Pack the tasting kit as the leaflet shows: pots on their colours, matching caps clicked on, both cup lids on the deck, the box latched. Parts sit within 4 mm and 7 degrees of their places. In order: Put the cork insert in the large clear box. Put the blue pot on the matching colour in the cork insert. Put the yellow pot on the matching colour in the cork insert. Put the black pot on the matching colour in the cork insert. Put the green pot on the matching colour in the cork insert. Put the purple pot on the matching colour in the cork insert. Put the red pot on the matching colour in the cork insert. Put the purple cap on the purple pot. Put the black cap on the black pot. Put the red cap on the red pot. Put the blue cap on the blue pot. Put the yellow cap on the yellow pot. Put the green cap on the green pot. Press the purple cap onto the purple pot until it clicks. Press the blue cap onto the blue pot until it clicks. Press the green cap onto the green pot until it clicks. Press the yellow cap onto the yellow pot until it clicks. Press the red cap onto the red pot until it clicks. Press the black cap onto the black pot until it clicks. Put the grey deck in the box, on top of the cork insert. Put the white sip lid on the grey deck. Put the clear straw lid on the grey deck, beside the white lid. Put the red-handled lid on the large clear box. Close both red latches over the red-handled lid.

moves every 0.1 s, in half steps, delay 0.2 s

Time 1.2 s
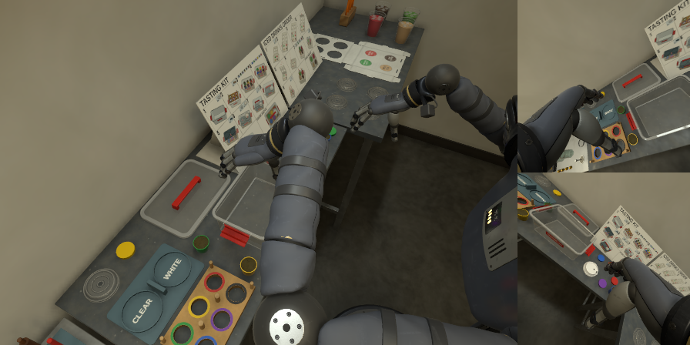C549 R586657427500600500406500535096t515488623i521606624m504606625r487607622l472604602e678648410 L500634367500600500594500465096t515512623i521394624m504394625r487393622l472396602e513606281

hold
B505500495
B517500484
B532499469
R492504506 L490506507 B545498456
L490508510 B553498449
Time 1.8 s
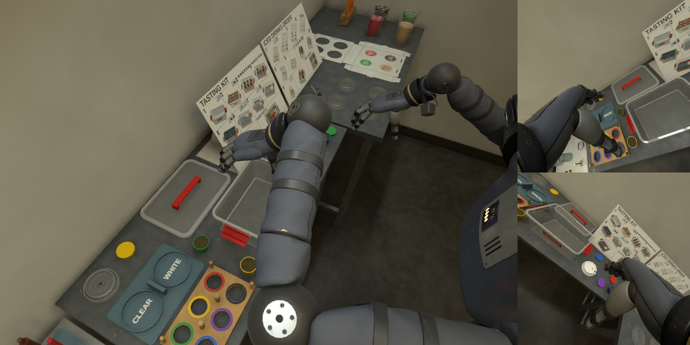C549 R586656431499600500408499539096t515488623i521606624m504606625r487607622l472604602e676648410 L498633375499600500592501461096t515512623i521394624m504394625r487393622l472396602e506606289

R495504507 B555497448
B551498451
B541498461
B527499475
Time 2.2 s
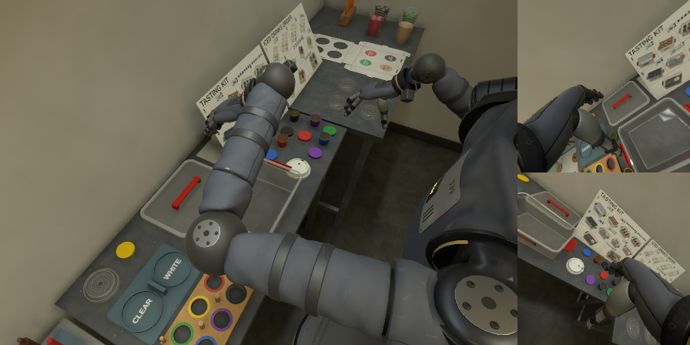C549 R583657448500600500416500554096t515488623i521606624m504606625r487607622l472604602e670648411 L487634408500600500584499446096t515512623i521394624m504394625r487393622l472396602e484606317

hold
R504496493 L503494490
L503494490
hold
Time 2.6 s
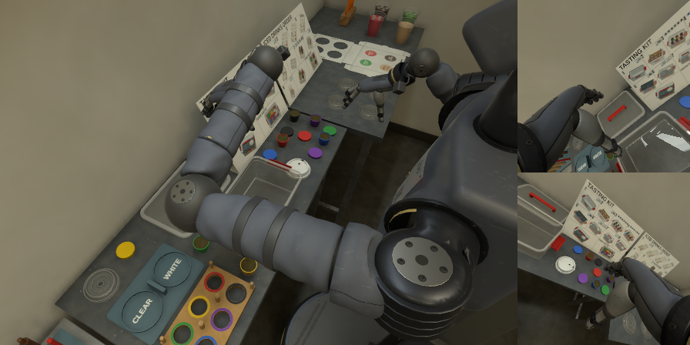C549 R583657451500600500417500556096t515488623i521606624m504606625r487607622l472604602e668648412 L486634414500600500583500444096t515512623i521394624m504394625r487393622l472396602e478606326

hold
hold
hold
hold
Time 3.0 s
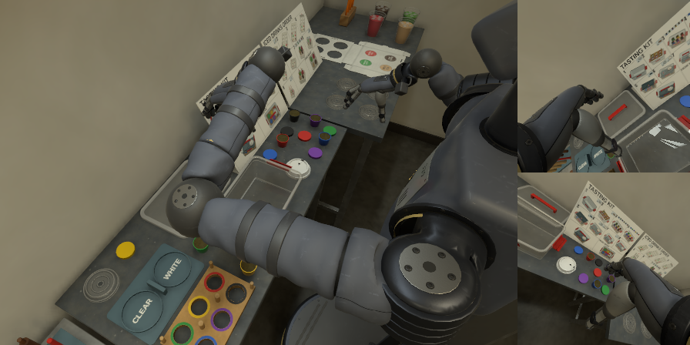C549 R583657451500600500417500556096t515488623i521606624m504606625r487607622l472604602e668648412 L486634413500600500583500444096t515512623i521394624m504394625r487393622l472396602e478606326

hold
Rm500498500
Ri498500500m500481499r500489501l500498501
Ri496500500m500456485r500458494l502476507
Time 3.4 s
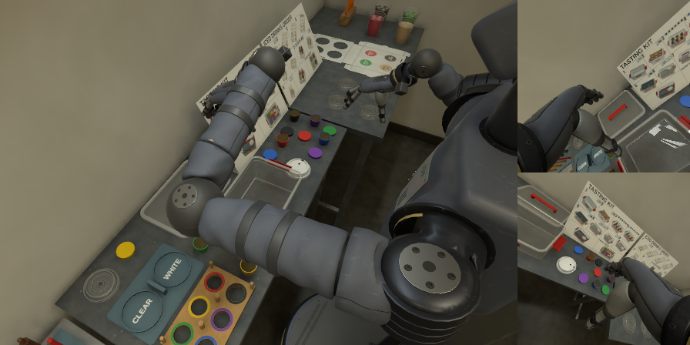C549 R584657450500600500417500556096t515488623i521606624m504606625r487607622l472604602e668648412 L486634413500600500583500444096t515512623i521394624m504394625r487393622l472396602e478606326

Ri495500500m502446462r502437467l506446496
Rm502461457r503452448l507440467
Ri498500500m502484471l505464455
Rl501491467
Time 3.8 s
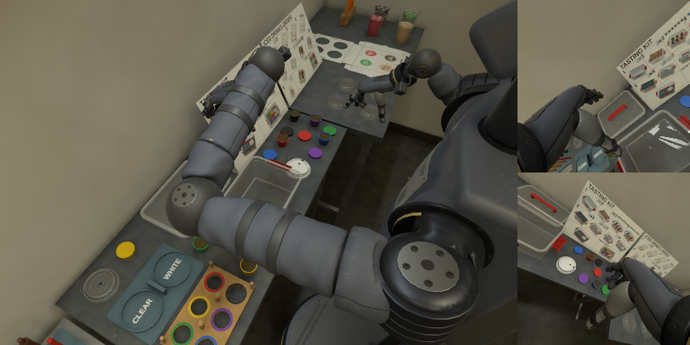C549 R584657451500600500417500556073t515488623i516604624m506547590r489542588l477547595e668648412 L486634413500600500583500444096t515512623i521394624m504394625r487393622l472396602e478606326

Rm500499494l500501486
Rm500500495r500500498l500501496
R498500499r500500496l500501497
R493500499500496500500
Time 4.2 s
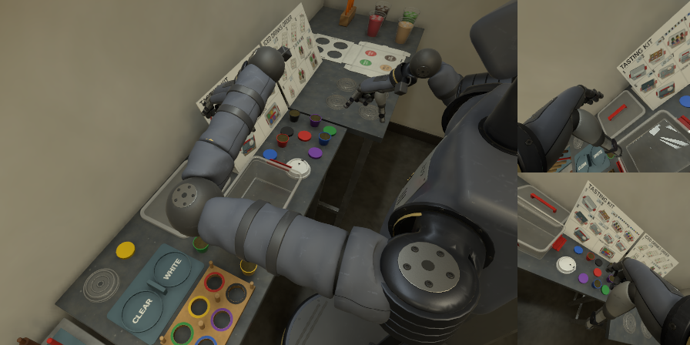C549 R583657451500600500417500556072t515488623i515606624m506543575r490540570l479538562e668648412 L486634413500600500583500444096t515512623i521394624m504394625r487393622l472396602e478606326

R482502500497488500500
R472502502496480499500e481500531
R461502503496472499500e471502541
R452500504496466499500e467496551
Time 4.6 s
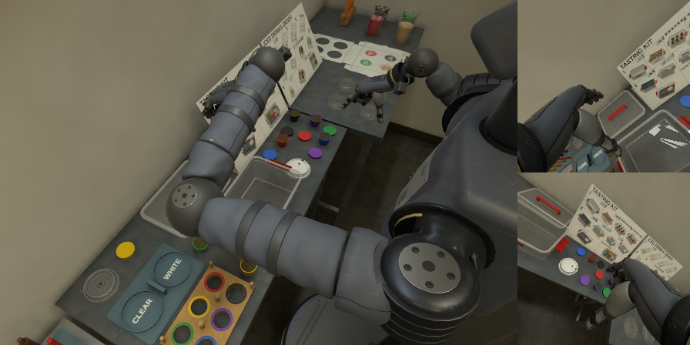C549 R580657451500600498413501549072t515488623i515606624m506543574r490540567l478539560e666647416 L486634413500600500583500444096t515512623i521394624m504394625r487393622l472396602e478606326

R448498505496460499500e465488559
R447496507496456499500e461480567
R447492510496454499500e459472570
R450486515497454497500
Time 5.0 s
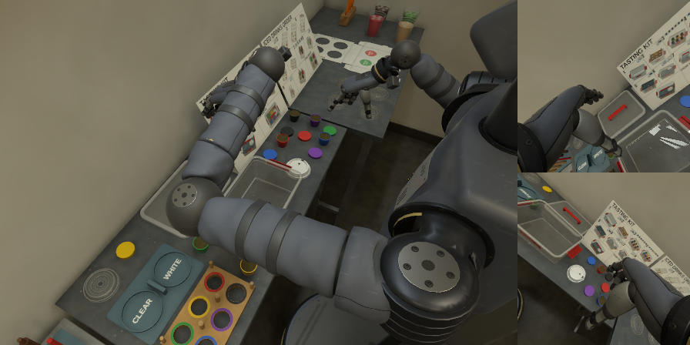C549 R569657452503600495403504523072t515488623i515606624m506543574r490540567l478539560e659645429 L486634413500600500583500444096t515512623i521394624m504394625r487393622l472396602e478606326

R456480523498454499500
R463476531498458499500e464442564
R473470538500462497500e472432560
R484464547501468498500e479428553
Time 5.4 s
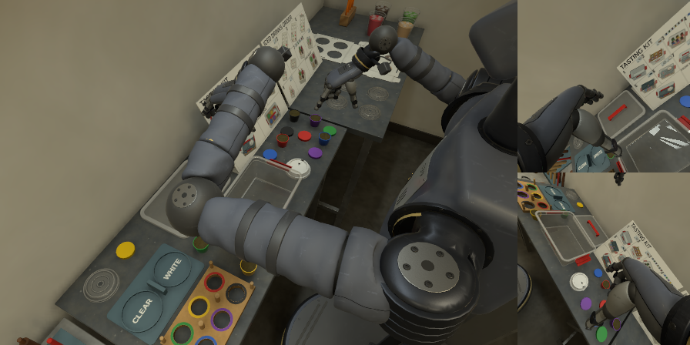C549 R559652457508600495401507486072t515488623i515606624m506543574r490540567l478539560e650635444 L486634413500600500583500444096t515512623i521394624m504394625r487393622l472396602e478606326

R494460553500472500500e485428542
R503456558500478503500e493426533
R510454562502486504500e500430524
R519454561502490507500e507434516
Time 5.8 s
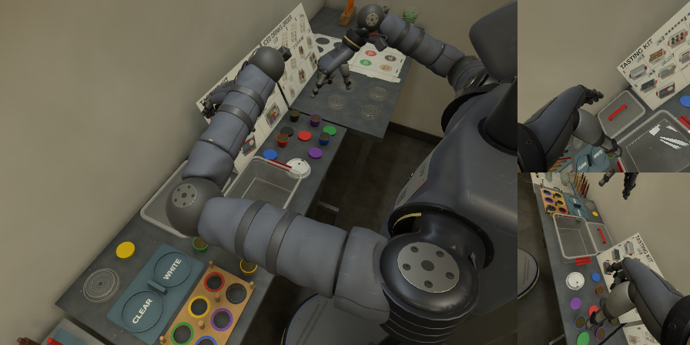C549 R558644469508600497406507467072t515488623i515606624m506543574r490540567l478539560e646619454 L486634413500600500583500444096t515512623i521394624m504394625r487393622l472396602e478606326

R523454559502494507500e513440509
R524458552502498507500e515446505
R523462544502500507500e512460502
R521468537502500507500e511472499
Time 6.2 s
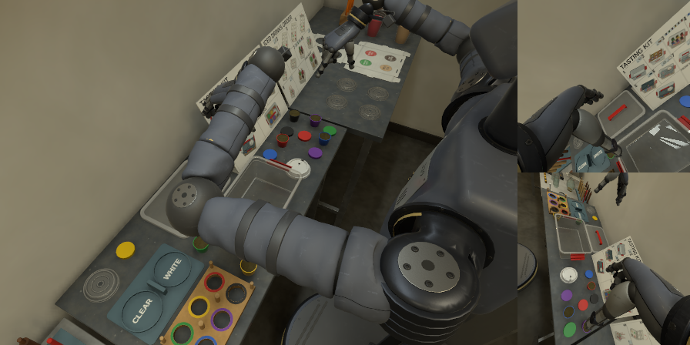C549 R562635480504600499407503464072t515488623i515606624m506543574r490540567l478539560e648606456 L486634413500600500583500444096t515512623i521394624m504394625r487393622l472396602e478606326

R516478527e510478498
R511486515500500503500e507484498
R505494507e504494498
Re500500500
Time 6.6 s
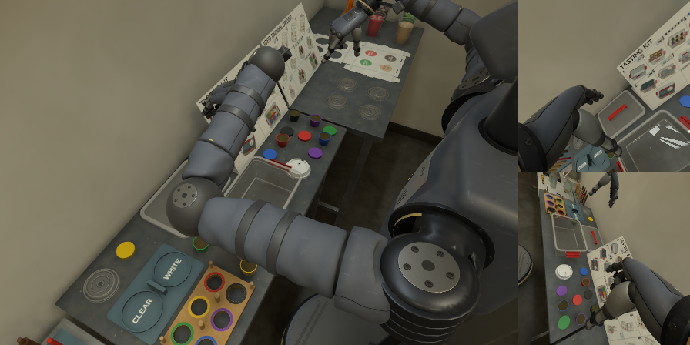C549 R566630486500600499407500463072t515488623i515606624m506543574r490540567l478539560e650601456 L486634413500600500583500444096t515512623i521394624m504394625r487393622l472396602e478606326

hold
hold
L500502500
R500508497e503508500 L500508500e500508500
R500518497e503518500 L500518500e500520500
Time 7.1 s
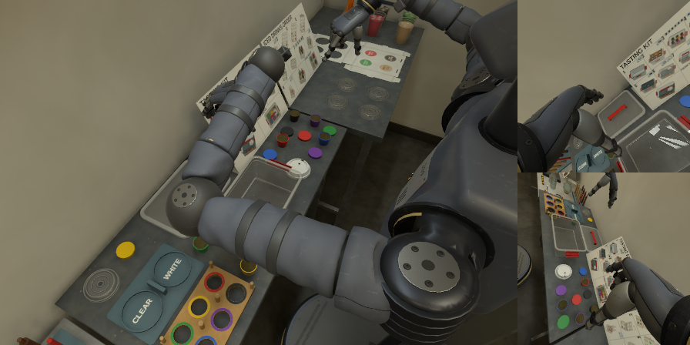C549 R566630487500600500407500463072t515488623i515606624m506543574r490540567l478539560e650601456 L486634413500600500583500444096t515512623i521394624m504394625r487393622l472396602e478606326

R500530500e501532498 L500528500e500530500
R499538502e501538498 L500538500e500538500
R500548500e503542500 L500548500e501546498
R500550500e504542498 L500550500e500548497
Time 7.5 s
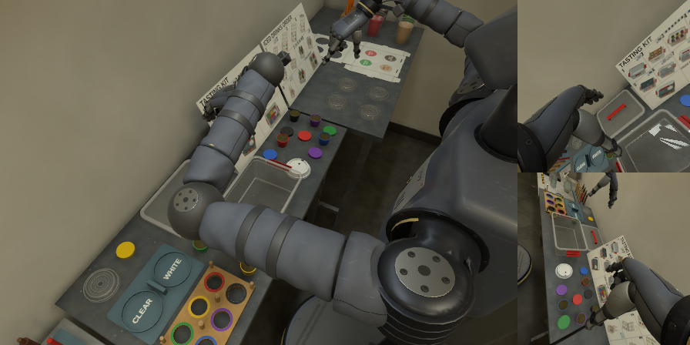C549 R566635486500600500407500463072t515488623i515606624m506543574r490540567l478539560e650607456 L486638413500600500583500444096t515512623i521394624m504394625r487393622l472396602e478612326

R500548500e503542500 L501548498e500546500
R500544500e501544498 L500546497e500546500
R501544498e501544498 L498544499e500544500
R500540497e501542498 L500540500e500540500
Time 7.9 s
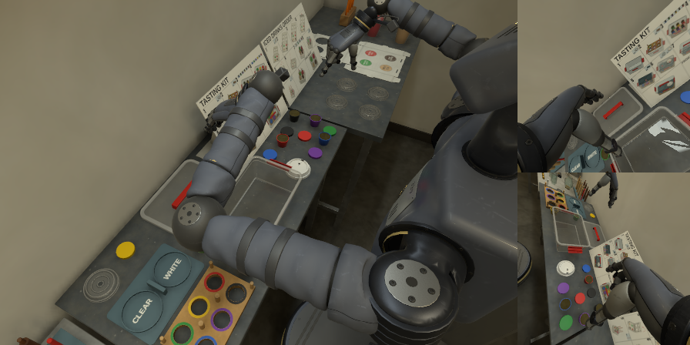C549 R566647487500600500407500464072t515488623i515606624m506543574r490540567l478539560e651616456 L486651413500600500583500444096t515512623i521394624m504394625r487393622l472396602e478622326

R500536500e500540500 L500538500e500538500
R500540500e500540500 L500538500e500538500
R500540500e501540498 L500538500e500538500
R498538499e501536498 L500538500e500538500
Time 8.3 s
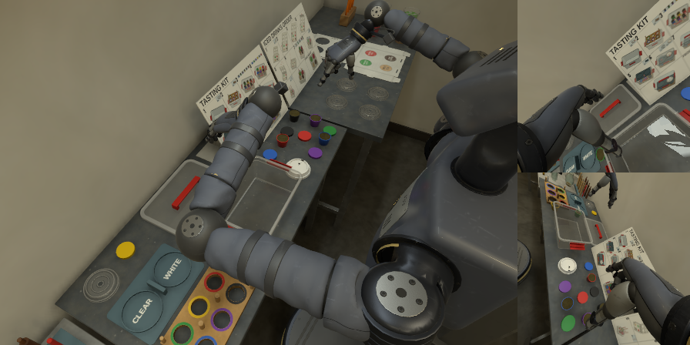C549 R566654487500600500407500463072t515488623i515606624m506543574r490540567l478539560e651625456 L486658413500600500583500444096t515512623i521394624m504394625r487393622l472396602e478631326

R500536500e501536498 L501536498e500538500
R500534500e501538498 L501536498e500536500
R501534498e501536498 L500534500e500534500
R500530500e501532498 L500530500e500532500
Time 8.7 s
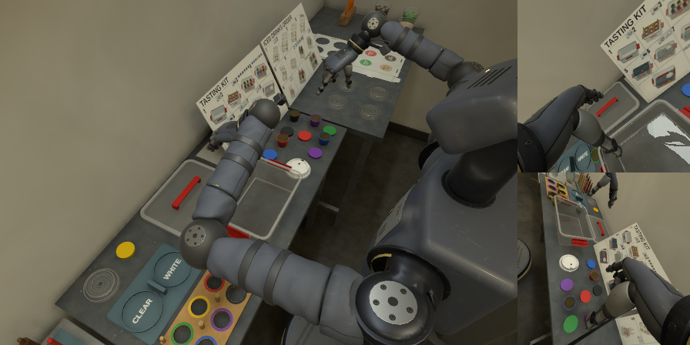C549 R566663487500600500407500463072t515488623i515606624m506543574r490540567l478539560e651632456 L486666413500600500583500444096t515512623i521394624m504394625r487393622l472396602e478639326

R500530500e500530500 L500530500e500532500
R500530500e500532500 L500530500e500532500
R500532500e503534500 L500532500e500532500
R500536500e503536500 L500536500e500536500
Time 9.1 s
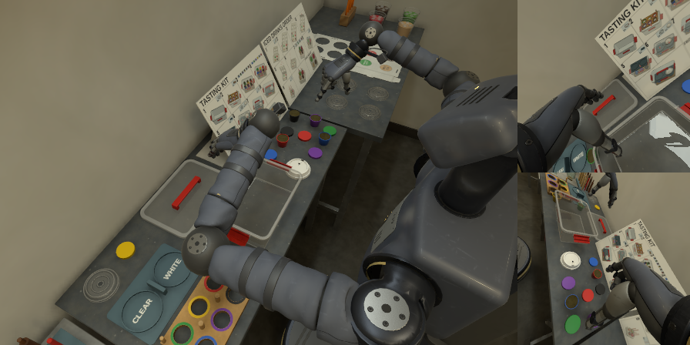C549 R566671486500600500407500463072t515488623i515606624m506543574r490540567l478539560e651639456 L486674413500600500583500444096t515512623i521394624m504394625r487393622l472396602e478646326

R500538500e501540498 L500538500e500538500
R498536499e501538498 L498536499e500536500
R498532499e500536500 L501530498e500532500
R501522498e500536500 L501524498e499528502
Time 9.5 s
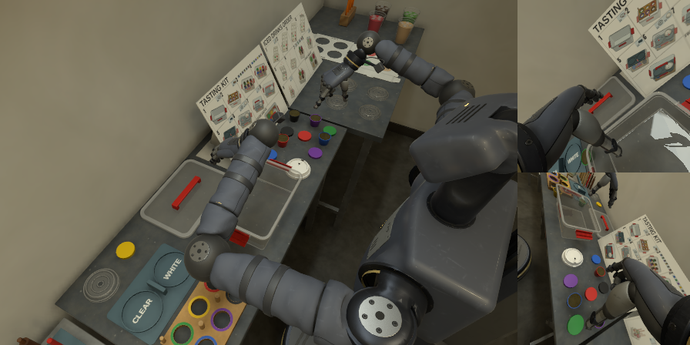C549 R566679486500600499407500463072t515488623i515606624m506543574r490540567l478539560e651647456 L486682413500600500583500444096t515512623i521394624m504394625r487393622l472396602e478653326

R501510498e500524500 L500512500e499516502
R500502500e500508500
hold
hold
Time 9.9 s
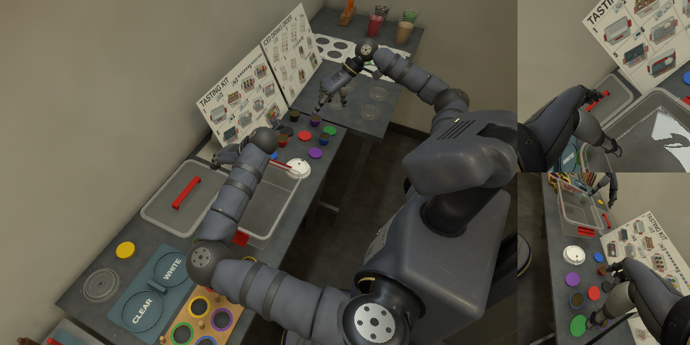C549 R566681486500600500407500463072t515488623i515606624m506543574r490540567l478539560e650652456 L486685413500600500583500444096t515512623i521394624m504394625r487393622l472396602e478657326

hold
hold
Lm500502500
Li498500500m500519499r500511501l500502501
Li496500500m500544485r500542494l502524507
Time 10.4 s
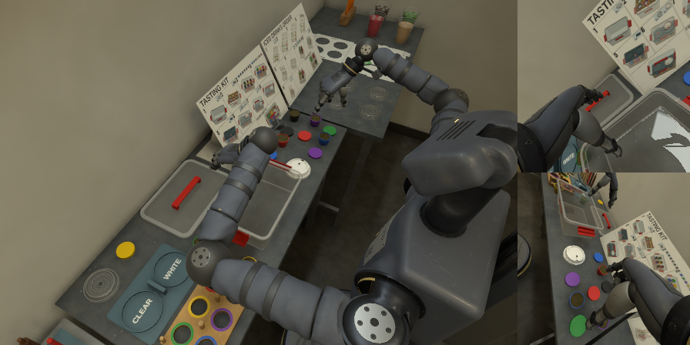C549 R566682486500600500407500463072t515488623i515606624m506543574r490540567l478539560e650652456 L486685413500600500583500444096t515512623i521394624m504394625r487393622l472396602e478657326

Li495500500m501554462r502563467l506554496
Lm502539457r503548448l507560468
Li498500500m501516471l504536455
Lm501503489l501509466
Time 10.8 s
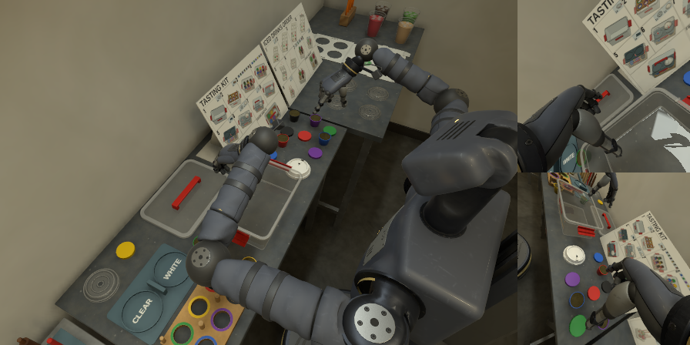C549 R566682486500600500407500463072t515488623i515606624m506543574r490540567l478539560e650652456 L486685413500600500583500444073t515512623i516396624m505453590r489458588l477452596e478657326

Lm501501494l500499488
Rt500501500i500499500 Lm500500495r500500495l501499495
Rt500509502i500491502 L498502477500510500500l501499497
Rt500513501i500488501 L493504444500524500500r500500498
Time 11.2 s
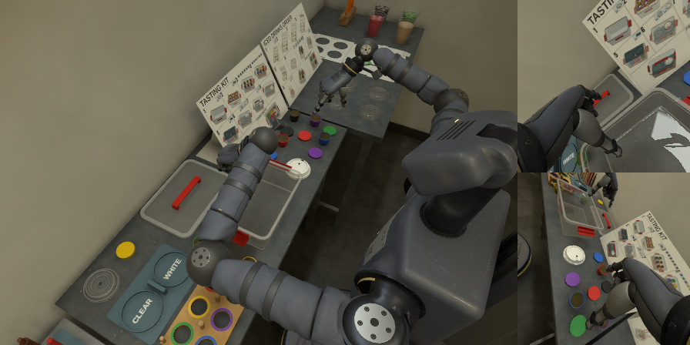C549 R566682486500600500407500463072t515488623i515605624m506543574r490540567l478539560e650652456 L486685413500600500583500444072t515512623i515394624m506457576r490460570l478462563e478657326

Rt500514501i500485501 L487506420500534500500r500500499l500500499
Rt500511500i500489500 L485508413500538500500
Rt500504500i500495500 L486508415500538500500
Rt500504500i500497500 L486508417498536499500
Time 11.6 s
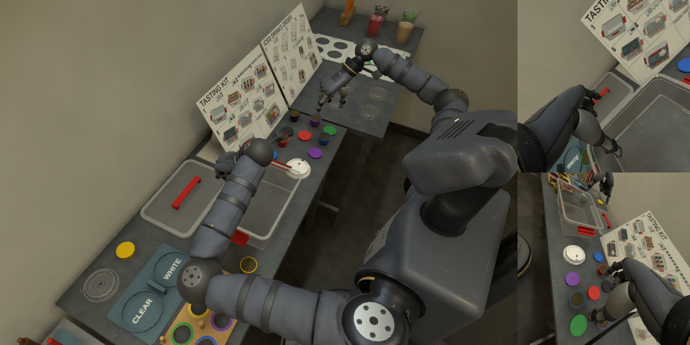C549 R566681486500600500407500463047t515504625i515588625m506543574r490540567l478539560e650652456 L484686399499600500568500427072t515512623i515394624m506456574r490460566l479461560e472660308

Rt500505500i500495500r500501499 L488506419498536499500
Rt500515499i500485499m500500498r500500497l501500498 L486508417500538500500
Rt500503500i500496500m500501500r500500499l501500500 L488508416501538498500e507494387
Rt500496500i500506500m500500501r500500501 L488506416500536497500
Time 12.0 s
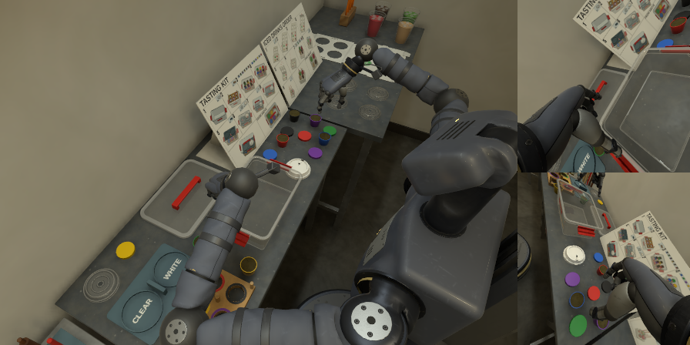C549 R566682487500600499407500463039t515509625i515583625m506543574r490540566l478539560e650652456 L482688383499600500549500413072t515512623i515394624m506456574r490460566l479461560e470662285

Rl500500501 L486508417498536499500
L486508417500536500500
L486510417500536500500
L486510417498538499500
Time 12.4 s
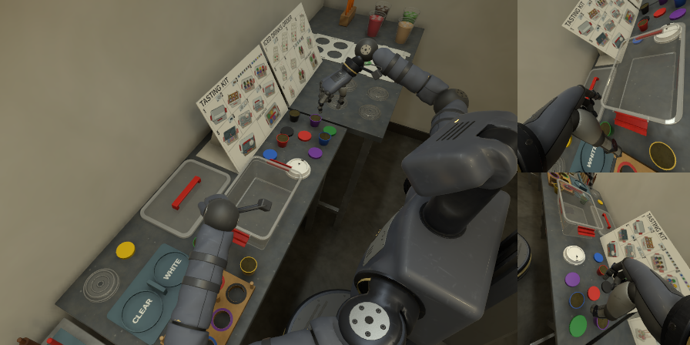C549 R566682486500600499407500463040t515509625i515585625m506543574r490540566l479539560e650652456 L479689365500600500523500403072t515512623i515394624m506456574r490460566l479461560e474660262

L486512417498538499500
L486514417500538500500
L486518417500538500500
L486522417498538499500
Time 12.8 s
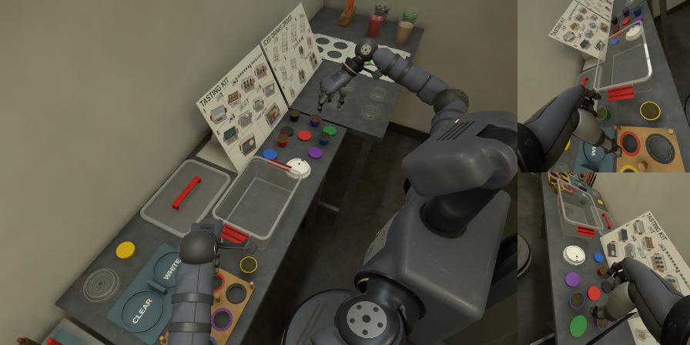C549 R566681486500600499407500463041t515508625i515585625m506543574r490540566l479539560e650652456 L476692348500600500496500400072t515512623i515394624m506456574r490460566l479461560e482657244

L486530417498536499500
L486540417500536500500
L489550430500532500500
L490558450500524500500
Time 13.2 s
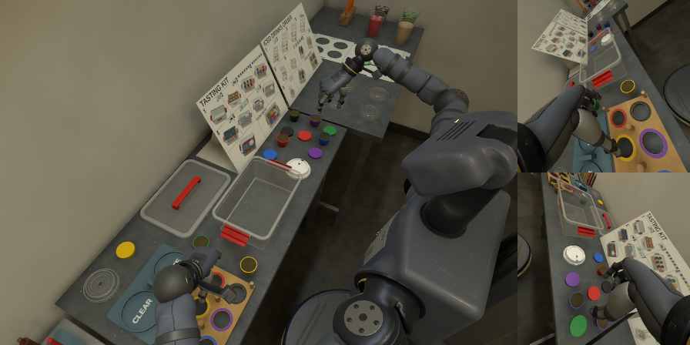C549 R566682486500600499407500463041t515508625i515585625m506543574r490540566l479539560e650652456 L473697330500600500469500405072t515512623i515394624m506456574r490460566l479461560e491653233

L495546472497514500500
L499522489
L500504497500502500500
hold
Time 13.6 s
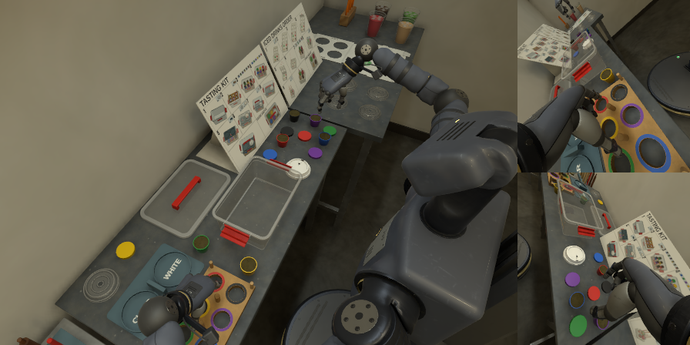C549 R566681486500600500407500463041t515508625i515585625m506543574r490540566l479539560e650652456 L472707320500600500455500410072t515512623i515394624m506456574r490460566l479461560e493653230

hold
hold
L504520501
L507540501
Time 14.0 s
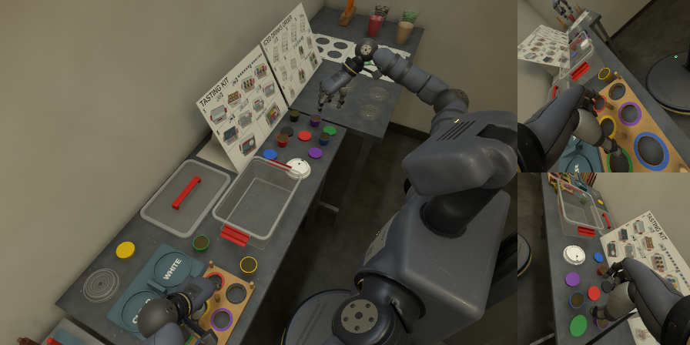C549 R566681486500600500407500463041t515508625i515585625m506543574r490540566l479539560e650652456 L472707320500600500455500411072t515512623i515394624m506456574r490460566l479461560e493653230

L506540500
L503528500
L500514500
hold
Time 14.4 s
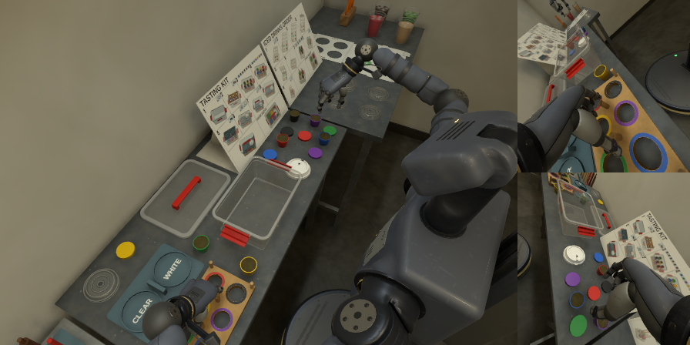C549 R566681486500600500407500463041t515508625i515585625m506543574r490540566l479539560e650652456 L473714320500600500455500411072t515512623i515394624m506456574r490460566l479461560e493654231

L500500500
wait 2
Lt500492502i500508502
Lt500495501i500505501
Lt500493502i500507502m500500499r500500499l500500499
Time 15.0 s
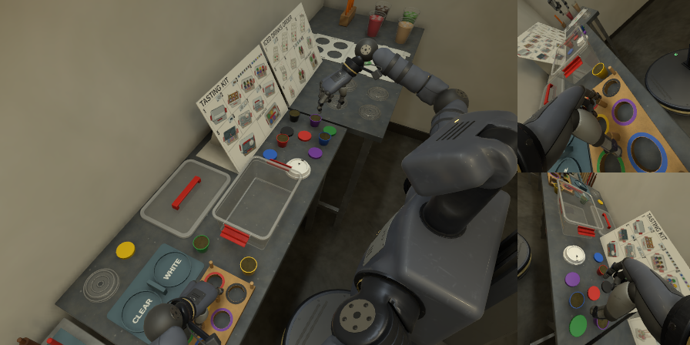C549 R566682486500600500407500463041t515508625i515585625m506543574r490540566l479539560e650652456 L473715320500600500455500411069t515510624i515396624m506456574r490460566l479461560e493654231

Lt500487503i500513503m501500497r500500497l500500497
Lt500480503i500519503l501500497
Lm500500497r500500497
R500522500 Lt500476503i500522503m500500497r500500497l501499497
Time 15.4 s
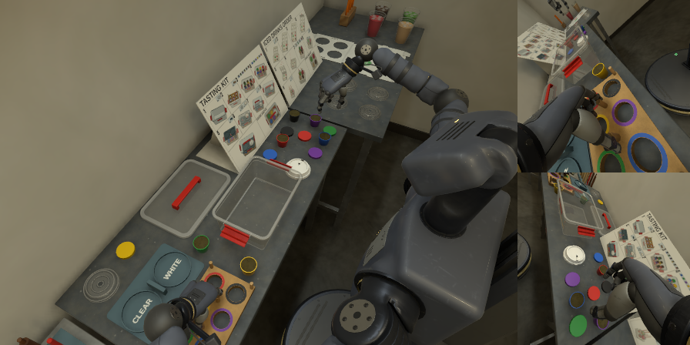C549 R566681486500600500407500463041t515508625i515585625m506543574r490540566l479539560e650652456 L473715320500600500455500411063t515507625i515401626m507456572r490460563l479461557e493654231

R503562500 L500502500500498500500m500500497r500500497
R503592500502500501500 L500486500m500500497r500500497l500500498
R503600500 L499460502m500500497r500500497l500500498
R503592500 L499430502
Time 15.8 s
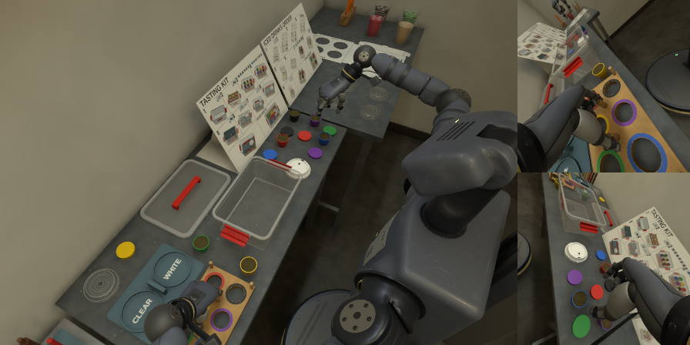C549 R566693486500600500407500464041t515508625i515585625m506543574r490540566l479539560e652651455 L473714320500600500456500410059t515504625i515403626m506456568r491460560l479460554e493654230

R503580500 L500408503t501492500i501507500m500500497r500499498l500499498
R503556500 L507402516
R501526498 L511424528t499518497i499483497m500500509r499500508l500501507e480496520
L507464519t499519497i499481497
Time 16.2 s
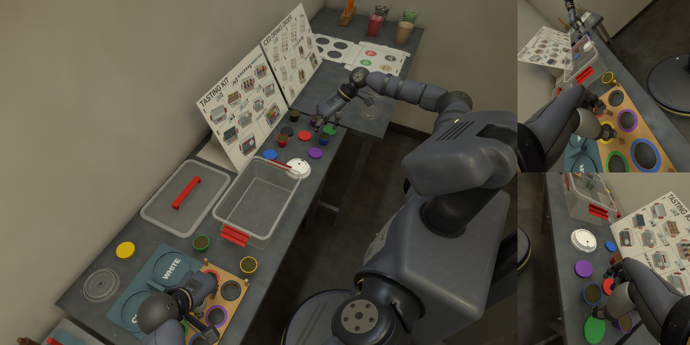C549 R567710486500600500407500463041t515508625i515585625m506543574r490540566l479539560e653654454 L473696322500600500456500410027t516482627i516424628m506456564r491460557l479459552e493651230

L502492507t499504497i499496497m500500507r499498505
Lt500503499i500498499m500500502r500500502
Lt500504499i500496499m500500501r500500501
R500500500 Lt500506500
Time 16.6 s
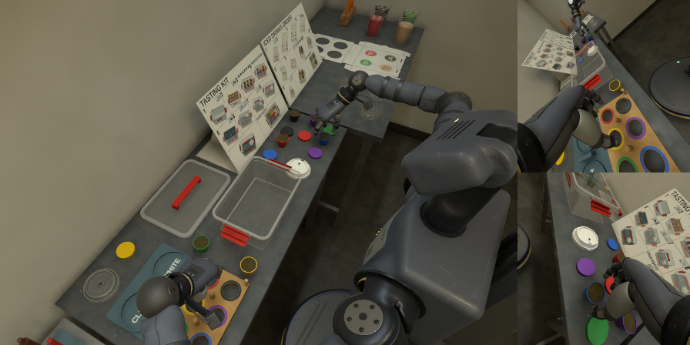C549 R567710486500600500407500464041t515508625i515585625m506543574r490540566l479539560e653654454 L474692324500600500456500410045t515495625i515412626m506457574r490459565l479461559e491651232

Li500497500
L496510499t500505500i500495500
L485542493t500512499i500488499
L478568489
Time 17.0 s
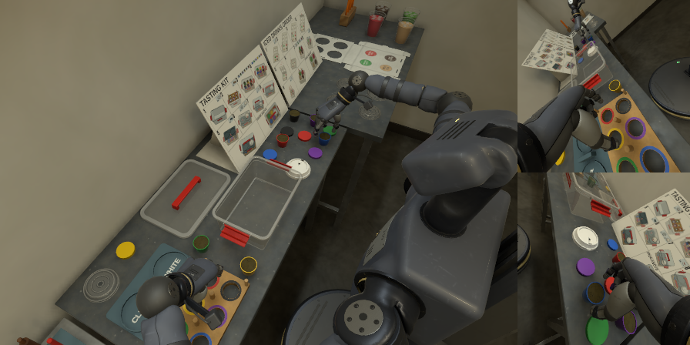C549 R567710486500600500407500464041t515508625i515585625m506543574r490540566l479539560e653654454 L473693324500600500456500410059t515503624i515403625m506457574r490460566l479461559e491651232

L476570488
L481556492
L491530495
L498508499
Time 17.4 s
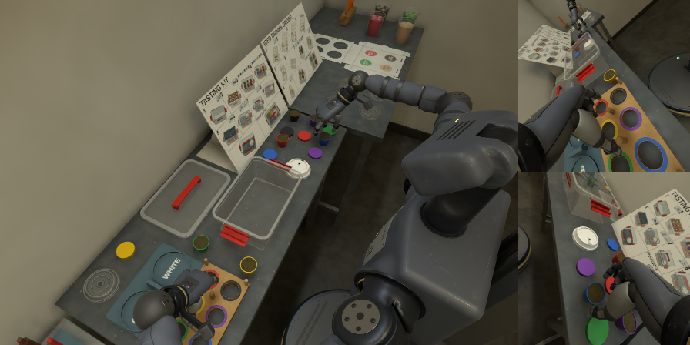C549 R567710486500600500407500464041t515508625i515585625m506543574r490540566l479539560e653654454 L469706322500600500456500410072t515512623i515394624m506457574r490460566l479461559e491654232

hold
hold
hold
hold
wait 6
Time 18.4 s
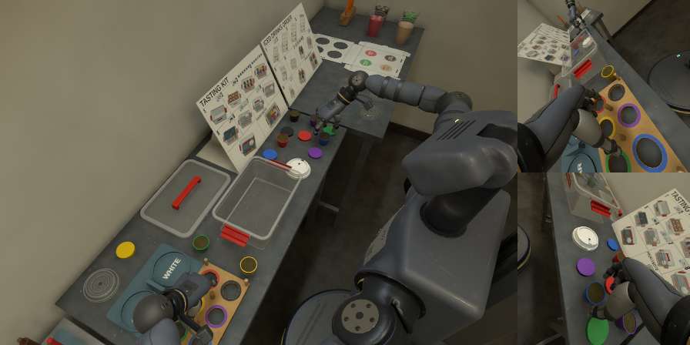C549 R567710486500600500407500464041t515508625i515585625m506543574r490540566l479539560e653654454 L469707322500600500456500410072t515512623i515394624m506457574r490460566l479461559e491654232

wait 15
L500504500
L500522503
L500540503
L499540502
L500528500
L500514500
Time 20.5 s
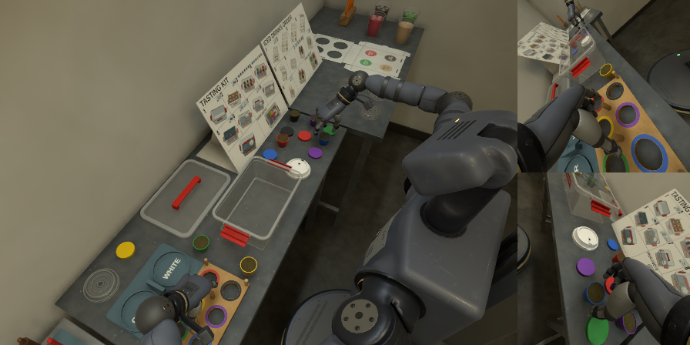C549 R567710486500600500407500464041t515508625i515585625m506543574r490540566l479539560e653654454 L469713322500600500456500410072t515512623i515394624m506457574r490460566l479461559e491656233

hold
L500500500
hold
hold
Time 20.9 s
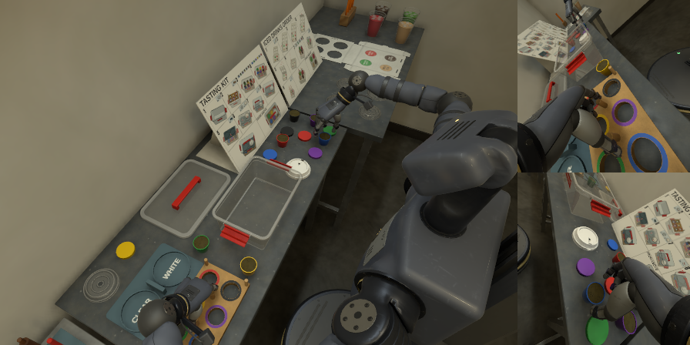C549 R567710486500600500407500464041t515508625i515585625m506543574r490540566l479539560e653654454 L469715323500600500456500410072t515512623i515394624m506457574r490460566l479461559e491656233

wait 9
Lt500490502i500511502
hold
Li500508501
Lt500495501i500505501m500500499
Lt500488502i500511502m500500497r500500497l500500498
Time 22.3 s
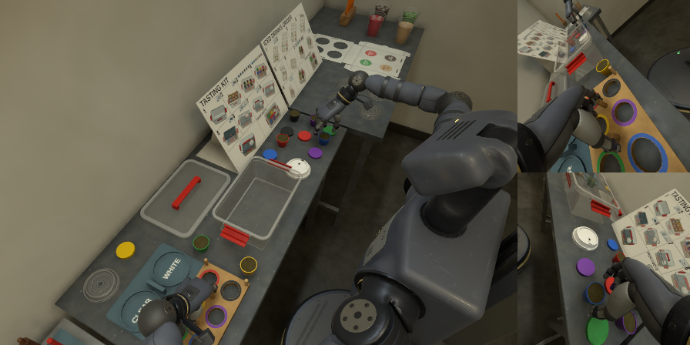C549 R567710486500600500407500464041t515508625i515585625m506543574r490540566l479539560e653654454 L469715322500600500456500410062t515506624i515402625m506457574r490460566l479461559e491656233

Lt501481503i501518503l501500497
Li501518502m500500497r500500497
Lm500500497r500500497l501499497
Lt500482502m500500497
Lm500500497r500500497l500500498
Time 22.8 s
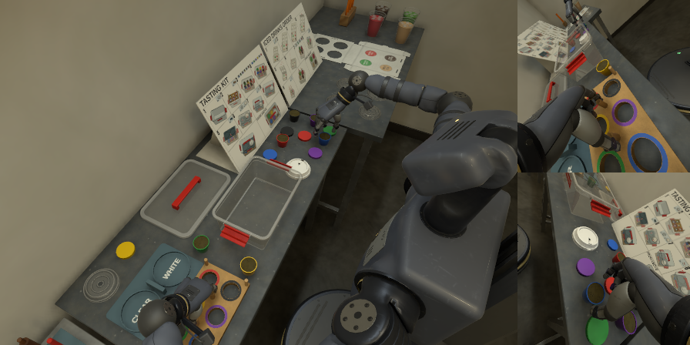C549 R567710486500600500407500464041t515508625i515585625m506543574r490540566l479539560e653654454 L469715323500600500456500410060t515505625i515404625m506457570r490460561l479460555e491656233

Lm500500497r500499497l500500498
hold
Lm500500497r500499498l500499498
L500494500
L500480500
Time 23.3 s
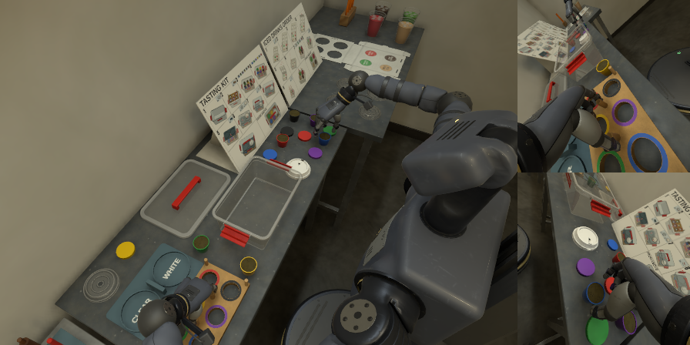C549 R567710486500600500407500464041t515508625i515585625m506543574r490540566l479539560e653654454 L469715323500600500456500410060t515505625i515404625m506457566r490459558l479460553e491656233

L502458501m500499498r500499498l500499499
L502432504
L505412512
L512400526
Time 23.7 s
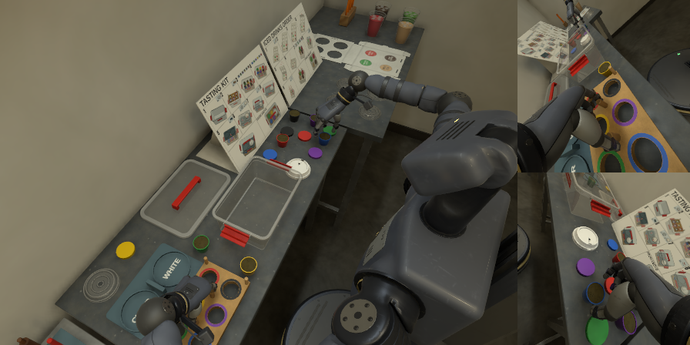C549 R567710486500600500407500464041t515508625i515585625m506543574r490540566l479539560e653654454 L469707323500600500456500410060t515504625i515404625m506456563r490458556l478458551e491654233

L519404542
L528420563e460502550
L533438581
L539458593
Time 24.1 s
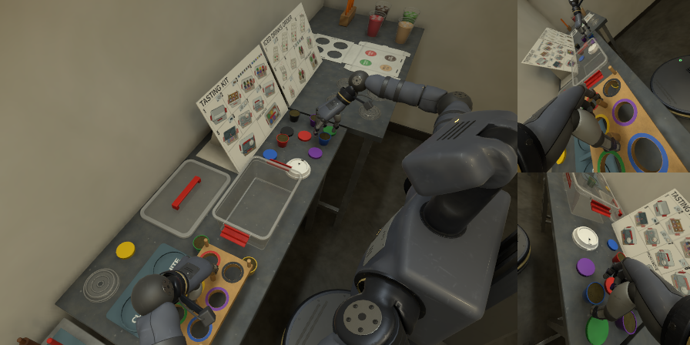C549 R567710486500600500407500464041t515508625i515585625m506543574r490540566l479539560e653654454 L473687332500600500456500410060t515504625i515404625m506455563r490458556l478458551e486654239

L543472597
L545480599
L543482600t502483502m500499500r500499500
L543484600
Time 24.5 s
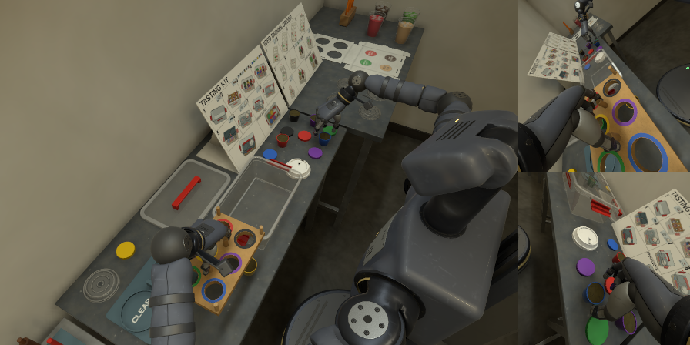C549 R567710486500600500407500464041t515508625i515585625m506543574r490540566l479539560e653654454 L481681349500600500456500410060t515504625i516404625m506455563r490458556l478458551e475657258

L543484600e474494601
L543486600e481490602
L543490600e488490606
L545496601t499483502i500517502
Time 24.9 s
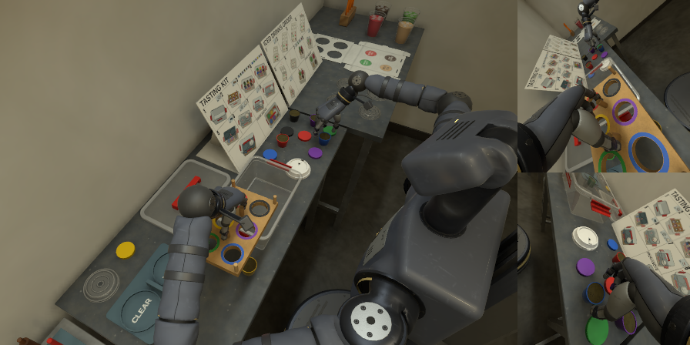C549 R567710486500600500407500464041t515508625i515585625m506543574r490540566l479539560e653654454 L490677371500600499456500410060t516505625i515404625m506455563r490457556l478458551e469656280

L543502600
L543516597
L536534584
L526552556
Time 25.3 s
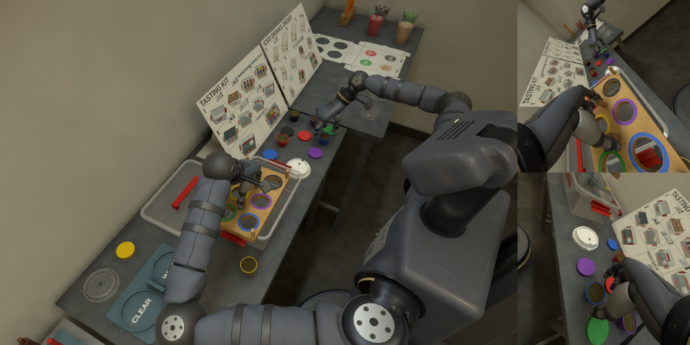C549 R567710486500600500407500464041t515508625i515585625m506543574r490540566l479539560e653654454 L500678395500600499456499410061t516504625i515403625m506455563r490457556l478458551e470656303

L512554529
L503532508
hold
hold
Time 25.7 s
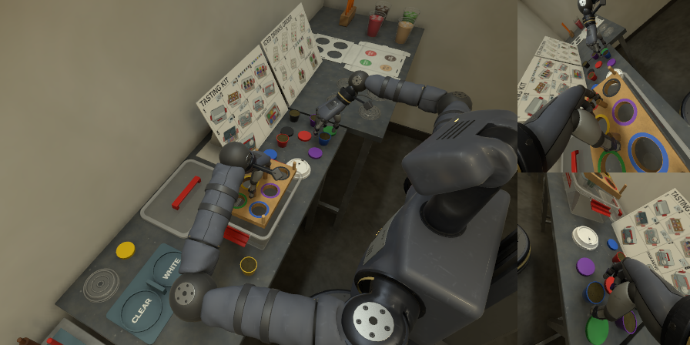C549 R567710486500600500407500464041t515508625i515585625m506543574r490540566l479539560e653654454 L504687404500600500456500410061t515504625i515403625m506455563r490457556l478458551e472661310

hold
hold
hold
L500534500502502501500
L500568500502504504500e505532488
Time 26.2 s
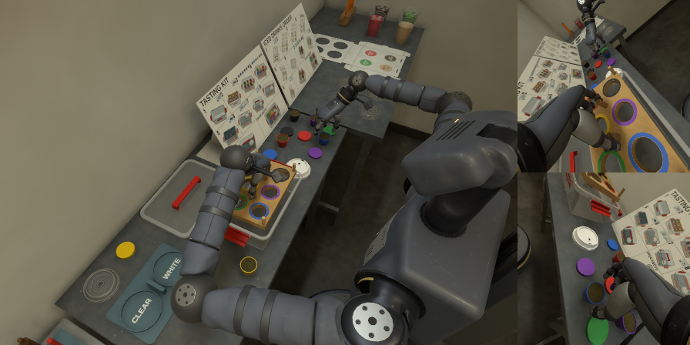C549 R567710486500600500407500464041t515508625i515585625m506543574r490540566l479539560e653654454 L504687404500600500456500410061t515504625i515403625m506455563r490457556l478458551e472661309

L501584498502502504500e506536484
L500578500
L501572498
L500562500
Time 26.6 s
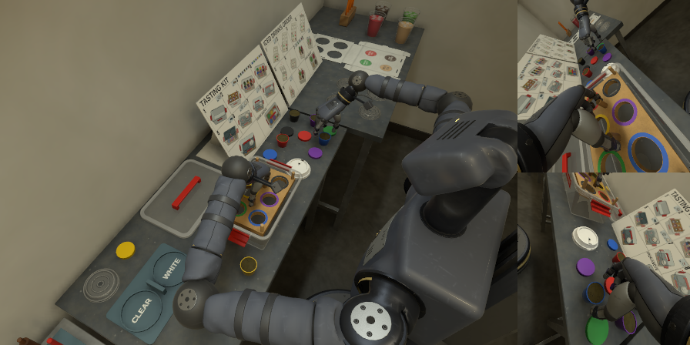C549 R567710486500600500407500464041t515508625i515585625m506543574r490540566l479539560e653653454 L504701404498600501455500411061t515504625i515403625m506455563r490457556l478458551e473668307

L500548500
L500530500
L501514498
hold
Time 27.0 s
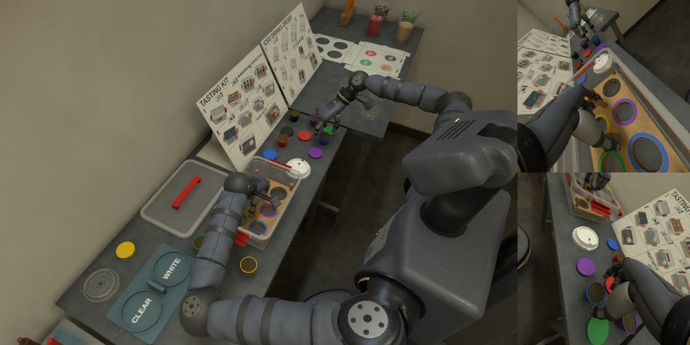C549 R567711486500600500407500464041t515508625i515585625m506543574r490540566l479539560e653653454 L504714404498600501455500411061t515504625i515403625m506455563r490457556l478458551e475673306

hold
hold
R501516498t500504500i500495500 Lt500487502i501513502
R504530498t500512500i500488500 Lt500496501i500505501
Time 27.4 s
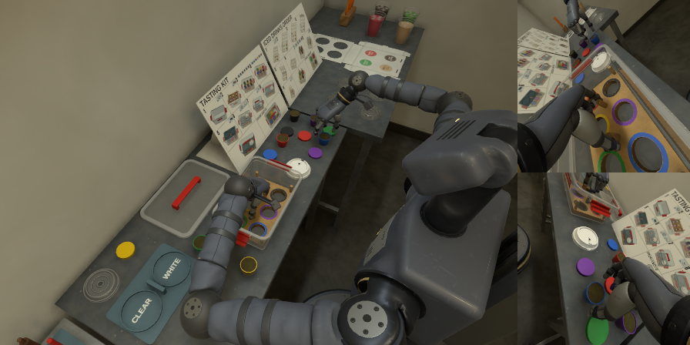C549 R567711486500600500407500464041t515508625i515585625m506543574r490540566l479539560e653653454 L504714404498600501455500411061t515504625i515403625m506455563r490457556l478458551e475674305

R503526500t500512500i500488500 Lt500501500i500499500
R500512500t500509500i500495500 L498494499t500502500i500498500
Rt500498500 L498466499t500502500i500497500
Rt500503499i500493499m500500499r500500499l500500499 L498436496500504500500t500502500i500498500
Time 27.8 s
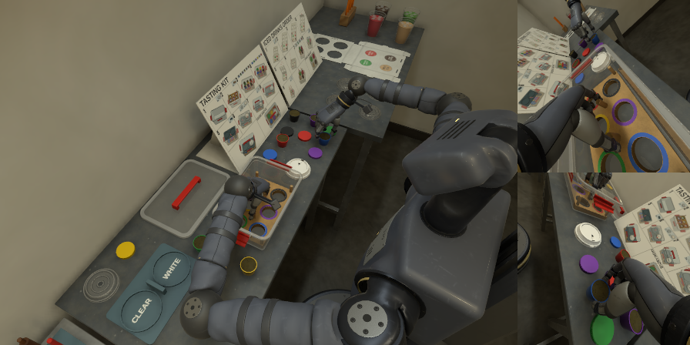C549 R567715486500600500407500464026t515518625i515576626m506543574r490540566l479539560e653655454 L504714404498600501455500411065t515508624i515400625m506455563r490457556l478458551e475674305

Rt501508498i501488498m500500497r500500497l500500497 L497422479502516501500t500504499i500495499m500501505r500501502l501502502
R500496500t501513498i501487498m500500497 L495424459503528503500m500502507r500502506l501502503
R498470496t501513498m500500497r500500497l501501497 L492440448503534503500m500502507r500501504l500502506
R493442489t501515497i502486497m500500497r500500497 L493458444502536501500m500500506l500501505
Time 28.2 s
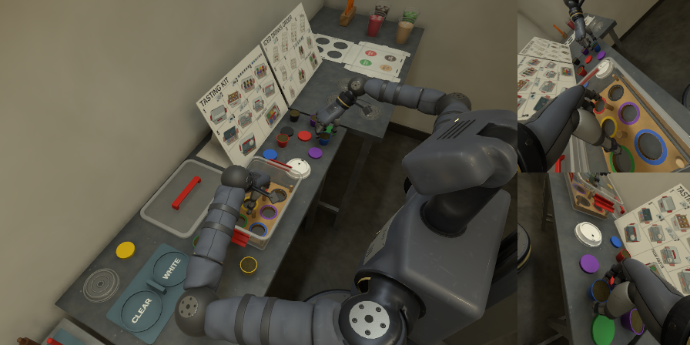C549 R567715486500600500407500464025t515518624i515573625m506543572r490540564l479539557e653655454 L503699399497600503445500416070t515511623i515396624m506456567r490459559l479460553e472667303

R482422472i502485497m500500497r500500497l501501498 L493470444502536501500m500500504r500500502
R471418451m500500497r500500497l500500498 L493476444503538503500m500500503l501500502e493486468
R459428434498500499500 L493480444503538503500r500500502
R451442422m500500497r500501497l500500498 L491482445502536501500r500500502l500500501
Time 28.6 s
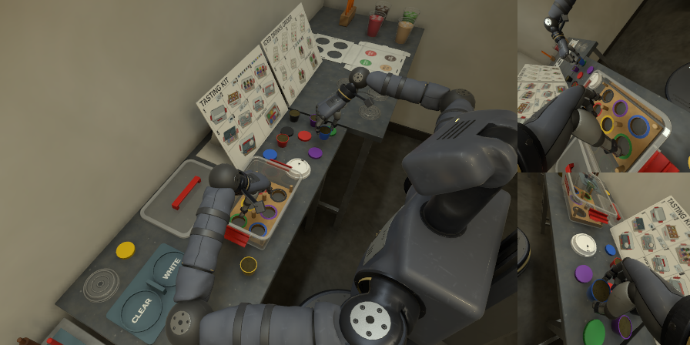C549 R564701480500600500407500463025t515518624i515573625m506543568r491540560l479540554e654650454 L502692388496600506425501434070t515512623i515396624m506457573r490459562l479461558e471664296

R447458415 L491488445502536501500l500500501
R445466411m500500497l500501498 L491490445502538501500r500500502
R445472408m500501498r499501499 L493492444502538501500
R443476407 L491496445503536503500r500501501
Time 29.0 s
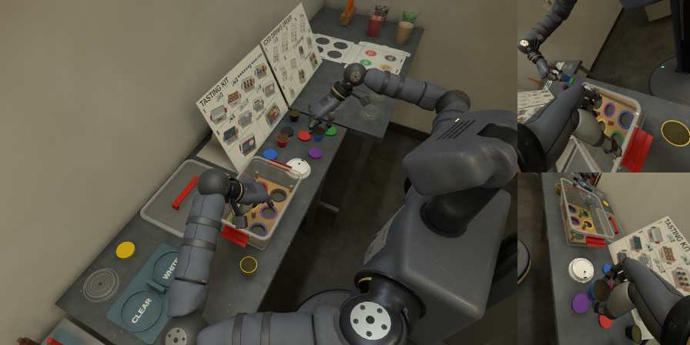C549 R551690460500600500407500464025t515518624i515573625m506544564r491541557l479541552e650655456 L500689374496599510408501460071t515512623i515396624m506457574r490459565l479461560e470663289

R442482408 L491502445503536503500r500501501
R442486408m500501499r500501499l500501499 L491508445503536500500
R443490407 L491518445503536500500
R442492405 L491532445503536500500
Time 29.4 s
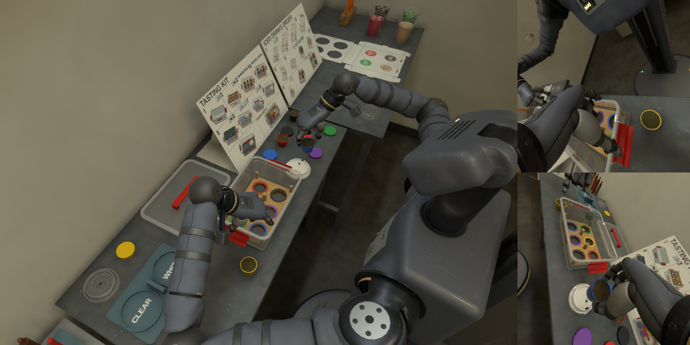C549 R540686443500600500407500464025t515518624i515573625m506545563r490542557l478542551e636665459 L498689364498599513401500483071t515512623i515396624m506457574r490460566l479461560e471664283

R442492405 L493556449502534501500e507514467
R442494405 L492578457502528501500
R443500407 L495582472500518500500
R443504407 L499574486500510500500
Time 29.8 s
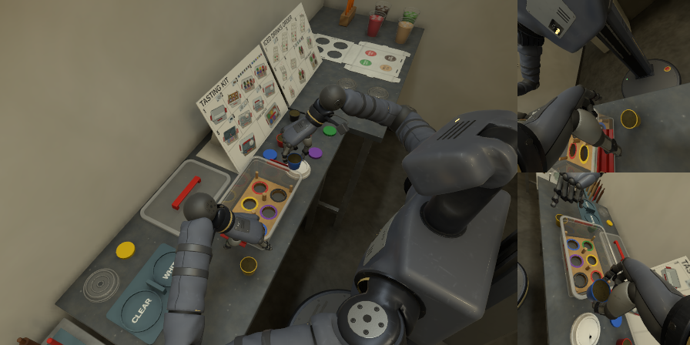C549 R526685420500600500407500464026t515518624i515573625m506545563r490542556l478542551e615673460 L497703353501599516400500509071t515512623i515396624m506457574r490460566l479461560e472668276

R443508407 L500544497
R443512407 L500514500500500500500
R445522408
R446532412
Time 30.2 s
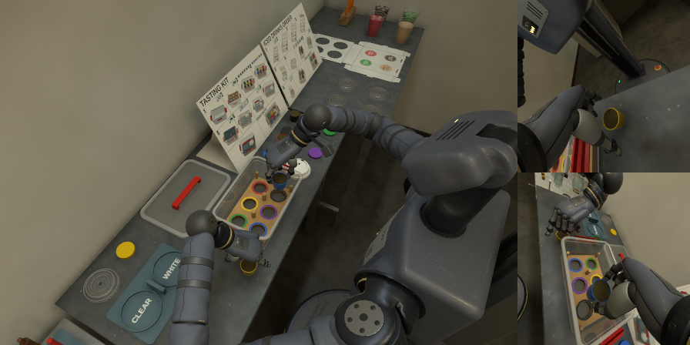C549 R514687400500600500407500464026t515519624i515573625m506545563r490542556l478542551e593677455 L497710352502599516401500512071t515512623i515396624m506457574r490460566l479461560e474672274

R451550422
R459564434
R474574457 L502500501
R488570477
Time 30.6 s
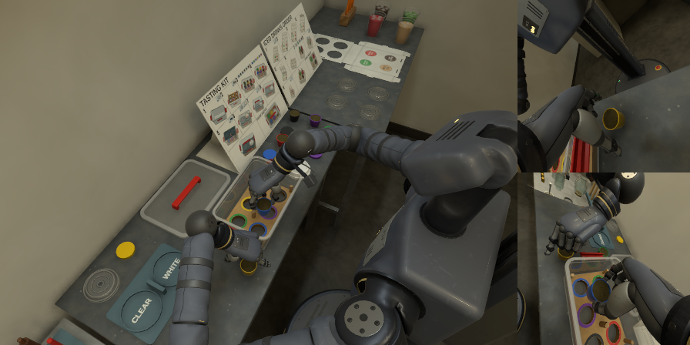C549 R505697385501600500407501464026t515519624i515573625m506545563r490542556l478542551e578683445 L496710352502599516401500512071t515512623i515396624m506457574r490460566l479461560e474672274

R498544493
R500516500
hold
hold
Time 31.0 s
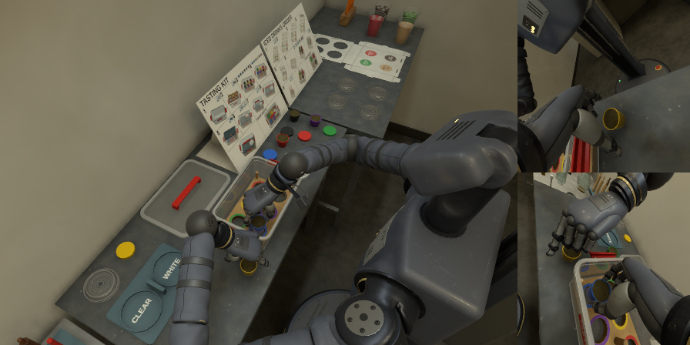C549 R503706382500600500407500464026t515519624i515573625m506545563r490542556l478542551e579688443 L497710352502599516401500512071t515512623i515396624m506457574r490460566l479461560e474672274

hold
R502520501t501511499i501488498r500501500
R502540501t501510499i501489498
R502540501t501508499i501491498
R499526502
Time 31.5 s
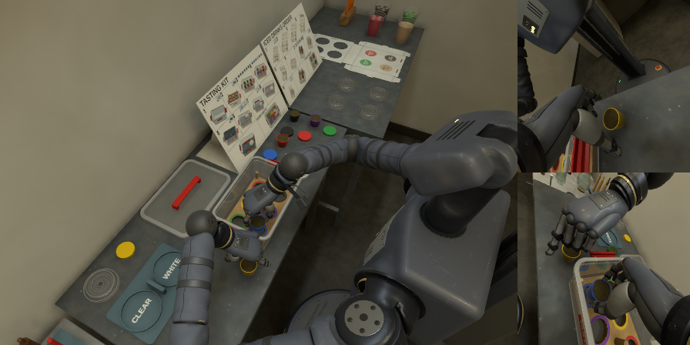C549 R503709382500600500407500463026t515518624i515573625m506545563r490543556l478542551e581690442 L497710352502599516401500512071t515512623i515396624m506457574r490460566l479461560e474672274

R500514500t500507499i500493499m500500501l500499501
hold
Rr500499501
Rt500506499i501493499m500499501l501500501
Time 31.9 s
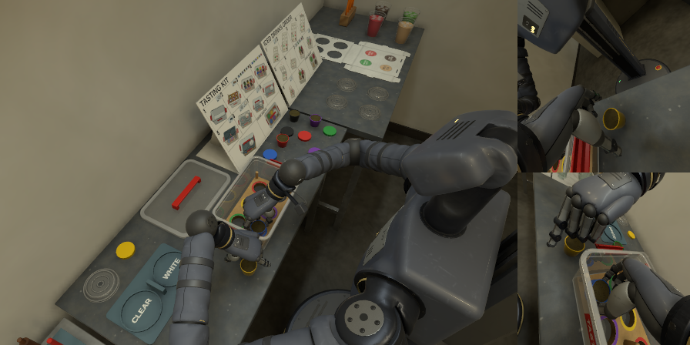C549 R503714383500600500407500464027t515518624i515573625m506545563r490543556l478541551e583692442 L497710352502599516401500512071t515512623i515396624m506457574r490460566l479461560e474672274

Rm500499502r500499501
hold
Rt500505500i500495500 Lt500496501i500504501
Rt500502500i500498500m500500499 Lt500489501i500512501
Rt500499500i500501500 Lt500487501i500512500
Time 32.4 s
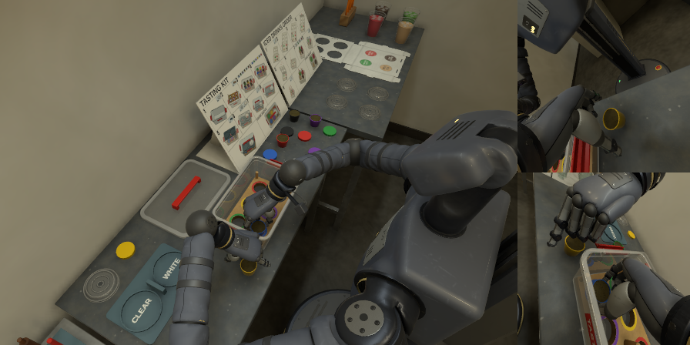C549 R503714383500600500407500464027t515517624i515573625m506544565r490542557l478541552e583692442 L497710352502599516401500512068t515511623i515398625m506457574r490460566l479461560e474672274

Rt500498500i500502500 Lt500488500i500508499
R500494500t500497500i500503500 Lt500498500i500498500
R500468503t500496500i500504500 Lt500493500i500506500m500500499r500500499l500500499
R502440507500502500500t500493500i500509500m500499504r500498503l500498502e481468513 Lt500496500i500504500m500499500r499500500l501500500
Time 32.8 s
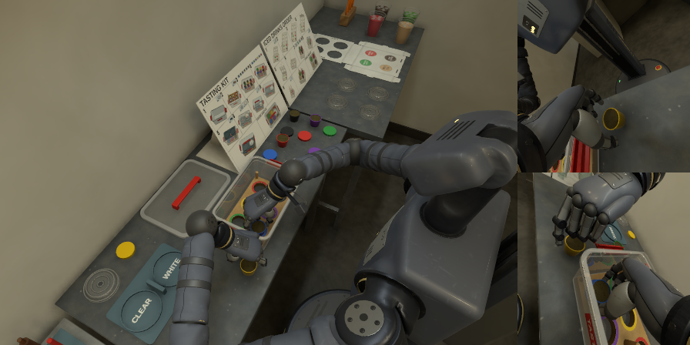C549 R503714383500600500407500464030t515515624i515576626m506544564r490542557l478541552e583692442 L497710352502599516401500512049t515497624i515409626m506457574r490460566l479461560e474672274

R508428528500508500500i500508500m500500506r500497504l500498503 Lt500496500
R514428554500516500500m500499507r500499506l501498503 Lt500497500i500502500
R522442576500522500500m500500506l501498503 Lt500492500i500508500m500500498r500500498l500499498
R524456589500524500500r500501503l500500502 Lt500498500i500502500m500501500r501500500l500499500
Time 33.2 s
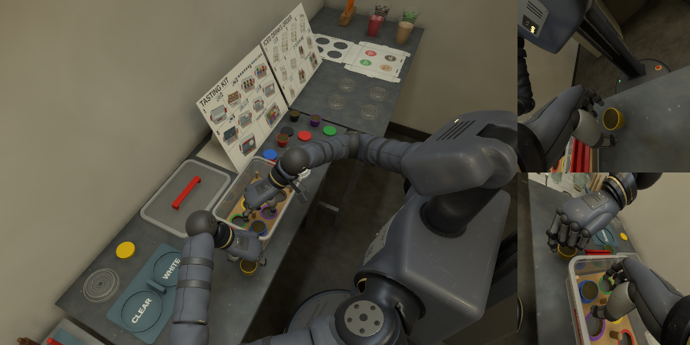C549 R505698391500600500404500471041t515508624i515585626m506543571r490540563l479539555e582685446 L497710352502599516401500512041t515492625i515415626m506456574r490460566l479461560e474672274

R524470595501526498500r500500502l500500502 Lt500502500i500498500r500500501l500500501
R526476596501528498500r500500502 Lm500500501
R527480597500528500500l500500502 Lt500502500
R528486600500528500500
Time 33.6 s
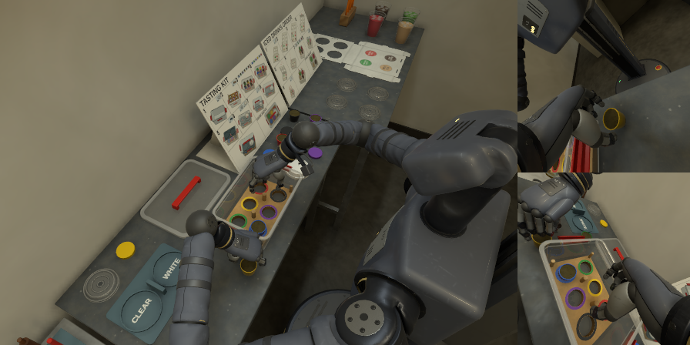C549 R510693408500600500401500488041t515508624i515585626m506543574r490540565l479538558e593679454 L497710352502599516401500512040t515491625i515415626m506457574r490460566l479461560e474672274

R526488599500528500500
R526488599500528500500
R526490599501528498500
R526490599501528498500
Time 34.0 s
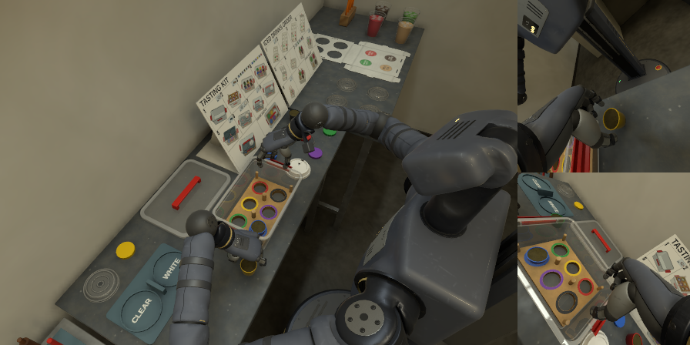C549 R516690430499600500400499509041t515508624i515585626m506543574r490540566l478539559e607675458 L497710352502599516401500512041t515492625i515415626m506456574r490460566l479461560e474672274

R526490599500528500500
R527490597500528500500
R524490586500524500500
R518492568501520498500
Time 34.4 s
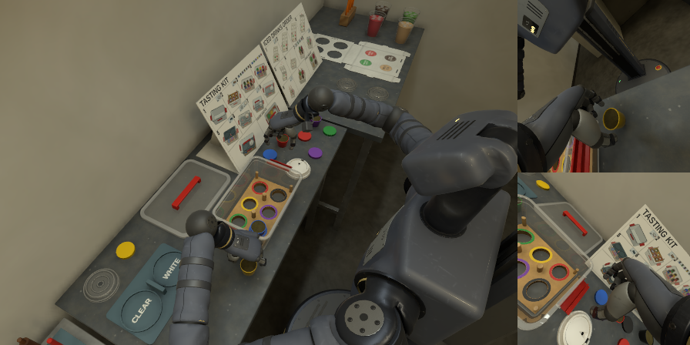C549 R522687451500600499404500530041t515508624i515585626m506543574r490540566l478539559e617671460 L497710352502599516401500512041t515492625i515415626m506456574r490460566l479461560e474672274

R510496540501512498500
hold
hold
hold
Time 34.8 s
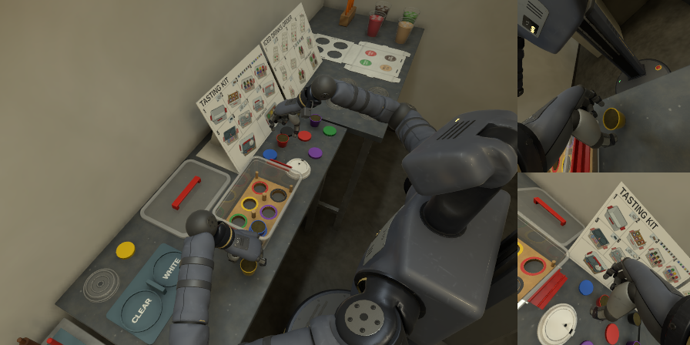C549 R524686461500600500408500539041t515508624i515585626m506543574r490540566l478539559e620669460 L497710352502599516401500512041t515492625i515415626m506456574r490460566l479461560e474672274

hold
R510508535504514498500 L502516501t500496500i500504500
R520514572508528497500 L502532501t500488500i500511500
R524518589510532495500 L503528500i500511500
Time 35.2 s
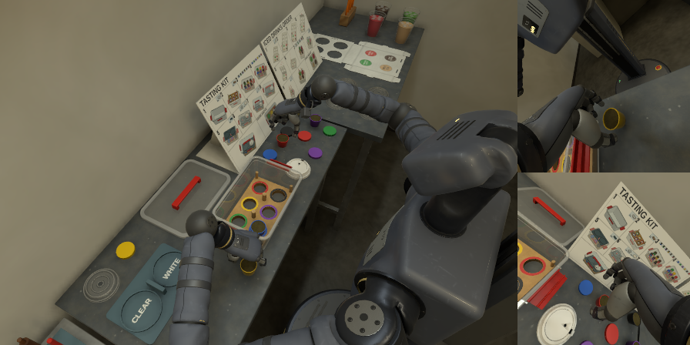C549 R525687463501600501409500542041t515508624i515585626m506543574r490540566l478539559e621669460 L497712352502599516401500512040t515491625i515416626m506456574r490460566l479461560e474672274

R524516589510532495500 L501512498t500491500i500505500
R522516588510534495500e503490503 L500504500t500502500i500502500
R522516588508534494500 Lt501498499i501507499m500500499r500500499l500500499
R522518588509534492500 Lt501492498i501513498m500500497r500500497l501500497
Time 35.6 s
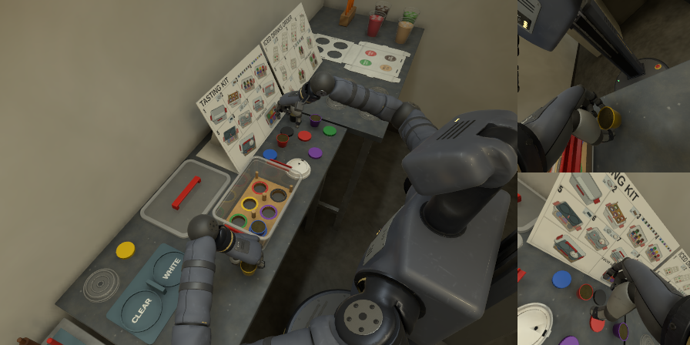C549 R530691482505600507422500563041t515508624i515585626m506543574r490540566l478539559e623668461 L497715352502599516401500512027t515482625i515424626m506456574r490460566l479461560e475674274

R521520586509534492500 L500496500t501486497i502514497
R521524586508534491500 L500470500m500500497r500500497l501500497
R521530586506532492500 L500442500t500484497i501514497m500500497r500500497l501500497
R521542586506532492500 L500416500m500500497r500500497
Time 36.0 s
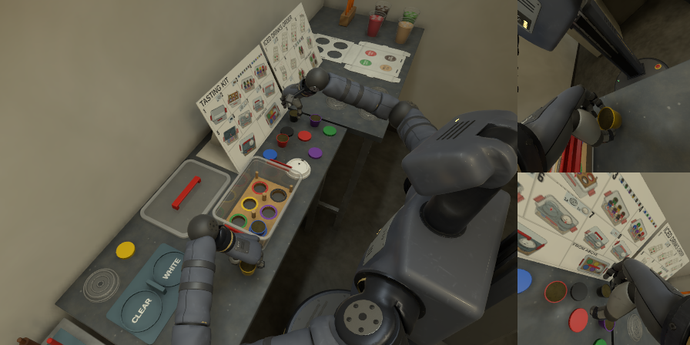C549 R535695502514599509440501580041t515508624i515585626m506543574r490540566l478539559e619668461 L497713352502599516401500512025t516482624i516427625m506456571r490460563l479461557e475673274

R519552579506528492500 L500398503500498500500t501485498m500500497r500500497l500500498e484456510
R513558556505520494500 L499392510500494500500m500500497r500499497l500500498e483452517
R508558533504512495500 L500398521500488500500e485458527
R504540514503506497500 L500418540500478500500m500500497r500499498l500499498e487466536
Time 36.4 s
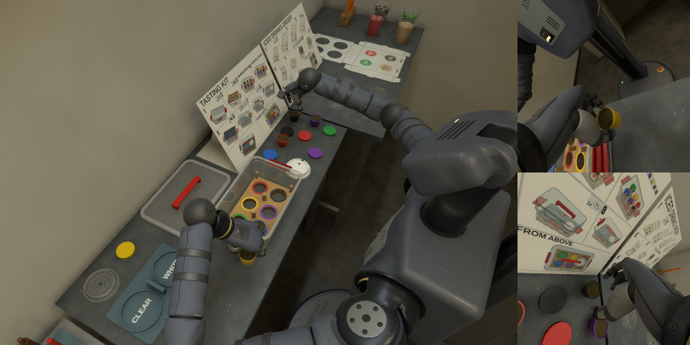C549 R539705518521597509458501591041t515508624i515585626m506543574r490540566l478539559e614671460 L497693353501599516400500510025t515482624i515427625m507456567r490460559l479461554e471665276

L500442555500470500500e490474539
R498500499502500501500 L502474565501464498500e494486537
L501500567501462498500m500499498r500499499l500499499
R500500500 L498516567500462500500
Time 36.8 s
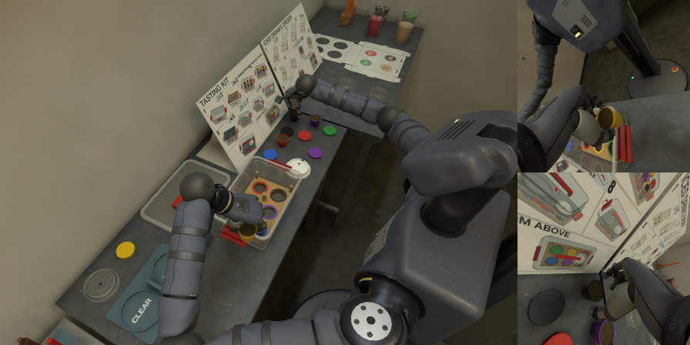C549 R540710520522597510460500592041t515508624i515585626m506543574r490540566l478539559e613672460 L497680364498599516401500489025t515482624i515427625m507456564r490459557l478460552e469659284

L500520568500464500500
L501522569502464501500t500485497r499499499l500499499
L500524568502462501500
L500526568502462501500
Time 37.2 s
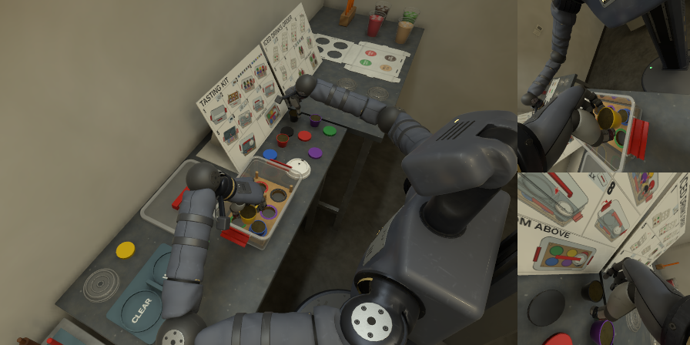C549 R540710520522597510460500592041t515508624i515585626m506543574r490540566l478539559e613672460 L497683378494599514407500463026t515482624i515427625m507455562r490458556l478459551e470660292

L500528568502462501500
L500532568502462501500
L500536568502462501500e507508535
L500548568502464501500e509510536
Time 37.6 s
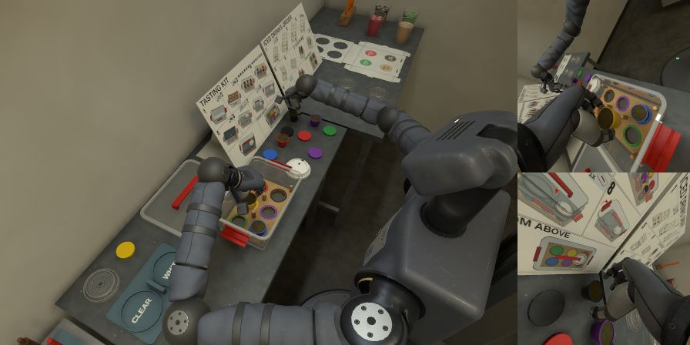C549 R540710520522597510460500592041t515508624i515585626m506543574r490540566l478539559e613672460 L497689393490599512421500438026t515482624i515427625m507455562r490458556l478458551e471662300

L498560564502466501500
L499570547502474501500
L501568527503484500500
L499546510
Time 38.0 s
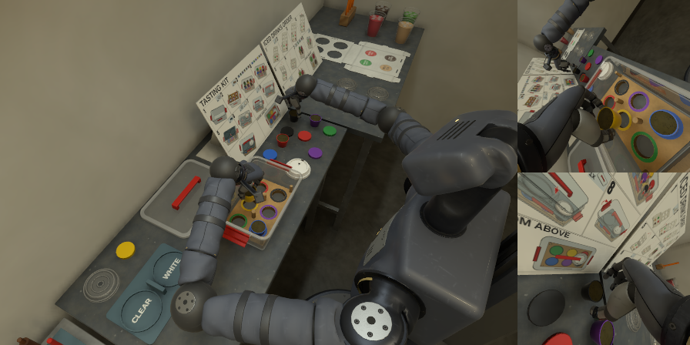C549 R540710520522597510460500592041t515508624i515585626m506543574r490540566l478539559e613672460 L496701406488599509438500422026t515482624i515427625m507455562r490458556l478458551e473666307

hold
hold
hold
L500524497t501487498i502513498r500499500
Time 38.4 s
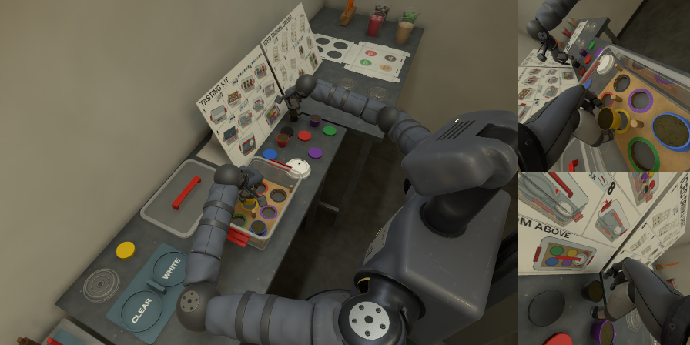C549 R540710520522597510460500592041t515508624i515585626m506543574r490540566l478539559e613672460 L496706407488599510440501420026t515482624i515427625m507455562r490458556l478458551e474669308

L500542497t501489498i502511498
L500542497t500491499i501510499
L501526498t500492499i501509499
L500514500t500493499m500500501l501500501
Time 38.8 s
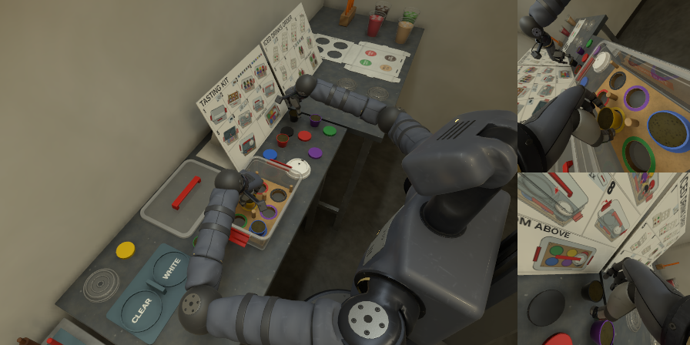C549 R540710520522597510460500592041t515508624i515585626m506543574r490540566l478539559e613672460 L496713407488599510440501420026t515482624i515427625m507455562r490457556l478458550e475672307

Li501508498
L500500500t500494499r500500501l501501501
Li501507499m500500501
Li501506499m500500502r500501501l500501501
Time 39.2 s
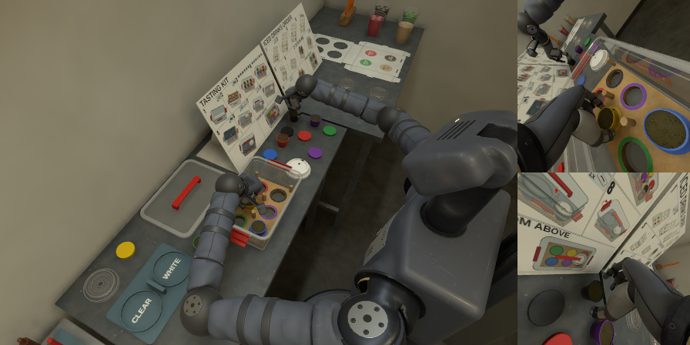C549 R540710520522597510460500592041t515508624i515585626m506543574r490540566l478539559e613672460 L496715407487599510440501420027t515483624i515427625m507455563r490457556l478458551e475673307

hold
R500502500t500504500i500497500 Lt500495500i500505500
R499516502t500512500i500489500 Lt500498500i500502500m500500499
R500530503i500489500 Lt500501500i500499500r500499499
R500526503t500510500i500495500 Lt500502500i500498500
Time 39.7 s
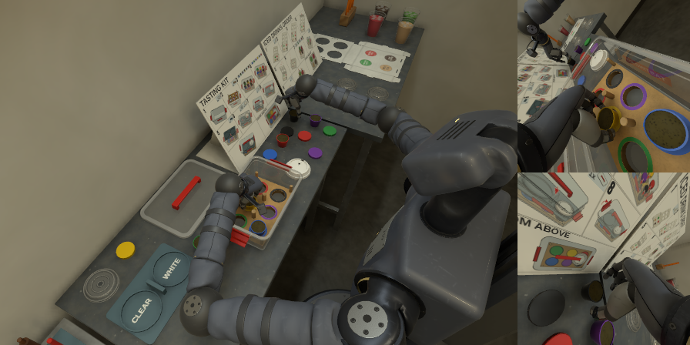C549 R540711520521597510460500592038t515510624i515583626m506543574r490540566l478539559e613673460 L496715407487599510440501420027t515483624i515427626m506455565r490458557l478459552e475673307

R500514500t500497500i500498500 L500494500t500503500i500497500
Rt501502500i501493499r500500499 L498466499t500504500i500496500
Rt501507499i502487498m500500497r500500497l501501498 L497434495500496500500t500507500i500491500m500501504r500500503l500500502
Rt501514498i502485497 L483416480502486501500i500492500m500501507r500500504l500500503e482454482
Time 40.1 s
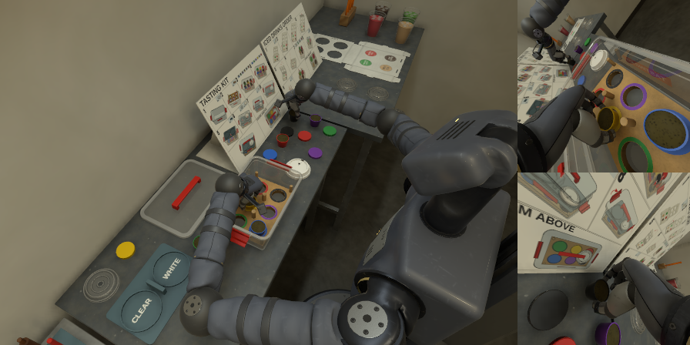C549 R540715520522597510460500592028t515517625i515576626m506543574r490540566l478539559e613674459 L496714407488599510440500420031t514486624i515424626m507455564r490457557l478459552e475672307

R498494499i501488497m500500497r500500497l501501497 L470418464502476504500m500501507r500500504l501501503e478452461
R498472490t501516497i501486497m500500497r500500497 L457434452502468504500m500500505r500502505l500500502e482462448
R495448478m500500497r500500497l500500498 L452454448502464504500m500500503l501502503e487474441
R491436453500502500500m500500497r500500497l500500498 L452468446502464507500m500500502r500502503e491480440
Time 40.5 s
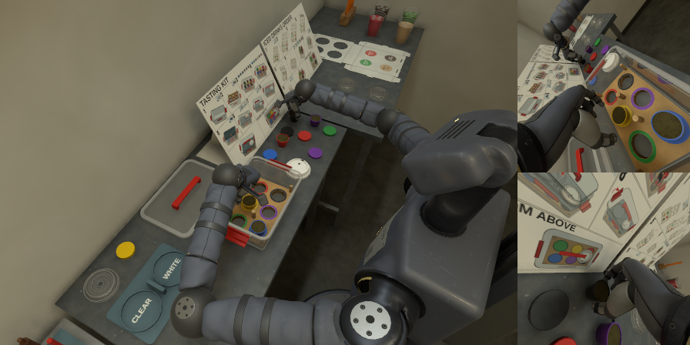C549 R539713519522597510460500592025t516518625i515572625m506544570r490540562l479540556e613673459 L490695401484598509454501411041t514492624i515415626m507457572r490458562l478460556e471663299

R486436425i502485497m500500497r500500497l500500498 L453474447502464507500r500500502l501501503e494482442
R484444408498502499500 L452480448500464506500
R482454401m500500497r500501498l500501498 L450486447500462506500r500500501
R479462398498504499500e482500500 L450494447499462507500
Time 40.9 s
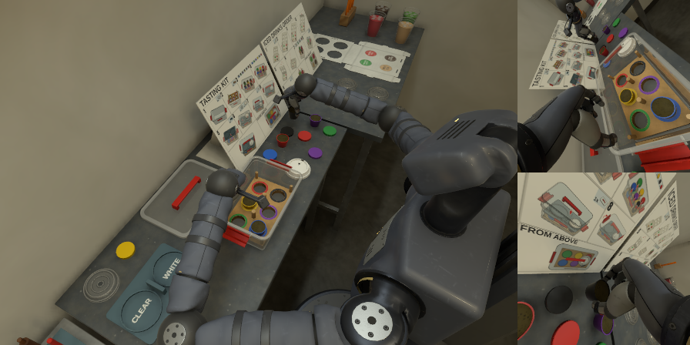C549 R537702508521597510461499592025t516518624i515573625m506544566r491540559l479540554e613671460 L481690390478597506476501403041t515492624i515415626m506457574r490460565l479461559e469659287

R479466395e472500499 L452500448499464507500
R479470395m500501499r499501499l500501499e466504497 L452512448499464507500
R480474394500502500500e458508493 L454530450499464507500
R478474394e456480502 L460556455498468506500
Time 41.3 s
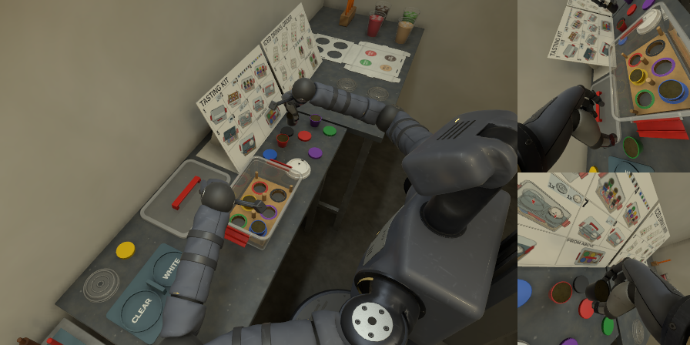C549 R533694486522597509462500593025t516518624i515573625m506544564r491541557l479541552e608671460 L470689379473596499503500400041t515492624i515415626m506457574r490460566l479461559e470658277

R476476395498502499500m500501499r500501499e460426516 L467578464499476504500
R478478397e463386521 L478584479500484503500
R482478395498504499500e456384512 L491576489499492502500
R482478392e439392498 L498548496
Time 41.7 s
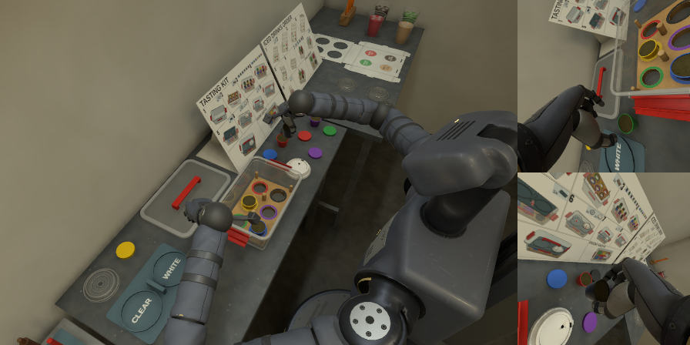C549 R528688461522597510463499593026t516518624i515573625m506545562r490542556l478542551e600659462 L462704370470595492526500403041t515492624i515415626m506457574r490460566l479461559e473664270

R480478394e432402484
R480480394498504499500e427412474
R480488391e421424464 L500498500
R480508394e420444458
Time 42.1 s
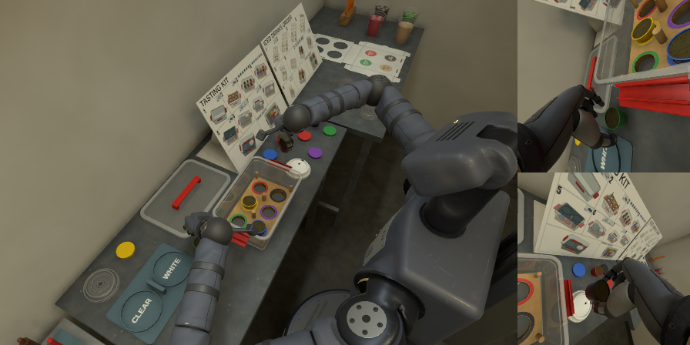C549 R524684438522597509465499594026t516518624i515573625m506545562r490542556l478542551e586638459 L461710369470595491527500404041t515492624i515415626m506457574r490460566l479461559e473666270

R481530402497502500500e424450451
R485562432e438462455
R491588464e453478463
R498590487e468490476
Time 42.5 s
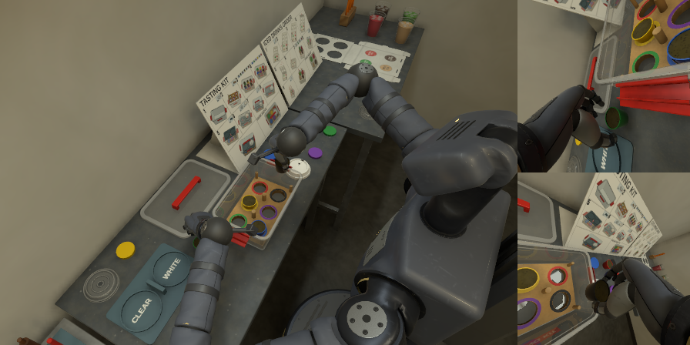C549 R520690418522597509466499594026t516518624i515573625m506545562r490542556l478542551e570627450 L461711369470595491527500404041t515492624i515415626m506457574r490460566l479461559e473667270

R501578498e476502482
R502548501500500500500e485506490
Re496506499
hold
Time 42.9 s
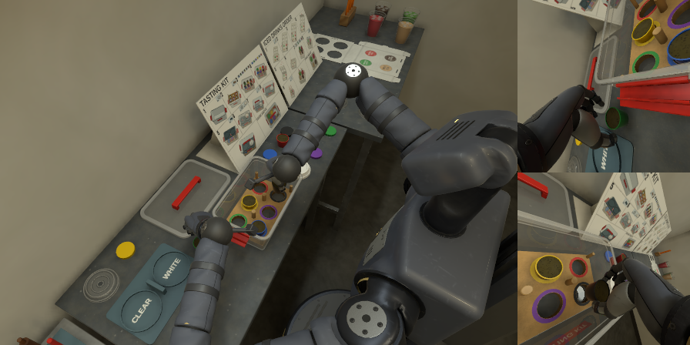C549 R520706417523597508467500594026t516518624i515573625m506545562r490542556l478542551e564627445 L461710369470595491527500404041t515492624i515415626m506457574r490460566l479461559e473666270

hold
hold
R501522498
R501542498t501512498i501487498r500501500
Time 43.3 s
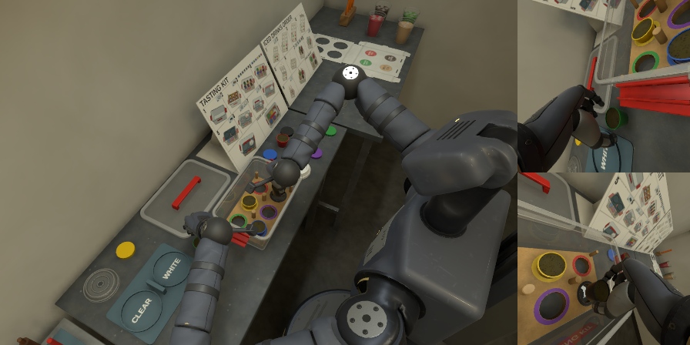C549 R520706417522597508467500594026t516518624i515573625m506545562r490542556l478542551e564627446 L461710369470595491527500404041t515492624i515415626m506457574r490460566l479461559e473666270

R501542498t501510498i501489498
R500526500t500509499i500490499
R500512500t500508499i500491499
Rt500507499i501492498m500500501
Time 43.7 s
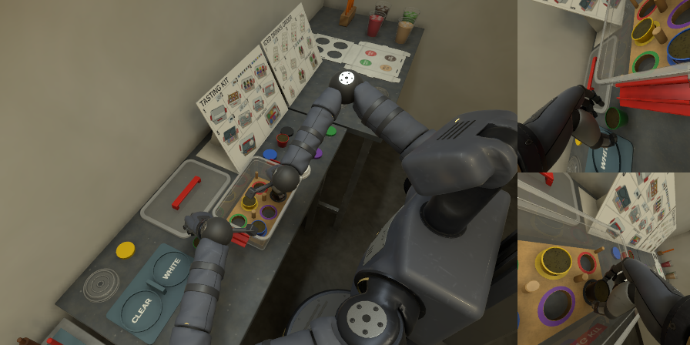C549 R520714416523597508467500594026t516518624i515573626m506545562r490543556l478542551e562632445 L461710369470595491527500404041t515492624i515415626m506457574r490460566l479461559e473666270

Ri501493498
Rt500507499i501493499m500499502r500500501l500500501
R500500500r500499501
Ri501493499
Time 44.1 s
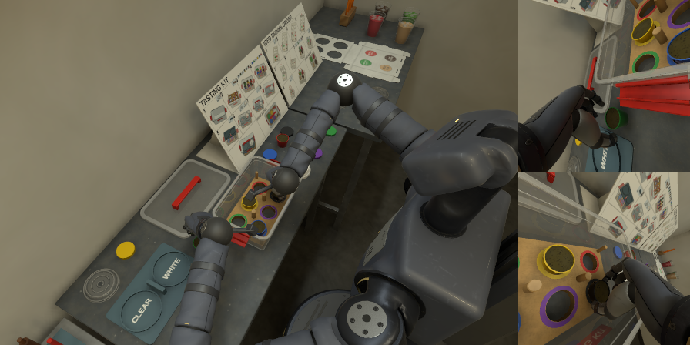C549 R520715416522597508467500594027t516517624i515573625m506545563r490543556l478542551e562632445 L461710369470595491527500404041t515492624i515415626m506457574r490460566l479461559e473666270

Rt500505499i501495499 L500502500t501496500i500503500
Rt500502500i500498500 L500516500t501488500i500511500
Rt500499500i500501500r500501500 L502530501i500511500
Rt500498500i500502500 L503526500t500494500i500503500
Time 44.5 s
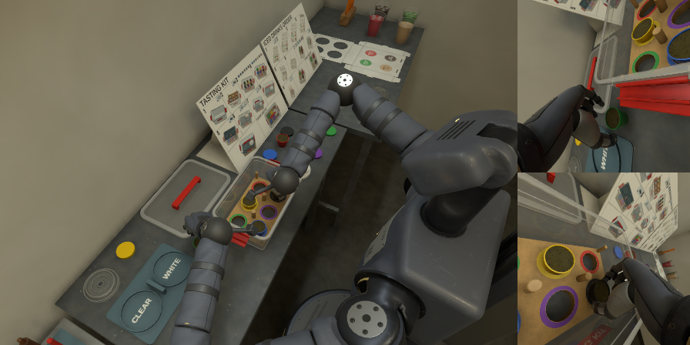C549 R520715416522597508467500594027t515517624i515573625m506544564r490542557l478542552e562632445 L461711369470595492527500404038t515490624i515417626m506457574r490460566l479461559e473667270

R500492500t500497500i500503500 L501514498t500497499i501504499r500500499
R502464501t500496500i500504500 L500506500t501492499i501510498m500500497r500500497l500499498
R502430501t500492500i500510500m500499504r500498503l500500501e517452501 Lt501488498i501515497l501500497
R505406510500494500500t500495500m500500506r500499503l501497503 Lt501488498i501513498m500500497r500500497l501500497
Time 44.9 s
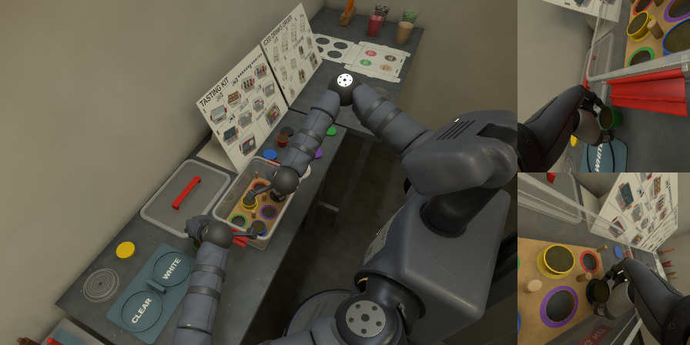C549 R520713416522597508467500594031t515514624i515576626m506544564r490543557l478542552e563631446 L461715369470595492527500404026t515482624i515425625m506457574r490460566l479461559e474669270

R510396519499488502500m500500506r500497504l500498503 L501494498t501485498i502513498m500500497r500500497l501499497
R518406537499478502500m500500505r500498504 L500474500m500500497r500500497l501500498
R525426553499470502500m500500504l500500502 L502448501m500500497r500500497l500500498
R528452563497464503500r500500502e610480544 L503422503i501514497m500500497r500500497l500500498
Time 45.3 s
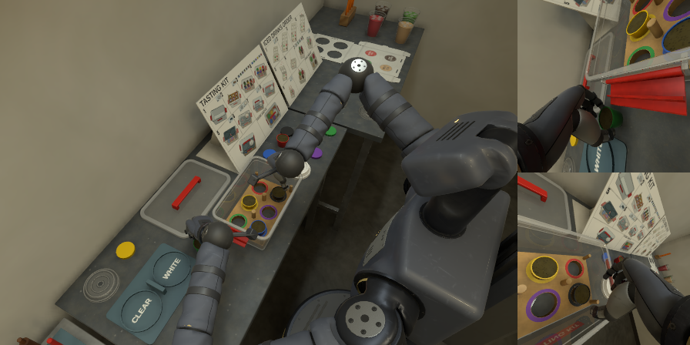C549 R522691421520597510458500591041t515508624i515585626m506544572r490540562l478540555e575618450 L461714369470595491527500404024t515481624i516426625m507456569r490460561l479460555e474668270

R531474566496462505500m500500501r500500502l501500502e617498542 L506406505
R531490566498462506500 L514402512m500500497r500499498l500499498
R531498566499462504500l500500502 L524406521500502500500e484454531
R531504566497462503500r500501501l500500502 L542420534500504500500e485464548
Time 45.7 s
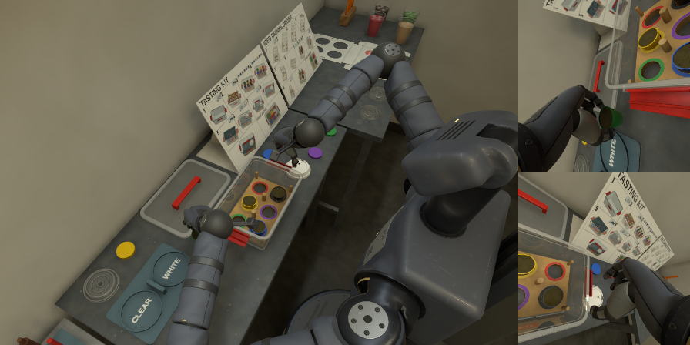C549 R527684433515598512438500578041t515508624i515585626m506544574r490539565l479539557e599618459 L462698370470595492527500404024t515480624i515427625m507456566r490460558l479460553e471661272

R529506564496462502500 L557440544499504502500m500499499r499499499l500499499e488474569
R529508567496462502500 L569468554500506500500e492486577
R529510567496462505500 L576496559500506500500
R531510566496462505500 L571526555500504500500m500499499r500499499
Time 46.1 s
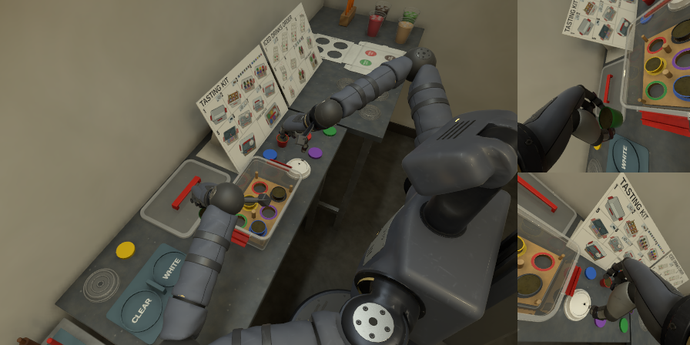C549 R534685449509599513416500555041t515508624i515585626m506544574r490540566l479539559e623626462 L474682379469595493523500403024t515480624i515427625m507456563r490458557l478459551e469655285

R529510564496462502500 L562550550500504500500
R529510564497462500500 L541576532
R528510566496462502500 L521588515
R528510566494462500500 L507586504
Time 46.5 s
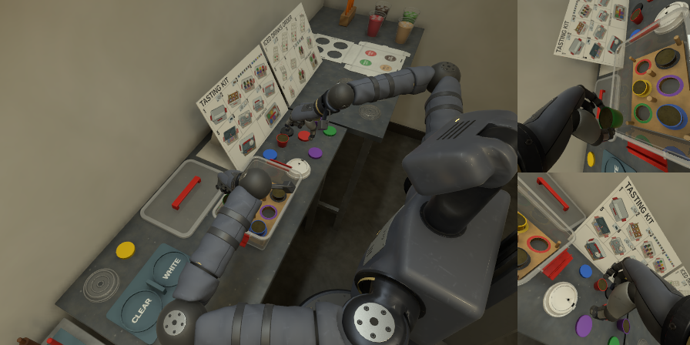C549 R539687461504599512406500533041t515508624i515585626m506544574r490540566l479539559e641635459 L487689389469595493520500402024t515480624i515427625m507455562r490458556l478459551e470660298

R528510566497460500500 L502570501
R531512566497460500500 L498542499500502500500
R531512566494462500500
R528514566496462499500
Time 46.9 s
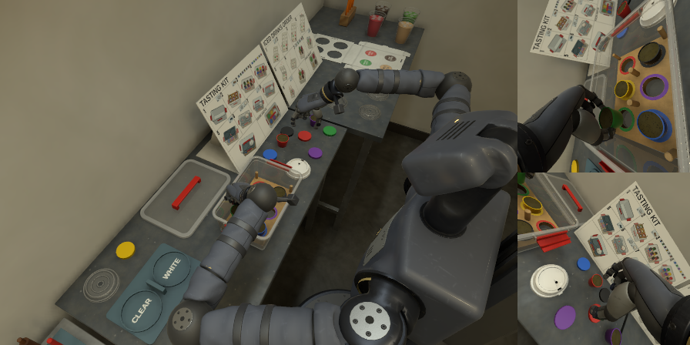C549 R545690475501600509400500505041t515508624i515585626m506544574r490540566l479539559e647640457 L488706390469595493520500402023t515480624i515428625m507455562r490458556l478459551e472668297

R528516566497460500500
R528518566496460499500e467486511 L500500500
R528520566496462499500e454486516
R525520566497462497500
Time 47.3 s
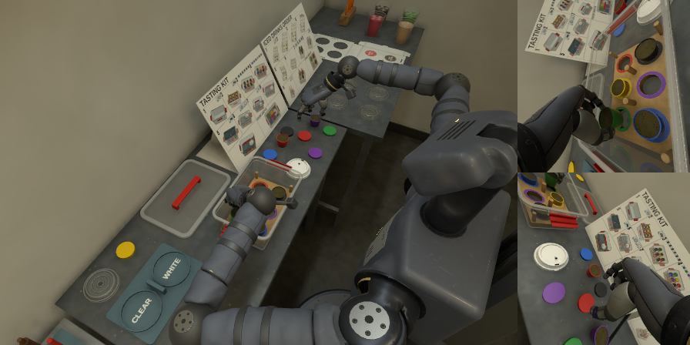C549 R551693489499600505403500477041t515508624i515585626m506544574r490540566l479539559e643639459 L488707390469595494520500402023t515480624i515428625m507455562r490458556l478459551e472668297

R526528565497460497500
R528536566497460497500
R526544565497464497500
R521554552498470499500
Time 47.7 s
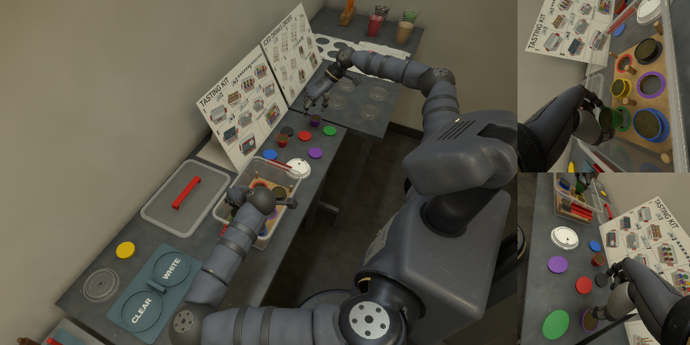C549 R557698503499600502413500450041t515508624i515585626m506544574r490540566l479539559e629639463 L488707390469595494520500402023t515480624i515428625m507455562r490458556l478459551e472668297

R516560537498478499500
R510540519
R503514505
hold
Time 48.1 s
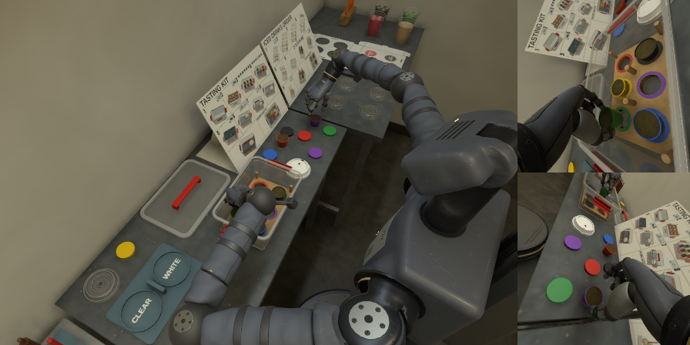C549 R561710513500600499425499434041t515508624i515585626m506544574r490540566l479539559e612647464 L488707390469595494520500402023t515480624i515428625m507455562r490458556l478459551e472668297

hold
hold
R499500502
hold
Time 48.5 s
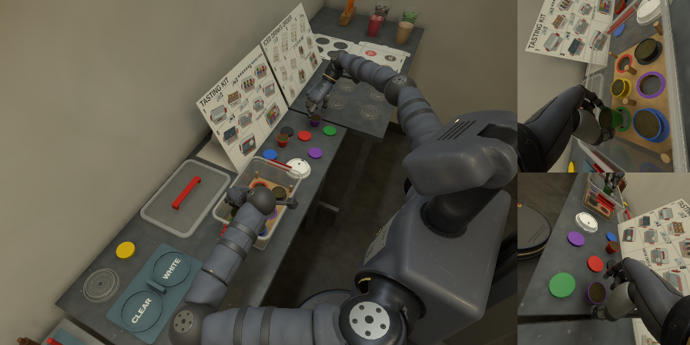C549 R562710513500600500425500434041t515508624i515585626m506544574r490540566l479539559e612647464 L488707390469595494520500402023t515480624i515428625m507455562r490458556l478459551e472668297

hold
L502520501t502488497i501510498r500499500e501506498
L500540503t502491498i501508499e504514498
L499542502t501492498i500507499
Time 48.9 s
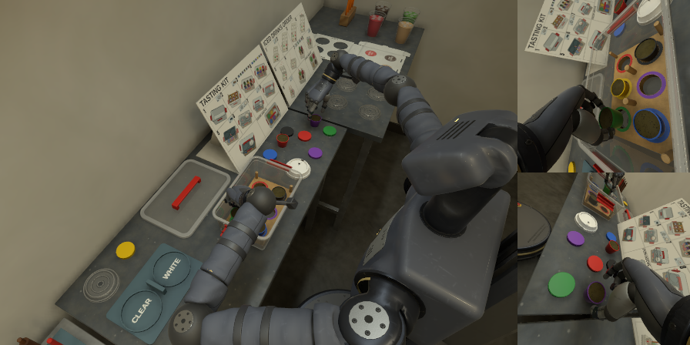C549 R561710513500600500425500434041t515508624i515585626m506544574r490540566l479539559e612647464 L488707390469595494520500402023t516480624i515428625m507455562r490458556l478459551e472669297

L500528500t500494499i500506499
L501514498
Lt500495499i501505499m500501501
Lr500500501l500500501
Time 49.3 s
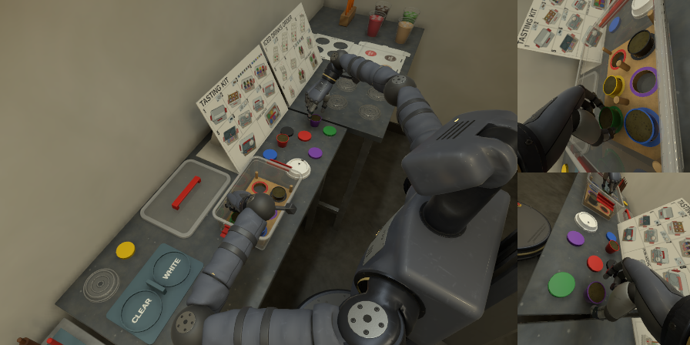C549 R561710513500600500425500434041t515508624i515585626m506544574r490540566l479539559e612647464 L488715391469595493520500402024t517479624i515427625m507455562r490457556l478459551e473672297

Li501505500m500501502
Lt499496500r500501501
Ll501500501
R500502500t499504500i500497500 Lt499497500i500503500
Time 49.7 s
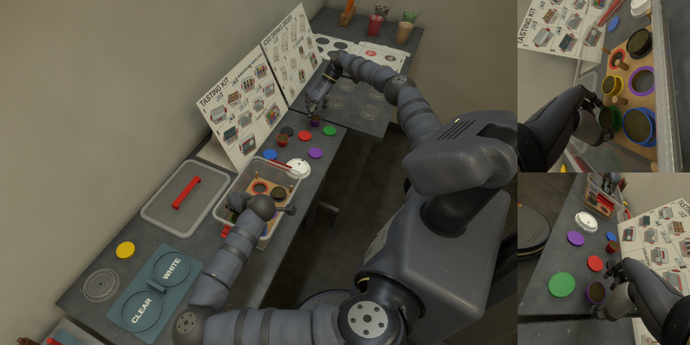C549 R561710513500600500425500434041t515508624i515585626m506544574r490540566l479539559e612647464 L488715391469595494520500402023t517480624i515427625m507456564r490457557l478459552e473672297

R500518500t499512500i500489500e500518497 Lt501498500i500501500l500501500
R500530497t500512500i500489500e501528498 Lt501500500i500499500r500499500l499500499
R501526498t500501500i500497500 Lt501502500i500498500
R500512500t501503499i501496499m500500499r500500499l500500499 L500492500t500503500i500496500
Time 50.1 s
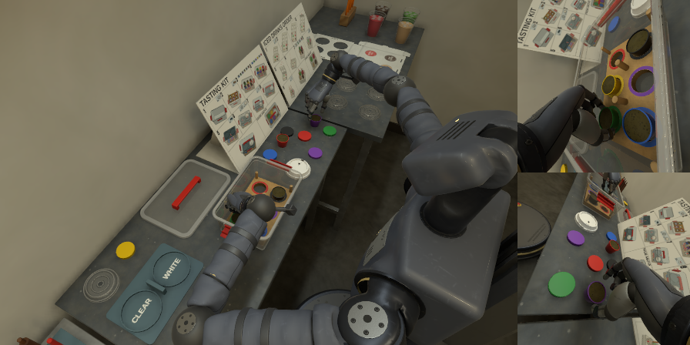C549 R561713513500600500425500434030t515516624i515578626m506544574r490540566l479539559e611650464 L488715390469595494520500402024t516481624i515427626m507456564r490458558l478459552e473672297

R500504500t501507499i501492499m500500497r500500497l500500498 L500468500t500504500i500496500
Rt501510499i501490499l501500497 L500440500t499510500i500489500m500501504r500500502l501502502
R500500500t500511499i501489499m500500497r500500497 L498418499m500500506r500502505l501502503
R498496499t500512498i501487498m500500497r500500497l501501498 L495408496m500500506l501501506e486448504
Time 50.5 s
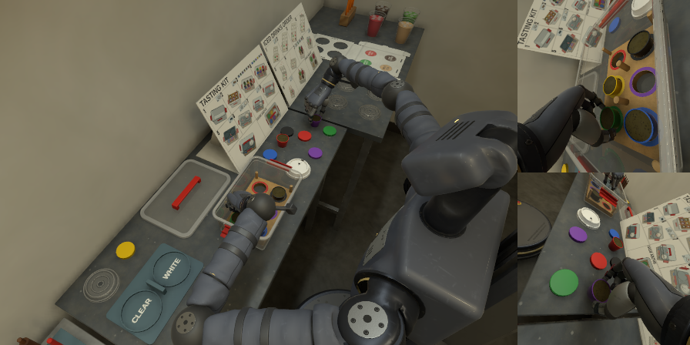C549 R561715513500600500425500434026t515518624i515575625m506544572r490540564l478539558e611651464 L488710391469595494520500402031t516484624i515422626m507456565r490457558l477459552e472669297

R497472492t500514498i501486497m500500497l500500498 L480408483501502496500m500500505r500500503e487448484
R493444484t501516497i501484496m500500497r499500497l500500498 L461418469501502490500t500501500m500500504r500500502l501500503e488456458
R483430459i502485497m500500497l500500498 L441442452503504484500r500500502l500500502e493474428
R471430433m500500497r500501497l500501498 L429466442503506481500e499484412
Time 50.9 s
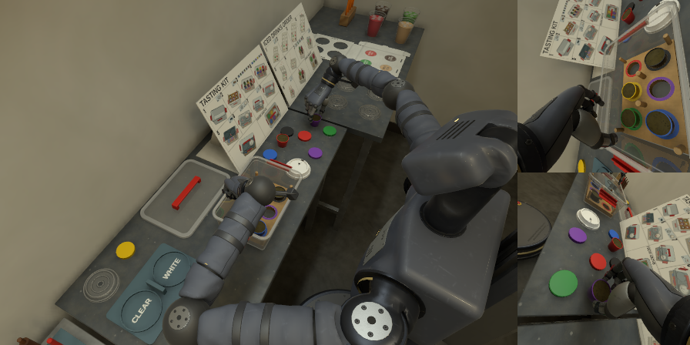C549 R561712512500600499425500434025t515519624i515574625m506544568r491540561l479540555e615648464 L485691389471595494519500402042t515492624i515414626m507457572r490458563l478461557e469659294

R463440413 L421488435504506480500r500501501l500500501e505492405
R460450405500498500500m500501498r500501498l500501498 L418498435504506480500r500501501
R458460404 L417504437503506479500r500501501
R457466403 L420504440503506481500
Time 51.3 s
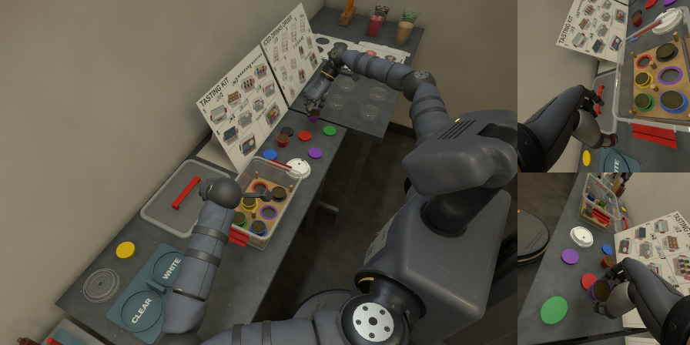C549 R554697495500600500425501434025t515519624i515573625m506544564r490541557l478541552e628641463 L468685374486599498514500401043t515493624i515414626m507456574r490459565l478461559e470657274

R457472400t502516497m500500499r500501499e517488496 L429506445501506483500r500500501
R457474400e511486496 L444504455502506486500
R457476400e497488500 L467502474
R457480400e494490500 L488502492500500497500
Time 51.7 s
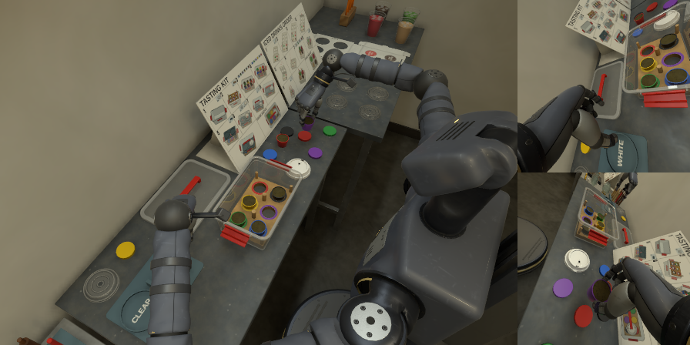C549 R544690474500600501425501434025t515519624i515573625m506545563r490542556l478541551e632639462 L454686363499600500510500400043t515493624i515414626m507456574r490460566l478461559e473657264

R457482400e482488503
R457484400e476488503 L502500501
R456486397e468486504
R456488397e462486504
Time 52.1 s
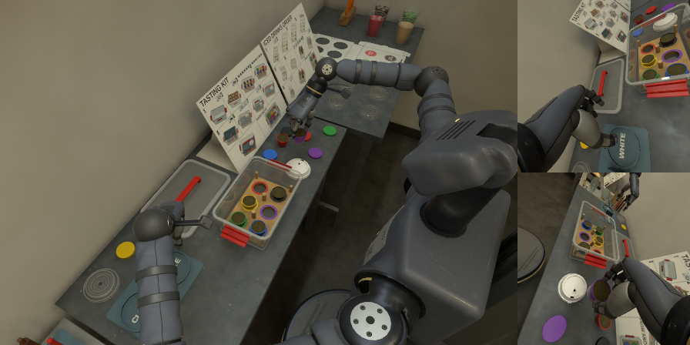C549 R536687455500600500425501434025t515519624i515573625m506545563r490542556l478541551e629636463 L452686362500600500510500400043t515493624i515414626m507456574r490460566l478461559e473657264

R454490397e452480504
R455496399
R455502399
R455508399
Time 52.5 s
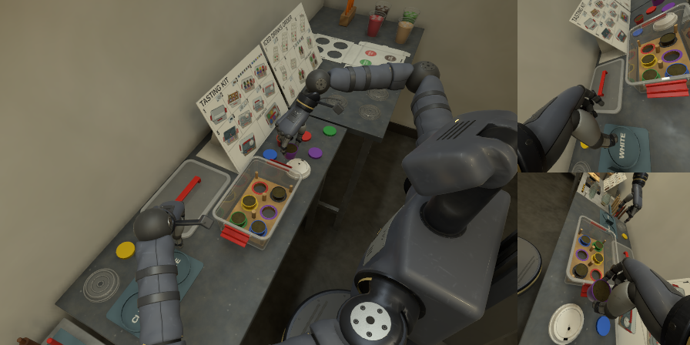C549 R525685430501600500425501434025t515519624i515573625m506545563r490542556l478541551e618632464 L453686362500600500510500400043t515493624i515414626m507456574r490460566l478461559e473657264

R457518400e423478492
R460532405e421478488
R465554418e424496488
R474576435e431516488
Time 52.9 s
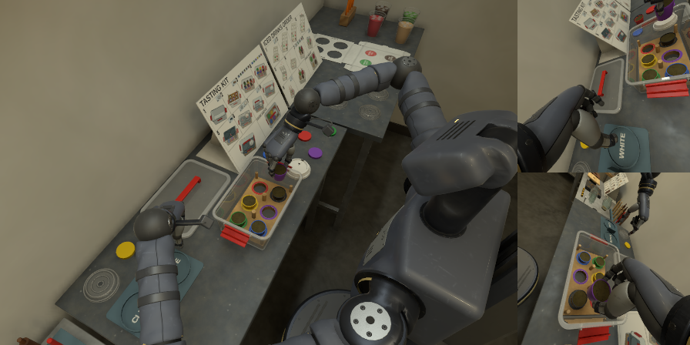C549 R517687411501600500425501433025t515519624i515573625m506545563r490542556l478541551e602628462 L452686362500600500510500400043t515493624i515414626m507456574r490460566l478461559e473657264

R484582463e451528492
R495576488e471530497
R500546500
hold
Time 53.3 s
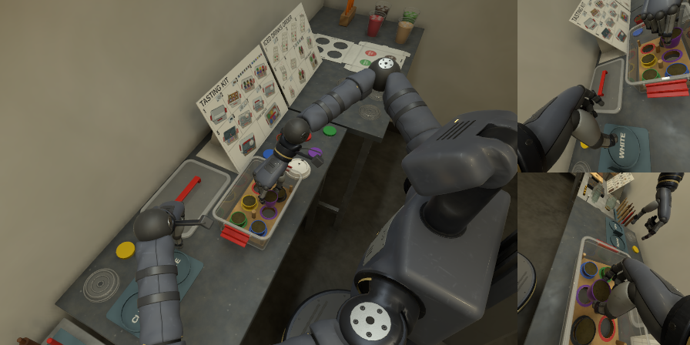C549 R512703399501600500425500433025t515519624i515573625m506545563r490542556l478541551e590633460 L452687362500600500510500400043t515493624i515414626m507456574r490460566l478461559e473657264

R500502500
hold
R500500500
hold
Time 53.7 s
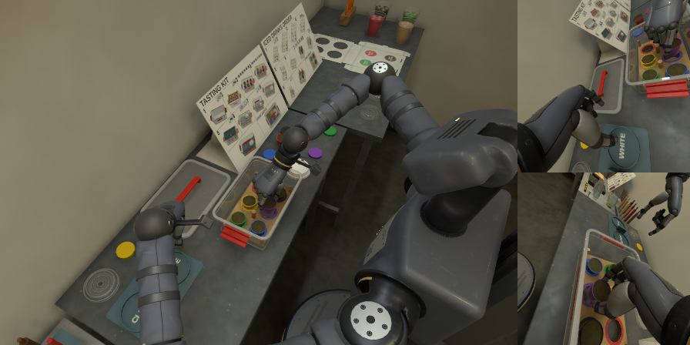C549 R512707399500600500425500434025t515519624i515573625m506545563r490542556l478541551e590634460 L453686362500600500510500400043t515493624i515414626m507456574r490460566l478461559e473657264

R502502501t502514498i501487498r499501499
R502520501t502512498i501489498
R500540500t502511498i501490498
R500540500t501509499i501491499
R500526500
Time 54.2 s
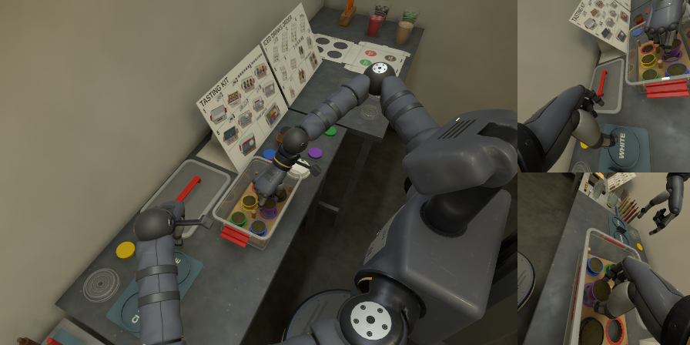C549 R512710399500600500425500434025t516519624i515574626m506545563r490543556l478541551e589636460 L453686362500600500510500400043t515493624i515414626m507456574r490460566l478461559e473657264

R500512500t500508499i501492499r500500501
Rm500500501
Rr500500501l501500501
Rt500507499i500493499m500500502r500500501
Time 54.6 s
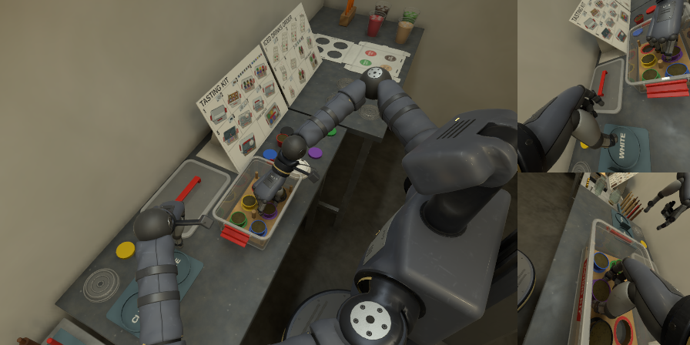C549 R512715399500600500425500434026t516519624i515574626m506545563r490543556l478541551e589638460 L452686362500600500510500400043t515493624i515414626m507456574r490460566l478461559e473657264

hold
Rr500500501
Rt500505499i501495499
Rt500502500i500498500
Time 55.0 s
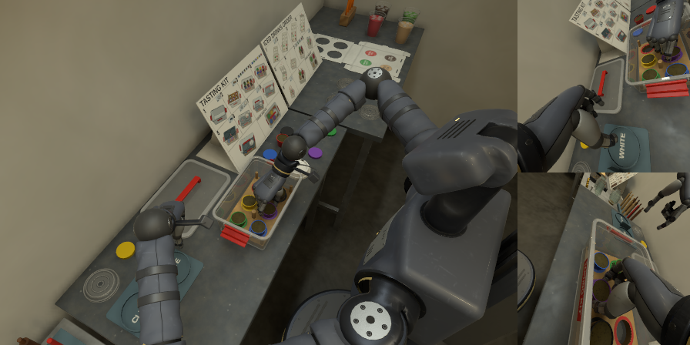C549 R512714399500600500425500434026t516519624i515574626m506545565r490542558l479541552e589638460 L452686362500600500510500400043t515493624i515414626m507456574r490460566l478461559e473657264

Rt500499500i500501500r500500499
Rt500498500i500502500
R500494500t500497500i500503500
R502466501t500496500i500504500
R500436506t500492500i500509500m500499504r500499504l500498502e516466500
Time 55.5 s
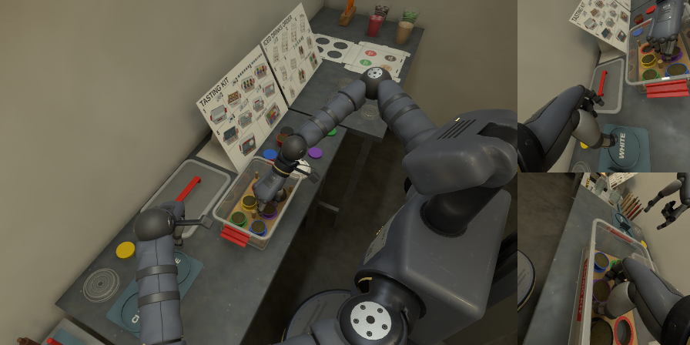C549 R512714399500600500425500434029t516516624i515576626m506545565r490542557l479541552e589638460 L452686362500600500510500400043t515493624i515414626m507456574r490460566l478461559e473657264

R504416520502502501500m500500506l501498503e531458503
R507414538503502503500m500500506l501498503e549462508
R514428564506502505500m500500505r500500502l500500504
R517448585508504506500r500500502
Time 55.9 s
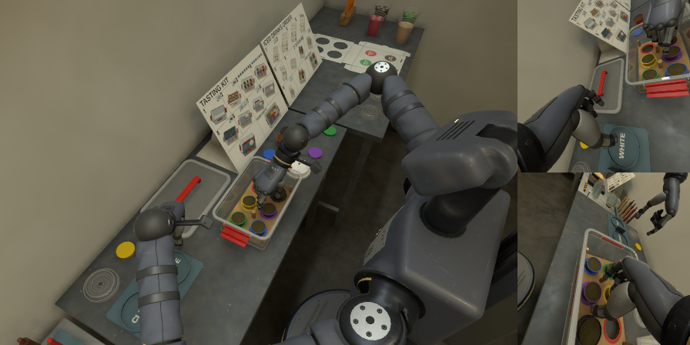C549 R512701402499600501425500434041t516509624i515585626m506544570r490541561l479539555e595630461 L452686362500600500510500400043t515493624i515414626m507456574r490460566l478461559e473657264

R519468598508506506500t499500500r500500502l500500503
R519482601509506505500r500500502
R519494601510504506500r500500502e557510504
R518500602509504508500e556514503
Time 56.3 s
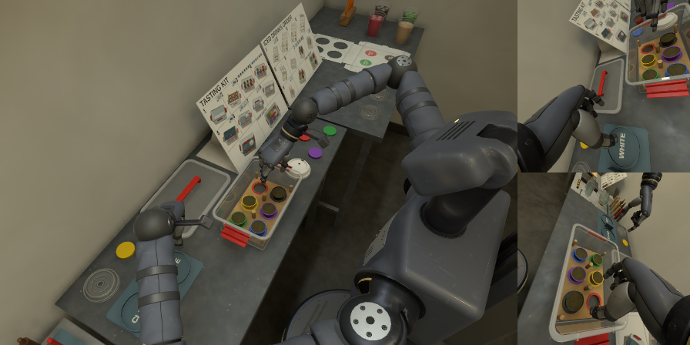C549 R516690424494600507422500437042t515508624i515586626m506544574r490541564l479539559e610631463 L453686362500600500510500400043t515493624i515414626m507456574r490460566l478461559e473657264

R519506603509506508500r500499501e550514500
R521510605510506506500r500499501
R521514602510506506500
R519518601510504506500
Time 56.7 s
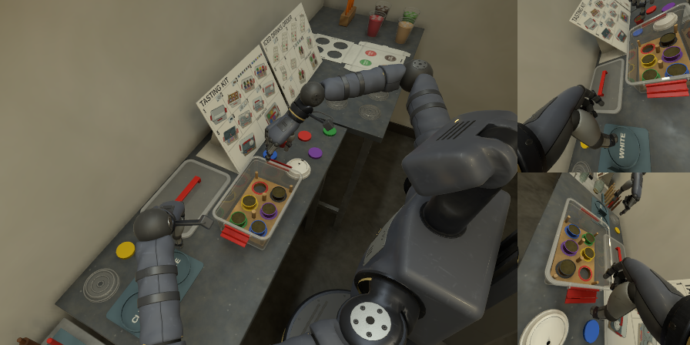C549 R520691443489599513420499440042t515508624i515586626m506544574r490541565l479539559e621634464 L452686362500600500510500400043t515493624i515414626m507456574r490460566l478461559e473657264

R518524599510504506500
R519532598509506505500
R517544594509506505500
R515554584509504505500e506516500
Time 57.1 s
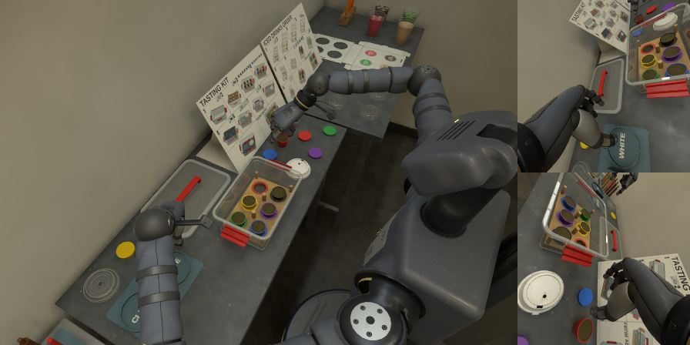C549 R524695465485597521418500442042t515508624i515586626m506544574r490540566l479539559e627639463 L452686362500600500510500400043t515493624i515414626m507456574r490460566l478461559e473657264

R512562560507502504500e500512500
R507560535505502504500
R504538514
R500512503
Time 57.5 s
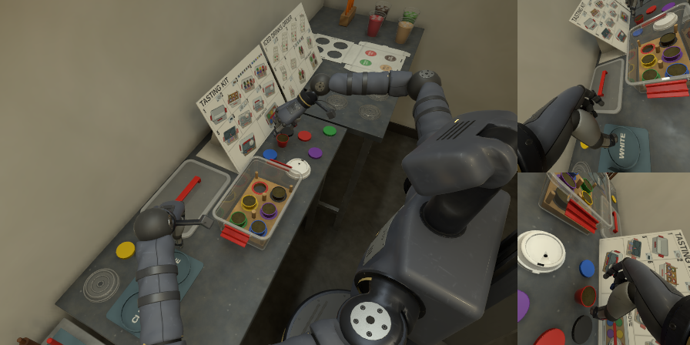C549 R527709481483595526417500445042t515508624i515586626m506544574r490540566l479539559e627643464 L452686362500600500510500400043t515493624i515414626m507456574r490460566l478461559e473657264

hold
hold
hold
R500516500t500503500i500497500
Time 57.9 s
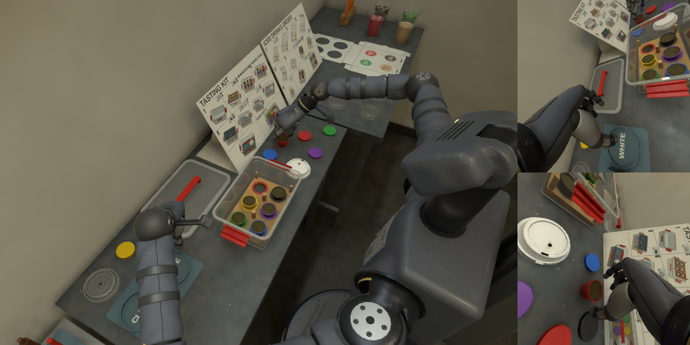C549 R527710482482595526417500445042t515508624i515586626m506544574r490540566l479539559e627643464 L452686362500600500510500400043t515493624i515414626m507456574r490460566l478461559e473657264

R498532499t500511500i500489500
R498528499t500511500
R500512500t500510500i500490500
R500504500t501502499i501496499
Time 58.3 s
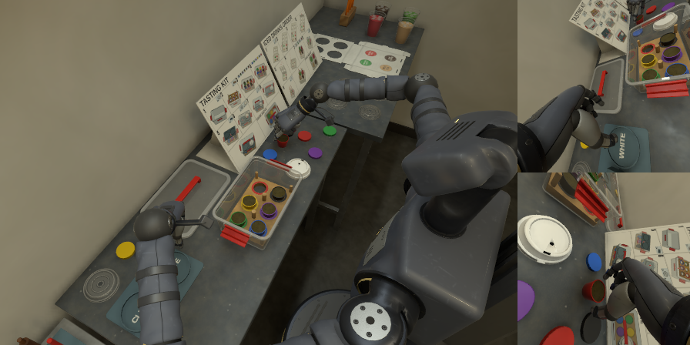C549 R527715482482595526417500445031t515515625i515578626m506544574r490540566l479539559e626645464 L453686362500600500510500400043t515493624i515414626m507456574r490460566l478461559e473657264

Rt501507499i501491498m500500498r500500498l500500498
Rt501512498i501486497m500500497r500500497l501500497
R500496500t501513498m500500497r500500497
R500472497t501515498i502486498m500500497r500500497l501501497
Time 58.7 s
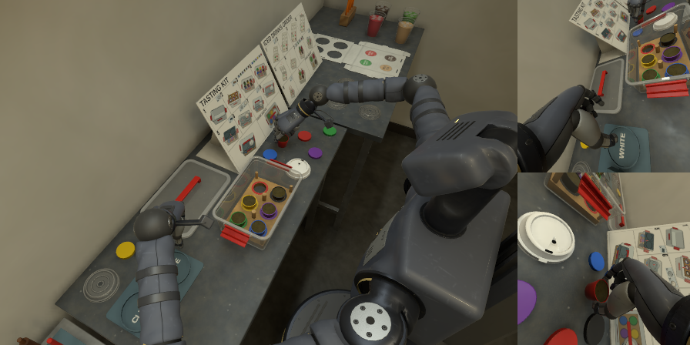C549 R526715482482595526417500445026t515518624i515574625m506544573r490540564l479539558e626645464 L453686362500600500510500400043t515493624i515414626m507456574r490460566l478461559e473657264

R498444490m500500497r500500497
R491424471500502500500t501515497m500500497r500500497l500500498
R482418450m500500497r500501497l500500498
R473424433500502500500e493464499
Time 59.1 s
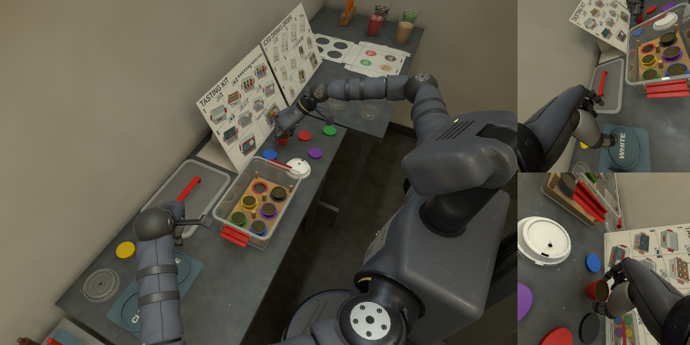C549 R526708480482595526416500445025t515519624i515574625m506544568r490540560l479540555e627642463 L452686362500600500510500400043t515493624i515414626m507456574r490460566l478461559e473657264

R468434420i501485497m500500497r500501498l500501498
R468446412498504499500
R467456406m500501497r499501498
R464462404500504500500
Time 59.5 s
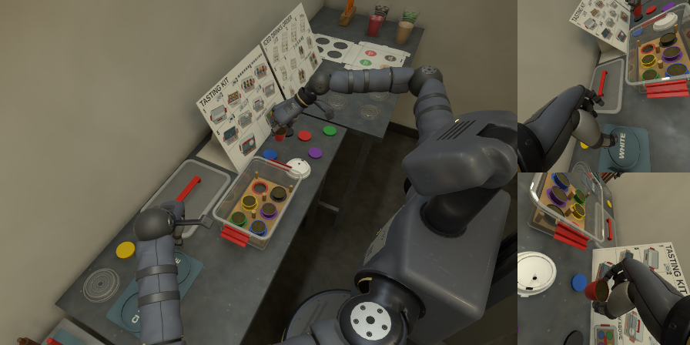C549 R520692465483595527416500446025t515519624i515574625m506544565r490541558l479540552e625636463 L452686362500600500510500400043t515493624i515414626m507456574r490460566l478461559e473657264

R463468402r500501499l500501499e452464498
R463476402500502500500
R464486401500504500500
R464508404
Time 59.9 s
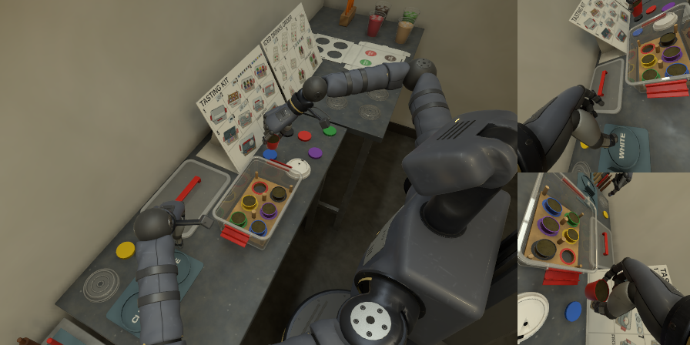C549 R513685445484595527414500449025t515519624i515574625m506545563r490542556l478541551e615629463 L452686362500600500510500400043t515493624i515414626m507456574r490460566l478461559e473657264

R468532412499502502500e427490490
R478566442499502502500
R489588472
R499592492
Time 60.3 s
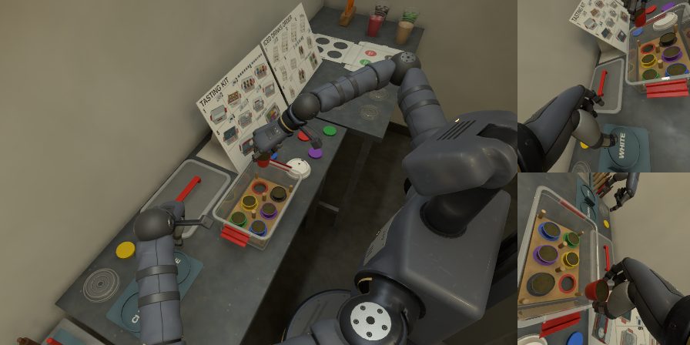C549 R505688425484595528413500450025t515519624i515574625m506545563r490542556l478542551e601627462 L452686362500600500510500400043t515493624i515414626m507456574r490460566l478461559e473657264

R503578500
R502546501
hold
R500500500500500500500
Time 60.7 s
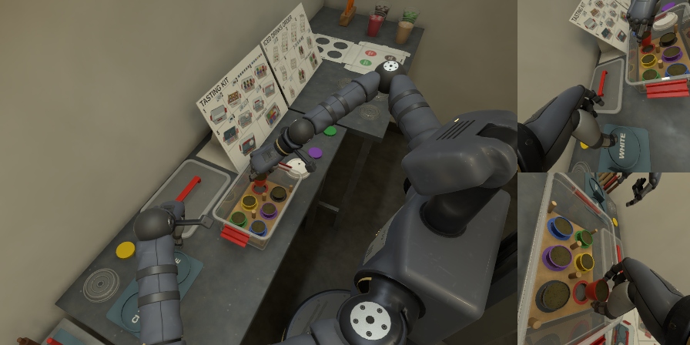C549 R505706423484595527413500451025t515519624i515574625m506545563r490542556l478542551e598636462 L453686362500600500510500400043t515493624i515414626m507456574r490460566l478461559e473657264

hold
hold
hold
R500498500
R500510500t501511499i502488498r499501500
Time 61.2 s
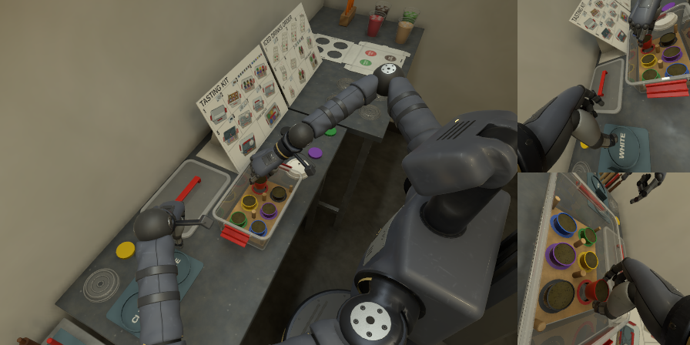C549 R505707424484595527413500451025t515519624i515574625m506545563r490542556l478542551e598636462 L452686362500600500510500400043t515493624i515414626m507456574r490460566l478461559e473657264

R502530501t500509499i501490498e493512499
R503542500t501508499i501491499e494516500
R501534498t501508499i501492499
R500520500t501507499i501493499
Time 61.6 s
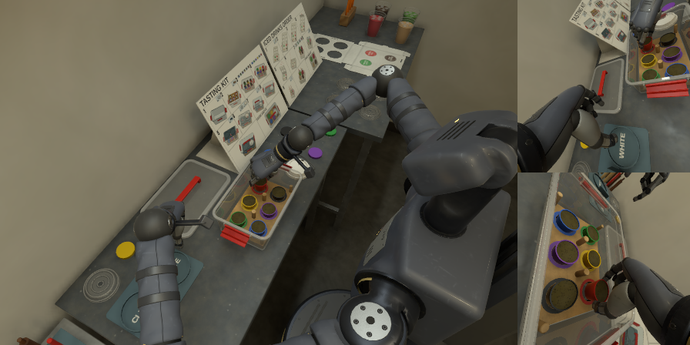C549 R505712424484595527413500451026t515518624i515574625m506545563r490543556l478542551e597638462 L452686362500600500510500400043t515493624i515414626m507456574r490460566l478461559e473657264

R500506500t500507499m500500501l500500501
Ri500493499r500500501
Rt500506499i500494499m500499502r500499501
hold
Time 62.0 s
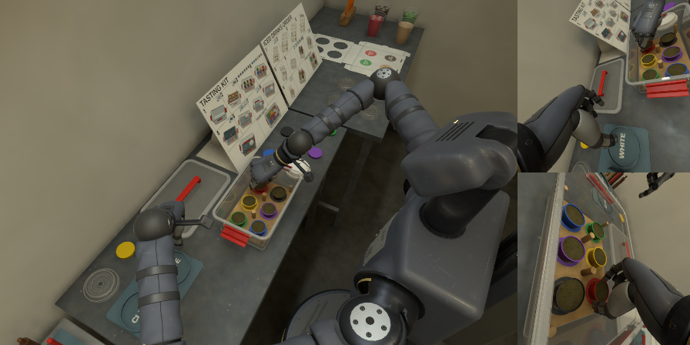C549 R505714424484595527413500451026t515518624i515574626m506545564r490543557l478542552e596640462 L452686362500600500510500400043t515493624i515414626m507456574r490460566l478461559e473658264

Rt501506499r500500501l501499501
Rm500500501r500500501
Rt500503500i500497500
Rt499500500i500500501m500500499r500500499l500501499
Rt500499500i500501500m500500499
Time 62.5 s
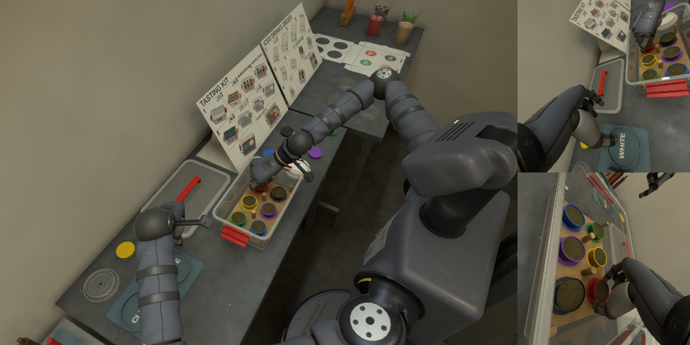C549 R505714424484595527413500451027t515517624i515575626m506544565r490542558l478541553e597640462 L452686362500600500510500400043t515493624i515414626m507456574r490460566l478461559e473658264

Rt500497500i500502500
R500482500t500496500i500504499
R500454500t500493500i500508500m500500503r500500502l500499501
R500424500t500492500i500509500m500500506r500498503l500500503
R500406500m500500506r501497504l501498505
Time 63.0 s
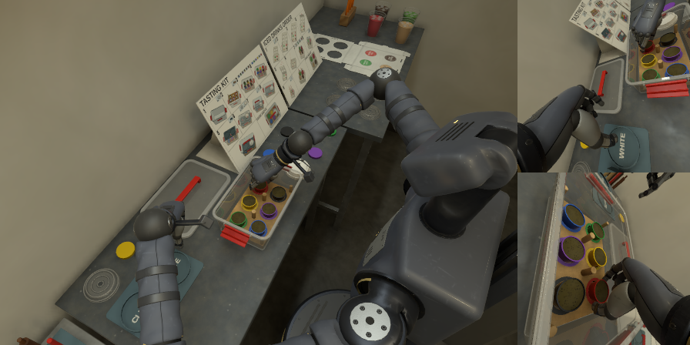C549 R505712424484595527413500451032t515514624i515578625m506544564r490542557l478542552e597637462 L452687362500600500510500400043t515493624i515414626m507456574r490460566l478461559e473658264

R512404510498500499500m500500505r500497504l501499503e531448498
R530414526495500496500m500500504l501498503e554458501
R550440546491498495500r500500502l501499503e575482504
R566476562490498494500
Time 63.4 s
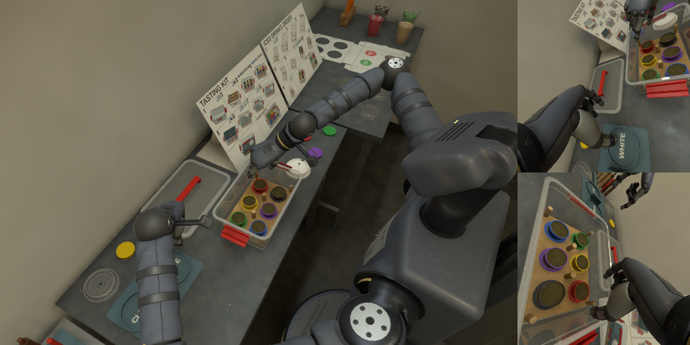C549 R507693425485595527413500451043t515507624i515586626m506544572r490539562l478540556e605627462 L452686362500600500510500400043t515493624i515414626m507456574r490460566l478461559e473657264

R573502568490498494500t500501500r500501501
R575518569488496492500r500501501l500500501
R575524569488496492500r500501502
R573524568488498492500
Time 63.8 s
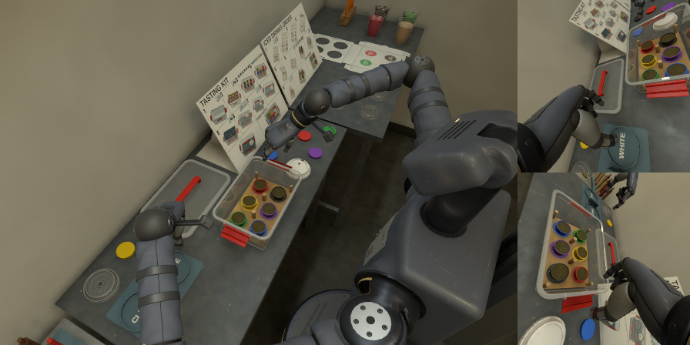C549 R521689438488597519414500449043t515507624i515586626m506544574r490539564l479539559e625632463 L453686362500600500510500400043t515493624i515414626m507456574r490460566l478461559e473657264

R573526568488498492500
R573528568488496492500
R573534565491496492500
R572540564491498492500
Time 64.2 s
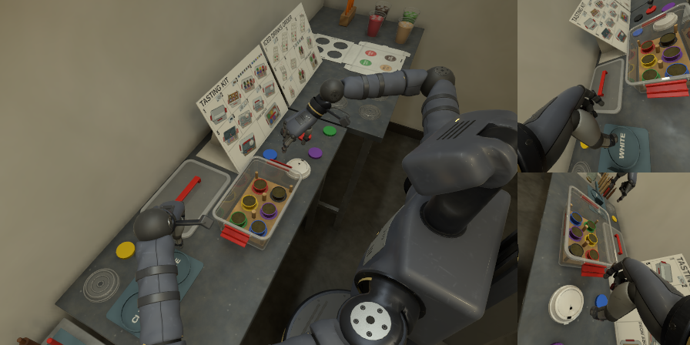C549 R537694452493599510415499448043t515507624i515586626m506544574r490540566l479539559e640639460 L452686362500600500510500400043t515493624i515414626m507456574r490460566l478461559e473657264

R564548560490498494500
R558558555491498495500
R547566543494498495500
R531568529497498495500e493502502 Le500502500
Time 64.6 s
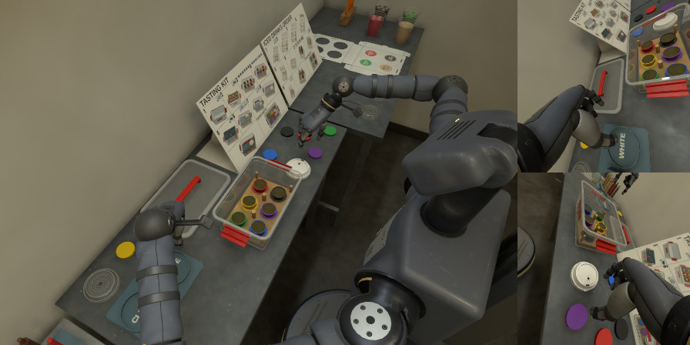C549 R552703465497600502416499446043t515507624i515586626m506544574r490540566l479539559e647643458 L453686362500600500510500400043t515493624i515414626m507456574r490460566l478461559e473657264

R514552515
R503524505
hold
hold
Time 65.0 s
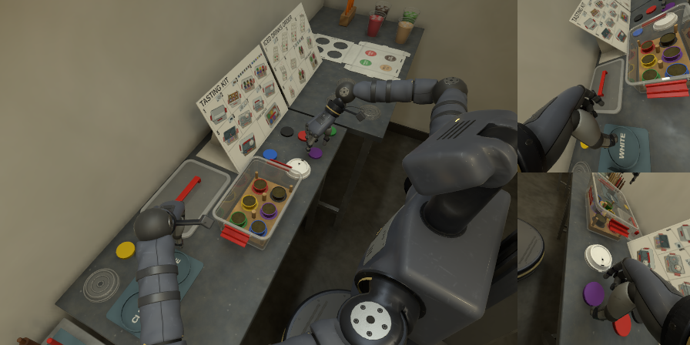C549 R558716470500600500417500445043t515507624i515586626m506544574r490540566l479539559e646644458 L452686362500600500510500400043t515493624i515414626m507456574r490460566l478461559e473657264

hold
hold
R498512499
R498524499
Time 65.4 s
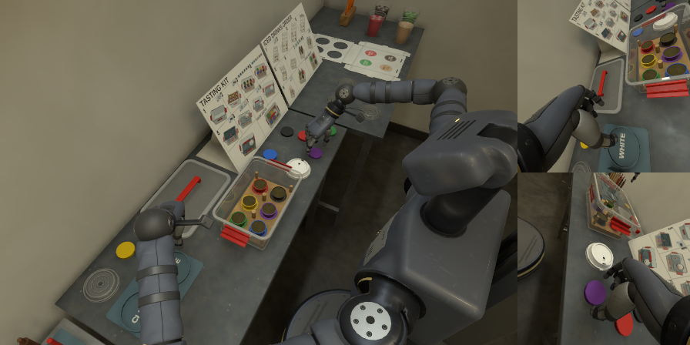C549 R558716470500600500416500445043t515507624i515586626m506544574r490540566l479539559e646644458 L452686362500600500510500400043t515493624i515414626m507456574r490460566l478461559e473657264

R500526500
R500518500499500502500
hold
R500502500
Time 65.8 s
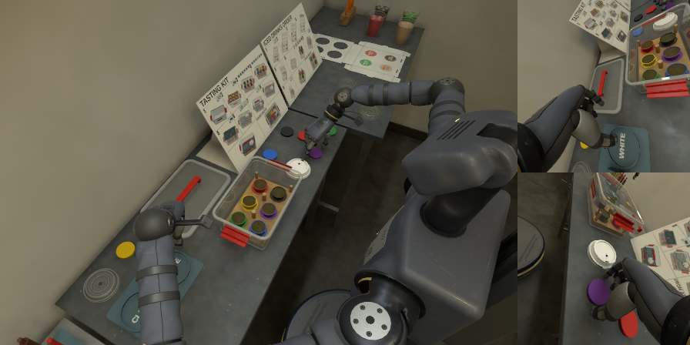C549 R558721470499600500417499445043t515507624i515586626m506544574r490540566l479539559e644645459 L452686362500600500510500400043t515493624i515414626m507456574r490460566l478461559e473657264

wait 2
Rt500504500i500497500
Rt500505500i500495500
R501500498i501496500m500500499r500500499l500500499
Ri500498500m500500501r500500501l500501500
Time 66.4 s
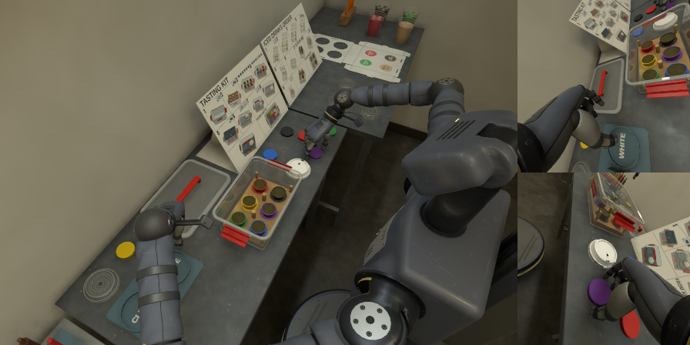C549 R557721470499600499416499445038t515510624i515583626m506544574r490540566l479539559e644645459 L452686362500600500510500400043t515493624i515414626m507456574r490460566l478461559e473657264

Rt500503500i500495500r500500501
Rt501504500l500500501
hold
Ri501497500m500500499r500500499l500500499
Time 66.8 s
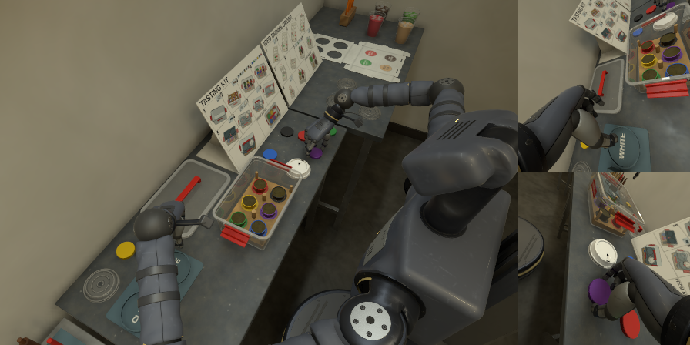C549 R558721470499600499416499445034t515512624i515579626m506544574r490540566l479540559e644645459 L452686362500600500510500400043t515493624i515414626m507456574r490460566l478461559e473657264

Rt500505499i501494499m500500497r500500497l501500497
Rt500505500
R500496500t500507500i500493499m500500497r500500497l501500497
R498472499m500500497r500500497
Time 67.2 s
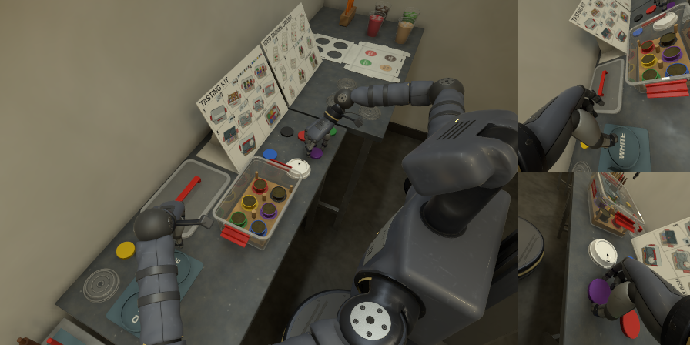C549 R558721470499600499416499445033t515513624i515578625m506544572r490540564l479539557e644645459 L452686362500600500510500400043t515493624i515414626m507456574r490460566l478461559e473657264

R497444495m500500497r500500497l500500498
R486422480500498500500m500500497r500501498l500501498
R476414464
R463422445501496498500
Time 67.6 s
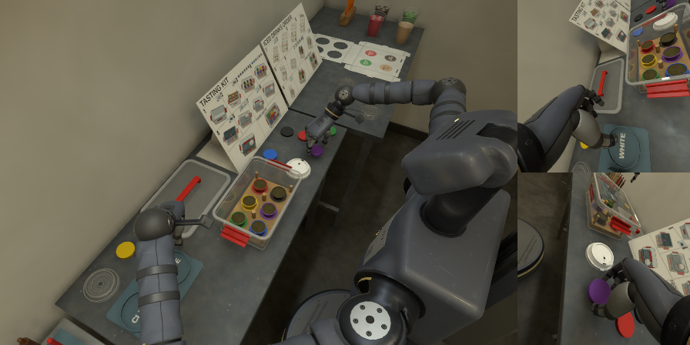C549 R557713469499600499417499445033t515513625i515578625m506544569r490540561l479539555e646644458 L452686362500600500510500400043t515493624i515414626m507456574r490460566l478461559e473657264

R455436430501494498500m500500499r499501499
R448450422500492500500e464478511
R445462416497492500500e456476515
R445470414498492499500e450476515
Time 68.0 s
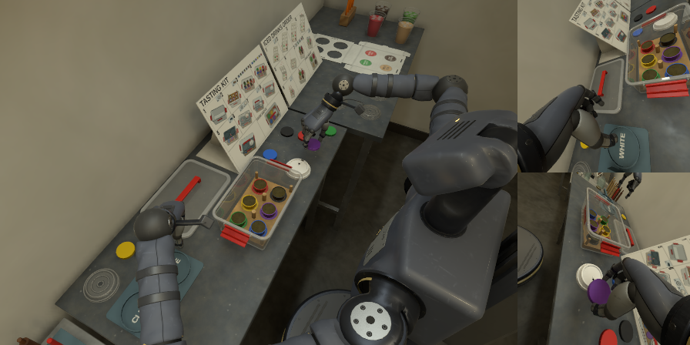C549 R549697457499600500419500442033t515513625i515578625m506544567r490541560l479540554e643640459 L453686362500600500510500400043t515493624i515414626m507456574r490460566l478461559e473657264

R443480412500492500500e443474514
R442484411499492502500e434474512
R440488410499492502500e426474510
R440492410500492500500
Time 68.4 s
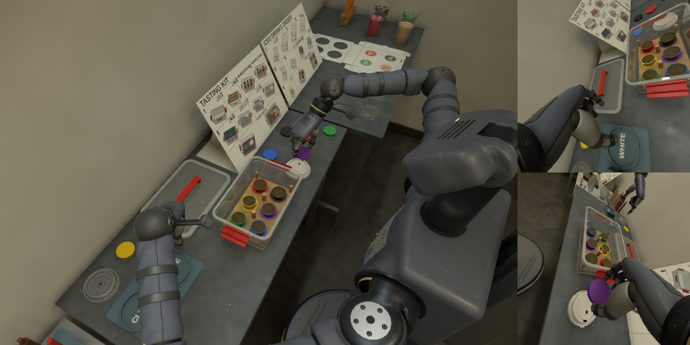C549 R537692438500600500422500437033t515513625i515578625m506544567r490541560l479540554e630635462 L453687362500600500510500400043t515493624i515414626m507456574r490460566l478461559e473657264

R442496411500494500500
R443506409499494502500
R445514411499492502500e409480493
R445528416499492502500e404484486
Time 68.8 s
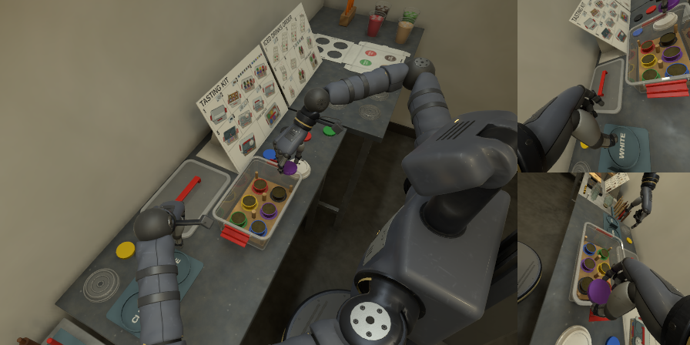C549 R524690419500600500426500433033t515513625i515578625m506544567r490541560l479540554e611630463 L452686362500600500510500400043t515493624i515414626m507456574r490460566l478461559e473657264

R450542426500494500500
R466556447
R484560473500498503500
R497542492t499506499i501494500
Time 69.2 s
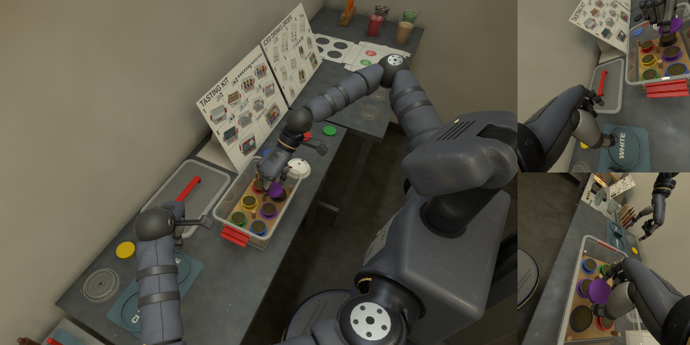C549 R513697401501600500429500429033t515513625i515578625m506544567r490541560l479540554e592629460 L452687362500600500510500400043t515493624i515414626m507456574r490460566l478461559e473658264

hold
hold
hold
hold
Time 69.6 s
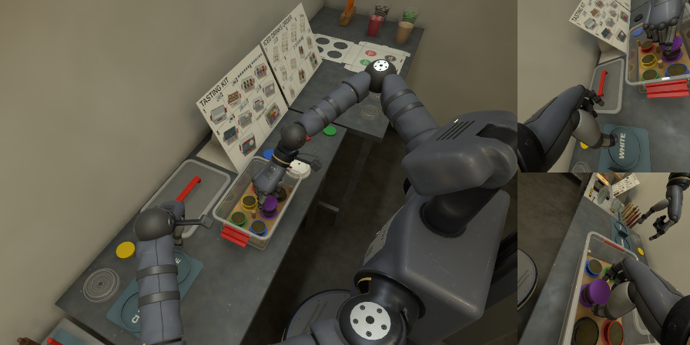C549 R512705400500600500430499429033t514513624i515578626m506544567r490541560l479540554e590631460 L453686362500600500510500400043t515493624i515414626m507456574r490460566l478461559e473658264

R499500502
hold
hold
R500522497
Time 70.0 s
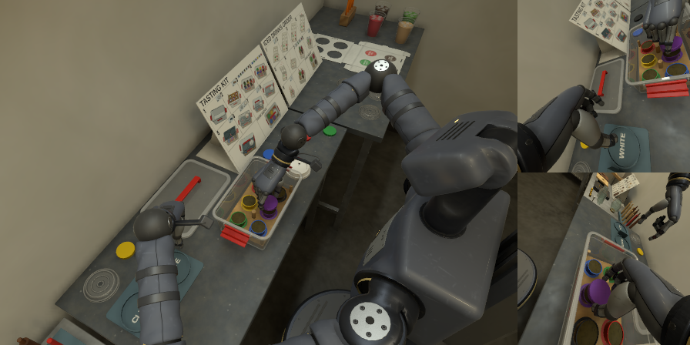C549 R511704400499600500430499429033t514513624i515578626m506544567r490541560l479540554e590631460 L452686362500600500510500400043t515493624i515414626m507456574r490460566l478461559e473658264

R500542497t501507500e484514497
R500542500e488510498
R499526502e491508498
R500514500
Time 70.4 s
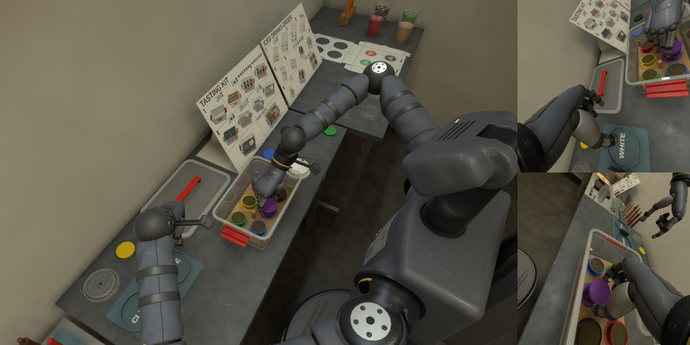C549 R511710399500600500430499429033t514513624i515578626m506544567r490541560l479540554e588633460 L452686362500600500510500400043t515493624i515414626m507456574r490460566l478461559e473657264

hold
hold
hold
Rt500503500i500497500
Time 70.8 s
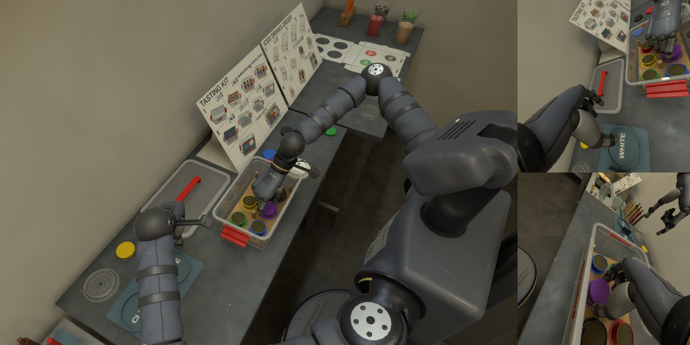C549 R511712399499600500430499429033t514513625i515578626m506544567r490541560l479540554e588634460 L453686362500600500510500400043t515493624i515414626m507456574r490460566l478461559e473657264

Rt499500500i500500501
Rt500499500i500502500
R500496500t500497500i500502500
R500466503t500496500i500503499
R502432510t500494500i500506500m500500502r500500502l500500501
R508418533t501497500m500500505l500500502
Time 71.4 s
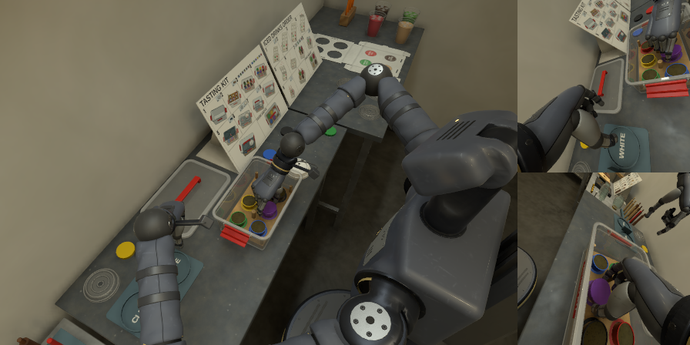C549 R511712399500600500430499429036t514511625i515581626m506544567r490541560l479540554e588633460 L452687362500600500510500400043t515493624i515414626m507456574r490460566l478461559e473657264

R513420561i500503500m500500505r500501503
R518438587m500500504r500500502l500500502e563494512
R522458600m500500503r500500502e562504511
R522476606r500500502l500500502e557514510
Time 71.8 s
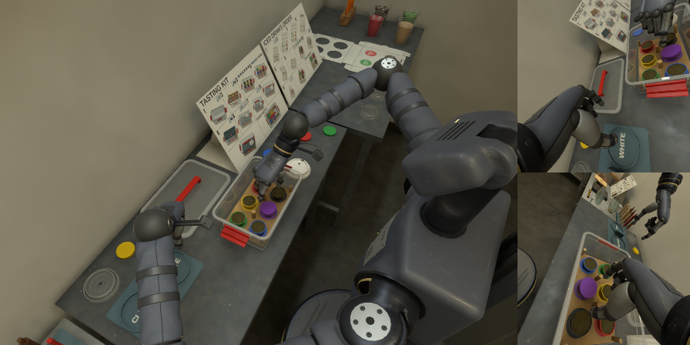C549 R513695409499600500430499429043t515507625i515586626m506544572r490542562l478540556e600630462 L452686362500600500510500400043t515493624i515414626m507456574r490460566l478461559e473657264

R523488609r500500502e552518507
R521494610e539514504
R521500610r500499501l501499501
R523504609r500499501
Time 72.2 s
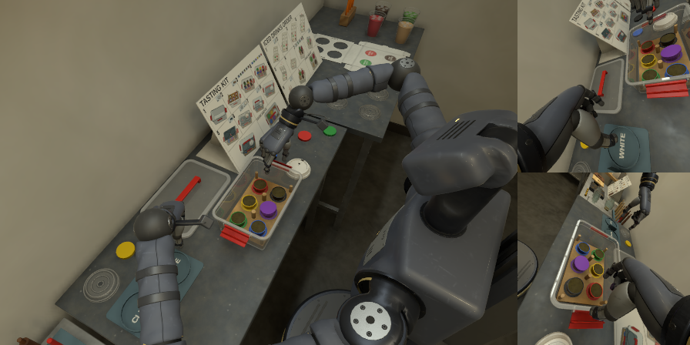C549 R519690435499600499430499429043t515507625i515586626m506544574r490541565l478540558e612633464 L453686362500600500510500400043t515493624i515414626m507456574r490460566l478461559e473658264

R523508609
R523512609l500500501e507510501
R523516609e493508502
R521520608e489512501
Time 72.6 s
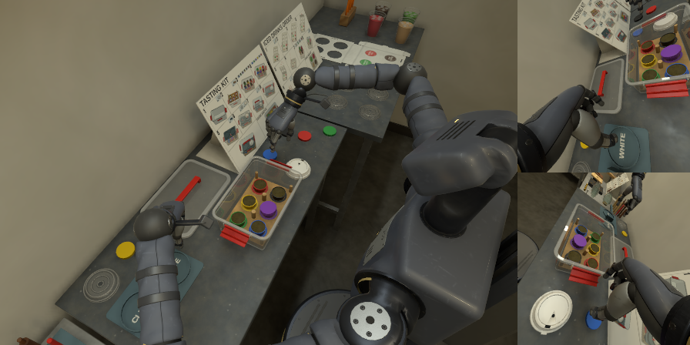C549 R523691455499600499430499429043t515507625i515586626m506544574r490540566l479539559e615637464 L453686362500600500510500400043t515493624i515414626m507456574r490460566l478461559e473657264

R522524606e477514502
R521532605
R521540602501500498500
R519554592
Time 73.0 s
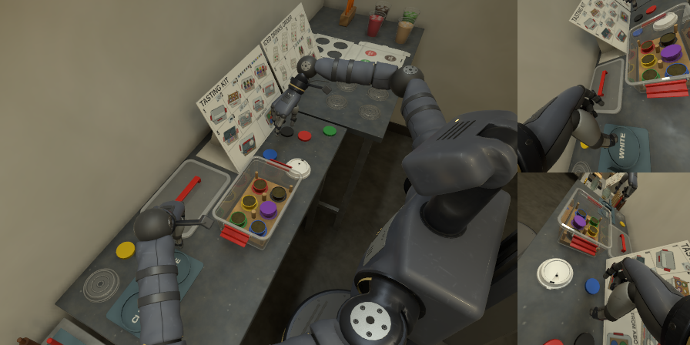C549 R528696479499600499430499429043t515507625i515586626m506544574r490540566l478539560e611640464 L453687362500600500510500400043t515493624i515414626m507456574r490460566l478461559e473658264

R516568580
R510574556
R507570532
R504544514
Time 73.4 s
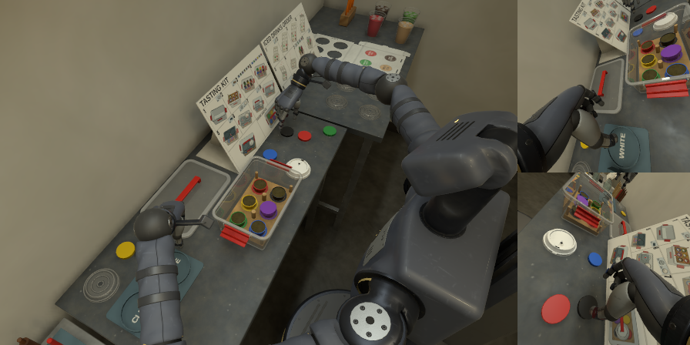C549 R532710498499600499430499429043t515507625i515586626m506544574r490540566l478539560e599649463 L452686362500600500510500400043t515493624i515414626m507456574r490460566l478461559e473658264

hold
hold
hold
R500500500
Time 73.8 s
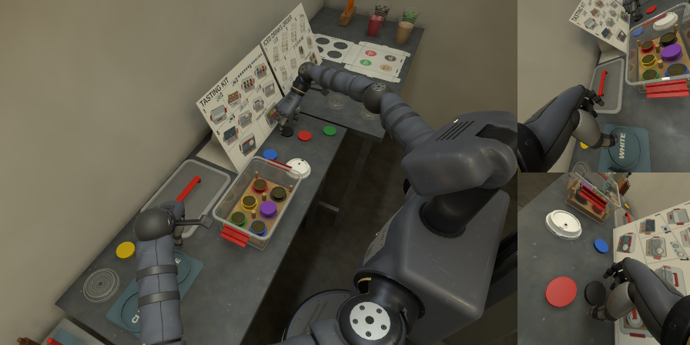C549 R532716500500600499430499429043t515507625i515586626m506544574r490540566l478539560e596652462 L452686362500600500510500400043t515493624i515414626m507456574r490460566l478461559e473658264

hold
R500502500
R498512499
R497524500
R499524502
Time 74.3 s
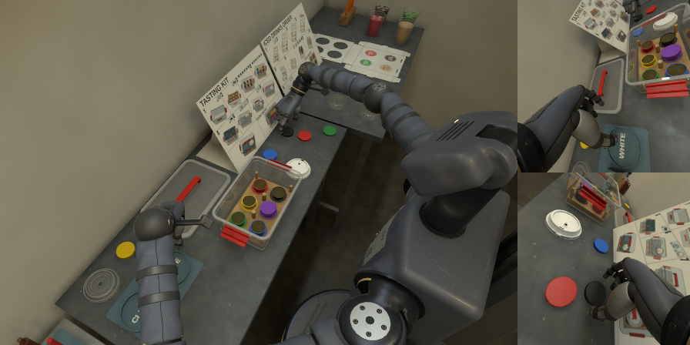C549 R532716500500600500430500429043t515507625i515586626m506544574r490540566l478539560e596653462 L452686362500600500510500400043t515493624i515414626m507456574r490460566l478461559e473658264

R500518500
hold
hold
R500500500
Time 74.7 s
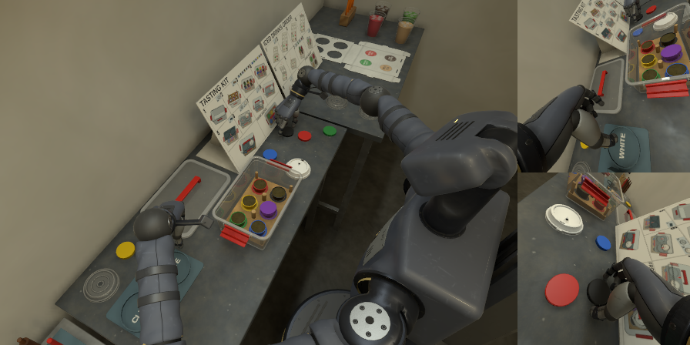C549 R532721500500600499430499429043t515507625i515586626m506544574r490540566l478539560e594655461 L452686362500600500510500400043t515493624i515414626m507456574r490460566l478461559e473658264

Rt500505500i500495500m500500499r500500499l501500499
Rt500499500i500501500m500500501r500500501l501500500
Rt500504500i500497500m500500499r500500499l500500499
Rt500505500i500496500m500500497r500500497l500500498
Ri500495500
Rt500505500i500495500m500500497r500500497l501500497
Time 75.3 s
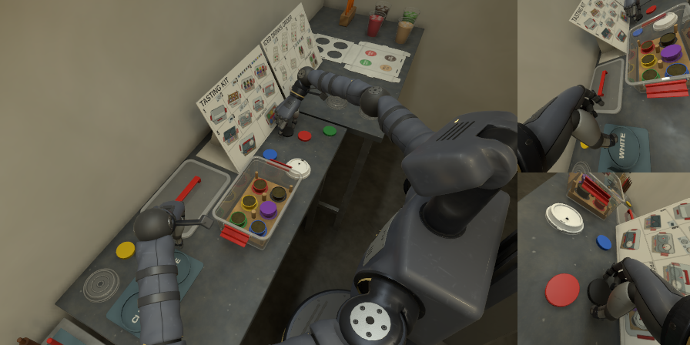C549 R532721500500600500430500429036t515512625i515582626m506544572r490540564l479540558e594655461 L452686362500600500510500400043t515493624i515414626m507456574r490460566l478461559e473658264

Rt500505499i500495499m500500497r500500497
R501496498t500505499i500495499m500500497l500500498
R500474494500498500500t500506499i500494499m500500497r500501498l500501498e513474503
R497446485499494502500
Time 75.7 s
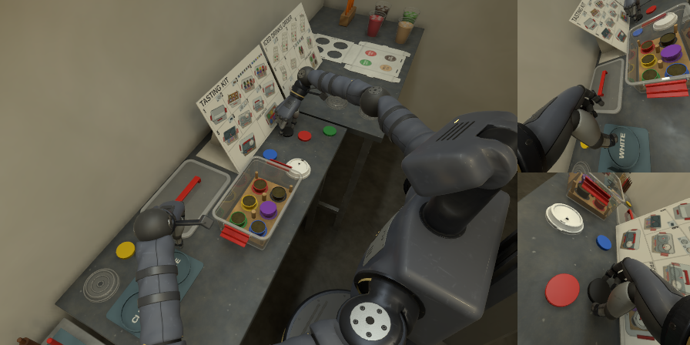C549 R532721500500600500430500429032t515514624i515579625m506544568r490540561l479540555e595655462 L452686362500600500510500400043t515493624i515414626m507456574r490460566l478461559e473658264

R495428459499486502500i501494500r500501499
R492428433500478500500
R489436414500472500500
R487446405500468500500
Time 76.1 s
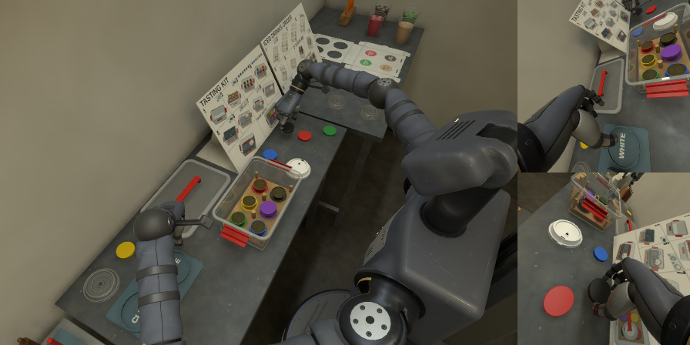C549 R531708491499600500437499422032t515515624i515579625m506544567r490541560l479541554e602646464 L453686362500600500510500400043t515493624i515414626m507456574r490460566l478461559e473657264

R486454399498466499500e513470500
R485460398498466499500
R486466396497466500500
R485470395497464500500
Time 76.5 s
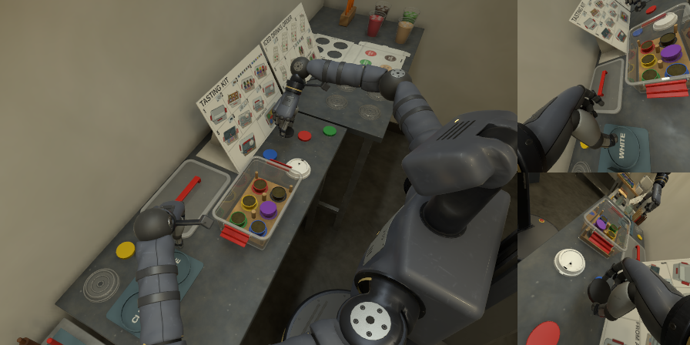C549 R528697470500600500458500409032t515514624i515579625m506544567r490541560l479541554e606640464 L452686362500600500510500400043t515493624i515414626m507456574r490460566l478461559e473658264

R485470395500464500500e480480496
R485470395500464500500
R484472392498466499500
R486476393498466499500
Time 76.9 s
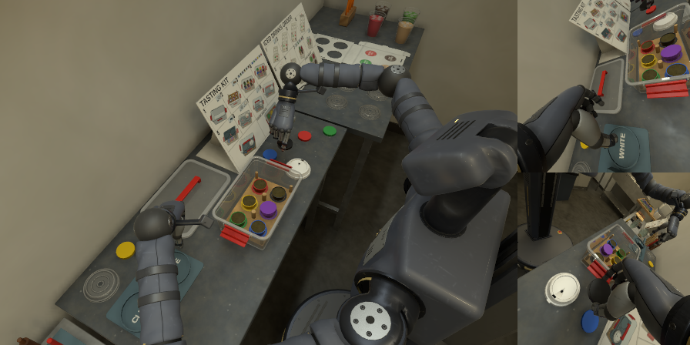C549 R525691448500600500483500401032t515514624i515579625m506544567r490541560l479541554e602637463 L452686362500600500510500400043t515493624i515414626m507456574r490460566l478461559e473657264

R486484393497464500500e452486488
R486498396497464500500e446490486
R488532413500470500500e446506486
R491564434500478500500t501506500e457526489
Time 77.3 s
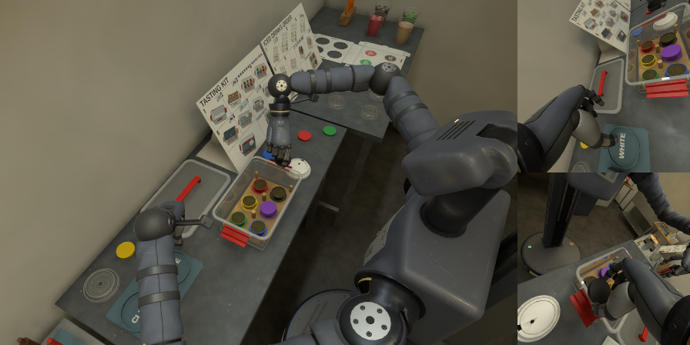C549 R521688422500600499512499401032t515514624i515579625m506544567r490541560l479541554e592634461 L452686362500600500510500400043t515493624i515414626m507456574r490460566l478461559e473657264

R496580465e471534494
R499574489499496502500
R501544498
R500514500
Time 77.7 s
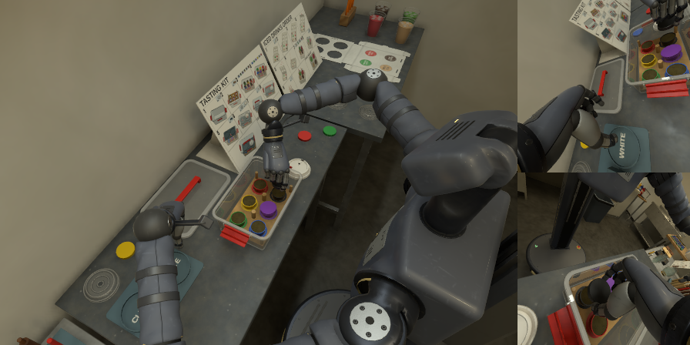C549 R520703416500600500520500402032t515514624i515579625m506544567r490541560l479541554e585640459 L452686362500600500510500400043t515493624i515414626m507456574r490460566l478461559e473657264

hold
R500500500
hold
hold
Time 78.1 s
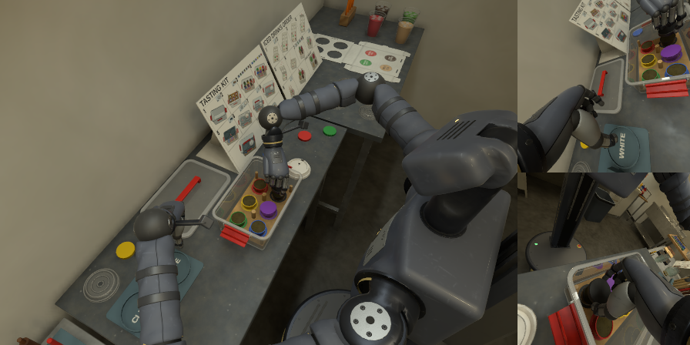C549 R520704416500600499520499402032t515515624i515579625m506544567r490541560l479541554e585641459 L452686362500600500510500400043t515493624i515414626m507456574r490460566l478461559e473657264

hold
hold
R500522500
R502542501
R502542501
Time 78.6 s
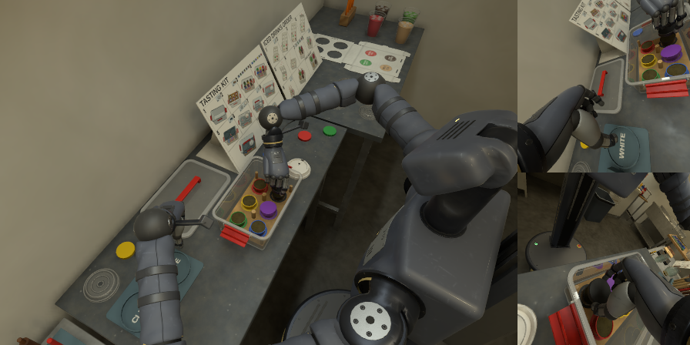C549 R520705416500600499520499402032t515515624i515579625m506544567r490541560l479541554e585642459 L452686362500600500510500400043t515493624i515414626m507456574r490460566l478461559e473657264

R500528500
hold
R500504500
R500500500
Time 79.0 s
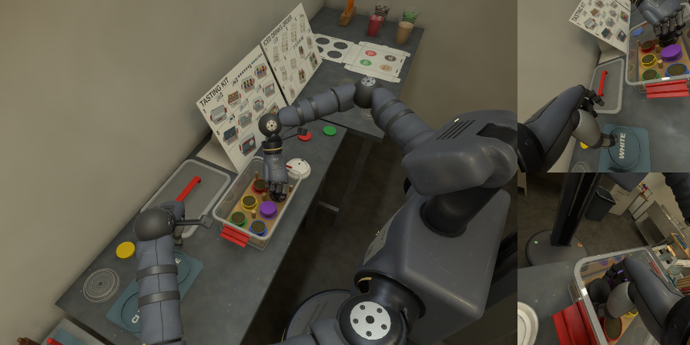C549 R520713416500600499520499402032t515514624i515579625m506544567r490541560l479541554e585646459 L452686362500600500510500400043t515493624i515414626m507456574r490460566l478461559e473657264

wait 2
Rt500503500i500497500
Rt500499500i500499500
Rt500499500i500501500
R500494500t500497500i500503500
R500466500t500496500i500504500e502478501 Le500502500
R500432500t500495500i500506500m500500502r500500502l500500501e504460501
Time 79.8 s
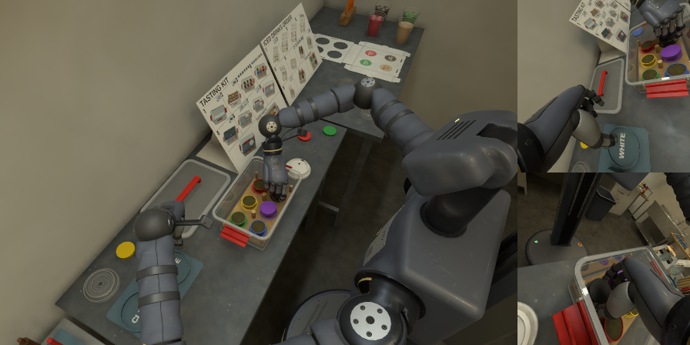C549 R520713416500600499520499402034t515513624i515580626m506544567r490541560l479541554e585646459 L452686362500600500510500400043t515493624i515414626m507456574r490460566l478461559e473657264

R503408505t500496500i500504500m500500505r500499503l500499503e513458503
R507400516499504502500m500500505r500498503l500499504e525456505
R518418547499510504500m500500504r500499503l501499503
R530446576499516504500m500500503l500500502
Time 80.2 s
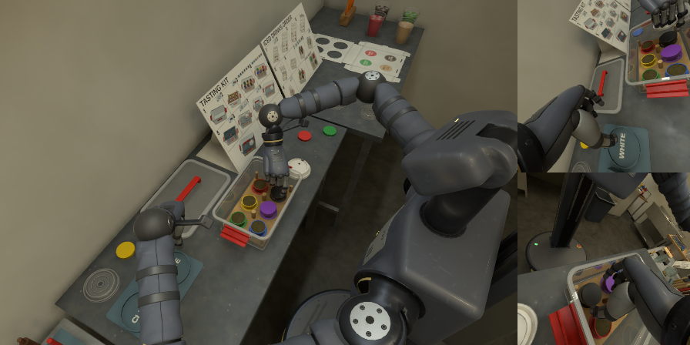C549 R521695417499600499519499402042t515508624i515586626m506544571r490540562l478540557e588637460 L452686362500600500510500400043t515493624i515414626m507456574r490460566l478461559e473658264

R537482595499520507500r500500502
R540508600498522509500l500500501e576510515
R541520603499520507500r500501501e570510510
R539524602501520508500r500501501
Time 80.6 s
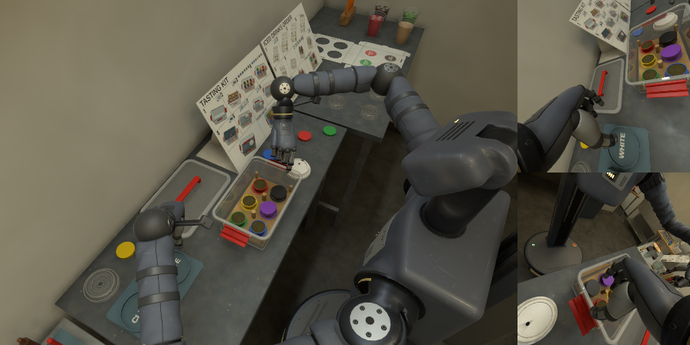C549 R527688433494600499507499400043t515507624i515586626m506544574r490539565l478540559e603636463 L453686362500600500510500400043t515493624i515414626m507456574r490460566l478461559e473658264

R539528599501522508500
R539526599501522508500
R540528600503520508500e545512499
R539530599503520508500e535508499
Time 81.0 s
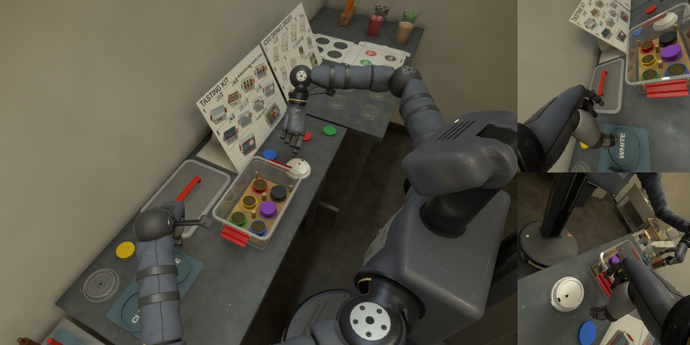C549 R535694455488599500491499400043t515507624i515586626m506544574r490540566l479539559e616640464 L452686362500600500510500400043t515493624i515414626m507456574r490460566l478461559e473658264

R539534596502520507500e528512498
R537540595502520507500e520518498
R535548591503520508500e513518500
R532558583503518508500
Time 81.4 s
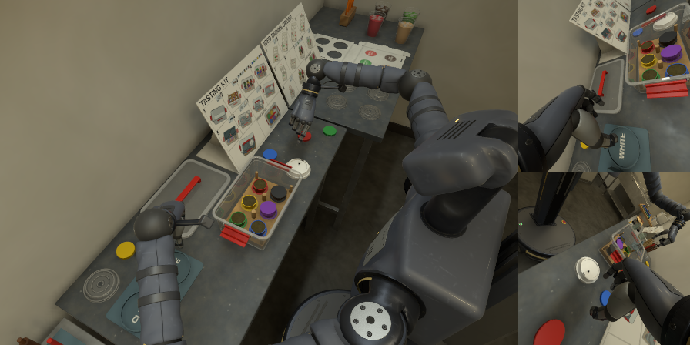C549 R543700476482598503477499403043t515507624i515586626m506544574r490540566l479539559e622643464 L452687362500600500510500400043t515493624i515414626m507456574r490460566l478461559e473658264

R525564563503514505500
R516560540502508504500
R506538518502504501500
R502514504
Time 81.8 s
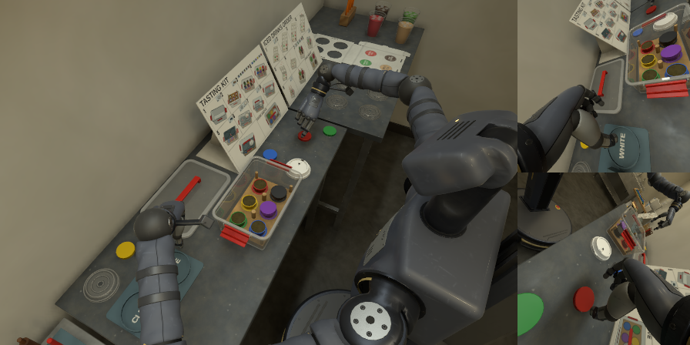C549 R549713492478597507465499406043t515507624i515586626m506544574r490540566l479539559e622649464 L453686362500600500510500400043t515493624i515414626m507456574r490460566l478461559e473658264

hold
hold
hold
hold
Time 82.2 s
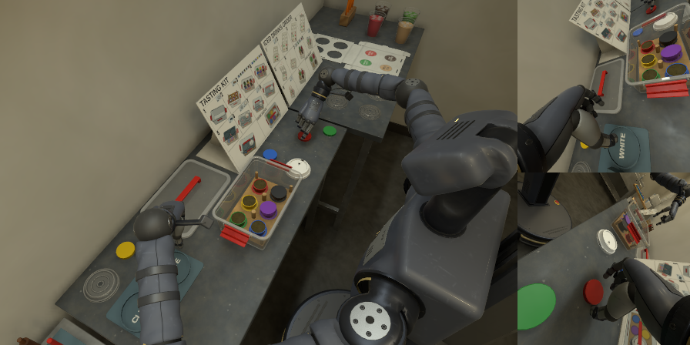C549 R550716493478597507464499407043t515507624i515586626m506544574r490540566l479539559e621649464 L452686362500600500510500400043t515493624i515414626m507456574r490460566l478461559e473658264

R500512500
R500524497
R500524497
R500516500
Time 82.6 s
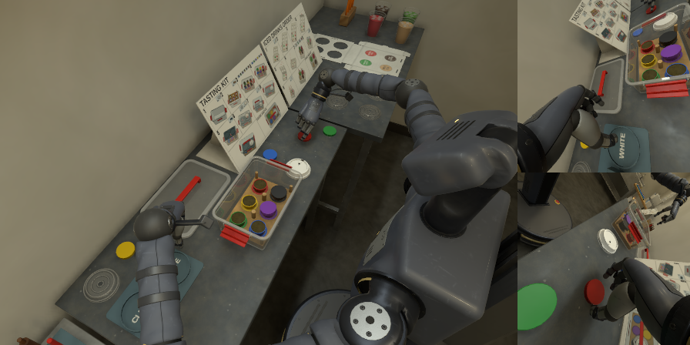C549 R550719493478597507464499407043t515507624i515586626m506544574r490540566l479539559e621650464 L452686362500600500510500400043t515493624i515414626m507456574r490460566l478461559e473658264

R500508500
hold
hold
hold
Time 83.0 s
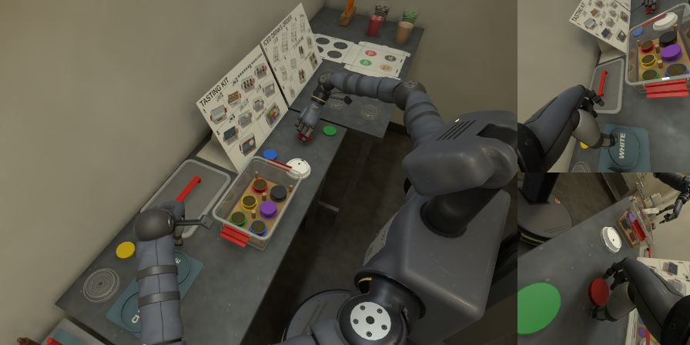C549 R550721493478597508464499407043t515507624i515586626m506544574r490540566l479539559e621651464 L453686362500600500510500400043t515493624i515414626m507456574r490460566l478461559e473658264

Rt500508500i500492500
Rt500502500i500498500
Rt500506500i500495500m500500498r500500498l500500498
Rt501507500i500495500m500500497r500500497
Rm500500497l501500497
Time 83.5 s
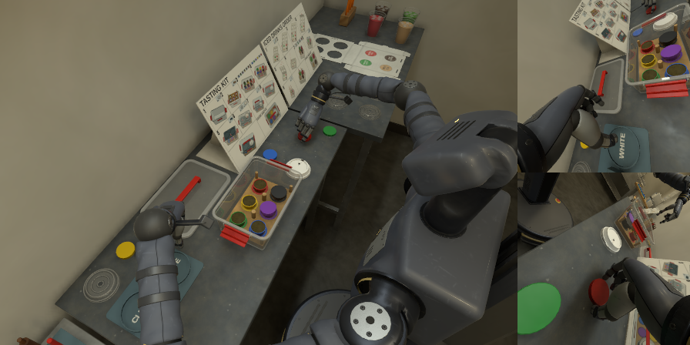C549 R550721493478597508464499407038t514509624i515582626m506544573r490540565l478539559e621651464 L453686362500600500510500400043t515493624i515414626m507456574r490460566l478461559e473658264

Rt501507500i500495500m500500497r500500497
R497486497t501507499i501495499m500500497r500500497l501501498
R494460492500502500500t501508499m500500497l500501498
R484436476502506501500i500494499m500500497r499501498e527470499
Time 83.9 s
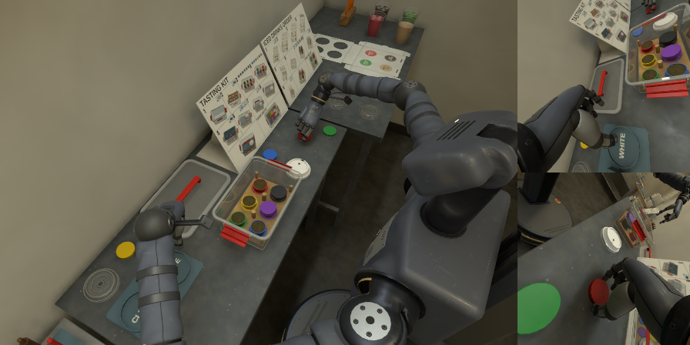C549 R550720493478597508464499407033t515514624i515578626m506544569r491540561l479540556e621651464 L453686362500600500510500400043t515493624i515414626m507456574r490460566l478461559e473658264

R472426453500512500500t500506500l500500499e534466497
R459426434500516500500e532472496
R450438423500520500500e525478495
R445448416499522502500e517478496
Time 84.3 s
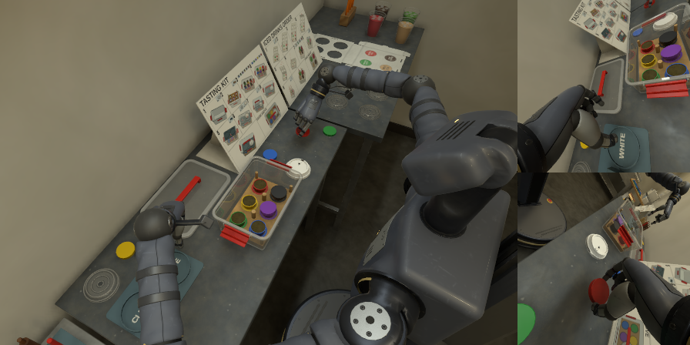C549 R544705484478597510457500410032t515514624i514579625m506544566r490541560l479540554e627645464 L453686362500600500510500400043t515493624i515414626m507456574r490460566l478461559e473658264

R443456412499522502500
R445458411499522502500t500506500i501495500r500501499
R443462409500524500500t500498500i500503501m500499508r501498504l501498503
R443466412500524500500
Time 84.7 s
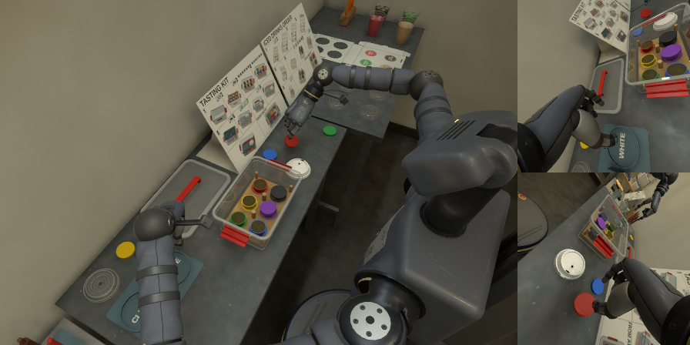C549 R532695466480597513443500418023t515520624i515573625m506544566r490541559l479540554e628641463 L452686362500600500510500400043t515493624i515414626m507456574r490460566l478461559e473658264

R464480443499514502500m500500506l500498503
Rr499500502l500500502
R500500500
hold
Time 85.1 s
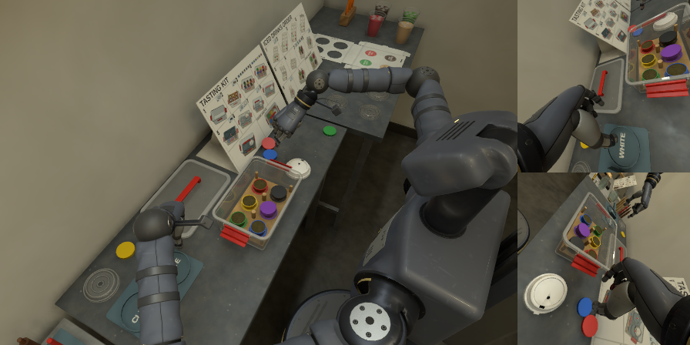C549 R524691454482597516434500424028t515517624i515576626m506543574r491539564l479538558e625639464 L452687362500600500510500400043t515493624i515414626m507456574r490460566l478461559e473658264

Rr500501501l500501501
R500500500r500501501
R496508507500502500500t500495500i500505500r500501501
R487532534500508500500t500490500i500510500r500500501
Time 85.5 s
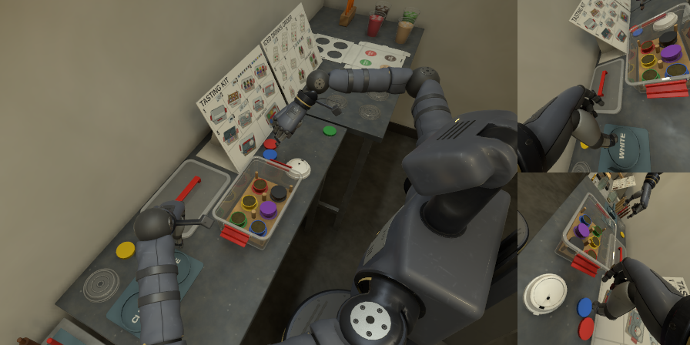C549 R524691454481597515434499424028t515517624i515576626m506543574r490540565l479539559e625639464 L452686362500600500510500400043t515493624i515414626m507456574r490460566l478461559e473658264

R480554557500512500500
R477564567500514500500t500495500
R474564567500516500500
R475562566500516500500
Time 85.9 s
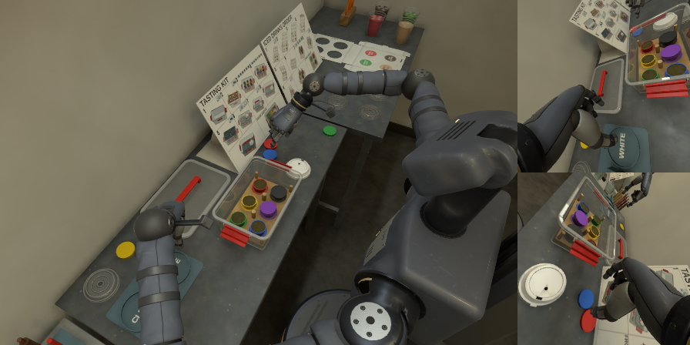C549 R521701464483597516429499430042t515508624i515586626m506543574r490540566l479539559e621642464 L452686362500600500510500400043t515493624i515414626m507456574r490460566l478461559e473658264

R478560563500514500500e462520502
R480552557502512501500
R484540544503510500500
R492522522
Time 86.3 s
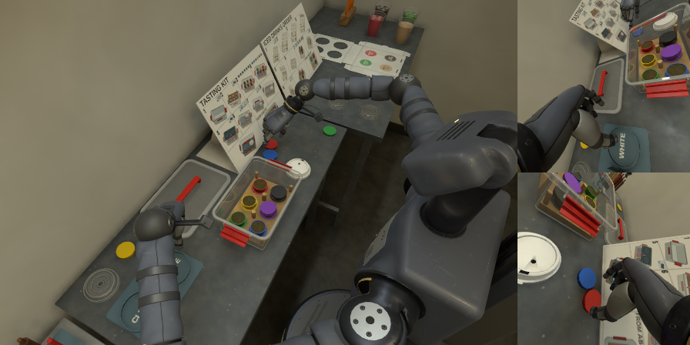C549 R516713478485597517422499437042t515507624i515586626m506543574r490540566l479539559e613647465 L452686362500600500510500400043t515493624i515414626m507456574r490460566l478461559e473658264

hold
hold
hold
hold
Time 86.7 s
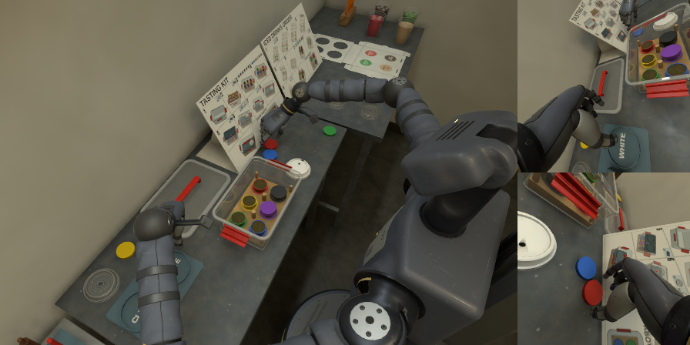C549 R515716480485597519421500439042t515507624i515586626m506543574r490540566l479539559e611648464 L452686362500600500510500400043t515493624i515414626m507456574r490460566l478461559e473658264

R502512501
R502524501
R500526500
R500516500
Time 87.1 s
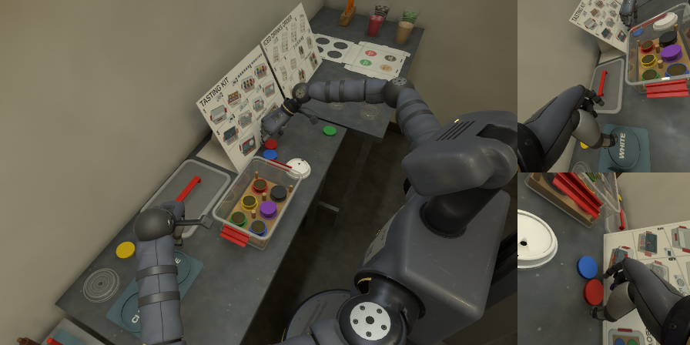C549 R515719481485597519420500439042t515507624i515586626m506543574r490540566l479539559e611650464 L452686362500600500510500400043t515493624i515414626m507456574r490460566l478461559e473658264

R500508500
hold
hold
Rt500505500i500497500
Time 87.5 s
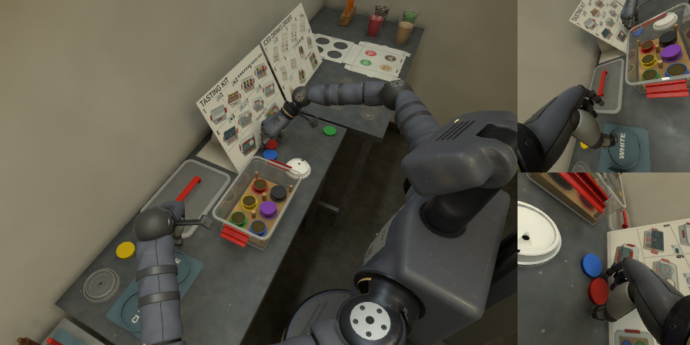C549 R515721481485597519421500439042t515507624i515586626m506543574r490540566l479539559e610651464 L452686362500600500510500400043t515493624i515414626m507456574r490460566l478461559e473658264

Rt500506500i500490500
R500502500t500506500
Rt500504500i500496500
Rt501500500
Rt501504500i501494499m500500498r500500498l500500499
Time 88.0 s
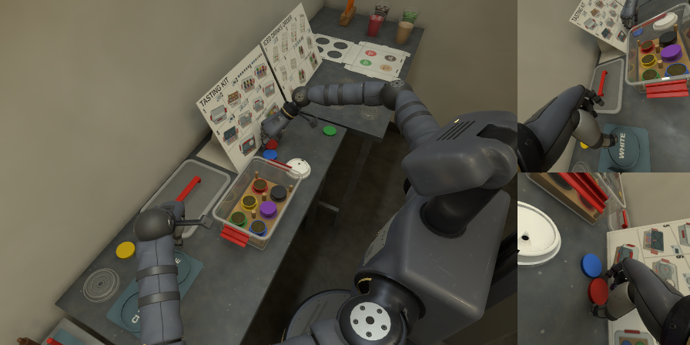C549 R515721481485597519421499439034t515512624i515579626m506543574r490540566l479539559e610651464 L453686362500600500510500400043t515493624i515414626m507456574r490460566l478461559e473658264

Rm500500497r500500497l501500497
Rt501506500i501493499m500500497r500500497
R501498498m500500497r500500497l501500497
R500472497m500500497r500500497
R498440493499502502500m500500497l500501498
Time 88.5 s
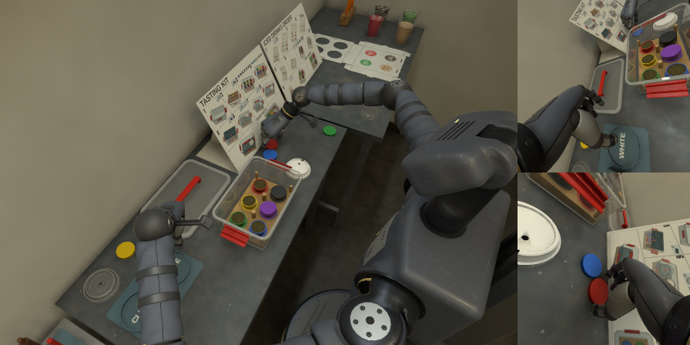C549 R515721481485597519420500439033t515513624i515577625m506543571r490540563l479539557e610651464 L452686362500600500510500400043t515493624i515414626m507456574r490460566l478461559e473658264

R496416473e516460503
R492410448m500501498r500501499l500501499e516452500 Le500496500
R486418427500502500500e511454499
R485432413e507462498
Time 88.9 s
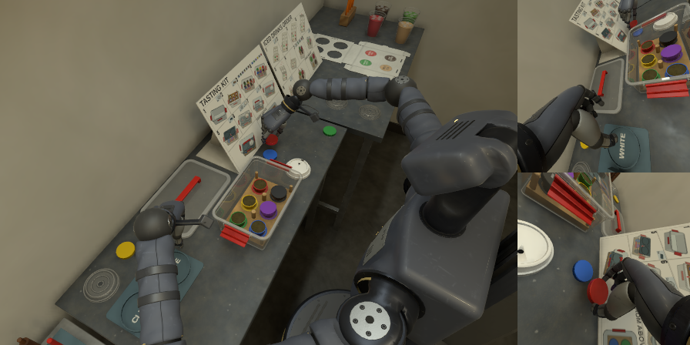C549 R514705475485597519420499440033t515513625i515577625m506544567r490540560l479540554e614643465 L453686362500600500510500400043t515493624i515414626m507456574r490460566l478461559e473657264

R483442406498504499500r500501499e500462497
R482450401498504499500
R482458395500504500500
R480464394500504500500
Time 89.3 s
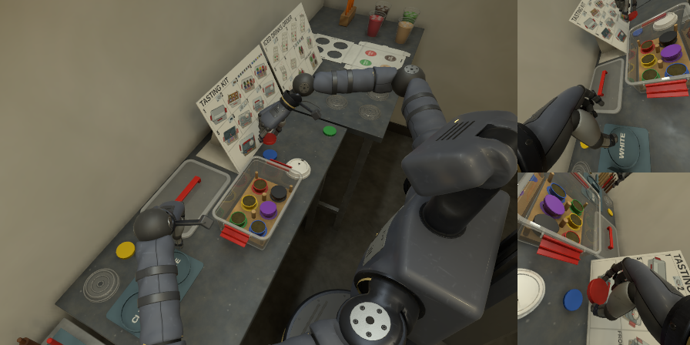C549 R511694458486597519419499442033t515513625i515577625m506544567r490541560l479541554e614635464 L452686362500600500510500400043t515493624i515414626m507456574r490460566l478461559e473657264

R480476391
R480494394497504500500e455468491
R485530413
R488564437500502500500
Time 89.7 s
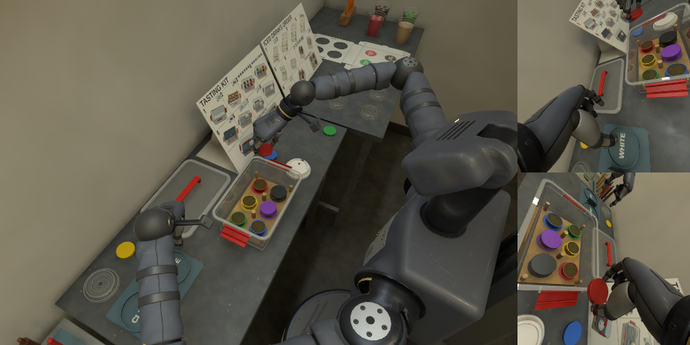C549 R507687435486597519417499444033t515513625i515577625m506544567r490541559l479541554e606629463 L452686362500600500510500400043t515493624i515414626m507456574r490460566l478461559e473657264

R495582466
R499578489
R502548501
R502516501
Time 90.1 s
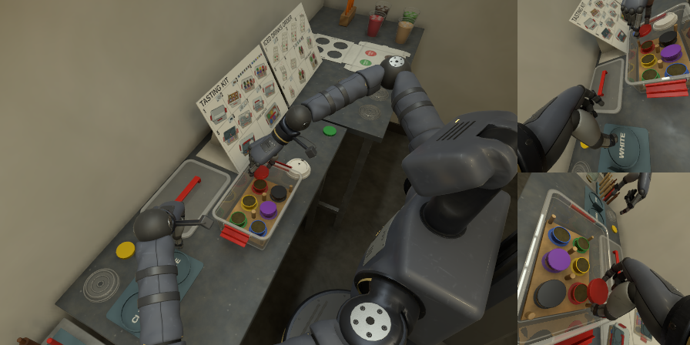C549 R504700424487597520416500445033t515513625i515577625m506544567r490541559l479541554e599633462 L452686362500600500510500400043t515493624i515414626m507456574r490460566l478461559e473657264

hold
hold
hold
hold
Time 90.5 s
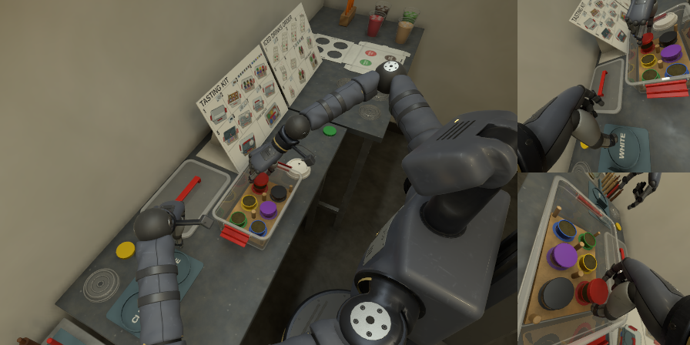C549 R505704424486597519416499445033t515513625i515577625m506544567r490541559l479541554e599634462 L453686362500600500510500400043t515493624i515414626m507456574r490460566l478461559e473657264

R500520500
R499540502e492516501
R499540502e490512499
R500528500
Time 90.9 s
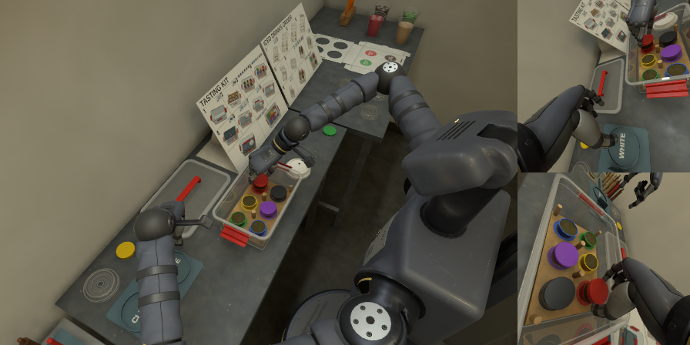C549 R504709424486597519416499445033t515513625i515577625m506544567r490541559l479541554e598636462 L453686362500600500510500400043t515493624i515414626m507456574r490460566l478461559e473657264

hold
hold
R500500500
hold
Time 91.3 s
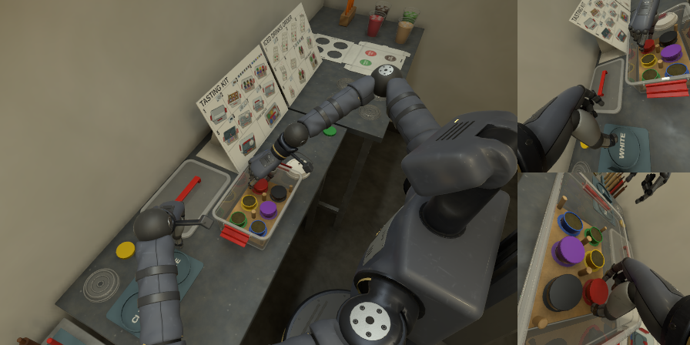C549 R504712424486597519416499445033t515513625i515577625m506544567r490541559l479541554e597637462 L452686362500600500510500400043t515493624i515414626m507456574r490460566l478461559e473658264

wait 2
Rt500503500i500497500
Rt501500500i500499500
Rt500498500i500502500
R500494500t500497500i500503500
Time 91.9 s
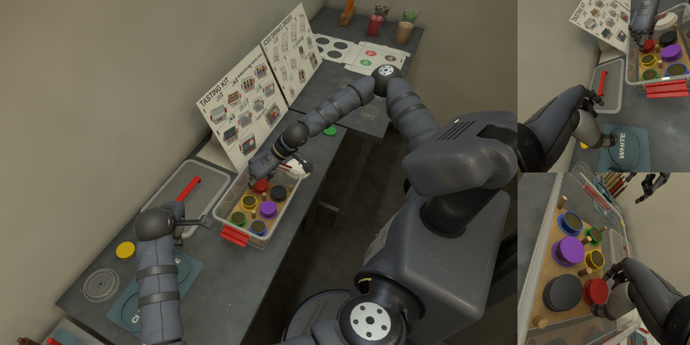C549 R504712424486597519416499445034t515512625i515578625m506544567r490541559l479541554e597637462 L452686362500600500510500400043t515493624i515414626m507456574r490460566l478461559e473658264

R500468500t500496500i500504500
R502440501t500496500i500506500m500500502r500500502l500500501
R502416504i500505500m500499504r500500503l500498503
R504408511498502499500t500499500m500499505r500500503
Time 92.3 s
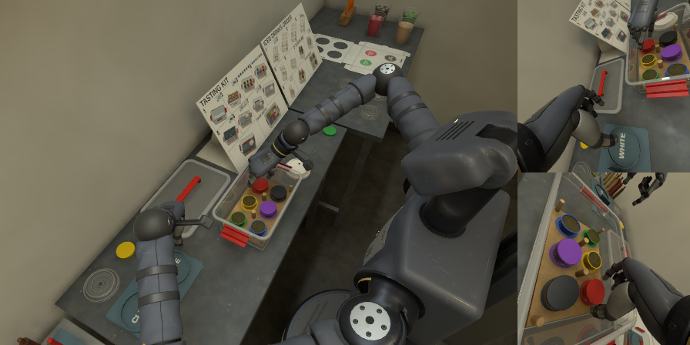C549 R504706424486597519416499445040t515508625i515583625m506544567r490541560l478541554e598634462 L452686362500600500510500400043t515493624i515414626m507456574r490460566l478461559e473658264

R507418538495502496500m500500505l501499503
R514442567490502494500i500501500r500500502e541488504
R518472589487504491500l500500502
R522498598487504491500r500500502
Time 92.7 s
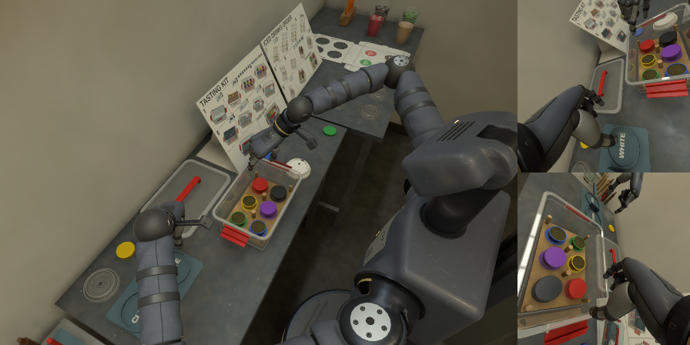C549 R507688434489598515416499447043t515507625i515586625m506544574r490541564l479539558e605629463 L452686362500600500510500400043t515493624i515414626m507456574r490460566l478461559e473657264

R522520598487504491500l500500501
R519530595488504492500r500499501
R517544591488504492500r500499501
R516556582490504494500e496526502
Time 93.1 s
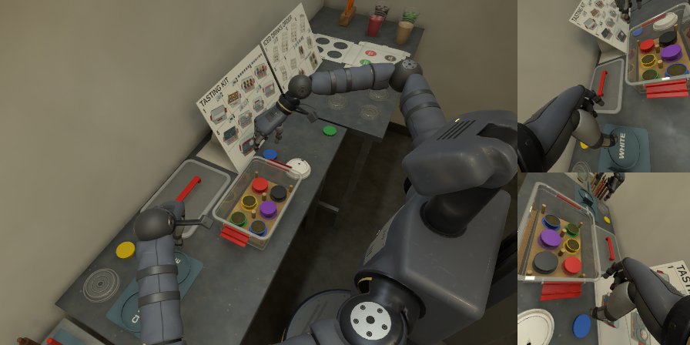C549 R511692452495600506414499449043t515507625i515586625m506544574r490541565l479539559e611635464 L453686362500600500510500400043t515493624i515414626m507456574r490460566l478461559e473657264

R514572564491504495500
R510582543m500500501
R506582521498502499500
R502570507
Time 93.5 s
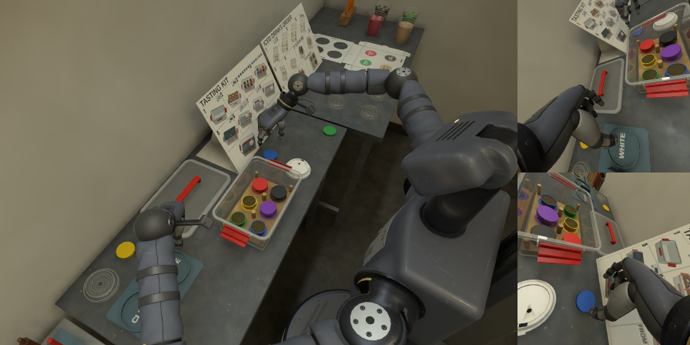C549 R514706466499600499413499451043t515507625i515586625m506544574r490540566l479539559e609643464 L452686362500600500510500400043t515493624i515414626m507456574r490460566l478461559e473658264

R500540500
hold
R500500500
hold
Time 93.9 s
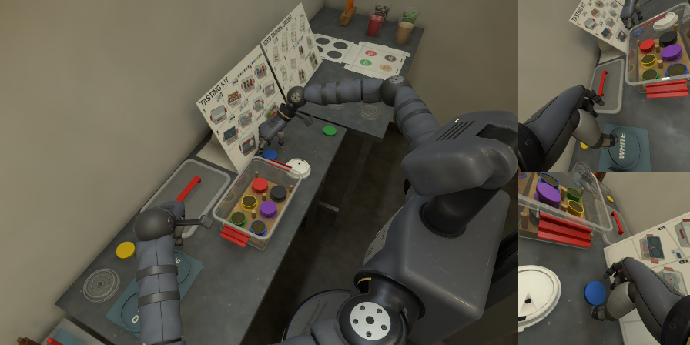C549 R514716467499600499413499452043t515507625i515586625m506544575r490540566l479539559e608647464 L452686362500600500510500400043t515493624i515414626m507456574r490460566l478461559e473658264

hold
R500512500
R498524499
R498524499
R500516500
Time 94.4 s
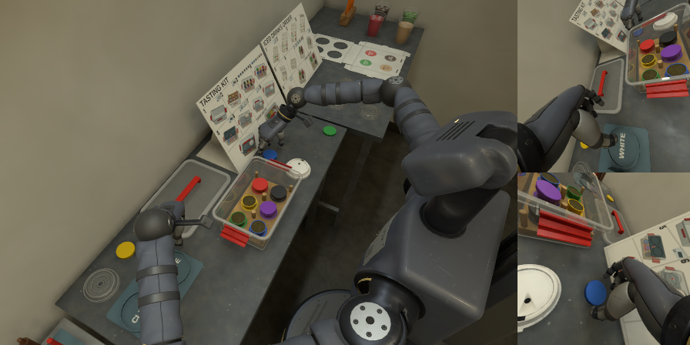C549 R514719467499600499413499451043t515507625i515586625m506544575r490540566l479539559e608648464 L453686362500600500510500400043t515493624i515414626m507456574r490460566l478461559e473658264

R500508500
hold
hold
Rt500503500i500496500
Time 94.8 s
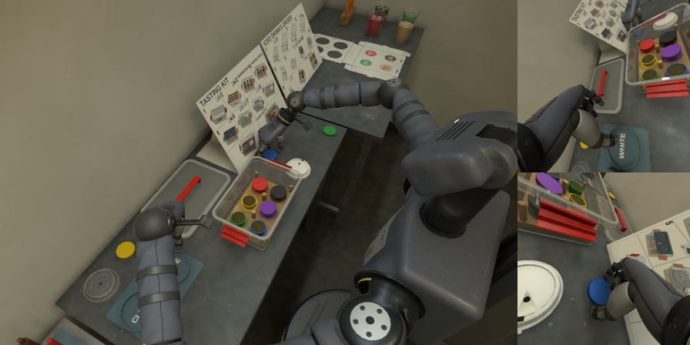C549 R514721467499600500412499452043t515507625i515586625m506544575r490540566l479539559e607649464 L452686362500600500510500400043t515493624i515414626m507456574r490460566l478461559e473658264

R501502498t500510500i500495500
Ri500495500
R500502500t500503500i500495500
Rt500502500i500495500
Rt500500499i500498500
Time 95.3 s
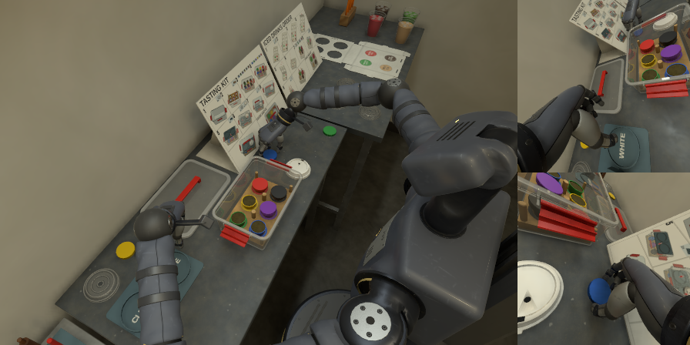C549 R514721467499600500413499452034t515513625i515580625m506544575r490540566l479539559e607649464 L453686362500600500510500400043t515493624i515414626m507456574r490460566l478461559e473658264

Rt499505500i500496500m500500497r500500498l500501499
R500502500500498500500r500500497l501500497
Rt499507500i500495500m500500497l501500497e494494500 L494504500
R500502500500500500500i501494499m500500497r500500497 L461524503500502503500
R500498500m500500497r500500497l500501498 L424546506500506503500
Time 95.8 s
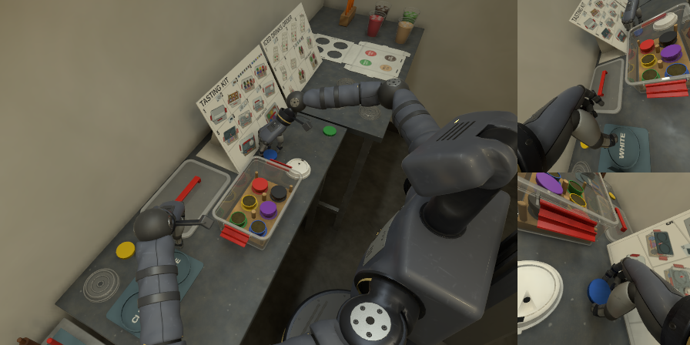C549 R514721466499600500413499451034t515513625i515579626m506544572r491540563l479539557e607649464 L452686362500600500510500400043t515493624i515414626m507456574r490460566l478461559e473658264

R500474500m500500497 L406558509500506503500
R498446499t501507499m500500497r499501498l500501498 L404560508500506506500
R500418497 L405558506499506507500
R501402490e510456501 L407558504500506506500
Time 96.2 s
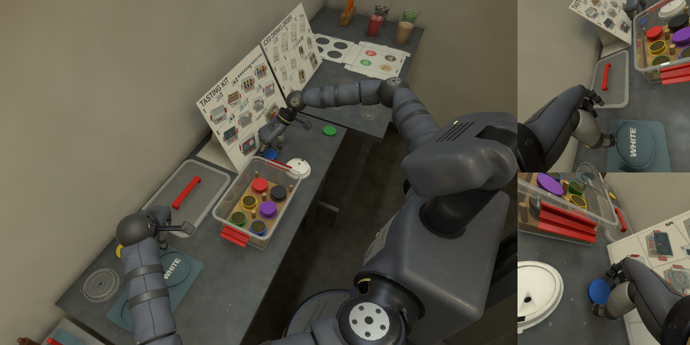C549 R514717466499600500413499451033t514513625i515578625m506544568r491540560l479540555e608646464 L436696363498600500506500400043t515493624i515414626m507456574r490460566l478461559e472662271

R496402473 L405558506500506506500
R492412451498502499500 L405558506502506507500
R490432431498504499500 L415550507500504506500
R489448417500504500500 L432540505500504506500
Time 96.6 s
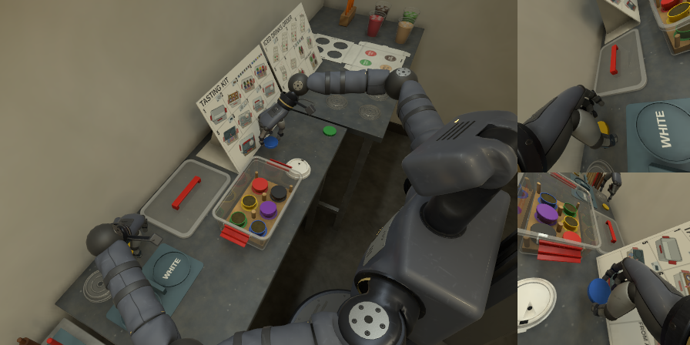C549 R513698462499600500413499451033t515514624i515579625m506544567r490541559l479540554e611638464 L416709364495600500501500400043t515493624i515414626m507456574r490460566l478461559e471665286

R490466407500504500500e495468496 L462522504
R488478400500504500500e481468494 L486506501
R488488395500504500500e478474495
R489496393498504499500e470474492 L498500499
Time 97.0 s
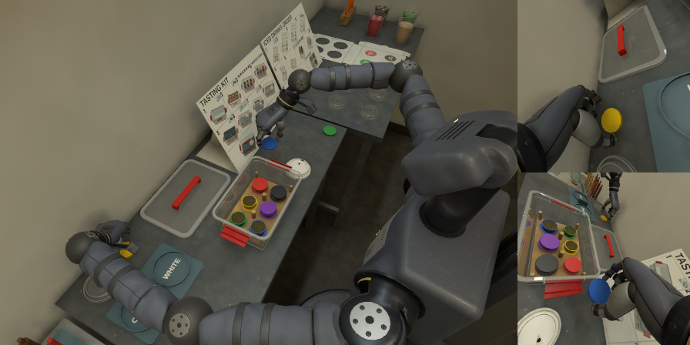C549 R511688444499600500411499454033t515514624i515579625m506544567r490541559l479540554e609631463 L405716366493600501499501400043t515493624i515414626m507456574r490460566l478461559e471664300

R486502396498506499500e461470490
R488506397500506500500e454470487
R489510396499504502500e446472483
R487512395499504502500
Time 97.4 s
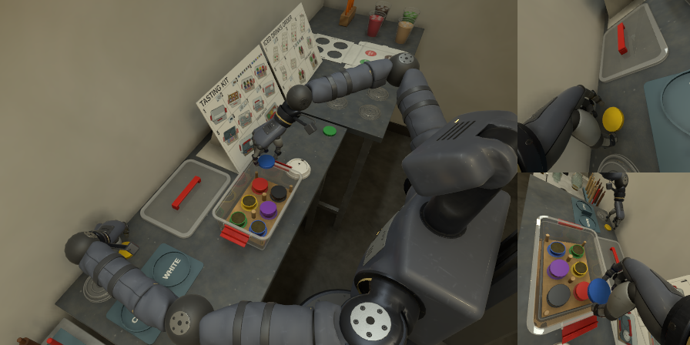C549 R508688419500600500409500458033t515514624i515579625m506544567r490541559l479540554e601625461 L404716365492600501499501400043t515493624i515414626m507456574r490460566l478461559e471664300

R488518397500506500500 L500498500
R488522400500506500500
R488534403497506500500
R489546412
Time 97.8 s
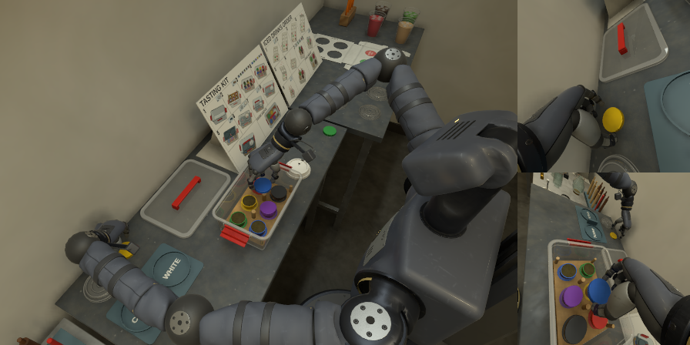C549 R506691400500600500408500461033t515514624i515579625m506544567r490541559l479540554e587620456 L404716365492600501499501400043t515493624i515414626m507456574r490460566l478461559e471664300

R494556437500502500500e437528478
R497558463500502500500e458534488
R500540484e478526495
R500516497
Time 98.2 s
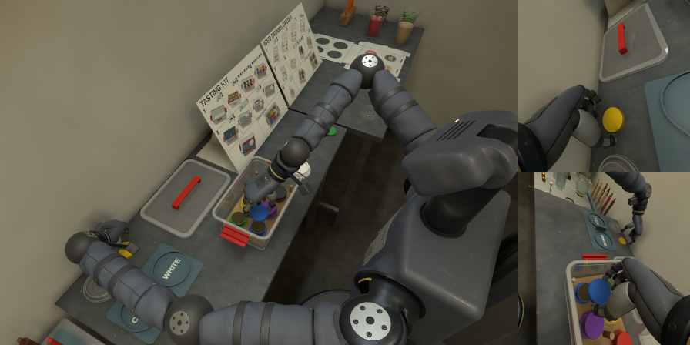C549 R504701383500600500407500463033t515514624i515579625m506544567r490541559l479540554e573625451 L404716365492600501499501400043t515493624i515414626m507456574r490460566l478461559e471664300

hold
hold
hold
R502522501
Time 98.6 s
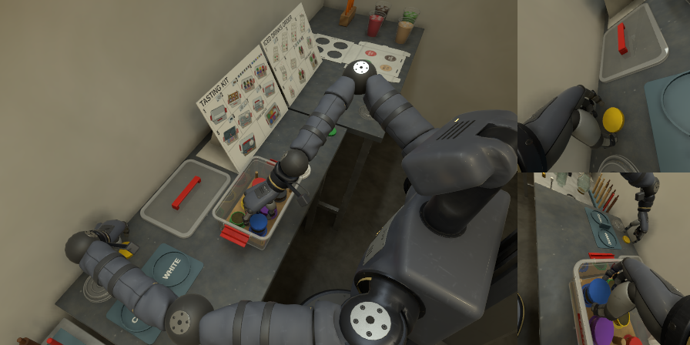C549 R504704382500600499407500463033t515514624i515579625m506544567r490541559l479540554e572627451 L404716365492600501499501400043t515493624i515414626m507456574r490460566l478461559e471664300

R502542501
R502542501
R500528500
hold
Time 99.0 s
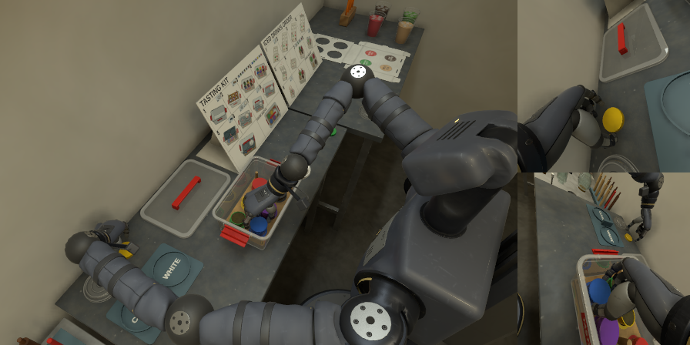C549 R504712383500600499407500463033t515514624i515579625m506544567r490541559l479540554e571632452 L404716366492600501499501400043t515493624i515414626m507456574r490460566l478461559e471664300

R501504498
R500500500
hold
hold
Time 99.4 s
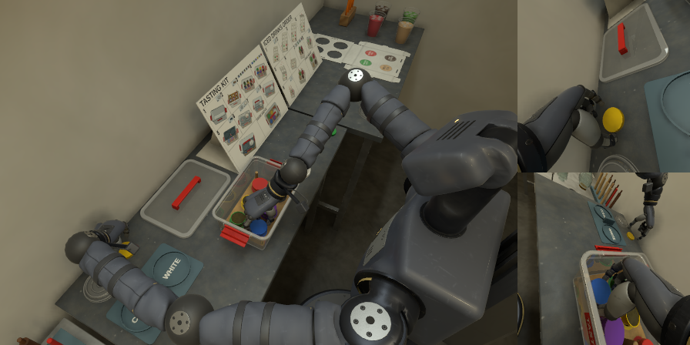C549 R504713382500600499407500463033t515514624i515579625m506544567r490541559l479540554e571633452 L404716365492600501499501400043t515493624i515414626m507456574r490460566l478461559e471664300

hold
L500512500
L499524502
L500526503
L502518501
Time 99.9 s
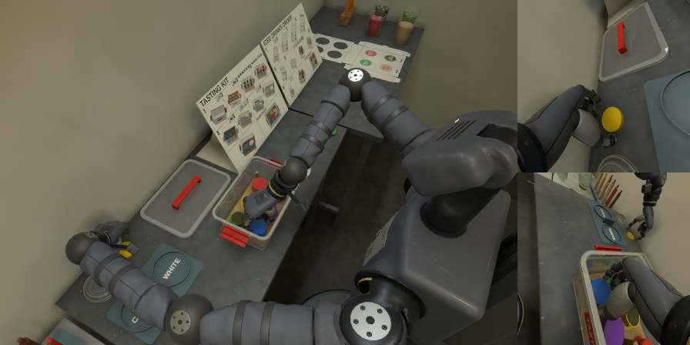C549 R504713382500600499407500463033t515514624i515579625m506544567r490541559l479540554e571633452 L404718366492600501499501400043t515493624i515414626m507456574r490460566l478461559e471665301

L500510500
hold
L500500500
Lt499500500
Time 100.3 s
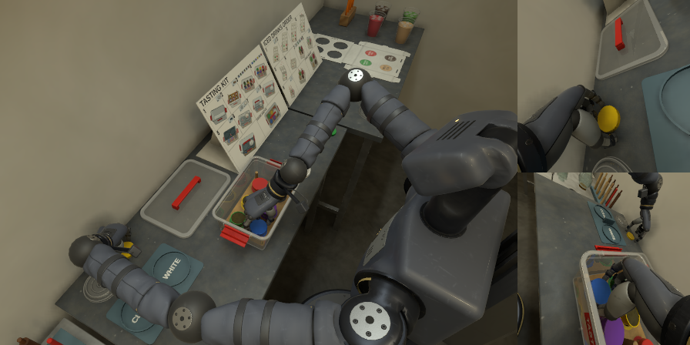C549 R504713382500600499407500463033t515514624i515579625m506544567r490541559l479540554e571633452 L404721366492600501499501400043t516493624i515414626m507456574r490460566l478461559e472665302

hold
hold
Rt501503500i500497500 Lt500492500i500506500
Rt500499500i500499500 Lt500499500i500500499
Rt500498500i500501500 Lt500494500i500504500m500500498r500500498l501500499
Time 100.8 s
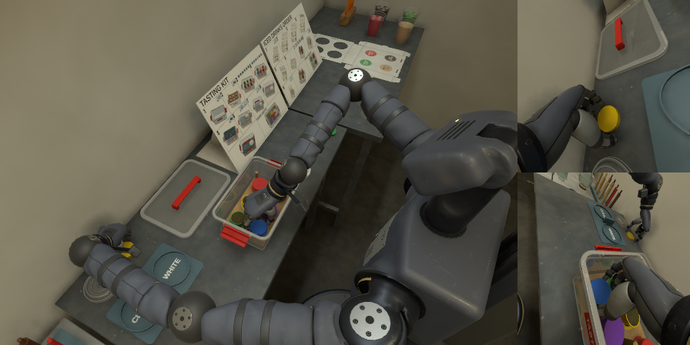C549 R504713382500600499407500463033t515513624i515579625m506544567r490541559l479540554e571633452 L404721366492600501499501400039t515490624i515417626m507456574r490460566l478461559e472665302

Rt500497500i500503500 Lt500494500i500505500m500500497r500500497l501500497
Rt500497500i500504500 Lm500500497r500500497
Rt500496500i500505500m500500502r500500502l500500501 Lt501494500i501505500m500500497r500500497l500500498
Ri500504500m500500505l500499503 Lt501493499i501505499m500500497r500500497l500500498
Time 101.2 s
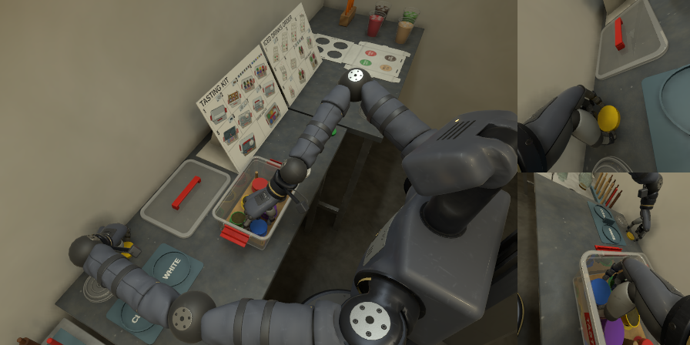C549 R504713382500600499407500463038t515510624i515582625m506544567r490541559l479540554e571633452 L404721366492600501499501400033t515486625i515420626m507456571r490460563l479461557e472665302

Rm500500506l500499504 Lm500500497
Rr500500502l501499504 Lt500493499i500505499m500500497r500499498l500499498
Rm500500503r500500502 Lt500494500
Rr500500502
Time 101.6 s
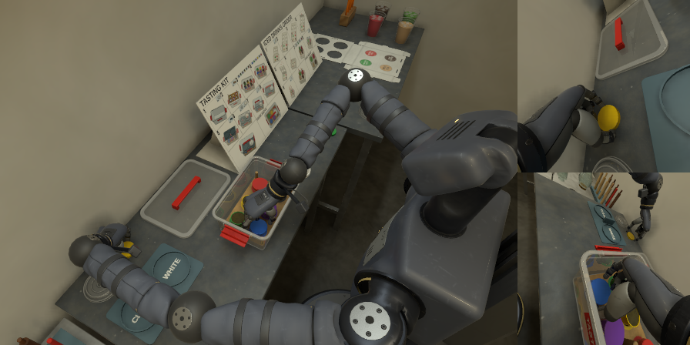C549 R504713382500600499407500463042t515507624i515586625m506544572r490541562l478539558e571633452 L404721366492600501499501400032t515485624i515420625m507456567r490460560l479460555e472665302

Rr500500502l500500501 Lr499499499
Rr500500502 L504486501499502502500
L512460505499504502500
R502480501r500500501 L531438513500508500500
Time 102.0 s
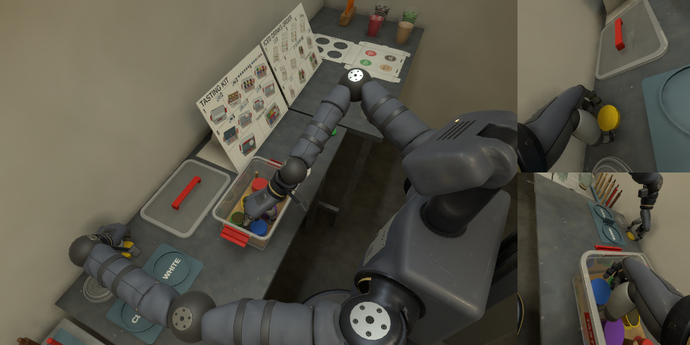C549 R504713382500600499407500463043t515507624i515586625m506544574r490541565l479539559e571633452 L404720366492600501498500400032t515485625i515420625m507456566r490458559l479460554e472665301

R503446503e511454496 L559430527501514498500e493484452
R508418512500504500500e527432499 L581438535500518500500
R519406527500510500500 L592448540500522500500
R531414550500518500500 L597454543501524498500
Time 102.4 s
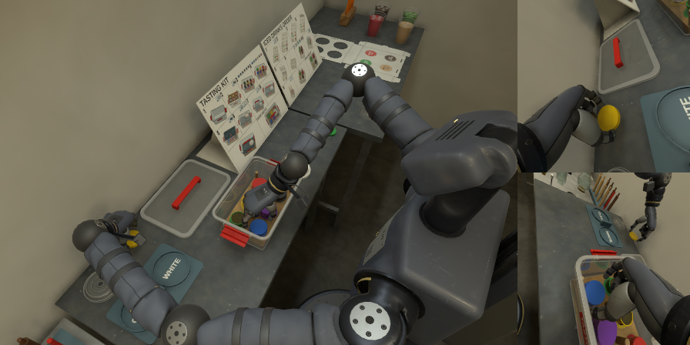C549 R505700384500600499406500465043t515507624i515586625m506544574r490541566l479539560e574625452 L418705372491600501487500401032t515485625i515420625m507456566r490458559l478460554e470662292

R544436572500524500500 L599460545501524498500
R552460587500528500500e602482529 L600466546498524499500
R557480593501530498500 L600468546498524499500
R557494596500532497500 L600468546501524498500
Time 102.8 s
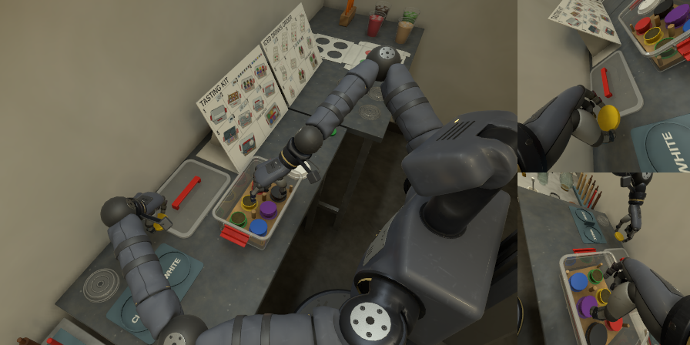C549 R513688398499600499402499480043t515507624i515586625m506544574r490541566l479539560e593618457 L436698380492600502472500404032t515485625i515420625m507456566r490458559l478460554e470662290

R557506596498534499500 L599470545501524498500
R559510598500534500500e605528513 L600474543500524497500e499492528
R560512596501532498500 L601474545500524497500
R558514595501532498500 L600474546500524500500
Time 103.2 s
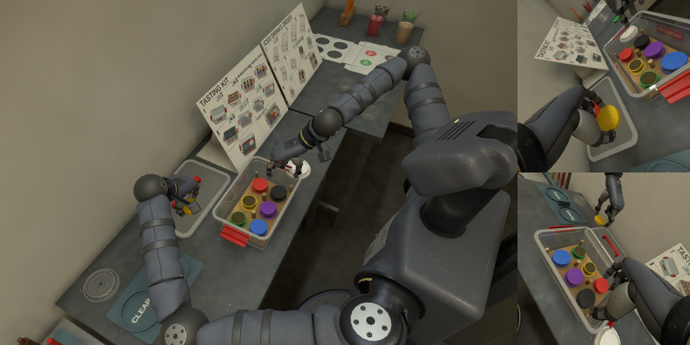C549 R525689418499600499400499505043t515507624i515586625m506544574r490541566l479539560e616623462 L458692390493600504455500411032t515485625i515420625m507456566r490458559l478460554e470662295

R558514595501532498500 L600474546500524500500
R557514596501532498500 L600482546500524500500
R557514596503532500500 L601494545501524498500
R558516595501532498500 L591520541501522498500e514512546
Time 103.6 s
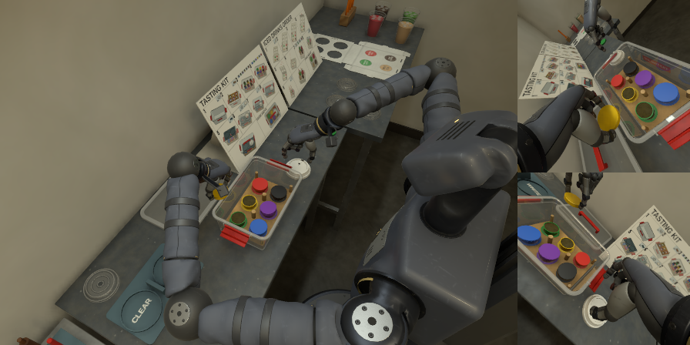C549 R538691439499600499404500528043t515507624i515586625m506544574r490541566l479539560e637632460 L480687400493600505440500420032t515485625i515420625m507456566r490458559l478460554e471661305

R558516595501532498500 L572556533500518500500e515526534
R556516595501532498500 L546578521500512500500e514536517
R556518595501532498500 L520582507
R556520595502532501500 L503562500
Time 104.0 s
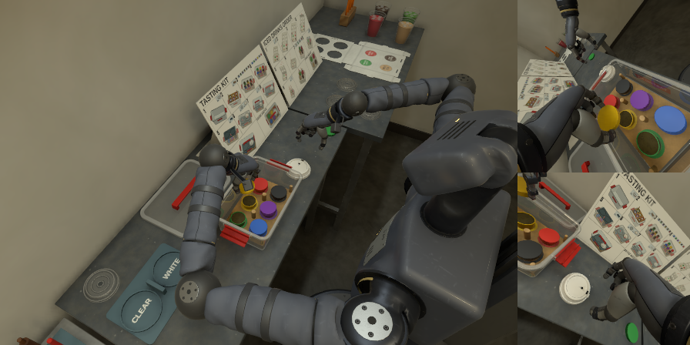C549 R552695462500600500415500553043t515507624i515586625m506544574r490541566l479539560e652642455 L496699407494600506430500429032t515485625i515420625m507456566r490458559l478460554e474665312

R557522593502532501500 L500530497
R557524593501532498500
R557530593501532498500 L500500500
R554538591501532498500
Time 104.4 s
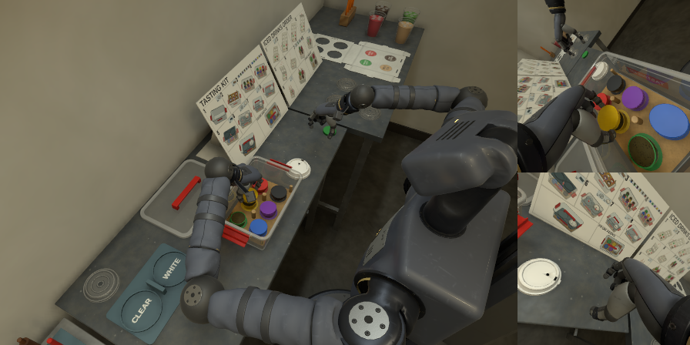C549 R563700480499600500428500569043t515507624i515586625m506544574r490541566l479539560e660647450 L496705407494600506430500429032t515485625i515420625m507456566r490458559l478460554e475670312

R552546587500530500500
R544552572502524501500
R531560550503518500500
R518550528501510498500
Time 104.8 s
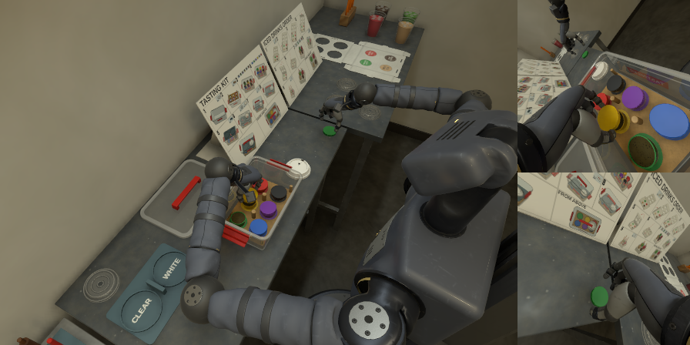C549 R574711499499600500445499584043t515507624i515586625m506544574r490541566l479539560e662648449 L496705407494600506430501429032t515485625i515420625m507456566r490458559l478460554e475670312

R507524511
hold
hold
hold
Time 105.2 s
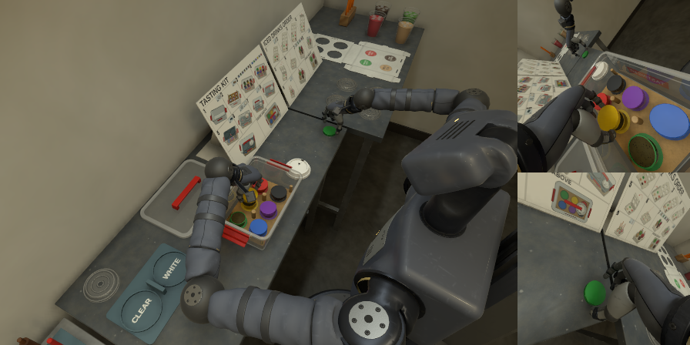C549 R576716502500600500448500585043t515507624i515586625m506544574r490541566l479539560e661648450 L496705407494600506430500429032t515485625i515420625m507456566r490458559l478460554e475670312

hold
L498522499
L498542499
L498542499
L500526500
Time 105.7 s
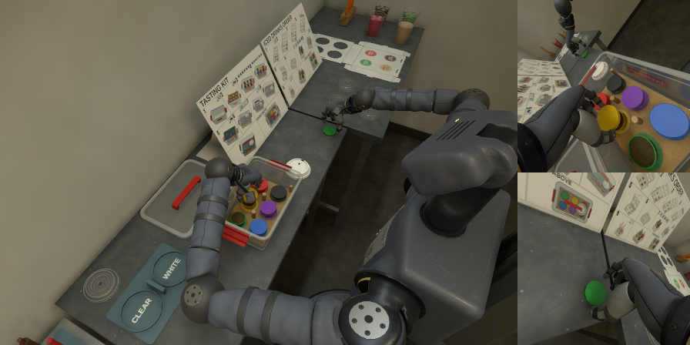C549 R576716502500600500448500585043t515507624i515586625m506544574r490541566l479539560e661648450 L496709407494600506430500429032t515485625i515420625m507456566r490458559l478460554e476672311

L500512500
hold
hold
R499512502
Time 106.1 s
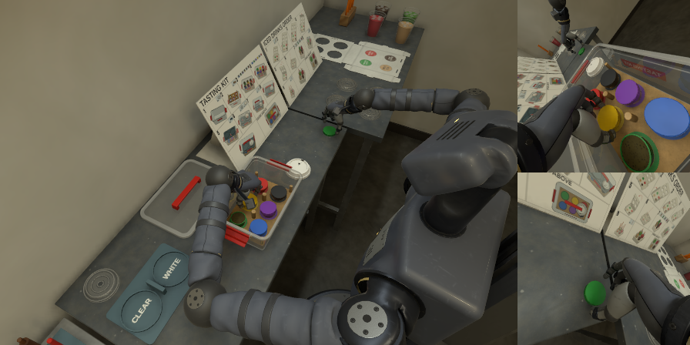C549 R576716502500600500448500585043t515507624i515586625m506544574r490541566l479539560e661648450 L496713407494600506430501429032t515485625i515420625m507456566r490458559l478460554e476673311

R499524502502502501500
R499526502 L500502500
R500518500500500500500
R501510498
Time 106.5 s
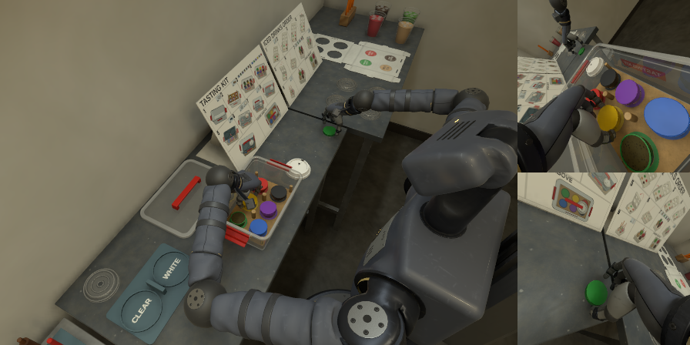C549 R576719502499600501448499586043t515507624i515586625m506544574r490541566l479539560e660647451 L496713407494600506430500429032t515485625i515420625m507456566r490458559l478460554e476674311

hold
hold
Rt500504500i500495500 Lt500496499i500504500
Rt500505500i500494500 Lt500499500i500501500
Ri500495500 Lt500501500i500499500
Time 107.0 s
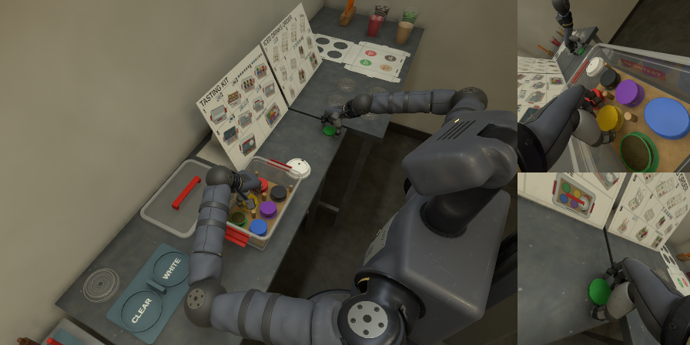C549 R576721502500600501448499586042t515507624i515586625m506544574r490541566l479539560e659647451 L496713407494600506430500429032t515485625i515420625m507456566r490458559l478460554e476674311

Rt500504500i500495500 Lt500502500i500498500
Rt500504500 Lt500503500i500497500
Lt500504500i500496500
Ri500497500 Lt500504500i500498500m500500503r500500502l500500502
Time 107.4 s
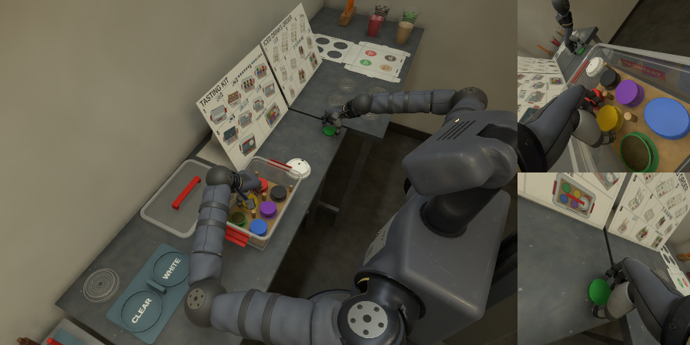C549 R576721502500600501448499585034t515512624i515579625m506544574r490541566l479539560e659647451 L496713407494600506430500429035t514487624i515418625m507456566r490458559l478460554e476674311

Rt500505500i500494500m500500497r500500498l501500498 Lm500500505r500500503l500501504
Rr500500497l501500497 Lt501501500m500500506r500499503
Rt501507500i501494500m500500497r500500497 Lr500500502l501501503
R500496500i501494499m500500497r500500497l500500497 Lm500500503r500500502
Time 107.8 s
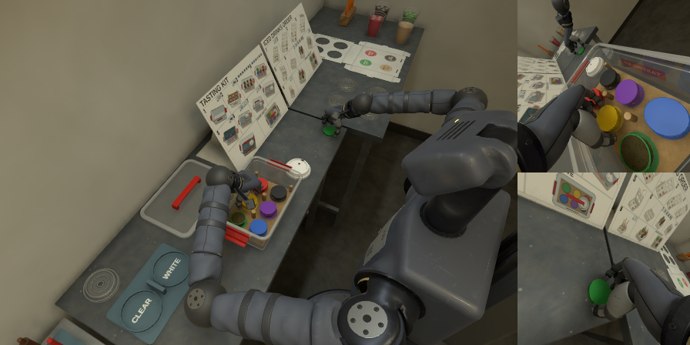C549 R576721502500600501448499585033t515513624i515578626m506544572r490541564l479539558e659647451 L496713407494600506430500429040t515491624i515416625m507456571r490458562l478460557e476674311

R495472496t500507499m500500497r500500497 L500498500
R489444488500502500500m500500497l500501498 L500492500r500500502l500500501
R475428468500504500500 L500466497r500501501
R459426446500504500500m500500498r500501499l500501499 L495436496r500501501
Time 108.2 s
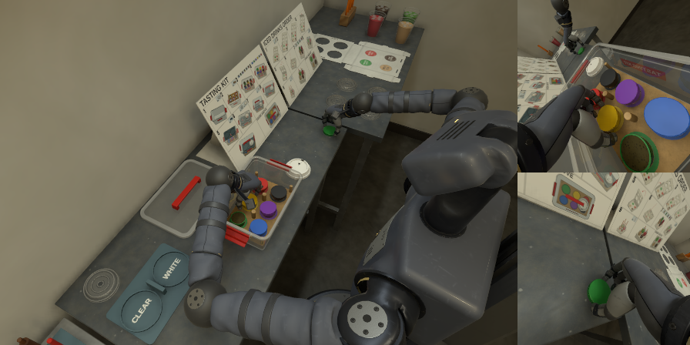C549 R575717501499600501448499586033t515513624i515578625m507544569r490540560l479539555e661647450 L496713407494600506430500429040t515491624i515416625m507456574r490458564l479461559e476673311

R445438429500506500500 L482412490500498500500r500501501
R438452421498506499500 L466408481498498499500
R434462417498508499500 L442426466497496497500e481454476
R432470416500508500500 L423450455497494497500
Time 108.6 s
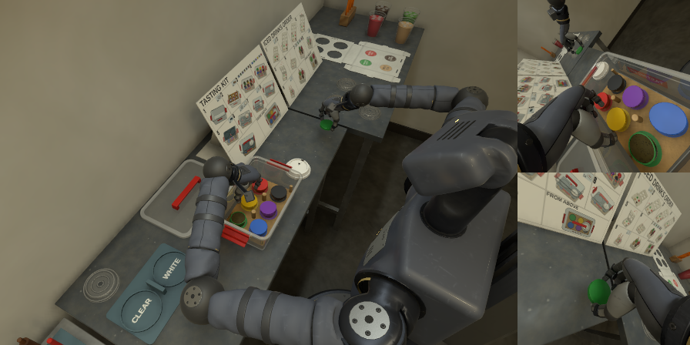C549 R566703489499600501452499588033t515513624i515578625m507544566r490541559l478540554e656645453 L493698406494600506430500428040t515491624i515416625m507456574r490459565l478461559e474666310

R431474415500508500500 L411472447497494497500
R431478415498506499500 L406486446497494497500
R431482415498506499500 L405494445497492497500
R432486413500508500500 L405496445497492497500
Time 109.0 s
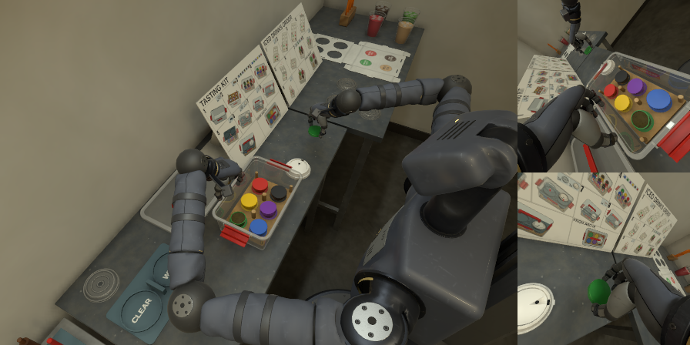C549 R551696471499600501457499590033t515513624i515578625m507544566r490541559l478540554e640639460 L477689396496600504433500426040t515491624i515416625m507456574r490460566l478461559e471661302

R432488413500508500500 L405496445497494497500
R431488412500508500500e377468505 L405496445497494497500e496482483
R429488413500508500500e372468496 L405496445497492497500e496478486
R431492415498508499500e373474486 L408496445497492497500e495478493
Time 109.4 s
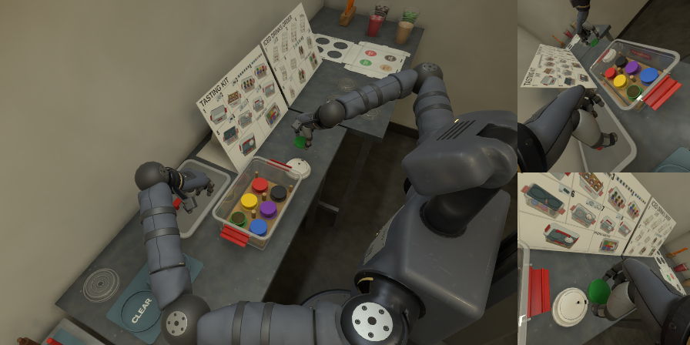C549 R537693453499600501462499593033t515513624i515578625m507544566r490541559l478540554e616632464 L456687384498600502437501422040t515491624i515416625m507456574r490460566l478461559e470659297

R432494413498508499500e378480477 L418496451497494500500
R432494413500506500500e378490467 L435498463497496500500
R431496412499506502500e382492457 L463496479
R432498413499508502500e387494448
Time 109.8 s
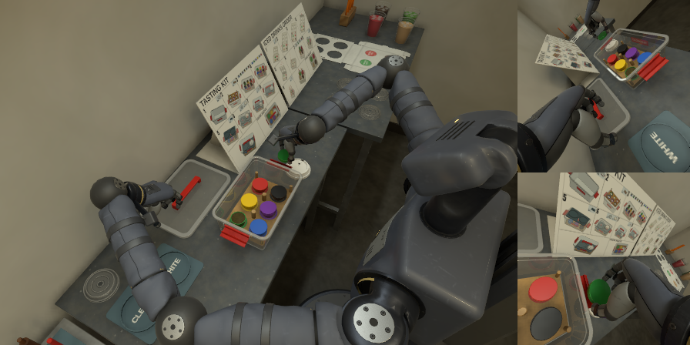C549 R522692434500600501468499595033t515513624i515578625m507544566r490541559l478540554e588628459 L438687373500600501441500419040t515491624i515416625m507456574r490460566l478461559e469654297

R432500413500508500500e392498439
R432504413500508500500e396488427 L500500500
R432508413500508500500t501506500e404486421
R432512413499506502500e414496419
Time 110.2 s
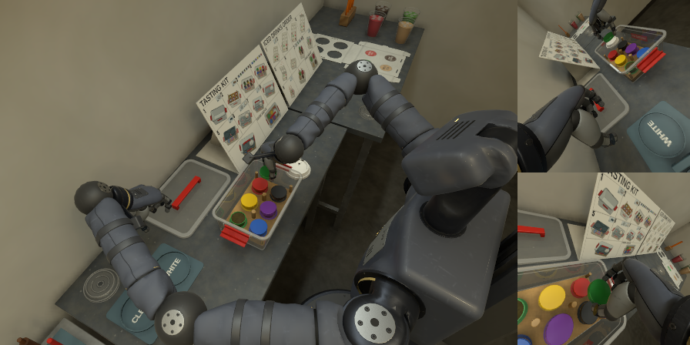C549 R507692415500600501473499596032t515513624i515578625m507544566r490541559l478540554e565626446 L435687371500600500442500419040t515491624i515416625m507456574r490460566l478461559e469654297

R435526416499506502500e421516420
R439536424499506502500
R455550445500506500500
R473556467
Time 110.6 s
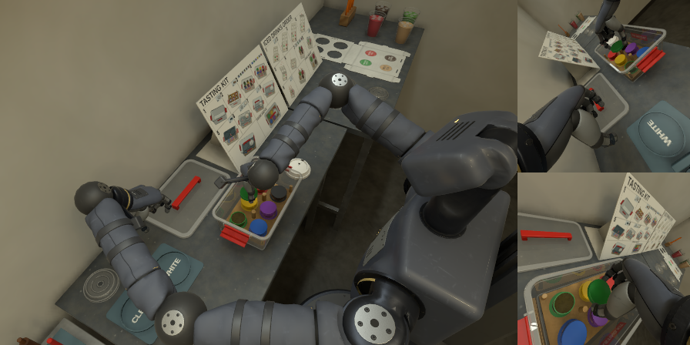C549 R491697395500600501479499598033t515513624i515577625m507544566r490541559l478540554e548629428 L435687371500600500442500419040t515491624i515416625m507456574r490460566l478461559e469654297

R490538487
hold
R502500501
hold
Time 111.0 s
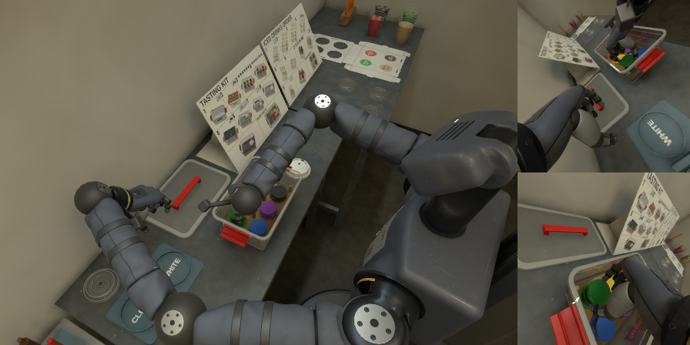C549 R487705391500600501481499598033t515513624i515577625m507544566r490541559l478540554e543635423 L434687371500600500442500419040t515491624i515416625m507456574r490460566l478461559e469654297

hold
hold
hold
R502520501
R502542501
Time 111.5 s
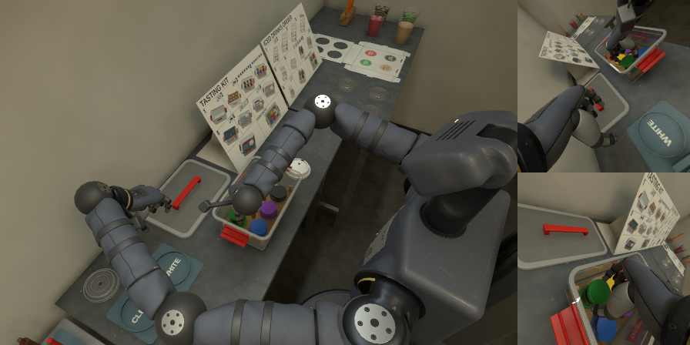C549 R487705391500600501480499598033t515513624i515577625m507544566r490541559l478540554e543635423 L434687371500600500442500419040t515491624i515416625m507456574r490460566l478461559e469654297

R501542498
R500528500e495508493
R500514500e497500495
Re500502500
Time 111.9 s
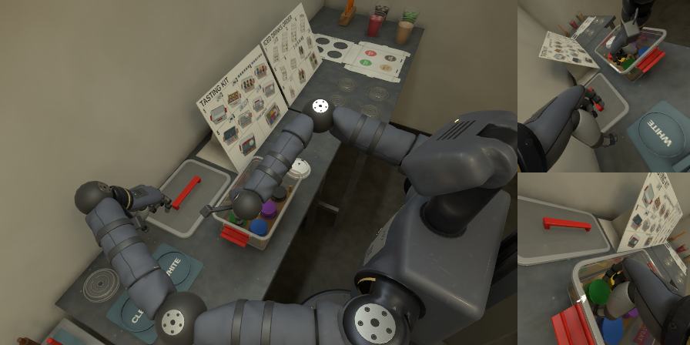C549 R488712391500600501480499598033t515513624i515577625m507544566r490541559l478540554e542639423 L434687371500600500442500419040t515491624i515416625m507456574r490460566l478461559e469654297

hold
hold
hold
hold
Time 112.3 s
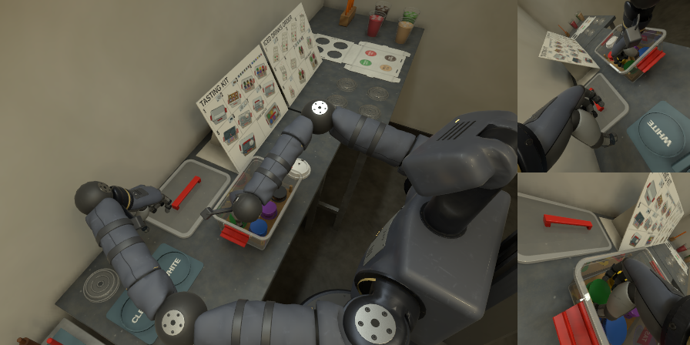C549 R488713391500600501480499598033t515513624i515577625m507544566r490541559l478540554e542639423 L435687371500600500442500419040t515491624i515416625m507456574r490460566l478461559e469654297

Lt500501500i500499501m500500501
Lt500505500i502493501m499499511
Lt500512501i505486501m498488533
Lt500518499i506486499m499459546
Lt500515498i507487498m501446535
Lm502457515
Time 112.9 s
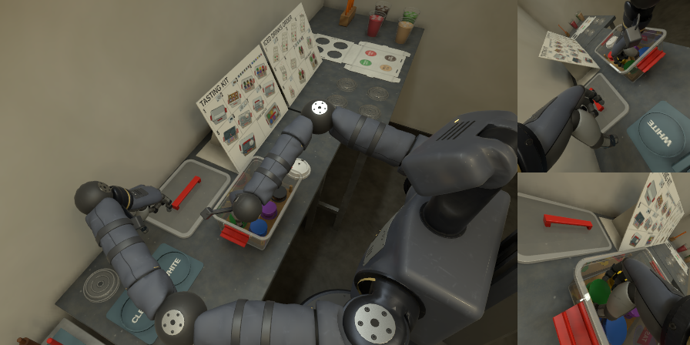C549 R488713391500600501480499598033t515513624i515577625m507544566r490541559l478540554e542639423 L435687371500600500442500419058t515500625i518404626m505451600r490460566l478461559e469654297

Li502496499m501474502
hold
hold
hold
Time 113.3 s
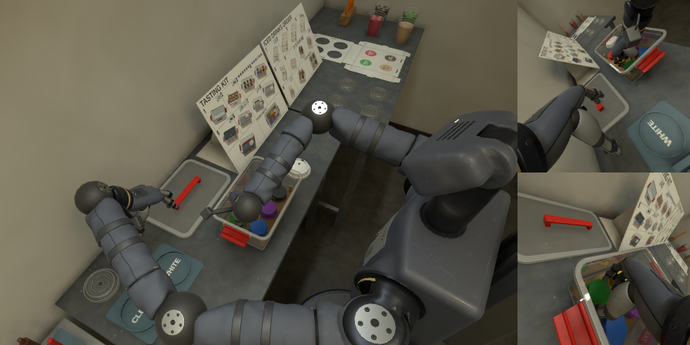C549 R488713391500600501480499598033t515513624i515577625m507544566r490541559l478540554e542639423 L435687371500600500442500419096t515512623i524394624m506396626r490460566l478461559e469654297

Rt500503500i500497500 Lt500487501i500508501m500508500
Rt500501500i500499500 L500500500500498500500t500484501i500512501m500512500
R500500500t500498500i500501500 Lt500486501i500511500m500511500
R500494500t500497500i500503500 L500500500500500500500t500488500i500506499m500511500
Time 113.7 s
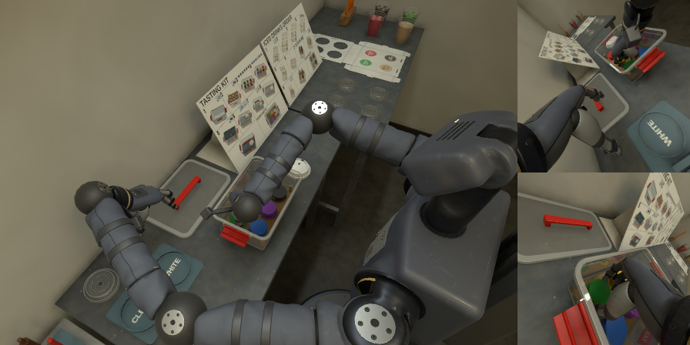C549 R488713391500600501480499598033t515513624i515578625m507544566r490541559l478540554e542639423 L435687371500600500442500419090t515504624i523400626m506399626r490460566l478461559e469654297

R503466500500496500500t500496500i500504500 Lt500487500i500508499m500512500
R504438501500492500500t500495500i500507500m500500502r500500502l500500501 Lt500487500i500511500m500512500
R510432503500480500500t500497500m500500505r500500503l501499503 Lt500489500i500511500m500512500
R515444505500468500500t500499500m500500506r500500503l501498503e526452528 Lt500491500i500512500m500512500
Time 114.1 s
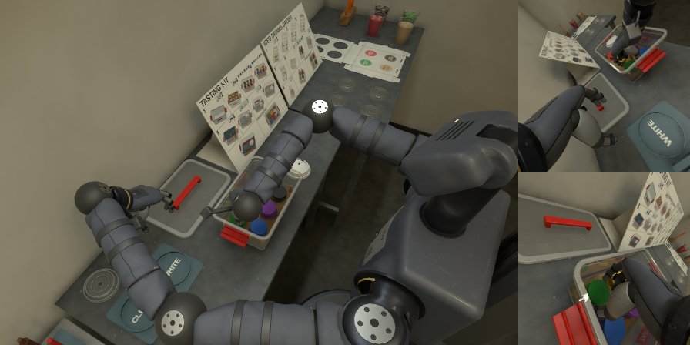C549 R488708391500600501478499598039t515509624i515582625m507544566r490541559l478540554e544635424 L434687371500600500442500419058t515487624i523413626m506414626r490460566l478461559e469654297

R515462507500462500500m500500505l501499503 Lt500492500i500512500m500513500
R515474507500462500500r500500502l500500502 Lt500498500i500511500m500506500
R516482506500462500500r500500502 Lt500497500i500506500m500505500
R516484506500462500500m500500501r500500502l500500502 Lt500497499i500502499m500503499
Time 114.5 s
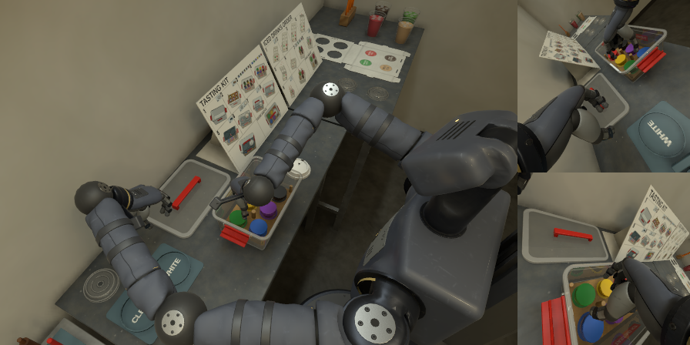C549 R491697392500600501457499590043t515507624i515586625m507544573r490541563l479539558e550627431 L435687371500600500442500419032t515476625i523428626m506430626r490460566l478461559e469654297

R515486505500462500500 Lt500494499i500502499m500504499r500500497l501499498
R515488505500462500500r500499501 Lt500499500i501500500m501500500r500500501l501500500
R516492506500464500500r500499501 Lm500499500r500500501l500500501
R516494506500464500500e538490532
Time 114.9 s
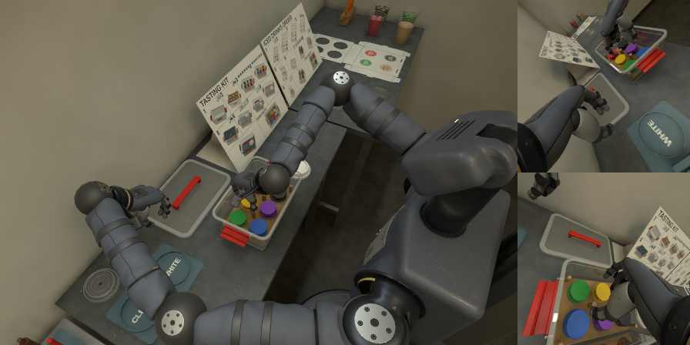C549 R494694393499600501433499574043t515507624i515586625m507544574r490541565l479539560e557625438 L435687371500600500442500419023t515472624i523433625m506434625r490459564l479460558e469654297

R516494506498462499500e539492531 Lt500501500i499500500
R513494506500462500500e541496532 Lt500501500
R516498506500462500500e542502534
R516498506500462500500e542502531
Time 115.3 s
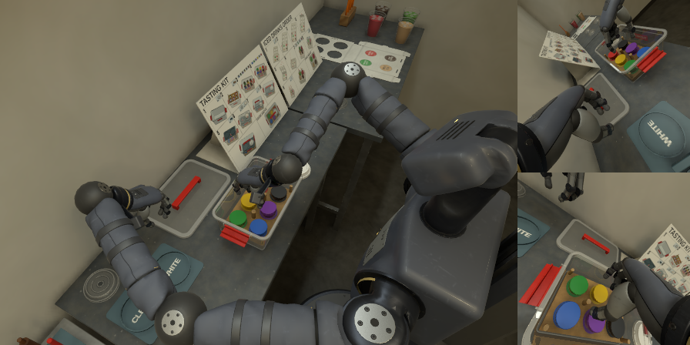C549 R497692394499600501413499550043t515507624i515586625m507544574r490540566l479539560e565623445 L435687371500600500442500419026t515473624i523432625m506433625r490460566l478461560e469654297

R516498506498462499500e542502528
R515498505498462499500e542504528
R513498506499464502500e542506525
R516500506499464502500e540504521
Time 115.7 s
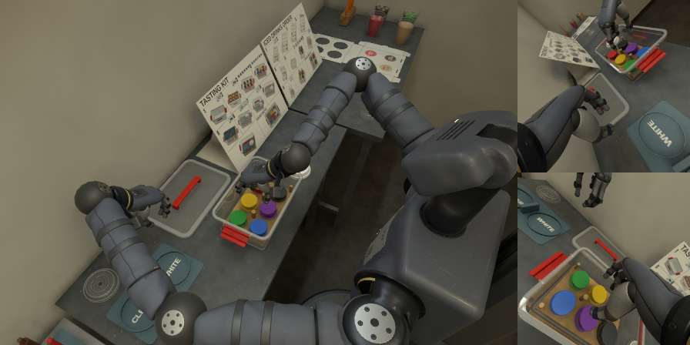C549 R500692395500600501404499527043t515507624i515586625m507544574r490540566l479539560e574624451 L435687371500600500442500419026t515474624i523432625m506433625r490460566l478461560e469654297

R516502506500462500500
R515502507500462500500
R516504506500462500500
R515504505498462499500
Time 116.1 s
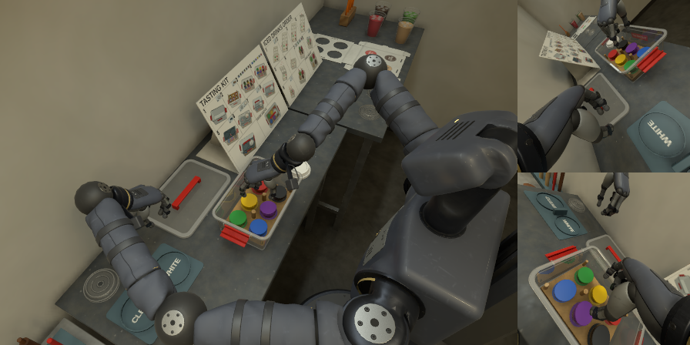C549 R503692396499600501400499499043t515507624i515586625m507544574r490540566l479539560e582625456 L435687371500600500442500419026t515474624i523432625m506433625r490460566l478461560e469654297

R515506505498462499500
R515508507500462500500
R516514506500462500500
R516518506500462500500
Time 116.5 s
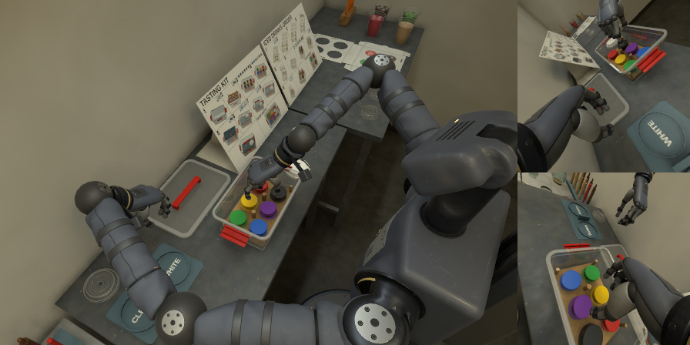C549 R507693398499600500404499471043t515507624i515586625m507544574r490540566l479539560e588626458 L435687371500600500442500419026t515474624i523432625m506433625r490460566l478461560e469654297

R513524506500462500500e512514508
R513530506500464500500e508520506
R512546505500468500500e500534506
R510558503500476500500e496540505
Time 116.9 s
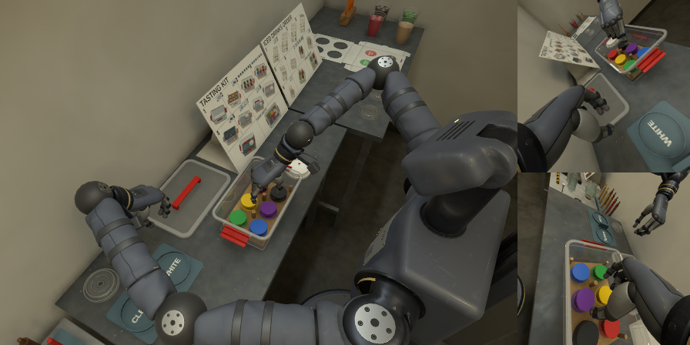C549 R510698399499600500416499446043t515507624i515586625m507544574r490540566l479539560e591630460 L435687371500600500442500419026t515474624i523432625m506433625r490460566l478461560e469654297

R506540502500486500500e497524503
R503514500
hold
R501500498
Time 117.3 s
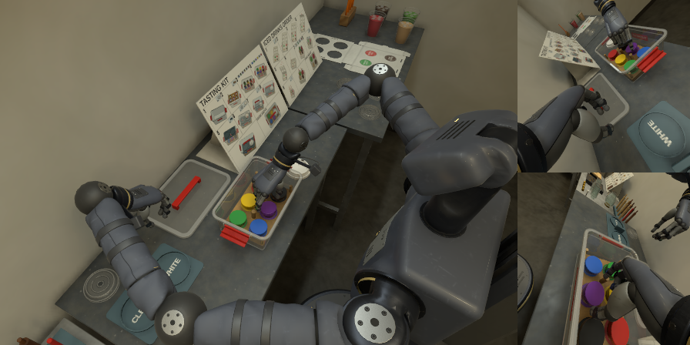C549 R511707400499600500425499434043t515507624i515586625m507544574r490540566l479539560e591635461 L435687371500600500442500419026t515474624i523432625m506433625r490460566l478461560e469654297

hold
hold
R500512500
R501524498
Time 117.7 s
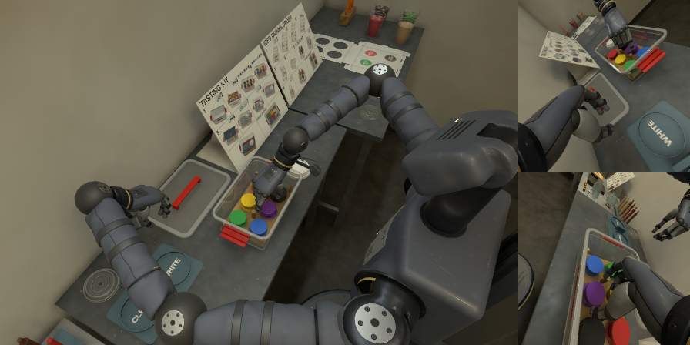C549 R511707400499600500425499434043t515507624i515586625m507544574r490540566l479539560e591635461 L435687371500600500442500419026t515474624i523432625m506433625r490460566l478461560e469654297

R501526498
R500518500
hold
R500502500
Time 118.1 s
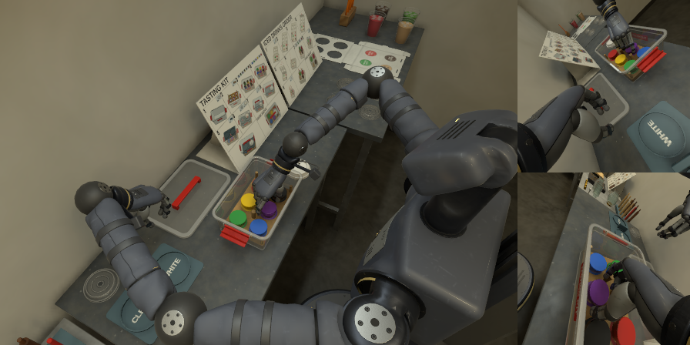C549 R511711399499600500425499434043t515507624i515586625m507544574r490540566l479539560e590638461 L435687371500600500442500419026t515474624i523432625m506433625r490460566l478461560e469654297

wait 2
Rt500508500i500494500
Rt500510500
R500500500t500504500i500495500
Rt500502500i500495500
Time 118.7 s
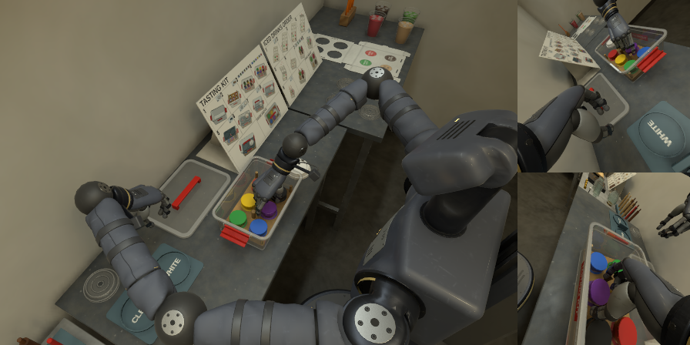C549 R511712399499600500425499434037t515511625i515583625m507544574r490540566l479539560e590638461 L435687371500600500442500419026t515474624i523432625m506433625r490460566l478461560e469654297

Rt500500499i500497500
Rt500504500i500495500m500500498r500500498l500500498
Rt500505500m500500497r500500497
Rt501507500i501494500m500500497l501500497
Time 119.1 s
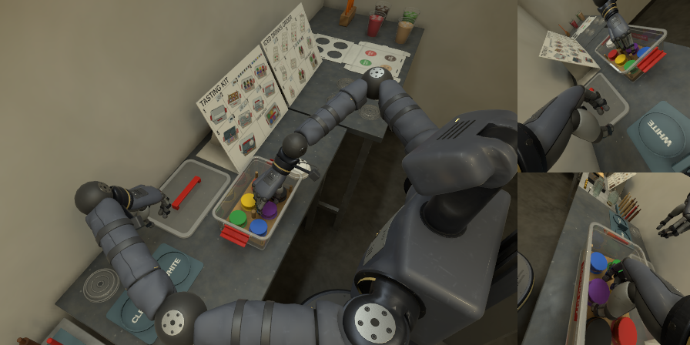C549 R511712399499600500425499434033t515513624i515579625m507544574r490540566l479539560e590638461 L435687371500600500442500419026t515474624i523432625m506433625r490460566l478461560e469654297

Rm500500497r500500497
R501498498i501494499m500500497r500500497l501500497
R503496497t500506499m500500497
R502498494m500500497r500501498l500501498
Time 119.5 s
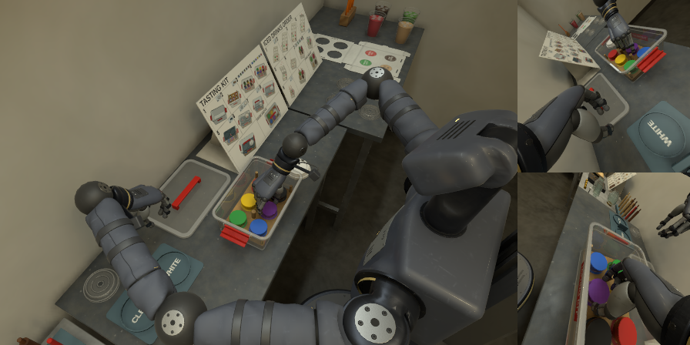C549 R511712399499600500425499434031t515515625i515578626m507544570r490540562l479539556e590638461 L435687371500600500442500419026t515474624i523432625m506433625r490460566l478461560e469654297

R502502494t500507500i500495500
R503508497t500505500i500495500r499501499
R501512498
Rt501504500i501496500
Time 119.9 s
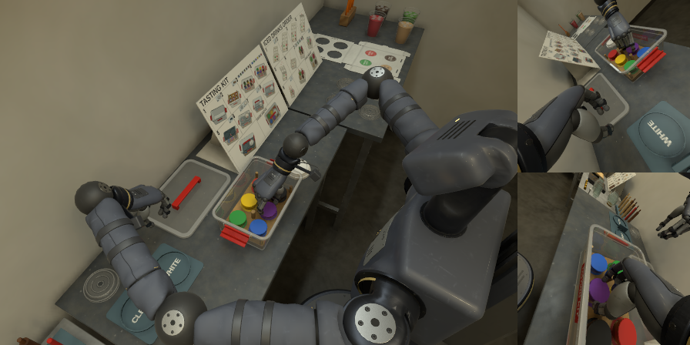C549 R512711399499600500425499434027t515517624i515575625m507544567r491541560l479540554e590637461 L435687371500600500442500419026t515474624i523432625m506433625r490460566l478461560e469654297

R502510501t501503500i500497500m500500501r500501501
Rt501502500i500498500m500500502r500500501l500500501
Ri500499500m500500503r500500502l500500502
Rm500500503
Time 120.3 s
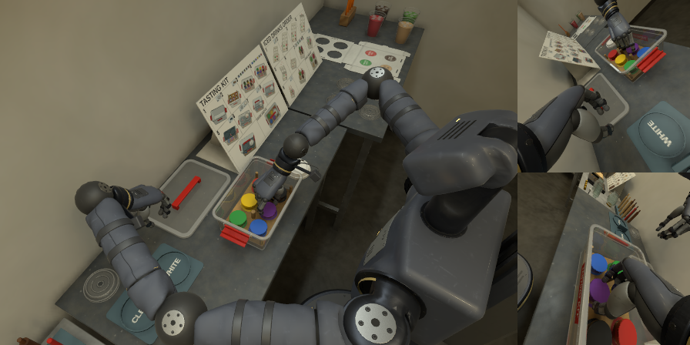C549 R511711399498600500425498434028t515517625i515575625m507544567r490541560l479540554e590638461 L435687371500600500442500419026t515474624i523432625m506433625r490460566l478461560e469654297

Rt500501500r500500502l500500502
Rm500500502
Rr500499502
Ri500499500l501499501
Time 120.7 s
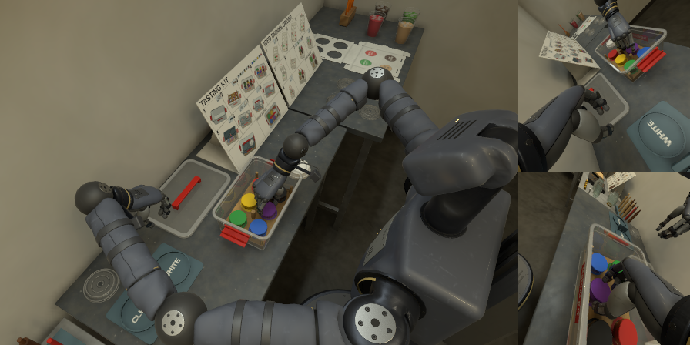C549 R512712399498600500425499434028t515517625i515576625m507544570r490541562l478540557e590638461 L435687371500600500442500419026t515474624i523432625m506433625r490460566l478461560e469654297

Rm500500501
Rt500500499i500501501m500500503r500500502l500500502
Rl500500502
Rt500499500i501500500r500500502
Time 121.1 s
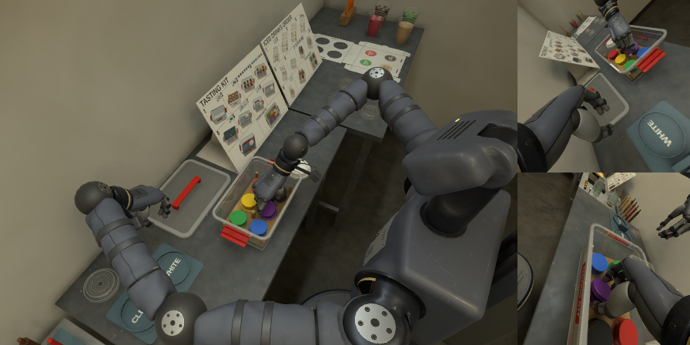C549 R512712399499600500425499434027t515517625i514576625m507544572r490540564l479539558e590638461 L435687371500600500442500419026t515474624i523432625m506433625r490460566l478461560e469654297

hold
Ri501498499
Rt500501500
hold
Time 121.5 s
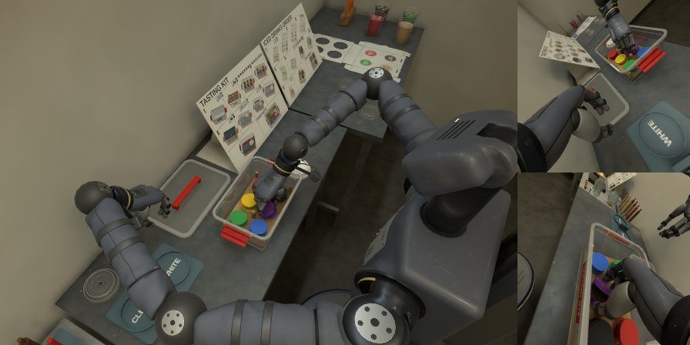C549 R512712399499600500425499434030t515516624i515578625m507544574r490540566l479539560e590638461 L435687371500600500442500419026t515474624i523432625m506433625r490460566l478461560e469654297

Rt500502500
hold
R500496500
R502494501
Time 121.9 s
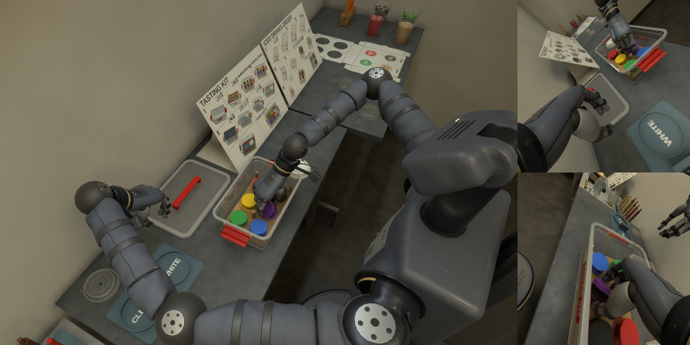C549 R512712399499600500425499434029t515516624i515577625m507544574r490540566l479539560e590638461 L435687371500600500442500419026t515474624i523432625m506433625r490460566l478461560e469654297

Rt500502500i499498501
R500498500t500501500
R500500500
Rt500499500
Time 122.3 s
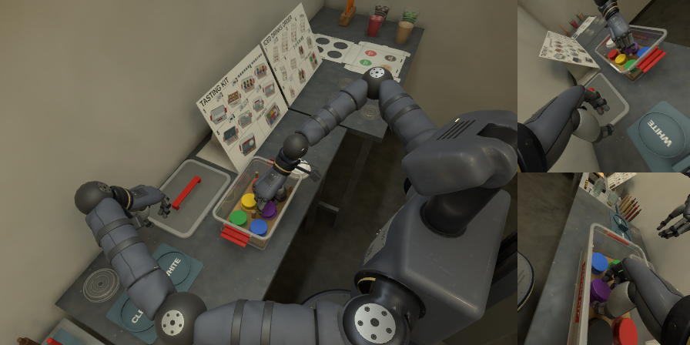C549 R512712399499600500425499434028t515517624i515577626m507544574r490540566l479539560e590638461 L435687371500600500442500419026t515474624i523432625m506433625r490460566l478461560e469654297

hold
hold
Ri500499499
Ri501499499
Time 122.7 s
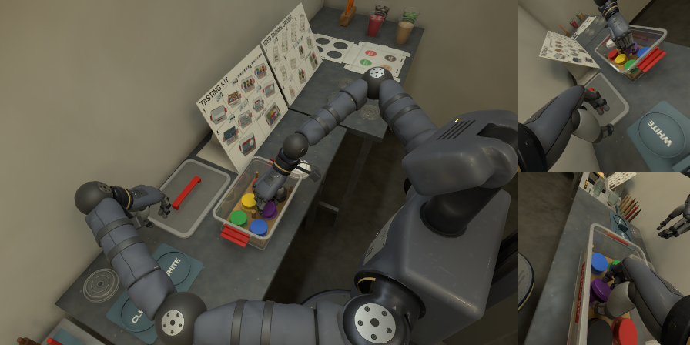C549 R512712399499600500425499434028t515517624i515576626m507544574r490540566l479539560e590638461 L435687371500600500442500419026t515474624i523432625m506433625r490460566l478461560e469654297

hold
hold
hold
R503498503
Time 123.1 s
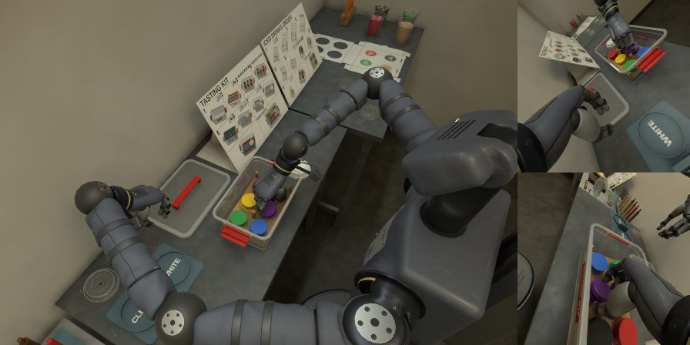C549 R512712399499600500425499434028t515516624i515576625m507544574r490540566l479539560e590638461 L435687371500600500442500419026t515474624i523432625m506433625r490460566l478461560e469654297

R506494505
R508492506
R508494506i499500500
R506494505
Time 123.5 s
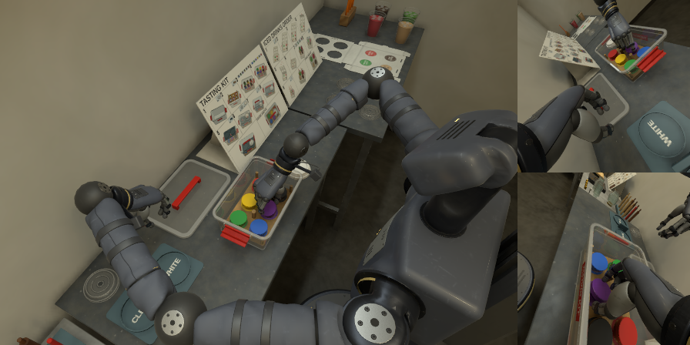C549 R513711400499600500425499434028t515517624i515576625m507544574r490540566l479539560e591638461 L435687371500600500442500419026t515474624i523432625m506433625r490460566l478461560e469654297

R505492504i500501500
R505492504
R503492503
R502494501
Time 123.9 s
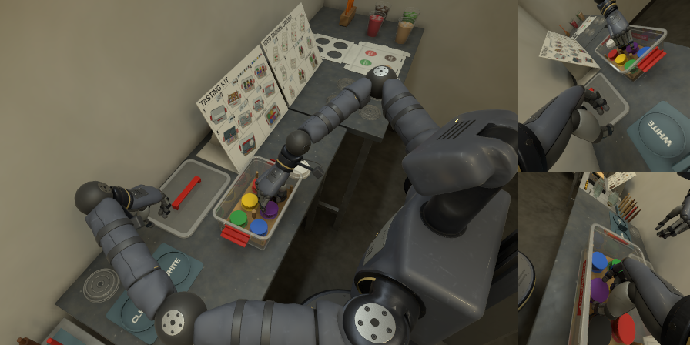C549 R514710401499600500425499434028t515517624i515576625m507544574r490540566l479539560e593637462 L435687371500600500442500419026t515474624i523432625m506433625r490460566l478461560e469654297

hold
hold
hold
R500488497503486503500t500509500i500492500
R498478496505470504500t500512500i500489500
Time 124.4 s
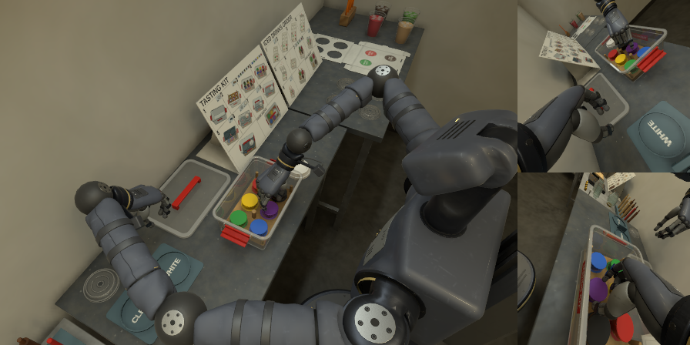C549 R514709401499600500425499434029t515517624i515577625m507544574r490540566l479539560e594637462 L435687371500600500442500419026t515474624i523432625m506433625r490460566l478461560e469654297

R497474497506464505500t500512500i500489500
R498474499505464507500t500504499i500496499
R500474497503466505500t501517495i502484495m500500498r500500498l500500498
R500474497503466505500t500501500i500499500m499500500r500501500l501500500e490498497
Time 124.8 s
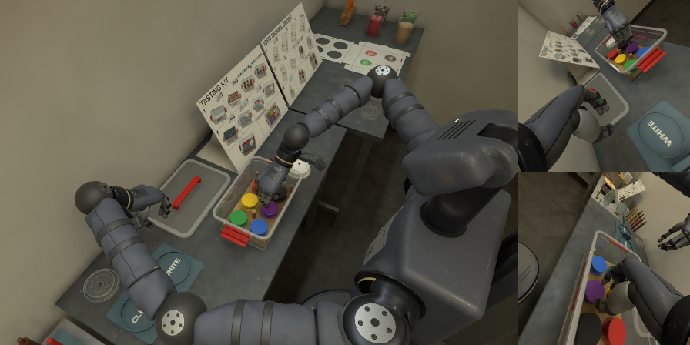C549 R514704400496600503440500420011t515528625i515565625m507544574r490540566l479539560e593637462 L435687371500600500442500419026t515474624i523432625m506433625r490460566l478461560e469654297

R498478496505464507500t501513496i502488497m500500498r500500498l500500499
R497484497503464508500t500495502i499506502m500500501r500500501l500500501
R500500497502464507500t501506499i501495499m500499500r500500499l500500499
R498516499502466507500t502516494i503485494m500500498r500501498l500501498
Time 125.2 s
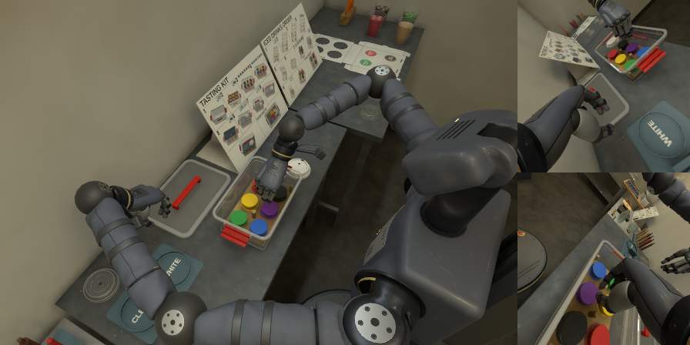C549 R513699400490599504463500407000t516539622i517555623m506544573r490540565l479539559e591638461 L435687371500600500442500419026t515474624i523432625m506433625r490460566l478461560e469654297

R498542499502474504500t499494502i499504502m500500501r500500501l500500501
R500558500500484503500
R501542498e496520499
R500514500502498501500e496498499
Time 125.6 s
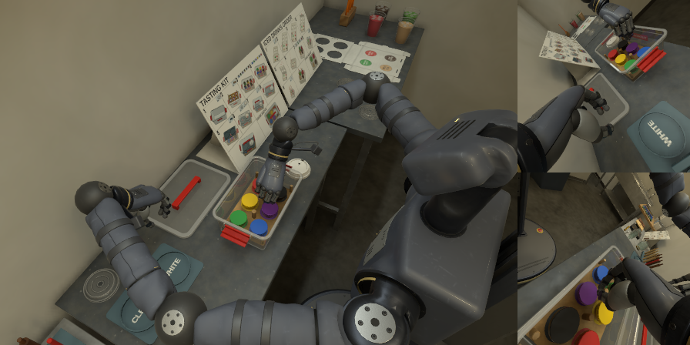C549 R513705400485599502484500401000t516538623i517556624m506543573r490540565l478539559e588645460 L435687371500600500442500419026t515474624i523432625m506433625r490460566l478461560e469654297

R500500500
hold
hold
hold
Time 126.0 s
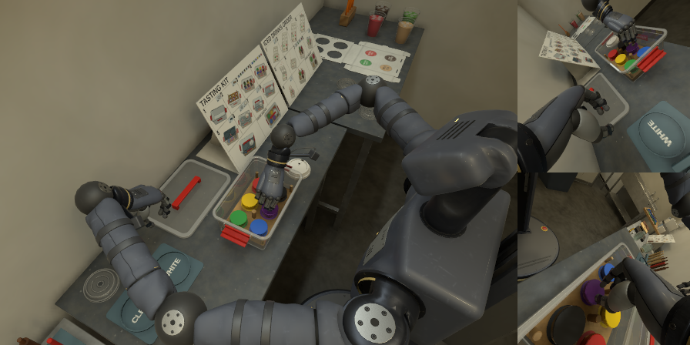C549 R513709399484599502486500401006t515531625i516561626m506543575r490540566l478539560e588645460 L435687371500600500442500419026t515474624i523432625m506433625r490460566l478461560e469654297

R500508500
R500516497
R500524497
R500528500
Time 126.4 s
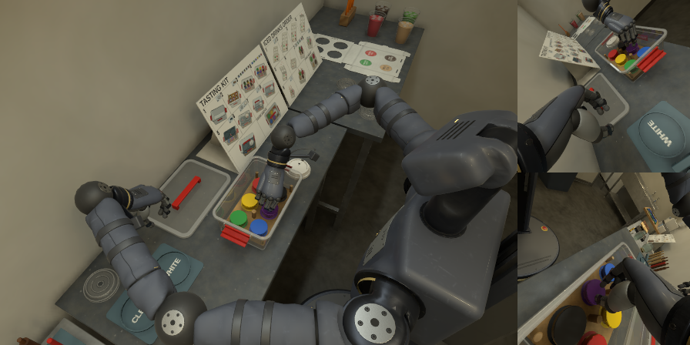C549 R513710399484599502486500401006t515531625i516561625m506543575r490540566l478539560e588646460 L435687371500600500442500419026t515474624i523432625m506433625r490460566l478461560e469654297

R500528500i500502500
R499522502t501502499i500503500
R499506502i499504501
R497486497
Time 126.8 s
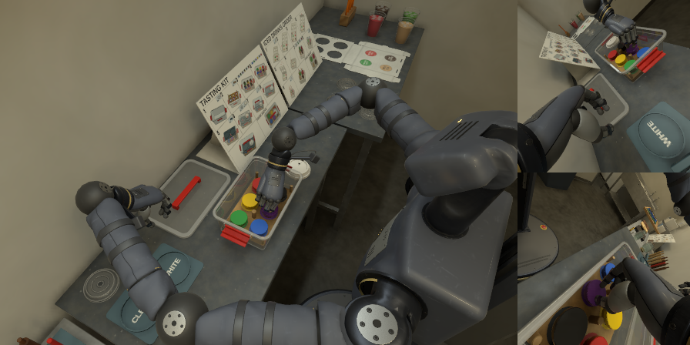C549 R513710399483599503485500401007t514530625i516560625m506543575r490540566l478539560e587646460 L435686371500600500442500419026t515474624i523432625m506433625r490460566l478461560e469654297

R487466473t502502500
R475454447t500500501i500499500e458470485 Le500498500
R468458430i500499500e446466477
R466472432t500499500
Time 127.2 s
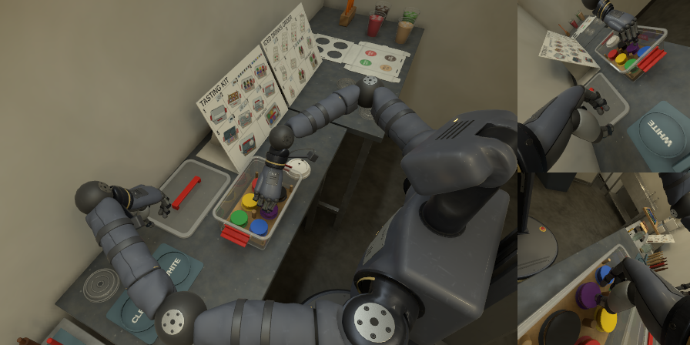C549 R510705394484599502486500401006t515532624i515563626m506543575r490540566l478539560e583643458 L435687371500600500442500419026t515474624i523432625m506433625r490460566l478461560e469654297

R473514448
R482548469
R495544485
hold
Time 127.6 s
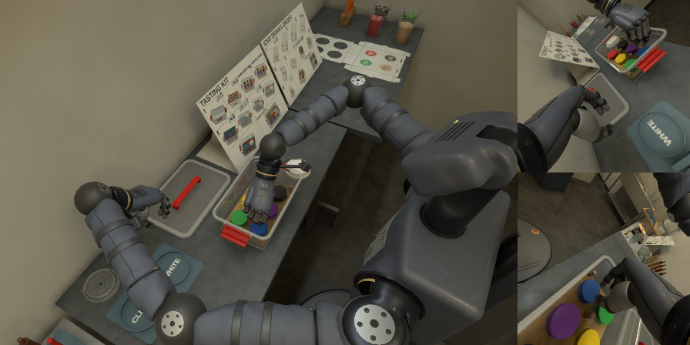C549 R504706382485599503486500401007t515531624i515563626m506543575r490540566l478539560e573643453 L434687371500600500442500419026t515474624i523432625m506433625r490460566l478461560e469654297

hold
hold
R499508502
R500518503
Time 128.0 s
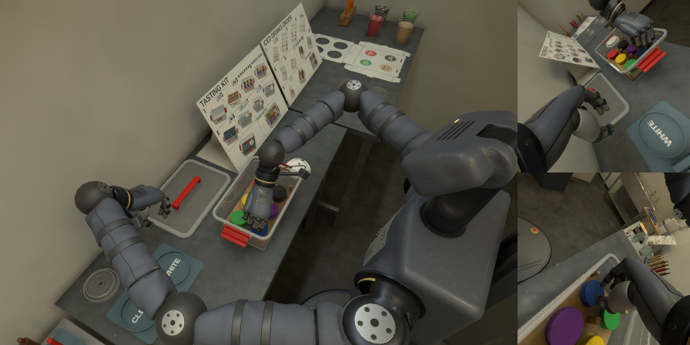C549 R504708382484599502486500401007t515531624i515562626m506543575r490540566l478539560e572644453 L435687371500600500442500419026t515474624i523432625m506433625r490460566l478461560e469654297

R502524501
R502528501e500510500
R502528501t500501500e500510500
R502524501e500508500
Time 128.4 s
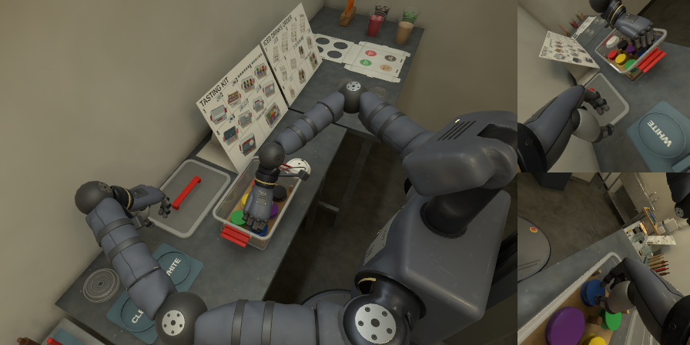C549 R504710382483599502485500401007t515530624i515562626m506543575r490540566l478539560e572645453 L435686371500600500442500419026t515474624i523432625m506433625r490460566l478461560e469654297

R502506504500500497500i500501500e502498501
R495486506t500502500
R465466520
R432454534
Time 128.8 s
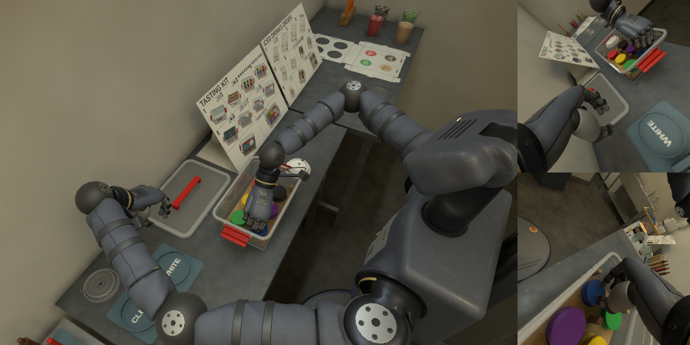C549 R503710382484599502485500401006t515531624i515562626m506543575r490540566l478539560e572644453 L434687371500600500442500419026t515474624i523432625m506433625r490460566l478461560e469654297

R425488536t500499500
R437528530e467520477
R464532517e479514485
Re495504496
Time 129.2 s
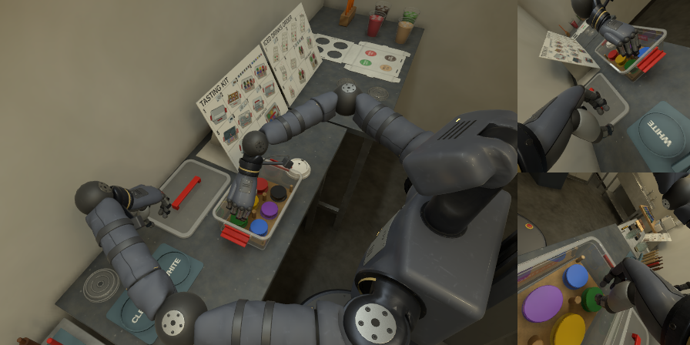C549 R488708390485599502485500401007t515531624i515562625m506543575r490540566l478539560e566647449 L434687371500600500442500419026t515474624i523432625m506433625r490460566l478461560e469654297

hold
hold
R499508502
R499518502
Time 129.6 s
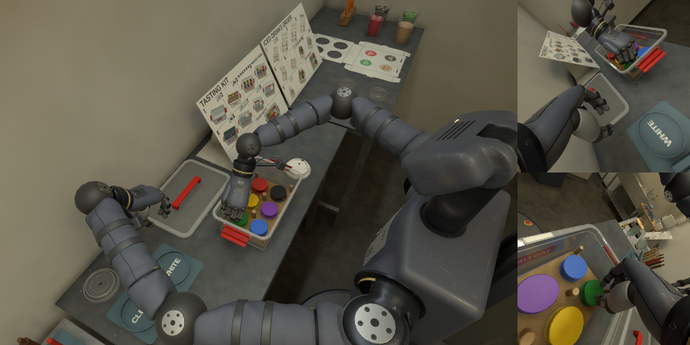C549 R488708390484599502485500401007t515531624i515562625m506543575r490540566l478539560e565647448 L435686371500600500442500419026t515474624i523432625m506433625r490460566l478461560e469654297

R500524500
R503526500
R502528501
R502524501t501501500
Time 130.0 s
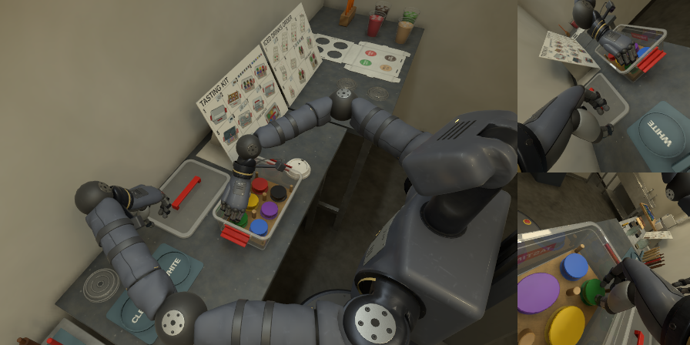C549 R488710390483599502485499401007t514530624i515562625m506543575r490540566l478539560e565649448 L435686371500600500442500419026t515474624i523432625m506433625r490460566l478461560e469654297

R502506501
R503486508501498498500
R515466529500490500500t502501500
R527452552500482500500t501501500e526484519
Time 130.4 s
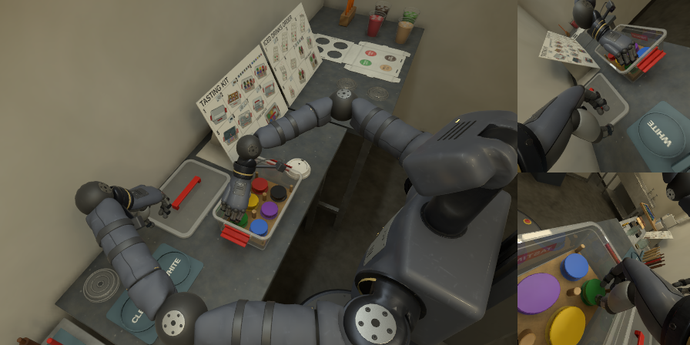C549 R488710390484599502486500401007t515531624i515562625m506543575r490540566l478539560e565648448 L434687371500600500442500419026t515474624i523432625m506433625r490460566l478461560e469654297

R535458564500476500500t499500500e531482522
R533474565500476500500t499500500
R525516551498482499500
R515550531500488497500
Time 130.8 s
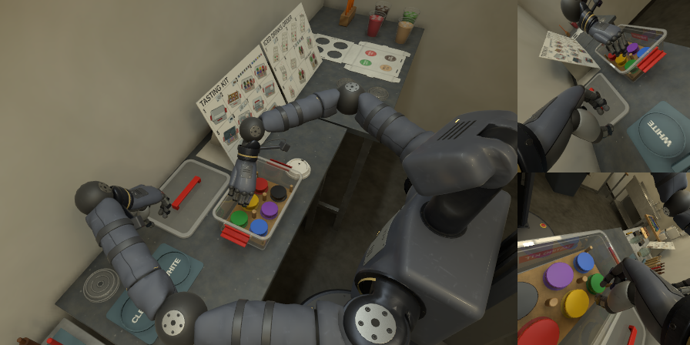C549 R494701403483599500501500400006t515532624i515562625m506543575r490540566l478539560e572646453 L435687371500600500442500419026t515474624i523432625m506433625r490460566l478461560e469654297

R507544514
hold
hold
hold
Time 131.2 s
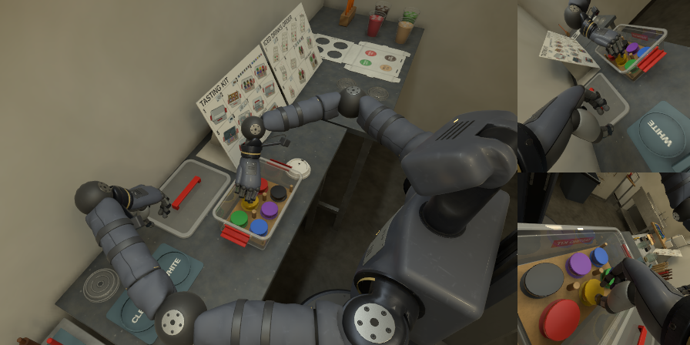C549 R496709407484599499506500400006t515532624i515562625m506543575r490540566l478539560e573650453 L434687371500600500442500419026t515474624i523432625m506433625r490460566l478461560e469654297

R500508500 L499526465500496500500
R500518500 L499550428500490500500
R498524499 L497562408500488500500
R500526497e497508497 L497560411501488498500
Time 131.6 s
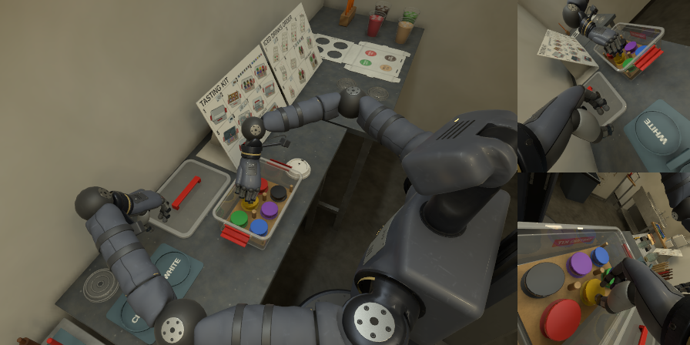C549 R496710407484599499506500400006t515531624i515562625m506543575r490540566l478539560e573651453 L434692364500600499445499417026t515474624i523432625m506433625r490460566l478461560e469658288

R500528500e497504497 L498562416501488498500
R500524503e498504499 L497562421498490499500
R499506502 L494556427498490499500
R502486507500496500500t501502500i500502501 L494544439500492500500
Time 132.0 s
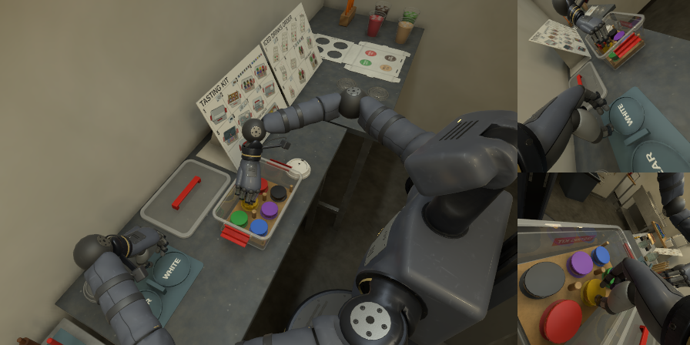C549 R496710407483599499506500400007t514530624i515561625m506543575r490540566l478539560e573650453 L434706343500600500453500412026t515474624i523432625m506433625r490460566l478461560e473664270

R512466529500486500500i500502501 L497524466
R528452553500476500500 L502506488
R535458567500470500500t500499500i500500499
R532474567498470499500t500499500i500499499e515484507
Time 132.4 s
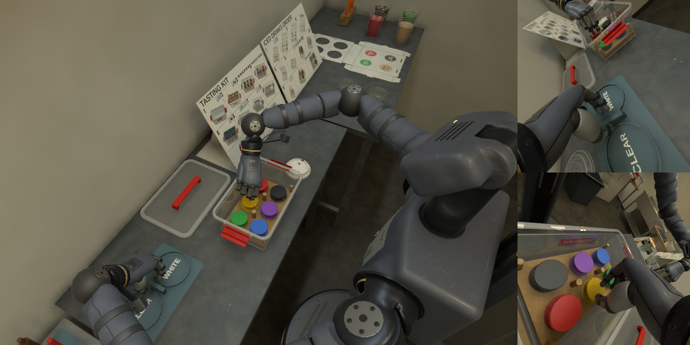C549 R499704412484599498515500401006t515532624i515563626m506543575r490540566l478539560e575648455 L434711337500600500455500411026t515474624i523432625m506433625r490460566l478461560e475666262

R524514552498476499500
R515550534501484498500
R510546516501492498500
hold
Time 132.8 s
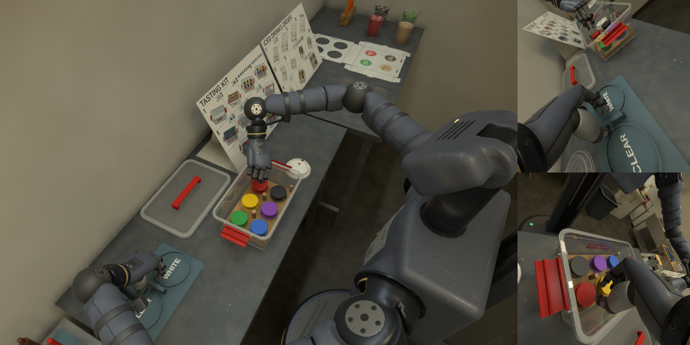C549 R505706423485599495532500405007t515531624i516562625m506543575r490540566l478539560e577649456 L434711337500600500455500411026t515474624i523432625m506433625r490460566l478461560e475666262

R500502500
hold
hold
R500508500
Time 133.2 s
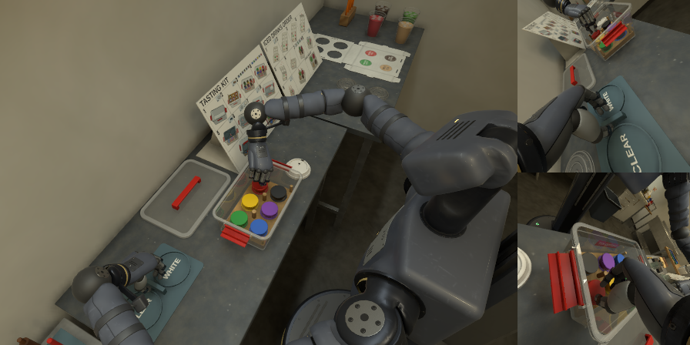C549 R505709424485599495533500406007t515531624i516562625m506543575r490540566l478539560e577650456 L434710337500600500455500411026t515474624i523432625m506433625r490460566l478461560e475666262

R498516499
R500524497
R501526498t500501500
R502528501t500507498i500496499m500500498r500500499l501500499
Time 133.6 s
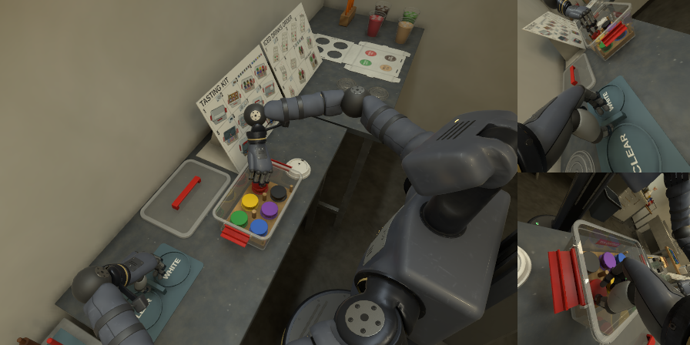C549 R505710424484599495533500406007t515531624i516562625m506543575r490540566l478539560e577651455 L434710337499600500455500411026t515474624i523432625m506433625r490460566l478461560e475666262

R499524502t501514496i501490497m500500497r500500497l501500497
R499506502t502520494i503484495m500500497
R500482503t502518494m500500497r500500497l501500497
R504446501500510500500t501508497i501492497m500500497r500500497e515468510
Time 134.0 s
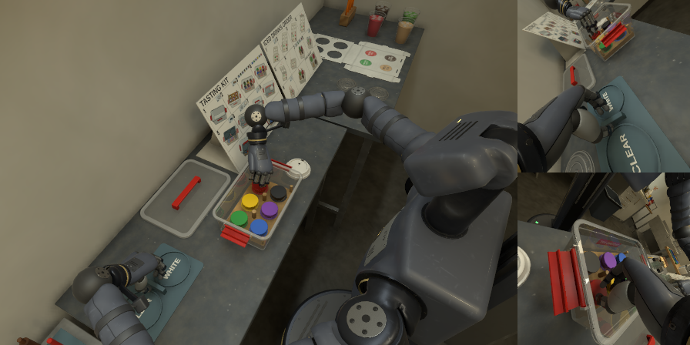C549 R505711423485599495534500406000t516541621i517553622m506544572r490540564l479539557e577652455 L434710337499600500455500411026t515474624i523432625m506433625r490460566l478461560e475666262

R511420493500520500500t499489503i498510503m500500502r500500502l500500502e528454516
R516430490500530500500m500499504r500500502 Le498494499
R518456489500534500500r500500502l500500503
R518474492499536502500t500496501m500500502r500500502
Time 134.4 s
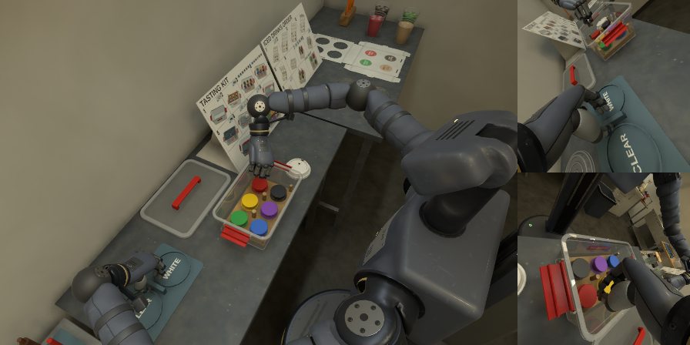C549 R507698423484599497521500402001t515535623i516560625m507543573r490540564l479539558e582645458 L434710337500600500455500411026t515474624i523432625m506433625r490460566l478461560e475666262

R518484492499536502500l500500501
R518490492500536500500
R518494489498536499500
R518496489497536500500
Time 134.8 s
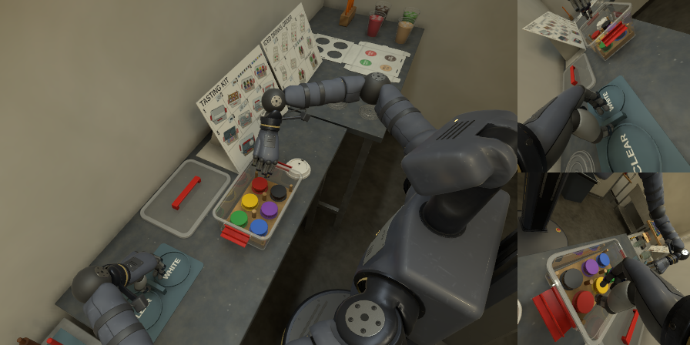C549 R510694421484599502494501400007t515531624i515562625m507543575r490540566l479539560e592642462 L434710337500600500455500411026t515474624i523432625m506433625r490460566l478461560e475665262

R518500492500536500500
R518502492502536501500e537482506
R518504492500536500500
R518508492500536500500
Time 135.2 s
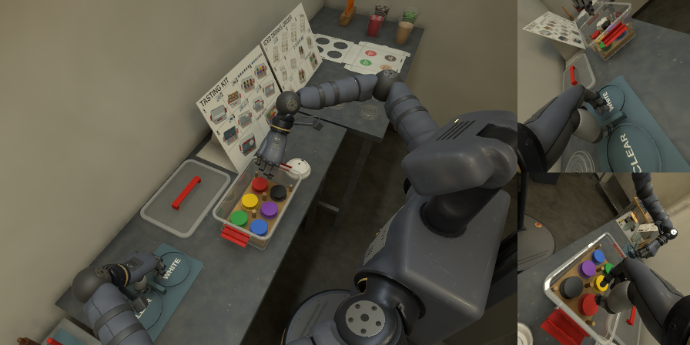C549 R514694419485599506467500405007t515531624i515562625m507543575r490540566l479539560e601640463 L434711337500600500455500411026t515474624i523432625m506433625r490460566l478461560e475665262

R516512490500536500500
R518520489500536500500
R516532490500534500500
R515556492499530502500
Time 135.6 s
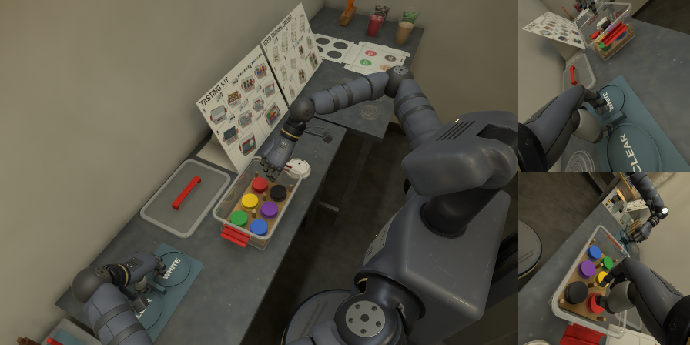C549 R518696417487599510443501418007t515531624i515562626m507543575r490540566l479539560e608638464 L434710337500600500455500411026t515474624i523432625m506433625r490460566l478461560e475665262

R511572493499524502500
R507552495e497508500
R503520497500504500500e497498500
hold
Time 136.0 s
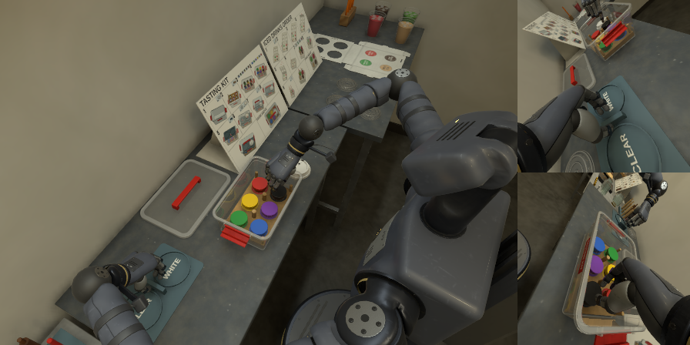C549 R520708416488599511430500428007t515531624i515562626m507543575r490540566l479539560e609641464 L434710337500600500455500411026t515474624i523432625m506433625r490460566l478461560e475665262

hold
R502506501
R502516501
R500524500
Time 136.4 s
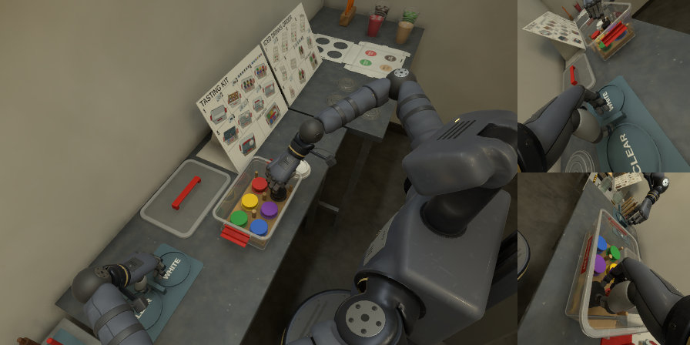C549 R520710416488599511430500429007t515531624i515562626m507543575r490540566l479539560e609641464 L434711337500600500455500411026t515474624i523432625m506433625r490460566l478461560e475665262

R500526500
R502528501
R502522504t501501500
R502506504
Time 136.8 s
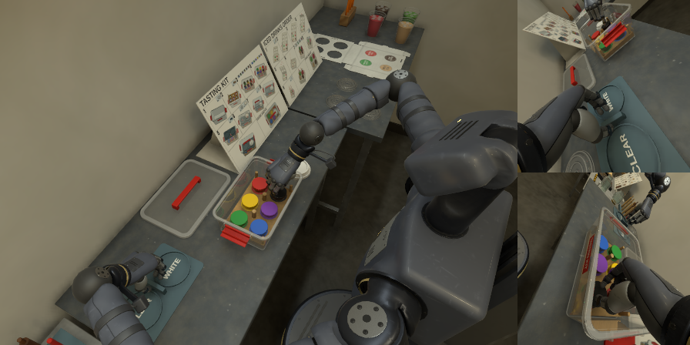C549 R520710415487598511430499429006t514530624i516561625m507543575r490540566l479539560e609642464 L434710337499600500455500411026t515474624i523432625m506433625r490460566l478461560e475665262

R502488504t502500501
R500486503i500502501
Ri500501500
hold
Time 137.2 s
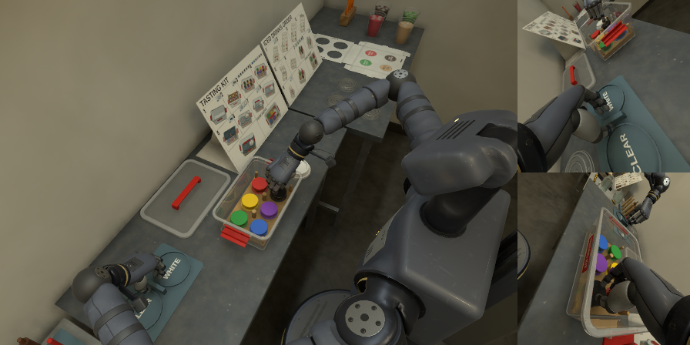C549 R520709416488599511430500429007t515531625i515563626m507543575r490540566l479539560e610642464 L434711337500600500455500411026t515474624i523432625m506433625r490460566l478461560e475665262

Ri500499500
R500500500 L500504500
L501520498
L503534500
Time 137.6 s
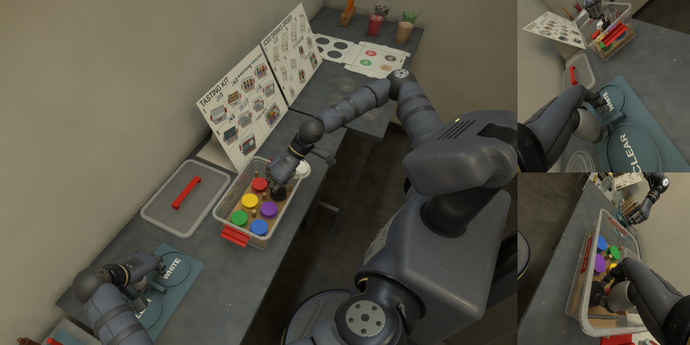C549 R520709416488599511430500429006t515531625i516562626m507543575r490540566l479539560e610641464 L434711337500600500455500411026t515474624i523432625m506433625r490460566l478461560e475665262

L503534500
L500526500
L500514500
hold
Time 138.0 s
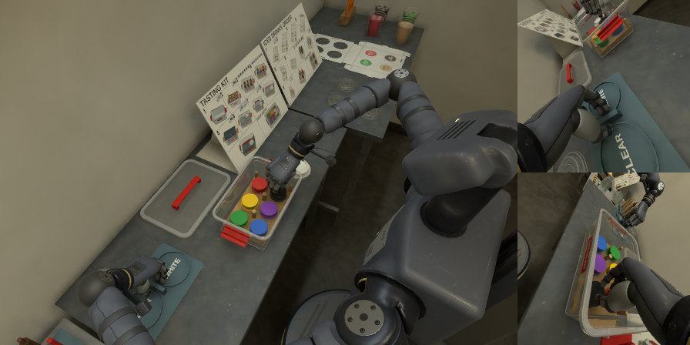C549 R520709416488599511430500429006t515531625i516562626m507543575r490540566l479539560e610641464 L434717337500600500455500411026t515474624i523432625m506433625r490460566l478461560e476667262

hold
Lt500496500i500504500m500504500
Lt500495500
Li500505500m500504500
Lt500496500i500505500m500504500
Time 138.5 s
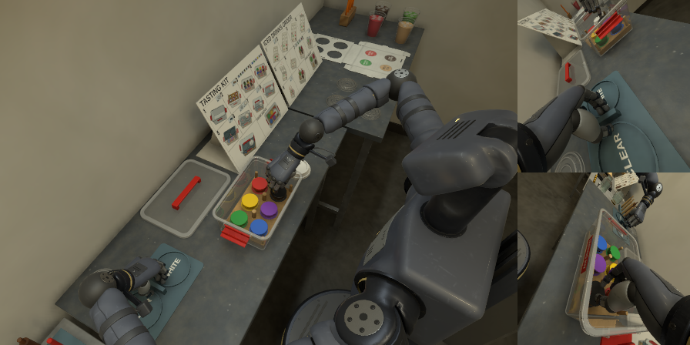C549 R520709416488599511430500429006t515531625i516562626m507543575r490540566l479539560e610641464 L434718337500600500455500411022t515472624i523435625m506435625r490460566l478461560e476668262

Lt500496500i500505500m500504500
Lt500496500i500505500m500505500
Lt500496500i500505500m500505500
Lt500501500i500500499m500502500
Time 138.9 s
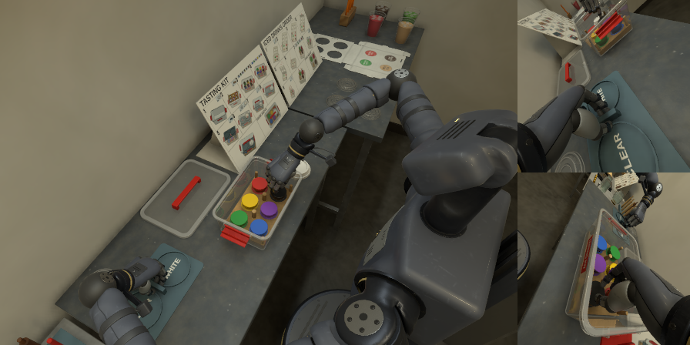C549 R520709416488599511430500429006t515531625i516562626m507543575r490540566l479539560e610641464 L434718337500600500455500411011t515466624i523440626m506440625r490460566l478461560e476668262

Lt500493497i499503498m500502498r500500499l501500499
Lt501485495i499507498m500505497r500500497l501500497
R500498500 Lt502479492i499510497m500508496
R500496500 Lt502481493r500500497l501500497
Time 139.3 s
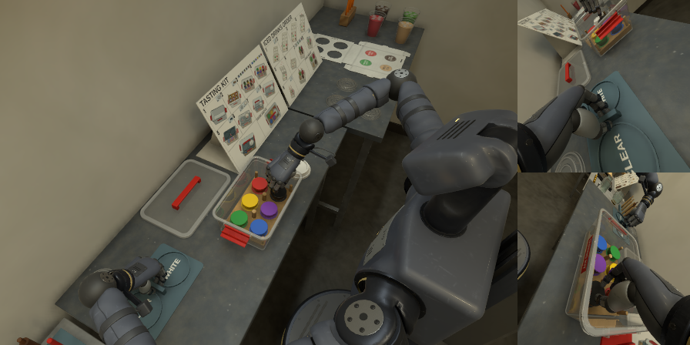C549 R520709416488599511430500429006t515531625i516562626m507543575r490540566l479539560e610641464 L434718337500600500455500411009t515465624i523442625m506442625r490459565l479461559e476668262

R502488501 L500494500m499508496r500500497
R503460503 L500470500l500500498
R505434510498502499500 L502440501501498498500r500500497l500500498
R515418526498508496500e533470499 L511412509
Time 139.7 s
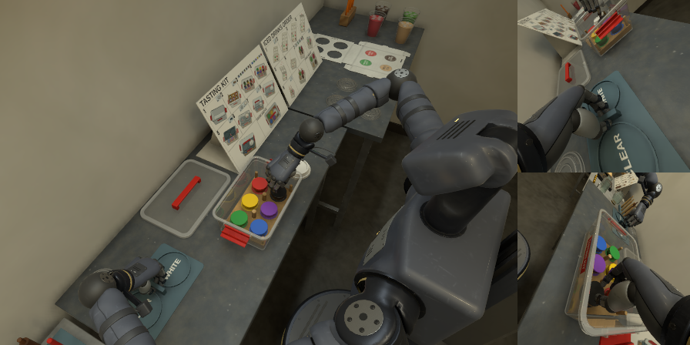C549 R520707416488599511430500429006t515531625i516562626m507543575r490540566l479539560e611640464 L434717337500600500455500411007t515464624i524443625m506442625r490460561l479461556e476667262

R526416546497514495500e552468497 L523400519500500500500r500499497l500499498
R538436569492520494500 L538404535
R547462587491526492500 L552418550
R552482597489528491500 L565434563r500499498l500499498e490478518
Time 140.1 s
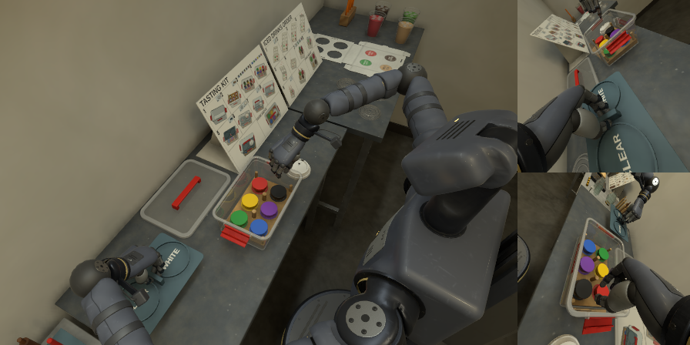C549 R526689425492599509423500436006t515531625i516562626m507543575r490540566l479539560e621635464 L438696341500600500456500410007t515464624i524443625m506442625r490459558l479460553e474661262

R553494595490528494500 L571448568
R546500584491526495500 L576460571
R538502569492522494500 L578468572i498510496r499498499l500499500
R522500539 L578474575
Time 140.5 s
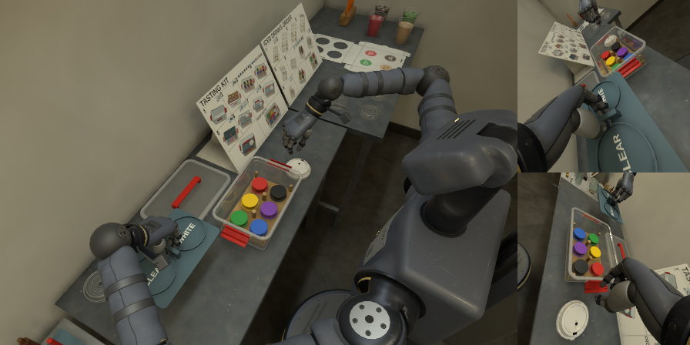C549 R537686445498600502412499453006t515531625i516562626m507543575r490540566l479539560e636638461 L453685355500600500456500410007t515464624i524443625m506442625r490458556l478459551e472658267

R507500514 L578480575
R500500500500500500500 L580482576e489492556
L580486576e491490560
L581490577e494496566
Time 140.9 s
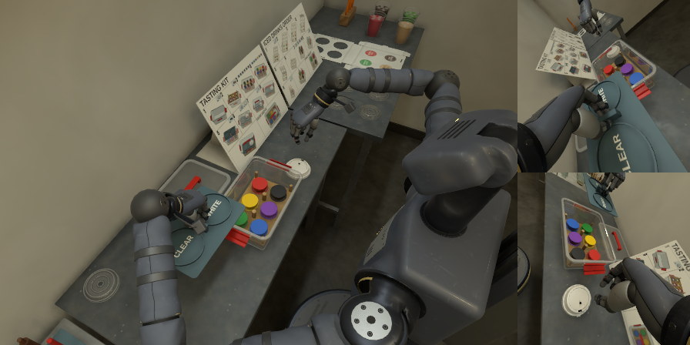C549 R539686450500600500410500457006t515531625i516562626m507543575r490540566l479539560e639639461 L470680371500600500456500410007t515464624i524443625m506442625r489457556l478458551e470657278

L583494576e497498571
R500500500 L581496575e500498574
L581502575e505500578
L578516575e509502579
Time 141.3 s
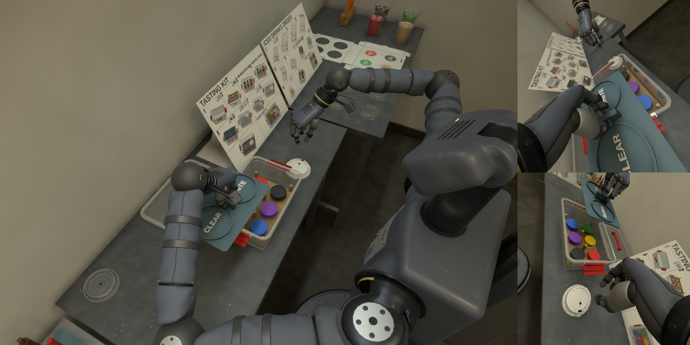C549 R539686450500600500410500457006t515531625i516562626m507543575r490540566l479539560e639639461 L485679386500600500456500410007t515464624i524443625m506442625r489457556l478458551e469656293

L573528568e513508571
L554544551e512520547
L531554529t503481493e510526525
L512540510
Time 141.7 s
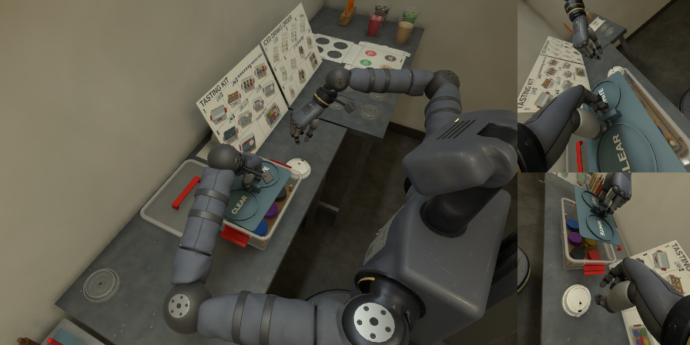C549 R539686450500600500410500457006t515531625i516562626m507543575r490540566l479539560e639639461 L502683401500600500456500410007t515464624i524443625m506442625r489457556l478458551e471658308

hold
hold
hold
hold
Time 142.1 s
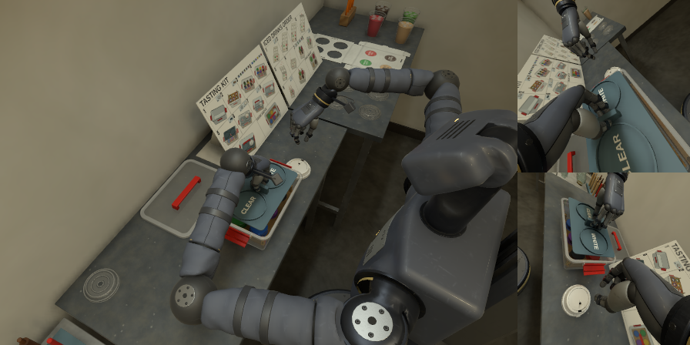C549 R539686450500600500410500457006t515531625i516562626m507543575r490540566l479539560e639639461 L504690403500600500456500410007t515464624i524443625m506442625r489457556l478458551e472661309

hold
L500528500501496498500
L503556500501492496500
L503564500
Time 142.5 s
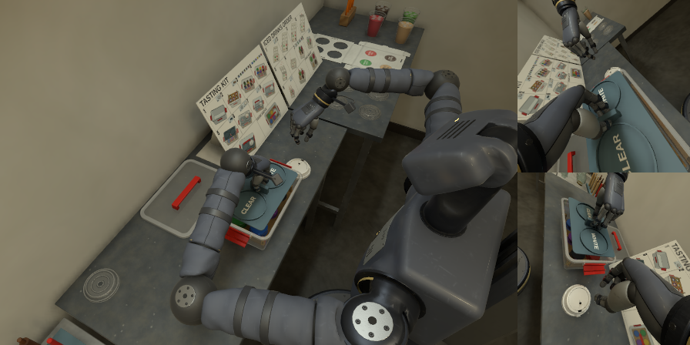C549 R539686450500600500410500457006t515531625i516562626m507543575r490540566l479539560e639639461 L504692404500600501457501410007t515464624i524443625m506442625r489457556l478458551e472662308

L500552500
L498538499
L500524500
L500512500
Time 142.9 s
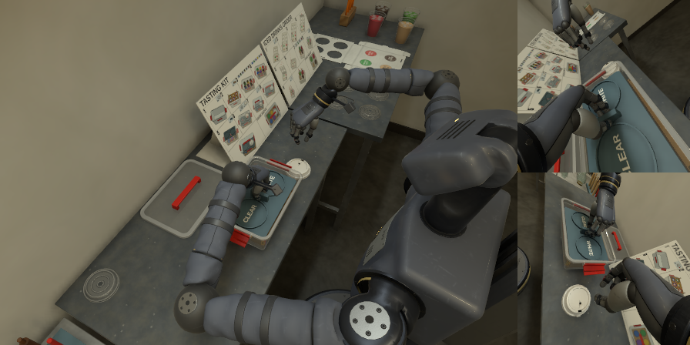C549 R539686450500600500410500457006t515531625i516562626m507543575r490540566l479539560e639639461 L504703404502600501459501409007t515464624i524443625m506442625r489457556l478458551e474669306

hold
hold
Rt500499500i500502500 Lt504481493i497510496
Rt499490502i500513502m499501511
Rt499474502i500527502m498513533
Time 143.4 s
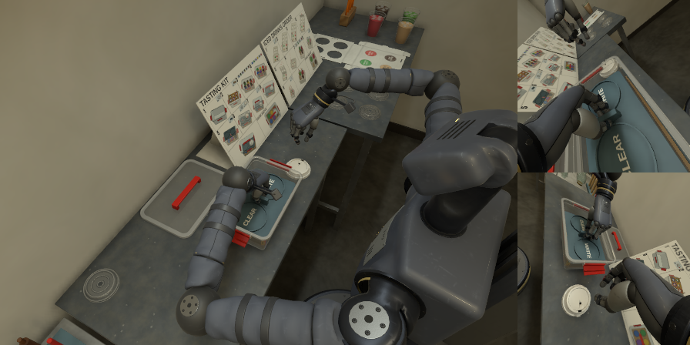C549 R539686450500600500410500457007t515531625i516562626m507543575r490540566l479539560e639639461 L504705404502600501459501409007t515464624i524443625m506442625r489457556l478458551e474670306

Rt500464499i503533500m497541546
Rt501468496i507528496m500559535
Ri506517496m502542514
Ri505508498m502524501
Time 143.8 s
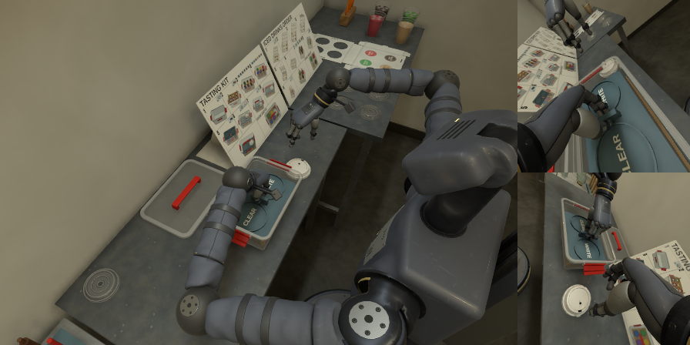C549 R539686450500600500410500457079t515496625i519598626m504582624r490540566l479539560e639639461 L504705404502600501459501409007t515464624i523443625m506442625r489457556l478458551e474670306

hold
hold
hold
hold
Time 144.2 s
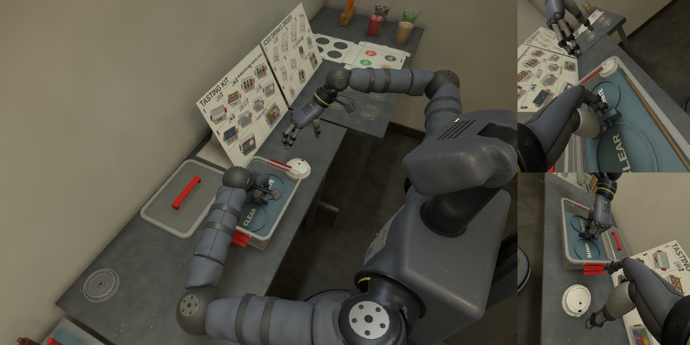C549 R539686450500600500410500457096t515488623i524606624m506606625r490540566l479539560e639639461 L504705404502600501459501409007t515464624i523443625m506442625r489457556l478458551e474670306

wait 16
R500508500500516500500t500505501i500495501m500494500 Lt503487496i499507498m500506498
R500518500500532500500 Lt501496499i500502499m500502499
R500530500500536500500t499505501m500499500 Lt500501500i500499500m500499500
R500540500500534500500t499501500i500499500m500499500 L498494499t500502500i500498500m500498500
R500566500500530500500 L495466496t500503500i500497500m500497500
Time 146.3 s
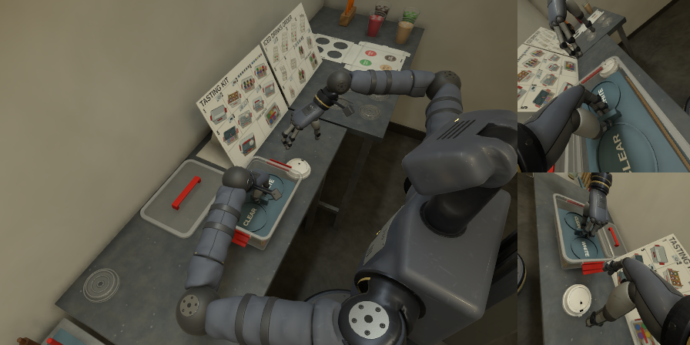C549 R539689450500600500404500471093t516492624i524601625m506601625r490540566l479539560e641640460 L504705404502600501459501409009t515465624i523442625m506441625r489457556l478458551e474670306

R501590498500522500500 L489434491500498500500t500504500i500495500m500496500r500500501
R501592498e490510502 L471422475500492500500t500512500i500487500m500488500r500501502l500500503
R501578498e489508504 L449426459500488500500t500520500i500480500m500480500r500502506l501502505
R500544500502502501500e493506502 L429446442500486500500t500525500i500476500m500475500r500501503l501503506
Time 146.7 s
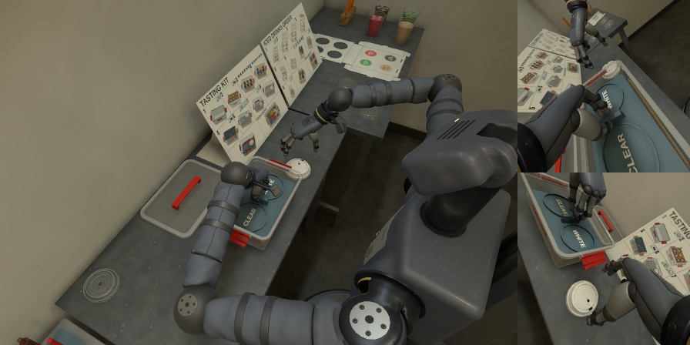C549 R539704450500600499401500490092t515493624i524600625m506600625r490540566l479539560e641643460 L503696402502600501460502408018t515470624i523437625m506437625r490457556l478458551e472664304

Re498504499 L418468433499484502500t500526500i500475500m500474500r500501505l501502504
L414482429499482502500t500525498i500478499m500475500r500501505
L414492429499482502500i500487499l500500502
R500500500 L412500430499480502500i500492499
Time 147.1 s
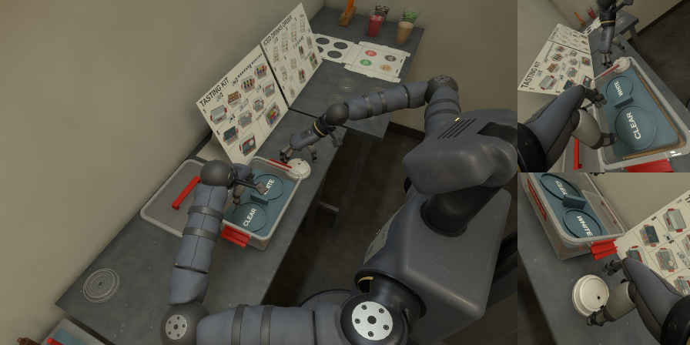C549 R539712450500600500400500491092t515493624i524600625m506600625r490540566l479539560e640644460 L487686390501600501471501404080t515500625i524406626m506405626r490459562l478461558e469660289

L412506430497480500500t500503500r500500501e506490426
L414506429498482499500
L415504430500482500500
L423504437499484502500
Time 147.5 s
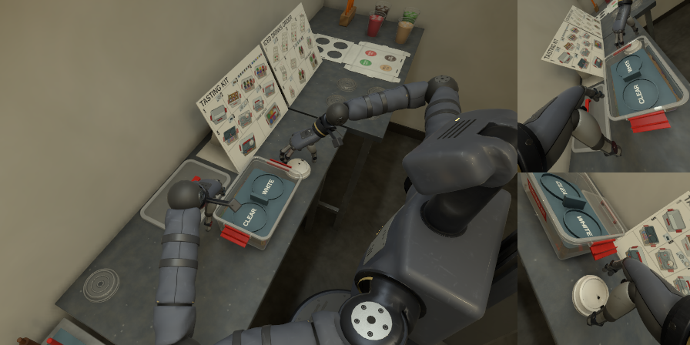C549 R539713450500600500400500491092t515493624i524600625m506600625r490540566l479539560e640644460 L468686374501600500485500401096t515513623i524394624m506394625r490459566l478461559e471658273

L436504448499486502500
L464502472
hold
L500500500
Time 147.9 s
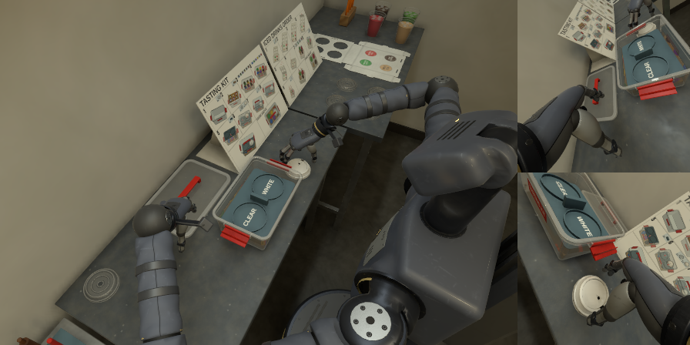C549 R539712450500600500400500491092t515493624i524600625m506600625r490540566l479539560e640644460 L453686362500600500496501400096t515512623i524394624m506394625r490459566l478461559e473658265

hold
hold
hold
hold
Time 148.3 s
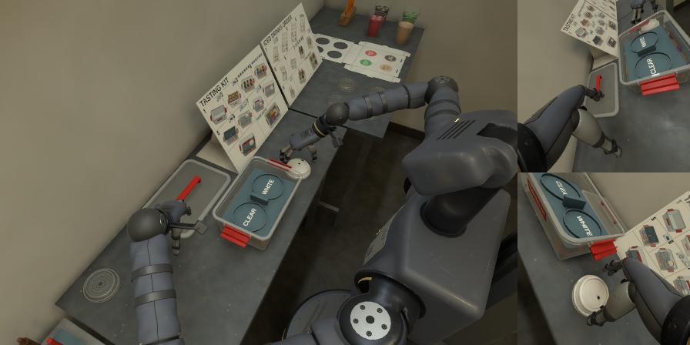C549 R539712450500600500400500491092t515493624i524600625m506600625r490540566l479539560e640644460 L453686362500600500496500400096t515512623i524394624m506394625r490459566l478461559e473658265

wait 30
R500454500500496500500
R500412500500492500500
R501398498500482500500
R501410498500472500500e498480499
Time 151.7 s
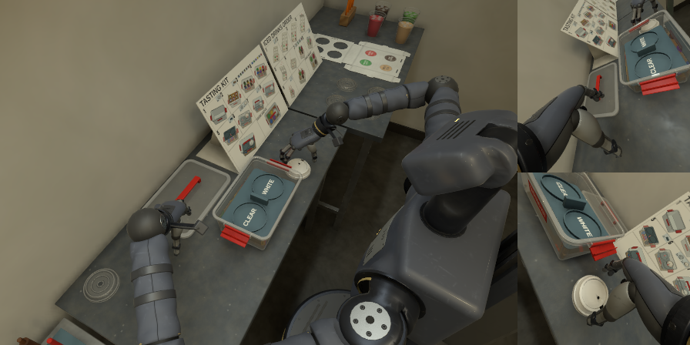C549 R539706450500600500401500489092t515493624i524600625m506600625r490540566l479539560e642643460 L453687362500600500496500400096t515512623i524394624m506394625r490459566l478461559e473658265

R499434502498466499500e490478502
R497460500498464499500
R498480499500464500500
R500488500500464500500
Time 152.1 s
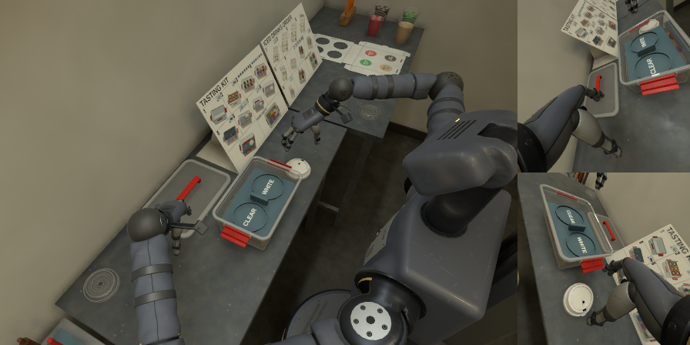C549 R539689450500600500405500469092t515493624i524600625m506600625r490540566l479539560e640639460 L453687362500600500496500400096t515512623i524394624m506394625r490459566l478461559e473658265

R502492501500464500500
R500496500500464500500
R500496500500464500500
R500496500501464498500
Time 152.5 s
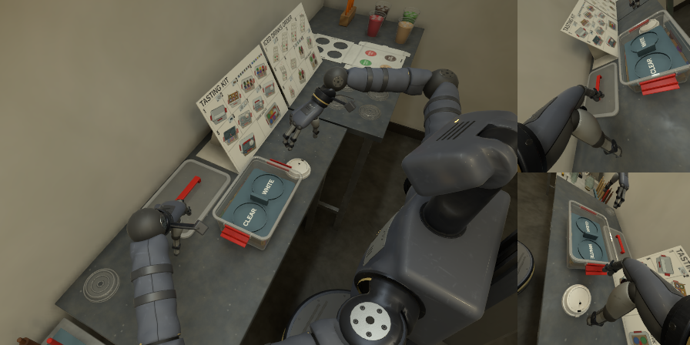C549 R539687450500600500417500444092t515493624i524600625m506600625r490540566l479539560e636639461 L453686362500600500496500400096t515512623i524394624m506394625r490459566l478461559e473658265

R500496500500464497500
R498496499498464499500
R500498500500464500500
R500500500500464500500
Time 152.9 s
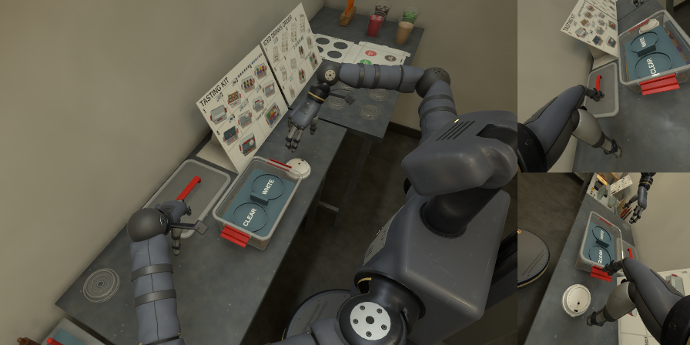C549 R539686450500600500437500422092t515493624i524600625m506600625r490540566l479539560e630638463 L453686362500600500496500400096t515512623i524394624m506394625r490459566l478461559e473658265

R500502500500464500500
R500506500500464500500e468496504
R500510500500464500500
R500514500500464500500
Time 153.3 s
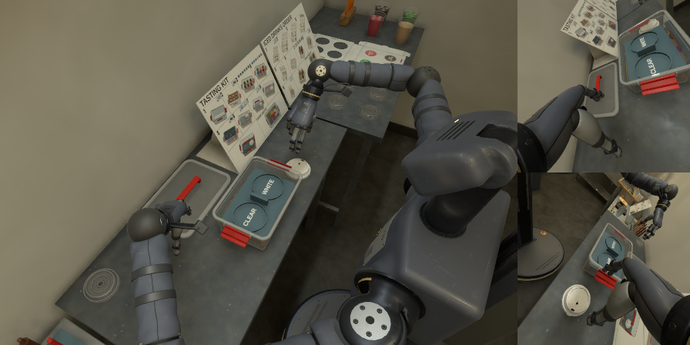C549 R539686450500600500458500409092t515493624i524600625m506600625r490540566l479539560e623638464 L453686362500600500496500400096t515512623i524394624m506394625r490459566l478461559e473658265

R500528500501464498500
R500544500501466498500
R500572500500476500500e472520502
R500592500500486500500e482522500
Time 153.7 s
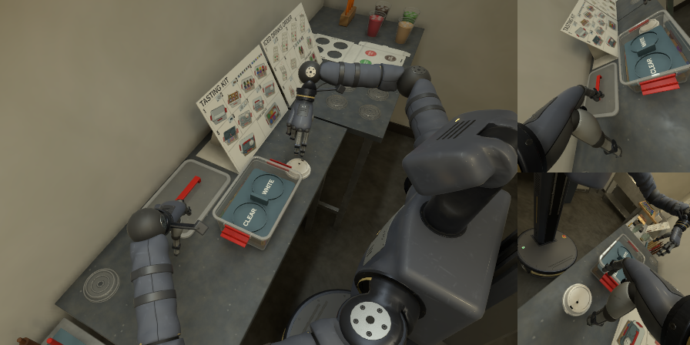C549 R539691450500600500483500401092t515493624i524600625m506600625r490540566l479539560e616640464 L453686362500600500496500400096t515512623i524394624m506394625r490459566l478461559e473658265

R503592500
R503574500
R500542500
hold
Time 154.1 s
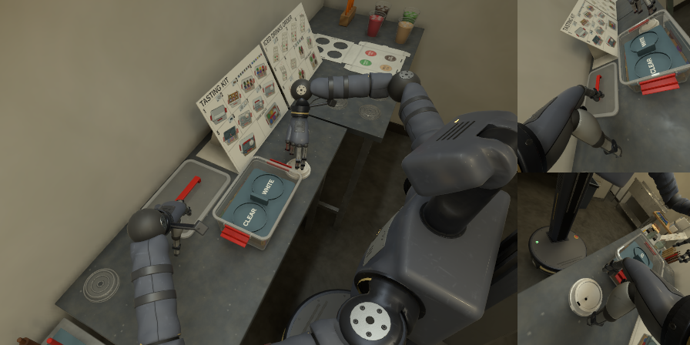C549 R539709450500600500493500400092t515493624i524600625m506600625r490540566l479539560e613645465 L453687362500600500496500400096t515512623i524394624m506394625r490459566l478461559e473658265

hold
hold
hold
hold
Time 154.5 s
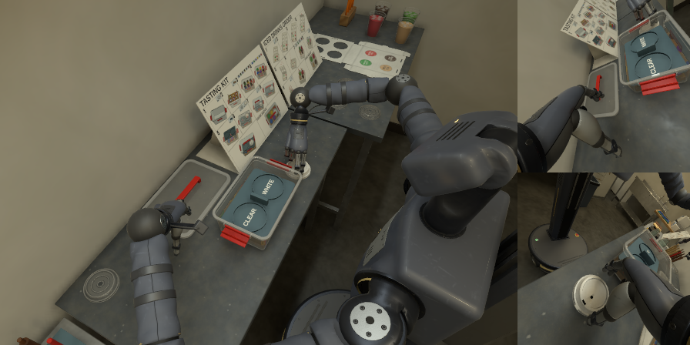C549 R539712450500600500492500400092t515493624i524600625m506600625r490540566l479539560e612646465 L453686362500600500496500400096t515512623i524394624m506394625r490459566l478461559e473658265

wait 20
R500502500
R500516500
R500530500
R501530498
R501522498
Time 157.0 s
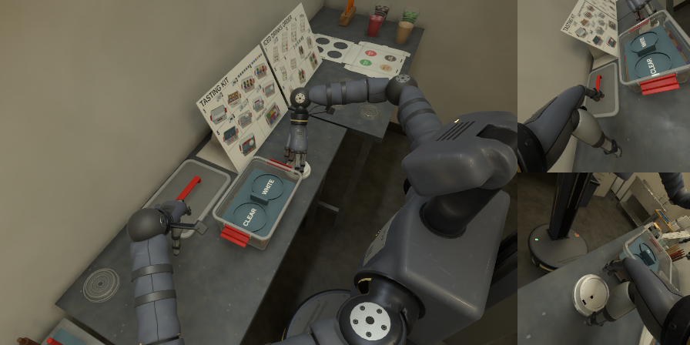C549 R539716450500600500492500400092t515493624i524600625m506600625r490540566l479539560e612647464 L453686362500600500496500400096t515512623i524394624m506394625r490459566l478461559e473658265

R500510500
hold
R500500500
hold
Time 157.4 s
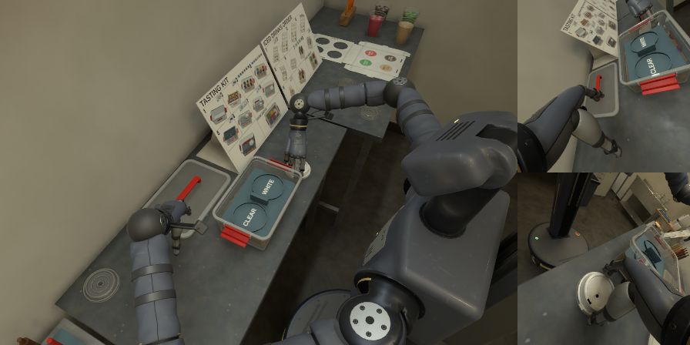C549 R539719450500600500492500400092t515493624i524600625m506600625r490540566l479539560e611649464 L453686362500600500496500400096t515512623i524394624m506394625r490459566l478461559e473658265

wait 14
Rt500510500i500491500m500491500
Rt500514500i500488500m500487500
Rt500512500i500489500m500488500
Rt500504500i500499500m500499500
Rt501508501i500499501m500499500r500500498l500500498
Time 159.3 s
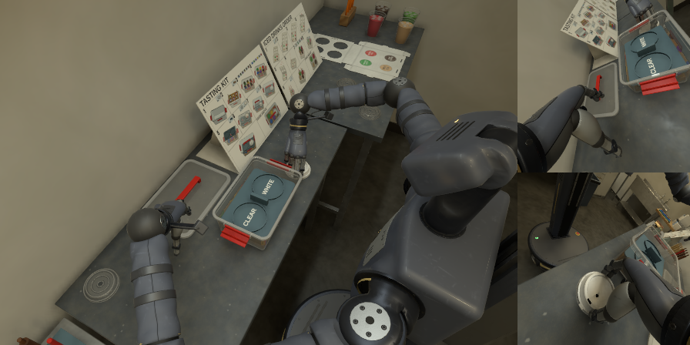C549 R539719450500600500492500400073t515502624i524591625m506590625r490540566l479539560e611649464 L453686362500600500496500400096t515512623i524394624m506394625r490459566l478461559e473658265

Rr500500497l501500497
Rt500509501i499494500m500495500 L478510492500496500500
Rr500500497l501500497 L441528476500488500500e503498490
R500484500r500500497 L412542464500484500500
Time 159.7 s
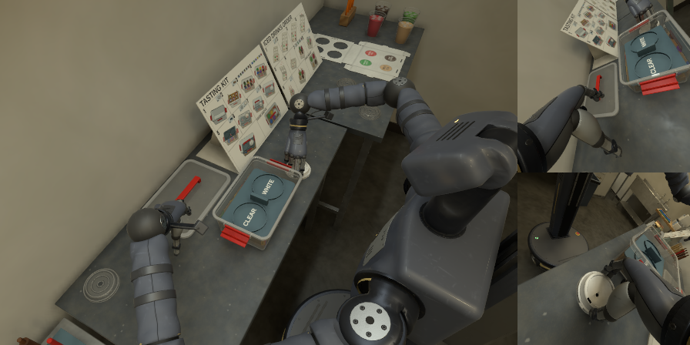C549 R539719450500600500492500400072t515504625i524591626m506591625r491540563l479539557e611649464 L450688361500600500498500400096t515512623i524394624m506394625r490459566l478461559e473658265

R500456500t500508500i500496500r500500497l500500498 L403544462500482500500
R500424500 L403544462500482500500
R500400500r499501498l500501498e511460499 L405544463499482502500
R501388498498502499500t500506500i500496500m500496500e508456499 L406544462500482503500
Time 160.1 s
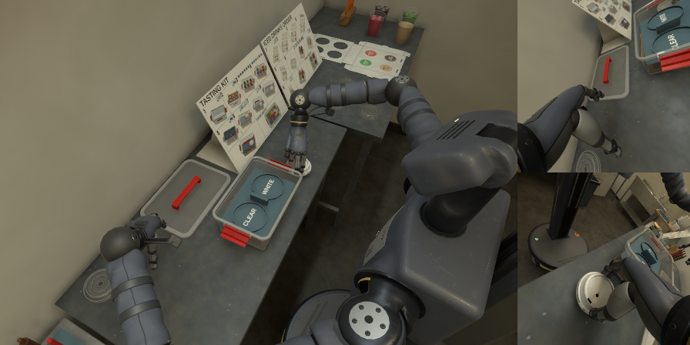C549 R539707450500600500492500400062t515511625i523587625m506587625r491540560l479539554e613646465 L429698352501600500511500401096t515512623i524394624m506394625r490459566l478461559e473660264

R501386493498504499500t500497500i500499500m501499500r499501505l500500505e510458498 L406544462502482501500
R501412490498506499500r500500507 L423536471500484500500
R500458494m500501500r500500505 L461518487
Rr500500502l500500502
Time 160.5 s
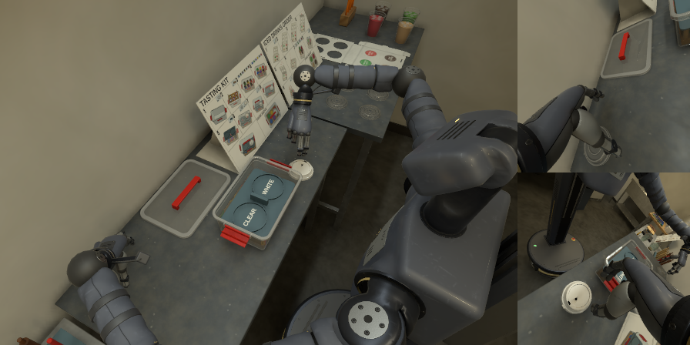C549 R539687449500600500490500401060t515510625i523585625m507585625r490540564l479539558e615637464 L413705346501600500522500402096t515512623i524394624m506394625r490459566l478461559e473662269

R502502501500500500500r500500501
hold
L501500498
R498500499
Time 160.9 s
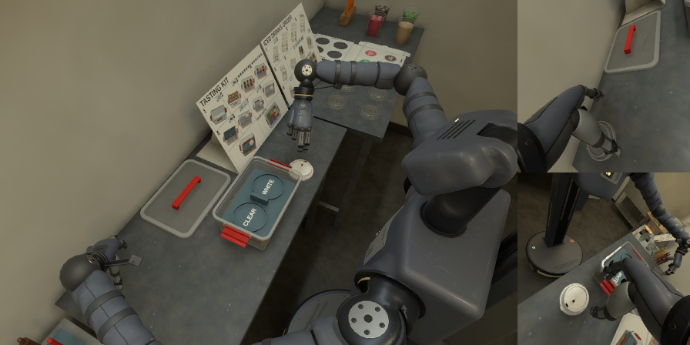C549 R540686449500600500489500401062t515508625i523586625m506586625r490540566l478539560e616637464 L411706346500600500523500403096t515512623i524394624m506394625r490459566l478461559e472662269

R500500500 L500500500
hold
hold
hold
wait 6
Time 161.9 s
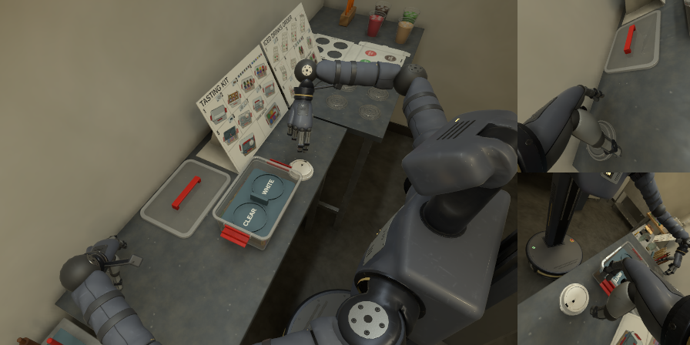C549 R540686449500600500489500401062t515508625i523586625m506586625r490540566l478539560e615637464 L411706346500600500523500403096t515512623i524394624m506394625r490459566l478461559e472662269

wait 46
R503538500500502500500t500491500i500508500m500508500
R507576501500504500500t500485500i500514500m500515500
R510592501500504500500i500512500
R510588501e504526501
R508578499500502500500e503520500
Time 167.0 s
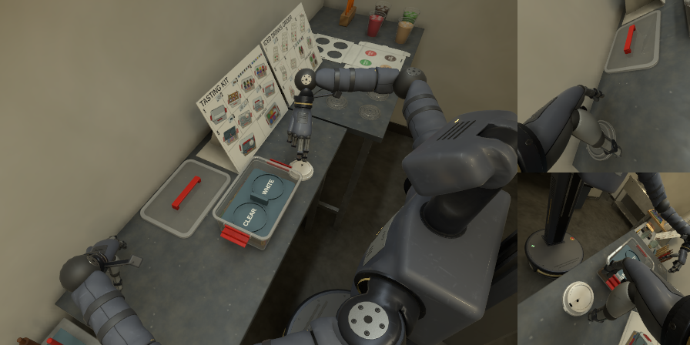C549 R541699449500600500487500401089t515495625i524599626m506599625r490540566l478539560e617642464 L411706346500600500523500403096t515512623i524394624m506394625r490459566l478461559e472662269

R506562500502504501500e500518500
R503536500e499508502
Re501504498
hold
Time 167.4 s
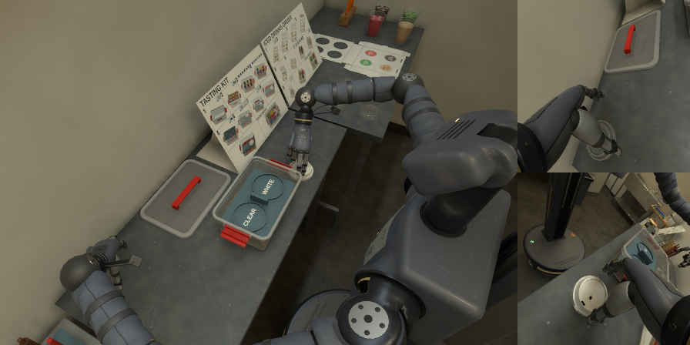C549 R542713449500600500485500401092t515493625i524600626m506600625r490540566l478539560e617645465 L411706346500600500523500403096t515512623i524394624m506394625r490459566l478461559e472662269

hold
hold
hold
hold
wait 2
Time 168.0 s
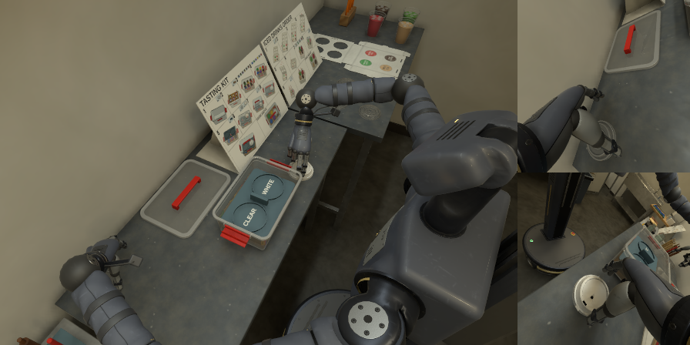C549 R542712449500600500485500401092t515493625i524600626m506600625r490540566l478539560e617645465 L411706346500600500523500403096t515512623i524394624m506394625r490459566l478461559e472662269

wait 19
R498516499
R500532497
R501532498
R500522500
R500512500
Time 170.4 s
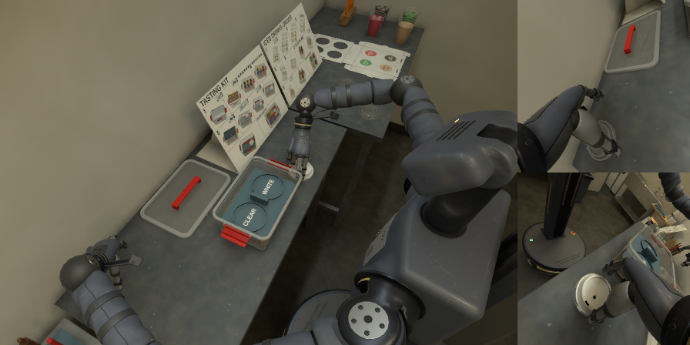C549 R542717448500600500485500401092t515493625i524600626m506600625r490540566l478539560e616647464 L411706346500600500523500403096t515512623i524394624m506394625r490459566l478461559e472662269

hold
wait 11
Rt500506500i500493500m500492500
Rt500510500i500489500m500488500
Rt500510499i500490499m500488500
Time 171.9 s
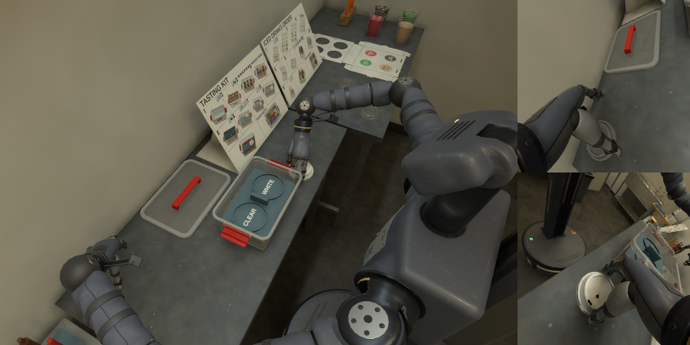C549 R542719448500600500485500401091t515494625i523600626m506600625r490540566l478539560e616648464 L411706346500600500523500403096t515512623i524394624m506394625r490459566l478461559e472662269

Rt500508499i500497499m500495500
Rt500501500i500501500m500499500
Rt500506502i500499501m500497500r500500498l501500498
Rr500500497
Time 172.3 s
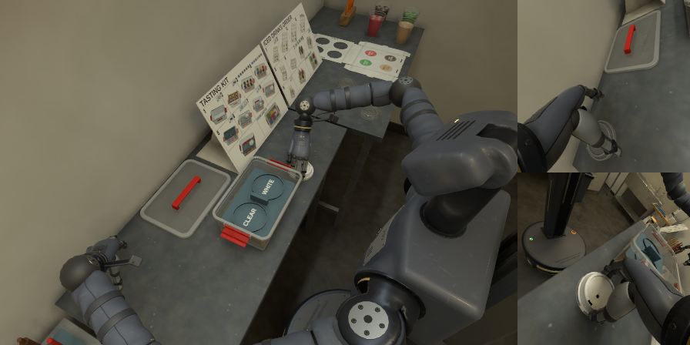C549 R542719448500600500485500401075t515501624i524591625m506591625r490540566l478539560e616648464 L411706346500600500523500403096t515512623i524394624m506394625r490459566l478461559e472662269

Rt500508501i500495501m500494500r500500497l501500497
Ri500496500r500500497
Rr500500497l500500498
Rr500500497l500500498
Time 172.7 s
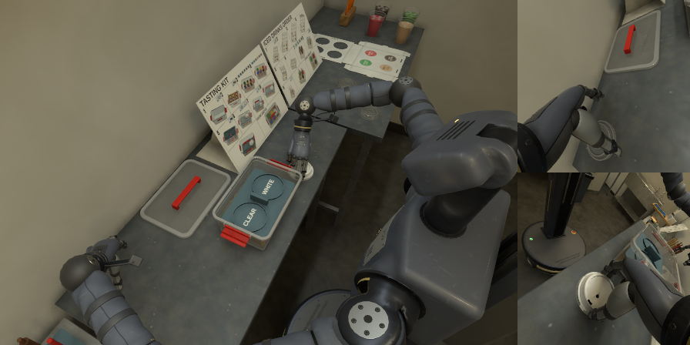C549 R542719448500600500485500401073t515502625i524590626m506590625r490540563l479539557e616648464 L411706346500600500523500403096t515512623i524394624m506394625r490459566l478461559e472662269

Rr500500497l500501498
hold
Rr500501498l500501498
hold
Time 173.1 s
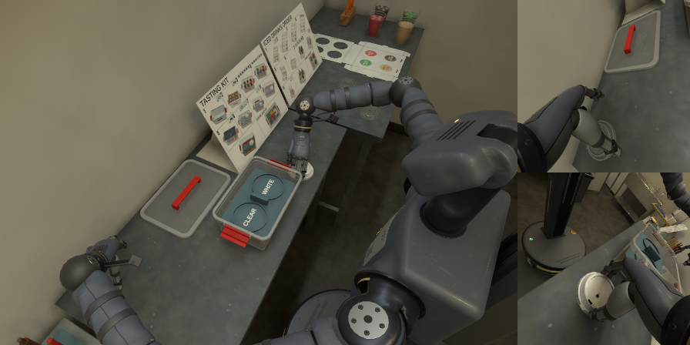C549 R542719448500600500485500401072t515502625i524589626m506589625r490541558l478541553e616648464 L411706346500600500523500403096t515512623i524394624m506394625r490459566l478461559e472662269

hold
Rr500502499
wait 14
R500490500 L462518486500492500500
R500478500 L424536472500486500500
R499458502 L417540468500486500500
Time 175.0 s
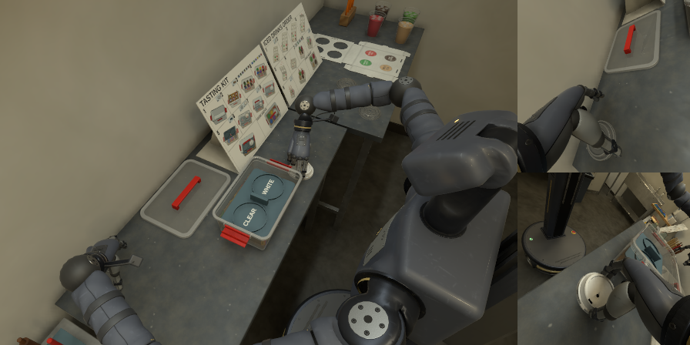C549 R542718448500600500485500401070t515503625i524589626m506588625r490543557l478541552e616648464 L408707345500600500525500403096t515512623i524394624m506394625r490459566l478461559e472663271

R499438502498500499500e506476502 L431532473500488503500
R500416500e508468499 L462516483500492503500
R501398498e508466499 L487504494
R497392495500506500500e510464498
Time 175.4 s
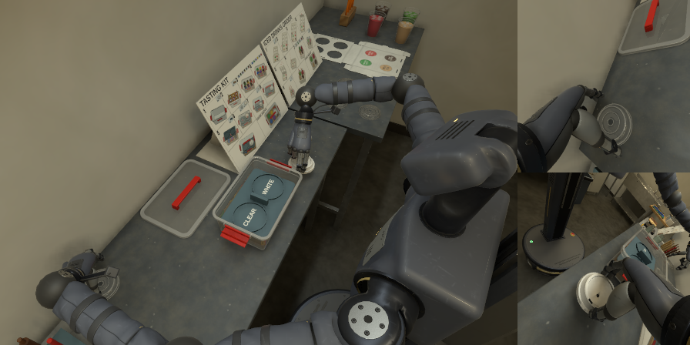C549 R542703448500600500485500401070t515503625i524589626m506588625r490543557l478541552e618643464 L394714339501600500534500406096t515512623i524394624m506394625r490459566l478461559e470663281

R491396489500514500500 L500500500
R483414483500524500500
R475432476498532499500
R472454474498536499500
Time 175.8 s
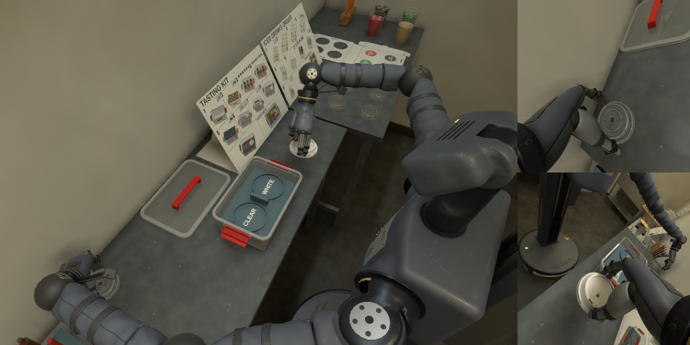C549 R539682446500600500472500404070t515503625i524589626m506588625r490543557l478541552e620637464 L394714339500600500534500406096t515512623i524394624m506394625r490459566l478461559e470663281

R471470472500536500500
R472482474500538500500
R474490472500538500500e507488498
R474496472500536500500e504486498
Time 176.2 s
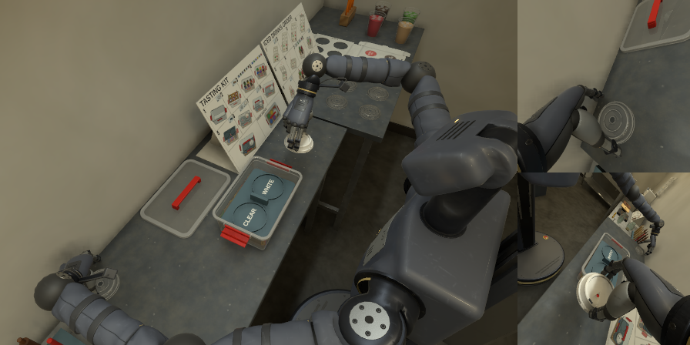C549 R534677441500600500450500413070t515503625i524589626m506588625r490543557l478541552e621634464 L394714339500600500534500406096t515512623i524394624m506394625r490459566l478461559e470663281

R472498474502536501500
R472502474500536503500
R472504474499538502500
R474506472500538500500
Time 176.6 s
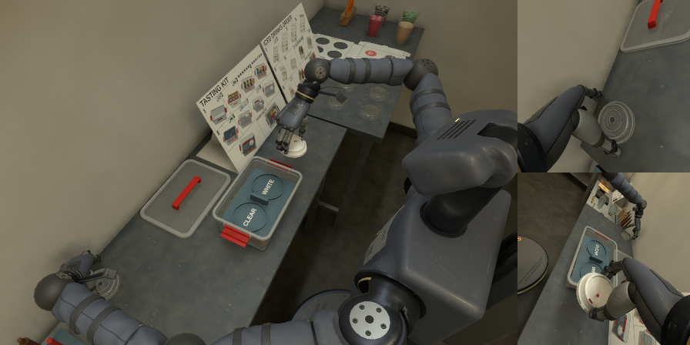C549 R528676435500600500429500430070t515503625i524589626m506588625r490543557l478541552e621632463 L394714339500600500534500406096t515512623i524394624m506394625r490459566l478461559e470663281

R474508472500536500500
R474506472500536500500e484480497
R474508472500538500500e480476496
R472506474502538501500e477476496
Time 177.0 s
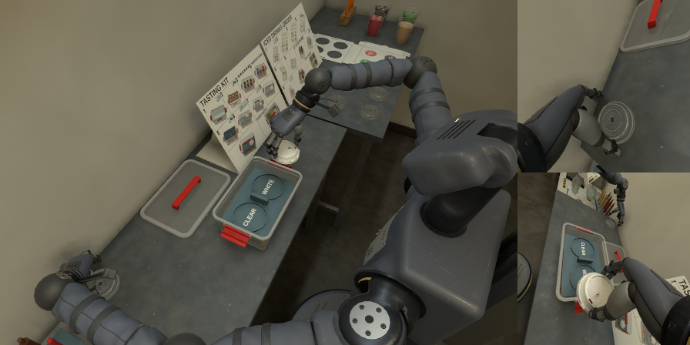C549 R522678429501600500412501452070t515503625i524589626m506588625r490543557l478541552e618629463 L394714339500600500534500406096t515512623i524394624m506394625r490459566l478461559e470663281

R472510474500536500500t501506500i499497500e470478495
R474516472500536500500e465478494
R474524472500538500500e460482495
R474544472499536502500e454490495
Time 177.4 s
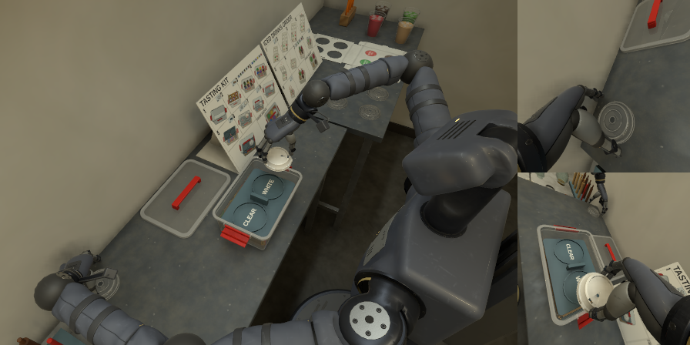C549 R516680423501600500403501477070t515504625i523589625m506588625r490543557l478541552e612624462 L394714339500600500534500406096t515512623i524394624m506394625r490459566l478461559e470663281

R477564475499532502500 L500500500
R485574484500522500500
R492570494502512501500
R498544499
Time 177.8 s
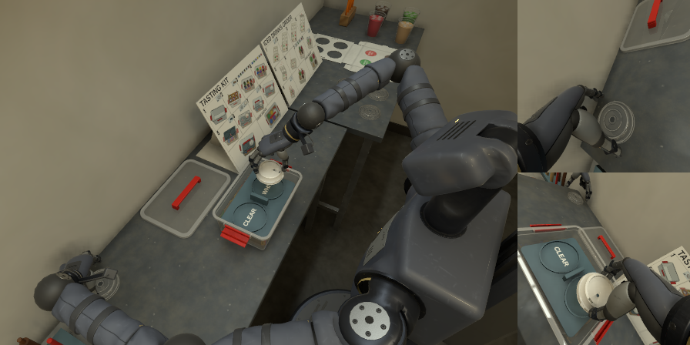C549 R511692418501600500400501500069t516504625i523588625m506588625r490543557l478541552e602625461 L394714339500600500534500406096t515512623i524394624m506394625r490459566l478461559e470663281

R501514498500502500500
hold
hold
hold
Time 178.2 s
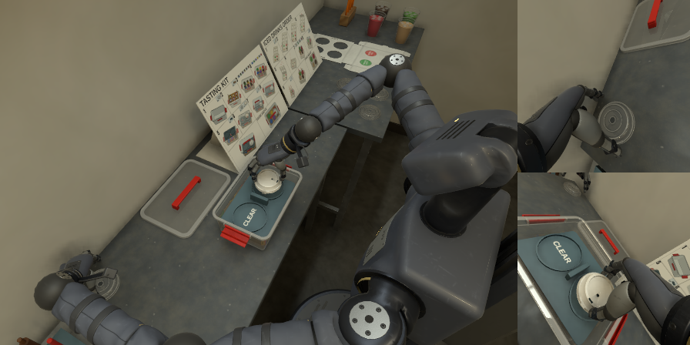C549 R511698418501600500400501502069t516504625i523588625m506588625r490543557l478541552e600628462 L394714339500600500534500406096t515512623i524394624m506394625r490459566l478461559e470663281

Rt499506500i500497500m500496500
hold
hold
R500500500
hold
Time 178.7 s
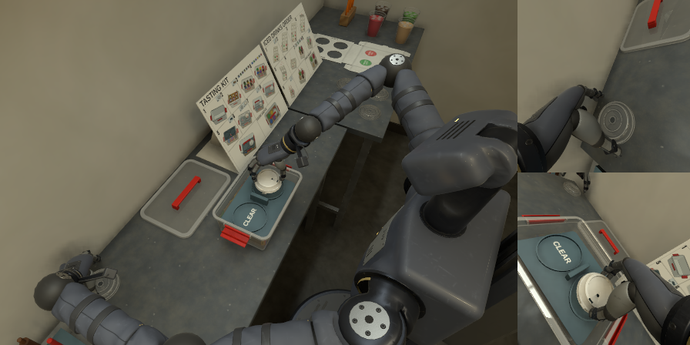C549 R511698418501600500400501502069t515504625i523588625m506588626r490543557l478541552e600628462 L394714339500600500534500406096t515512623i524394624m506394625r490459566l478461559e470663281

hold
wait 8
R502518501
R502536501
R502536501
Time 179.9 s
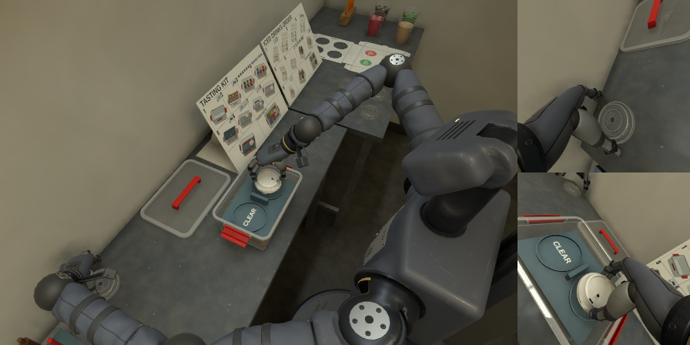C549 R511699418501600500400501502069t515504625i523588625m506588626r490543557l478541552e600628462 L394714339500600500534500406096t515512623i524394624m506394625r490459566l478461559e470663281

R500524500
R500512500
hold
hold
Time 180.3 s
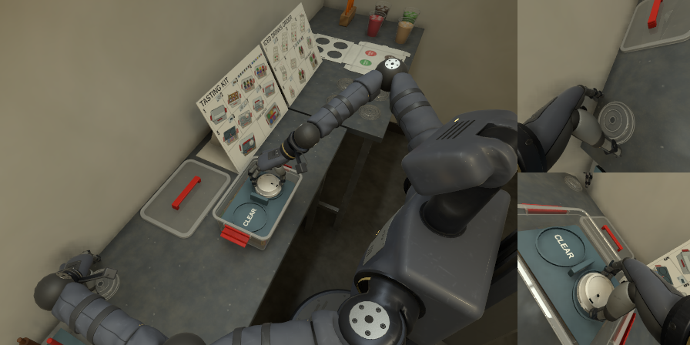C549 R511705418501600500400501502069t515504625i523588625m506587626r490543557l478541552e599632462 L394714339500600500534500406096t515512623i524394624m506394625r490459566l478461559e470663281

hold
hold
hold
hold
hold
hold
hold
hold
hold
hold
hold
hold
hold
hold
Rt501507500i501497500m500496499
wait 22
Rt500507500i499497500
hold
hold
hold
hold
hold
hold
hold
hold
hold
L500518500
L500534500
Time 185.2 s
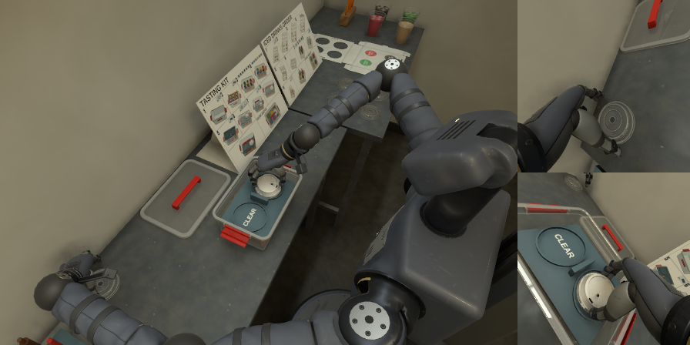C549 R511705418501600500400501502068t515504625i524588625m506587625r490543557l478541552e599632462 L394714339500600500534500406096t515512623i524394624m506394625r490459566l478461559e470663281

L500536500
L500524500
L500512500
L500504500
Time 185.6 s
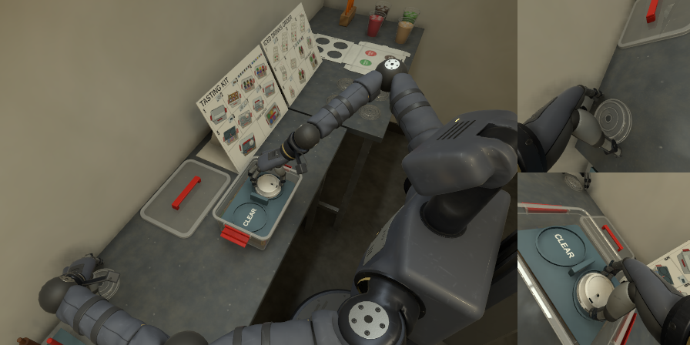C549 R511705418501600500400501502068t515504625i524587625m506587625r490543557l478541552e599632462 L394720339500600500533500406096t515512623i524394624m506394625r490459566l478461559e471666283

hold
hold
hold
hold
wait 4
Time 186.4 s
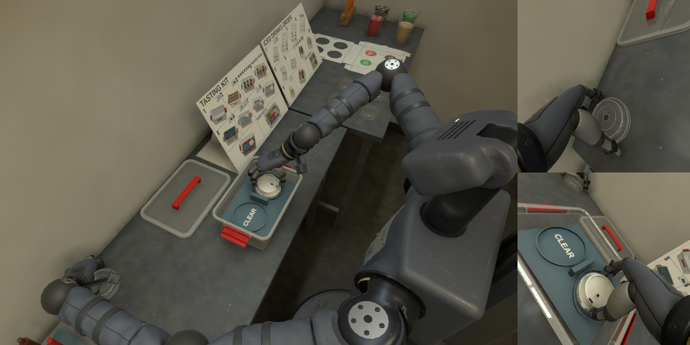C549 R511705418501600500400501502068t515504625i524587625m506587625r490543557l478541552e599632462 L394721339500600500534500406096t515512623i524395624m506394625r490459566l478461559e471666284

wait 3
Lt500492501i500508501m500505500
hold
L500502500t500494501m500505500
Rt499507500m501497500 Lm500501500
Lt500493501i500504501m500502500r500500499
Lt500490502i500505502m500503501r500500497l501500497
hold
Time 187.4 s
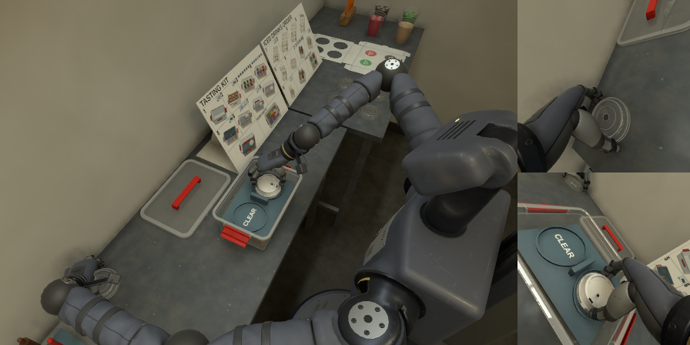C549 R511705418501600500400501502068t515505624i524587625m506587625r490543557l478541552e599632462 L394721339500600500534501406092t515506624i524400625m506398625r490459566l478461559e471666284

Lt501492501i499507501m500505500r500500497
Li499508501m500505500r500500497l501499498
Ll501499498
Li500506501m500503501r500500497l500499498
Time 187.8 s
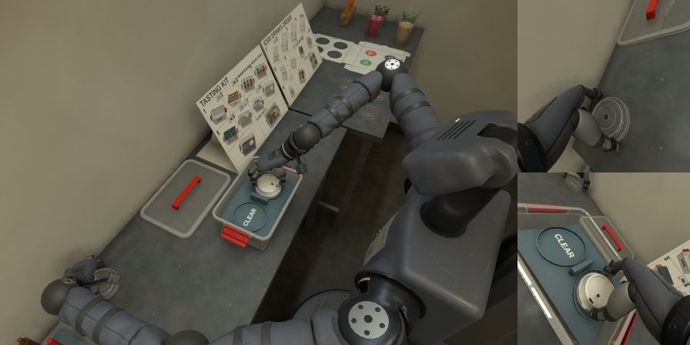C549 R511705418501600500400501502068t514505624i524587625m507587625r490543557l478541552e599632462 L394721339500600501534501406090t515505624i524401625m506399625r490460561l479460555e471666284

hold
Li499505501r500499498l500499498
Rt501505500i500498500m500497500 L500500500i499506501
Rt500501500i500499500m500499500 L500492500r500499499
Rt500499500i500501500m500501500 L504480501r500499499
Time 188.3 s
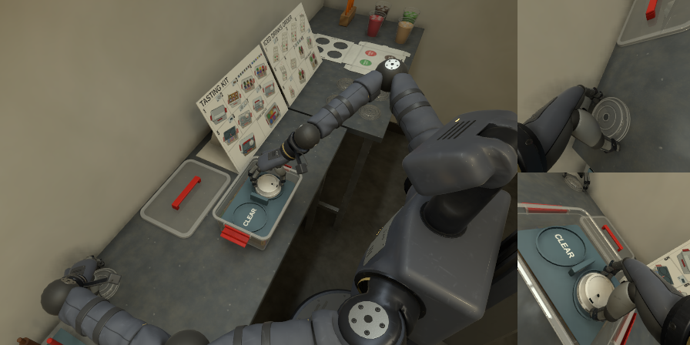C549 R511705418501600500400501502068t514505624i524587625m507587625r490543557l478541552e599632462 L394721339500600501534501406090t515505624i524401625m506399625r490459559l478459553e471666284

Rt500498500i500503500m500503500 L512462505
Rt500497500i500504500m500504500 L523448510t501491502
R501498498t500496500i500505500m500506500 L547440525e503482447
R500492500t500493500i500508500m500508500r500498503l500499503 L572440535
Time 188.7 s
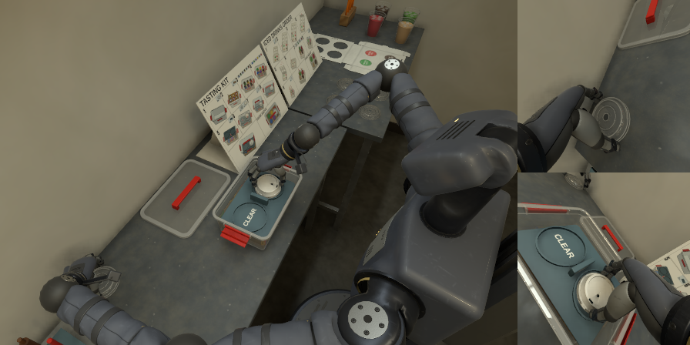C549 R511705418501600500400501502072t514502624i524590625m507589625r490543557l478541552e599632462 L396716340500600500534500406090t515505624i524401625m506399626r490458558l479459552e471664279

R502468501r500497504l500499504e505478497 L587446540
R503444508r500499507l500499503e518464497 L593454542
R509430529r500500505e538464498 L594460547501498498500
R515432550t501500500l501500502e552474500 L594464546
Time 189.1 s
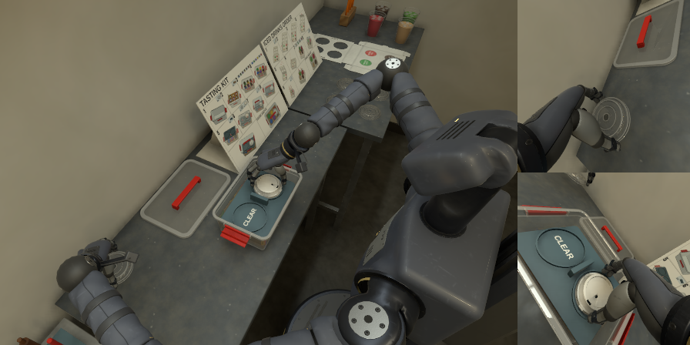C549 R511699419501600500400501502088t514495624i524598625m507598625r490540562l478540556e600628462 L414703348499600500534500406090t515505624i524401625m506400626r490458558l479459552e473661267

R521448571r500500502 L596468548
R526468583 L599470548
R528484590l500500502 L599474548
R527494592 L597474546
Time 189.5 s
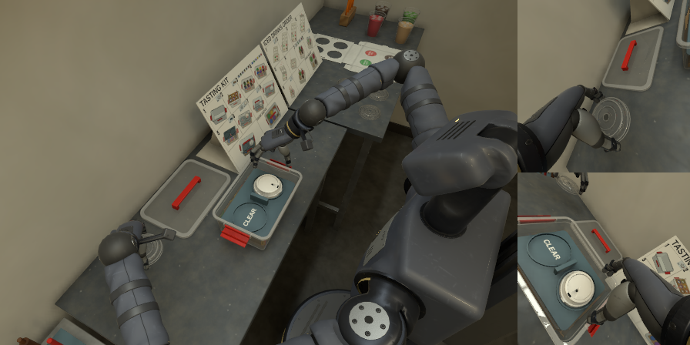C549 R515688430500600500400500502088t515495624i524598625m507598625r490540565l479539558e613625462 L432696357499600500535501406090t515505624i524401625m506400626r490458558l479459552e473659263

R527498592500500500500e552516500 L596476548
R528500587e544514498 L596476548498498499500
R526500577e534514497 L597476546e489490538
R520500562e524512500 L599476548e487488546
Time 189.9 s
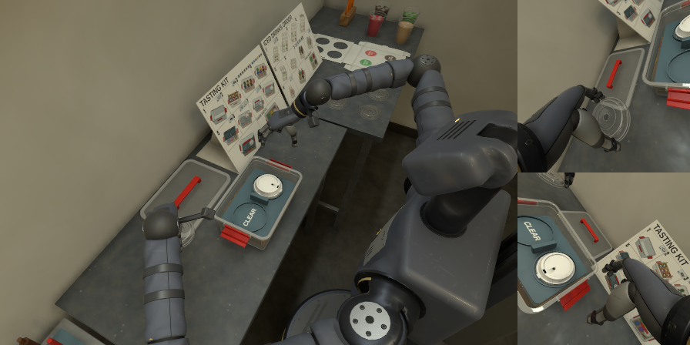C549 R521686452500600500400500502088t515495624i524598625m507598625r490540566l479539559e625629463 L455690368500600500535500406090t515505624i524401625m506400626r490458558l479459552e472659268

R510500535 L599478548t499491501
L597482546
L597488546
L594502547501498498500
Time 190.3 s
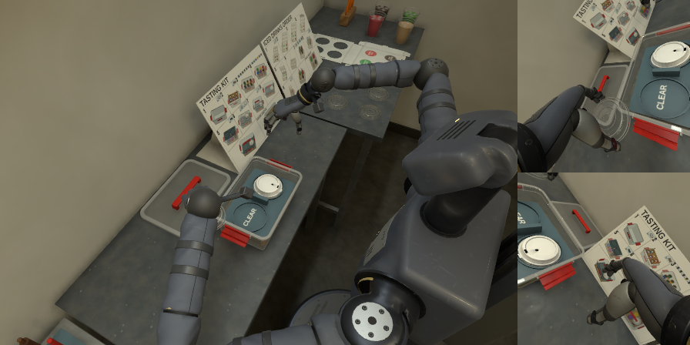C549 R524687461500600500400500502088t515495624i524598625m507598625r490540566l479539559e628631462 L474686377500600500536500407090t515505624i524401625m506399626r490458558l479459552e470657279

L587528543
L572554535
L544570519
L516568506t501491501
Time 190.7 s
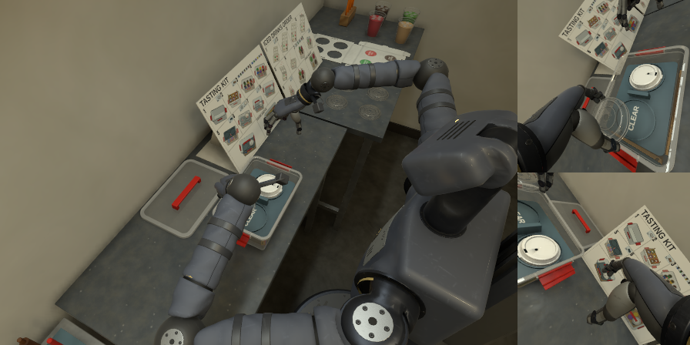C549 R524687461500600500400500502088t515495624i524598625m507598625r490540566l479539559e628631462 L493689387500600500537500407090t514505624i524401625m506399626r490458558l479459552e470661293

L501542498e504516493
hold
hold
hold
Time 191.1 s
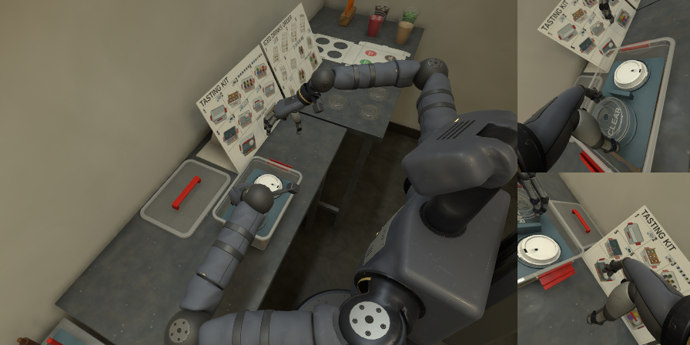C549 R524687460500600500400500502088t515495624i524598625m507598625r490540566l479539559e627631462 L497700388500600500537500407090t515505624i524401625m506399626r490458558l479459552e471666293

hold
hold
hold
L500514500
L498526499
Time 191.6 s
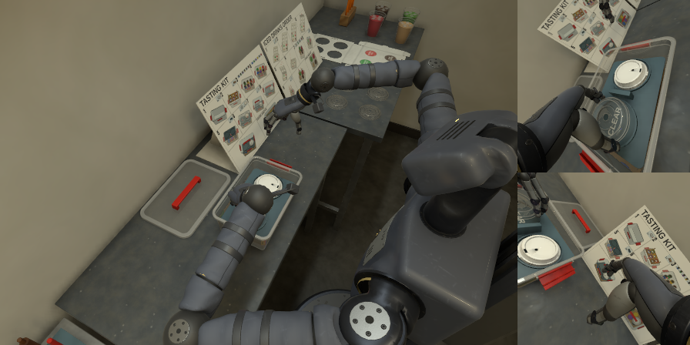C549 R524687460500600500400500502088t515495624i524598625m507598625r490540566l479539559e627631462 L497700388500600500536500407090t515505624i524401625m506399626r490458558l479459552e471666293

L500526497
L498518499
L500510500t502491502i499507501
hold
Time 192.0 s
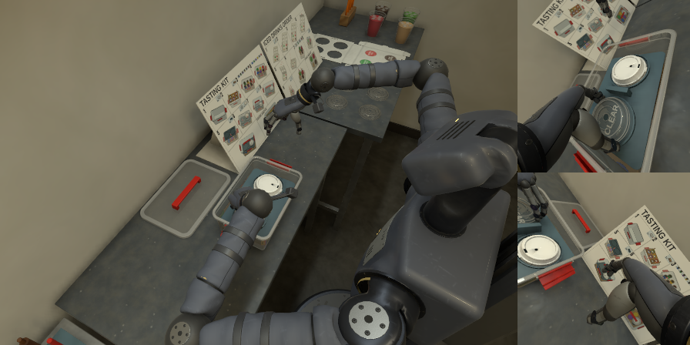C549 R524687460500600500400500502088t515495624i524598625m507598625r490540566l479539559e627631462 L497705388500600500536500407090t515505624i524401625m506399626r490458558l479459552e471668292

hold
hold
R476470488500504500500t500505500i500496500m499496500 Lt500493501i500505501m500501500
R450444473500508500500t500512500i500488500m499488500 L500498500500498500500t500498500i500502500
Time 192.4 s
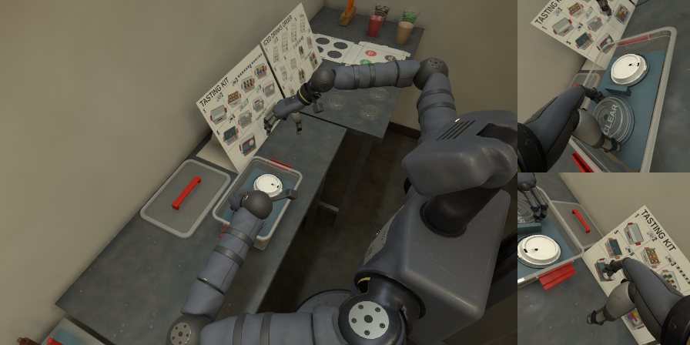C549 R524687460500600500400500502088t515495624i524598625m507598625r490540566l479539559e627631462 L496706388500600500536500407090t516505624i523401625m506400626r490458558l479459552e472668292

R426452460500512500500t500512500i500488500m500488500 Lt500501500i500499500m500499500
R414478456500514500500t500511500i500488500m500488500e413460494 L498494499500500500500t500502500i500498500m500498500
R408496453500514500500t500511500i500488500m500488500e404464489 L500470500t500503500i500497500m500496500
R408504453502514501500t500511500i500489500m500489500e401472484 L498440499500502500500t500504499i500496500m500496500
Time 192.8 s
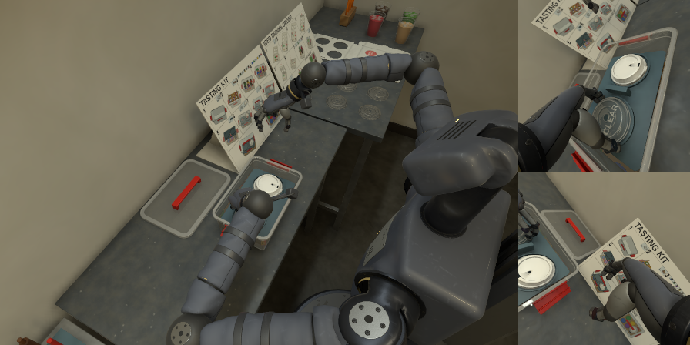C549 R508678452501600500401501511058t515510624i524583625m506583625r490540566l479539559e613624462 L496704388500600500537500407094t516508624i524399625m506398626r490458558l479459552e471668292

R410512452502514501500t500509500i500495500m500495500e400482478 L493416489500504500500t500504499i500495499r500502503l500502502
R410516452502514501500t500502500i500497500m500497500e400488472 L484410476500508500500r500503504l500501504
R410518452499514502500t500498500i500499500m500499500e400492467 L467428453500516500500m500499500r500501506
R410520452499514502500t500503499i500496499m500497499r500500499l500500499 L449456430500524500500l500500503
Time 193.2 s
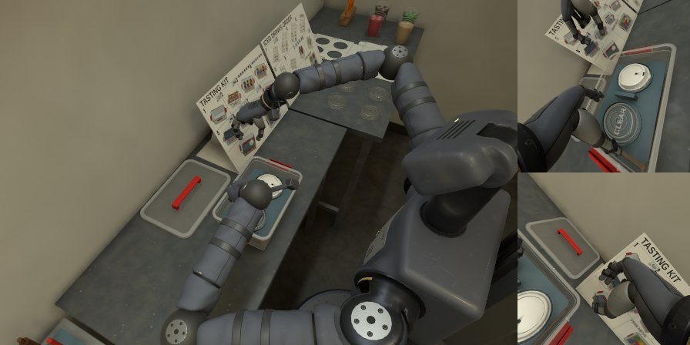C549 R491680443501600500402501520041t515519625i524575625m506575625r490540566l479539559e591619457 L495689386500600500534500406096t516512623i524395625m506395626r490460560l478460555e469660291

R410524452502514501500t500502500i500499500m500499500r499500500l500499500 L441482418498528499500r500499503
R411526450502514501500t500504500i500498500m500498500 L438500415498528499500r500500502l500500502
R413530454502514501500t499500500i500501500m500501500r500500501l500500501 L438508415500528500500
R414534456502514501500i500501500m500501500e411522437 L441512418500528500500r500500501
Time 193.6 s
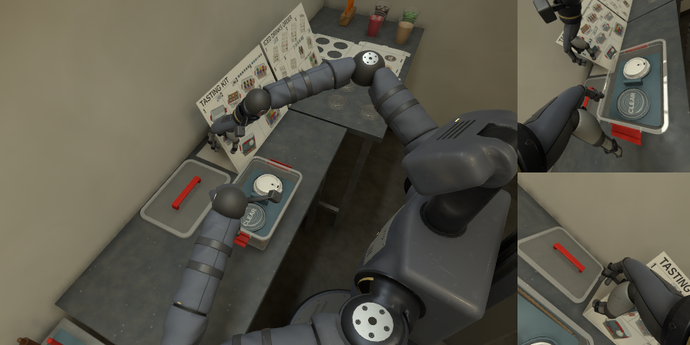C549 R469686431501600499405501531036t515521624i524572625m506572625r490540566l478539559e570621448 L481684368500600500513500401096t516513623i523396625m506394626r490460565l478460558e471656270

R417540458502514501500t500499500e417526431 L448512429500526500500l501501501
R420548458502512501500 L456508441500520500500
R428560465500512500500 L475506465500512500500
R438568471500510500500
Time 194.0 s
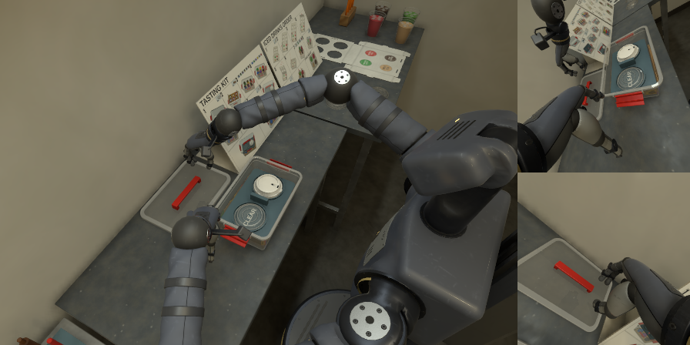C549 R453694423500600500408501539038t515520624i524573625m506573625r490540566l478539560e552627434 L472686354500600500498500400096t516513623i523396625m506394626r490460566l479461559e477656253

R457570479500506503500
R476564488500504503500
R491540498
hold
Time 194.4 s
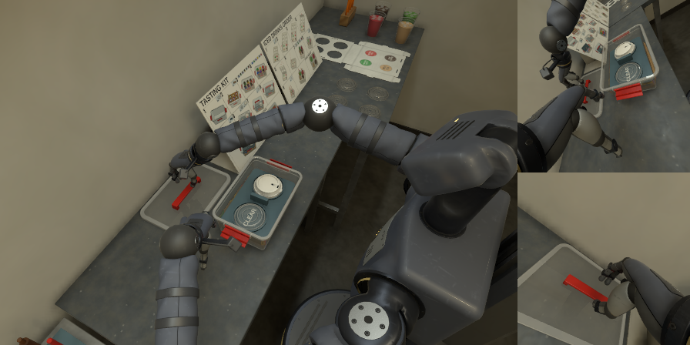C549 R443708418500600499410501544038t515520624i524573625m506573625r490540566l478539560e542640423 L471686353500600500496500400096t516513623i523396625m506394626r490460566l479461559e478656252

R502502501502500501500
R502500501
hold
hold
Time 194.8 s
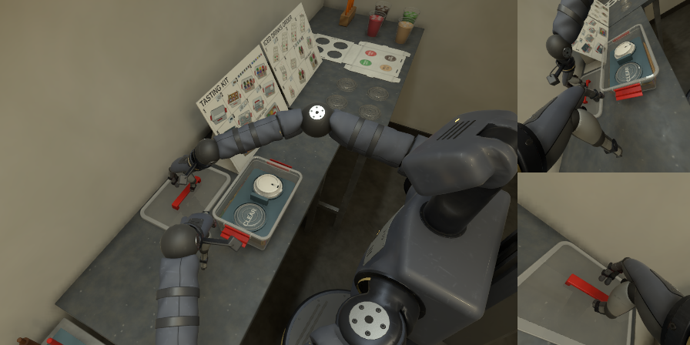C549 R443710418500600500411500545038t515520624i524573625m506573625r490540566l478539560e542641422 L471686353500600500496500400096t516513623i523396625m506394626r490460566l479461559e478656252

hold
Lt517491502i501494498m500496499r500500501
Lt547461497i501483492m500485497r499500517l500502505
Lt558431479i502469480m499467488r496473548l497493528
Lt535414460i502470477m499468486r492421545l488459544
Lt493422455i502482484m499472482r494403513l479422521
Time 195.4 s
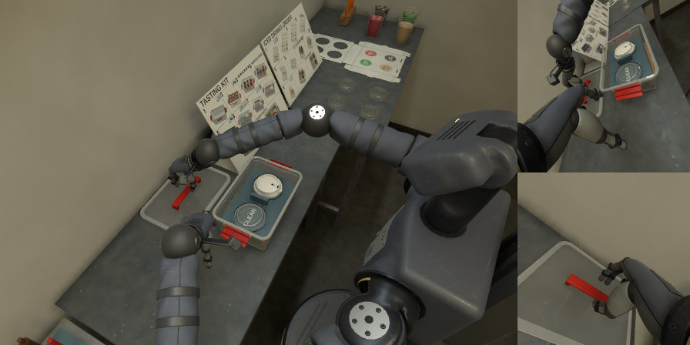C549 R443710418500600500411500545038t515520624i524573625m506573625r490540566l478539560e542641422 L471686353500600500496500400091t552489624i524384620m506383624r490461579l479462564e478656252

Lt477452471i501491491m499486489r496428482l482430496
Lt484480488m499492492l495463485
Lt493493494i501494493r500490490l501489492
R500502500 Lt496497499l502494495
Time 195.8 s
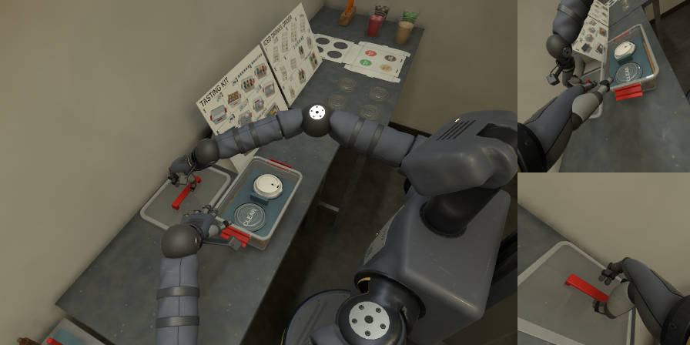C549 R443710418500600500411500545038t515520624i524573625m506573625r490540566l478539560e542641422 L471686353500600500496500400030t561400576i526362603m505349605r482361604l458386593e477656252

R500516500e497520500 Ll501496495
R500532500e500534500 Lm500500499l500498497e500500500
R502532501e499534502
R502522501e497522500
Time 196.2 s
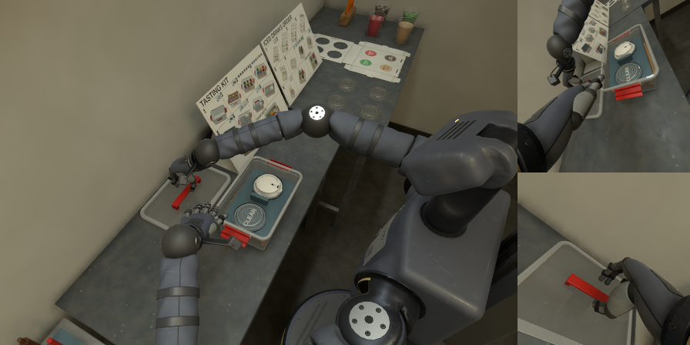C549 R443712418500600500411500545038t515520624i524573625m506573625r490540566l478539560e542645422 L471686353500600500496500400028t555396574i527359600m504346602r483355597l460378586e477656252

Re502510501
R500502500
R500500500 Lm500500501
hold
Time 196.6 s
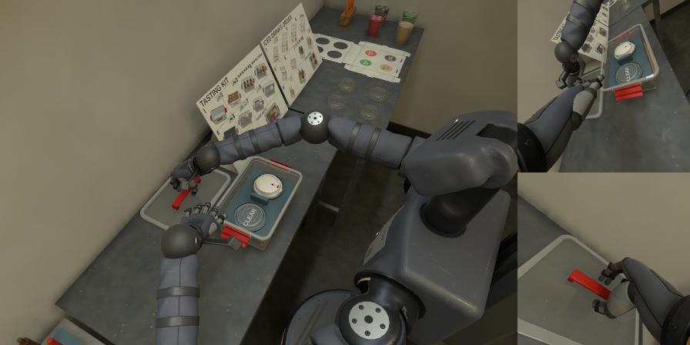C549 R443716418500600500411500545038t515520624i524573625m506573625r490540566l478539560e542648422 L471686353500600500496500400028t555396574i527359600m504346601r483355597l460377585e478655252

hold
hold
Rt500504500i500496500m500496500 Lm500500499
Rt500512500i500489500m500489500
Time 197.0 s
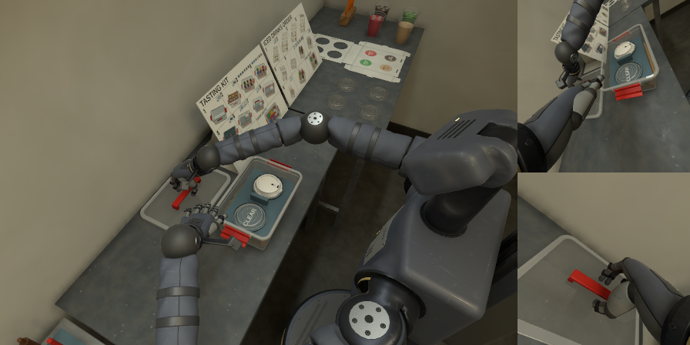C549 R443716418500600500411500545038t515520624i524573625m506573625r490540566l478539560e542648422 L471686353500600500496500400028t555396574i527359600m504346602r483355597l460377585e478656252

Ri500488500m500489500 Lm500500499
Rt500511500i500489500m500489500
Rt500502499i499500499m500500499r500500499l501500499
Rt501512495i498496497m500497497r500500497l501500498
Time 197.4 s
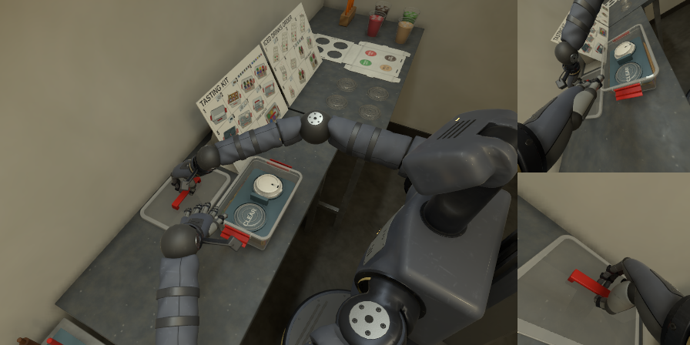C549 R443716418500600500411500545019t515529625i524563626m506563626r490540566l478539560e542648422 L471686353500600500496500400028t555396574i527359600m504347601r483355597l460377585e478656252

Rt503523491i498491496m499492495l501500497
Rt503525490i498488496m499489495r500500497
Ri498486496m499488495r500500497l501500497
Rr500500497
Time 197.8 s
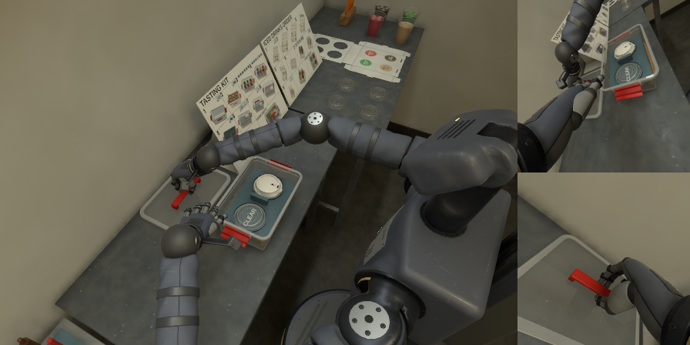C549 R443716418500600500411500545017t515532623i523564625m506564624r490540563l479539557e542648422 L471686353500600500496500400028t555396574i527359600m504347601r483355597l460377585e478656252

Rm500488495r500500497l500500498
Rt502524491r500500497l500500498
hold
Rr500501497l500501498
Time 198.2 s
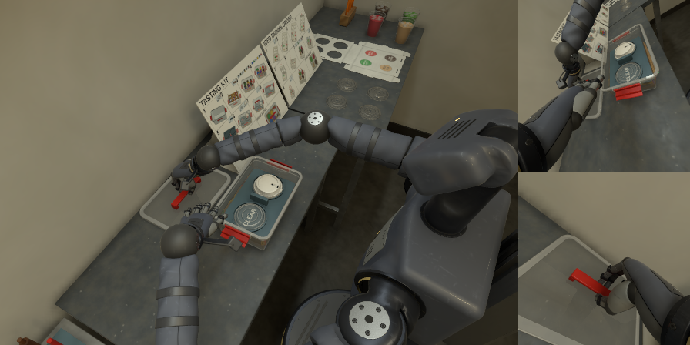C549 R443716418500600500411500545016t515532623i523563625m506563624r490540559l479539554e542648422 L471686353500600500496500400028t555396574i527359600m504347601r483355597l460377585e478656252

hold
R500496500 L497496495
R500480500r499501499l500501499 L486480470
R501460498 L473464443
R503432497 L466456429
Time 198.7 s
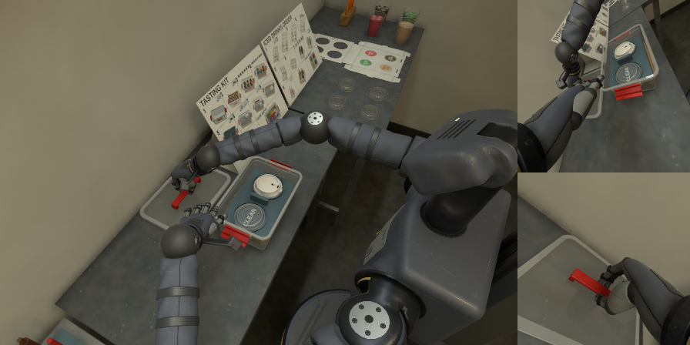C549 R443716418500600500411500545016t515532623i523563625m506563624r490541557l479540552e542647422 L470686352500600500495500400028t555396574i527359600m504347601r483355597l460377585e478655250

R506412492r500502499l500501499 L468456430
R515404486 L470462440
R524406475e518432516 L477470454497500500500
R538414464 L487482473
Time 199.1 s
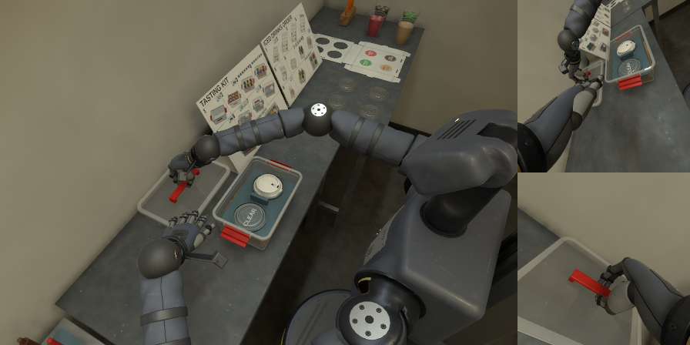C549 R444701417500600500411500545016t515532623i523563625m506563624r490543556l478542551e544638426 L463677338500600501496501400028t555396574i527359600m504347601r483355597l460377585e484650241

R553428453
R568448448
R580466450
R585476456e541458529
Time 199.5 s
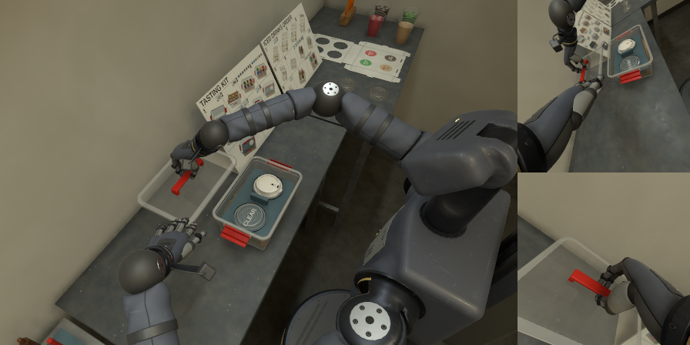C549 R453684408499600500411499545016t515532623i523563625m506563624r490543556l478542551e550625431 L461674332500600500496500400028t555396574i527359600m504347601r483355597l460377585e485650239

R588480465e542458528
R592482476e546464532
R594484486e551472536
R598488497e557478538
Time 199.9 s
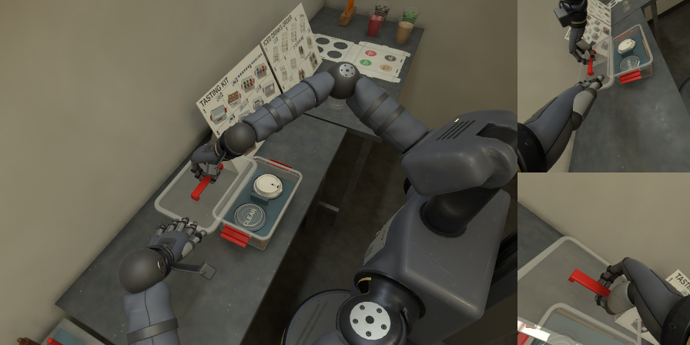C549 R471679400499600500411499545016t515532623i523563625m506563624r490543556l478542551e560616437 L461674333500600499496499400028t555396574i527359600m504347601r483355597l460377585e485650239

R600496506e563484540
R598512518e566496543
R593528524e563508543
R567546520e541520532
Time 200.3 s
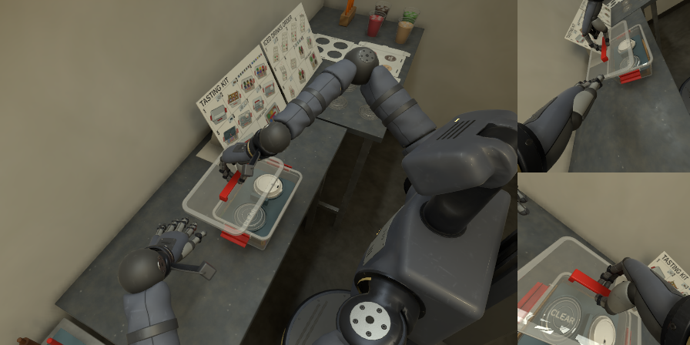C549 R492677400499600500411499545016t515532623i523563625m506563624r490543556l478542551e573613446 L461674333500600499496499400028t555396574i527359600m504347601r483355597l460377585e485650239

R536556513e516528521
R512540505e501520508
R502514501
hold
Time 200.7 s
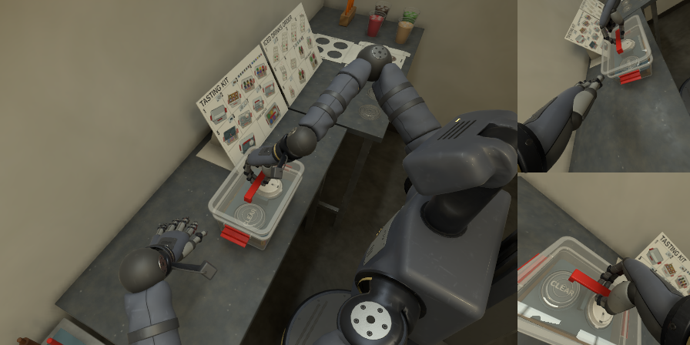C549 R504687403499600500411500545016t515532623i523563625m506563624r490543556l478542551e578617451 L461674333500600499496499400028t555396574i527359600m504347601r483355597l460377585e485650239

Rt501524491i499487495m500489496
hold
hold
Rm499487495
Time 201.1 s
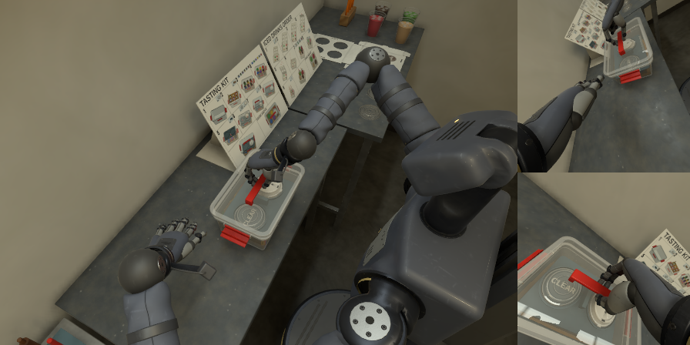C549 R504687403500600500411500545016t514532623i523563625m506563625r490543556l478542551e578617451 L461674333500600499496499400028t555396574i527359600m504347601r483355597l460377585e485650239

hold
R501502498
R501514498502504501500t504524491m499487494
R501528498502508504500
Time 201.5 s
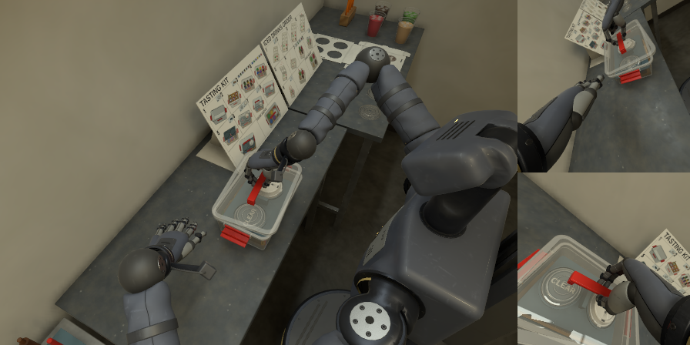C549 R504687403500600500411500545016t513532623i524562625m506564625r490543556l478542551e578617451 L461674333500600499496499400028t555396574i527359600m504347601r483355597l460377585e485650239

R500528497
R501522498
R501510498
Rt505524491i498489496
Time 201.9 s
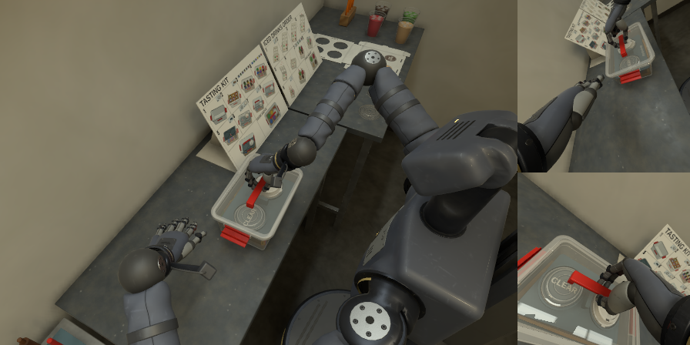C549 R504692403497600501412497548016t513531623i524562625m506563624r490543556l478542551e576620451 L461674333500600499496499400028t555396574i527359600m504347601r483355597l460377585e485650239

hold
hold
hold
R502498501
R502488501
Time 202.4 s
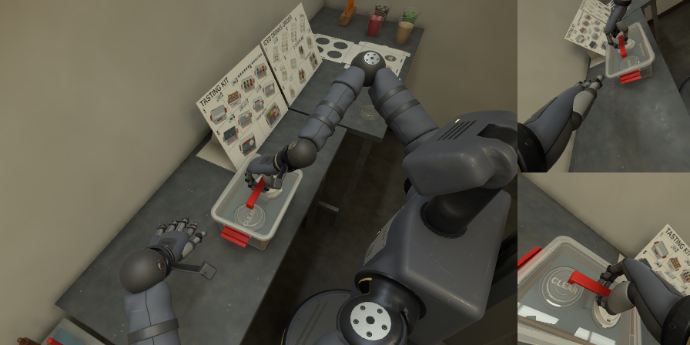C549 R504692403497600501412497548016t513532623i523562625m506563624r490543556l478542551e576620451 L461674333500600499496499400028t555396574i527359600m504347601r483355597l460377585e485650239

R500480500
R501474498
R501482498
hold
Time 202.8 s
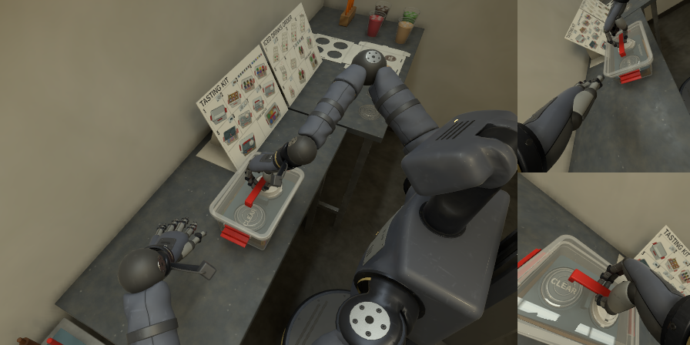C549 R504688403498600501412498548016t515531624i523563625m506563624r490543556l478542551e577618451 L461674333500600499496499400028t555396574i527359600m504347601r483355597l460377585e485650239

hold
hold
hold
hold
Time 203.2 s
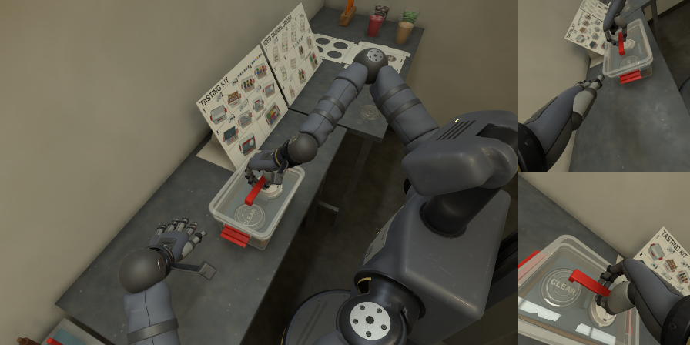C549 R504688403498600501412498548016t515531624i523563625m506563624r490543556l478542551e577618451 L461674333500600499496499400028t555396574i527359600m504347601r483355597l460377585e485650239

R500512500501496498500e497502500
R499526502500492497500e497510503
R500528503e497512503
R502520501e497508500
hold
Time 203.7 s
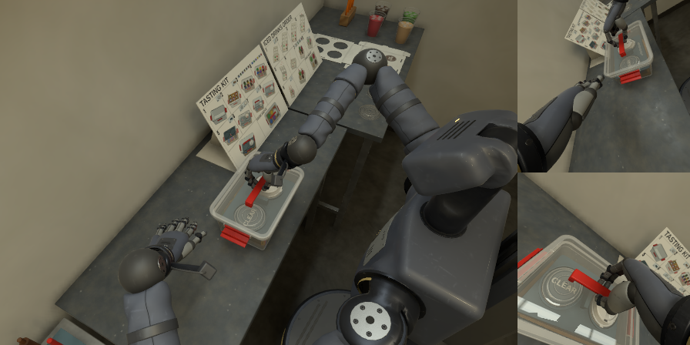C549 R504691403499600501411499545016t515531624i523563625m506563624r490543556l478542551e577619451 L461674333500600499496499400028t555396574i527359600m504347601r483355597l460377585e485650239

R501502498
hold
hold
hold
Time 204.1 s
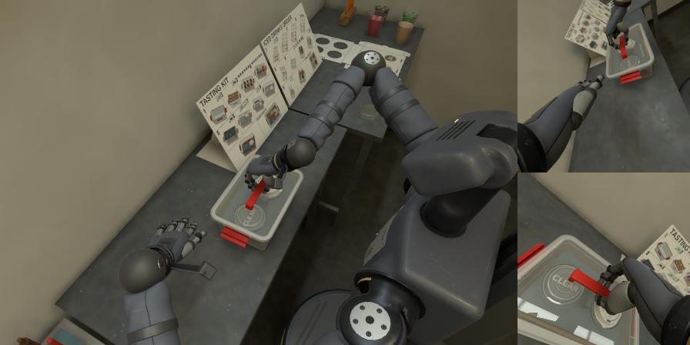C549 R504693403499600500411499545016t515531624i523563625m506563624r490543556l478542551e576620451 L461674333500600499496499400028t555396574i527359600m504347601r483355597l460377585e485650239

Rt501513496i500494498m500494498 L513530500506512500500
Rt500499500i500499500m500499500 L524562502513524498500
Rt500498500i500501500m500501500 L530576502515530497500e519508477
Rt500498500i499503500m500503500 L530576502515530497500e517506480
Rt500498500i500504500m500504500 L531574503514528496500
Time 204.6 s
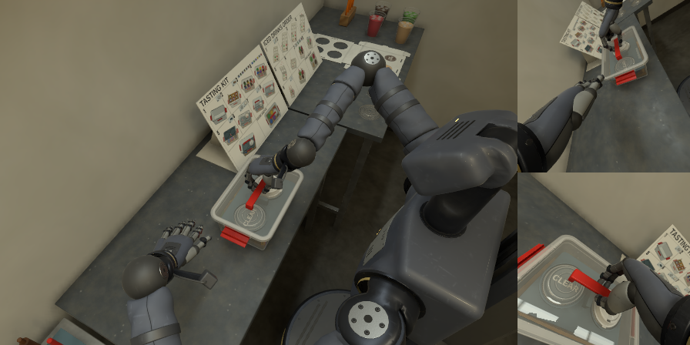C549 R504693403499600500411499545020t515529624i524563625m506564625r490543556l478542551e576620451 L465684333501600506481507402028t555396574i527359600m504347601r483355597l460377585e487651236

R500494503500498500500t500492500i500508500m500508500r500499502l500499501 L530574505514528496500
R502466504500496500500r500496504l501497503 L526570504512526495500
R507436511502492501500r500499505l500499504 L521560503510524495500
R516434527502480501500m500502500r500499503l500499503 L516534500507514498500
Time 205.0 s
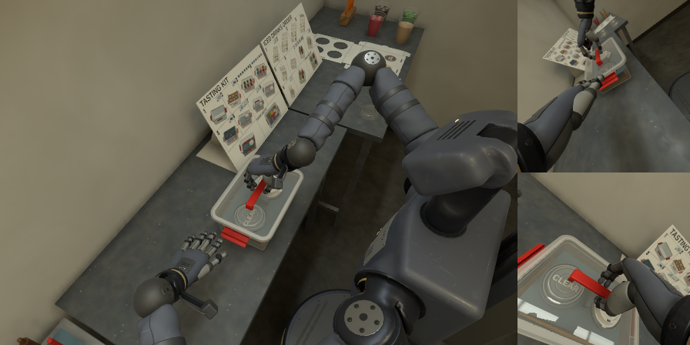C549 R504692403499600500410499544031t515524624i523570625m506570625r490542557l478541551e578619452 L471698334506599515464516408028t555396574i527359600m504347601r483355597l460377585e489655235

R526450546500470503500i500501500r500501504l501499505
R531474556502464504500
R533492557500462506500r500501503l501500504e597520531 L500498503
R531504556499462504500r500500502l500500502
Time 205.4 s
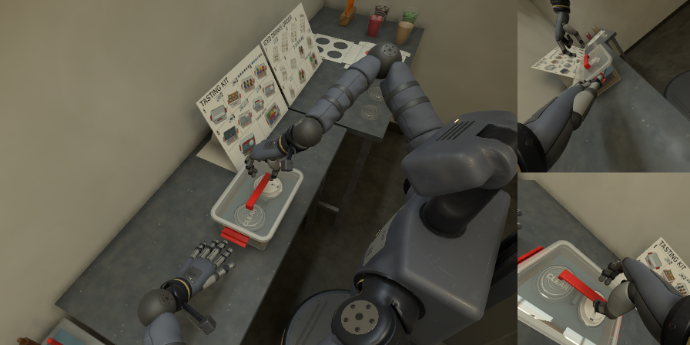C549 R508680410497600501404497529037t515520624i523573625m506573625r490541562l479539557e595617458 L473704335509598518457520412028t555396574i527359600m504347601r483355597l460377585e489656235

R530510554500462503500
R530518554500462503500r500499501
R531522556499462504500
R532524559499462504500r500499501
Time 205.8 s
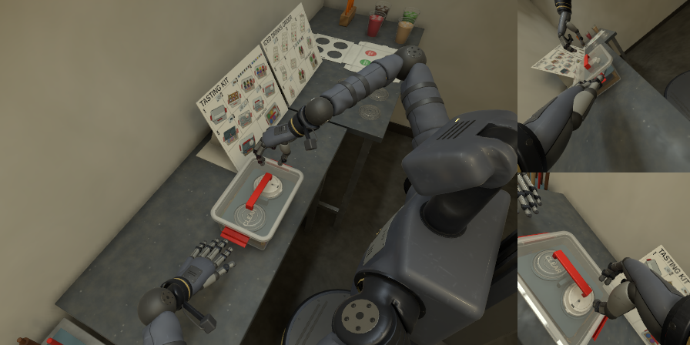C549 R515681423494600500400494497038t515520624i523573625m506573625r490541565l479539560e613624462 L473704335509598518457520412028t555396574i527359600m504347601r483355597l460377585e489656235

R530526557500462506500
R530526554500462506500
R530526554499462504500
R530528557499462504500
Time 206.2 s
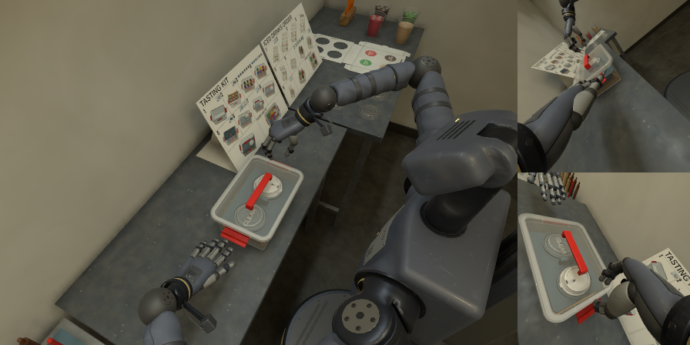C549 R522687435490599497405490470038t515520624i523573625m506573625r490540566l479539560e626633463 L473704335509598518457520412028t555396574i527359600m504347601r483355597l460377585e489656235

R530528557499462504500
R531530556497460503500
R531528556497460503500e496518502
R530528554497462503500e490510502
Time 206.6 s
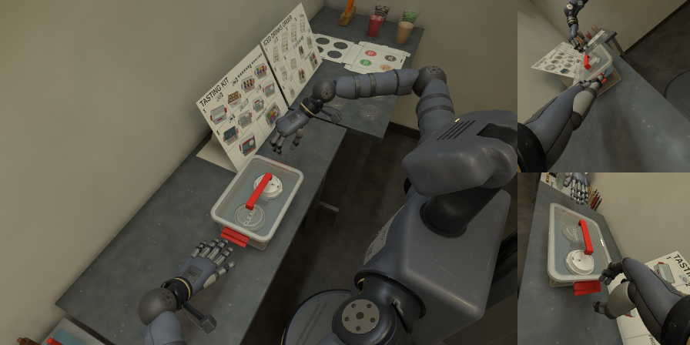C549 R527692446489599493415487448038t515520624i523573625m506573625r490540566l479539560e630640463 L473704335509598518457520412028t555396574i527359600m504347601r483355597l460377585e489656235

R528528556497462503500
R528530556497462503500
R528530556497462503500
R528528556497462503500
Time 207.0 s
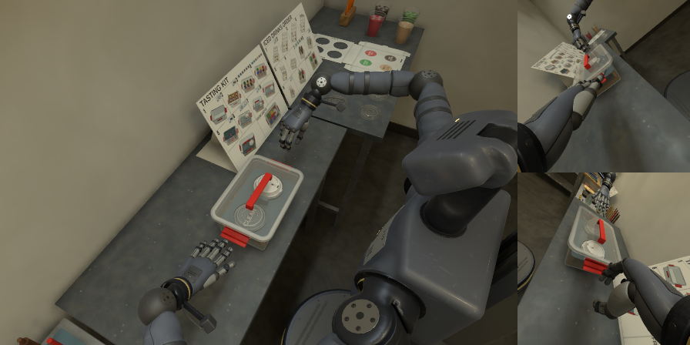C549 R534698458489599488434484427038t515520624i523573625m506573625r490540566l479539560e626643464 L473704335509598518457520412028t555396574i527359600m504347601r483355597l460377585e489656235

R527526552496464502500
R517516533497478500500
R507506511500492500500
L501500498
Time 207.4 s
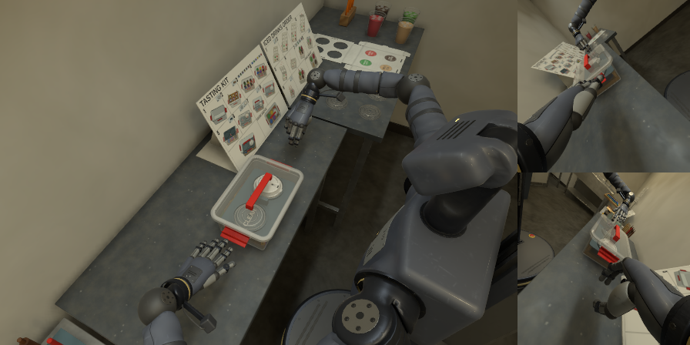C549 R540704469491598482455480413038t515520624i523573625m506573625r490540566l479539560e618646464 L473704335509598518457520412028t555396574i527359600m504347601r483355597l460377585e489656235

hold
hold
hold
Rt505502501i501504501m500501501
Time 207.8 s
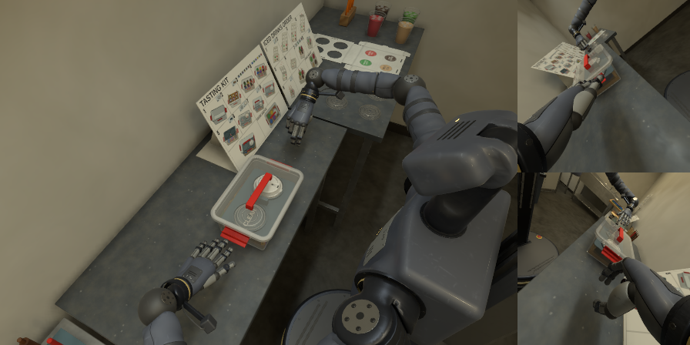C549 R540704469491598482456480412038t515520624i523573625m506573625r490540566l479539560e618646464 L473704335509598518457520412028t555396574i527359600m504347601r483355597l460377585e489656235

Rt528515499i502521500m500511502r500499505l500500501
Rt548535487i503548490m500534503r498509535l500500514
Rt546554469i502554479m499563488r494552553l493523540
Rt519561457i501540477m498562477r493596528l483566535
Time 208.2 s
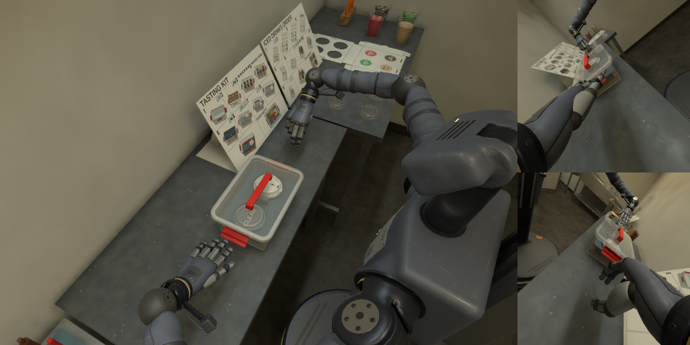C549 R540704469491598482456480412041t534529625i525588626m506581627r490539571l479538561e618646464 L473704335509598518457520412028t555396574i527359600m504347601r483355597l460377585e489656235

Rt492550462i500519486m498536480r495586497l481579508
Ri500509491m499512490l486556485
Rt490511491i500506494m500506493r500513490l498522485
Rt495504498r500507493
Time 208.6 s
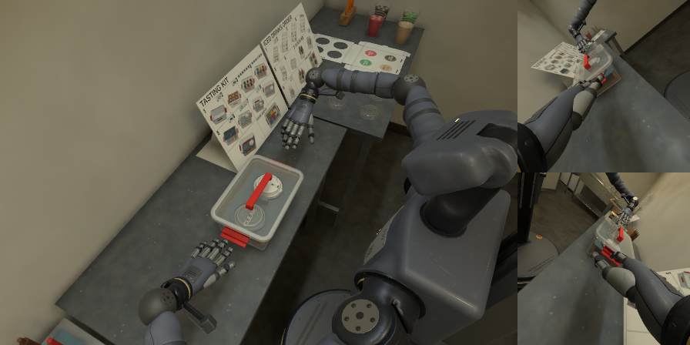C549 R540704469491598482456480412030t564598577i527638602m504648608r483633608l460611596e618646464 L473704335509598518457520412028t555396574i527359600m504347601r483355597l460377585e489656235

R497514497r500506494 L502514504
R497538492t498500501l501500500e492504501 L503536508500502500500
R495556488e486510501 L505554512
R492558485l500499500e490520499 L508558515
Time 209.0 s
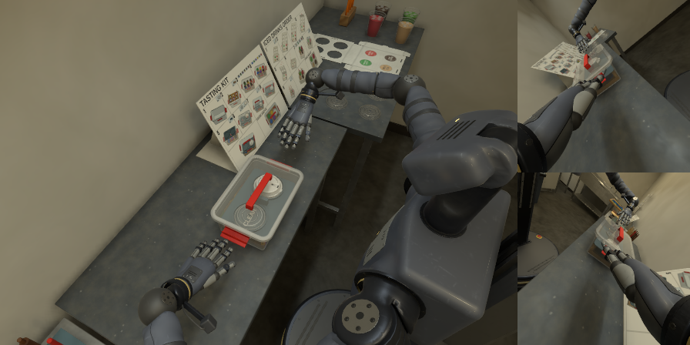C549 R540706469491598482456480412029t556604573i527643597m504653602r483644598l461621588e618647464 L473706335509598518457520412028t555396574i527359600m504347601r483355597l460377585e488658236

R490548481l499503496e490520499 L508548518
R490528478 L512528520
R490504481 L510502519
R493486486 L510486513
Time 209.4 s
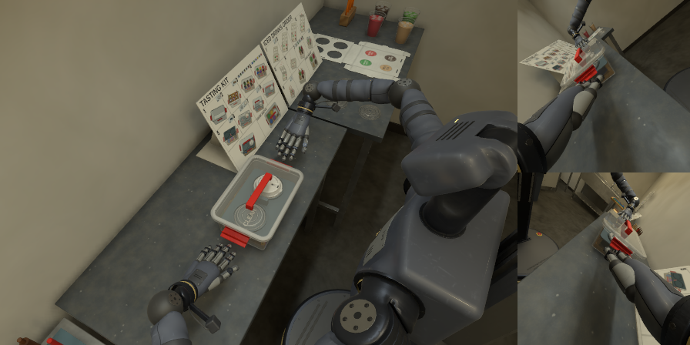C549 R538717465491598482456480412029t555604574i527643597m504653602r483644598l461619590e615650464 L475717339509598518456520412028t555396574i527359600m504347601r483355597l460377585e487662239

R497472492 L503472508m500501502
R498466496m500501499 L502466504m500499499
R498464496m499504496 L502466504500500500500m500496496
R496466489500498500500 L506468508m500493492
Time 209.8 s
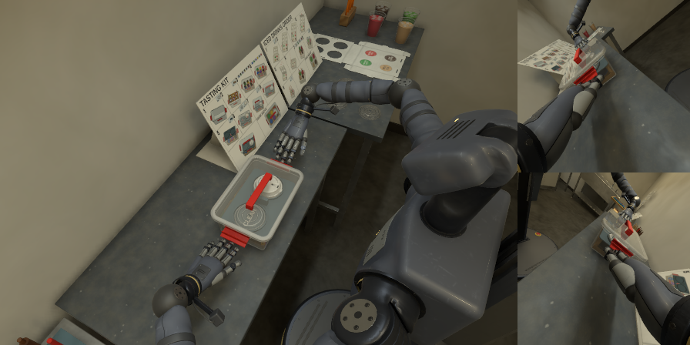C549 R537714463491598483456480412027t555604574i527643597m505647608r483644598l461620589e617649464 L476714341509598518456520412025t555396574i527359600m504353609r483355597l460377585e486661240

R495476488m499505495 L507474511m500494494
R493484486m500505494 L508482512m500494494
R493488486m500506494 L507488514m500495494
R493490489m500504495 L507490511m500495495r500501501
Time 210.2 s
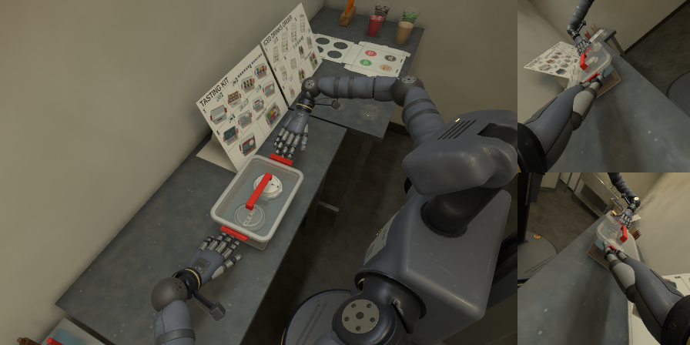C549 R536708461491598482457480412029t555604574i527643597m504652603r483645597l461620588e617647464 L477708343509598518456520412028t555396574i527359600m504347603r483354597l460377585e486661241

R495494490m500505494 L505494510
R497496492m500502496 L503496508m500497497
R497498492 L505498510i500500499
Rm500505493 Lm499496495
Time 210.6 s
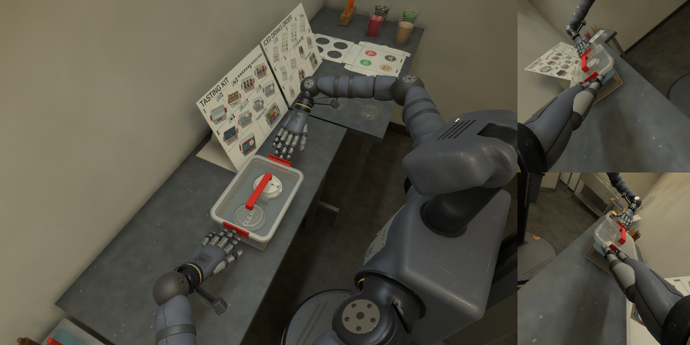C549 R535707460491598482456480412029t555604574i527643597m504652604r483645597l461621588e618647464 L478707344509598518456520412028t555396574i527359600m505348603r483355598l460377585e485661242

Li500500499m498496495
Rm500507491 Li500496495m498495494
Rm500507490 Lm498494492
Rm500507489 Lm498493492
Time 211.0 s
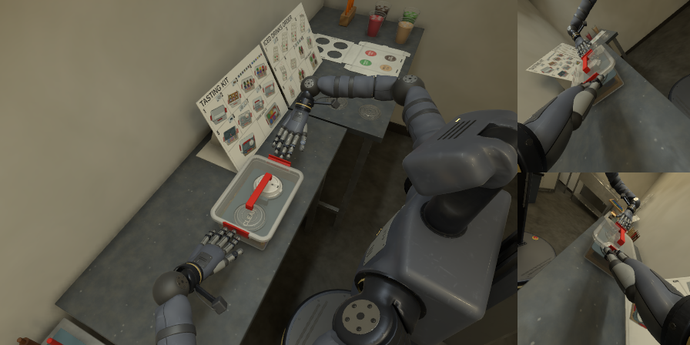C549 R535706459491598482456479412028t555604574i527643597m505650606r483645597l461621588e618647464 L478706345509598519456521412026t555396574i526360602m505350606r483355598l460377585e485661241

Rm500507489 Lm498492490
R502500501m499507488 L501500498m498492490
R507496514m499508488 L496494486m498492489
R515480529m500506489 L486478470m498492489
R523460544m500500499e506482502 L478460455m500498496
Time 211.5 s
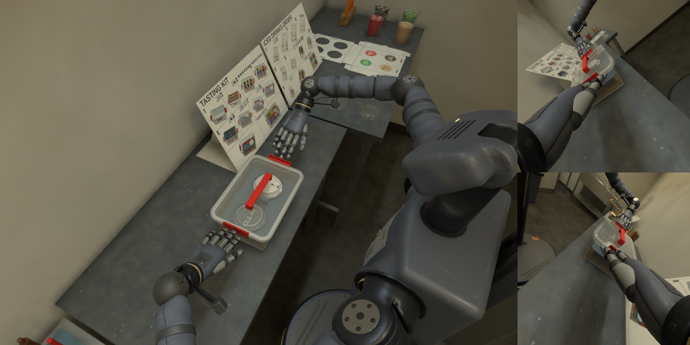C549 R535706460491598482456480412030t555604574i527643597m504654601r483645597l461621588e618647464 L478707344509598518456521412027t555396574i526360601m504347603r483355598l460377585e485660241

R528440553m500499503e503474500 L473442445m501502502
R530426563m500497505l500499501 L468428439
R527440552m500498504l499502497 L473438448m501501500
R513470524m500497504 L488468474m501501500
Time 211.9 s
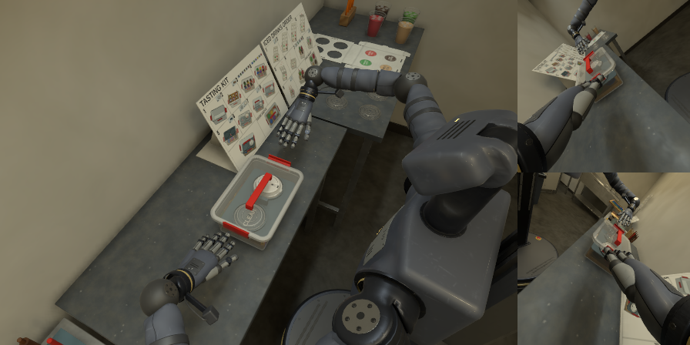C549 R540696470491598482457480412031t555604574i527643597m504657597r483645597l461621588e619642464 L473697334509598518456520412027t555396574i526360601m504347603r483355598l460377585e489654234

R502494507 Lm500501500
Lm500496495
hold
hold
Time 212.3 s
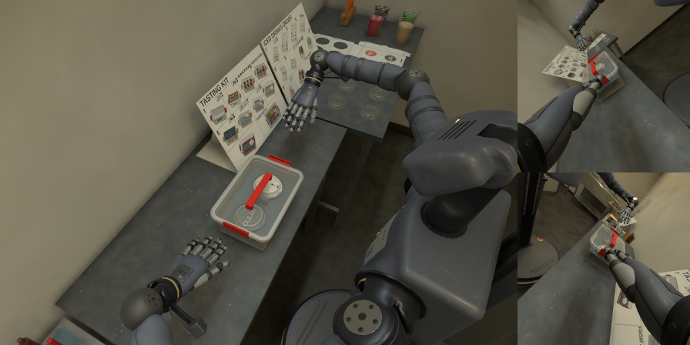C549 R543691475491598482457480412030t555604574i527643597m504653601r483645597l460621588e619641464 L470691329509598518456520412025t555396574i526360601m504352608r483355598l460377585e491652233

hold
Lm500497496
Lm500501500
L498500499
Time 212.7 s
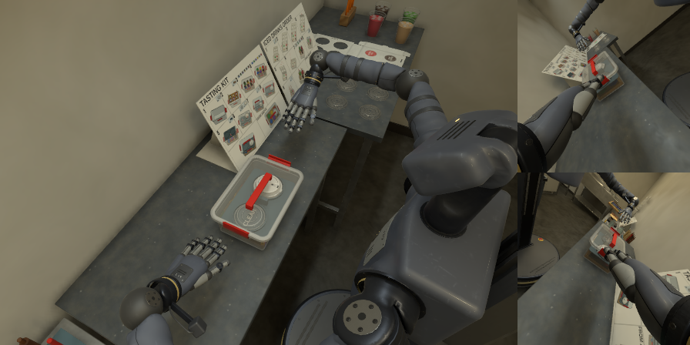C549 R543691475491598482457480412030t555604574i527643597m504653601r483645597l460621588e619641464 L470691329509598517456520412026t555396574i526360601m504349606r483355598l460377585e491652233

Lm500496495
hold
hold
hold
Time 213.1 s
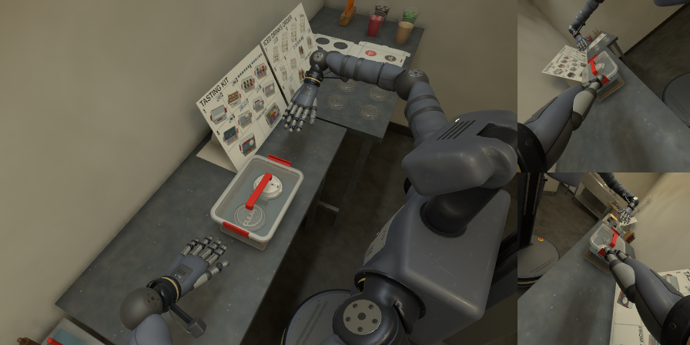C549 R543691475491598482457480412030t555604574i527643597m504653601r483645597l460621588e619641464 L470691329509598518456520412026t555396574i526360601m504350606r483355598l460377585e491652233

Lm500501500
Lm500497496
hold
Rl500499501
Rl500502497
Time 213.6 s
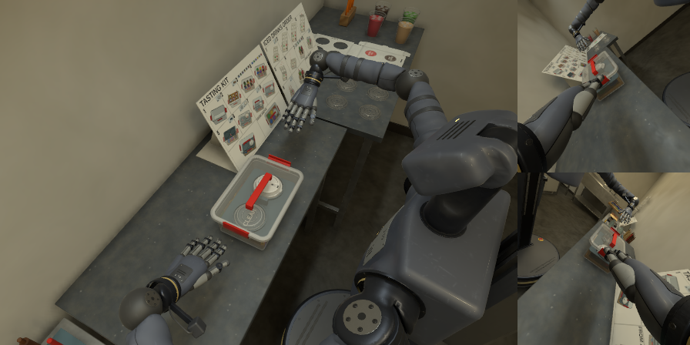C549 R543691475491598482457480412030t555604574i527643597m504653601r483645597l460621588e619641464 L470691329509598517456520412026t555396574i526360601m504351608r483355598l460377585e491652233

hold
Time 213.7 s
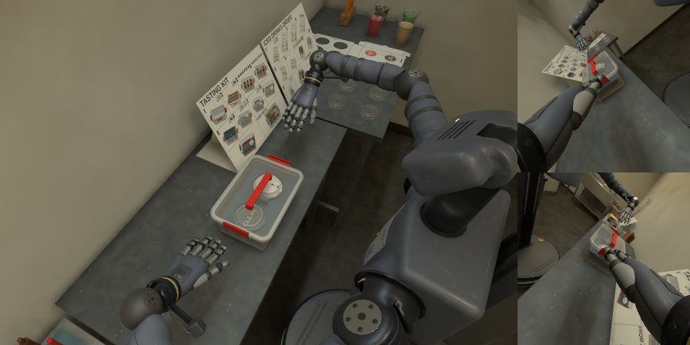C549 R543691475491598482457480412030t555604574i527643597m504653601r483645597l460621588e619641464 L470691329509598517456520412026t555396574i526360601m504350607r483355598l460377585e491652233

hold
hold
hold
hold
hold
hold
hold
hold
hold
hold
hold
hold
hold
hold
hold
hold
hold
Rl500499501
Rl499502497
hold
hold
hold
hold
hold
Rl500502497
hold
hold
hold
hold
hold
hold
hold
hold
hold
hold
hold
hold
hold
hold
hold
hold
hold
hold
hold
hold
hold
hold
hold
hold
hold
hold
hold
Rl500499501
Rl499502497
hold
hold
hold
hold
Rl500502497
hold
hold
hold
hold
hold
hold
hold
hold
hold
hold
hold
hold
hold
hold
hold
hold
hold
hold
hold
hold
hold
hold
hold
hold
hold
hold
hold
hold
Rl500499501
Rl499502497
hold
hold
hold
hold
Rl500502497
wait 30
Rl500499500
hold
Rl499503496
hold
Rl499504495
done
